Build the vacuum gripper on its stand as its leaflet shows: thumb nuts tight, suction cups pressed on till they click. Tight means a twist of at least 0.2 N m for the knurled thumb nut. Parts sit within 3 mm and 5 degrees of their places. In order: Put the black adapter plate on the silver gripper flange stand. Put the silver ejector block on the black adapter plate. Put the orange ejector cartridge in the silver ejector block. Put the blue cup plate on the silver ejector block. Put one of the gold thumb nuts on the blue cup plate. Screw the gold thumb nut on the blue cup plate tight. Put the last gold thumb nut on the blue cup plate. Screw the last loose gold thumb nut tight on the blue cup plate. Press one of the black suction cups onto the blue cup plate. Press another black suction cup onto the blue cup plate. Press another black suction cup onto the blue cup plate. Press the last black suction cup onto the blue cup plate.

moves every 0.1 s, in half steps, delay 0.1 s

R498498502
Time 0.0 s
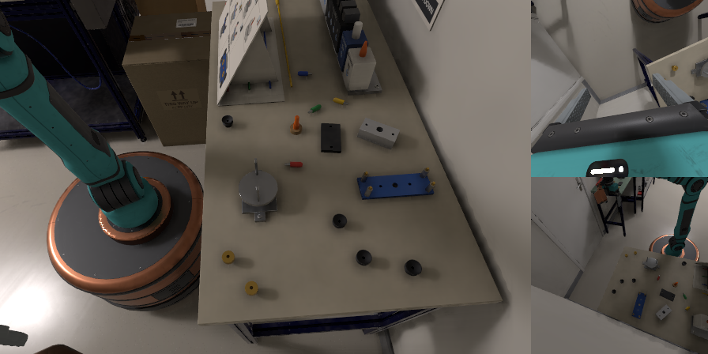C558 R433579244500600500516500599110

E492510
E474535
E448569
E425600
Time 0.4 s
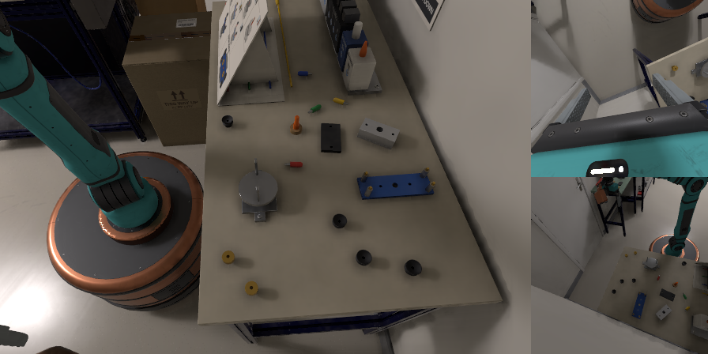C558 R433579244500600500516500599110

E411619
E410620
E423602
E448569
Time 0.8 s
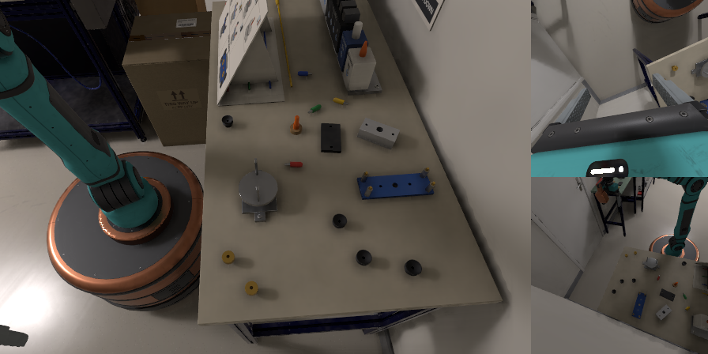C558 R433579244500600500516500599110

hold
hold
hold
hold
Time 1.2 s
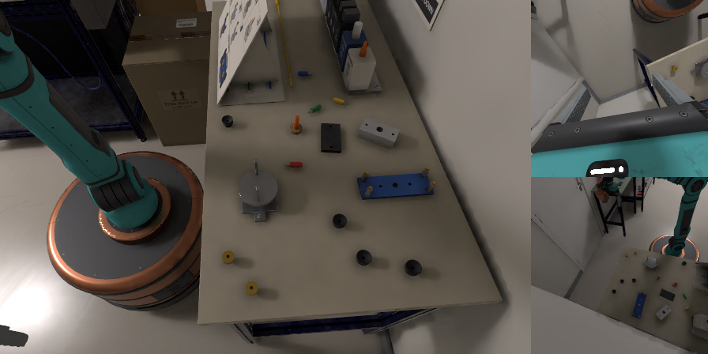C558 R433579244500600500516500599110

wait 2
R509502517
R522510533
R543522562
R559532586
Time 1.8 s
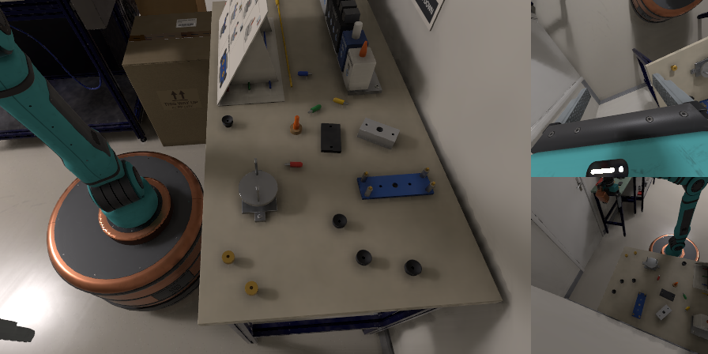C558 R436580247500600500516500599110

R572540604500498500500
R577544609
R579546611500498498500
R578546611
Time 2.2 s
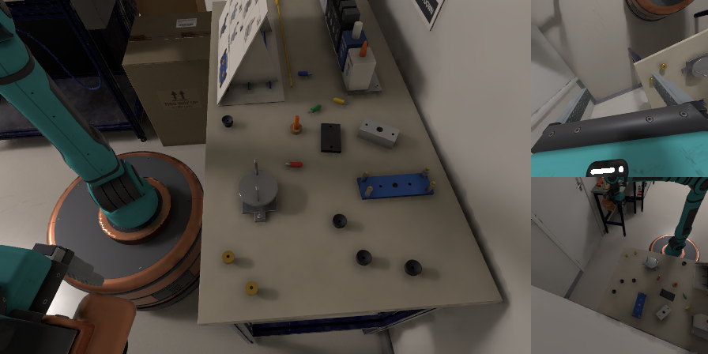C558 R448588264499600500515500599110

R578546611500498498500
R580546611
R580546611
R581546611
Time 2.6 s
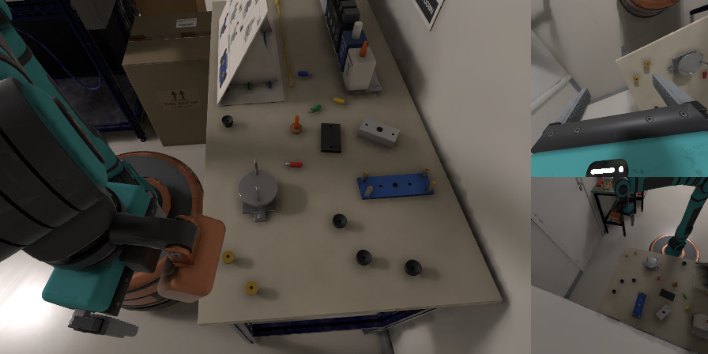C558 R462596282499600500514501599110

R579546612502498498500
R579546612
R581546612
R580546612
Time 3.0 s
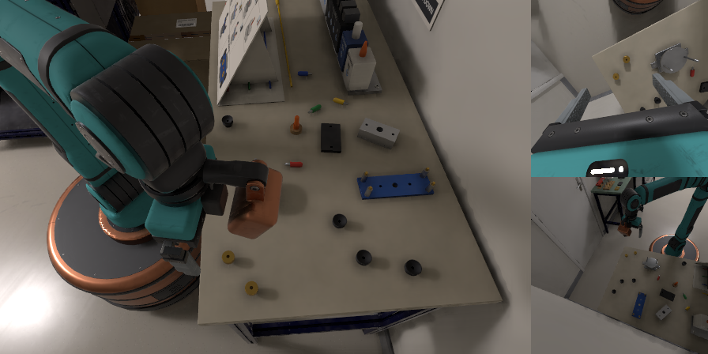C558 R475604300499600500514500599110

R580546612500498498500
R580546612
R582546612
R581548610502498498500
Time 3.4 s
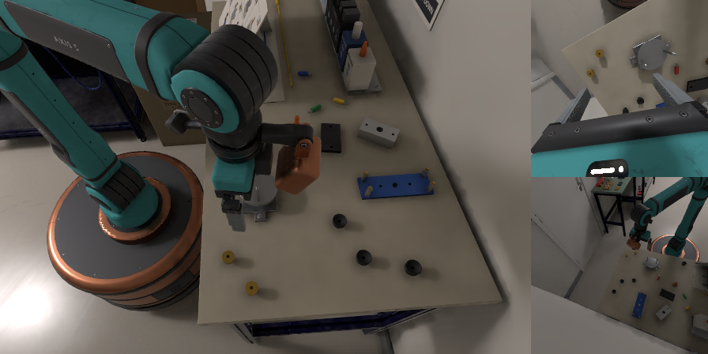C558 R489612319500600499513501599110

R581548611
R581546611
R580546611502498500500
R582546611
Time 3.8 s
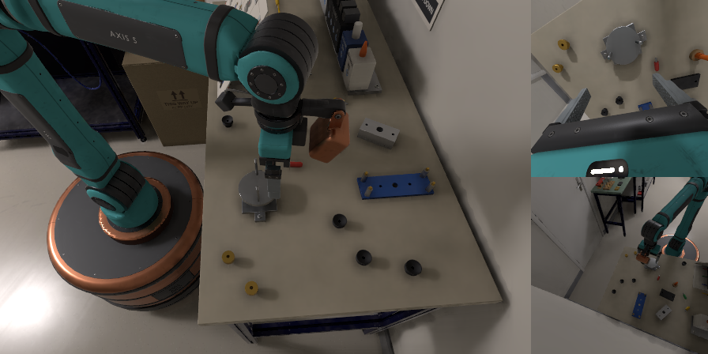C558 R503621338500600499512501599110

R582548609
R581546609
R581548610502498498500
R581548610
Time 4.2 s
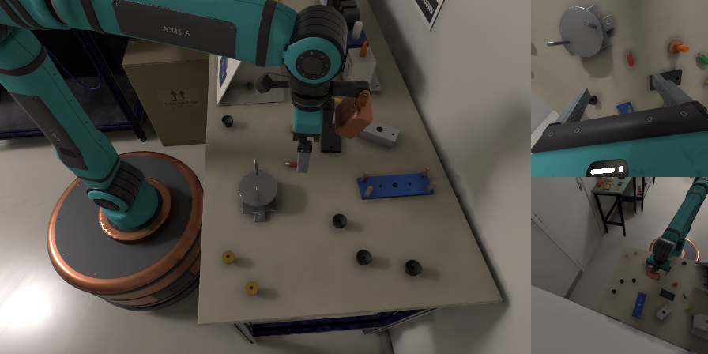C558 R517629356499600499511501599110

R580552608
R575558603
R563570588
R549576567
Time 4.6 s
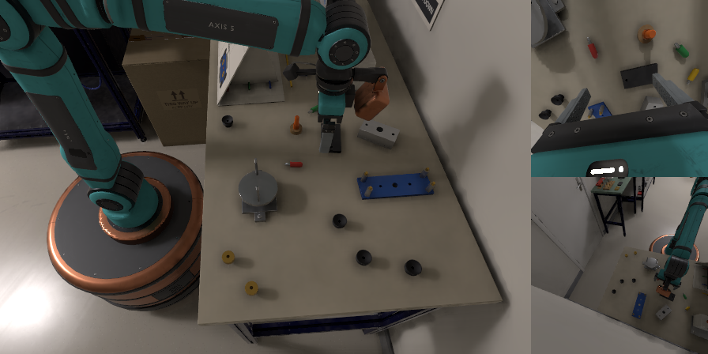C558 R531640376500600499510501599110

R528562539
R514538517
hold
R500504500
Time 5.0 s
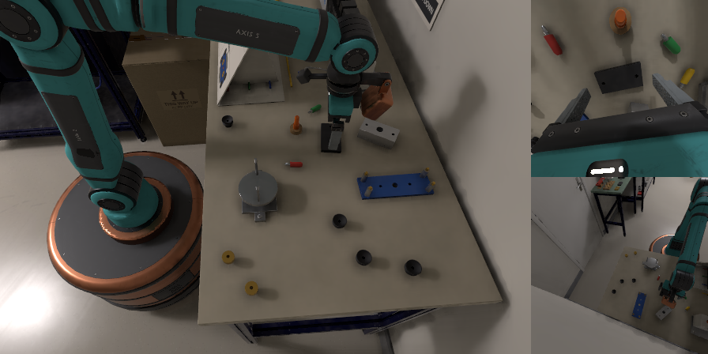C558 R535648381500600500510500599110

R500500500500498500500
hold
hold
hold
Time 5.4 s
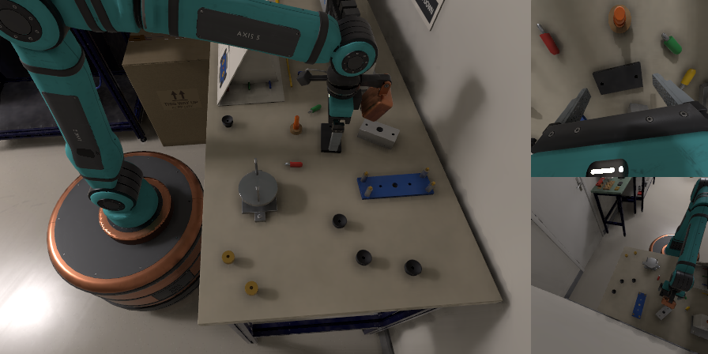C558 R535649381500600500510500600110

hold
hold
R496496498
hold
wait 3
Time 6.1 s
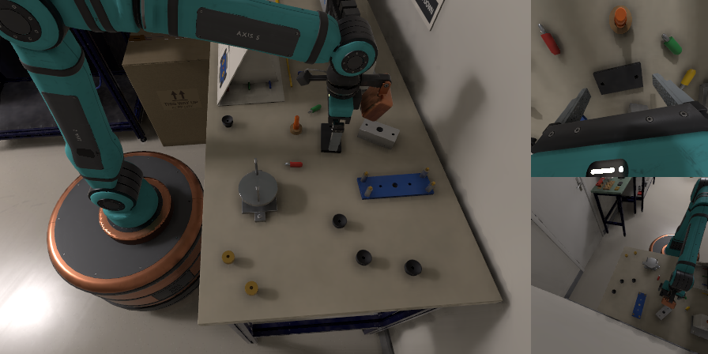C558 R535649381500600500509500600110

R498504500
R498514500
R496530500500502500500
R496540500
R498534498
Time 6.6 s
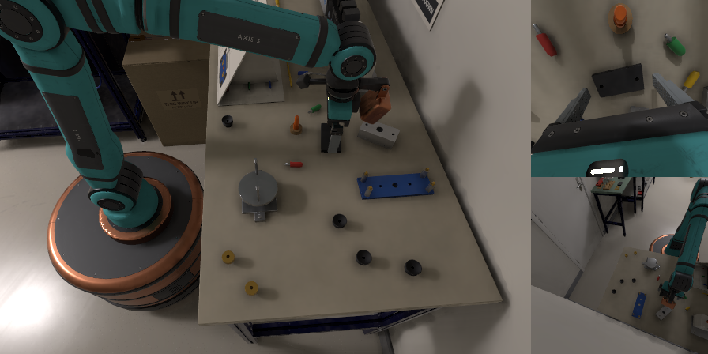C558 R535653381500600500510500599110

R498522498
hold
R498502500
hold
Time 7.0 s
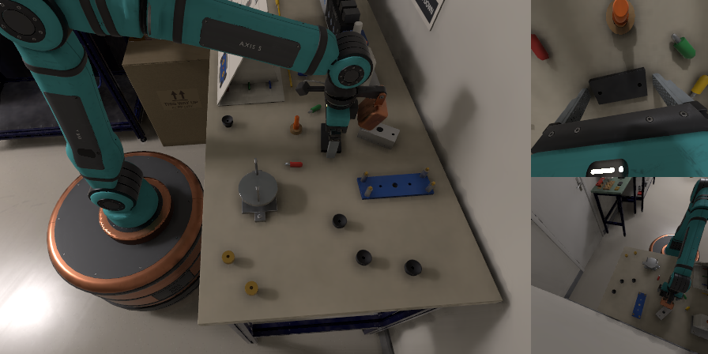C558 R535656381500600500510500599110

R498498500500500500469
hold
hold
hold
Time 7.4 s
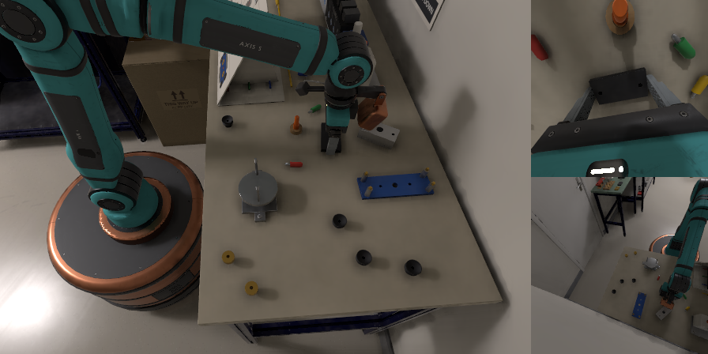C558 R535656381500600500510500599089

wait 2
R498488500
R498474500
R498440498
R494406497
R481380488500498498500
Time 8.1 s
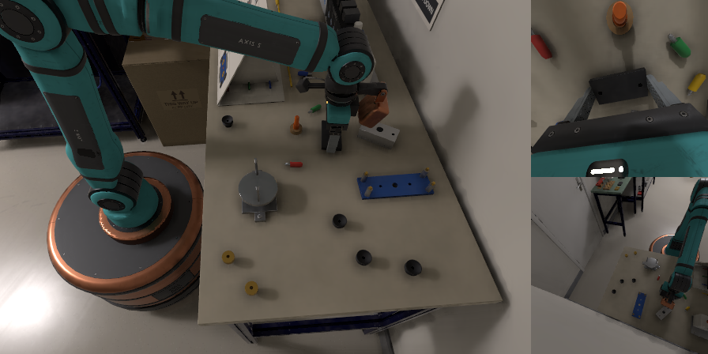C558 R535651381500600500510500599089

R463374476
R435390458500494500500
R412412444500492500500
R394444433500490500500
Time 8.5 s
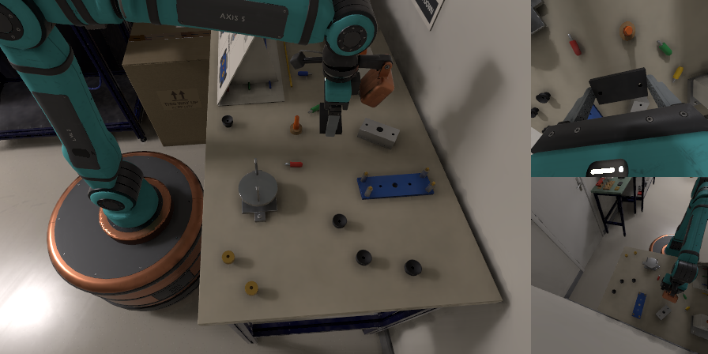C558 R528631376501600500508500600089

R384468427500492500500
R379486423500490500500
R378494422500490500500
R377498422500490500500
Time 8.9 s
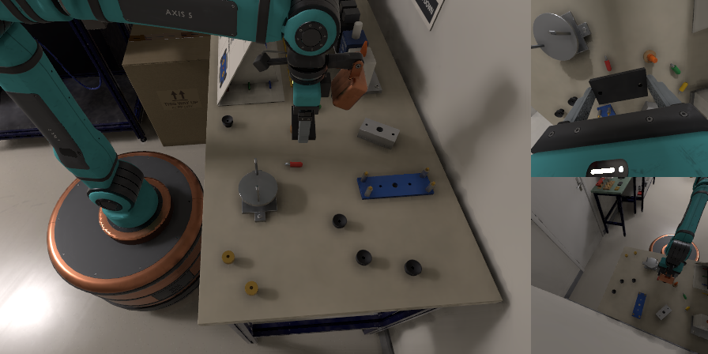C558 R506626362501600501502499600089

R377498422498490500500
R380498425498490500500
R389498431498492500500
R411498446498494500500
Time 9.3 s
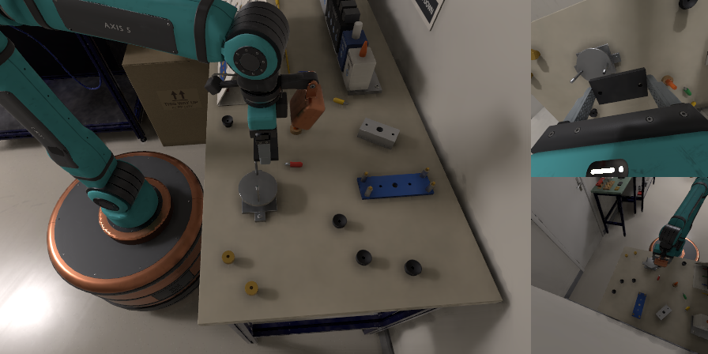C558 R488626351502600501497499600089

R437500462498496500500
R465500478
R483500489
hold
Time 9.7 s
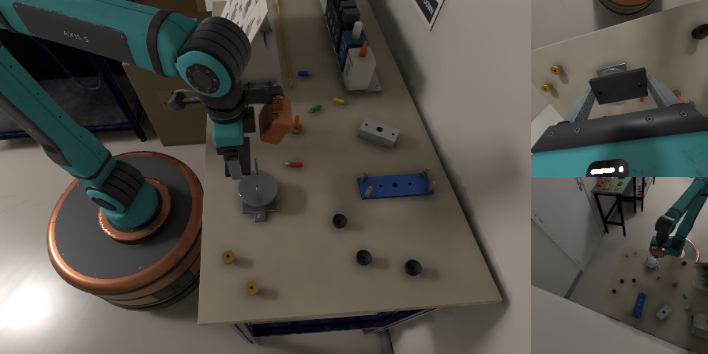C558 R478626344502600500495500600089

hold
hold
R508496496
R523496491498498496500
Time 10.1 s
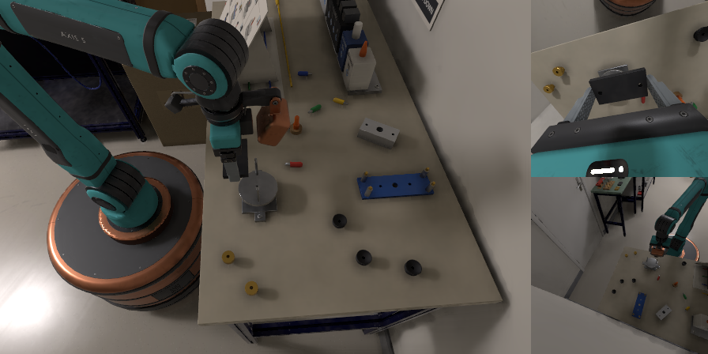C558 R478626344502600500494500600089

R545498480494498494500
R560502471491498489500
R552508475493500492500
R531514484494500494500
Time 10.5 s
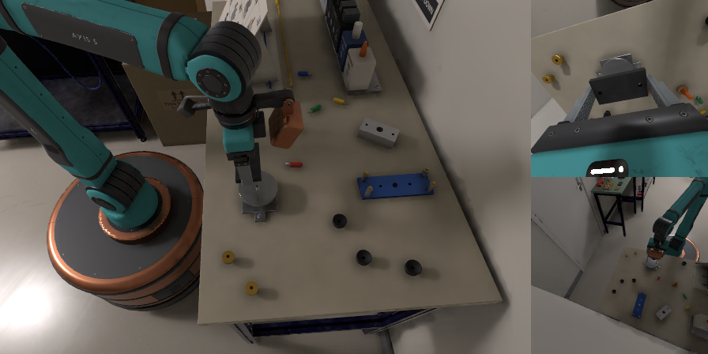C558 R487627340506600496494504600089

R510512495
R502510500
R498508502
R498510500
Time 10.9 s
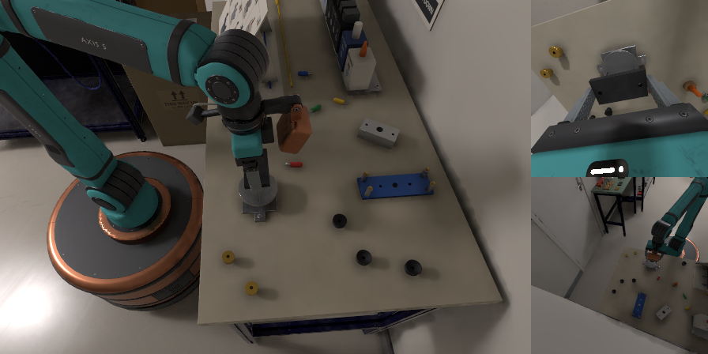C558 R488629339507600495494505600089

R498510500
R498510500
R498510502
R496510502
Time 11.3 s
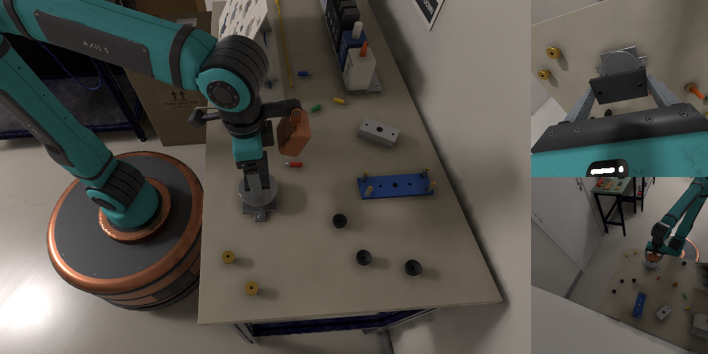C558 R488632339507600495494505600089

R496510502
R498510502
R498510502502500502500
R498510502504500504500
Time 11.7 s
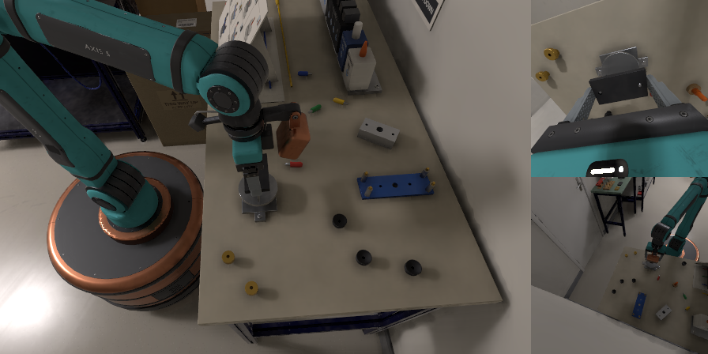C558 R488634339507600495494505600089

R498506502504500504500
hold
hold
hold
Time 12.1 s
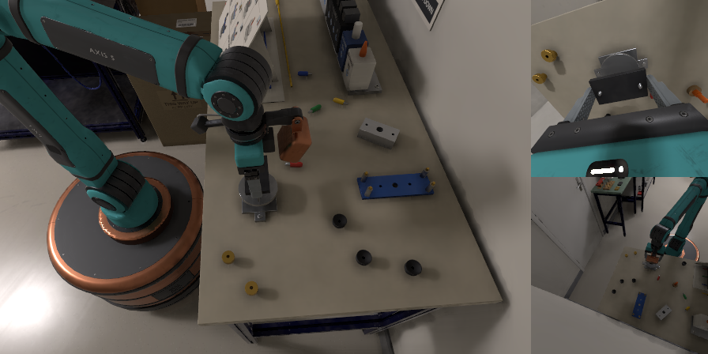C558 R488634339505600497494504600089

R498500502502500506500
R498506502503500510500
R498520502505500512500
R498536502503500510500
R498548502501500508500
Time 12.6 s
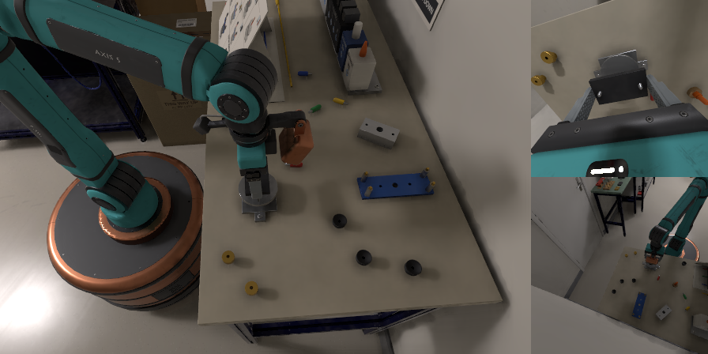C558 R488637339500600499494501600089

R500552502
R498540502
R498526502
hold
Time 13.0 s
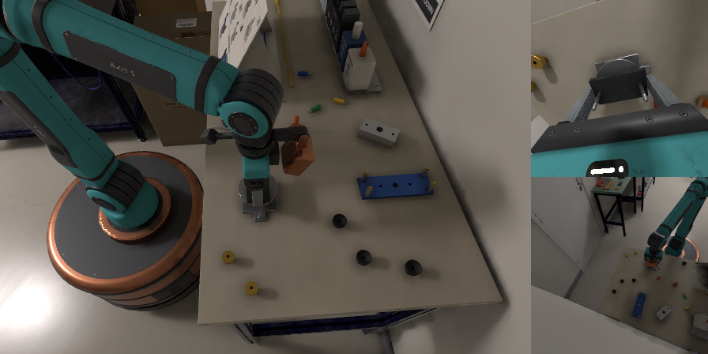C558 R488645339497600499494501600089

hold
hold
hold
R500500502502500500514
R500500502502500500513
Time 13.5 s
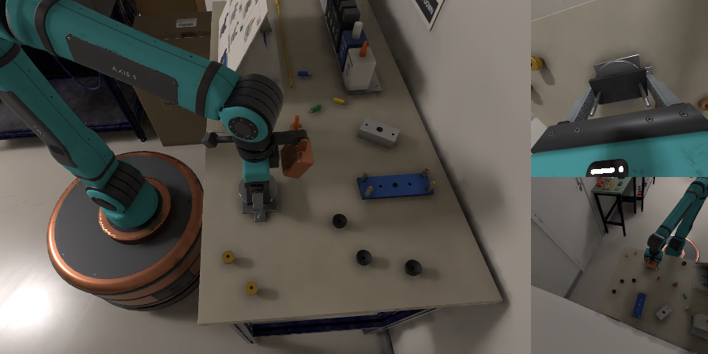C558 R488646339497600499494501600097

hold
R498498500
hold
hold
R498486500
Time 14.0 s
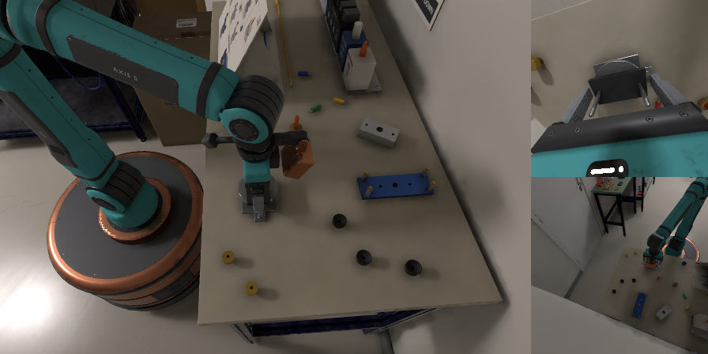C558 R488646339497600500494500600102

R498472500
R498446500
R498424502
R502406502
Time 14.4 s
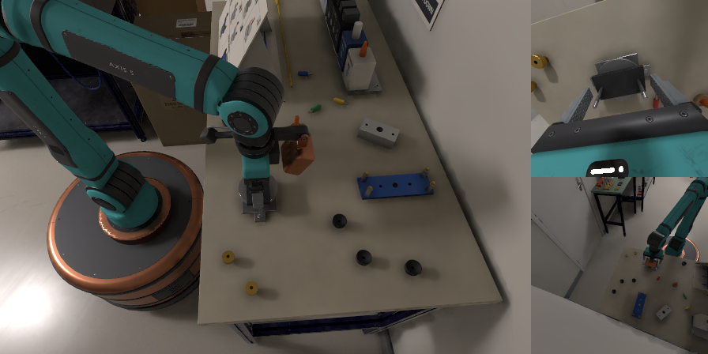C558 R488637339497600500494500600102

R510402507500496500500
R539424522500484500500
R573454541500472500500
R603486558500460500500
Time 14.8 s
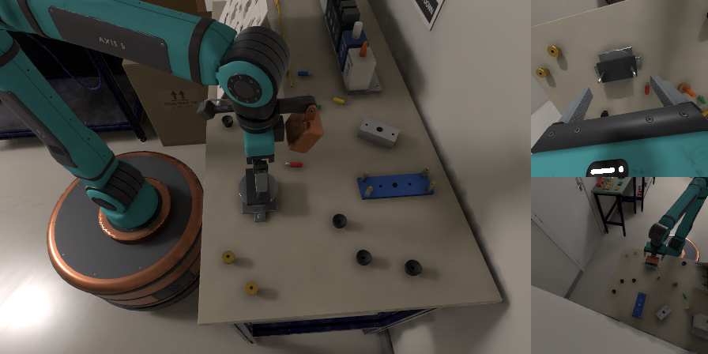C558 R494625342498600499486500599102

R618506565502456498508
R623514569502454498500
R624518571502452499500
R626520571501452498500
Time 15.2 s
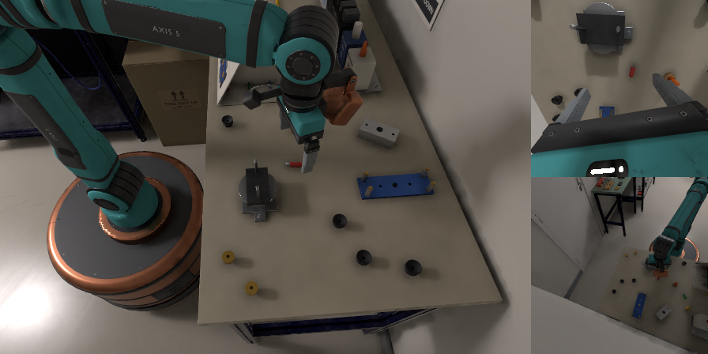C558 R514627353498600499461500592110

R624520570502452496500
R624520570502452496500
R624520570504452498500
R625520569501454498500
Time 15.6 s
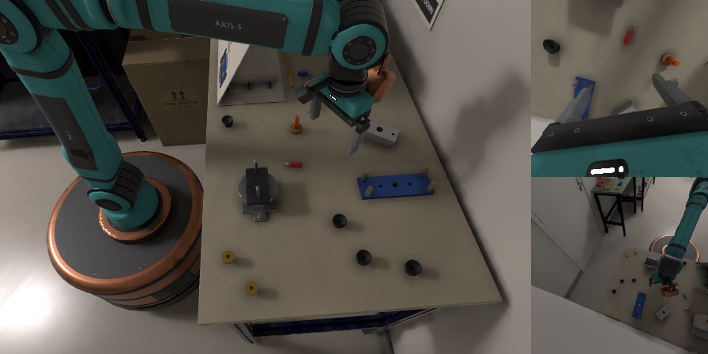C558 R535631365499600499437500577110

R625522568501454498500
R621528570501454499500
R614536563503456497500
R590550551502466499500
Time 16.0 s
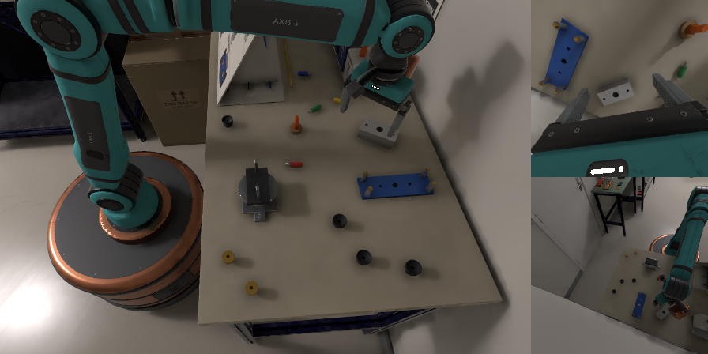C558 R559636378499600500417500555110

R560556533500476497500
R531544518
R511526507
hold
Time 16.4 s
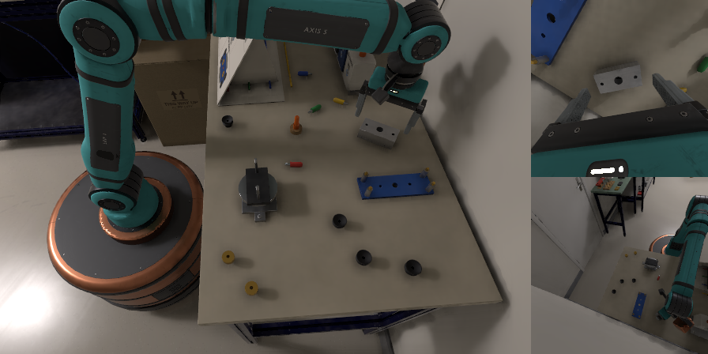C558 R565644381500600500413500549110

hold
hold
hold
R498506497
R498518497
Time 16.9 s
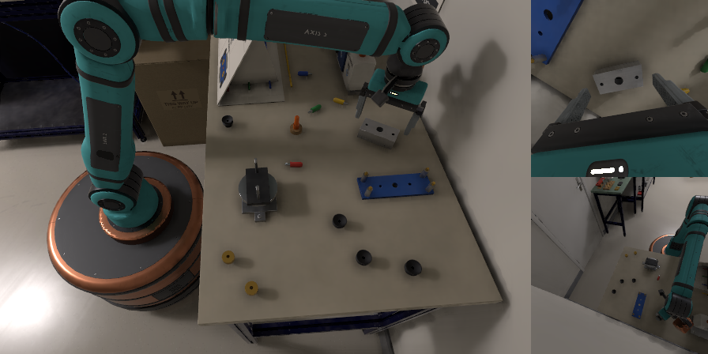C558 R565644381500600500413501549110

R498534497
R497544499
R497538499500502500500
R497524499
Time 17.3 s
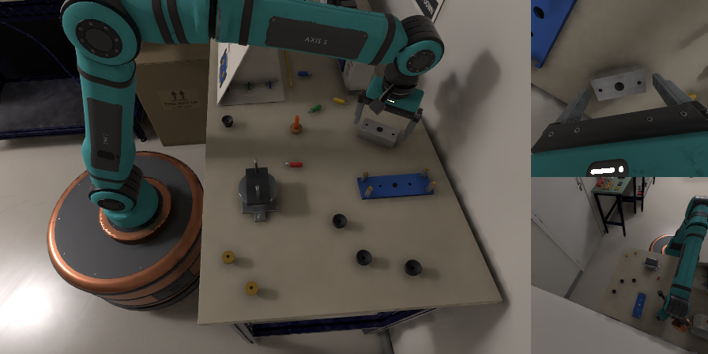C558 R565651381500600500413500549110

R497510499
hold
hold
R500498500502500499469
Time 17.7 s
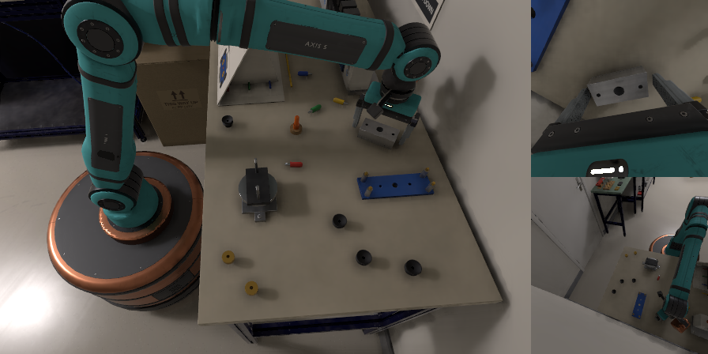C558 R565653381500600500413500550110

hold
hold
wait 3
R497490499
R497478499
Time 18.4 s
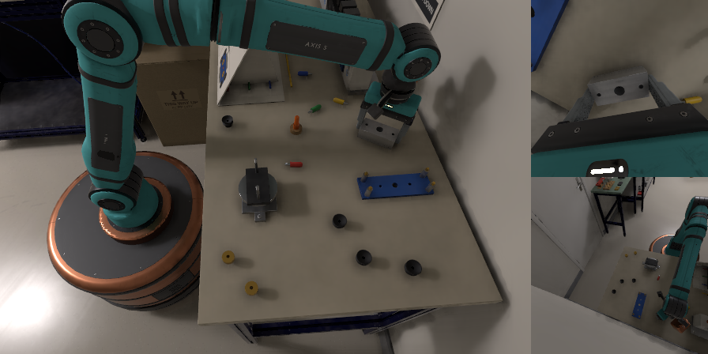C558 R565653381500600500413500550090

R496446498500500500500
R494414497
R482384492500504500500
R467372487500512500500
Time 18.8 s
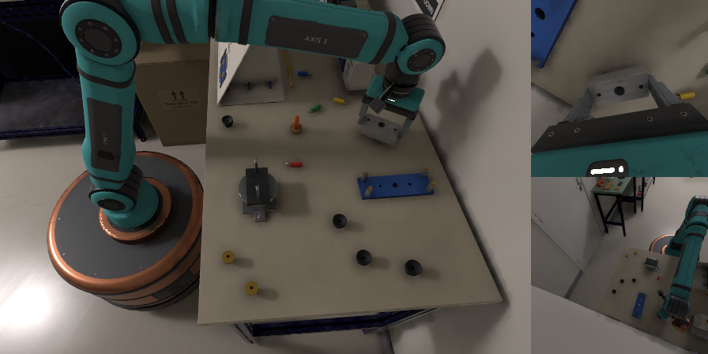C558 R564644381500600500413500550090

R438382476500522500500
R411404465500530500500
R388434456500538500500
R373460451500542500500
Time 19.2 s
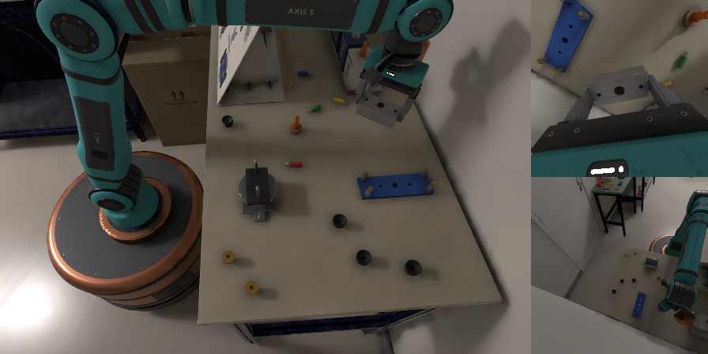C558 R554626376501600500420500561090

R367482448498544501500
R363490447499546501500
R363494447499546501500
R363496446500546500500
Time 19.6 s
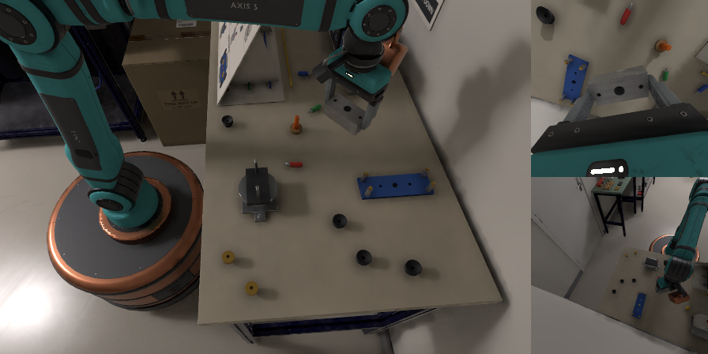C558 R529623367500600500442500581090

R363496447500546500500
R364496447499546502500
R365496447499546502500
R365496449497546501500
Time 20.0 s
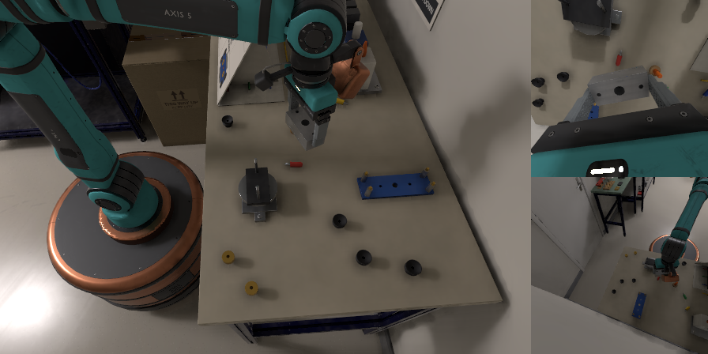C558 R509623359500600500463500593090

R373496452498544499500
R385496457498538499500
R411496467500530500500
R439496476500520502500
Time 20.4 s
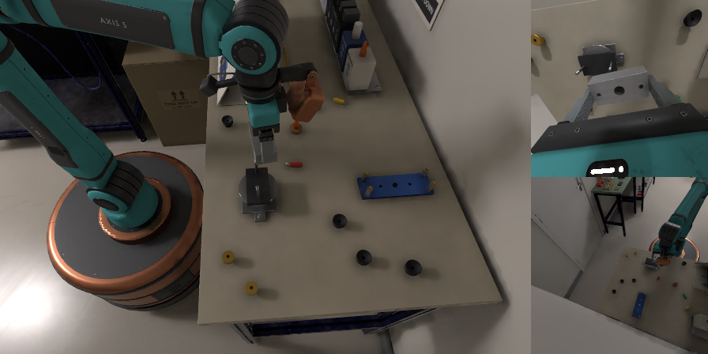C558 R488623351500600500487501599090

R467496486
hold
hold
hold
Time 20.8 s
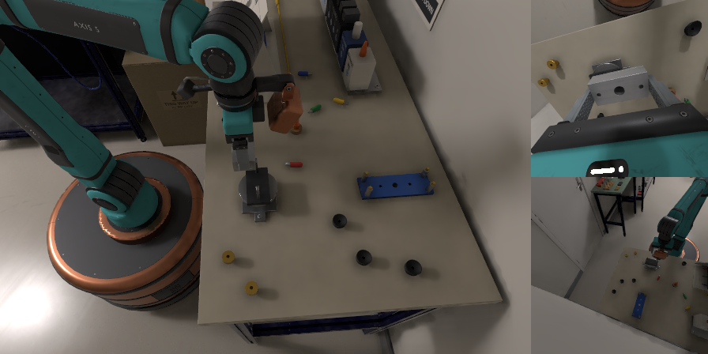C558 R482623348499600499493500600090

R505494492498500498500
R511496479496502496500
R527498460494502494500
R536502446495502492500
R531506456494500492500
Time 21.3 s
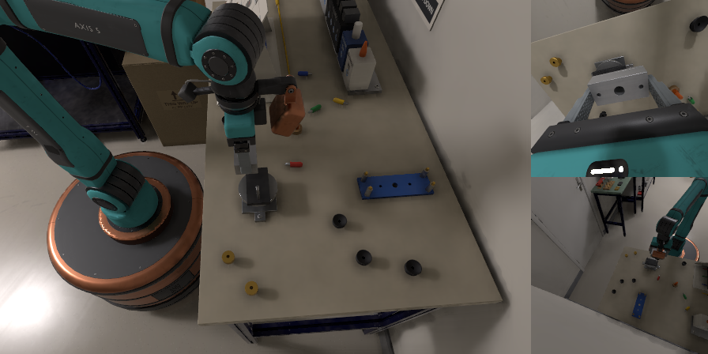C558 R485623344502600498494503600090

R518512473
R505512490
R498510498
R498508502
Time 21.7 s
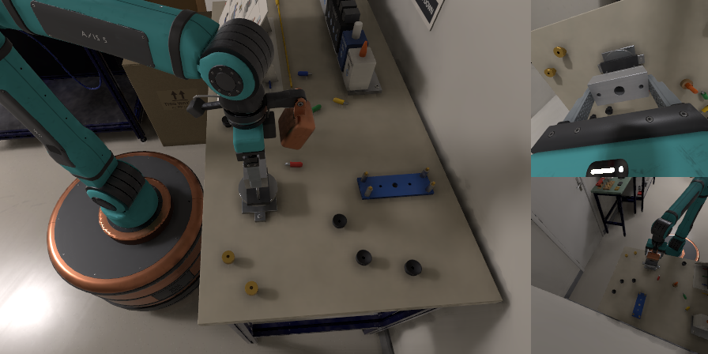C558 R489626339505600496494505600090

R498506502
R498506502
R498508502
R498508502
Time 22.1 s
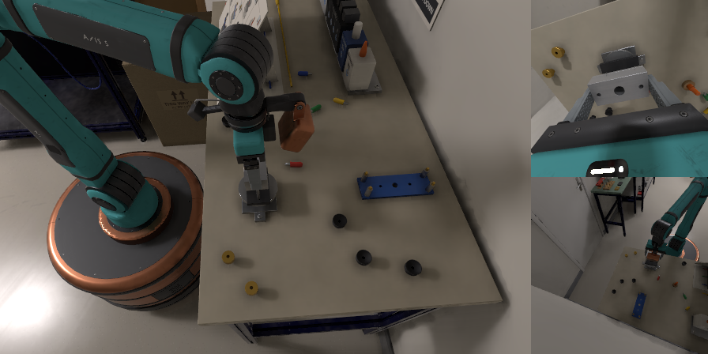C558 R489627339505600496494505600090

R496510502
R496508502
R496510502
R498508502502500502500
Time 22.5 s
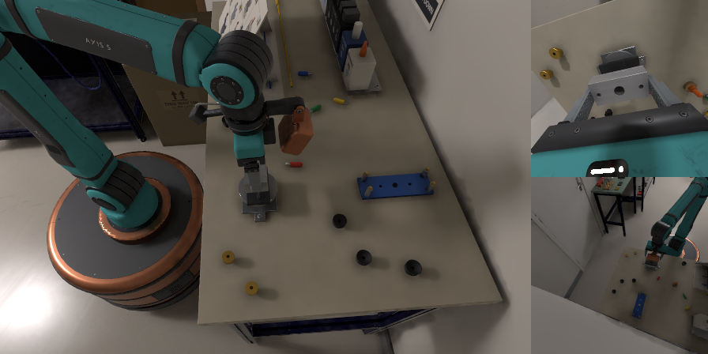C558 R489629339505600495494505600090

R498510502504500504500
hold
hold
R498498502502500502500
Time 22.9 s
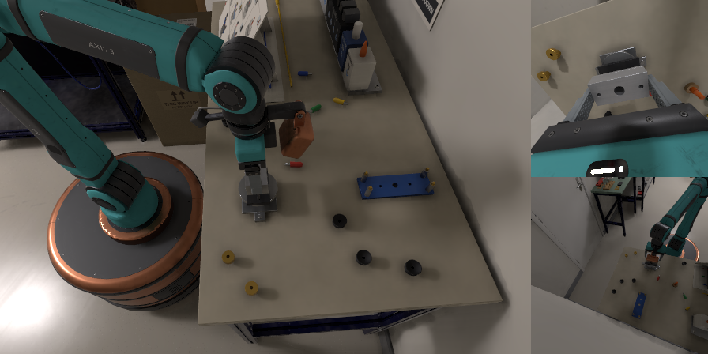C558 R489631339504600497494504600090

hold
hold
hold
R498498500
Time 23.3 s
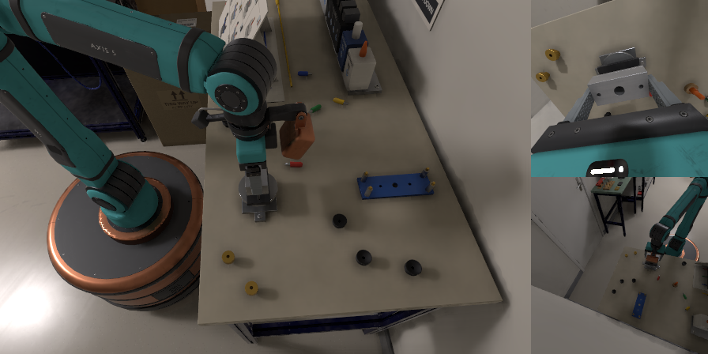C558 R489631339503600497494503600090

R498502500502500502500
R498514500504500504500
R500526500506500506500
R500538500
R500540500
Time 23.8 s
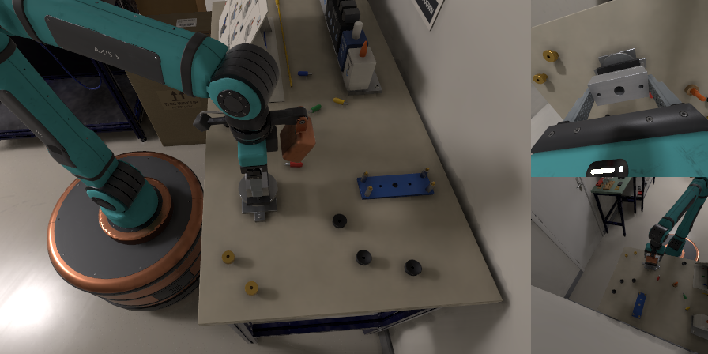C558 R489635339500600500494500600090

R498530502
R498516502
hold
R498500500
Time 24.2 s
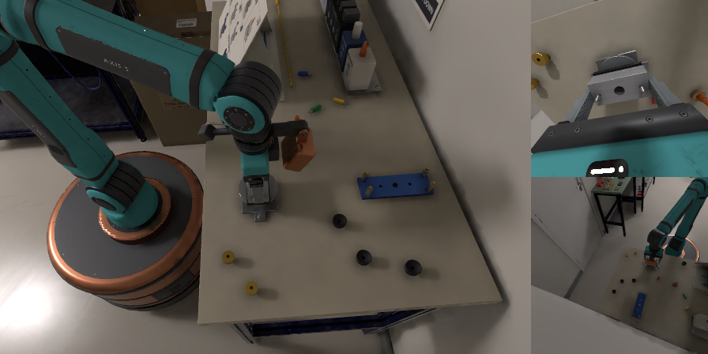C558 R489640339500600500494500600090

hold
hold
R498500500500500500514
R498500502500500500513
hold
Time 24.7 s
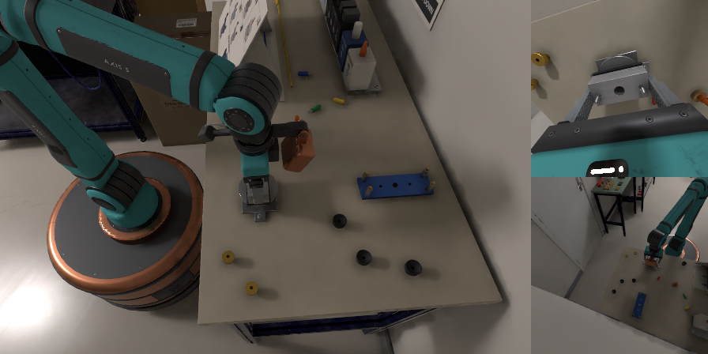C558 R489640339500600500494500600101

hold
hold
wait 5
R498478502
R498456502
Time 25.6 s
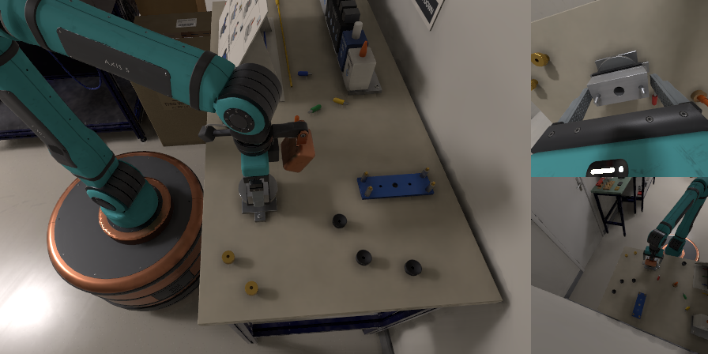C558 R489640339500600500494500600103

R500428504
R503414510
R518426539
R536452574
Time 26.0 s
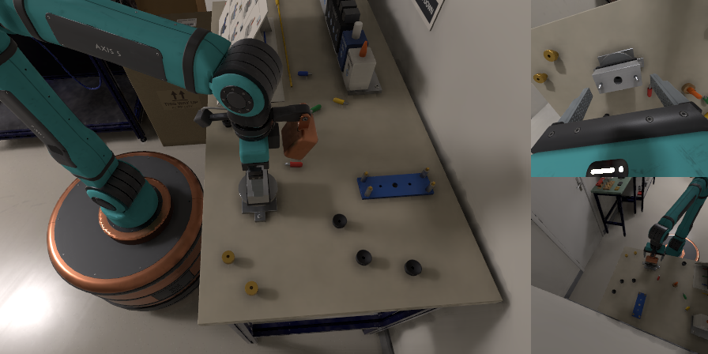C558 R490628341500600500494500600103

R550482605
R557502622500500500460
R558512628500500500460
R560516630500500500460
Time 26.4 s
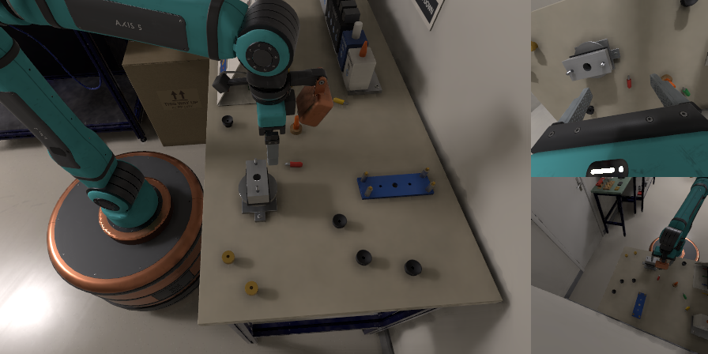C558 R499626360500600499494501600082

R560522630502500498460
R559528626502500498469
R553544613
R544556595
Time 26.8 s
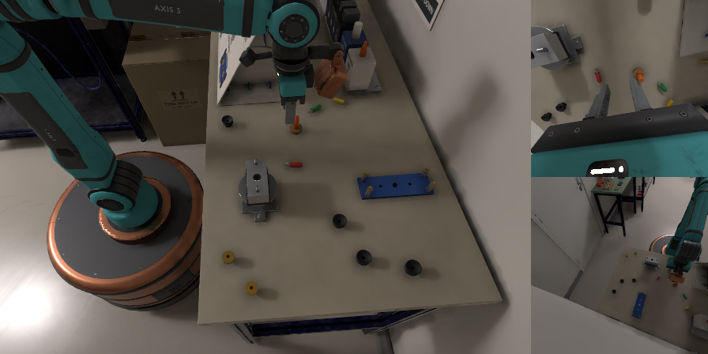C558 R510632383500600499494501600032

R528554560
R512540531
R501522510
hold
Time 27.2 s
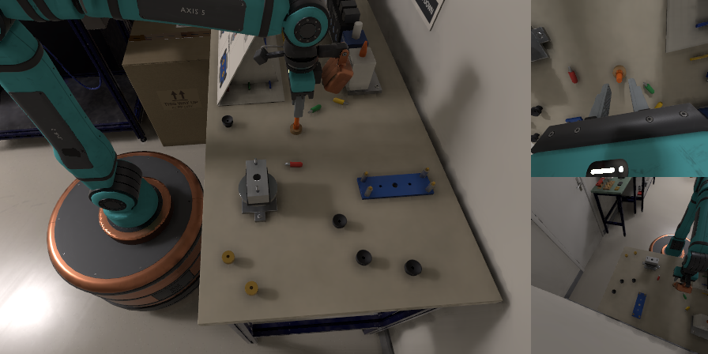C558 R513639389500600499494501600032

hold
R500500498
hold
hold
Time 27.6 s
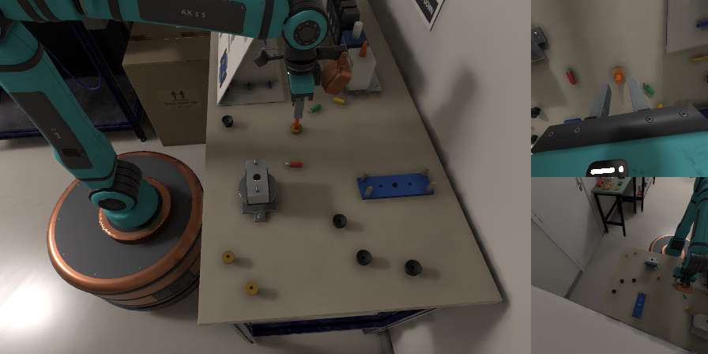C558 R513639389500600500494500600032

hold
R498506500
R498518498
R498536498
R498546498
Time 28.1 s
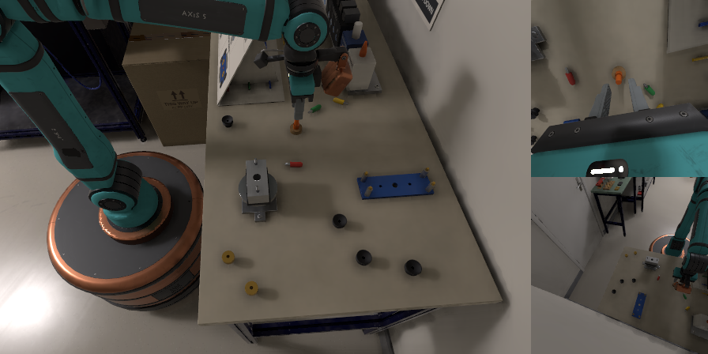C558 R513642389500600500494500600032

R496540500
R496526500
R498512500
R498504500
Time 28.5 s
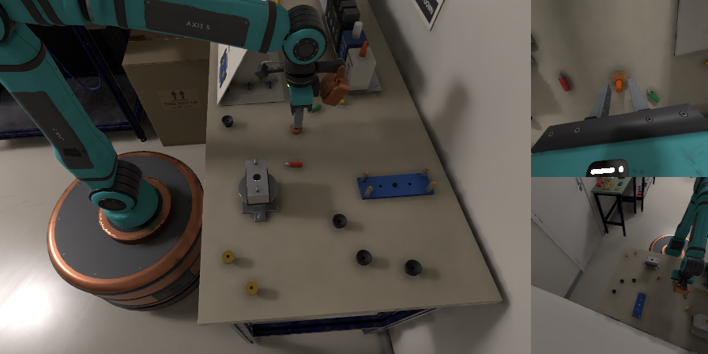C558 R513648389500600500494500600032

hold
R498498500500500500468
hold
hold
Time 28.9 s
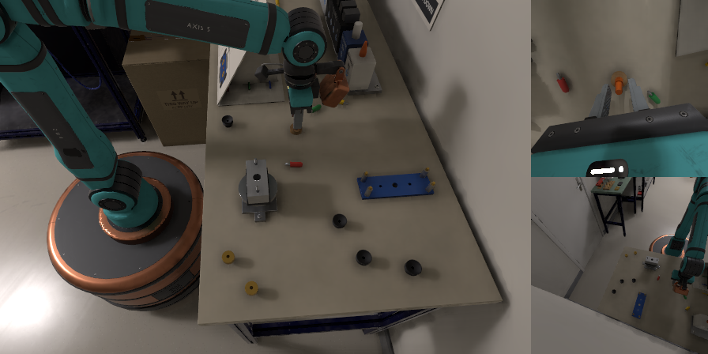C558 R513648389500600500494500600011

hold
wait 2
R498488500
R498476500
R498450500
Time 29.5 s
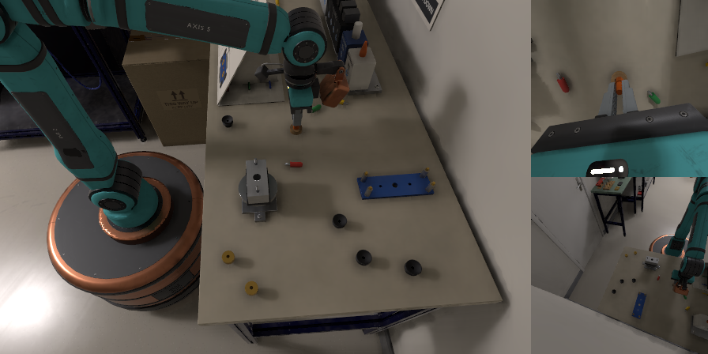C558 R513648389500600500494500600011

R496426496
R491396485
R484382471
R471384444
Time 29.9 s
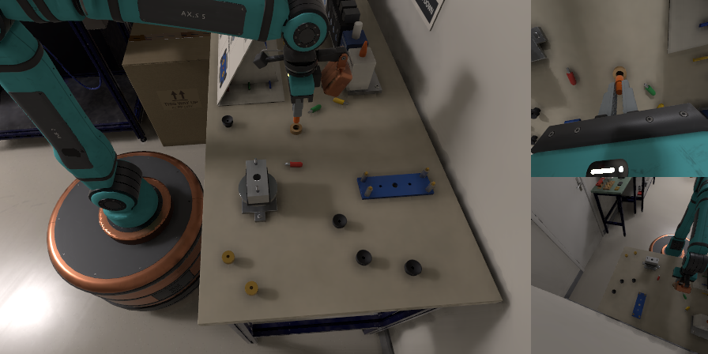C558 R512632387500600500494500600011

R459404419
R446434395
R437460382
R433480374
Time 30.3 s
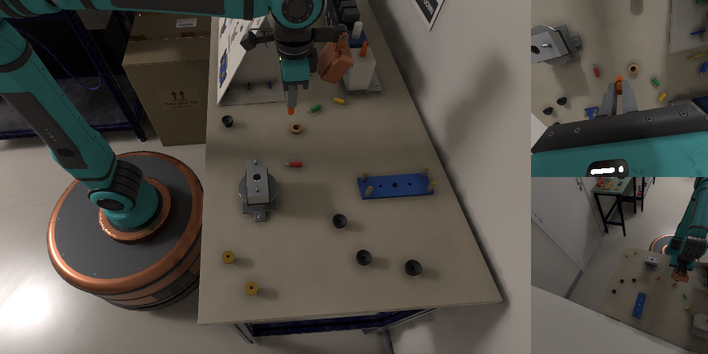C558 R506620374501600500494500600011

R434492370
R434498370
R435502374
R444514396
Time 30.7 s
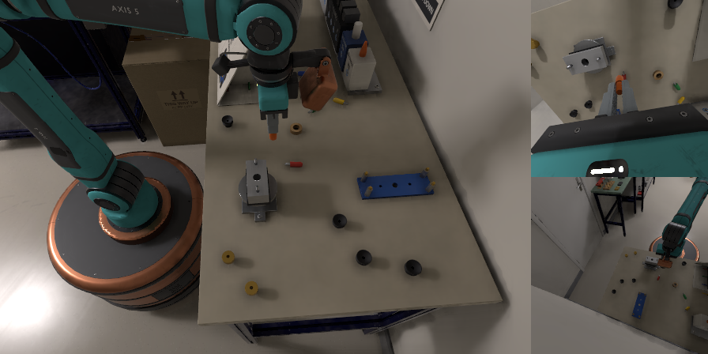C558 R494618349501600501494499600011

R459526423
R477536457
R489538479
R494532494
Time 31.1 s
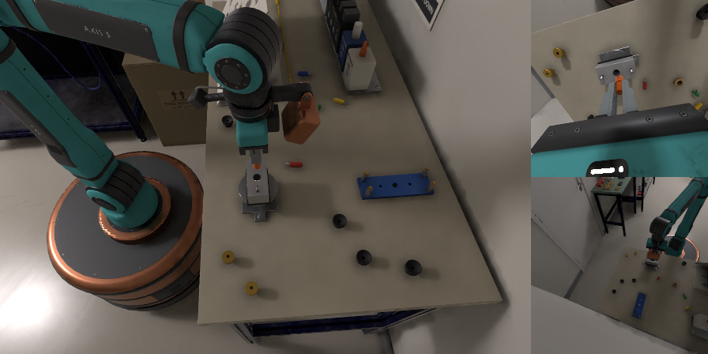C558 R489623340500600500494500600011

R498522500
hold
hold
R498500500
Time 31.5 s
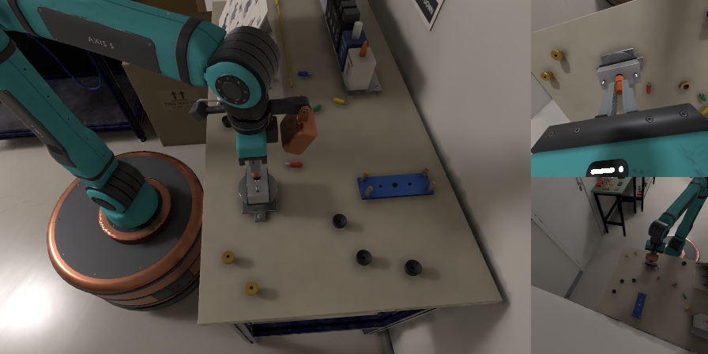C558 R488627339500600500494500600011

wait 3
R498500500
R500504500
R500508500
R500510500
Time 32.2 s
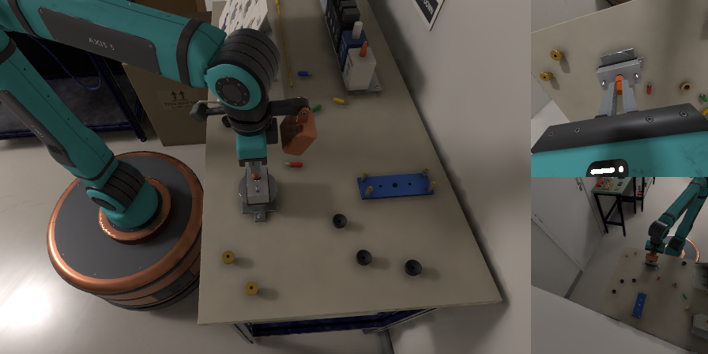C558 R488627339500600500494500600011

R498508502
R498504502
hold
R498500500
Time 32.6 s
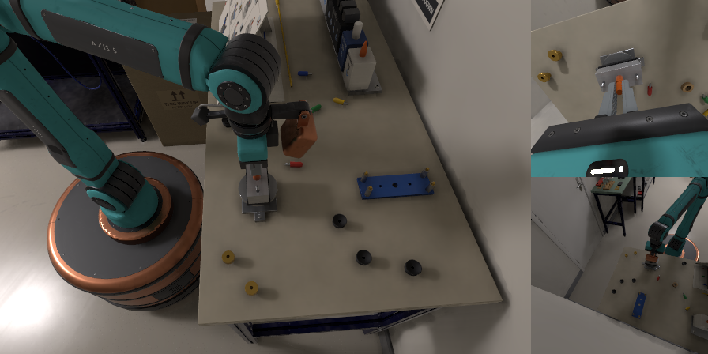C558 R489629339500600500494500600011

hold
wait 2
R498504502
R498512502
R498522502
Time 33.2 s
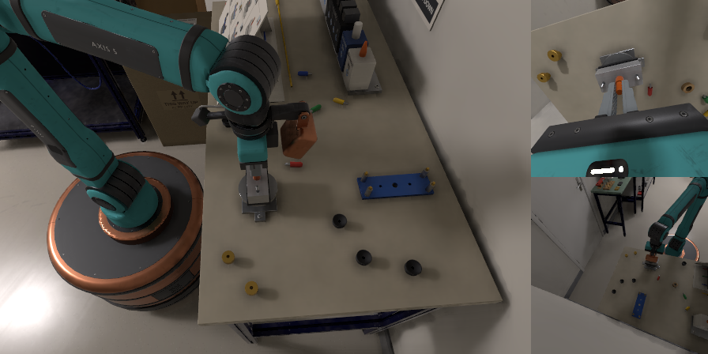C558 R488630339500600500494500600011

R498526502
R498522502
R500514500
R498506500
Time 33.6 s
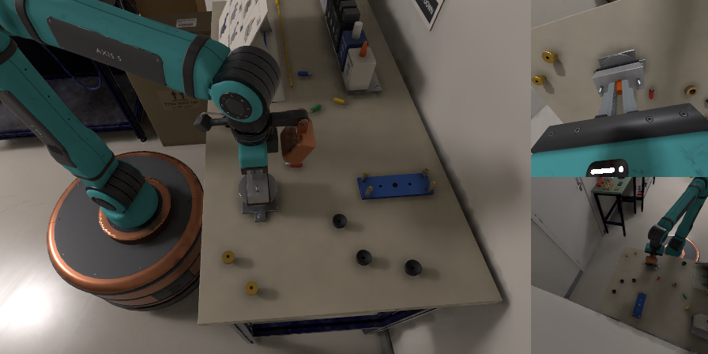C558 R489634339500600500494500600011

hold
hold
R498498502500500500515
R498498502500500500509
hold
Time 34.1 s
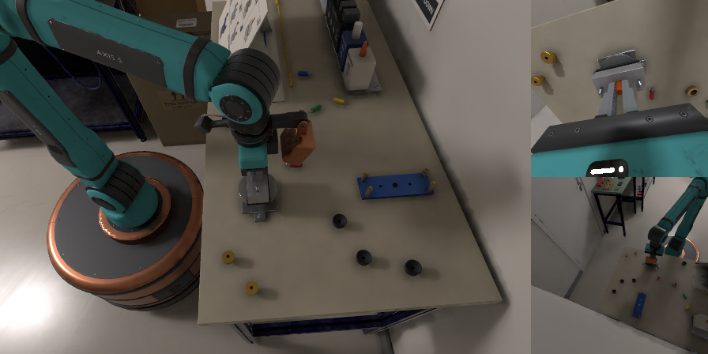C558 R488634339500600500494500600024

hold
hold
hold
R498484500
R500468500
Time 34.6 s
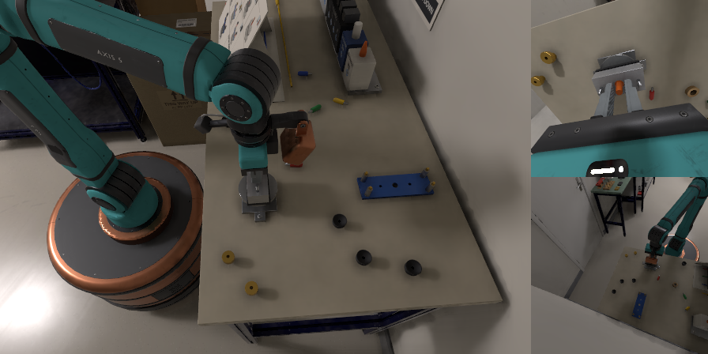C558 R488633339500600500494500600020

R506444500
R522432501
R560448504
R600476506500500500540
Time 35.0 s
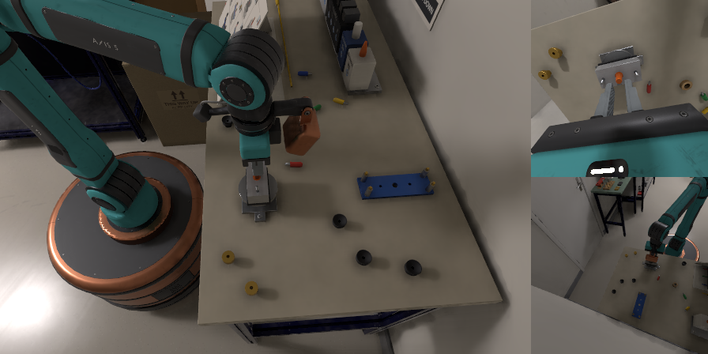C558 R492625339500600500494500600020

R628504508500500500540
R638518508500500500540
R640522510500500500527
R640522510
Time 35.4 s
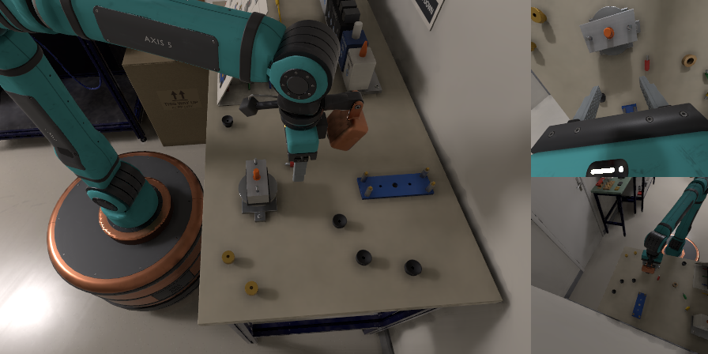C558 R515626341500600500494500600076

R640522508
R640522508
R640524508
R640526508
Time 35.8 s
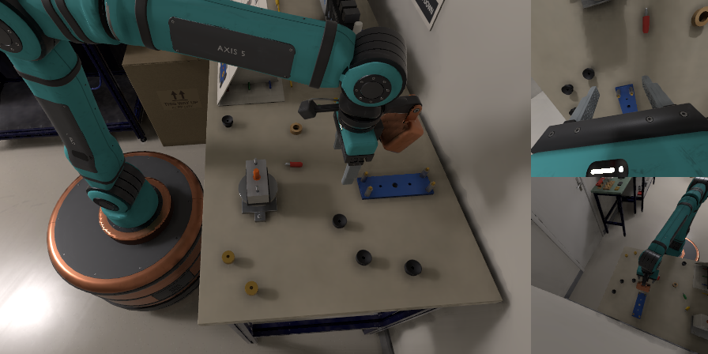C558 R539630342499600500494500600076

R638530508
R632538508
R612550507
R584560507
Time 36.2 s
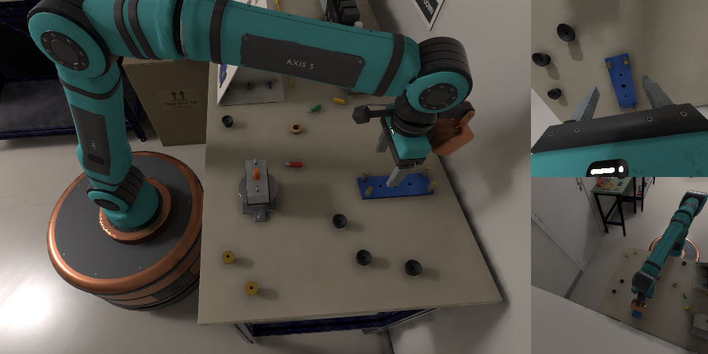C558 R561637343499600500494500600076

R548550503
R520532501
R504514500
hold
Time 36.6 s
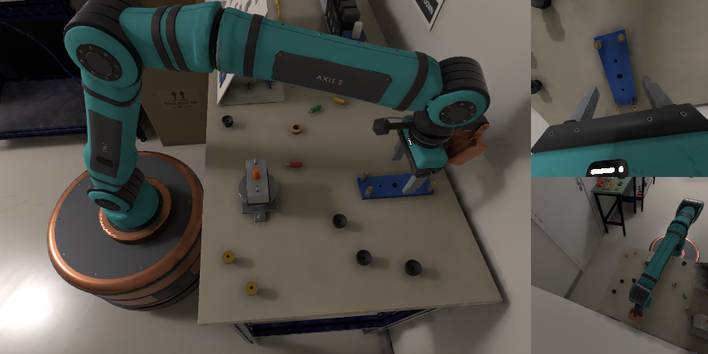C558 R568644344500600500494500600076

hold
hold
hold
R498510500
R498524500
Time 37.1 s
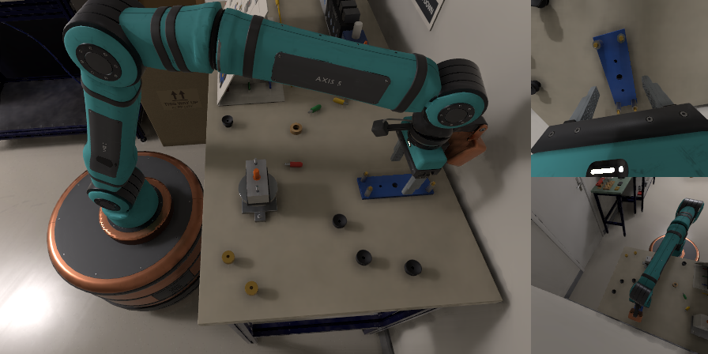C558 R568645344500600500494500600076

R500548500
R500562500
R498556500
R498536500
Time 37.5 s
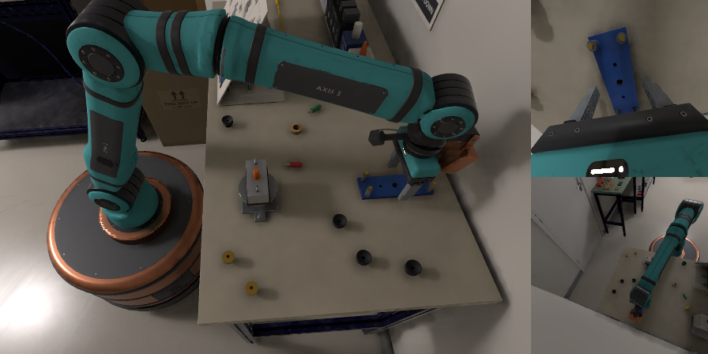C558 R568654344500600500494500600076

R498516500
hold
hold
R498498502500500500469
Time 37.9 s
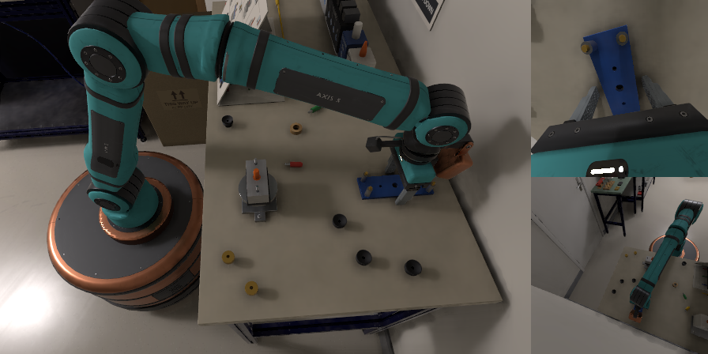C558 R568657343500600500494500600073

hold
hold
hold
R498496500
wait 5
R498494500
hold
hold
R498486500
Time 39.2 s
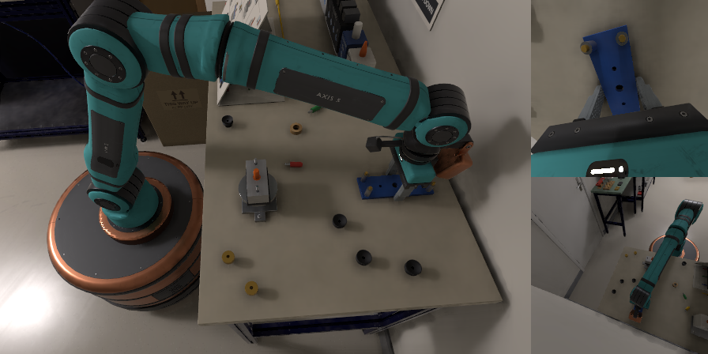C558 R568656343500600500494500600056

R498470500
R496434500
R494398500500496498500
R480374501500486498500
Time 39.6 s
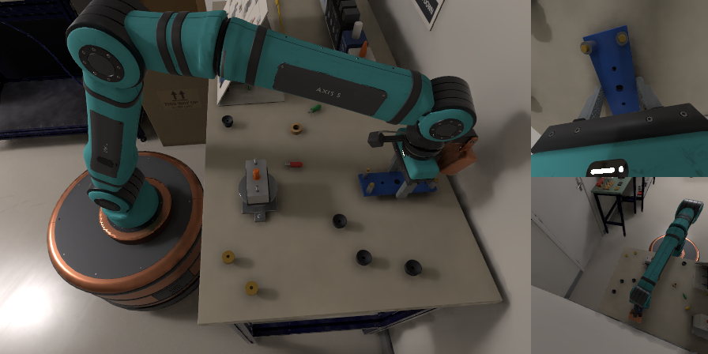C558 R567645343500600500493500600056

R460372499500472500500
R432388498500452500500
R408410496500434500500
R389440495500418500500
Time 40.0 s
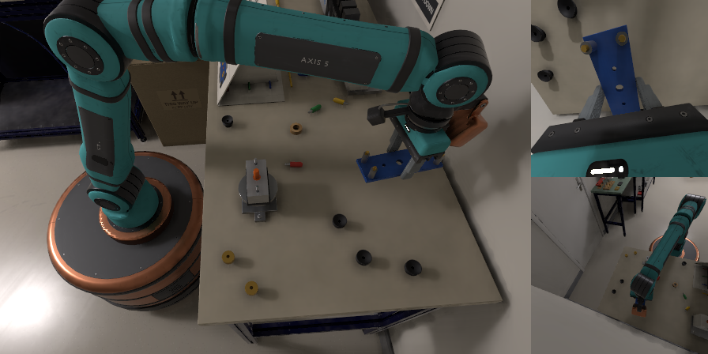C558 R558629343501600500470500595056

R377462496500410500500
R374482497500408500500
R372490496500406500500
R370494494499406502500
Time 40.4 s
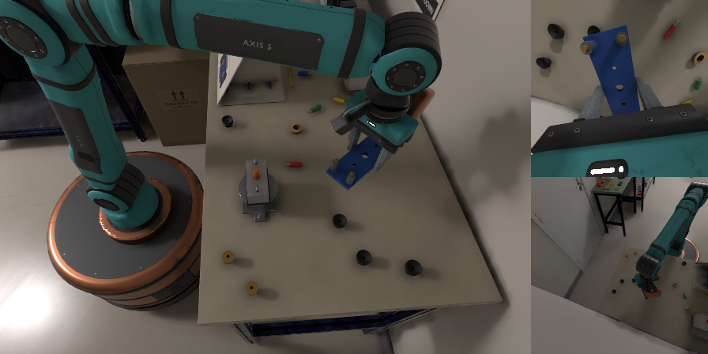C558 R538625342501600500425501566056

R371496496499406501500
R374496497498408501500
R381496497500412500500
R402496495500428500500
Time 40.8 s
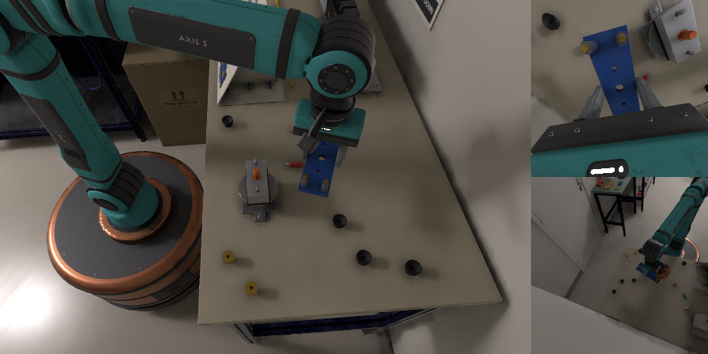C558 R516625341501600500402501517056

R428498496500448502500
R460498499500472502500
hold
hold
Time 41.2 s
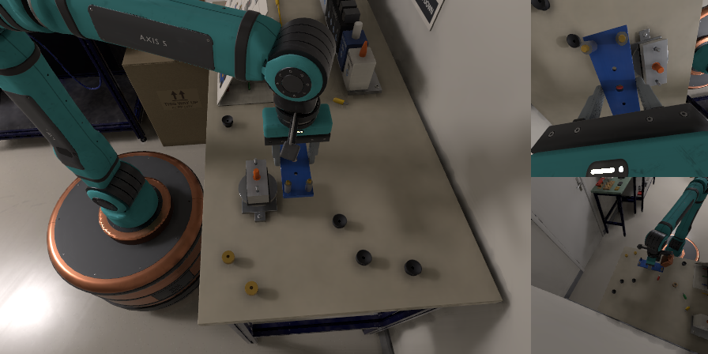C558 R507625341501600501400501494056

hold
hold
R486496499498500500500
R472496498496500502500
R448496497494498504500
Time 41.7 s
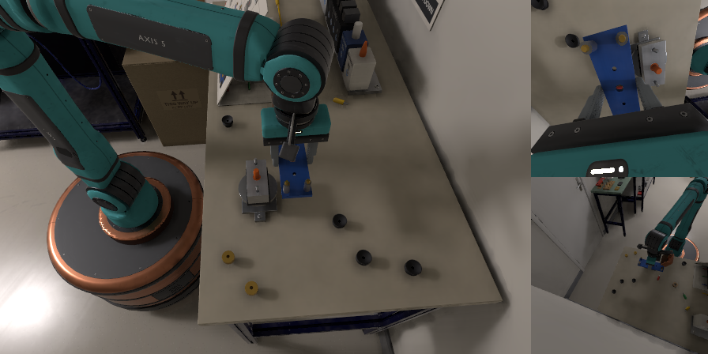C558 R506625341500600500400500494056

R428496494494498508500
R414498493491500509500
R414500492491500509500
R438508496
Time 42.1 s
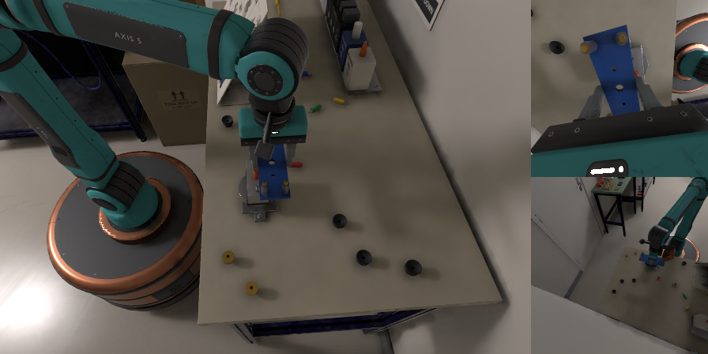C558 R493625340496600496400496494056

R464512498
R486514499
R496510500
R498510502
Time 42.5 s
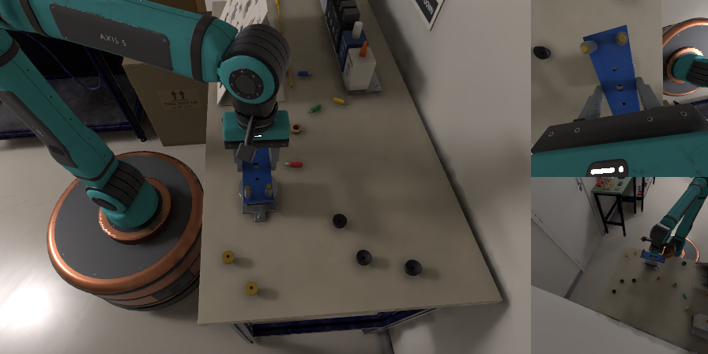C558 R489628339494600494400494493056

R498510502
R498512502
R498510500
R498508500
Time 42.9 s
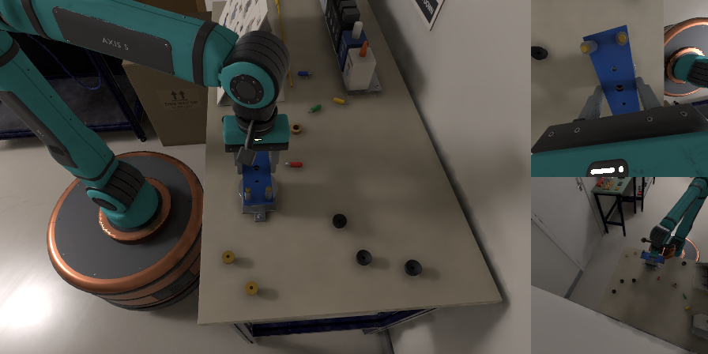C558 R489630339494600494400494493056

R498508500
hold
hold
hold
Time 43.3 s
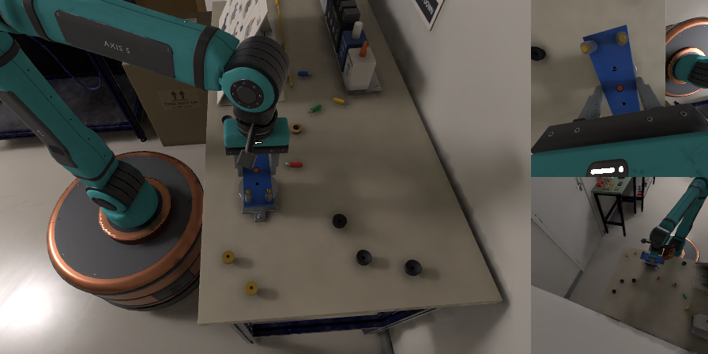C558 R489632339495600494400494494056

hold
hold
hold
R498498502
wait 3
R500502502
R500506504
R500508504
R500510504
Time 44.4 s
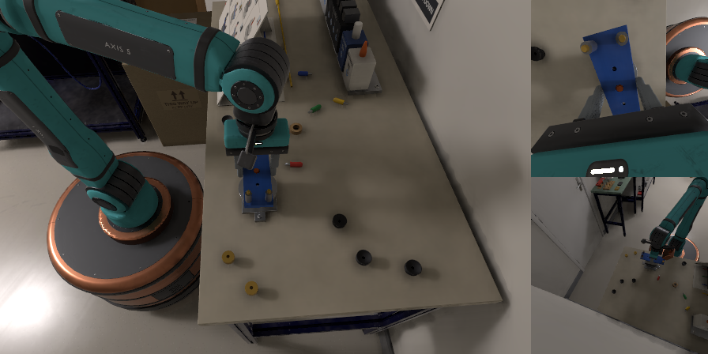C558 R489633339494600494400494494056

R500510502502500496500
R500510502506500494500
R500508502509500490500
R498506502511500491500
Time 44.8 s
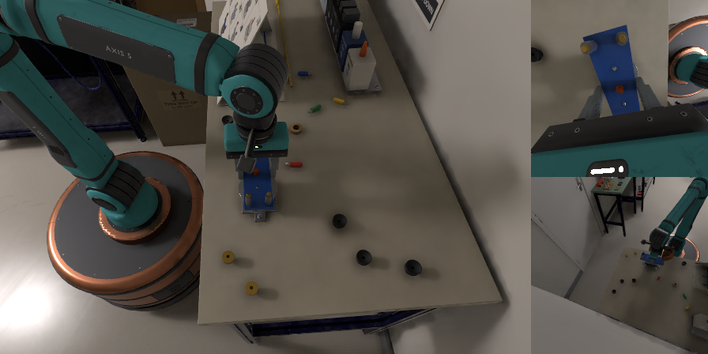C558 R489635339497600497400497494056

R498504502508500493500
hold
R498498502502500498500
R498498502
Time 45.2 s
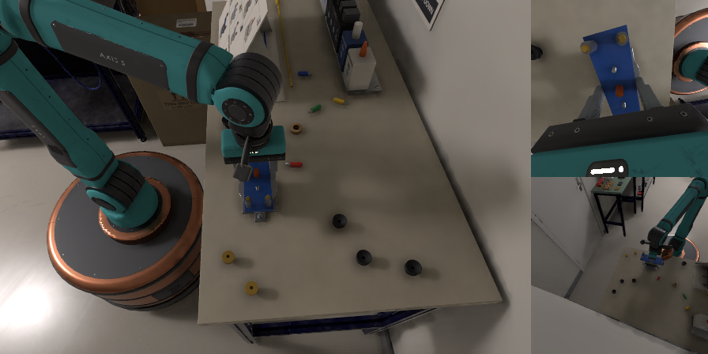C558 R489636339500600500400500494056

hold
hold
R498500502500500500514
R498500502500500500513
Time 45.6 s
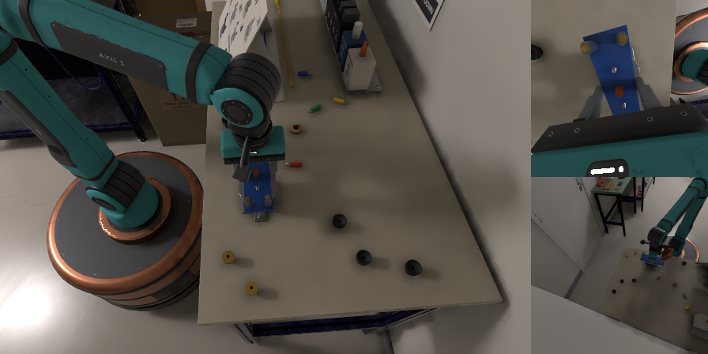C558 R489636339500600500400500494061

hold
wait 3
R498480500
R498462500
R498432500
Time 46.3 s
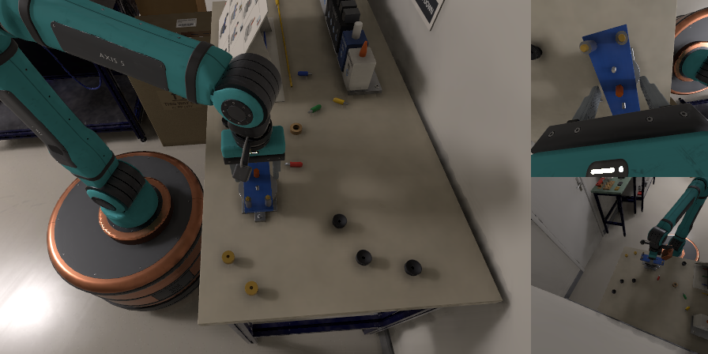C558 R489635339500600500400500494069

R498412498
R499408482500494500500
R496424462500486500500
R495466425500476500500
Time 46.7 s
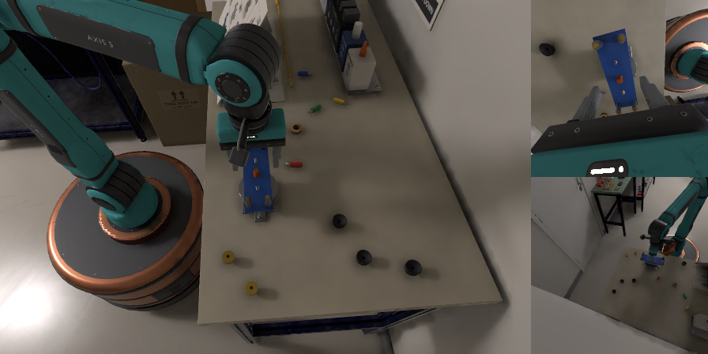C558 R489620337500600500400500491069

R492506395500466500477
R490534374500460500500
R490546366500458500500
R489550363498458501500
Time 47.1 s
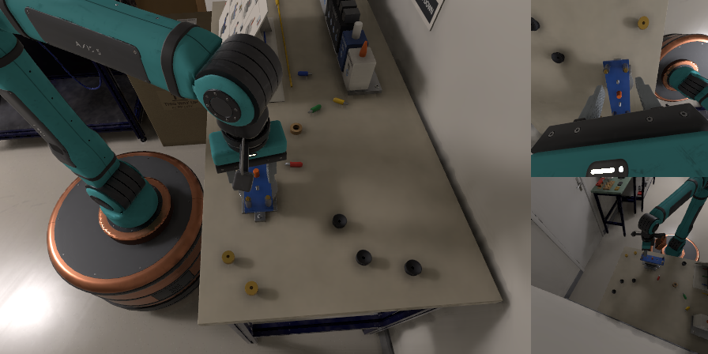C558 R488623318501600501405501470046

R488552364497458501500
R490558370497460501500
R490568379497462501500
R493580403498470499500
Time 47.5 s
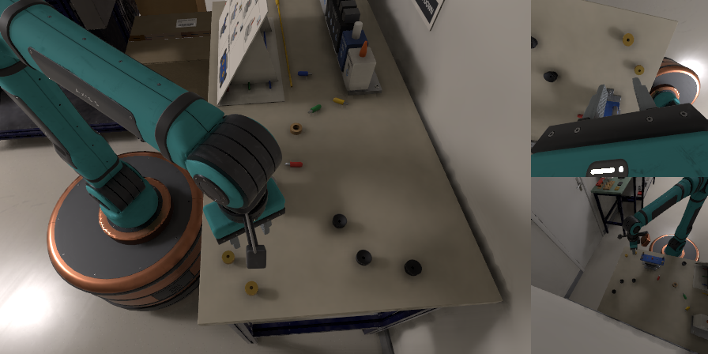C558 R486633295500600501415501448046

R493588430497478501500
R494570462497486501500
R496546485
R497518498498498499500
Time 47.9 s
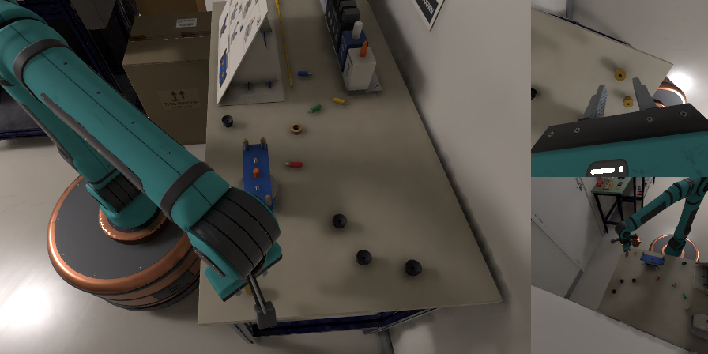C558 R486644286500600501420500440046

R499506502
hold
hold
hold
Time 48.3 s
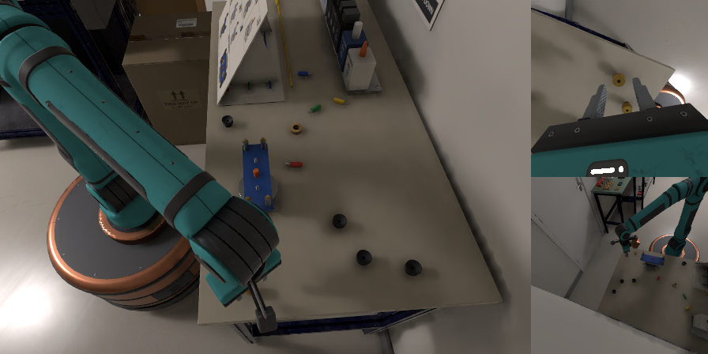C558 R486646286500600500420500439046

R499506502
R499514502
R499526502
R500530503
R500528503
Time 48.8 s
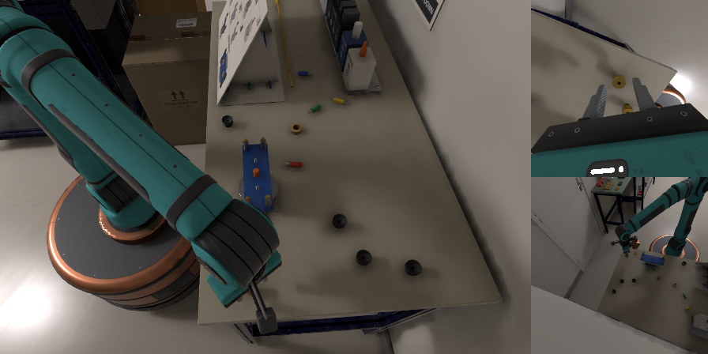C558 R486649286500600500420500439046

R499518502
R498508503
hold
hold
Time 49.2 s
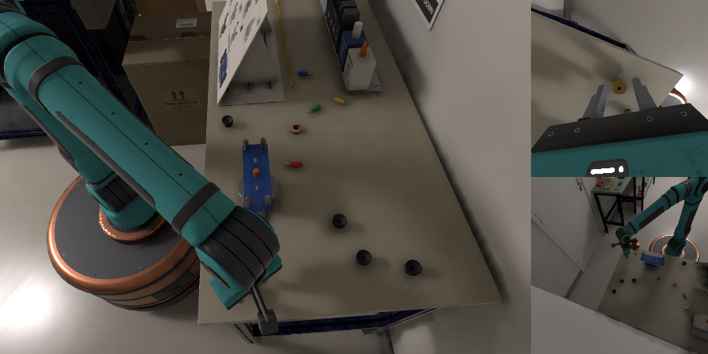C558 R486653286500600500420500439046

R499498502500500500469
hold
hold
hold
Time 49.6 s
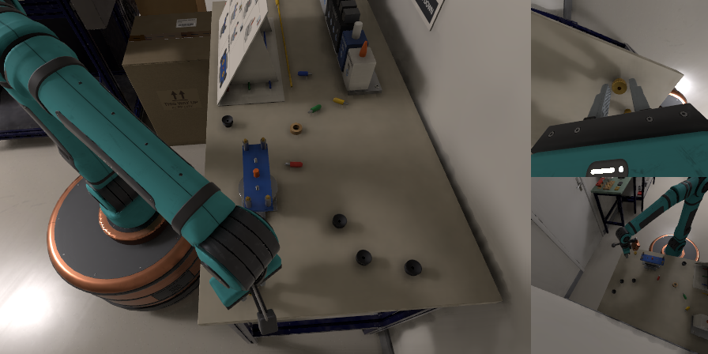C558 R486653286500600501420500439025

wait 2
R499484502
R499466502
R499426502
R498392506
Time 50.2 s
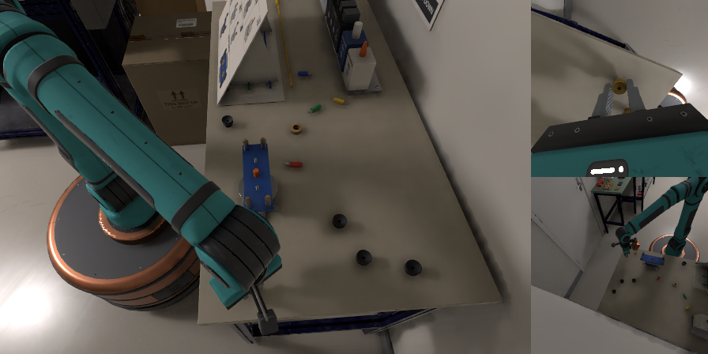C558 R486650286500600501420500439025

R499368517500498500500
R502364534500496500500
R503378562500492500500
R505402592500488500500
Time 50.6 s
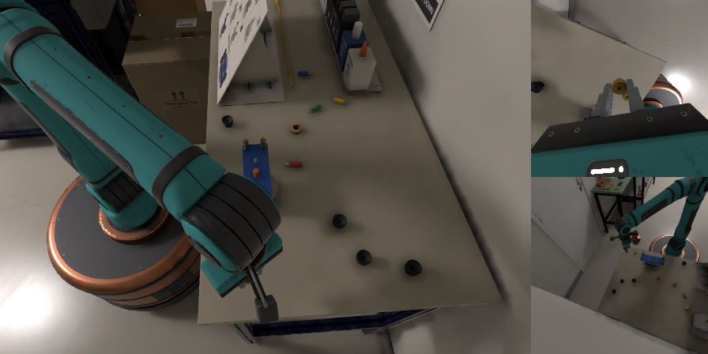C558 R486626291500600500422500438025

R505434619500486500500
R508458636500484500500
R509480643500482500500
R509494643501482499500
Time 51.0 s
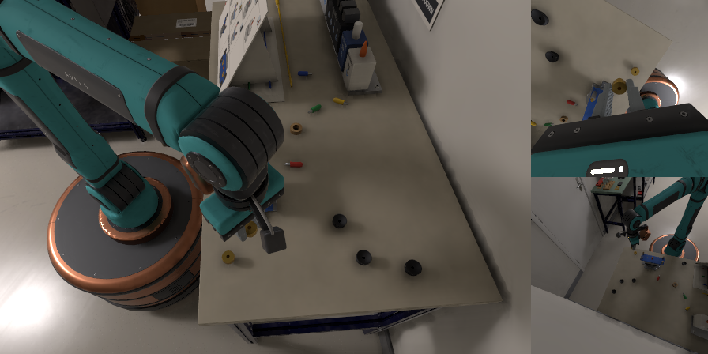C558 R488618312500600499427499431025

R506508624503484500500
R504520600503488500500
R503534564503492500500
R502540531
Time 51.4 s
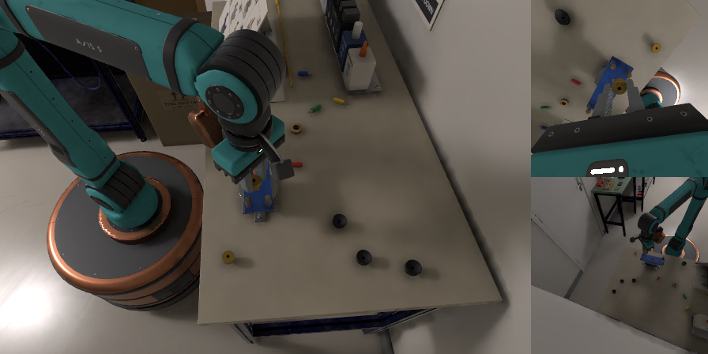C558 R489620329500600500433500426025

R499536511
R500526503
R499514501
hold
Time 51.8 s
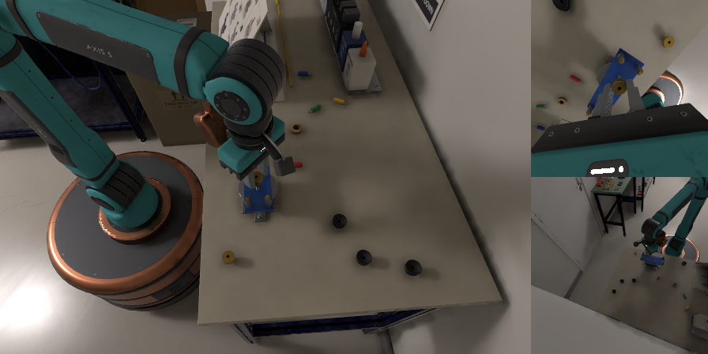C558 R489626331500600501434500425025

hold
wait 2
R499500501
R499504501
R499508501
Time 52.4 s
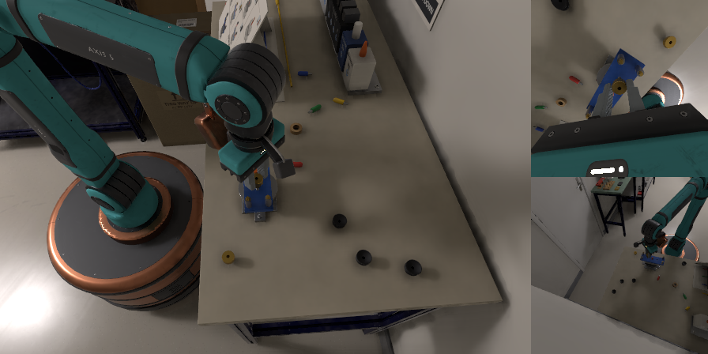C558 R489626331500600501434500425025

R497510500
R497512500
R499512501
R499510501
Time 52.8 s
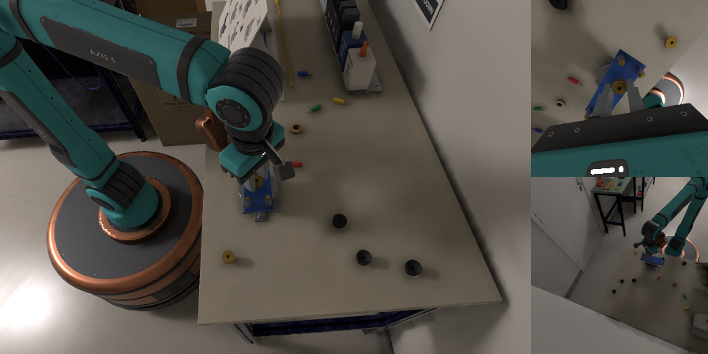C558 R489629331500600501434500425025

hold
hold
R499500501500544500500
R499500501500590500500
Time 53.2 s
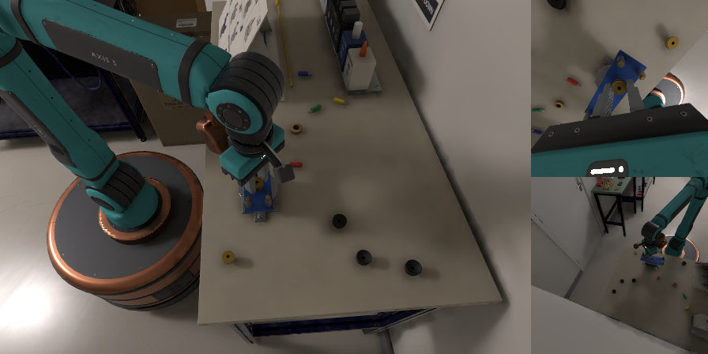C558 R489629331500600501433500426025

R499500501500626500500
R499500502500636500500
R497500501500640500500
R498500501500640500500
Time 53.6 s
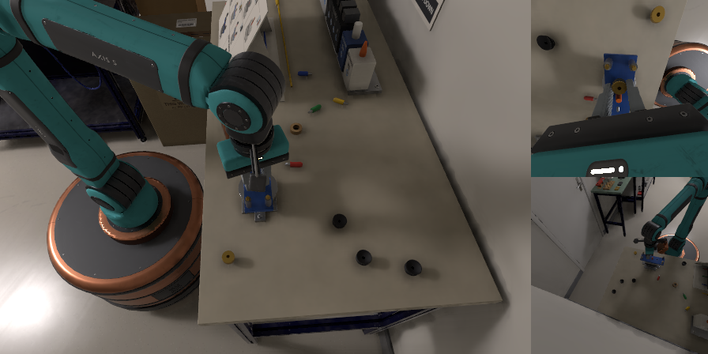C558 R489629331500600500400500496025

R498500502500640500500
R498500500500640500500
R498500501499640498500
R498500501499640498500
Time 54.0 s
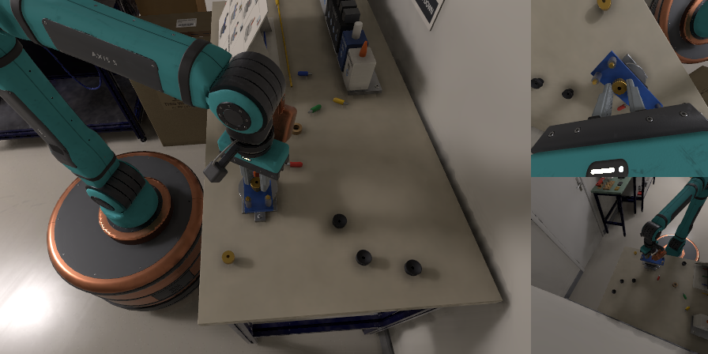C558 R489629331500600500422500563025

R499500501499640499500
R497500501500640500500
R497500501500640500500
R498500502500640500500
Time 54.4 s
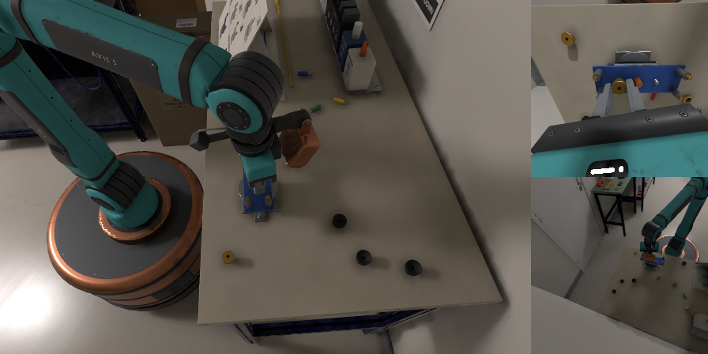C558 R489629331500600500503500600025

R498500502500640500500
R496500501500640500500
R496500502500640500500
R497500502500640500500
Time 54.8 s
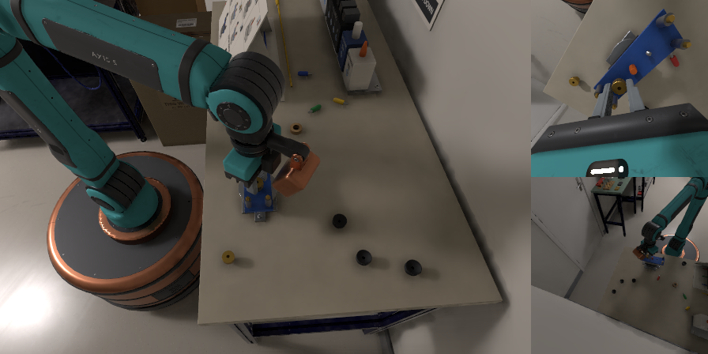C558 R489629331500600500575500566025

R497500503500640500500
R496500502500640500500
R497500501500640500500
R498500502500640500500
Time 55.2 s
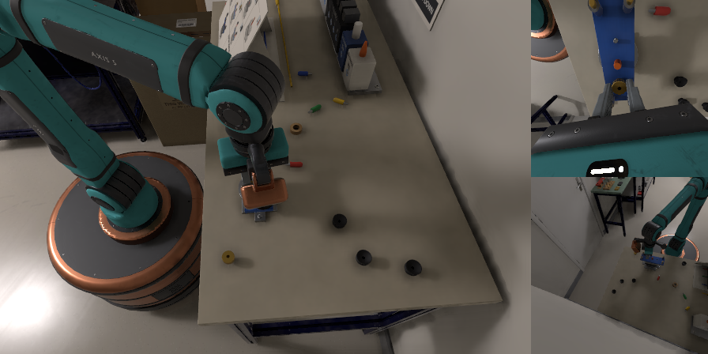C558 R489629331500600500600500501025

R498500502500640500500
R499500503500640500500
R499498503502640499500
R498498501502640499500
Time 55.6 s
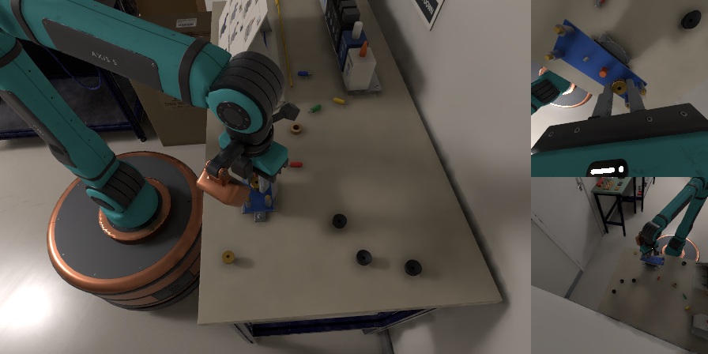C558 R489630331500600499569500427025

R499498502501640498500
R499498502502632501500
R498498501502594500500
hold
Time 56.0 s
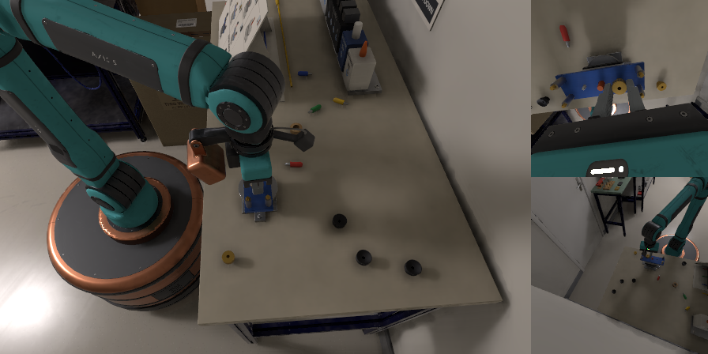C558 R489630331500600500496500400025

R498498502
hold
hold
hold
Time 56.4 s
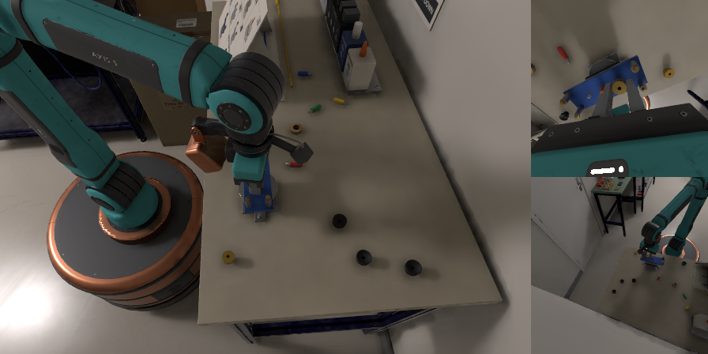C558 R489630331500600500483500401025

R498498502500500500515
R498498502500500500507
hold
hold
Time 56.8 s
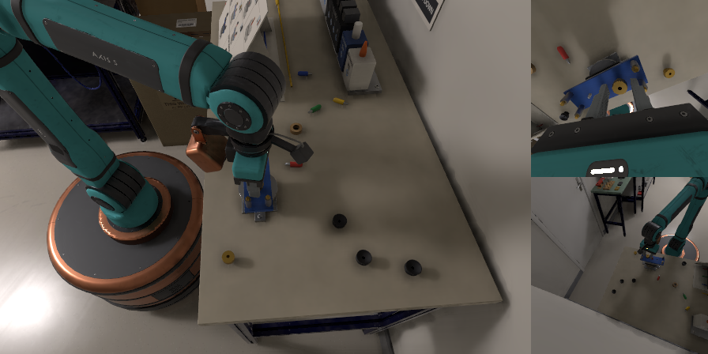C558 R489630331500600500483500401032

hold
hold
R498498500500476500500
R498498500500432500500
R498498500500390500500
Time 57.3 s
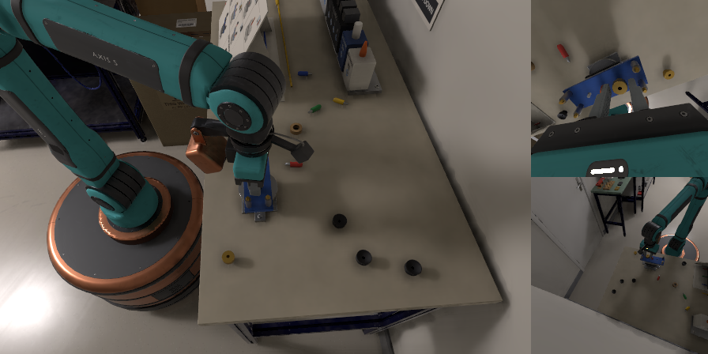C558 R489630331500600500497500400032

R498498500500368500500
R498498502500360500500
R497498501500358500500
R499498502500358500500
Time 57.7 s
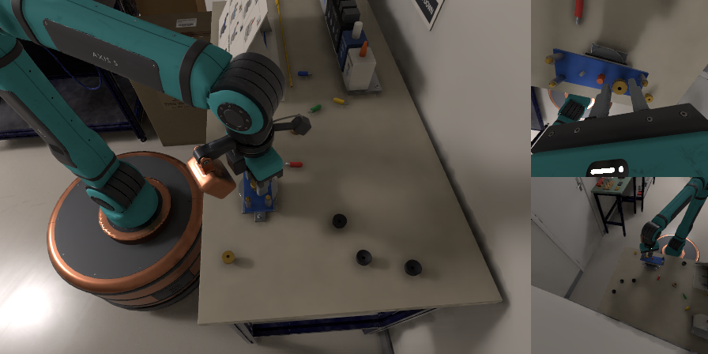C558 R489630331499600500576501435032

R499498501500358500500
R498498501499358498500
R498498501499358498500
R498498500500358498500
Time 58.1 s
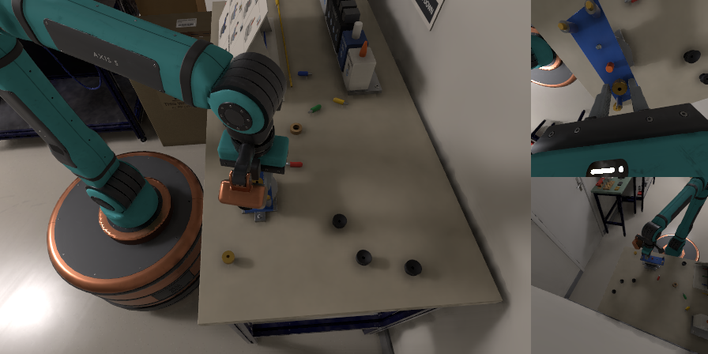C558 R489630331500600500600500503032

R498498500500360500500
R498498500500360500500
R497498501500358500500
R499498502500358500500
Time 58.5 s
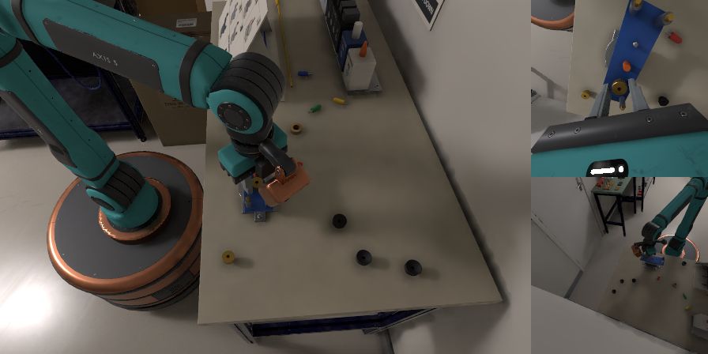C558 R489630331500600500565500576032

R498498501500358500500
R498498501500358500500
R498498501500358500500
R498498500500358500500
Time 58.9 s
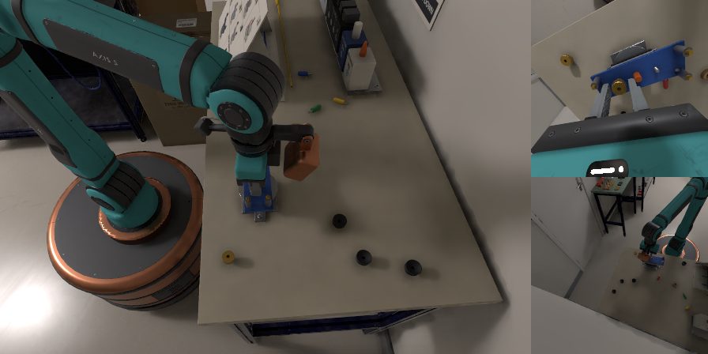C558 R489630331500600500477500597032

R498496500500358500500
R497496501500358500500
R499498502500358500500
R499498501500360500500
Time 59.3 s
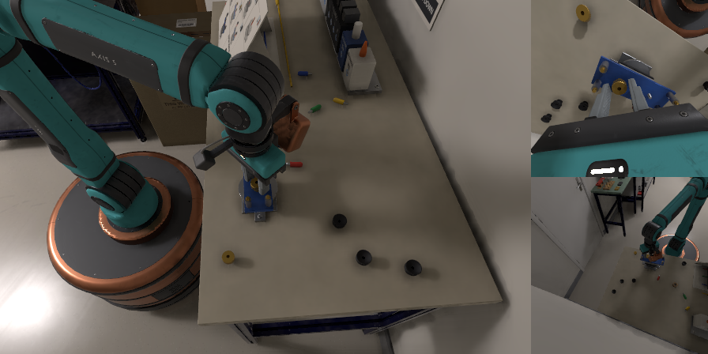C558 R489630331500600500418501557032

R498498501501360502500
R498498501501358502500
R498498500500358502500
R498498500500358500500
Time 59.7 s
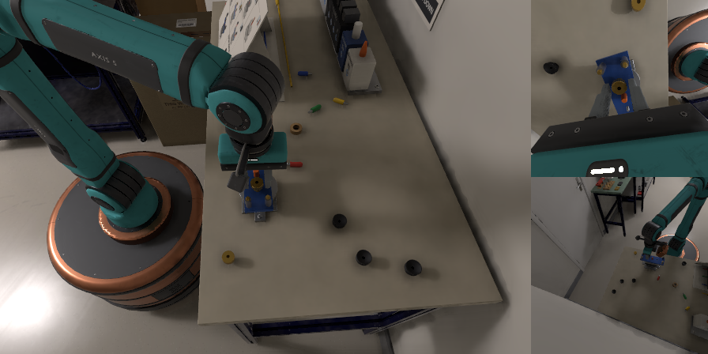C558 R489630331500600500405500468032

R498498502500358500500
R497498501500384500500
R499498502500428500500
hold
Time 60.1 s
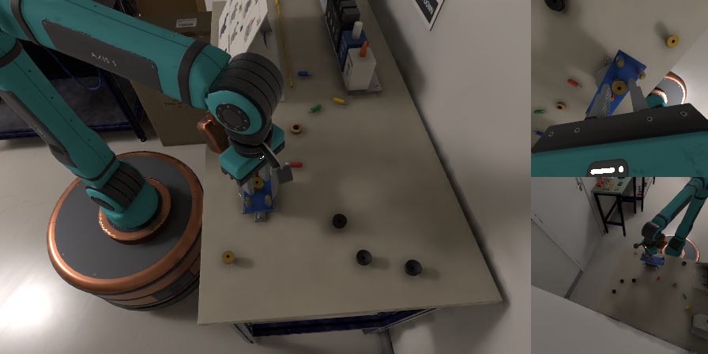C558 R489630331500600501441501419032

hold
R498498501500498500468
hold
hold
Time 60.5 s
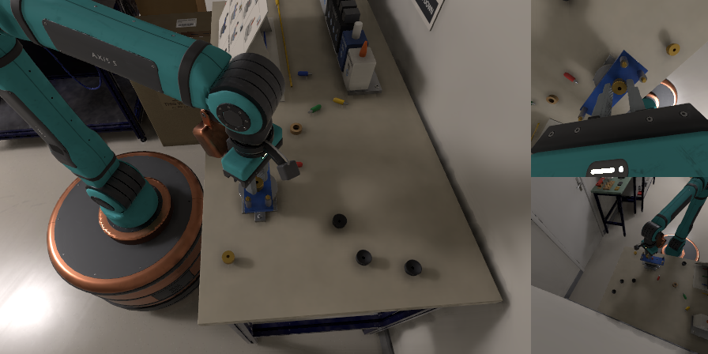C558 R489630331500600501442500418025

hold
R498498501500526500500
R498498501500570500500
R498498501500610500500
R499498501500632500500
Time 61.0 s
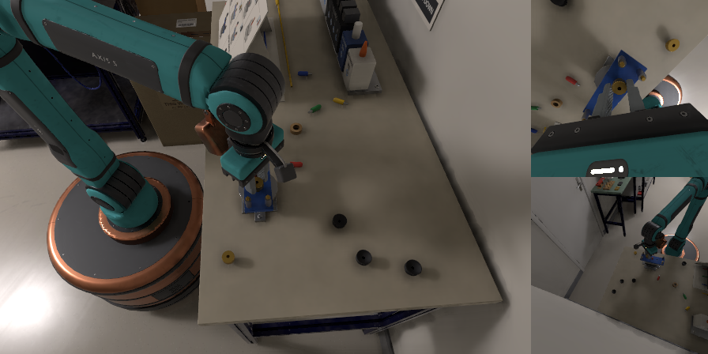C558 R489630331500600500425500433025

R499498502500638500500
R497498501500640500500
R498498501500642500500
R498498500500642500500
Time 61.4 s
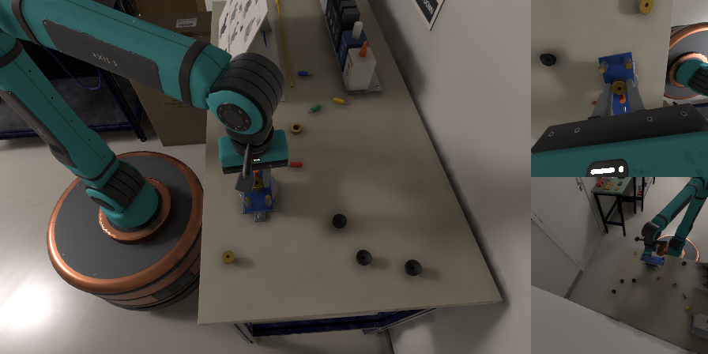C558 R489630331500600500400500508025

R498498500500642500500
R498498501500642500500
R498498501499642498500
R497498500499642499500
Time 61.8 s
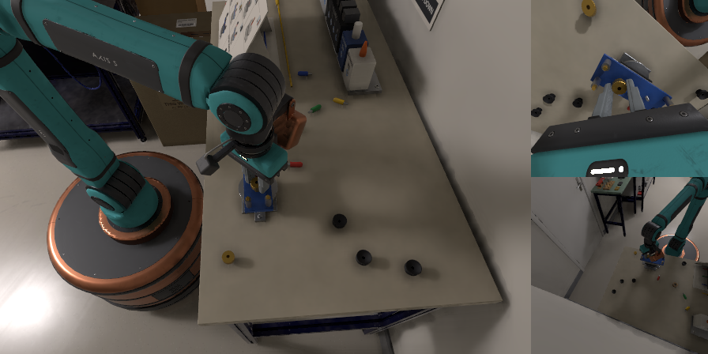C558 R489630331500600500439500579025

R497498501500642500500
R497498501500642500500
R498496502500642500500
R496496502500642500500
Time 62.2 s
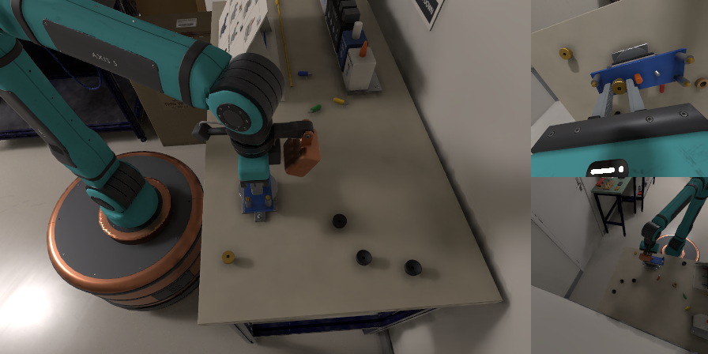C558 R489630331500600500528500596025

R496496501500642500500
R496496502500642500500
R497496503500642500500
R498496503500642500500
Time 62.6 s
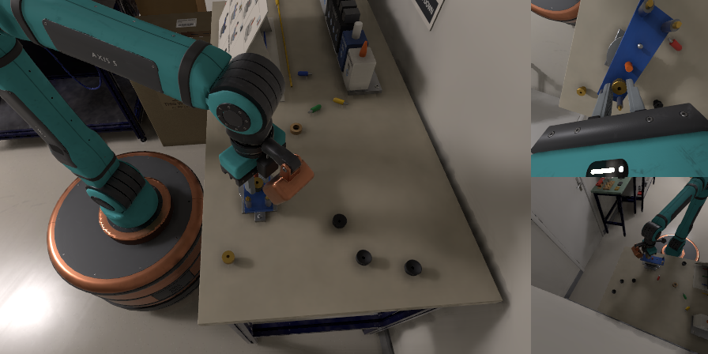C558 R489630331500600500585500553025

R496496503500642500500
R498496501500642500500
R498496502500642500500
R498496502500642500500
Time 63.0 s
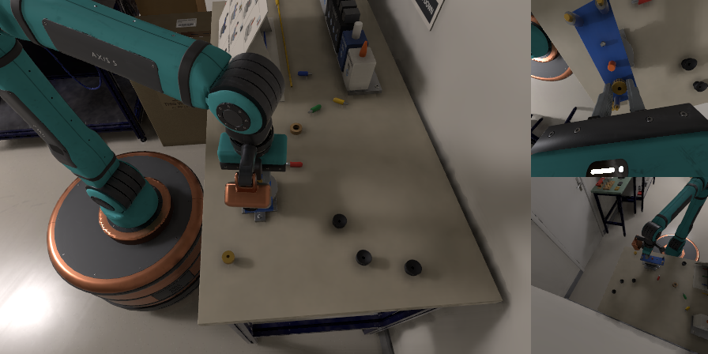C558 R489630331500600500596500472025

R499496503500640500500
R498496501502640499500
R499496501501642499500
R499496502501642498500
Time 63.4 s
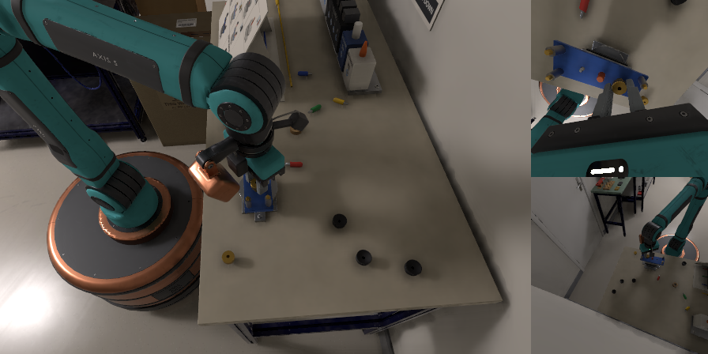C558 R489630331500600500545500411025

R499496502500618500500
R498496502502572500500
R498496502502532500500
hold
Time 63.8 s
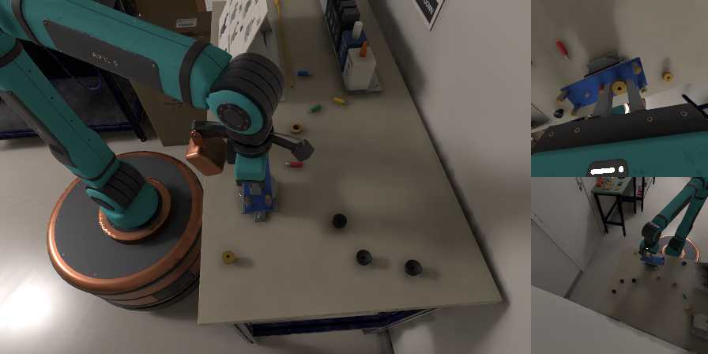C558 R489630331500600500485500401025

R498496502500502500500
hold
hold
R498496502500500500515
R498496502500500500507
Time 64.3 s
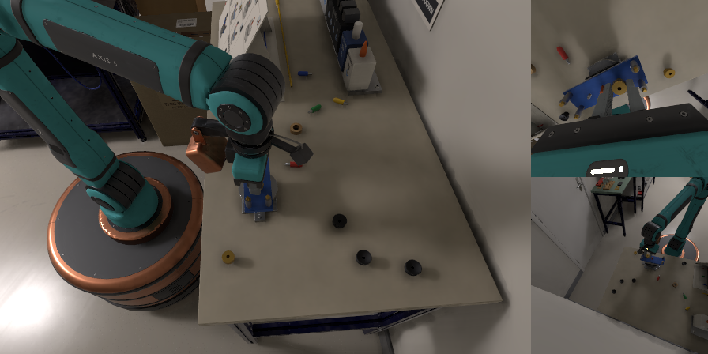C558 R489630331500600500483500401028

hold
hold
R498498500500492500500
R498498500500454500500
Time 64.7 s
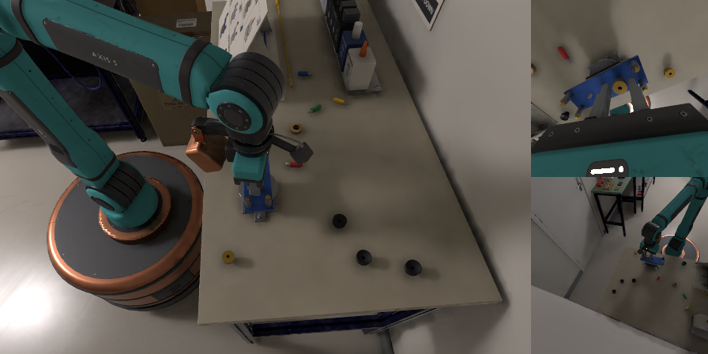C558 R489630331500600500484500401032

R498498500500410500500
R498498500500376500500
R498498500500362500500
R498498501500360500500
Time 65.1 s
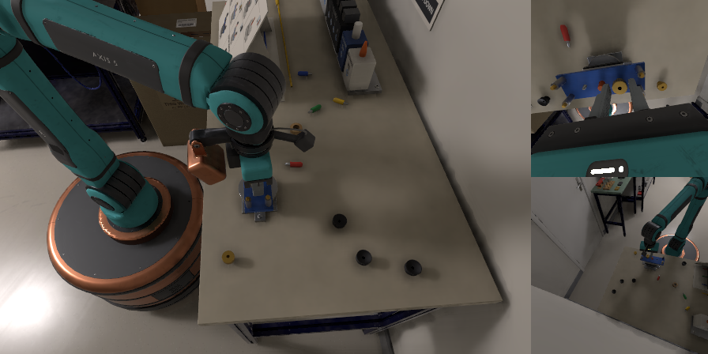C558 R489630331499600500543501410032

R497498501498358499500
R499498502498358499500
R498498501499358498500
R498498501500358500500
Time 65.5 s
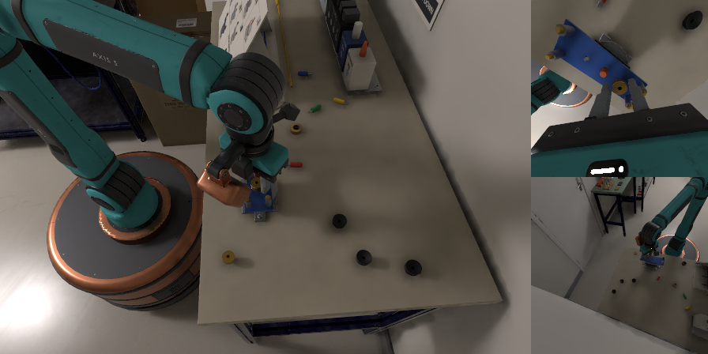C558 R489630331500600500592500462032

R498498501500358500500
R498498500500358500500
R498498500500358500500
R497498501500358500500
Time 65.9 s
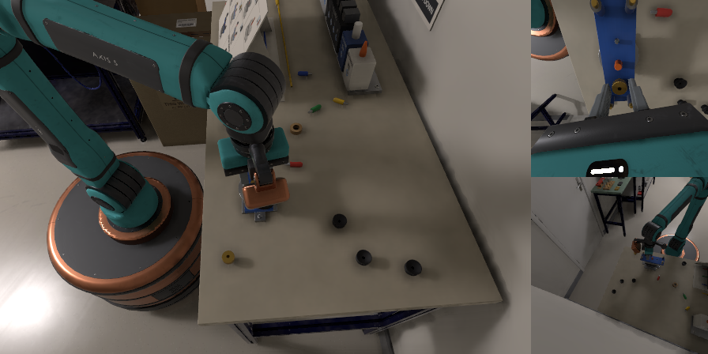C558 R489630331500600500585500552032

R499498502500360500500
R499498501500360500500
R498498501500358500500
R498498501500358500500
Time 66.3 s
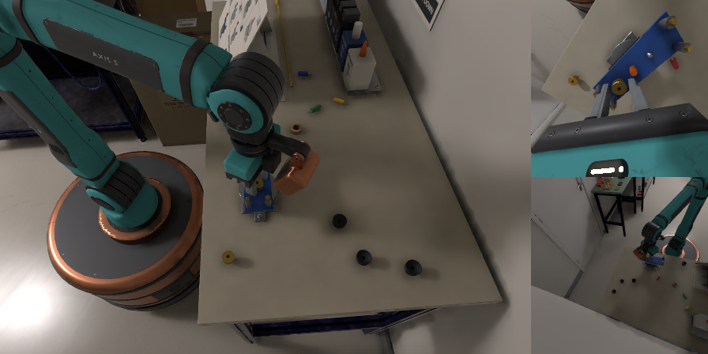C558 R489630331500600500529501596032

R498496500500358500500
R498496500500358500500
R498498502500358500500
R497498501502358501500
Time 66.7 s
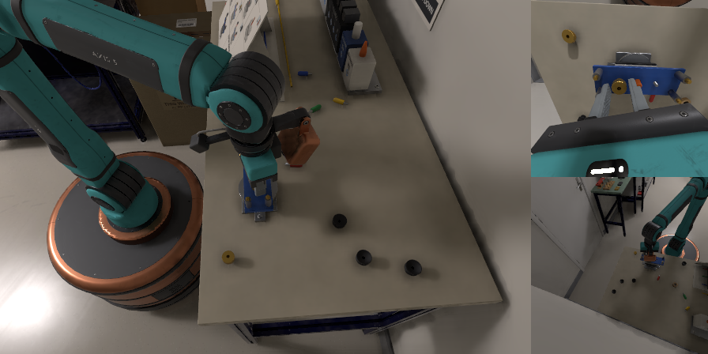C558 R489630331500600499449501586032

R499498502502358501500
R500498500500358500500
R498498501500358500500
R498498501500360500500
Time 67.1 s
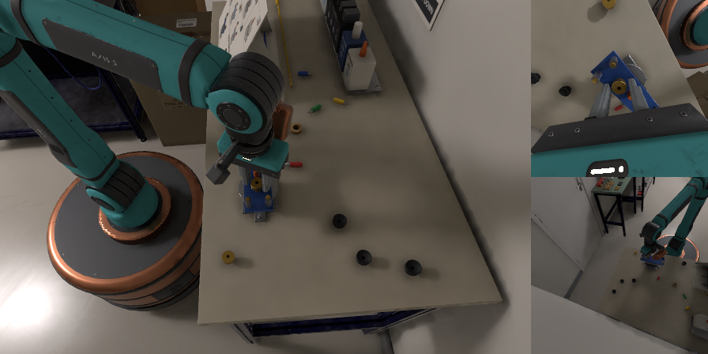C558 R489630331500600500400500509032

R498498500500360500500
R498498500500358500500
R497498501499366502500
R497498501499404502500
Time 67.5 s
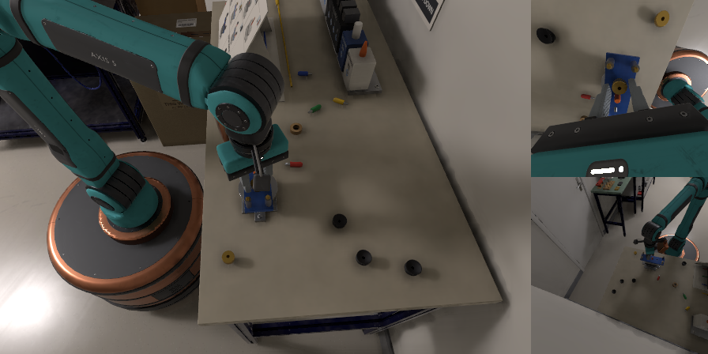C558 R489630331500600500426501433032

R499498501
R498498501500482500500
R498498501500496500468
hold
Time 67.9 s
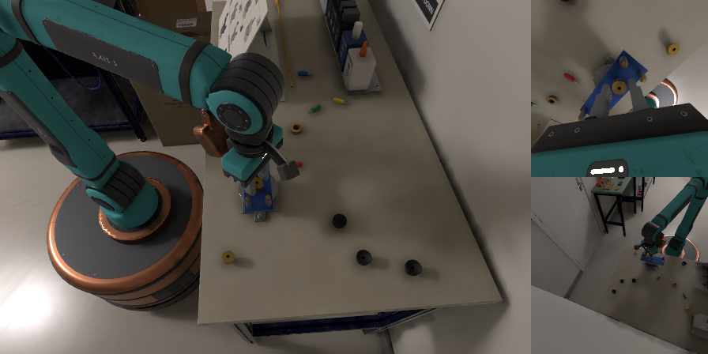C558 R489630331500600500442500418032

hold
hold
R498498501500508500500
R498498501500546500500
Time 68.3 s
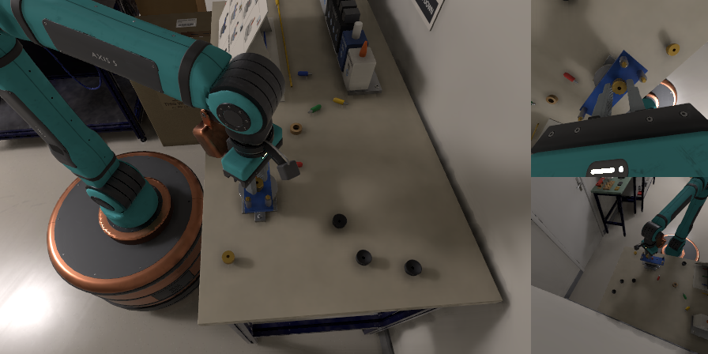C558 R489630331500600500440500420025

R498498501500590500500
R498498501500624500500
R499498501500638500500
R499498502500640500500
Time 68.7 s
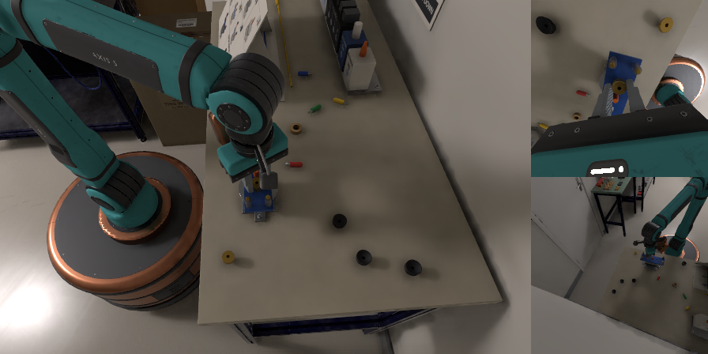C558 R489630331500600500406500467025

R497498501500642500500
R498498500500642500500
R498498500500642498500
R498496501499642498500
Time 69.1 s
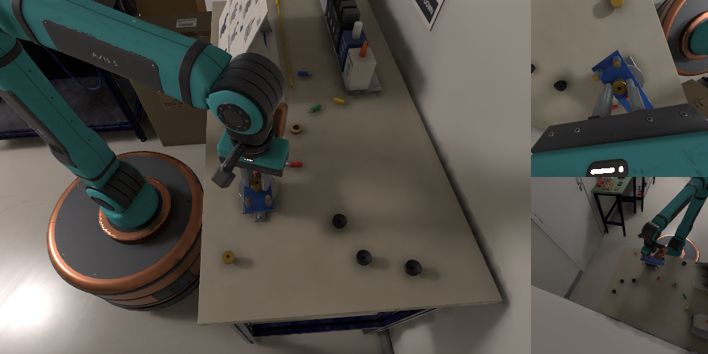C558 R489630331500600500418500557025

R498496501500642500500
R498496501500642500500
R497496500498642499500
R497496501498642499500
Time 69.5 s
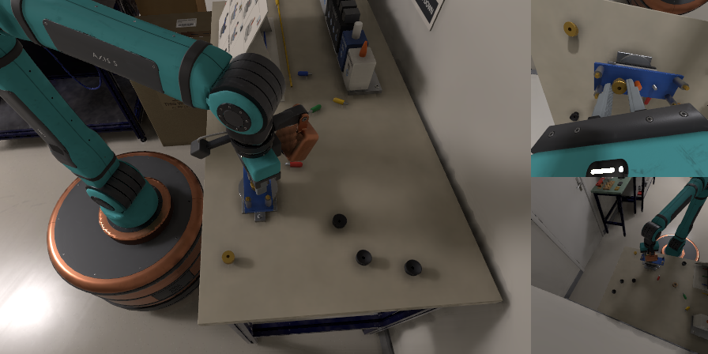C558 R489630331500600500487500599025

R498496501500642500500
R496496502500642500500
R496496501500642500500
R496496502500642500500
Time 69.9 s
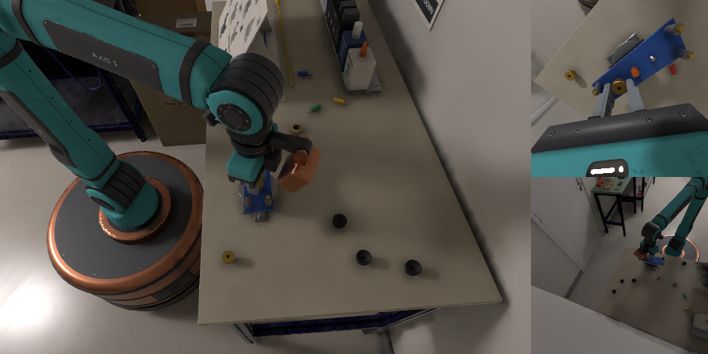C558 R489630331500600500556500583025

R497496502500642500500
R497496503500640500500
R496496502500640500500
R497496503500642500500
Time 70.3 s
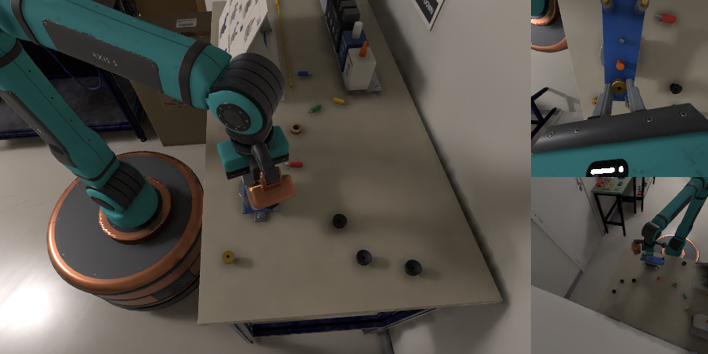C558 R489630331500600500599500514025

R498496502500642500500
R498496502500642500500
R499496502500642500500
R499496503500642500500
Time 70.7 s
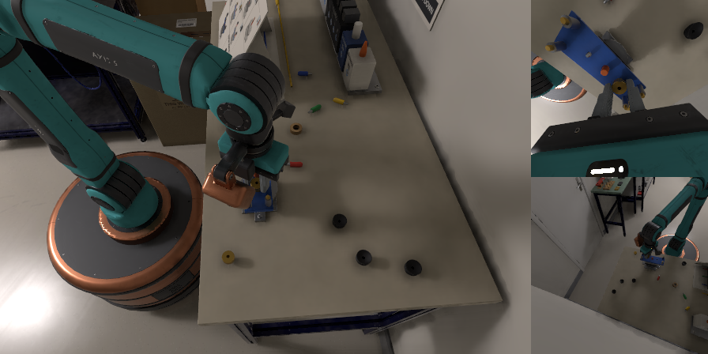C558 R489630331500600500570500428025

R498496501502642499500
R499496502501642498500
R499496502501634498500
R500496502500596500500
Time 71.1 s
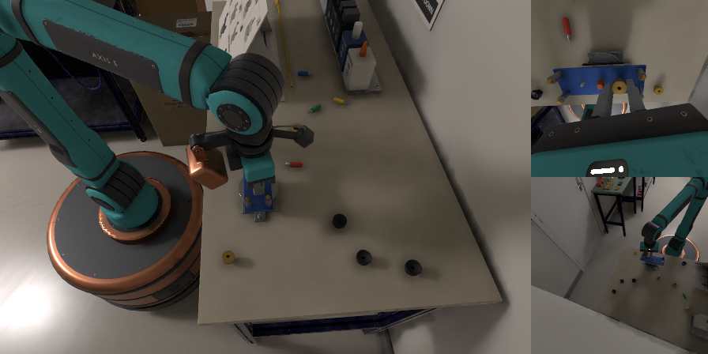C558 R489630331500600500505500400025

hold
hold
hold
hold
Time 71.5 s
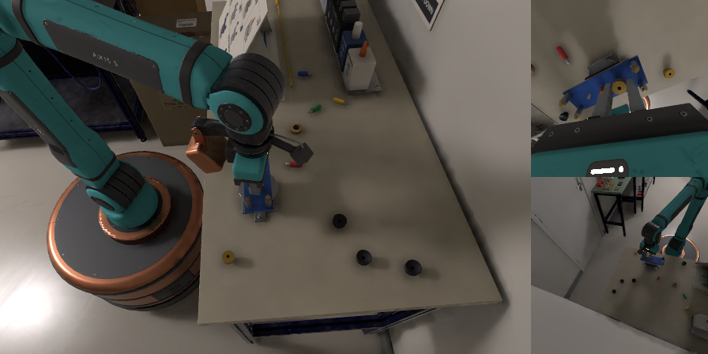C558 R489630331499600500483500401025

hold
R498496502500500500514
R498496502500500500507
hold
hold
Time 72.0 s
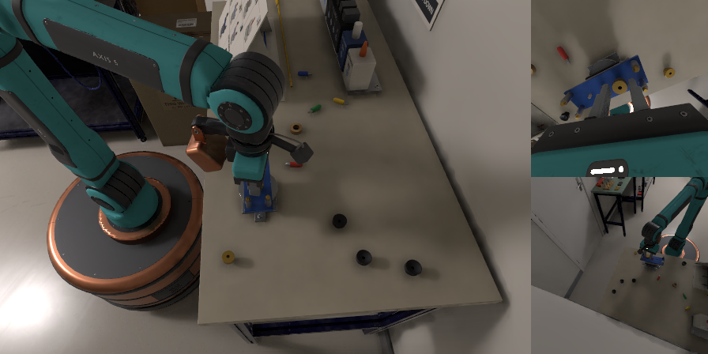C558 R489630331499600500483500402032

R498498500500474500500
R498498500500430500500
R498498500500390500500
R498498500500368500500
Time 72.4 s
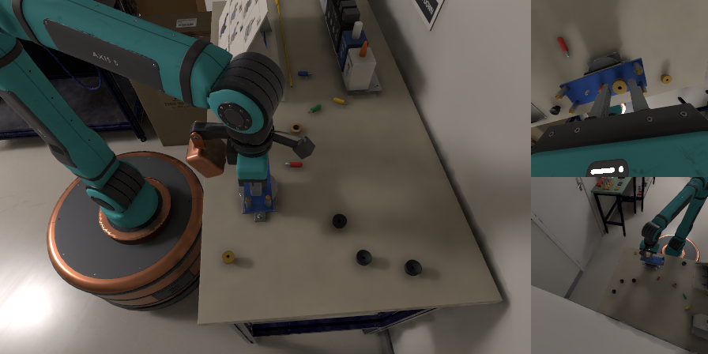C558 R489630331499600500514500401032

R498498500500360500500
R497498501500358500500
R499498502500358500500
R499498501500358500500
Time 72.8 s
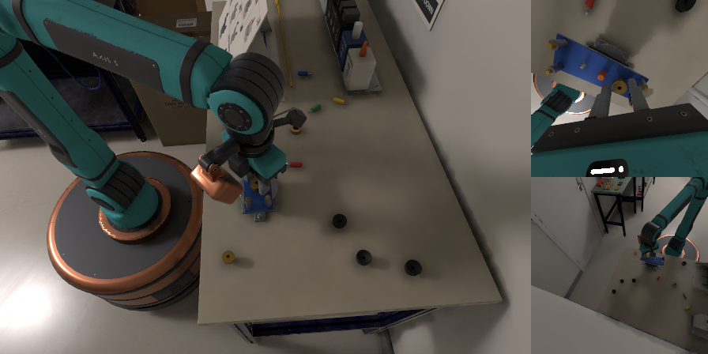C558 R489630331499600500582501443032

R498498501500358500500
R498498501500358500500
R498498500500358500500
R498498500500358498500
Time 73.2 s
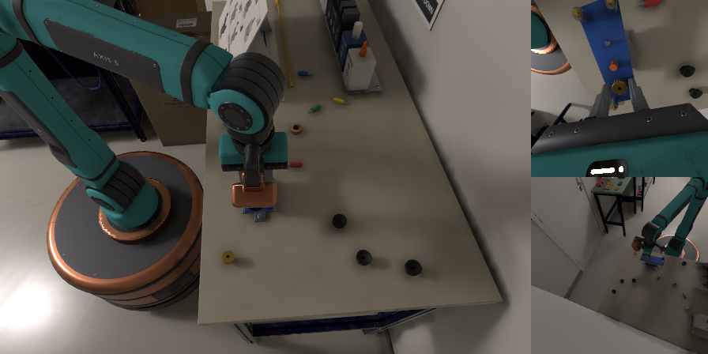C558 R489630331499600500594501533032

R498498501500360498500
R497496501500360500500
R499496502500358500500
R498498501500358500500
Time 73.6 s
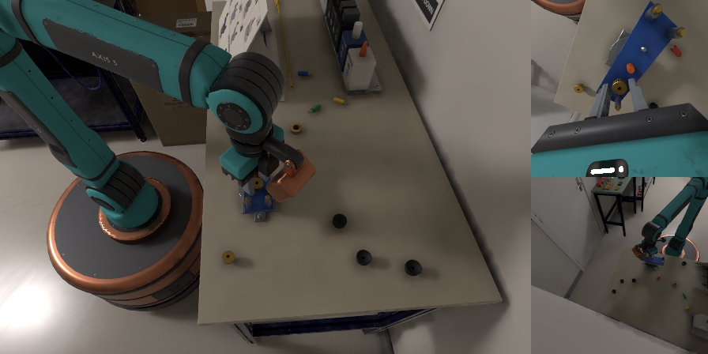C558 R489630331500600500548501587032

R498498501500358500500
R498498501500358500500
R498498500500358500500
R498498500500358500500
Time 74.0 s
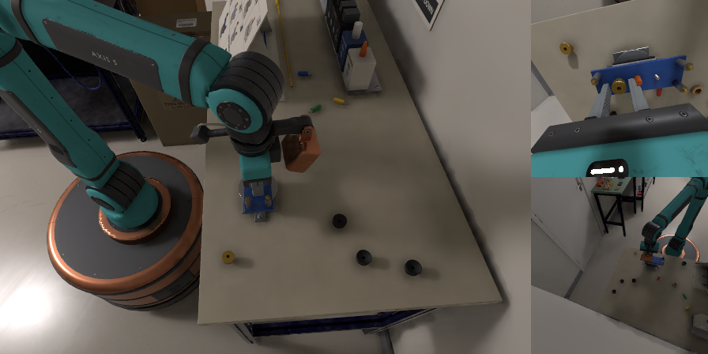C558 R489630331500600499467501595032

R497498501500358500500
R499498502500358500500
R499498501501358501500
R498498501501360502500
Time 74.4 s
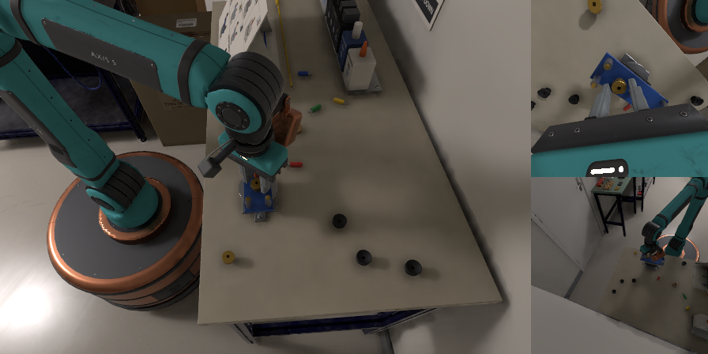C558 R489630331500600500408500539032

R498498501500360500500
R498498500500358500500
R498498500500358500500
R498498500500358502500
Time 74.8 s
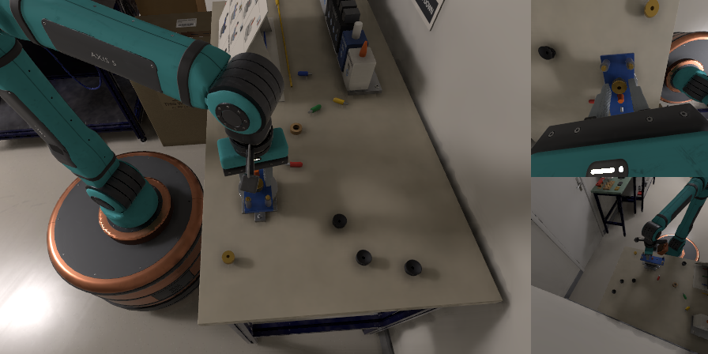C558 R489630331500600500414501449032

R499498502500384500500
R499496502500428500500
R499496501500468500500
hold
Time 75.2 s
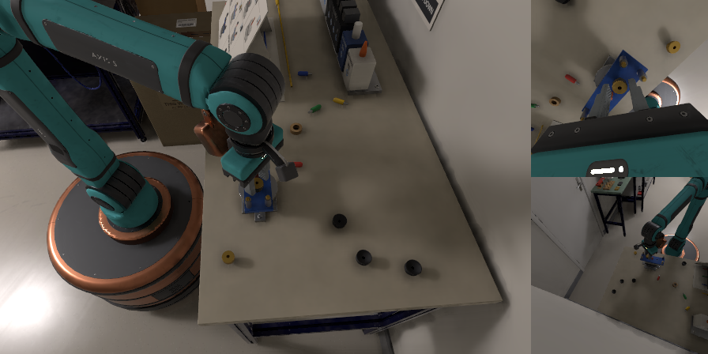C558 R489630331500600501442501419032

R498498501500498500468
hold
hold
hold
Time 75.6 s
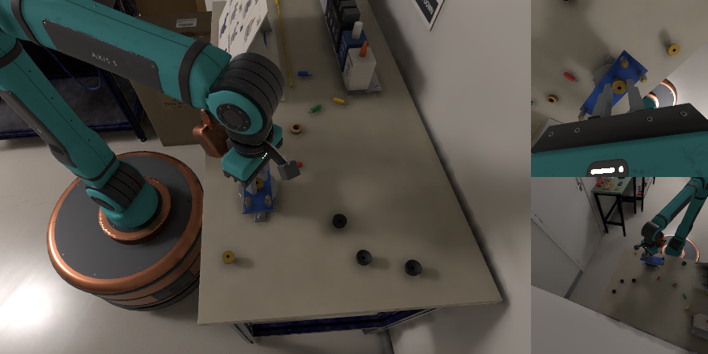C558 R489630331500600501443500418025

R498498501500526500500
R498498501500570500500
R498498501500610500500
R499498501500632500500
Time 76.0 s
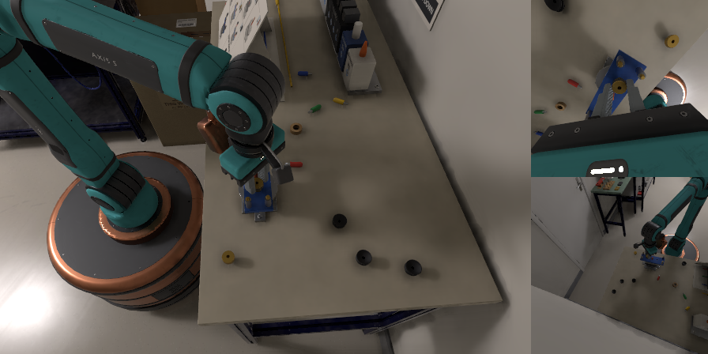C558 R489630331500600501414500449025

R499498502500640500500
R497498501500642500500
R498498501500642500500
R498498502500642500500
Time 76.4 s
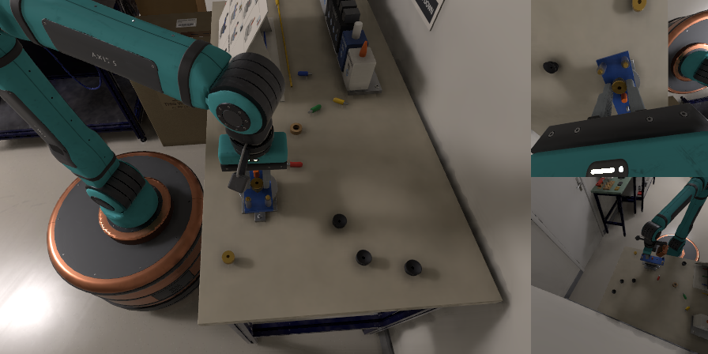C558 R489630331500600500404500529025

R498498500500642500500
R498498501500642500500
R498498501500640500500
R499498501500640500500
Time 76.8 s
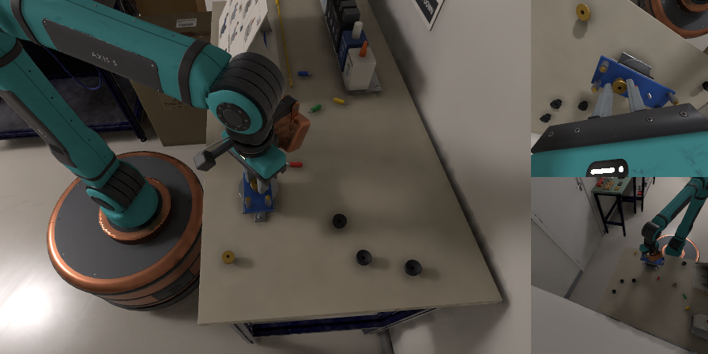C558 R489630331500600500448500585025

R497498501500642500500
R497498501500642500500
R498498502500642500500
R498498502500642500500
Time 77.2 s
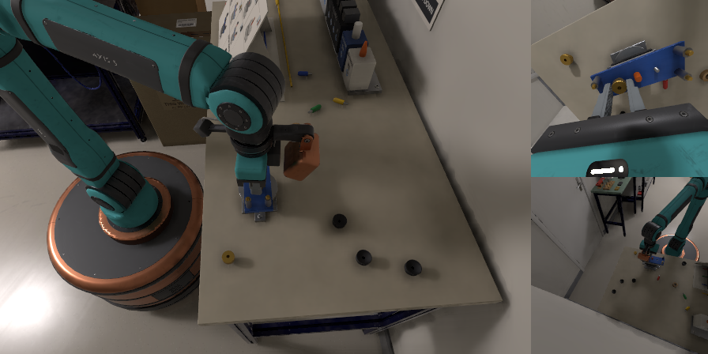C558 R489630331500600500528500596025

R498498501500642500500
R496498502500642500500
R497498503500642500500
R498498503500642500500
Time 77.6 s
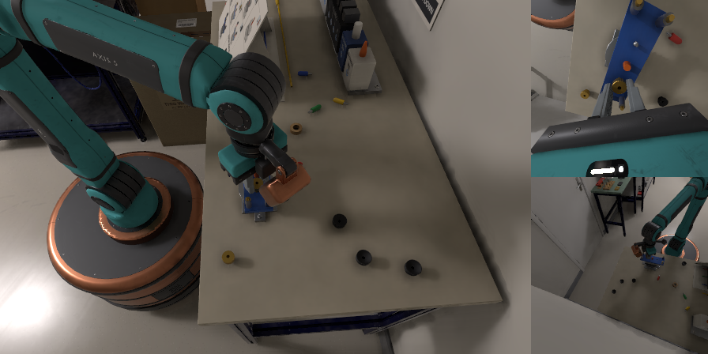C558 R489630331500600500590500544025

R497498501500642500500
R498498501500642500500
R498498502500642500500
R498498502500642500500
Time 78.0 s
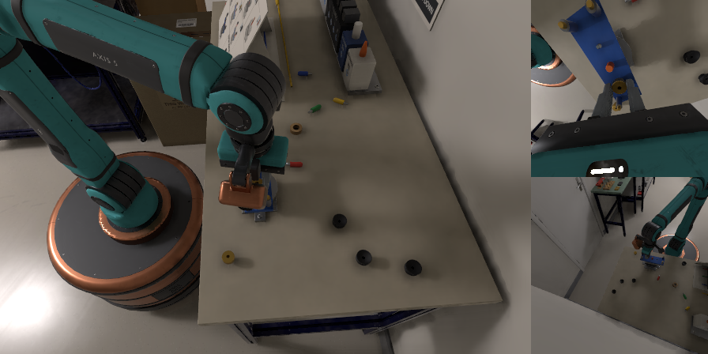C558 R489630331500600500593500463025

R499498503500642500500
R498498501500642500500
R499498501500642500500
R499498502500642500500
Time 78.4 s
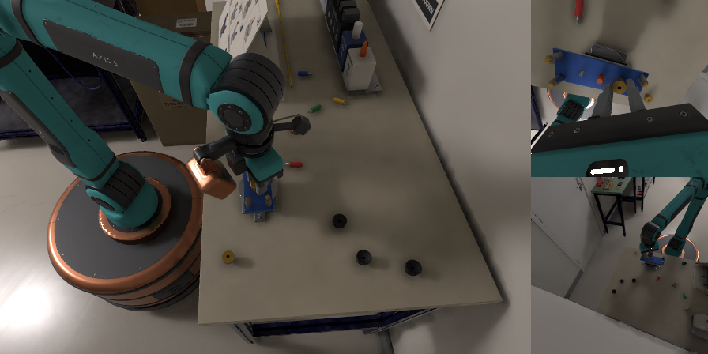C558 R489630331500600500535500406025

R497498501500616500500
R498496502500572500500
hold
hold
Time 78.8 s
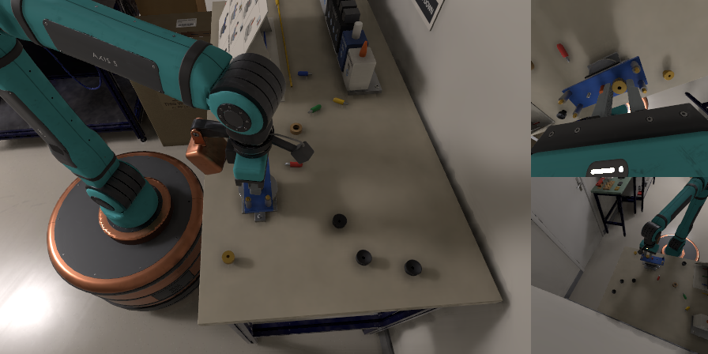C558 R489630331500600500484500401025

hold
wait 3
R498496502500500500515
R498496502500500500506
hold
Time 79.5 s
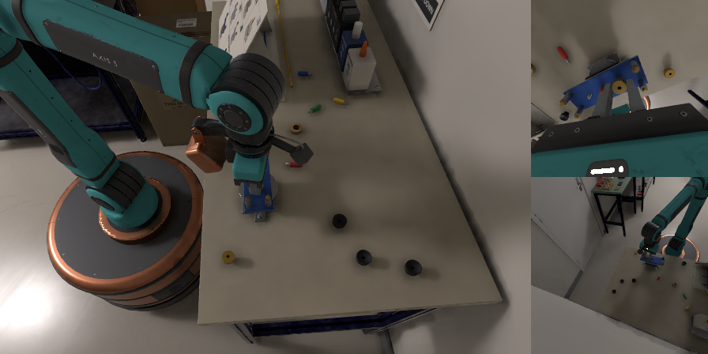C558 R489630331500600500483500401037

hold
hold
hold
R498498500500476500500
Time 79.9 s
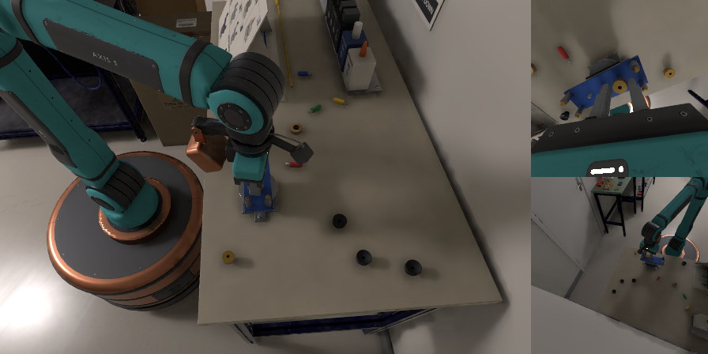C558 R489630331500600500483500401031

R498498500500432500500
R498498500500392500500
R498498500500370500500
R498498502500362500500
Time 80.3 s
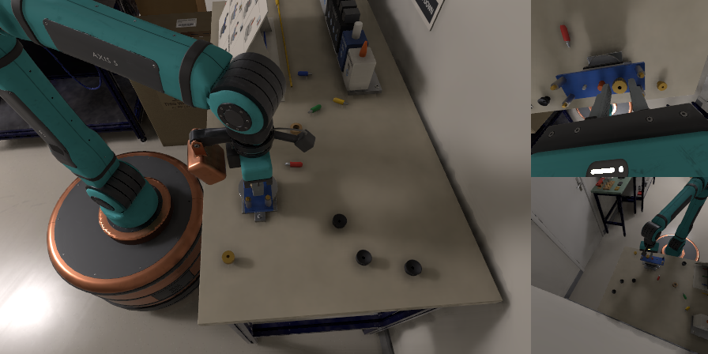C558 R489630331499600500533501406031

R497498501500360500500
R499498502498360499500
R499498501499360499500
R498498501499360498500
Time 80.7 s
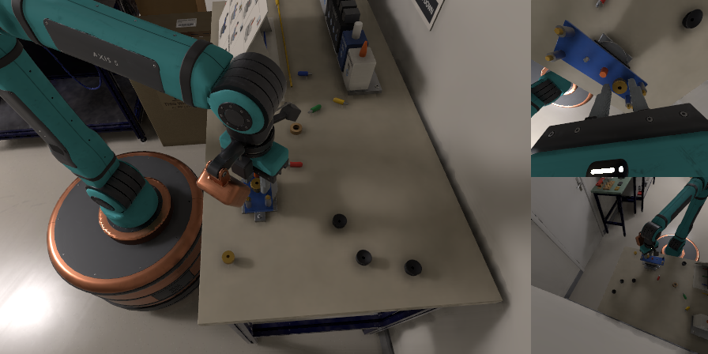C558 R489630331499600500592500460031

R498498501500360500500
R498498500500360500500
R498498500500360500500
R498498500500360500500
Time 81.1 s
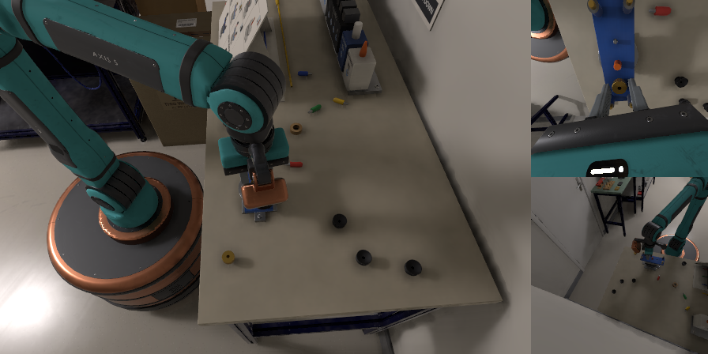C558 R489630331500600500592501540031

R497498501500362500500
R499498502500362500500
R499498501500360500500
R498498501500360500500
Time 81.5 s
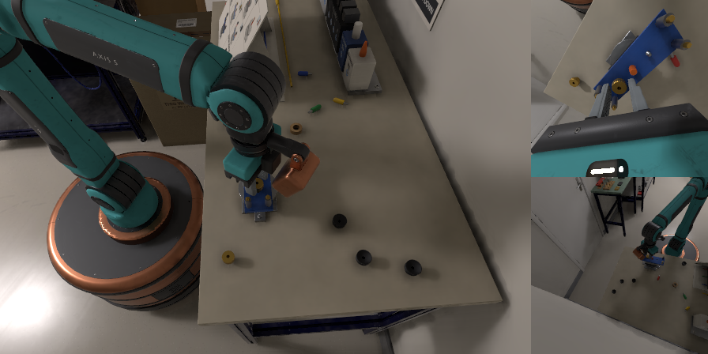C558 R489630331500600499533501594031

R498498501500360500500
R498498500500360500500
R498498500500360500500
R498498501502360501500
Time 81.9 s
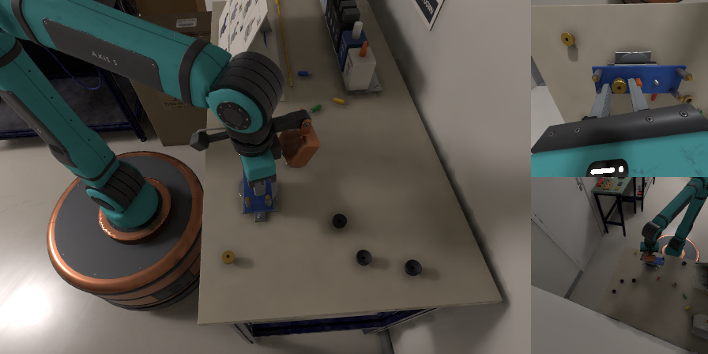C558 R489630331500600499444501583031

R497496501502360501500
R499496502500360500500
R498498501500360500500
R498498501500360500500
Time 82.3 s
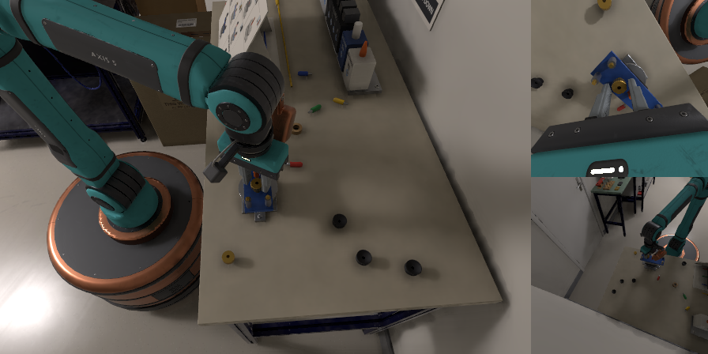C558 R489630331500600500403500526031

R498498501500362500500
R498498500500362500500
R498498500500360500500
R497502501499384502500
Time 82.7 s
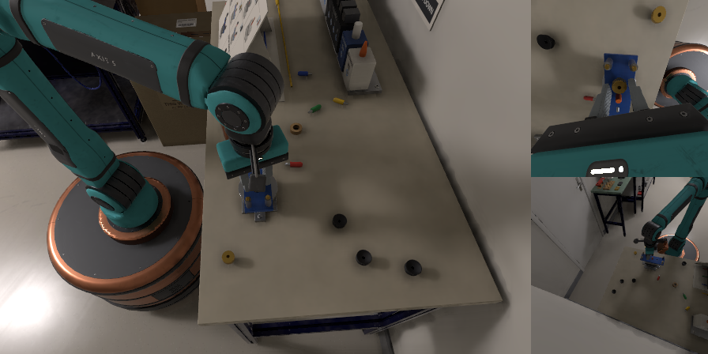C558 R489630331500600501421501439031

R499506502499428502500
R499508501
hold
hold
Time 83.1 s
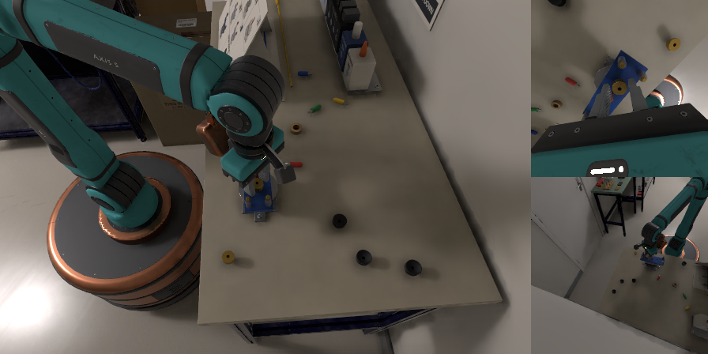C558 R489631331500600500436500423031

hold
R498498501500500500469
hold
hold
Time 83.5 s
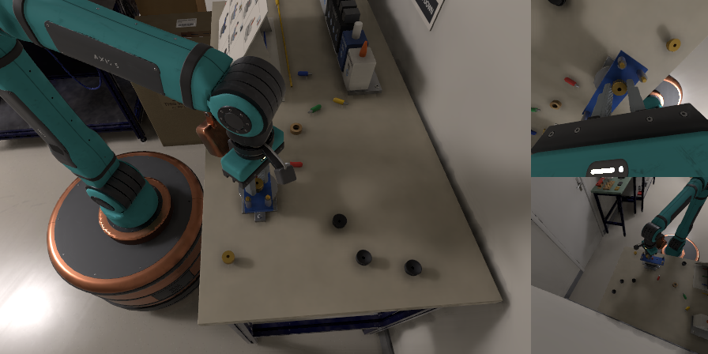C558 R489631331500600500436500423025

hold
R498498501500526500500
R498498501500570500500
R499498501500610500500
R499498501500630500500
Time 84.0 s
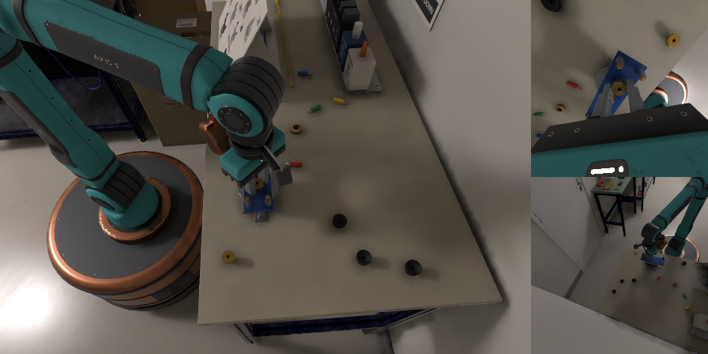C558 R489631331500600500415500447025

R499498502501638498500
R497498501501640498500
R498498500500642498500
R498498500500640498500
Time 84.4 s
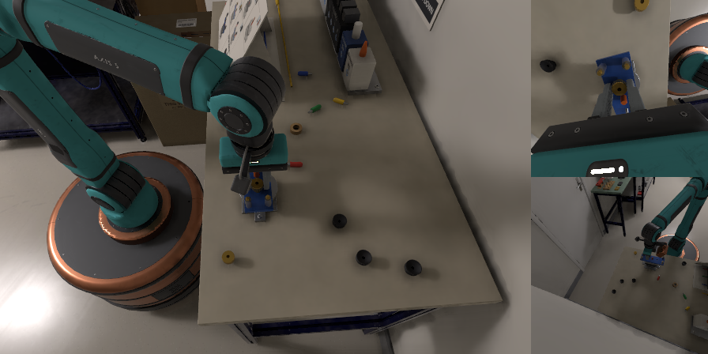C558 R489631331500600500401500516025

R498498501499640498500
R498498501499640498500
R498498501499642498500
R497498500498642499500
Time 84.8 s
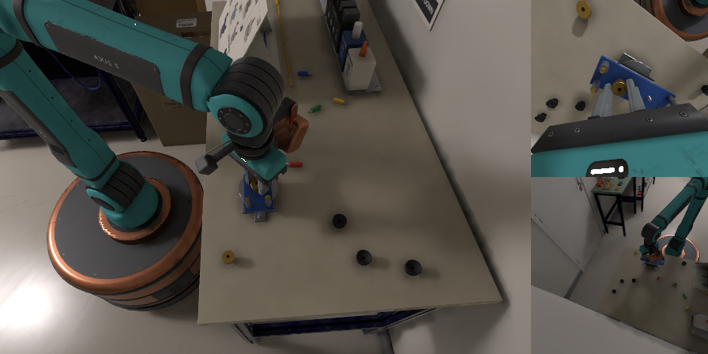C558 R489631331500600500453500588025

R497498501500642500500
R498498501500642500500
R498498502500642500500
R498498502500642500500
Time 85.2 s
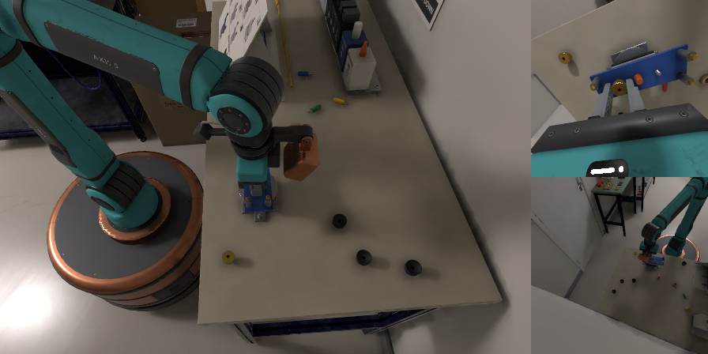C558 R489631331500600500533500594025

R498498501500644500500
R498498501500644500500
R499498501500642500500
R497498501499642502500
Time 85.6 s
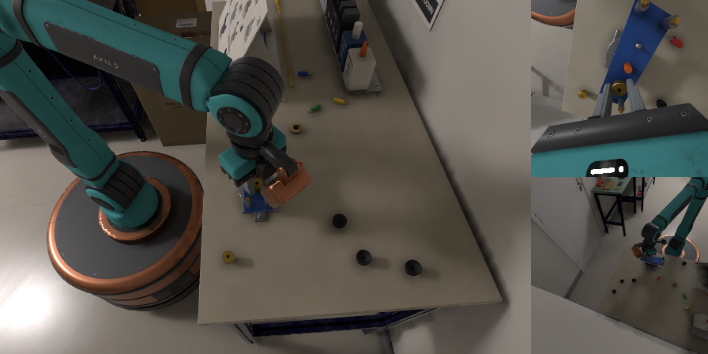C558 R489631331500600500588500548026

R498498499500618500500
R498498500500574500500
hold
hold
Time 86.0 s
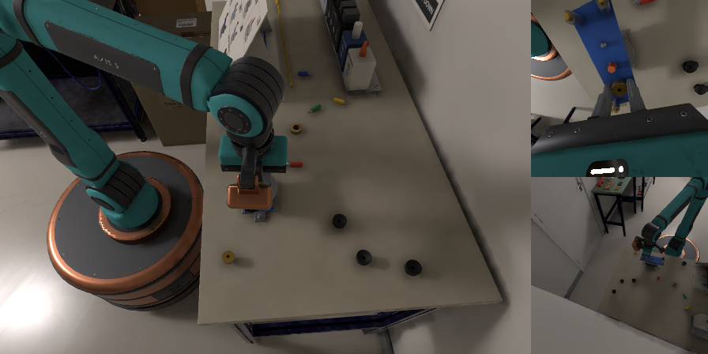C558 R489631331500600500599500487025

hold
hold
R498498500500500500514
R498498500500500500506
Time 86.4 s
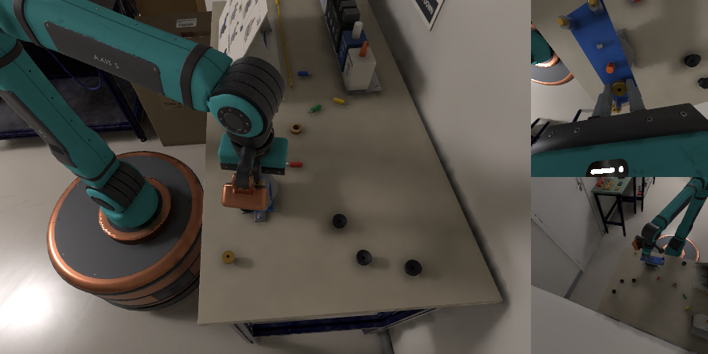C558 R489631331500600500599500487025

hold
hold
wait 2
R498486502
R498472502
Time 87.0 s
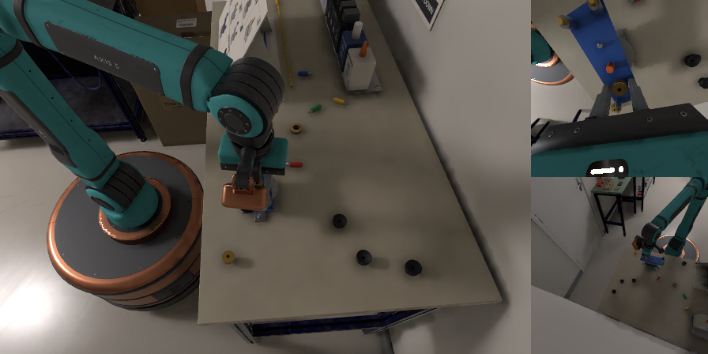C558 R489631331500600500599500487031

R498448502
R496430499500496500500
R487430482500478500500
R477444463500456500500
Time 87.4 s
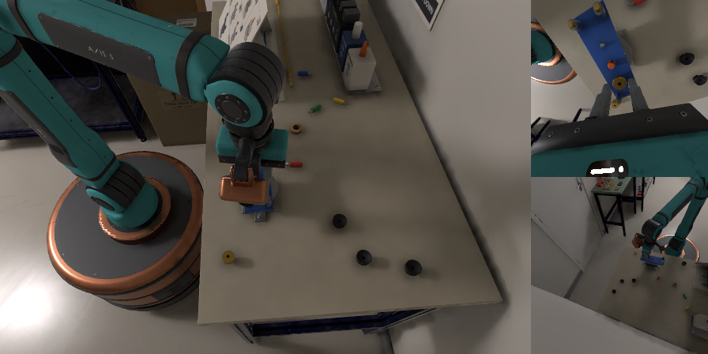C558 R489623331500600500599500488031

R468474441500432500500
R460502429498418500515
R456520420498410500500
R455532419498406500500
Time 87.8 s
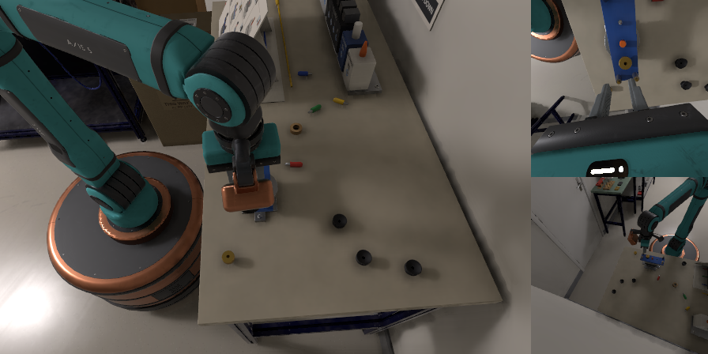C558 R484619321500600500596500527045

R456548421500406500500
R458562424499410502500
R463578437499424502500
R471588452497442500500
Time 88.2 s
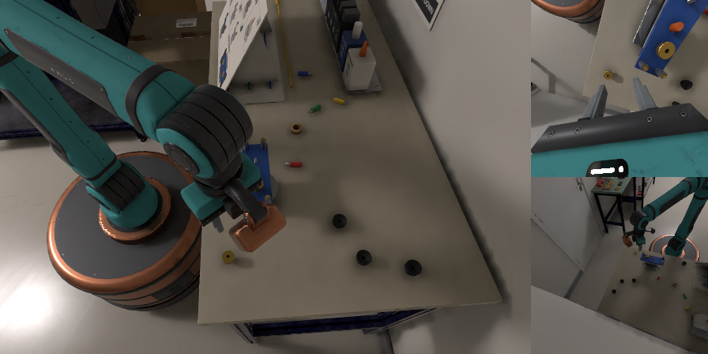C558 R477628307500600500569500572046

R480592470499462498500
R487584482499478498500
R493562493
R496536498
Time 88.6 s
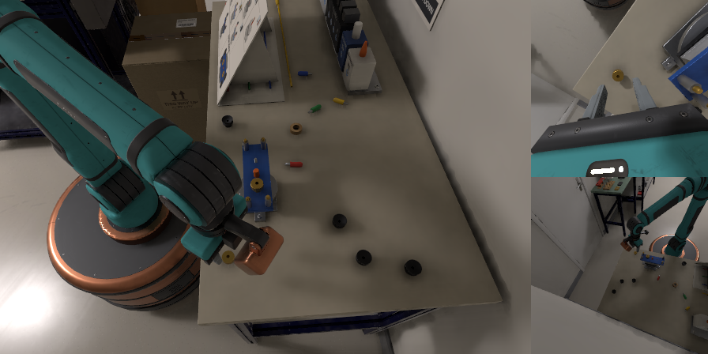C558 R474643302500600500551500586046

hold
hold
hold
hold
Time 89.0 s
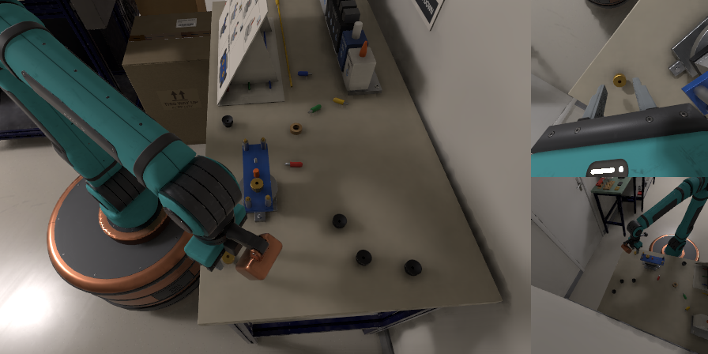C558 R474646301500600500551500586046

R498514501
R498528501
R498536501
R498532501
hold
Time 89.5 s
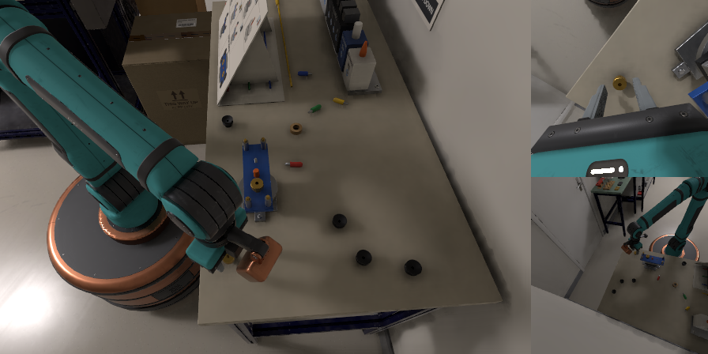C558 R474651301500600500551500586046

R499508503
hold
R499498503500500500469
R498498501
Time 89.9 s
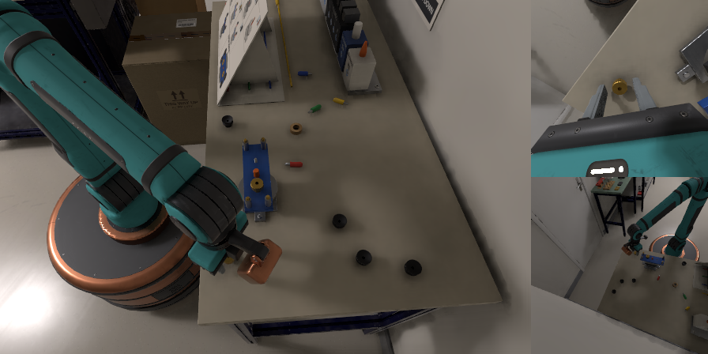C558 R474653302500600500551500586043

hold
hold
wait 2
R498484501
R498464501
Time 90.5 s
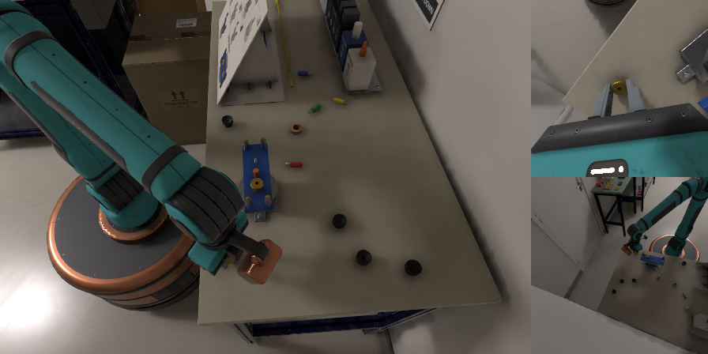C558 R474653301500600500551500586025

R499426503500498500500
R500392504500496500500
R503374512500484500500
R506376522500472500500
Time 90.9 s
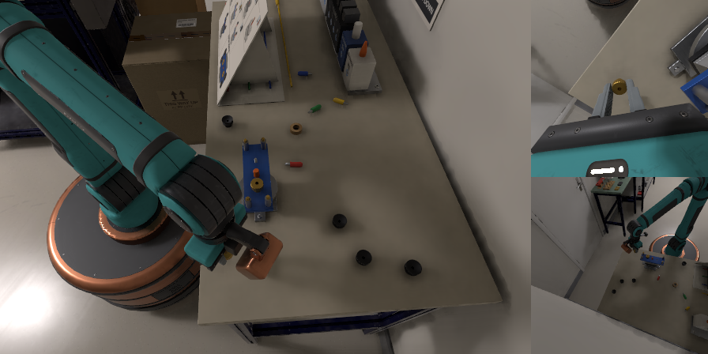C558 R474638302500600500548500588025

R507398533500460500500
R509422542500448500500
R513442553500434500500
R518452561500420500500
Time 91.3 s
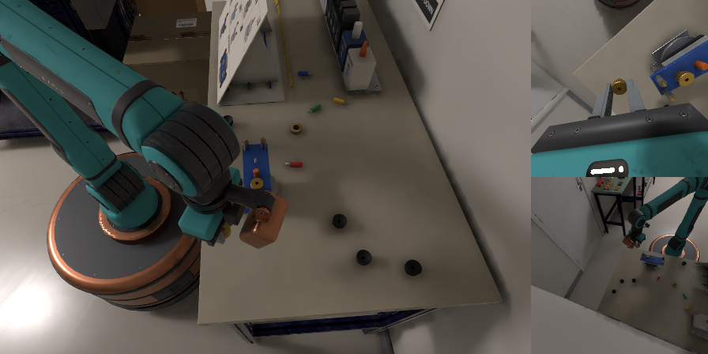C558 R475624307500600499526500596025

R519464568500410500500
R521474570500406500500
R521484571502406500500
R521490571502406500500
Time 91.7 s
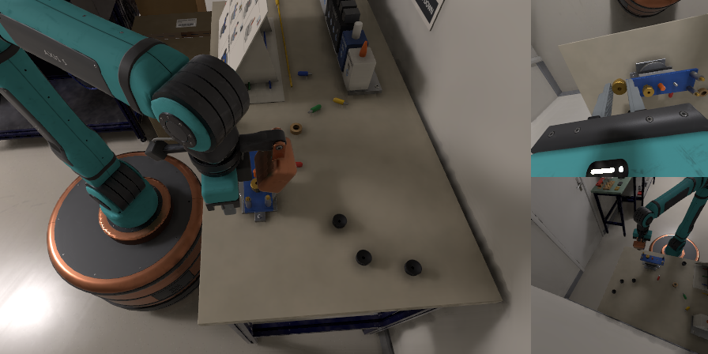C558 R479618318500600499475501597025

R520494572502406501500
R520496572500406500500
R520498572500406500500
R520498573500406500500
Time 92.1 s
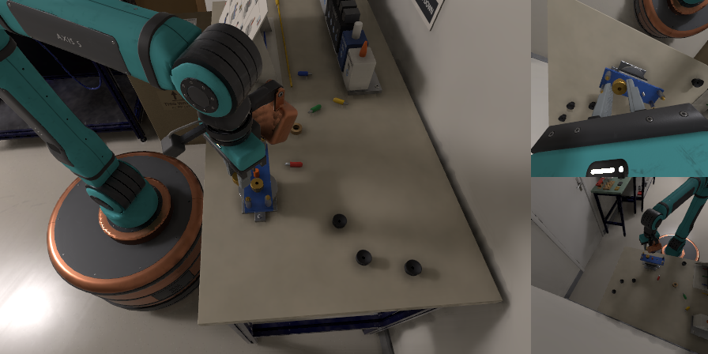C558 R483618332500600499423501563025

R520498572503406500500
R519500570503406501500
R516508563502416499500
R512520553500430500500
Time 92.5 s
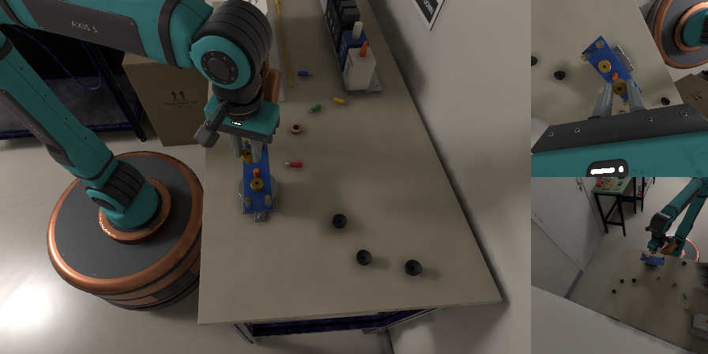C558 R486618342500600500402500520025

R507532535500454500500
R505538518
R502534506
R498526502
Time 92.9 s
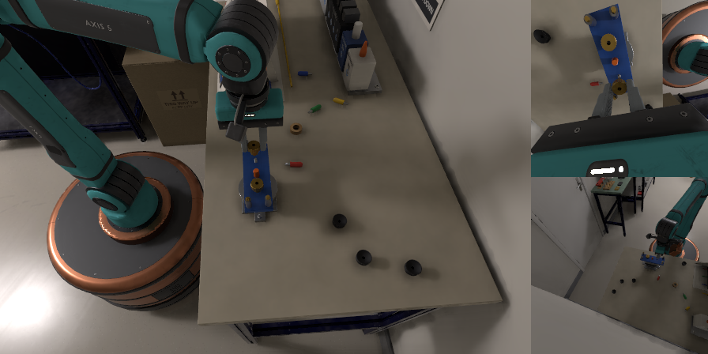C558 R488623348500600500400500494025

hold
R498504500
hold
hold
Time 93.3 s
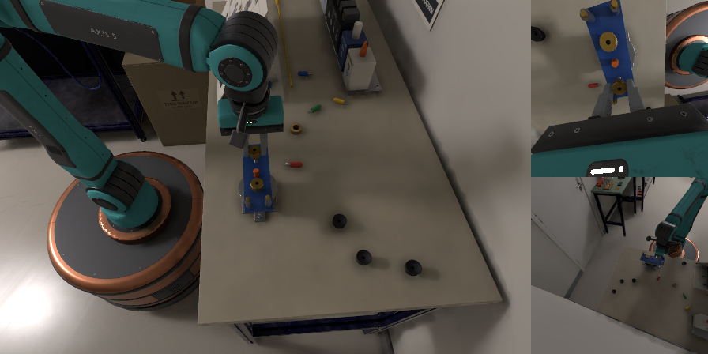C558 R488626348500600500400500494025

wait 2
R498500502
R498504500
R498508500
R498512500
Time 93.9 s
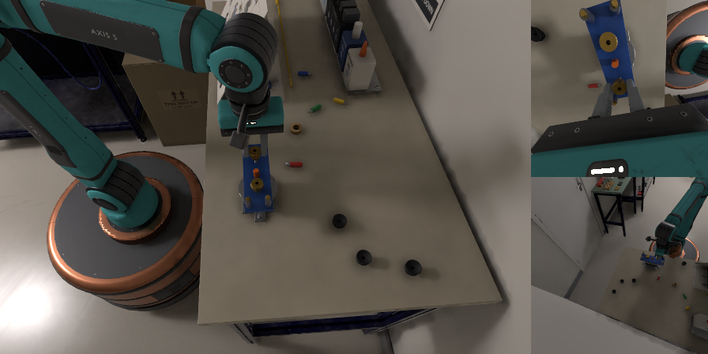C558 R488627348500600500400500494025

R498514500
R498512500
R500508500
hold
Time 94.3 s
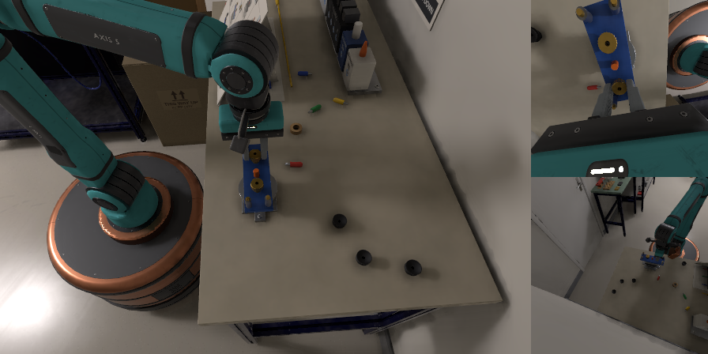C558 R488629348500600500400500494025

hold
R498500502500544500500
R498500502500588500500
R498500502500622498500
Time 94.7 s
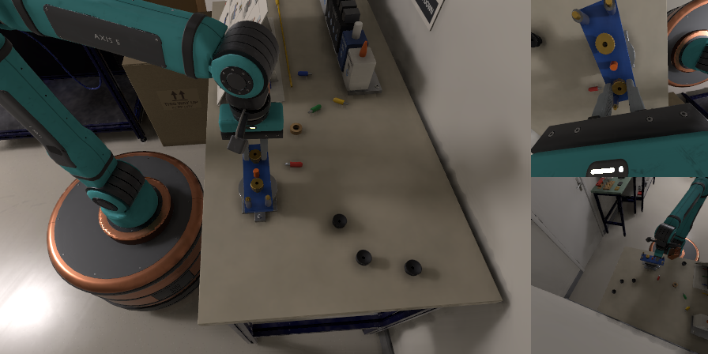C558 R488629348500600500403500523025

R498500500500634498500
R498500501499638498500
R500500500500638500500
R500500500500638500500
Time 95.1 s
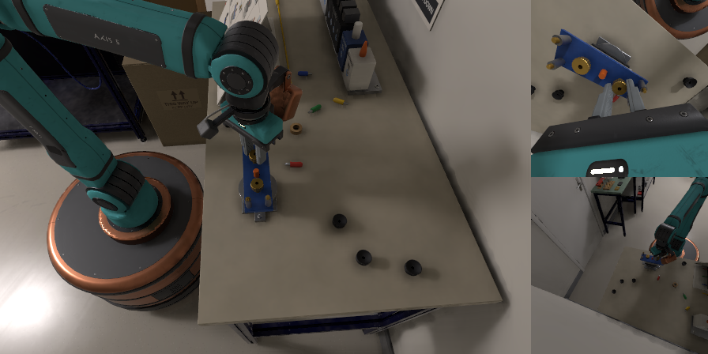C558 R488629348500600500440500580025

R500500500500638497500
R500500500499638497500
R500500500499638498500
R500500500500638500500
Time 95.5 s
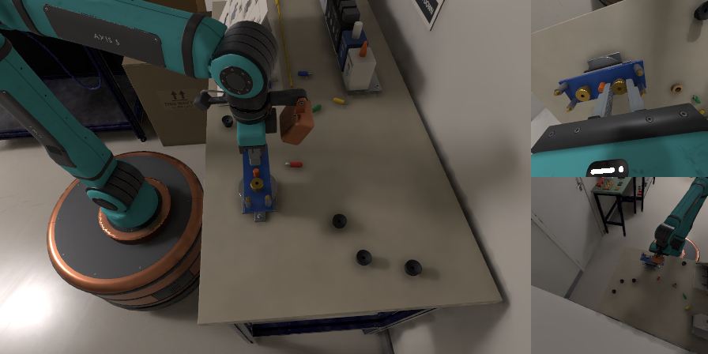C558 R488629348500600500516500599025

R500500500500638500500
R500500500500638500500
R500500500499638498500
R500500500499638499500
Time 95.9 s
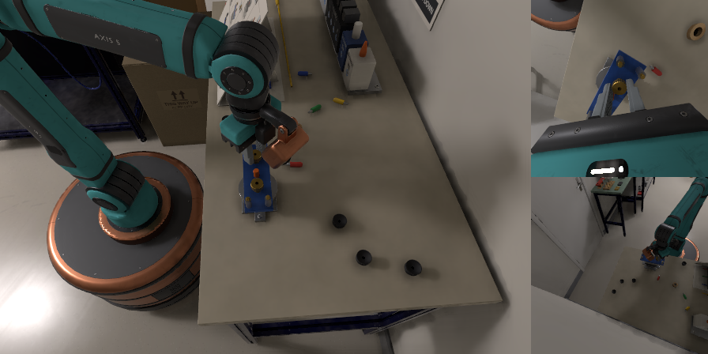C558 R488629348500600500582500557025

R498500499498638499500
R498500499500638500500
R498500500500638500500
R498500500500638500500
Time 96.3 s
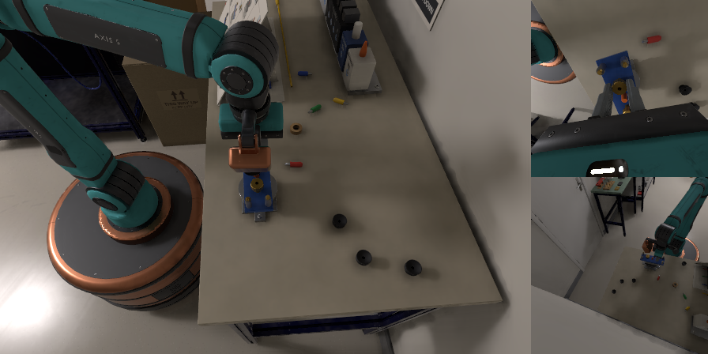C558 R488629348500600500598500480025

R498500500500636500500
R498500501500636500500
R497500499500638500500
R497500500500638500500
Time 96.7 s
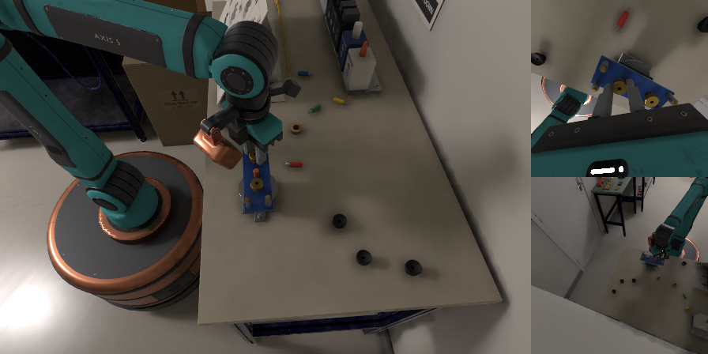C558 R488629348500600500554500416025

R498500499500630500500
R498500499500594500500
hold
hold
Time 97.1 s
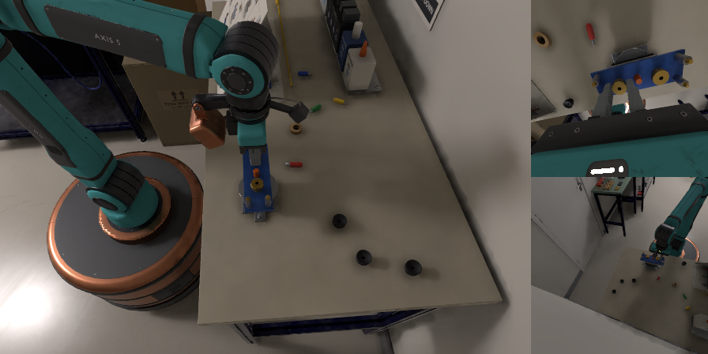C558 R488629348500600500498500400025

hold
R498500500500502500500
hold
hold
R498500500500500500514
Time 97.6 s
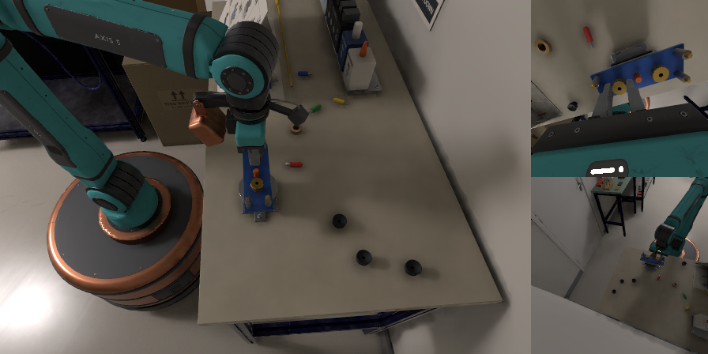C558 R488629348500600500495500400025

R498500500500500500507
hold
hold
R498498502500476500500
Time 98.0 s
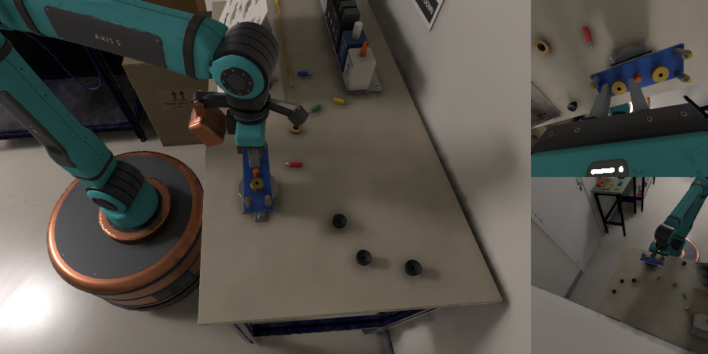C558 R488630348500600500495500400032

R498498500500430500500
R498498500500390500500
R498498500500368500500
R498496501500362500500
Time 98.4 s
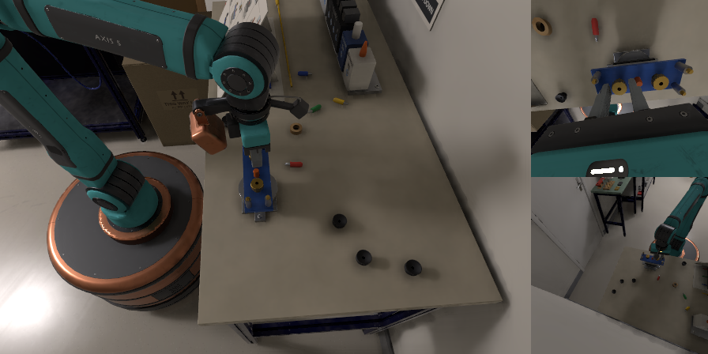C558 R488630348500600500536500407032

R497496501500358500500
R499498502500358500500
R498498501500358500500
R498498501500358500500
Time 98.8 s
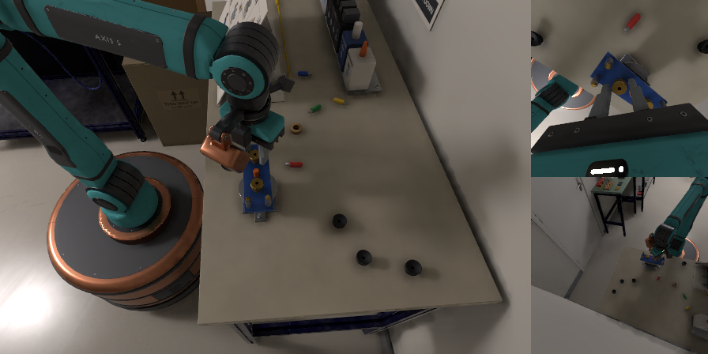C558 R488630348499600500593501464032

R498498501499358498500
R498498500500358498500
R498498500500358498500
R498498499500358500500
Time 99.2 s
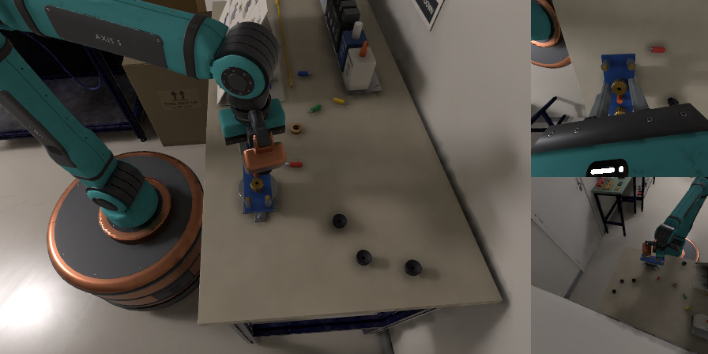C558 R488630348500600500584500554032

R497498501500358500500
R499498501500358500500
R498498501499360498500
R498498501499360498500
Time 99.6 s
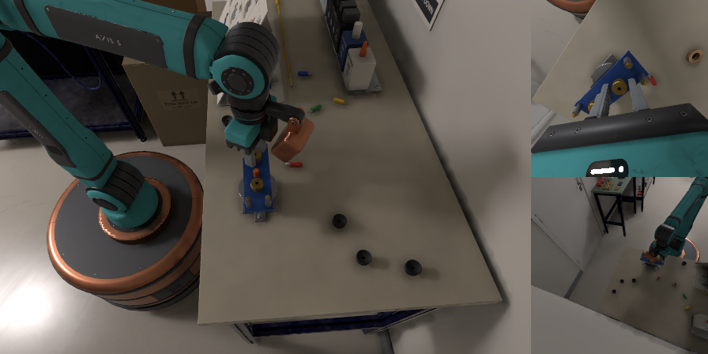C558 R488630348500600500527500596032

R498498500500358500500
R498498500500358500500
R498498500500358500500
R497496501500358500500
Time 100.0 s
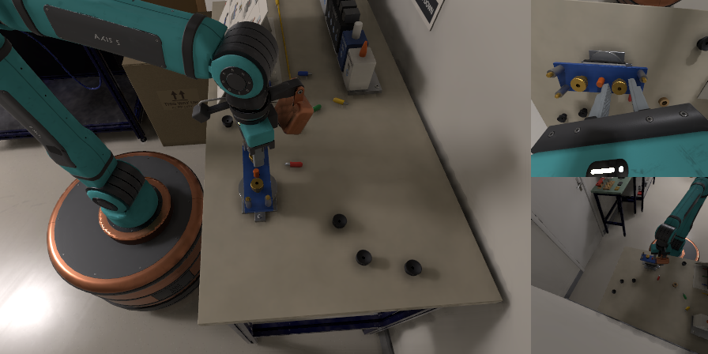C558 R488630348500600500447500585032

R497496500500358500500
R498498501500358500500
R498498501501358502500
R498498501501358502500
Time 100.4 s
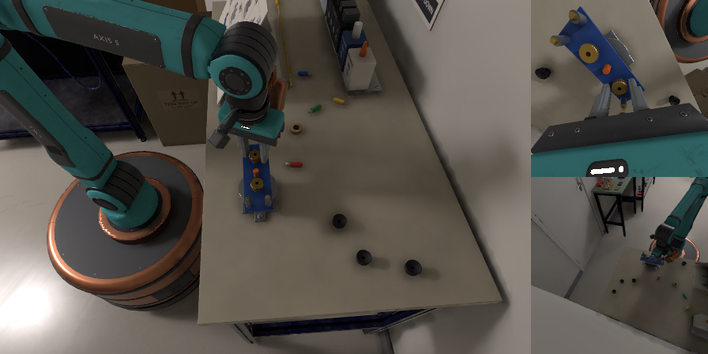C558 R488630348501600500402501517032

R498498500500358500500
R498498500500360500500
R498498499500360500500
R500498500499384502500
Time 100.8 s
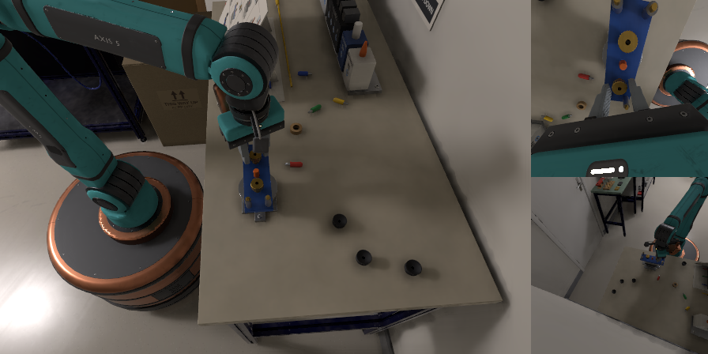C558 R488630348500600501427501431032

R500498500500428500500
R498498501500468500500
hold
R498498501500498500468
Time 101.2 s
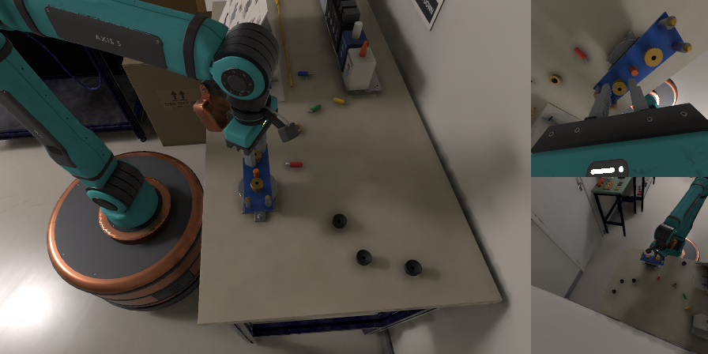C558 R488630348500600501453501412032

hold
hold
hold
R498498501499526498500
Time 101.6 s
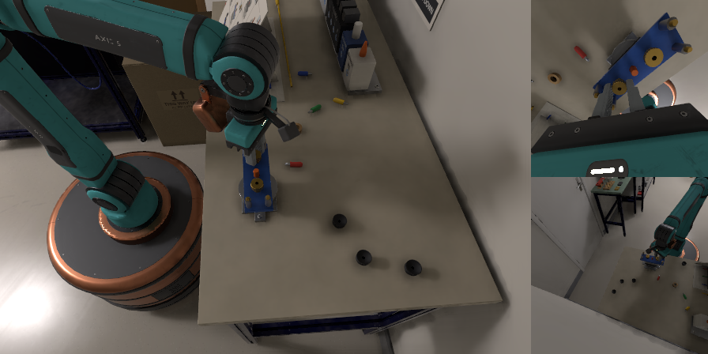C558 R488630348500600501453501412025

R498498501499570498500
R498498501500610500500
R498498501500632500500
R499498501500638500500
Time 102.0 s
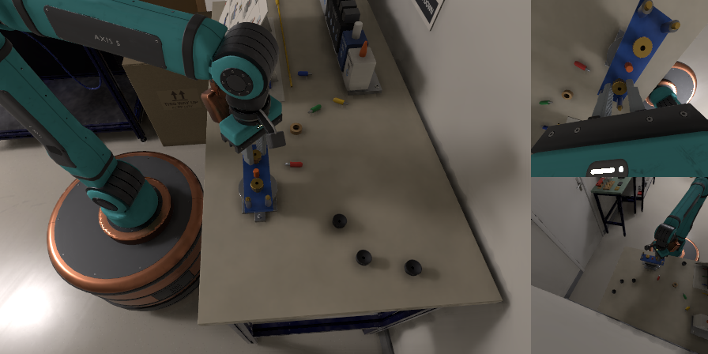C558 R488630348500600501415500447025

R499498502500640500500
R498498499500642500500
R498498500500642500500
R498498500500642500500
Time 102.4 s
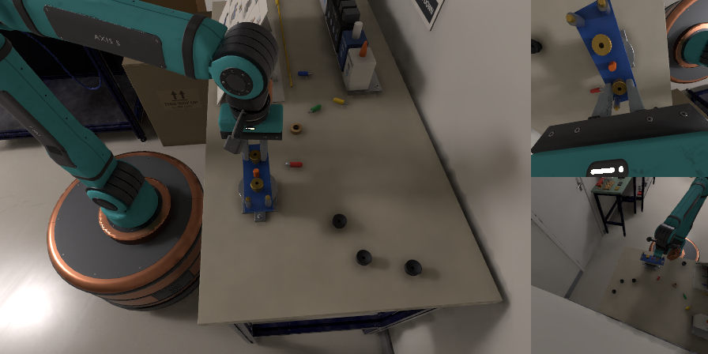C558 R488630348500600500407500536025

R498498501500642500500
R498498501500642500500
R498498501500642500500
R500498500500642500500
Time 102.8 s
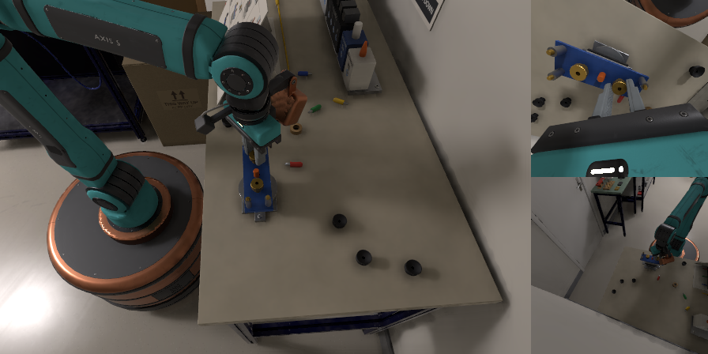C558 R488630348500600500455500589025

R500498500500642500500
R500498500501642498500
R500498500498642498500
R500498500500642498500
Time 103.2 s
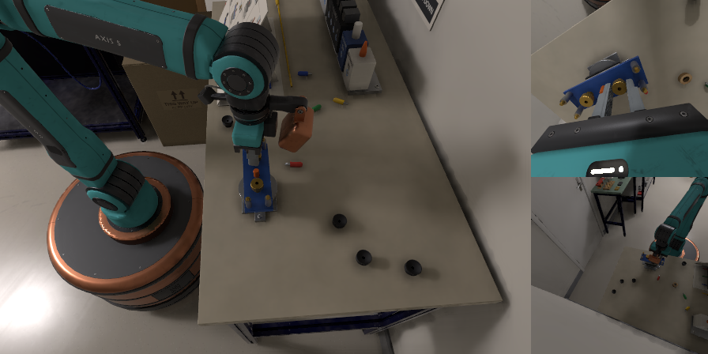C558 R488630348500600500536500593025

R500496500499642498500
R500496500499642498500
R500496500500642500500
R498496499500642500500
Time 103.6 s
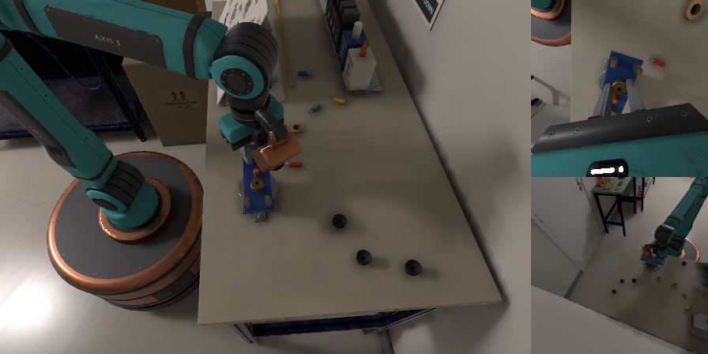C558 R488630348500600500593500536025

R498496499500642500500
R498496500498640500500
R498496500498640500500
R498496501500642500500
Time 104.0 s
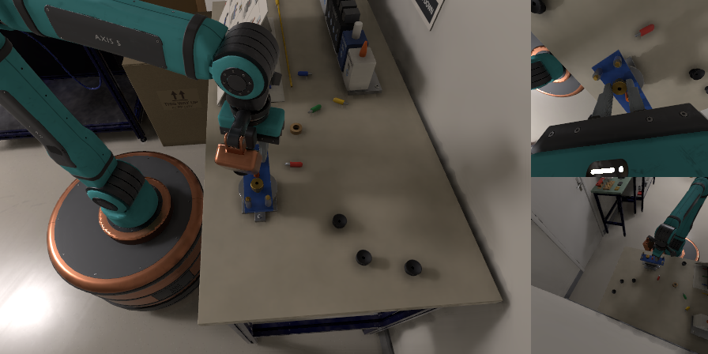C558 R488630348500600500590500456025

R498496501500642500500
R498496501500642500500
R497496500500642500500
R498496499500618500500
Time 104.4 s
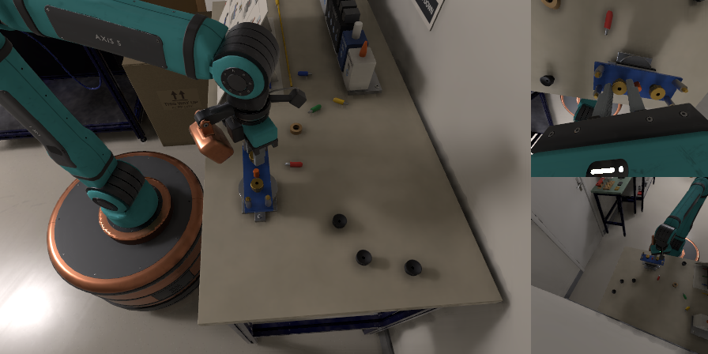C558 R488630348500600500527500404025

R498496499500572500500
R498496500500532500500
hold
hold
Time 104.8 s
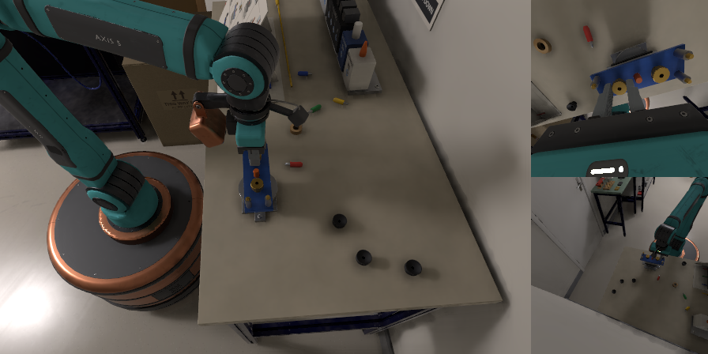C558 R488630348500600500495500400025

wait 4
R498494500
hold
hold
R498494500500500500514
R498494500500500500507
hold
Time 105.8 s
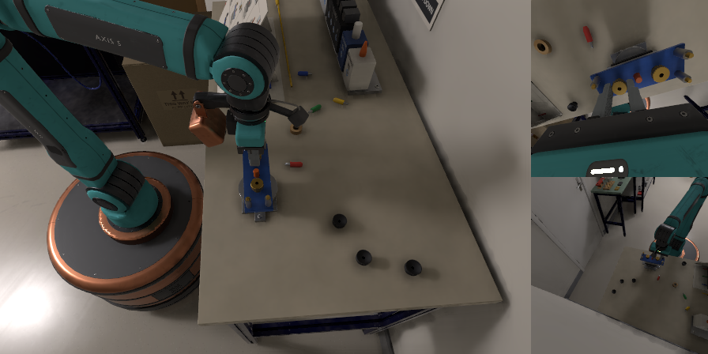C558 R488629348500600500495500400035

hold
R498500500500474500500
R498498500500430500500
R498498500500390500500
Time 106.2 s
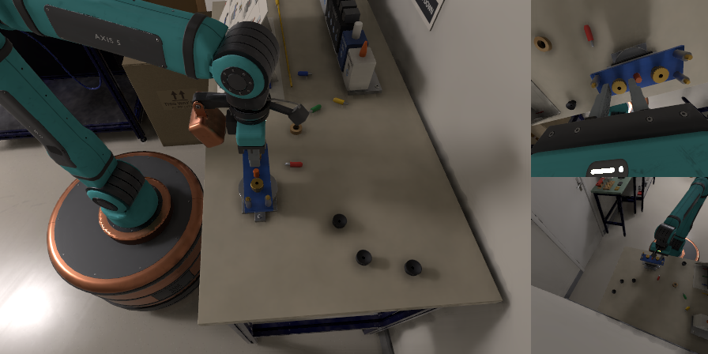C558 R488629348499600500518500402032

R498498500500368500500
R498498499500362500500
R497498501500360500500
R499498502500358500500
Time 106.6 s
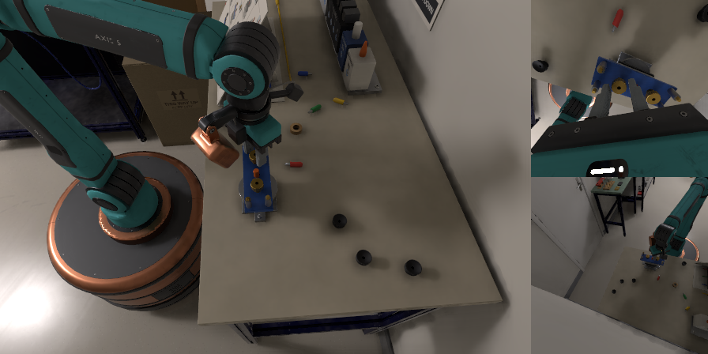C558 R488629347499600500583501445032

R498498501499358498500
R498498501499358498500
R498498501499358498500
R498498500500358500500
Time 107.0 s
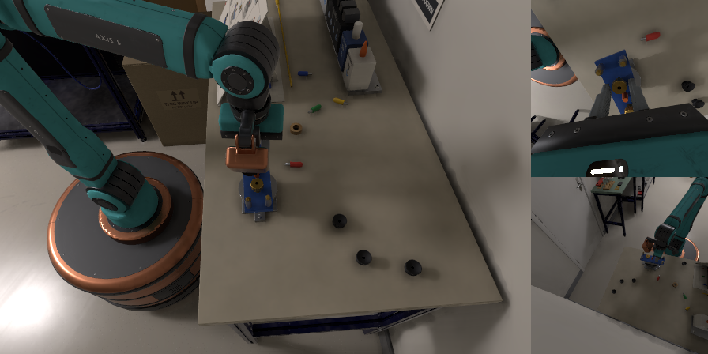C558 R488629348500600500599500515032

R498498500500358500500
R498498499500358500500
R497498501500358500500
R499498501500358500500
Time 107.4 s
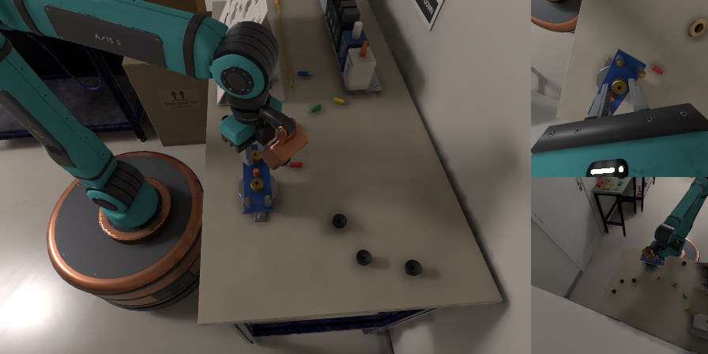C558 R488630347500600500546500589032

R498498501500358500500
R498498501500358500500
R498498500500358500500
R498498500500360500500
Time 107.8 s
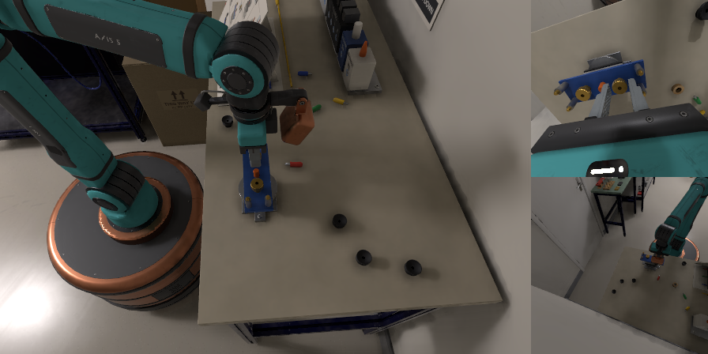C558 R488630348500600499475501597032

R498498500500360500500
R497498501502358501500
R497496500502358501500
R498496501500358500500
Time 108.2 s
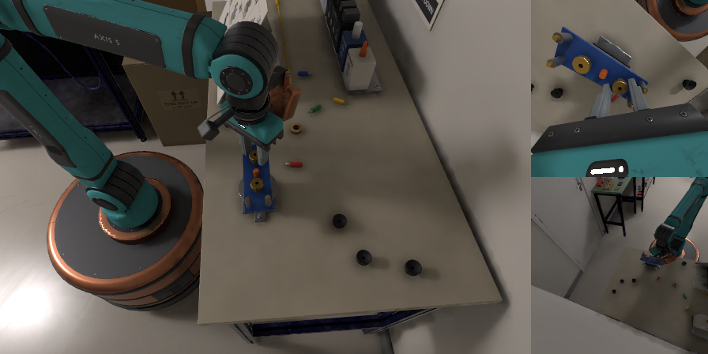C558 R488630348500600500412500547032

R500498500500358500500
R498498501500358500500
R498498500500358500500
R498498500500358500500
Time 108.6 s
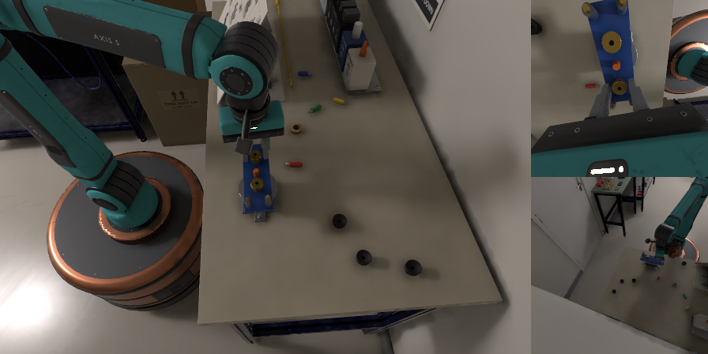C558 R488629348500600500406500466032

R497498501500358500500
R499498502499384502500
R499498501499428501500
hold
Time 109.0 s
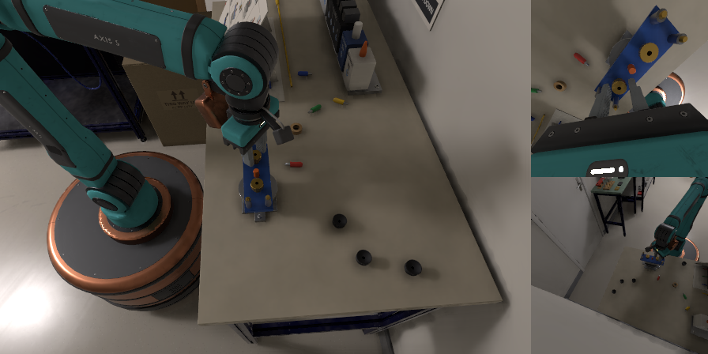C558 R488629348500600500450500414032

hold
R498498501500498500468
hold
hold
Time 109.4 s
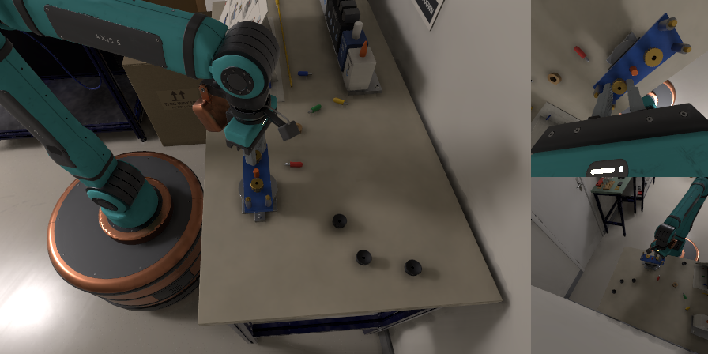C558 R488629348500600500453500412025

hold
R497498499500526500500
R497498499500570500500
R497498499500610500500
R497498500500632500500
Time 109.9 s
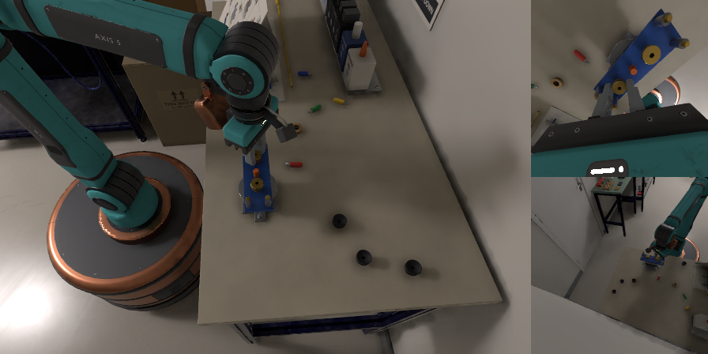C558 R488629348500600500428500431025

R497498500500640500500
R498498499501642498500
R498498499501642498500
R498498500500642498500
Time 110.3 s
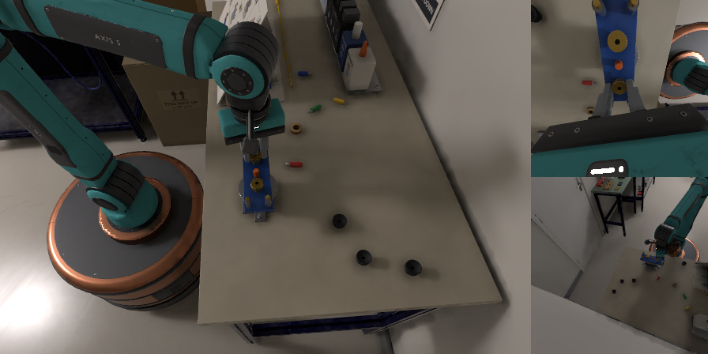C558 R488630348500600500400500496025

R498498500500642498500
R498498501499642498500
R500498500499642498500
R499498498500642500500
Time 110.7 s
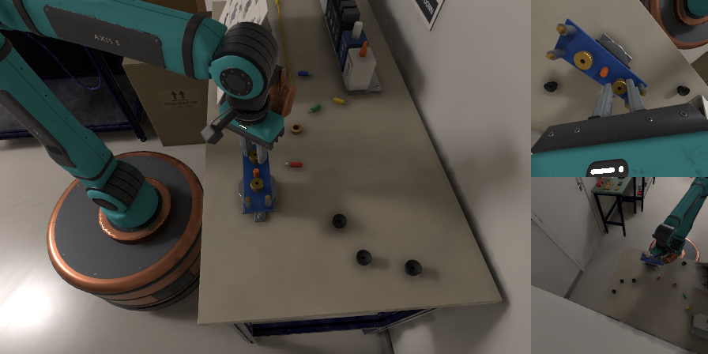C558 R488630348500600500430500571025

R498498499500642500500
R498498499498642499500
R498496499498642499500
R498496500498640500500
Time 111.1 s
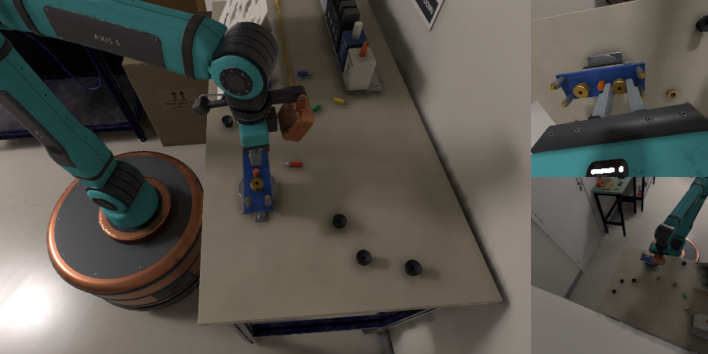C558 R488630348500600500506500600025

R498496498498640500500
R499496498500642500500
R499496498500642500500
R499496499500642500500
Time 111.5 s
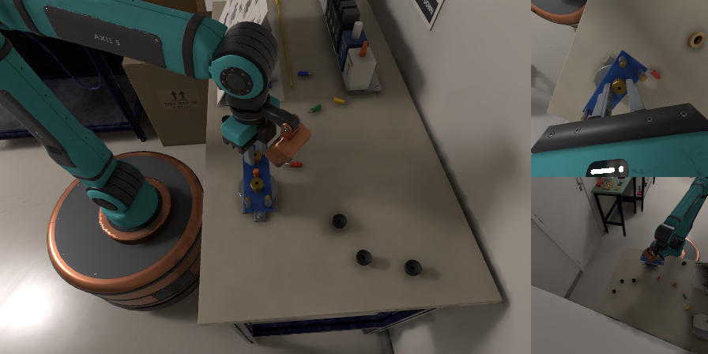C558 R488630348500600500578500563025

R498496499497642501500
R498496499497642501500
R498496500500642500500
R498496498500642500500
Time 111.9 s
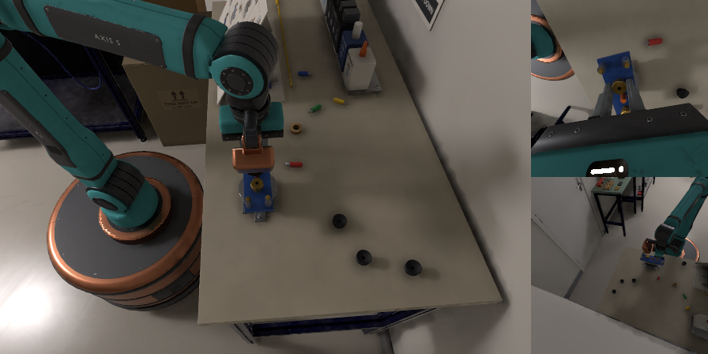C558 R488630348500600500599500485025

R498496499500642500500
R497496499500642500500
R499496498500642500500
R498496499500642500500
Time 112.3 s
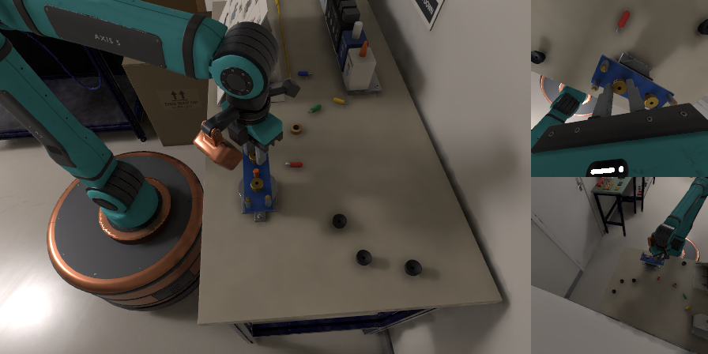C558 R488630348500600500555500417025

R498496499500616500500
R498496499500572500500
hold
hold
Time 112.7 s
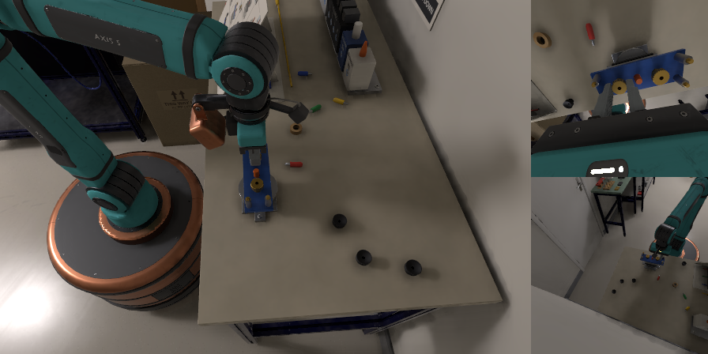C558 R488630348500600500497500400025

hold
hold
R498496500500500500515
R498496500500500500507
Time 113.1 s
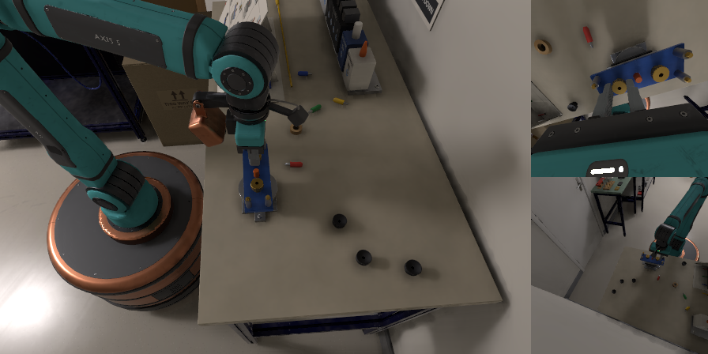C558 R488630348500600500495500400025

hold
R498498500
R498498500500492500500
R498498500500452500500
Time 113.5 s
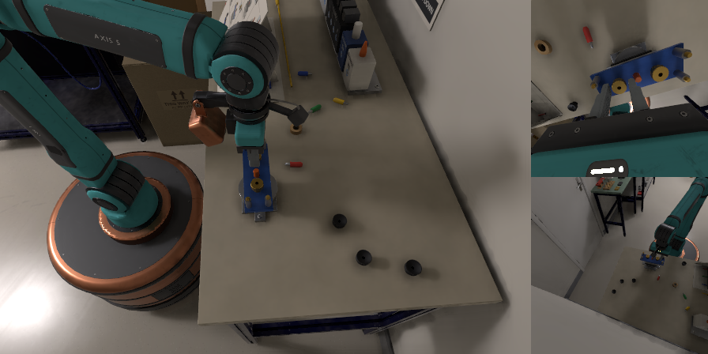C558 R488629348500600500496500400032

R498498500500408500500
R498498500500376500500
R498498500500364500500
R497498501500360500500
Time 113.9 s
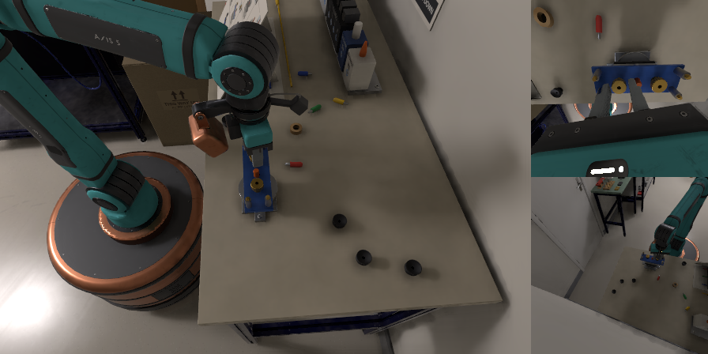C558 R488629347500600500545500411032

R499498502500358500500
R499498501500358500500
R498498501499358498500
R498498501499358498500
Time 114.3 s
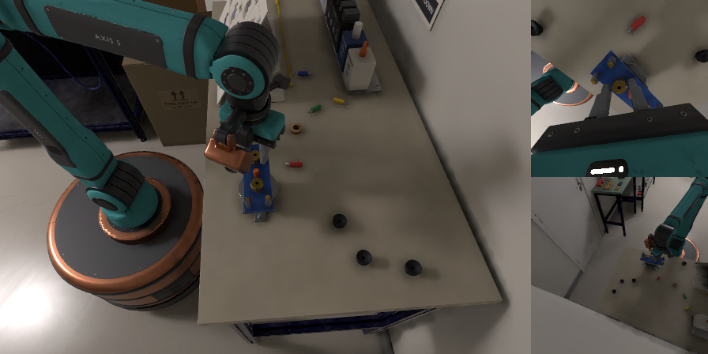C558 R488629348499600500599501484032

R498498500500358500500
R498498500500358500500
R498498499500358500500
R497498501498358499500
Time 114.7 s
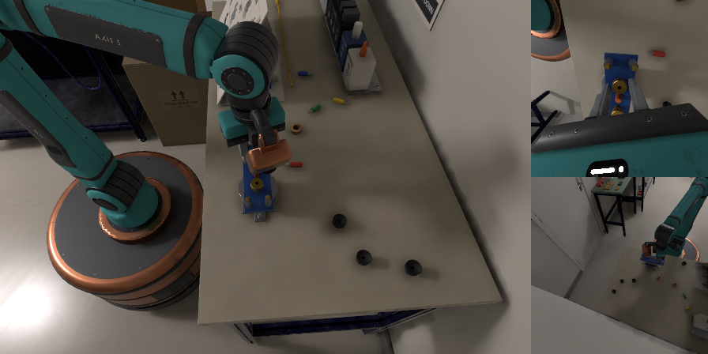C558 R488630348499600500584501554032

R497498500498358499500
R498498501500358500500
R498498501500360500500
R498498501500360500500
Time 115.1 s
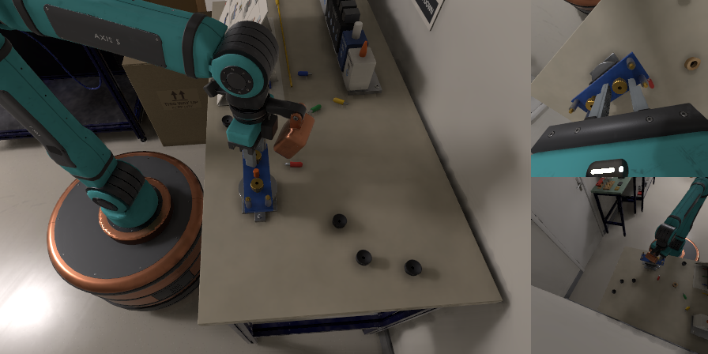C558 R488630348500600499517501599032

R498496500500358500500
R498496500502358500500
R498498499502358501500
R497498501500358500500
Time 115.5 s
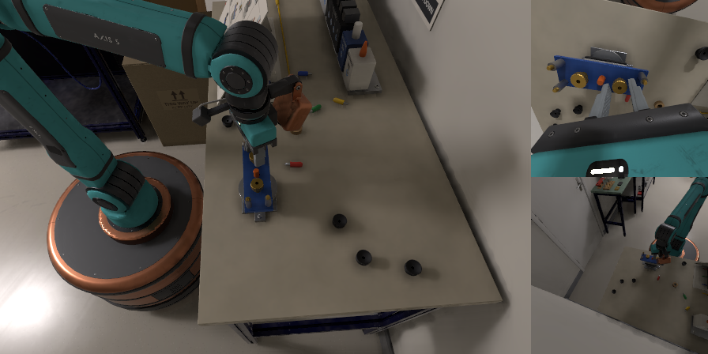C558 R488629348500600500438500579032

R499498501500358500500
R498498501500358500500
R500498500500358500500
R498498500500358500500
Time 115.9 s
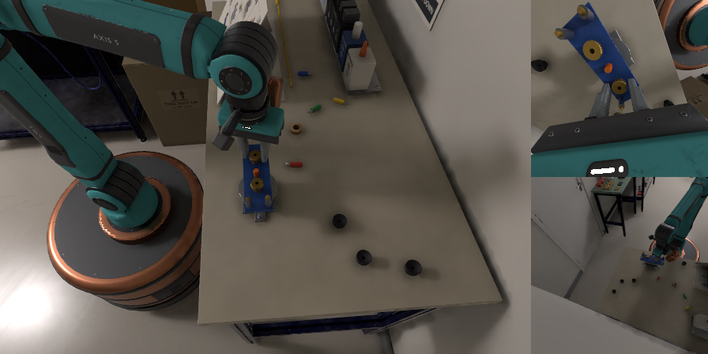C558 R488629348501600500400501497032

R498498500500358500500
R498498501500360502500
R498498499499366502500
R499498502499404502500
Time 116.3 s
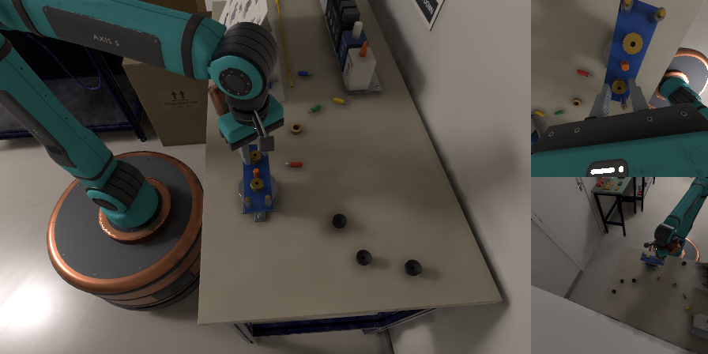C558 R488629348500600501427500431032

hold
R498498501
R498498501500496500468
hold
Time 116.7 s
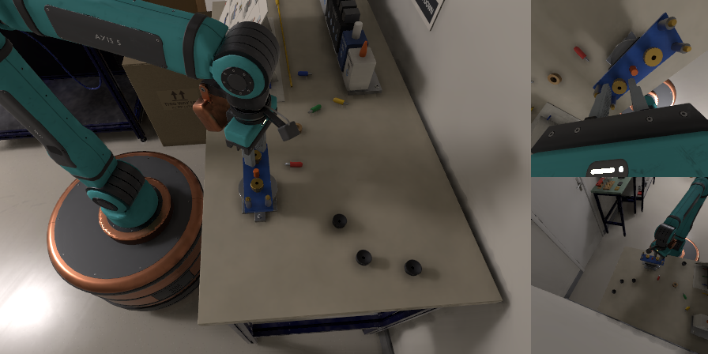C558 R488629348499600500453500412025

hold
hold
R497498499499508498500
R497498499499548498500
R497498499500592500500
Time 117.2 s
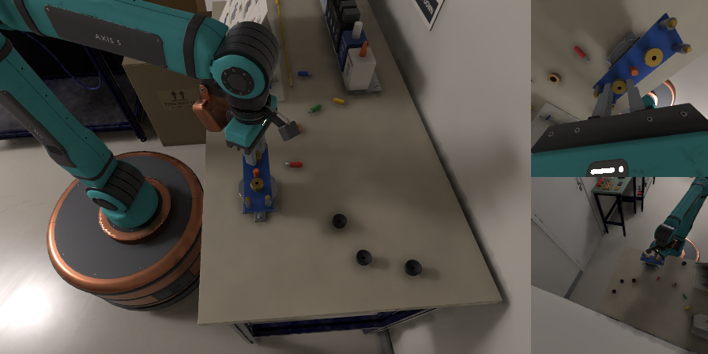C558 R488629348500600500447500415025

R497498499500624500500
R497498500500638500500
R498498499501642498500
R498498499501642498500
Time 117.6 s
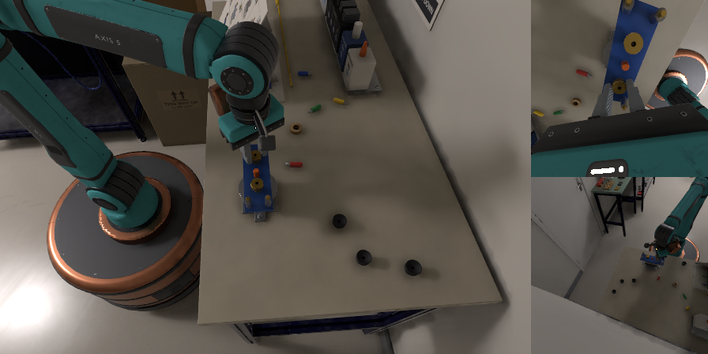C558 R488630348500600500403500475025

R498498500500642498500
R498498500500642500500
R498498500500642500500
R498498501499642498500
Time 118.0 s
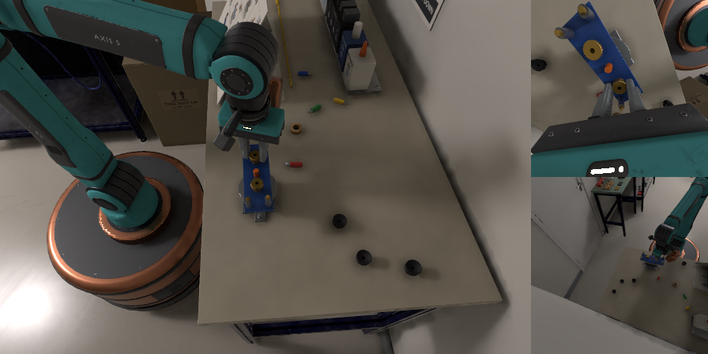C558 R488630348500600500411500546025

R499498498499642498500
R499496499499640499500
R498496499498642499500
R498496499498642499500
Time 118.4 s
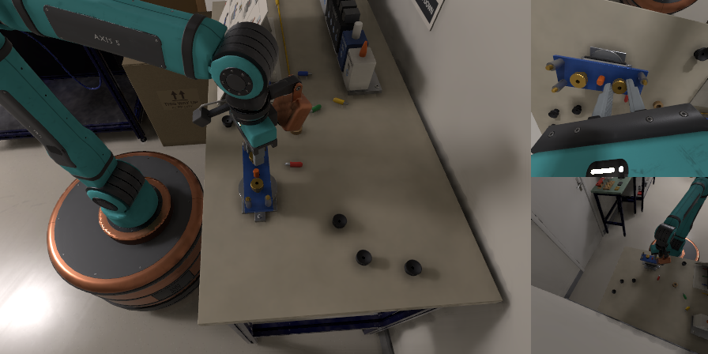C558 R488630348500600500474500597025

R498496500498642500500
R498496500500642500500
R499496498500642500500
R499496498500642500500
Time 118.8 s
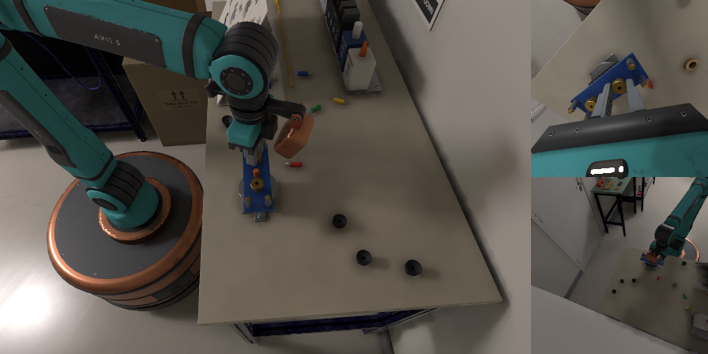C558 R488630348500600500563500578025

R499496498500642500500
R498496499497642500500
R498496499497642501500
R498496499498642501500
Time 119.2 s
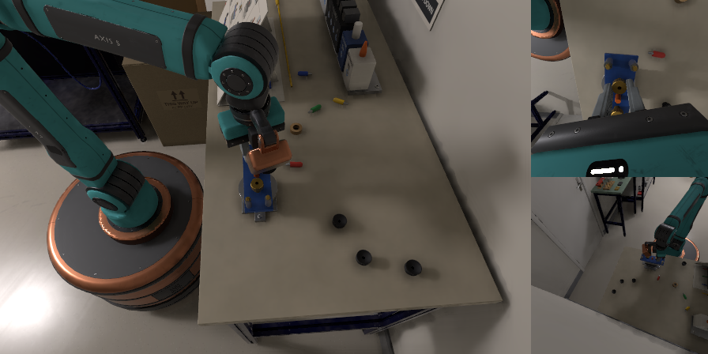C558 R488630348500600500600500505025

R498496500500640500500
R498496500500640500500
R498496501500642500500
R498496501500642500500
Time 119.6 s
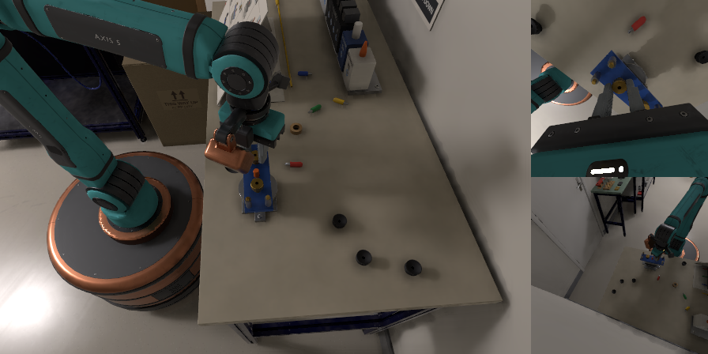C558 R488630348500600500571500430025

R500496500500642500500
R500496500500634500500
R500496500500596500500
R500496500500552498500
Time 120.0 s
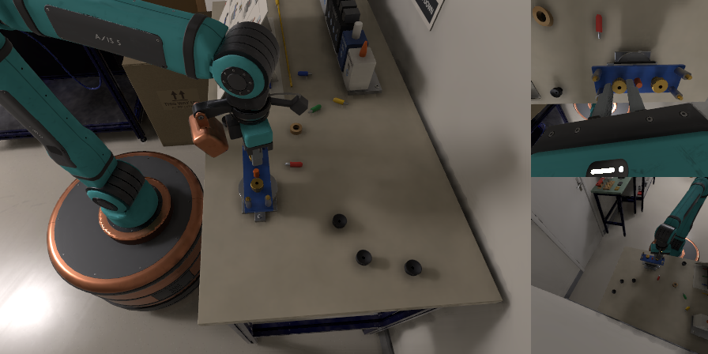C558 R488630348499600500509500400025

hold
hold
hold
hold
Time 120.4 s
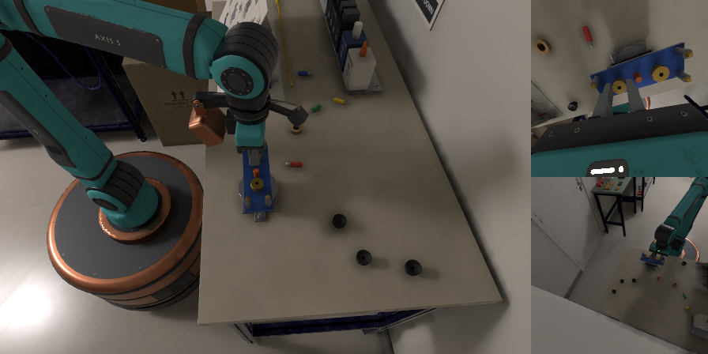C558 R488630348500600500495500400025

R500496500500498500514
R500496500500498500506
hold
hold
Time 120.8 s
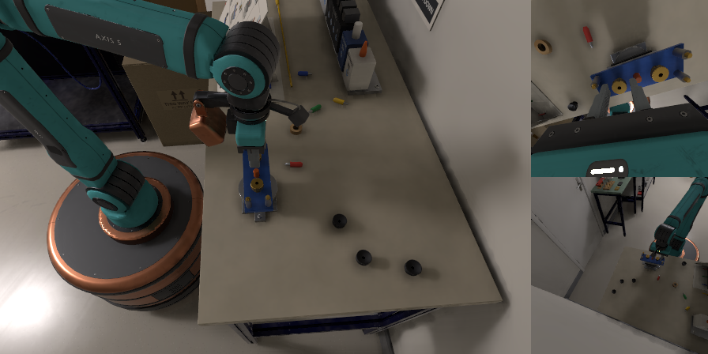C558 R488629348499600500495500400031

R496498500500476500500
R496498500500432500500
R498498500500392500500
R498498500500370500500
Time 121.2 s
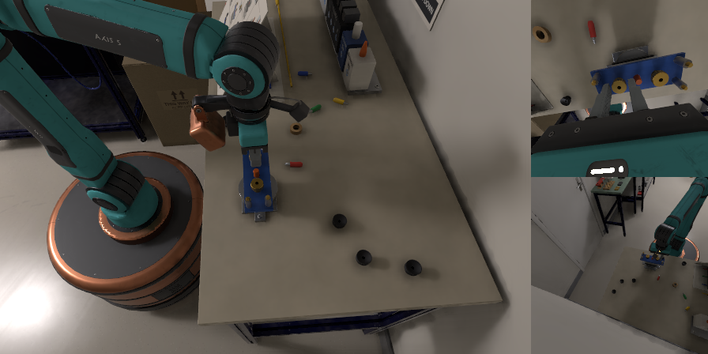C558 R488629348499600500526500403031

R498498499500362500500
R497498501500360500500
R499498502500360500500
R498498501500360500500
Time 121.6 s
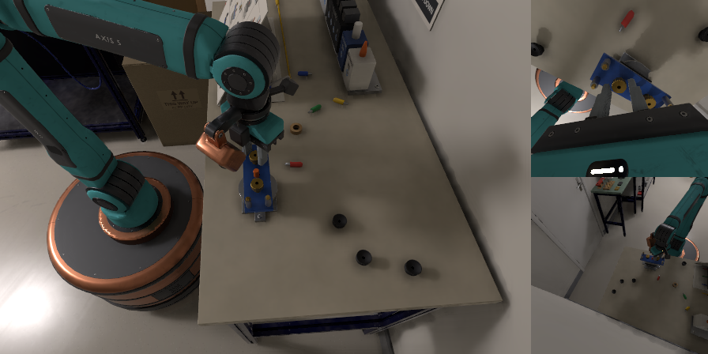C558 R488629348499600500588501453031

R498498501499360498500
R498498501499360498500
R498498500500360498500
R498498500500360500500
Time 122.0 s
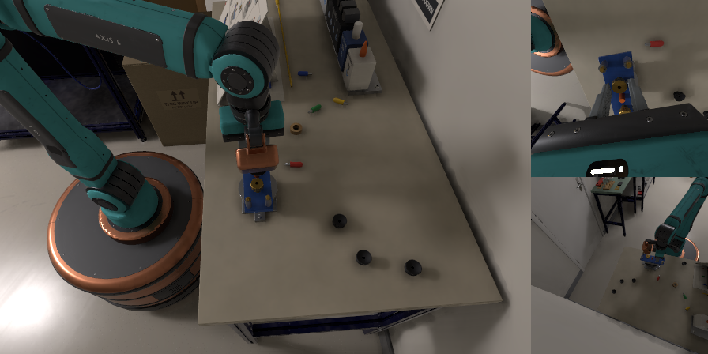C558 R488629348500600500595500533031

R498498499500360500500
R497498501500360500500
R499498501500360500500
R498498501500360500500
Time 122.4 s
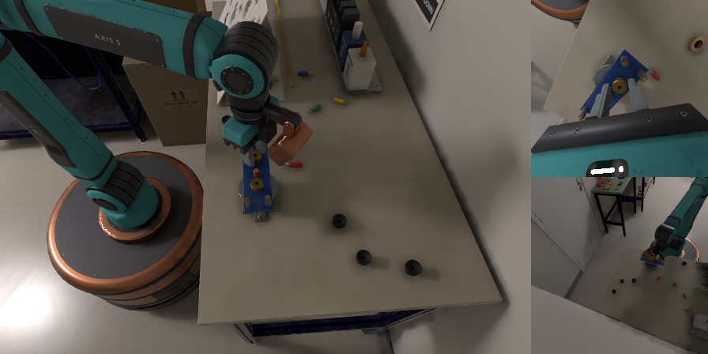C558 R488630348500600500540500592031

R498498501500362500500
R498496500500362500500
R498496500500360500500
R498498500500360500500
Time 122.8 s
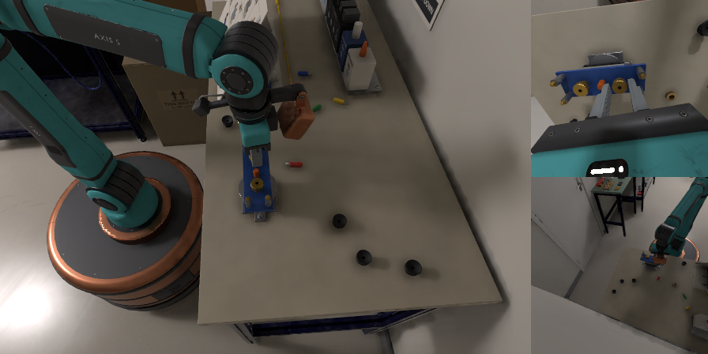C558 R488629348500600500451501587031

R498498499500360500500
R497498500500360500500
R499498501501360501500
R498498501501360502500
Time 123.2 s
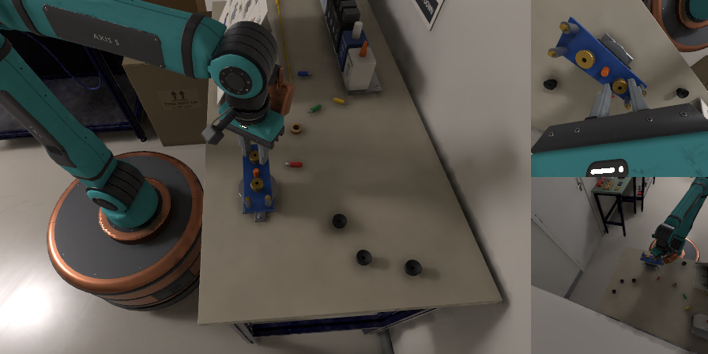C558 R488629348501600500406501533031

R498498501500360500500
R498498500500360500500
R498498500500360500500
R498498499500362500500
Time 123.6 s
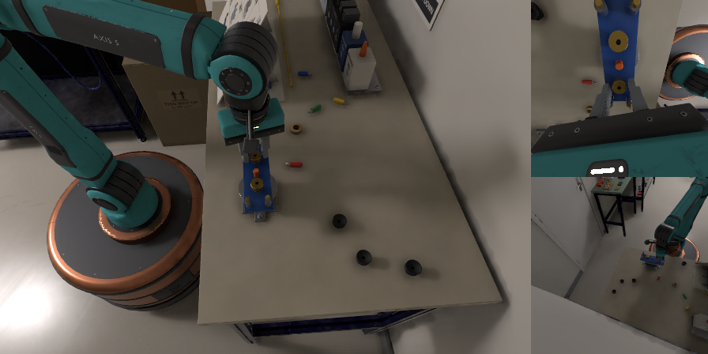C558 R488629348500600500411500454031

R500500500500386500500
R499506502500428500500
R498508501
hold
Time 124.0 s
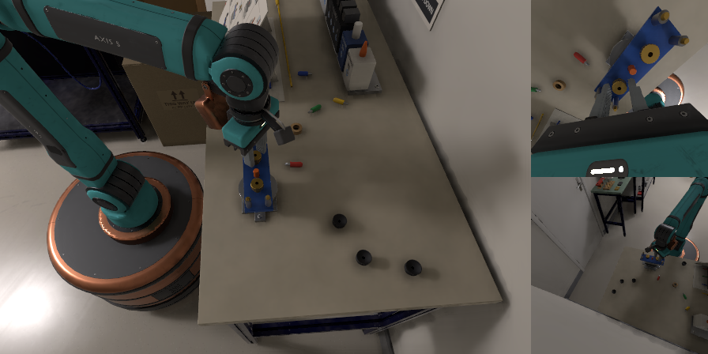C558 R488630348500600501446501416031

R497502499
hold
R498500501498502501469
R498498501
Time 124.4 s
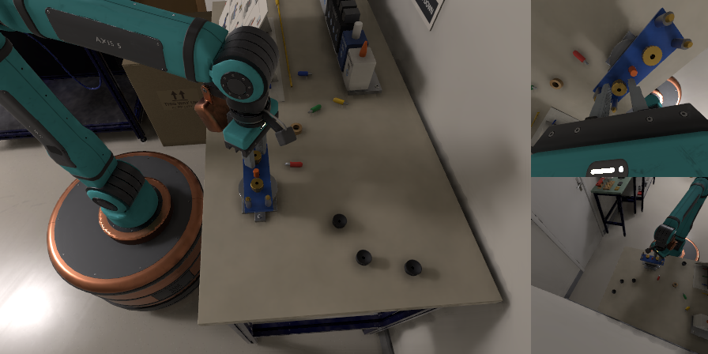C558 R488631348500600500446500416025

R497498499500500500500
hold
R497498499500522500500
R497498499500564500500
R497498499500602500500
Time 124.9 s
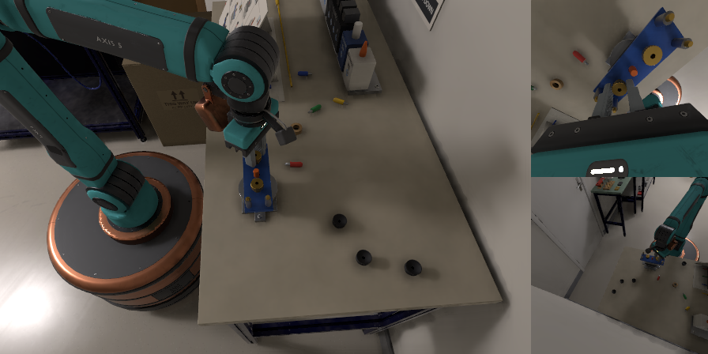C558 R488631348500600500441500420025

R497498500500624500500
R497498500500632500500
R497498501500632500500
R497498501500632500500
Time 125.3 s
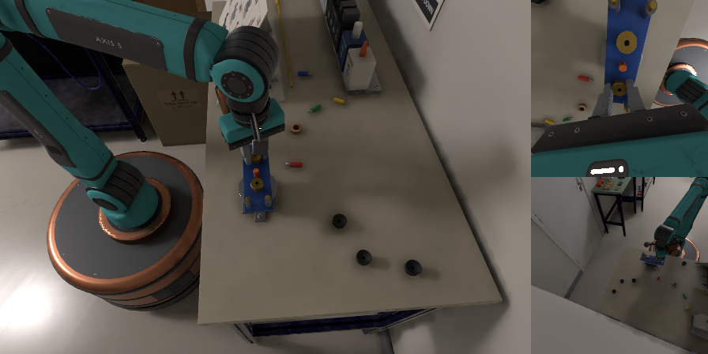C558 R488631348500600500401500487025

R498498500500632500500
R498498500500632500500
R498498501500632500500
R500498500500632500500
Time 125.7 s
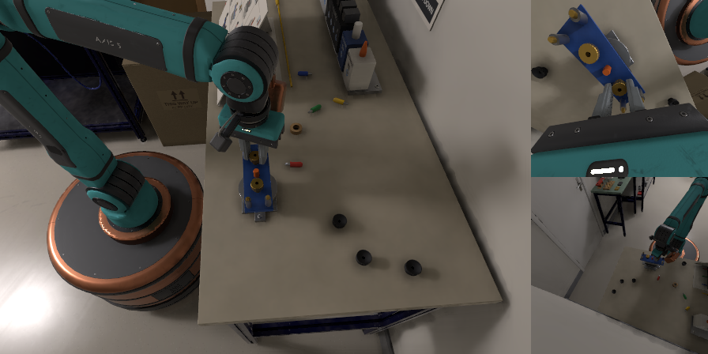C558 R488631348500600500415500552025

R500498500500634500500
R500498500500634500500
R500498500500632500500
R500498500498632499500
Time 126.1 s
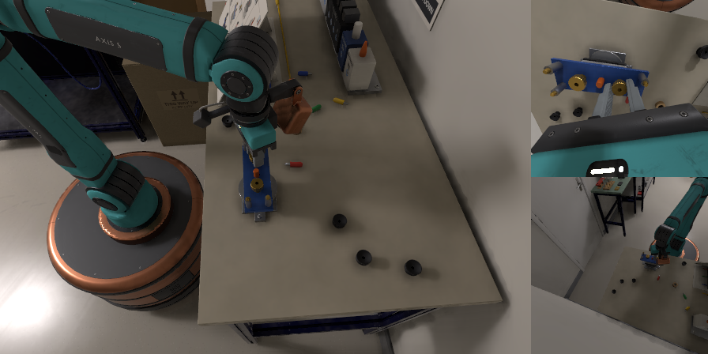C558 R488631348500600500476500597025

R500498500498632500500
R500498500500632500500
R500498498500632498500
R499496498499634498500
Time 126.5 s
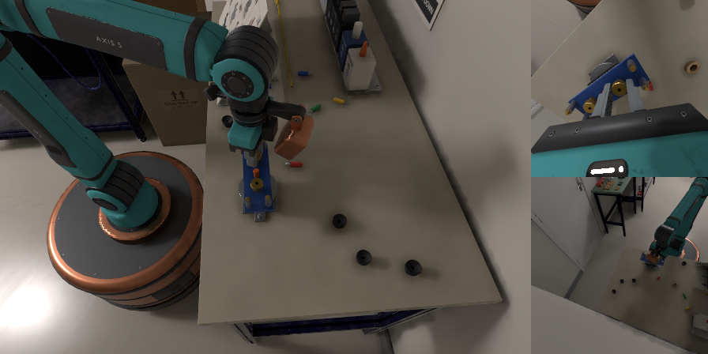C558 R488631348500600500551500586025

R499498498499634498500
R497498500499634501500
R497498501500634500500
R497498501500634500500
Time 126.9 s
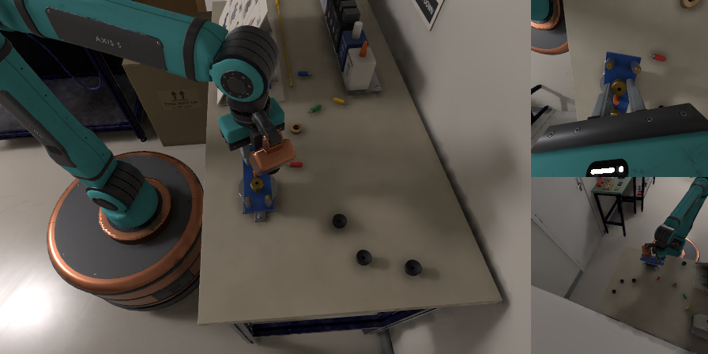C558 R488631348500600500599500516025

R498498500500634500500
R498498500500634500500
R498498500500632500500
R498498501500610500500
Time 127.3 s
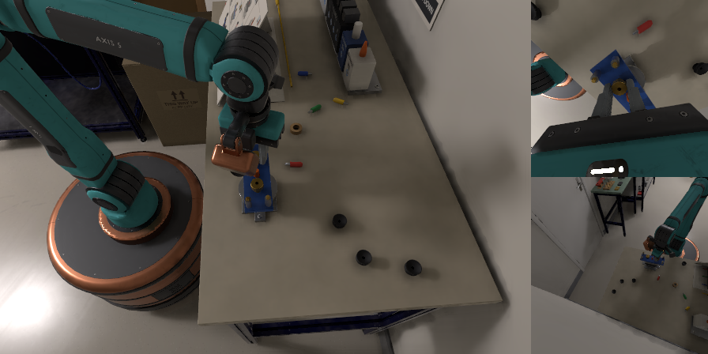C558 R488631347500600500587500450026

R500498500500568500500
hold
R500498500500510500500
hold
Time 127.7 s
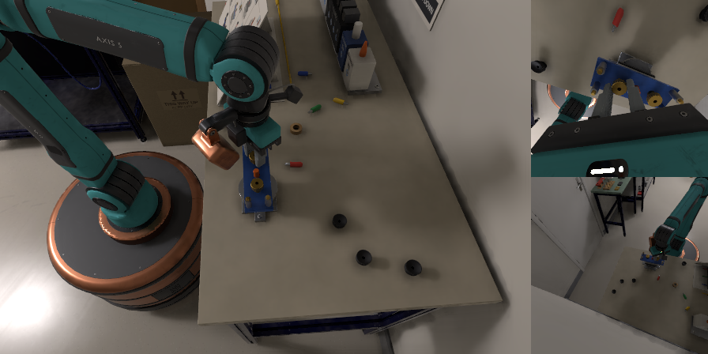C558 R488631348499600500562500421025

hold
R500498500500502500515
R500498500500502500507
hold
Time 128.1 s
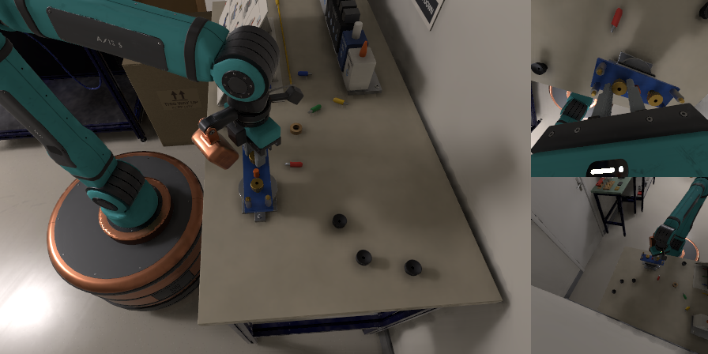C558 R488631348499600500561501420038

R497496500
hold
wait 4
R499500502
hold
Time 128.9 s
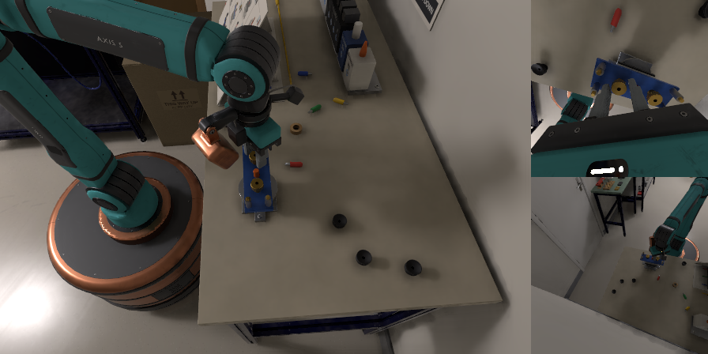C558 R488631347499600500560501420032

hold
hold
R497484500
R498468499
R505442496
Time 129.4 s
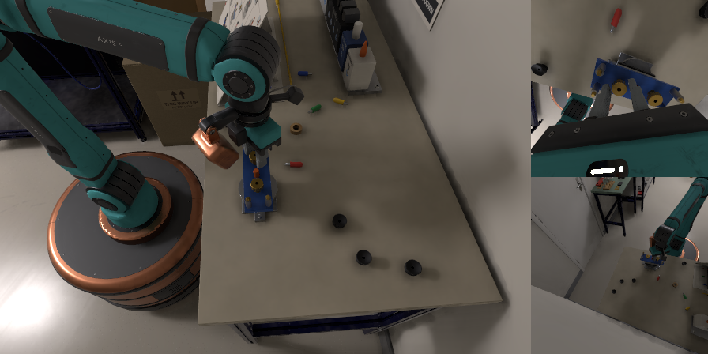C558 R488629348499600500560501420032

R517432490
R547456471
R580494450500500500518
R604530436
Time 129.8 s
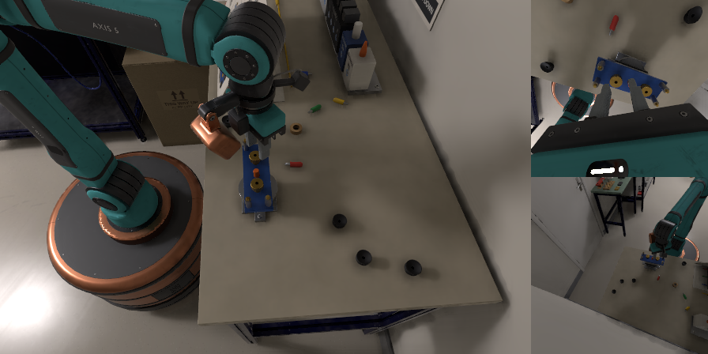C558 R493621345499600500560500420032

R613544430
R613548430
R613550430
R610556430
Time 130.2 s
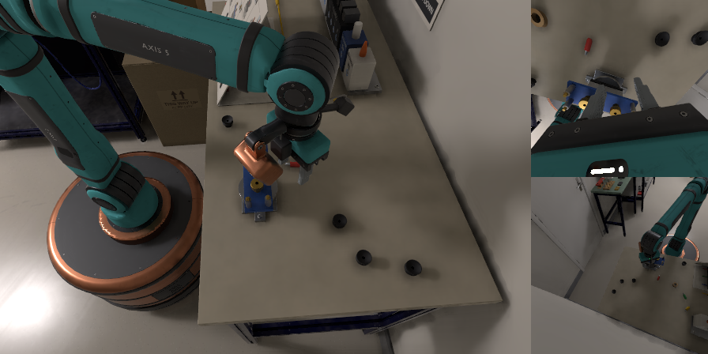C558 R512629333499600500560501420050

R604562435
R585570447
R563574460500500497500
R537558478
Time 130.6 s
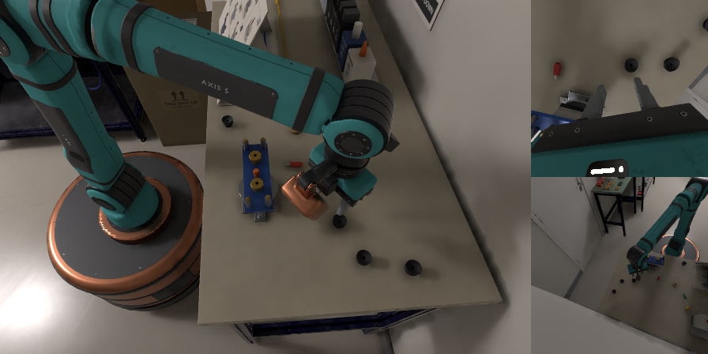C558 R530641322499600500560501420050

R516536492
R503514500
hold
hold
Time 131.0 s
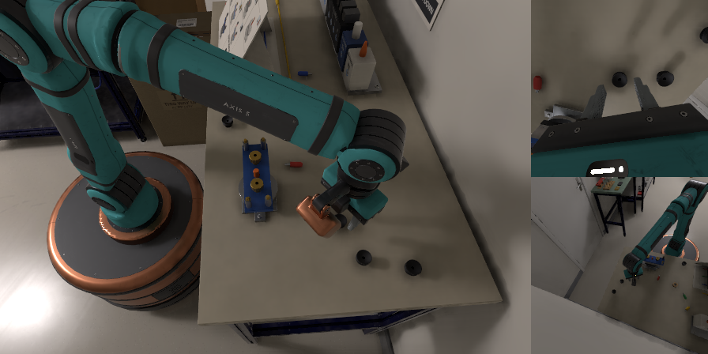C558 R532646320500600500560501420050

hold
R499498502
hold
R499502502
R499510502
R497524500
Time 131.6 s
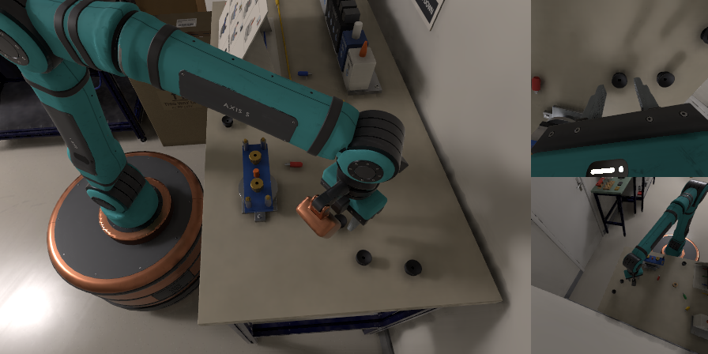C558 R532647320500600500560500420050

R497538500
R497542500
R499532502
R499518502
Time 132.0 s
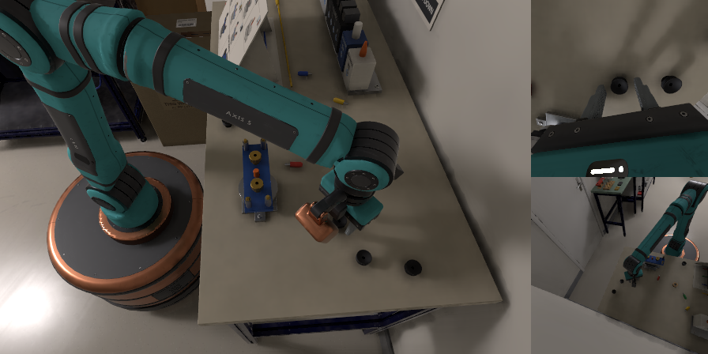C558 R532654320500600500560500420050

hold
hold
hold
R499498502500500500469
hold
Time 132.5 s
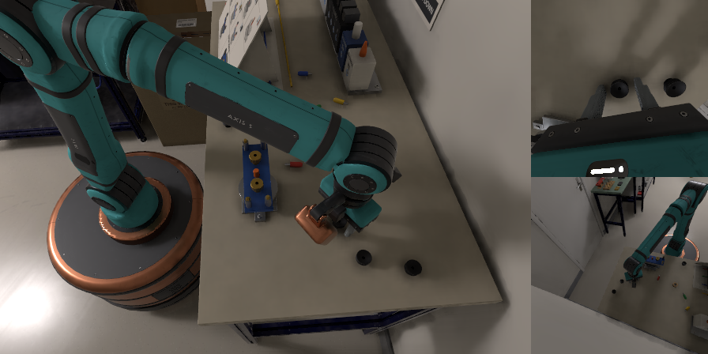C558 R532655320500600500560500420050

hold
hold
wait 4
R497480500
R497460500
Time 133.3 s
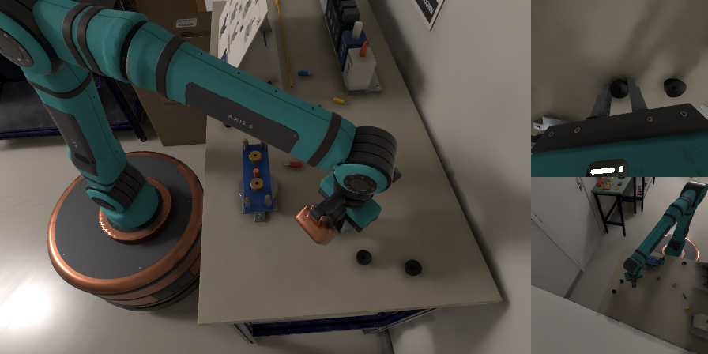C558 R532655320500600500560501420029

R497420500
R494388501
R480368503500502500500
R462364504500506500500
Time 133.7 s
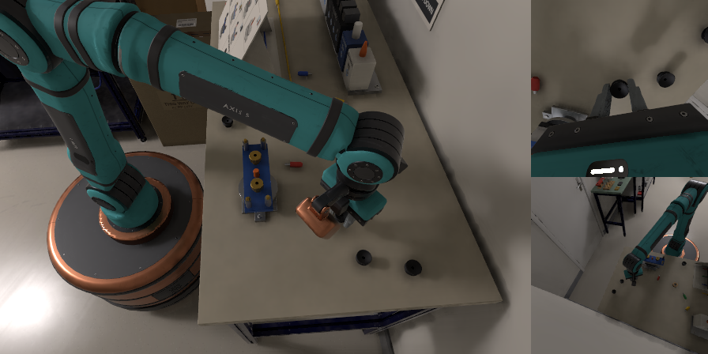C558 R531639320500600500560500420029

R431382506500510500500
R404406506500514500500
R378438506500518500500
R365464507500520500500
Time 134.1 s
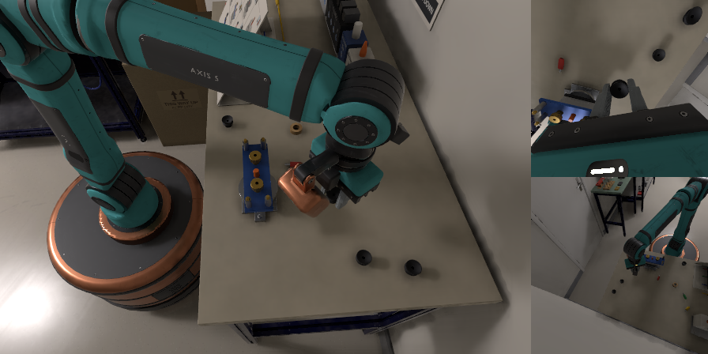C558 R520623321500600500555500417029

R364488508499520502500
R375504507499518502500
R412514506
R451516504499506502500
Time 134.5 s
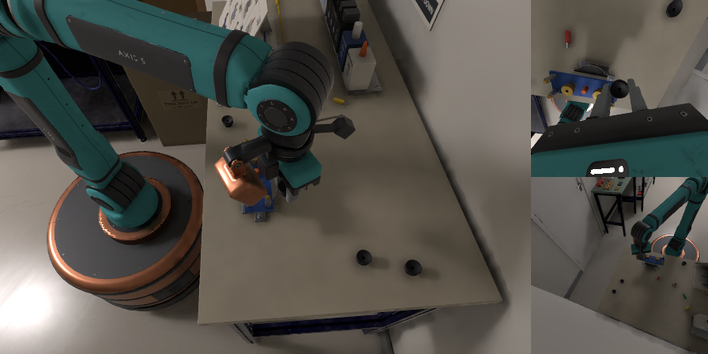C558 R498621322500600500546500411029

R481512502
hold
R497500501
hold
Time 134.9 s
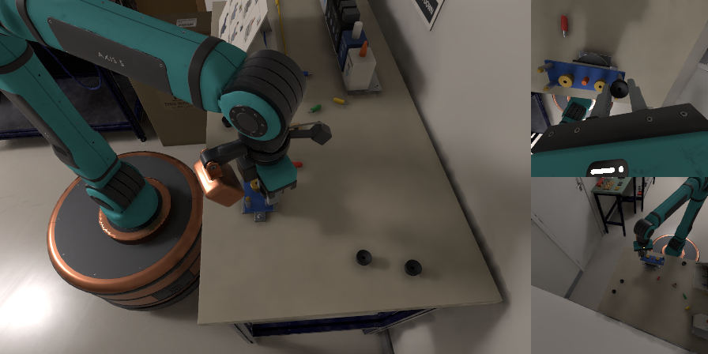C558 R495623322499600500544500410029

hold
R499500502
R499502502
R497506501
R497508501
R497510501
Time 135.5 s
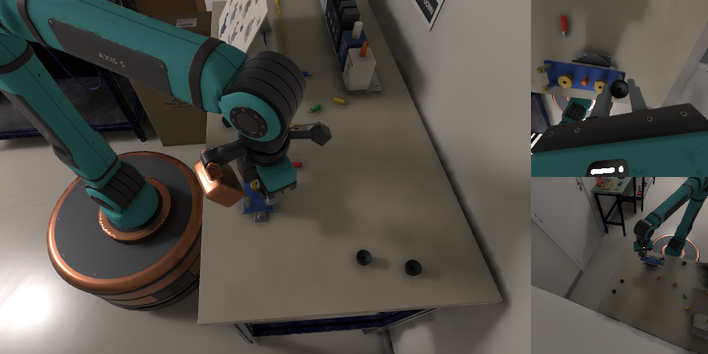C558 R495624322499600500544500410029

R499508502
R499510502
R499510502
R497512501
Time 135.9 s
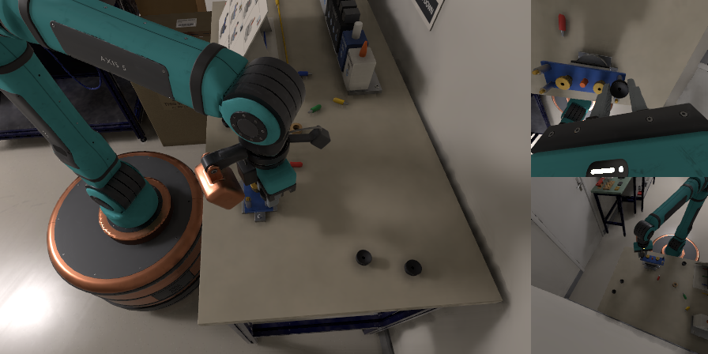C558 R495626322500600500544500410029

R497514501
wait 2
R499506502
R499500502
R499496502
hold
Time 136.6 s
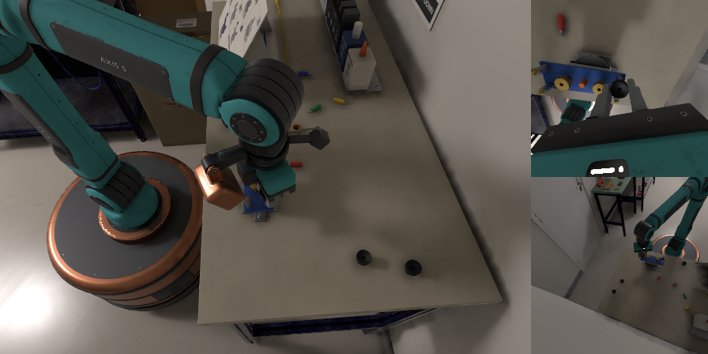C558 R495626322500600499544500410029

R499494502
hold
hold
R499494502502500501515
R499494502503500499509
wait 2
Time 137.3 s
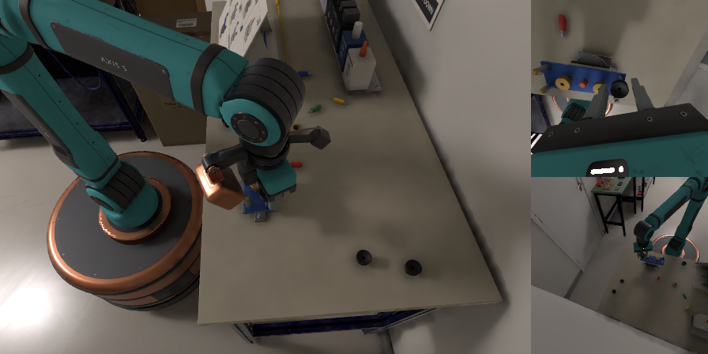C558 R495625322500600501544501410038

hold
hold
R497478501
R500456500
R506432496
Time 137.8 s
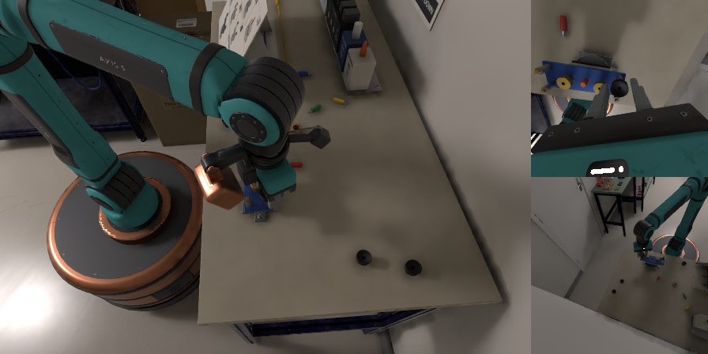C558 R495623322500600501544501410038

R520430492
R552464476
R585508464499500502512
R609544451
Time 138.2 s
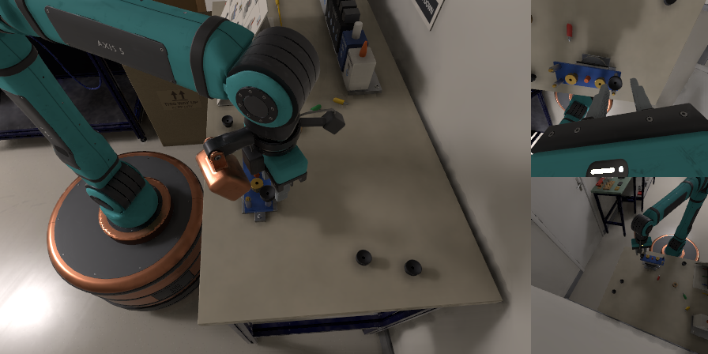C558 R504617318499600500544501410050

R615560447
R613564446
R612564448
R612568448
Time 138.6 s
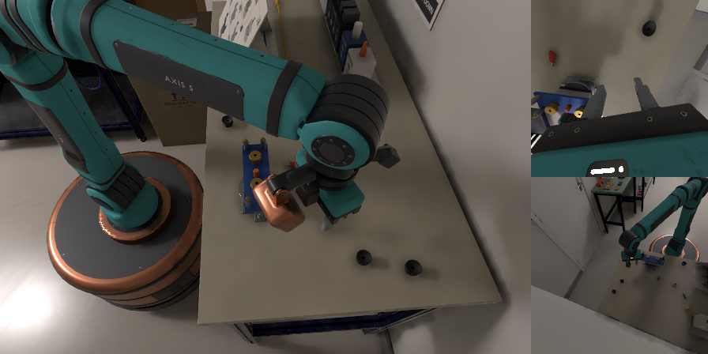C558 R522626310499600500544501410050

R609572451
R595580457
R577584466
R547570481
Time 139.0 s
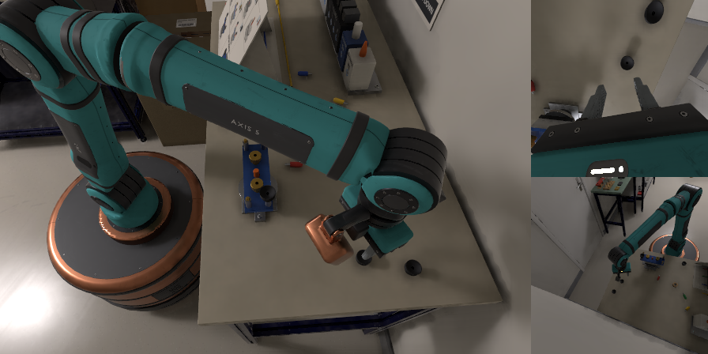C558 R539640302499600501544501410050

R522548491
R505522498
hold
R499500502
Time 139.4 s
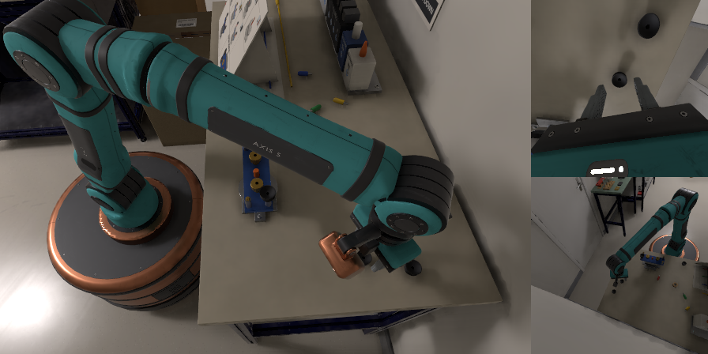C558 R542646300499600500544501410050

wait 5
R498496504
hold
hold
hold
R499506502
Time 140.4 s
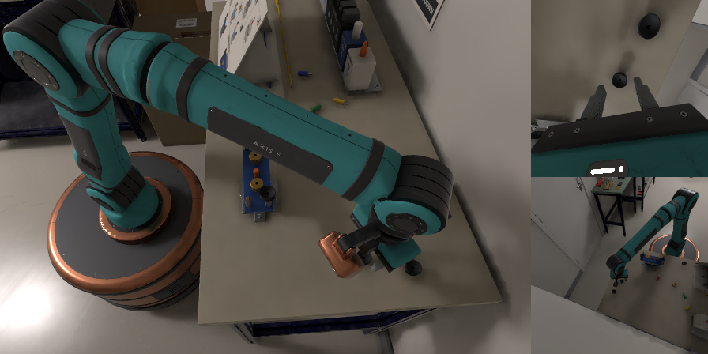C558 R542646301499600500544501410050

R499516502
R497532501
R497542501
R497538501
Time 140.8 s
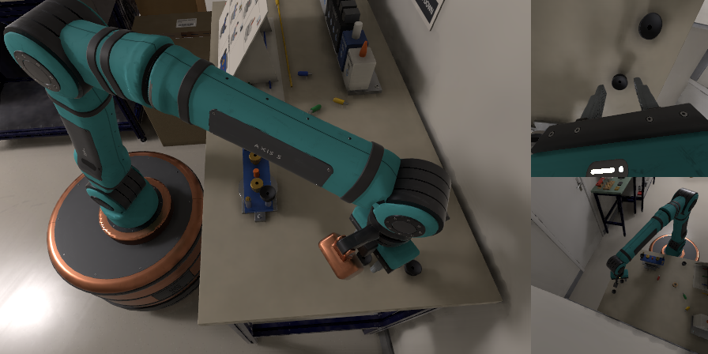C558 R542651300499600500544501410050

R499524502
hold
hold
hold
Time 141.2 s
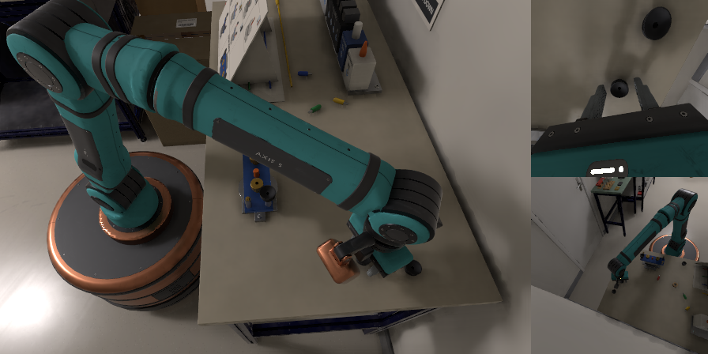C558 R542655300499600500544501410050

R499498502500500500469
hold
hold
hold
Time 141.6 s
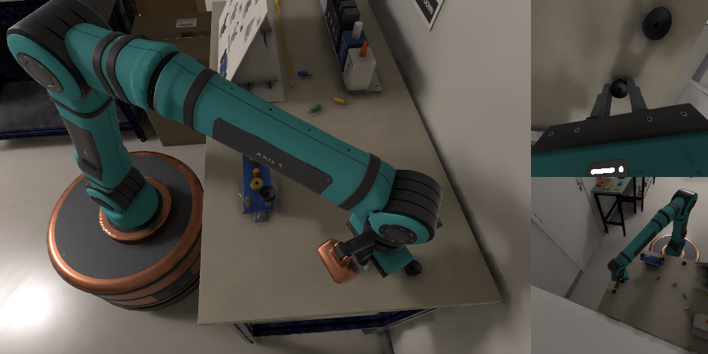C558 R542655300499600500544501410028

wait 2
R497490501
R497476501
R497446501
R498416504
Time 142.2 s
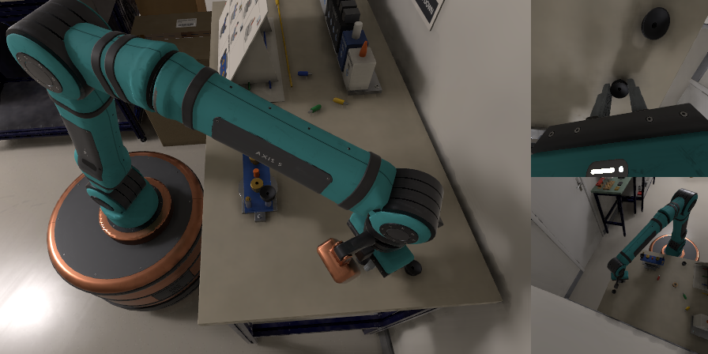C558 R542652300499600500544501410028

R496386503
R490368506
R474364512
R453370519
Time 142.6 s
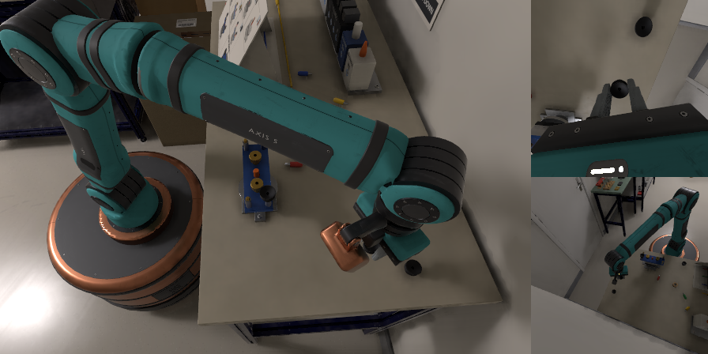C558 R539629301499600500544501410028

R423394529
R397418538
R379452547
R368474551500500500500
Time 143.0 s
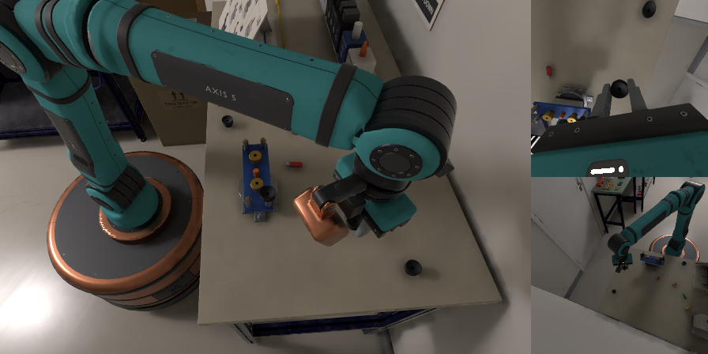C558 R525617306500600500544500410028

R365490552
R363496553
R363498553
R368500551
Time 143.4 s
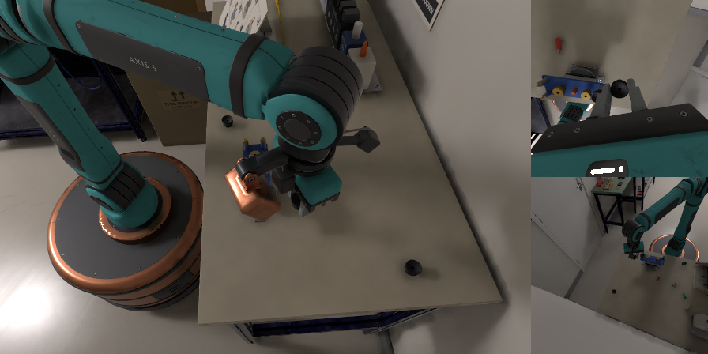C558 R500616316500600500544500410028

R385508544
R410520534
R445530522
R472532511
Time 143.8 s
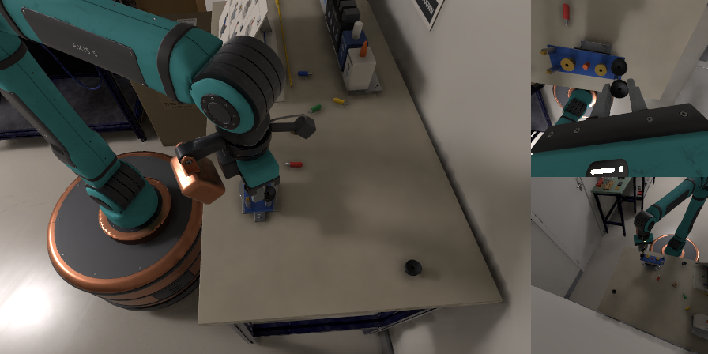C558 R486619321500600500544500410028

R491526505
R497518501
R497510501
hold
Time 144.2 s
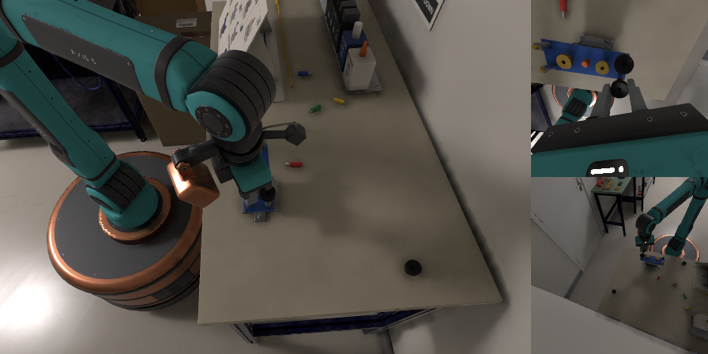C558 R485623322499600500544501410028

hold
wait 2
R499500502
R499504502
R500510500
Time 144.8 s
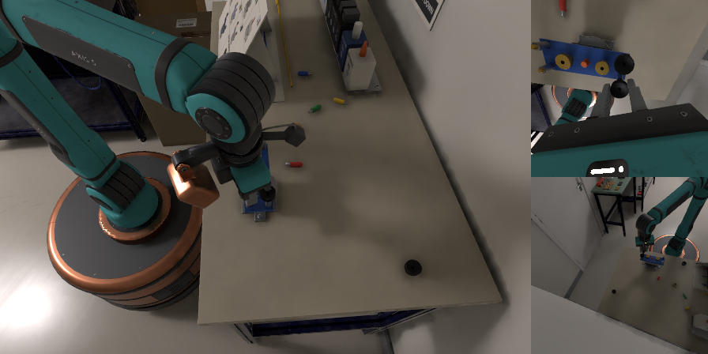C558 R485623322499600500544501410028

R498510499
R497510501
R497510501
R499510502
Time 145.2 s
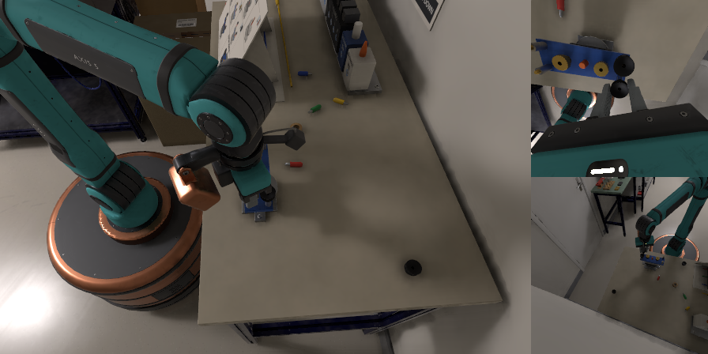C558 R485625322499600500544501410028

R499510502
R499512502
hold
hold
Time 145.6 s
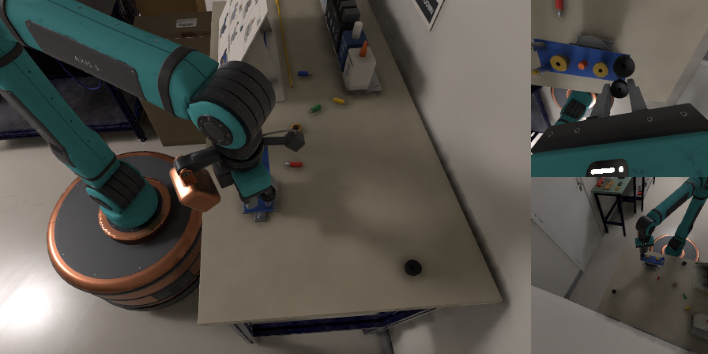C558 R485626322499600500544501410028

R499504502
R499498502
R499496502
R499494502
hold
hold
R499494502500500500515
R499494502500500500509
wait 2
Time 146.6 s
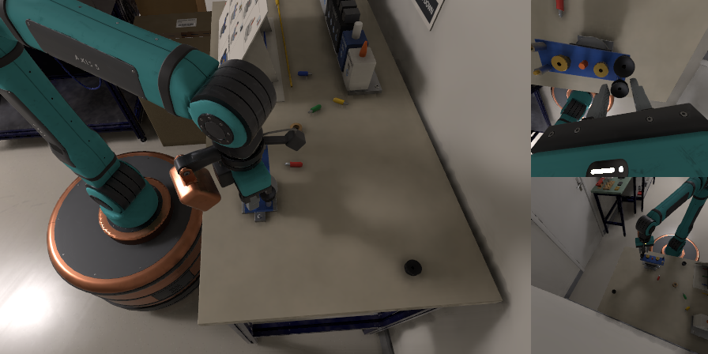C558 R485625322499600500544501410037

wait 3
R497484501
R497470501
R499446502
R507432499
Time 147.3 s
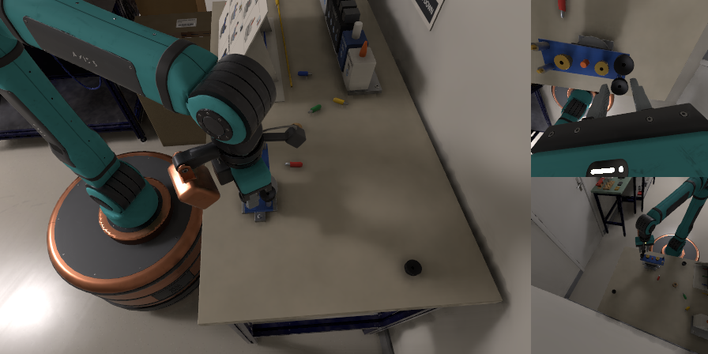C558 R485621322499600500544501410037

R539444488
R575470474
R606504465
R622526460500500500513
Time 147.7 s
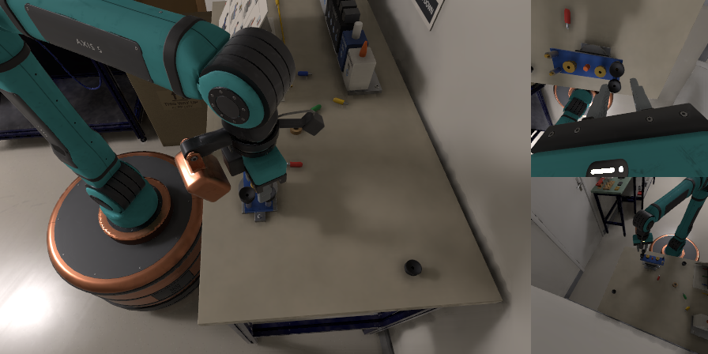C558 R498616317499600500544501410041

R627538460
R629540459
R629542459
R628542458
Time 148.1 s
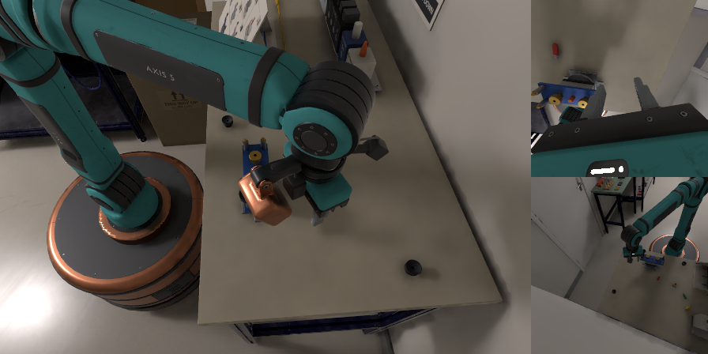C558 R518622311499600500544501410050

R628542458
R628542458
R629542459
R629544459
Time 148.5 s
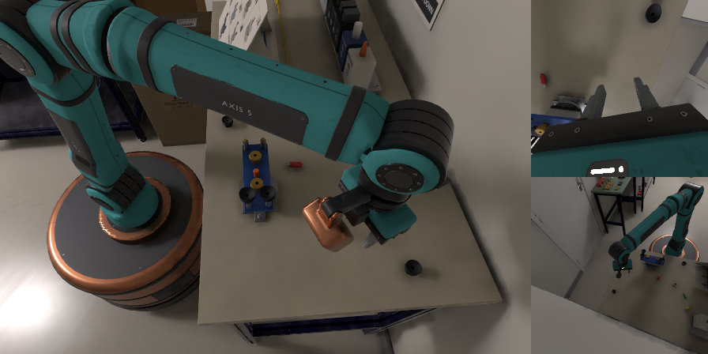C558 R542630303499600500544501410050

R626548461
R619556462
R595564471
R569568478
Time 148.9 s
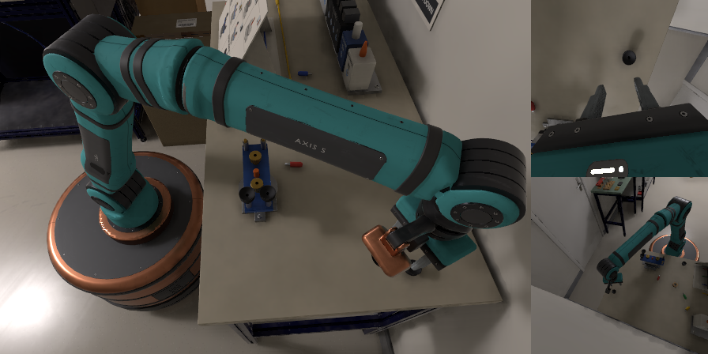C558 R561640296499600500544501410050

R537554489
R515532496
hold
R499502502
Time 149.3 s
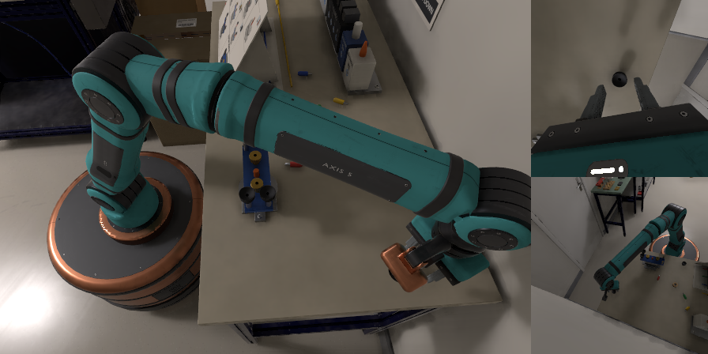C558 R565646295499600500544501410050

hold
hold
hold
hold
R498506504
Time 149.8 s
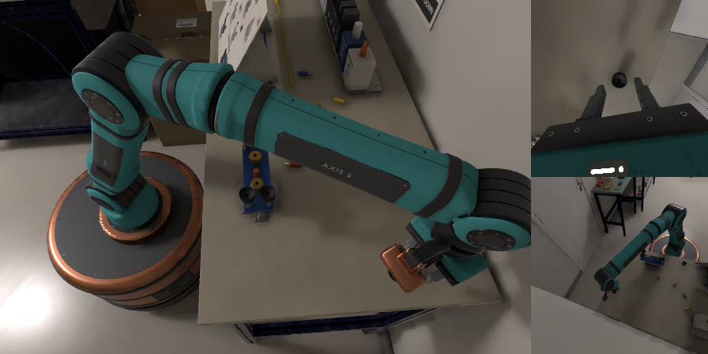C558 R565647295499600500544501410050

R498516504
R498532504
R497540501
R497536501
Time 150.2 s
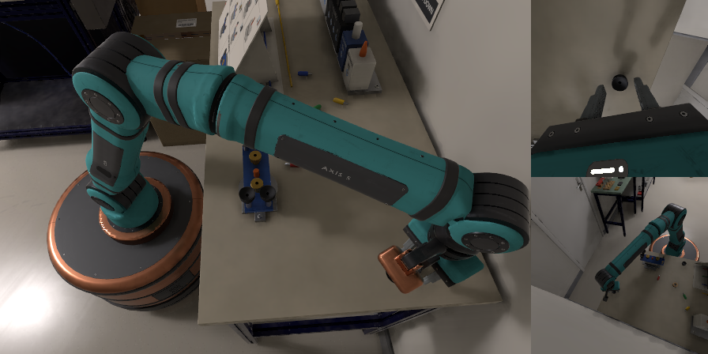C558 R565651295499600500544501410050

R497524501
hold
hold
hold
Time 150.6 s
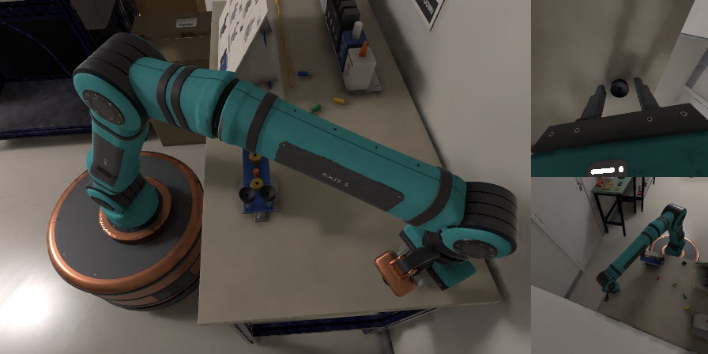C558 R565655295499600500544501410050

R499498502500500500468
hold
hold
hold
hold
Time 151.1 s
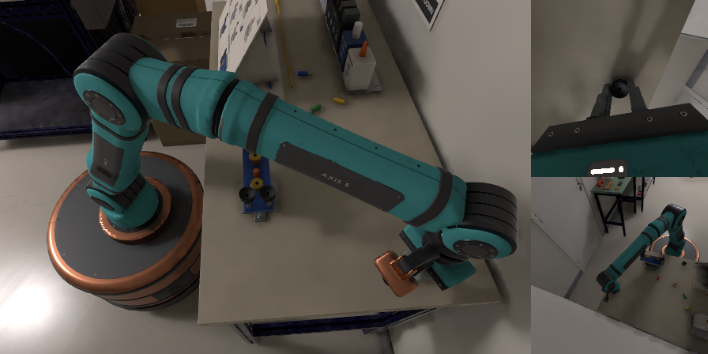C558 R565655295499600500544501410028

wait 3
R498480504
R498458504
R499418502
R496386503
R492364507
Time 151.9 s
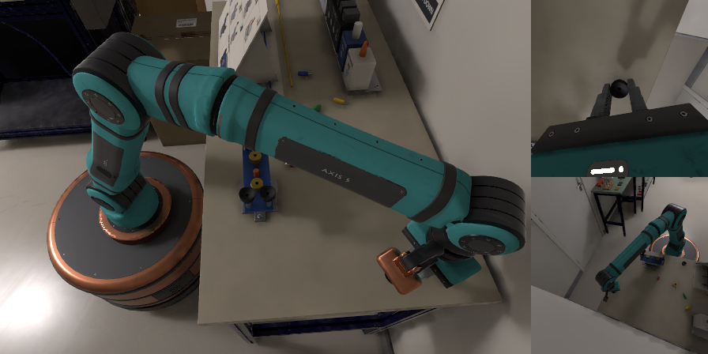C558 R565647295499600500544501410028

R481360515
R462370533
R441388551
R418418571
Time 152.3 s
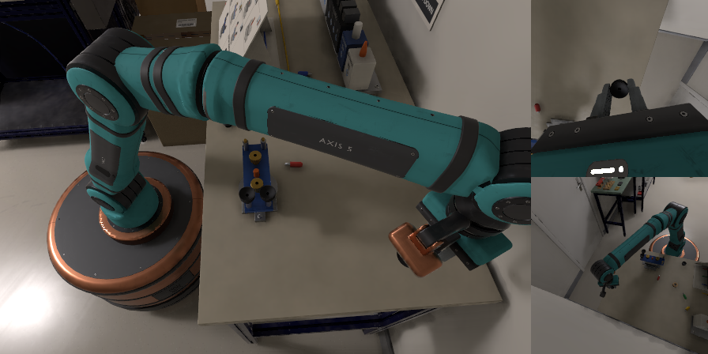C558 R560623299499600500544500410028

R403444584
R393472592500500500500
R389486595
R389494595
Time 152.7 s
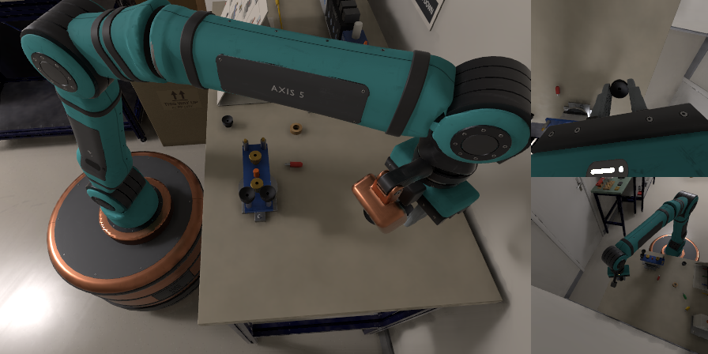C558 R545616312500600500544500410028

R389496595
R389498595
R389498595
R387498594
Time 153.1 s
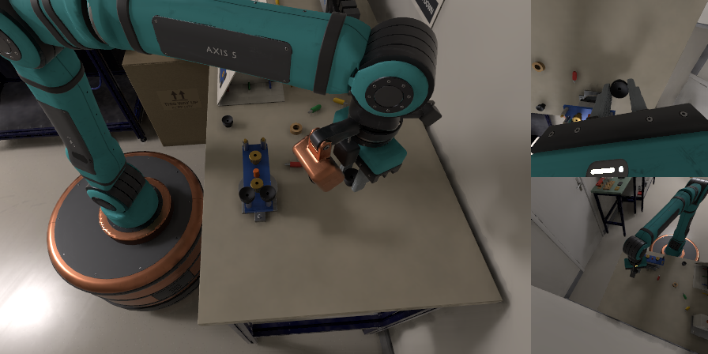C558 R524616330500600500544500410028

R387496594
R387496594
R389498595
R394504591
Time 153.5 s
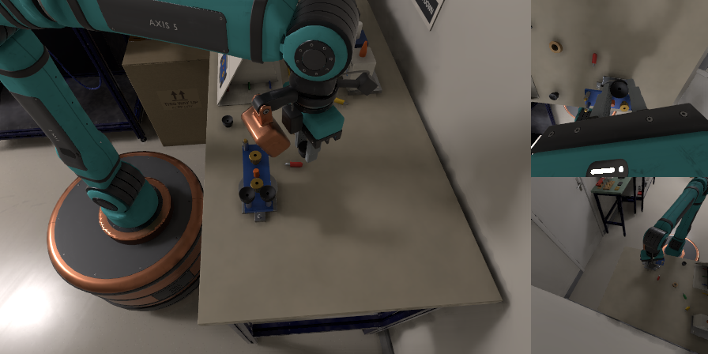C558 R508616344500600500544500410028

R402510583
R429522559
R459532533
R485534513
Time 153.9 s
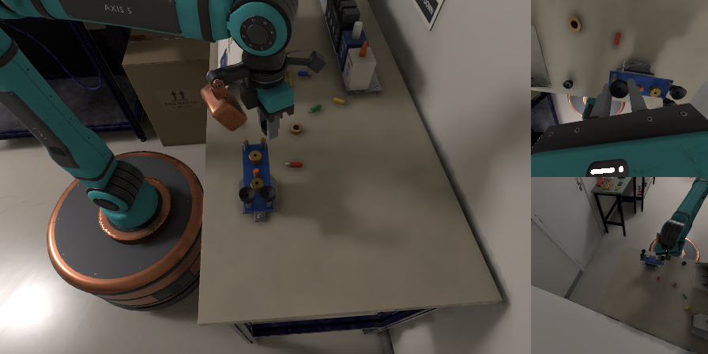C558 R493618357500600500544500410028

R496528503
hold
hold
R497500501
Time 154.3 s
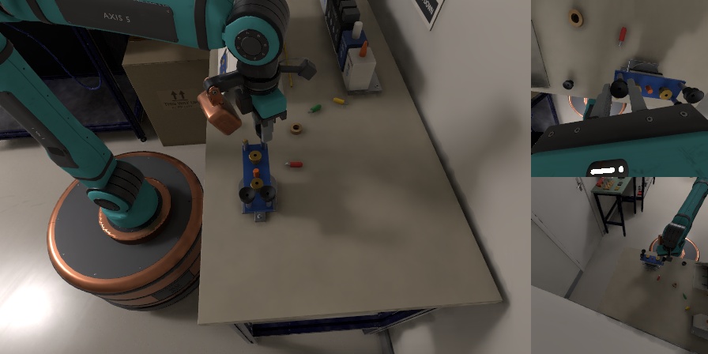C558 R492623357499600500544500410028

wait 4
R498498499
hold
hold
R498500499
hold
R498506499
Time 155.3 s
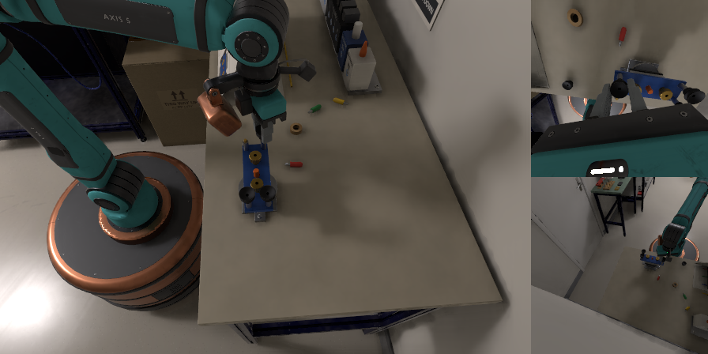C558 R492623357499600500544500410028

R498508499
R498510499
R498510499
R497510501
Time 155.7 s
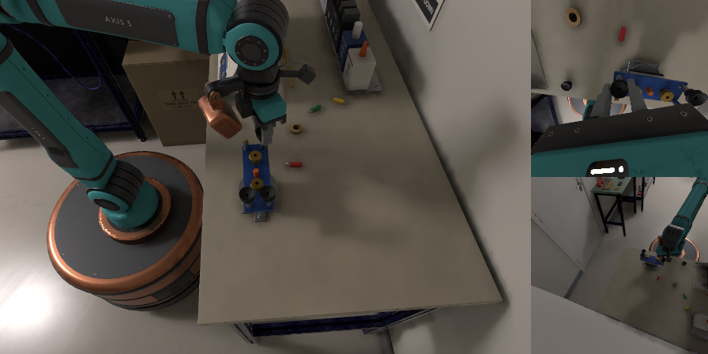C558 R492625357499600500544500410028

R497512501
R497512501
R497514501
hold
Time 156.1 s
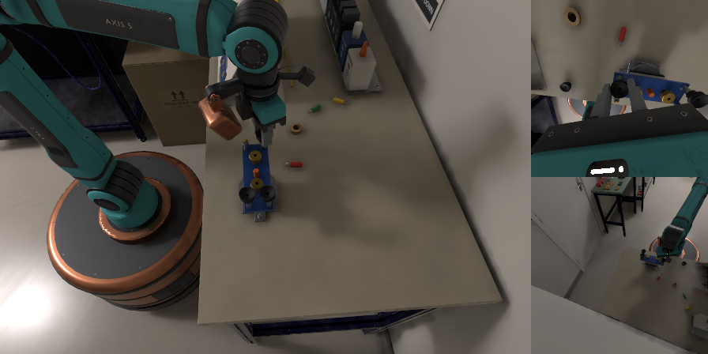C558 R492626357499600500544500410028

hold
R497506501
R497500501
R497496501
hold
R498494499
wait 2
R497494501500500500514
R497494501500500500509
hold
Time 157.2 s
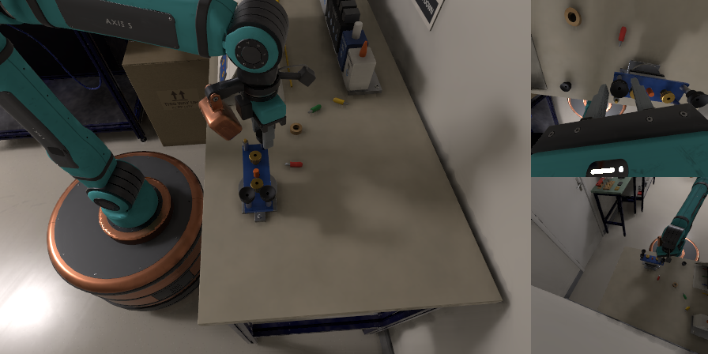C558 R492625357499600500544500410042

hold
hold
hold
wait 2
R498486499
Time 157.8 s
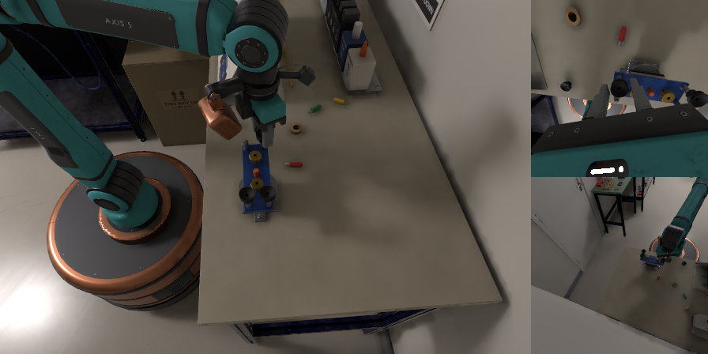C558 R492625357499600500544500410037

R498470499
R497444501
R493432510
R475454537
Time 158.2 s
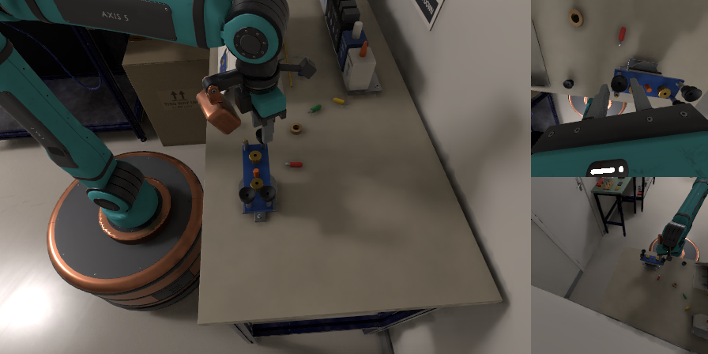C558 R492618357499600500544500410037

R454494567
R438532590
R431554600500500500513
R429568604
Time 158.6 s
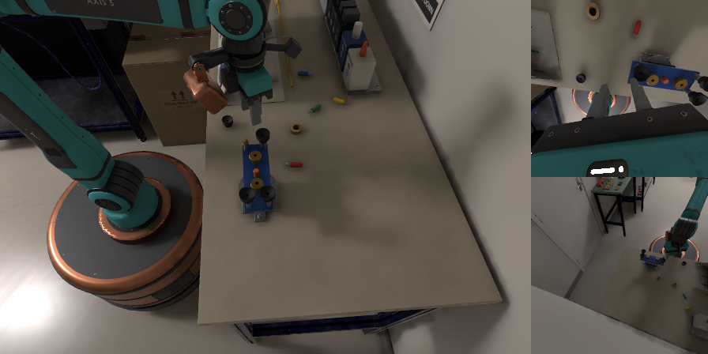C558 R484620370499600500544500410045

R429574604
R431578600
R437582594
R448586575
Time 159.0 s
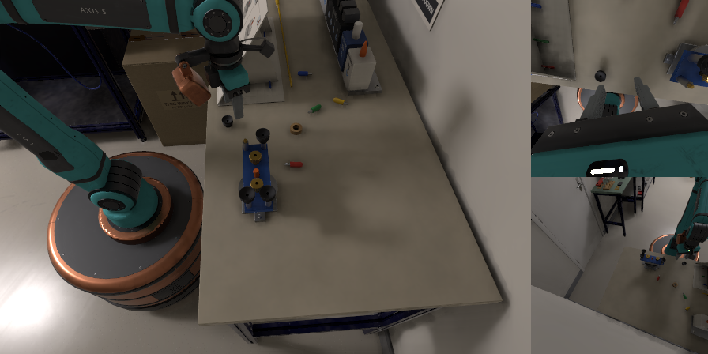C558 R471636389499600499544500410050

R462584555
R478564532
R489540514
hold
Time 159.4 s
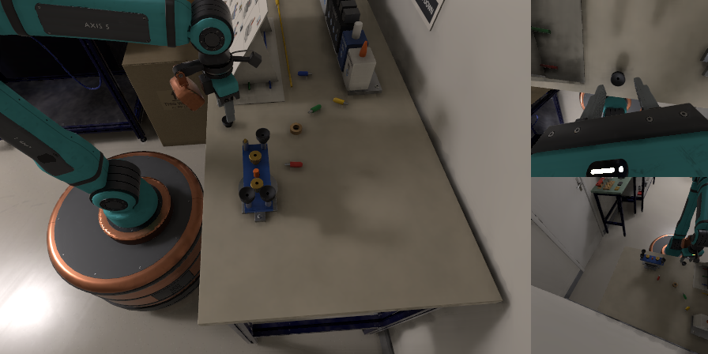C558 R468646394499600500544500410050

hold
R497500501501500498500
hold
hold
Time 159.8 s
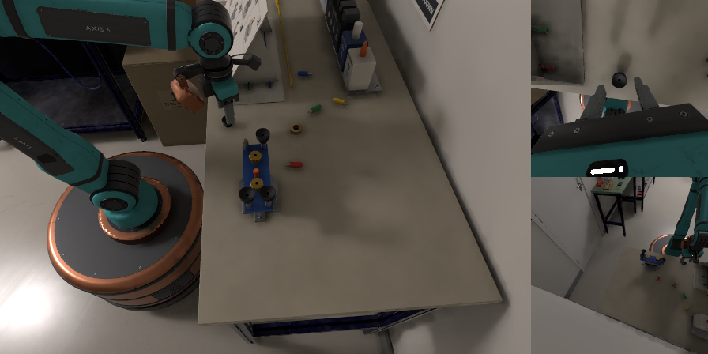C558 R468646394500600500544500410050

hold
R498506499
R498518499
R498532499
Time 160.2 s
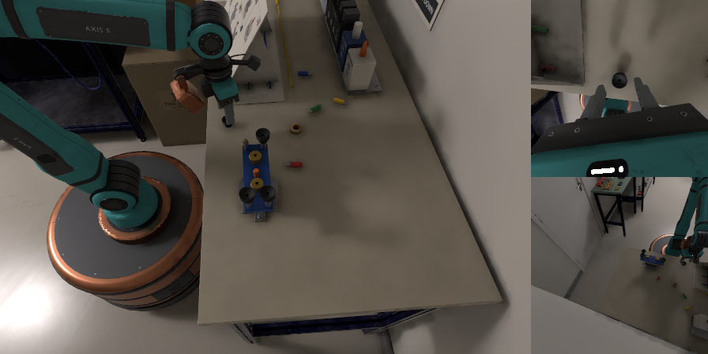C558 R468648394500600500544500410050

R497542501
R497538501
R497526501
hold
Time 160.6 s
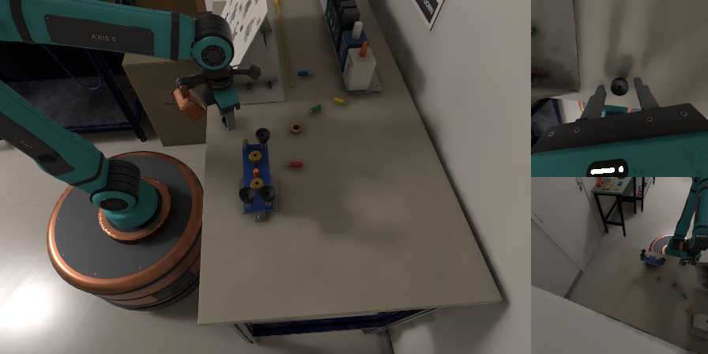C558 R468654394500600500544500410050

hold
hold
R498498499500500500469
hold
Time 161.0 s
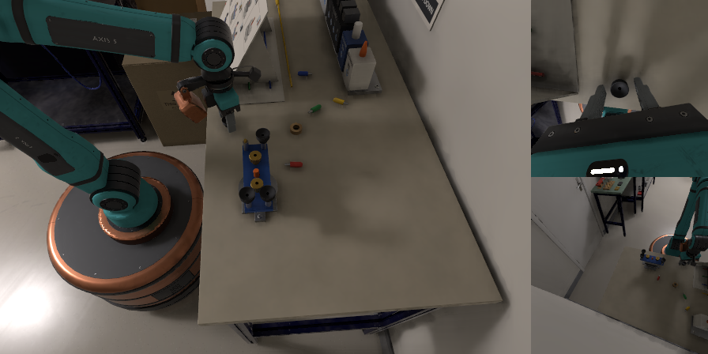C558 R467655394500600500544500410043

hold
hold
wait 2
R499488502
R499474502
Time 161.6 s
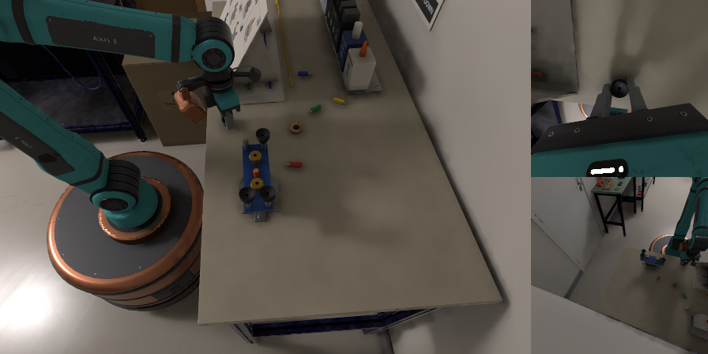C558 R468654394500600500544500410028

R499436502
R498402499
R500374496
R503364486
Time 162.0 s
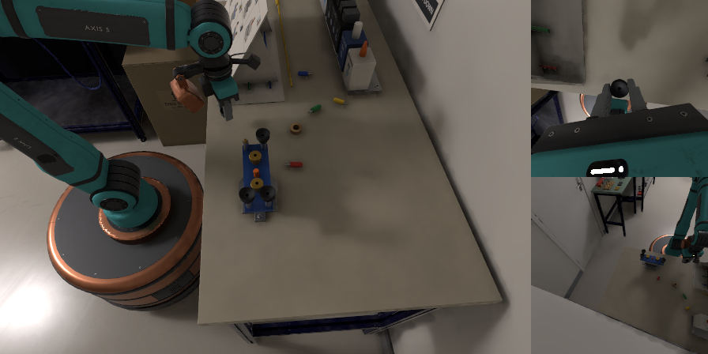C558 R468641394500600500544500410028

R512366466
R521378443
R533404414
R542434391
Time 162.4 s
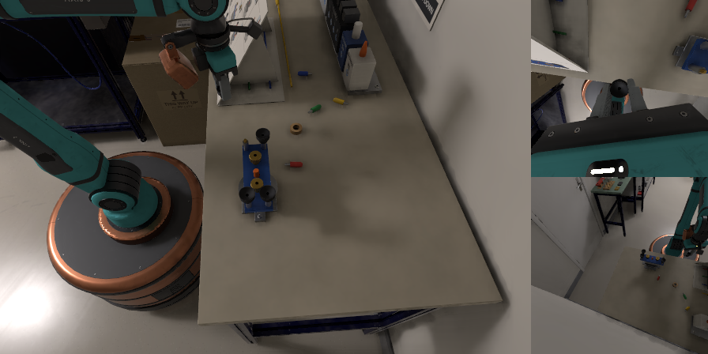C558 R471620386500600501544501410028

R548462374
R549484368
R545502377
R539516394
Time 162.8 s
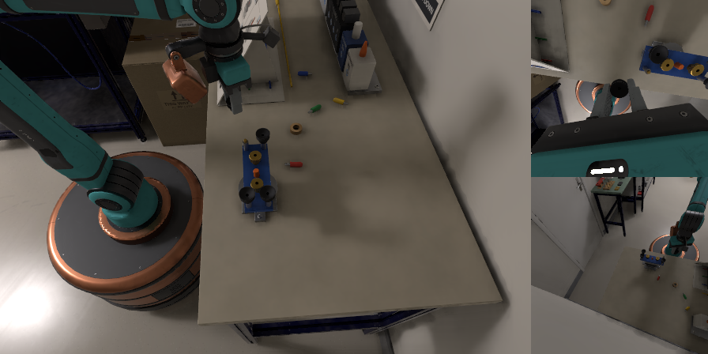C558 R479616366500600501544501410028

R526528428
R512534461
R503532486
R500524496
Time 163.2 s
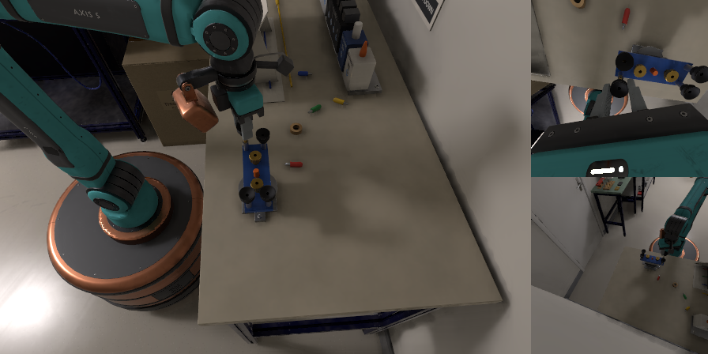C558 R483621357500600500544500410028

R498514499
hold
hold
hold
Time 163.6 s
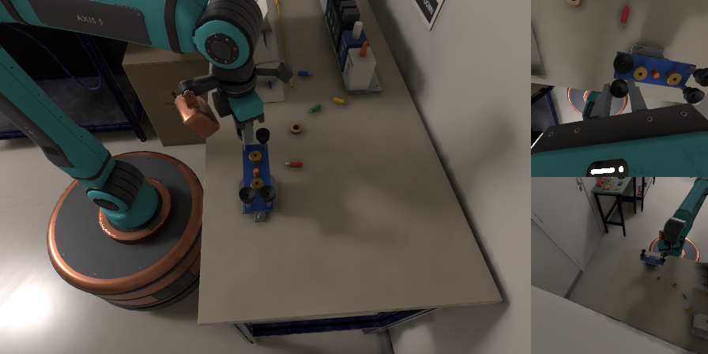C558 R483623356500600500544500410028

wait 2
R500500500
R500504500
R498510499
R497510501
R497510501
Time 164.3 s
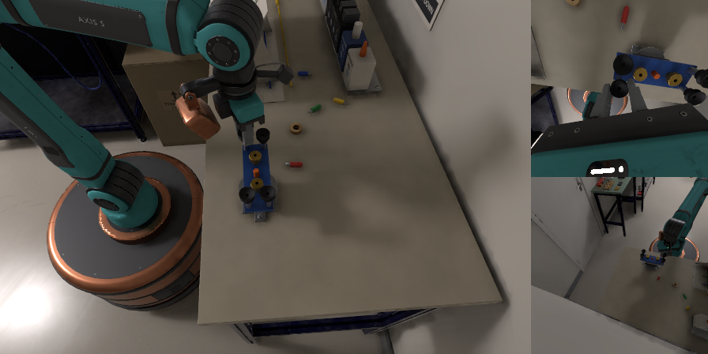C558 R483624356500600500544500410028

R497510501
R497510501
R498510499
R498514499
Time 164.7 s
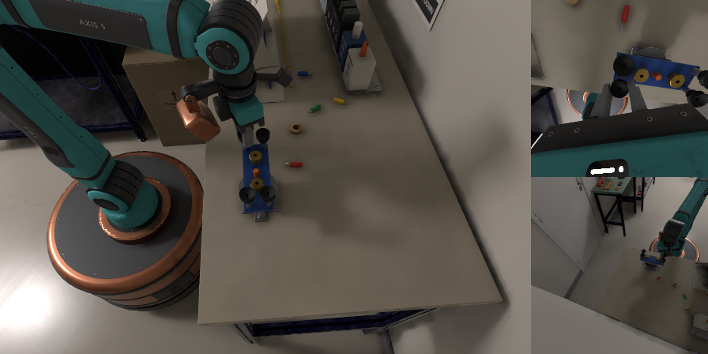C558 R483625356500600500544500410028

hold
hold
R497504501
R497498501
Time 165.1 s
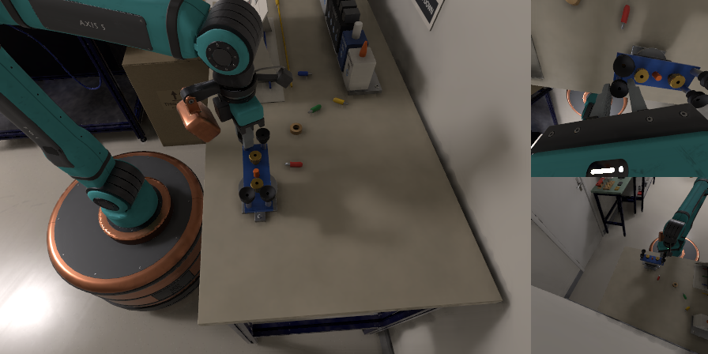C558 R483626356500600500544500410028

R497496501
R497494501
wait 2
R498494499500500500515
R498494499500500500509
hold
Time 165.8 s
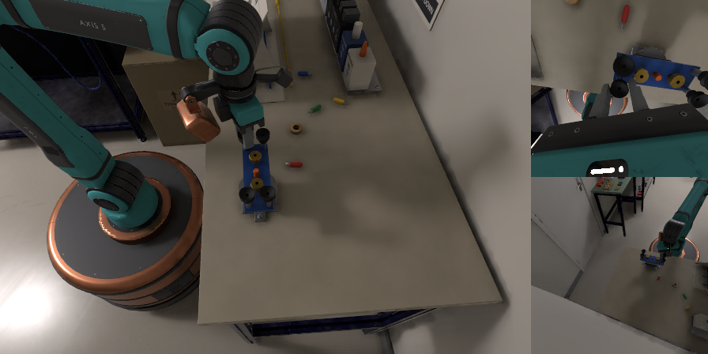C558 R483625356500600500544500410037

hold
R499498502
hold
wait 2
R497488501
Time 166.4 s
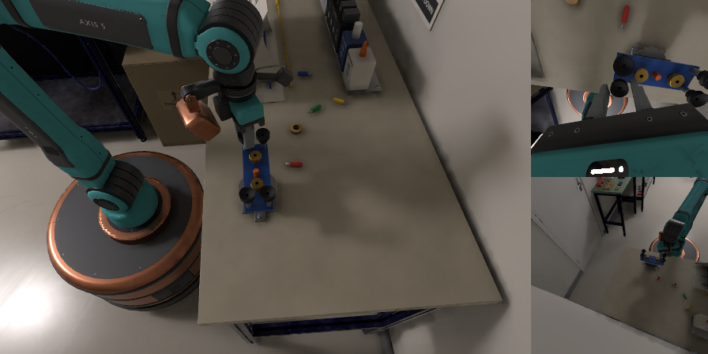C558 R483625356500600500544500410037

R498476499
R498446499
R498418499
R497394501
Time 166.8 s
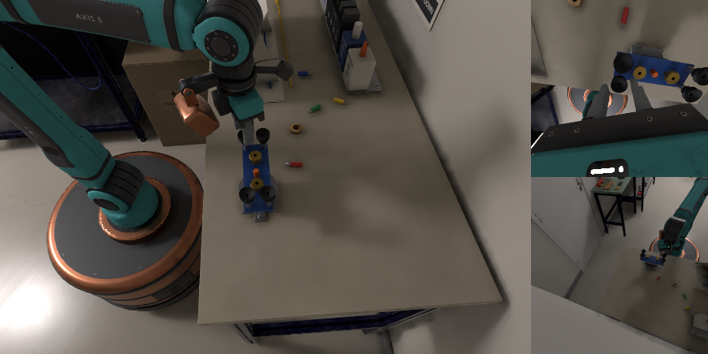C558 R483616356500600500544500410037

R497384501
R497400501
R499426502
R497460501
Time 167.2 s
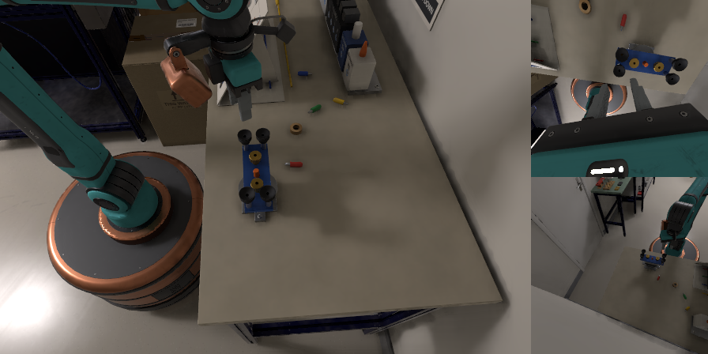C558 R483600356500600500544500410037

R497480501
hold
hold
hold
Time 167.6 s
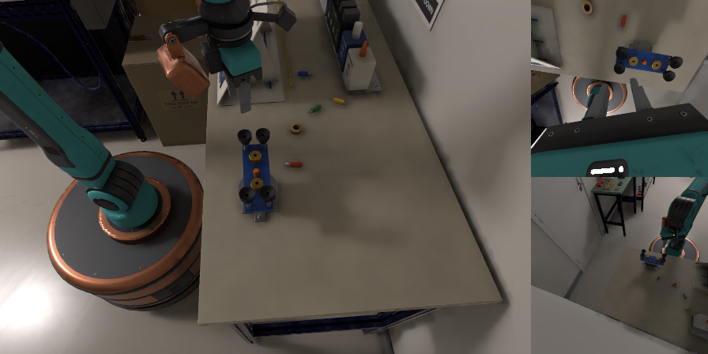C558 R483599356500600500544500410037

hold
hold
hold
hold
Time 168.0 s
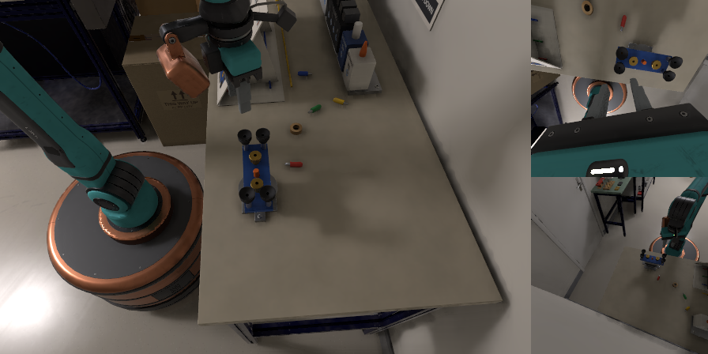C558 R483599356500600500544500410037

hold
hold
hold
hold
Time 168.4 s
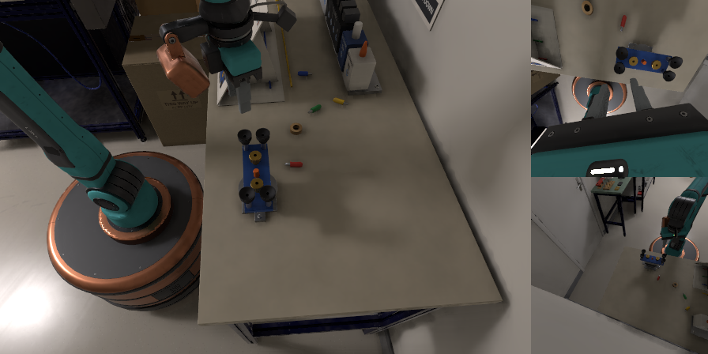C558 R483599356500600500544500410037

done
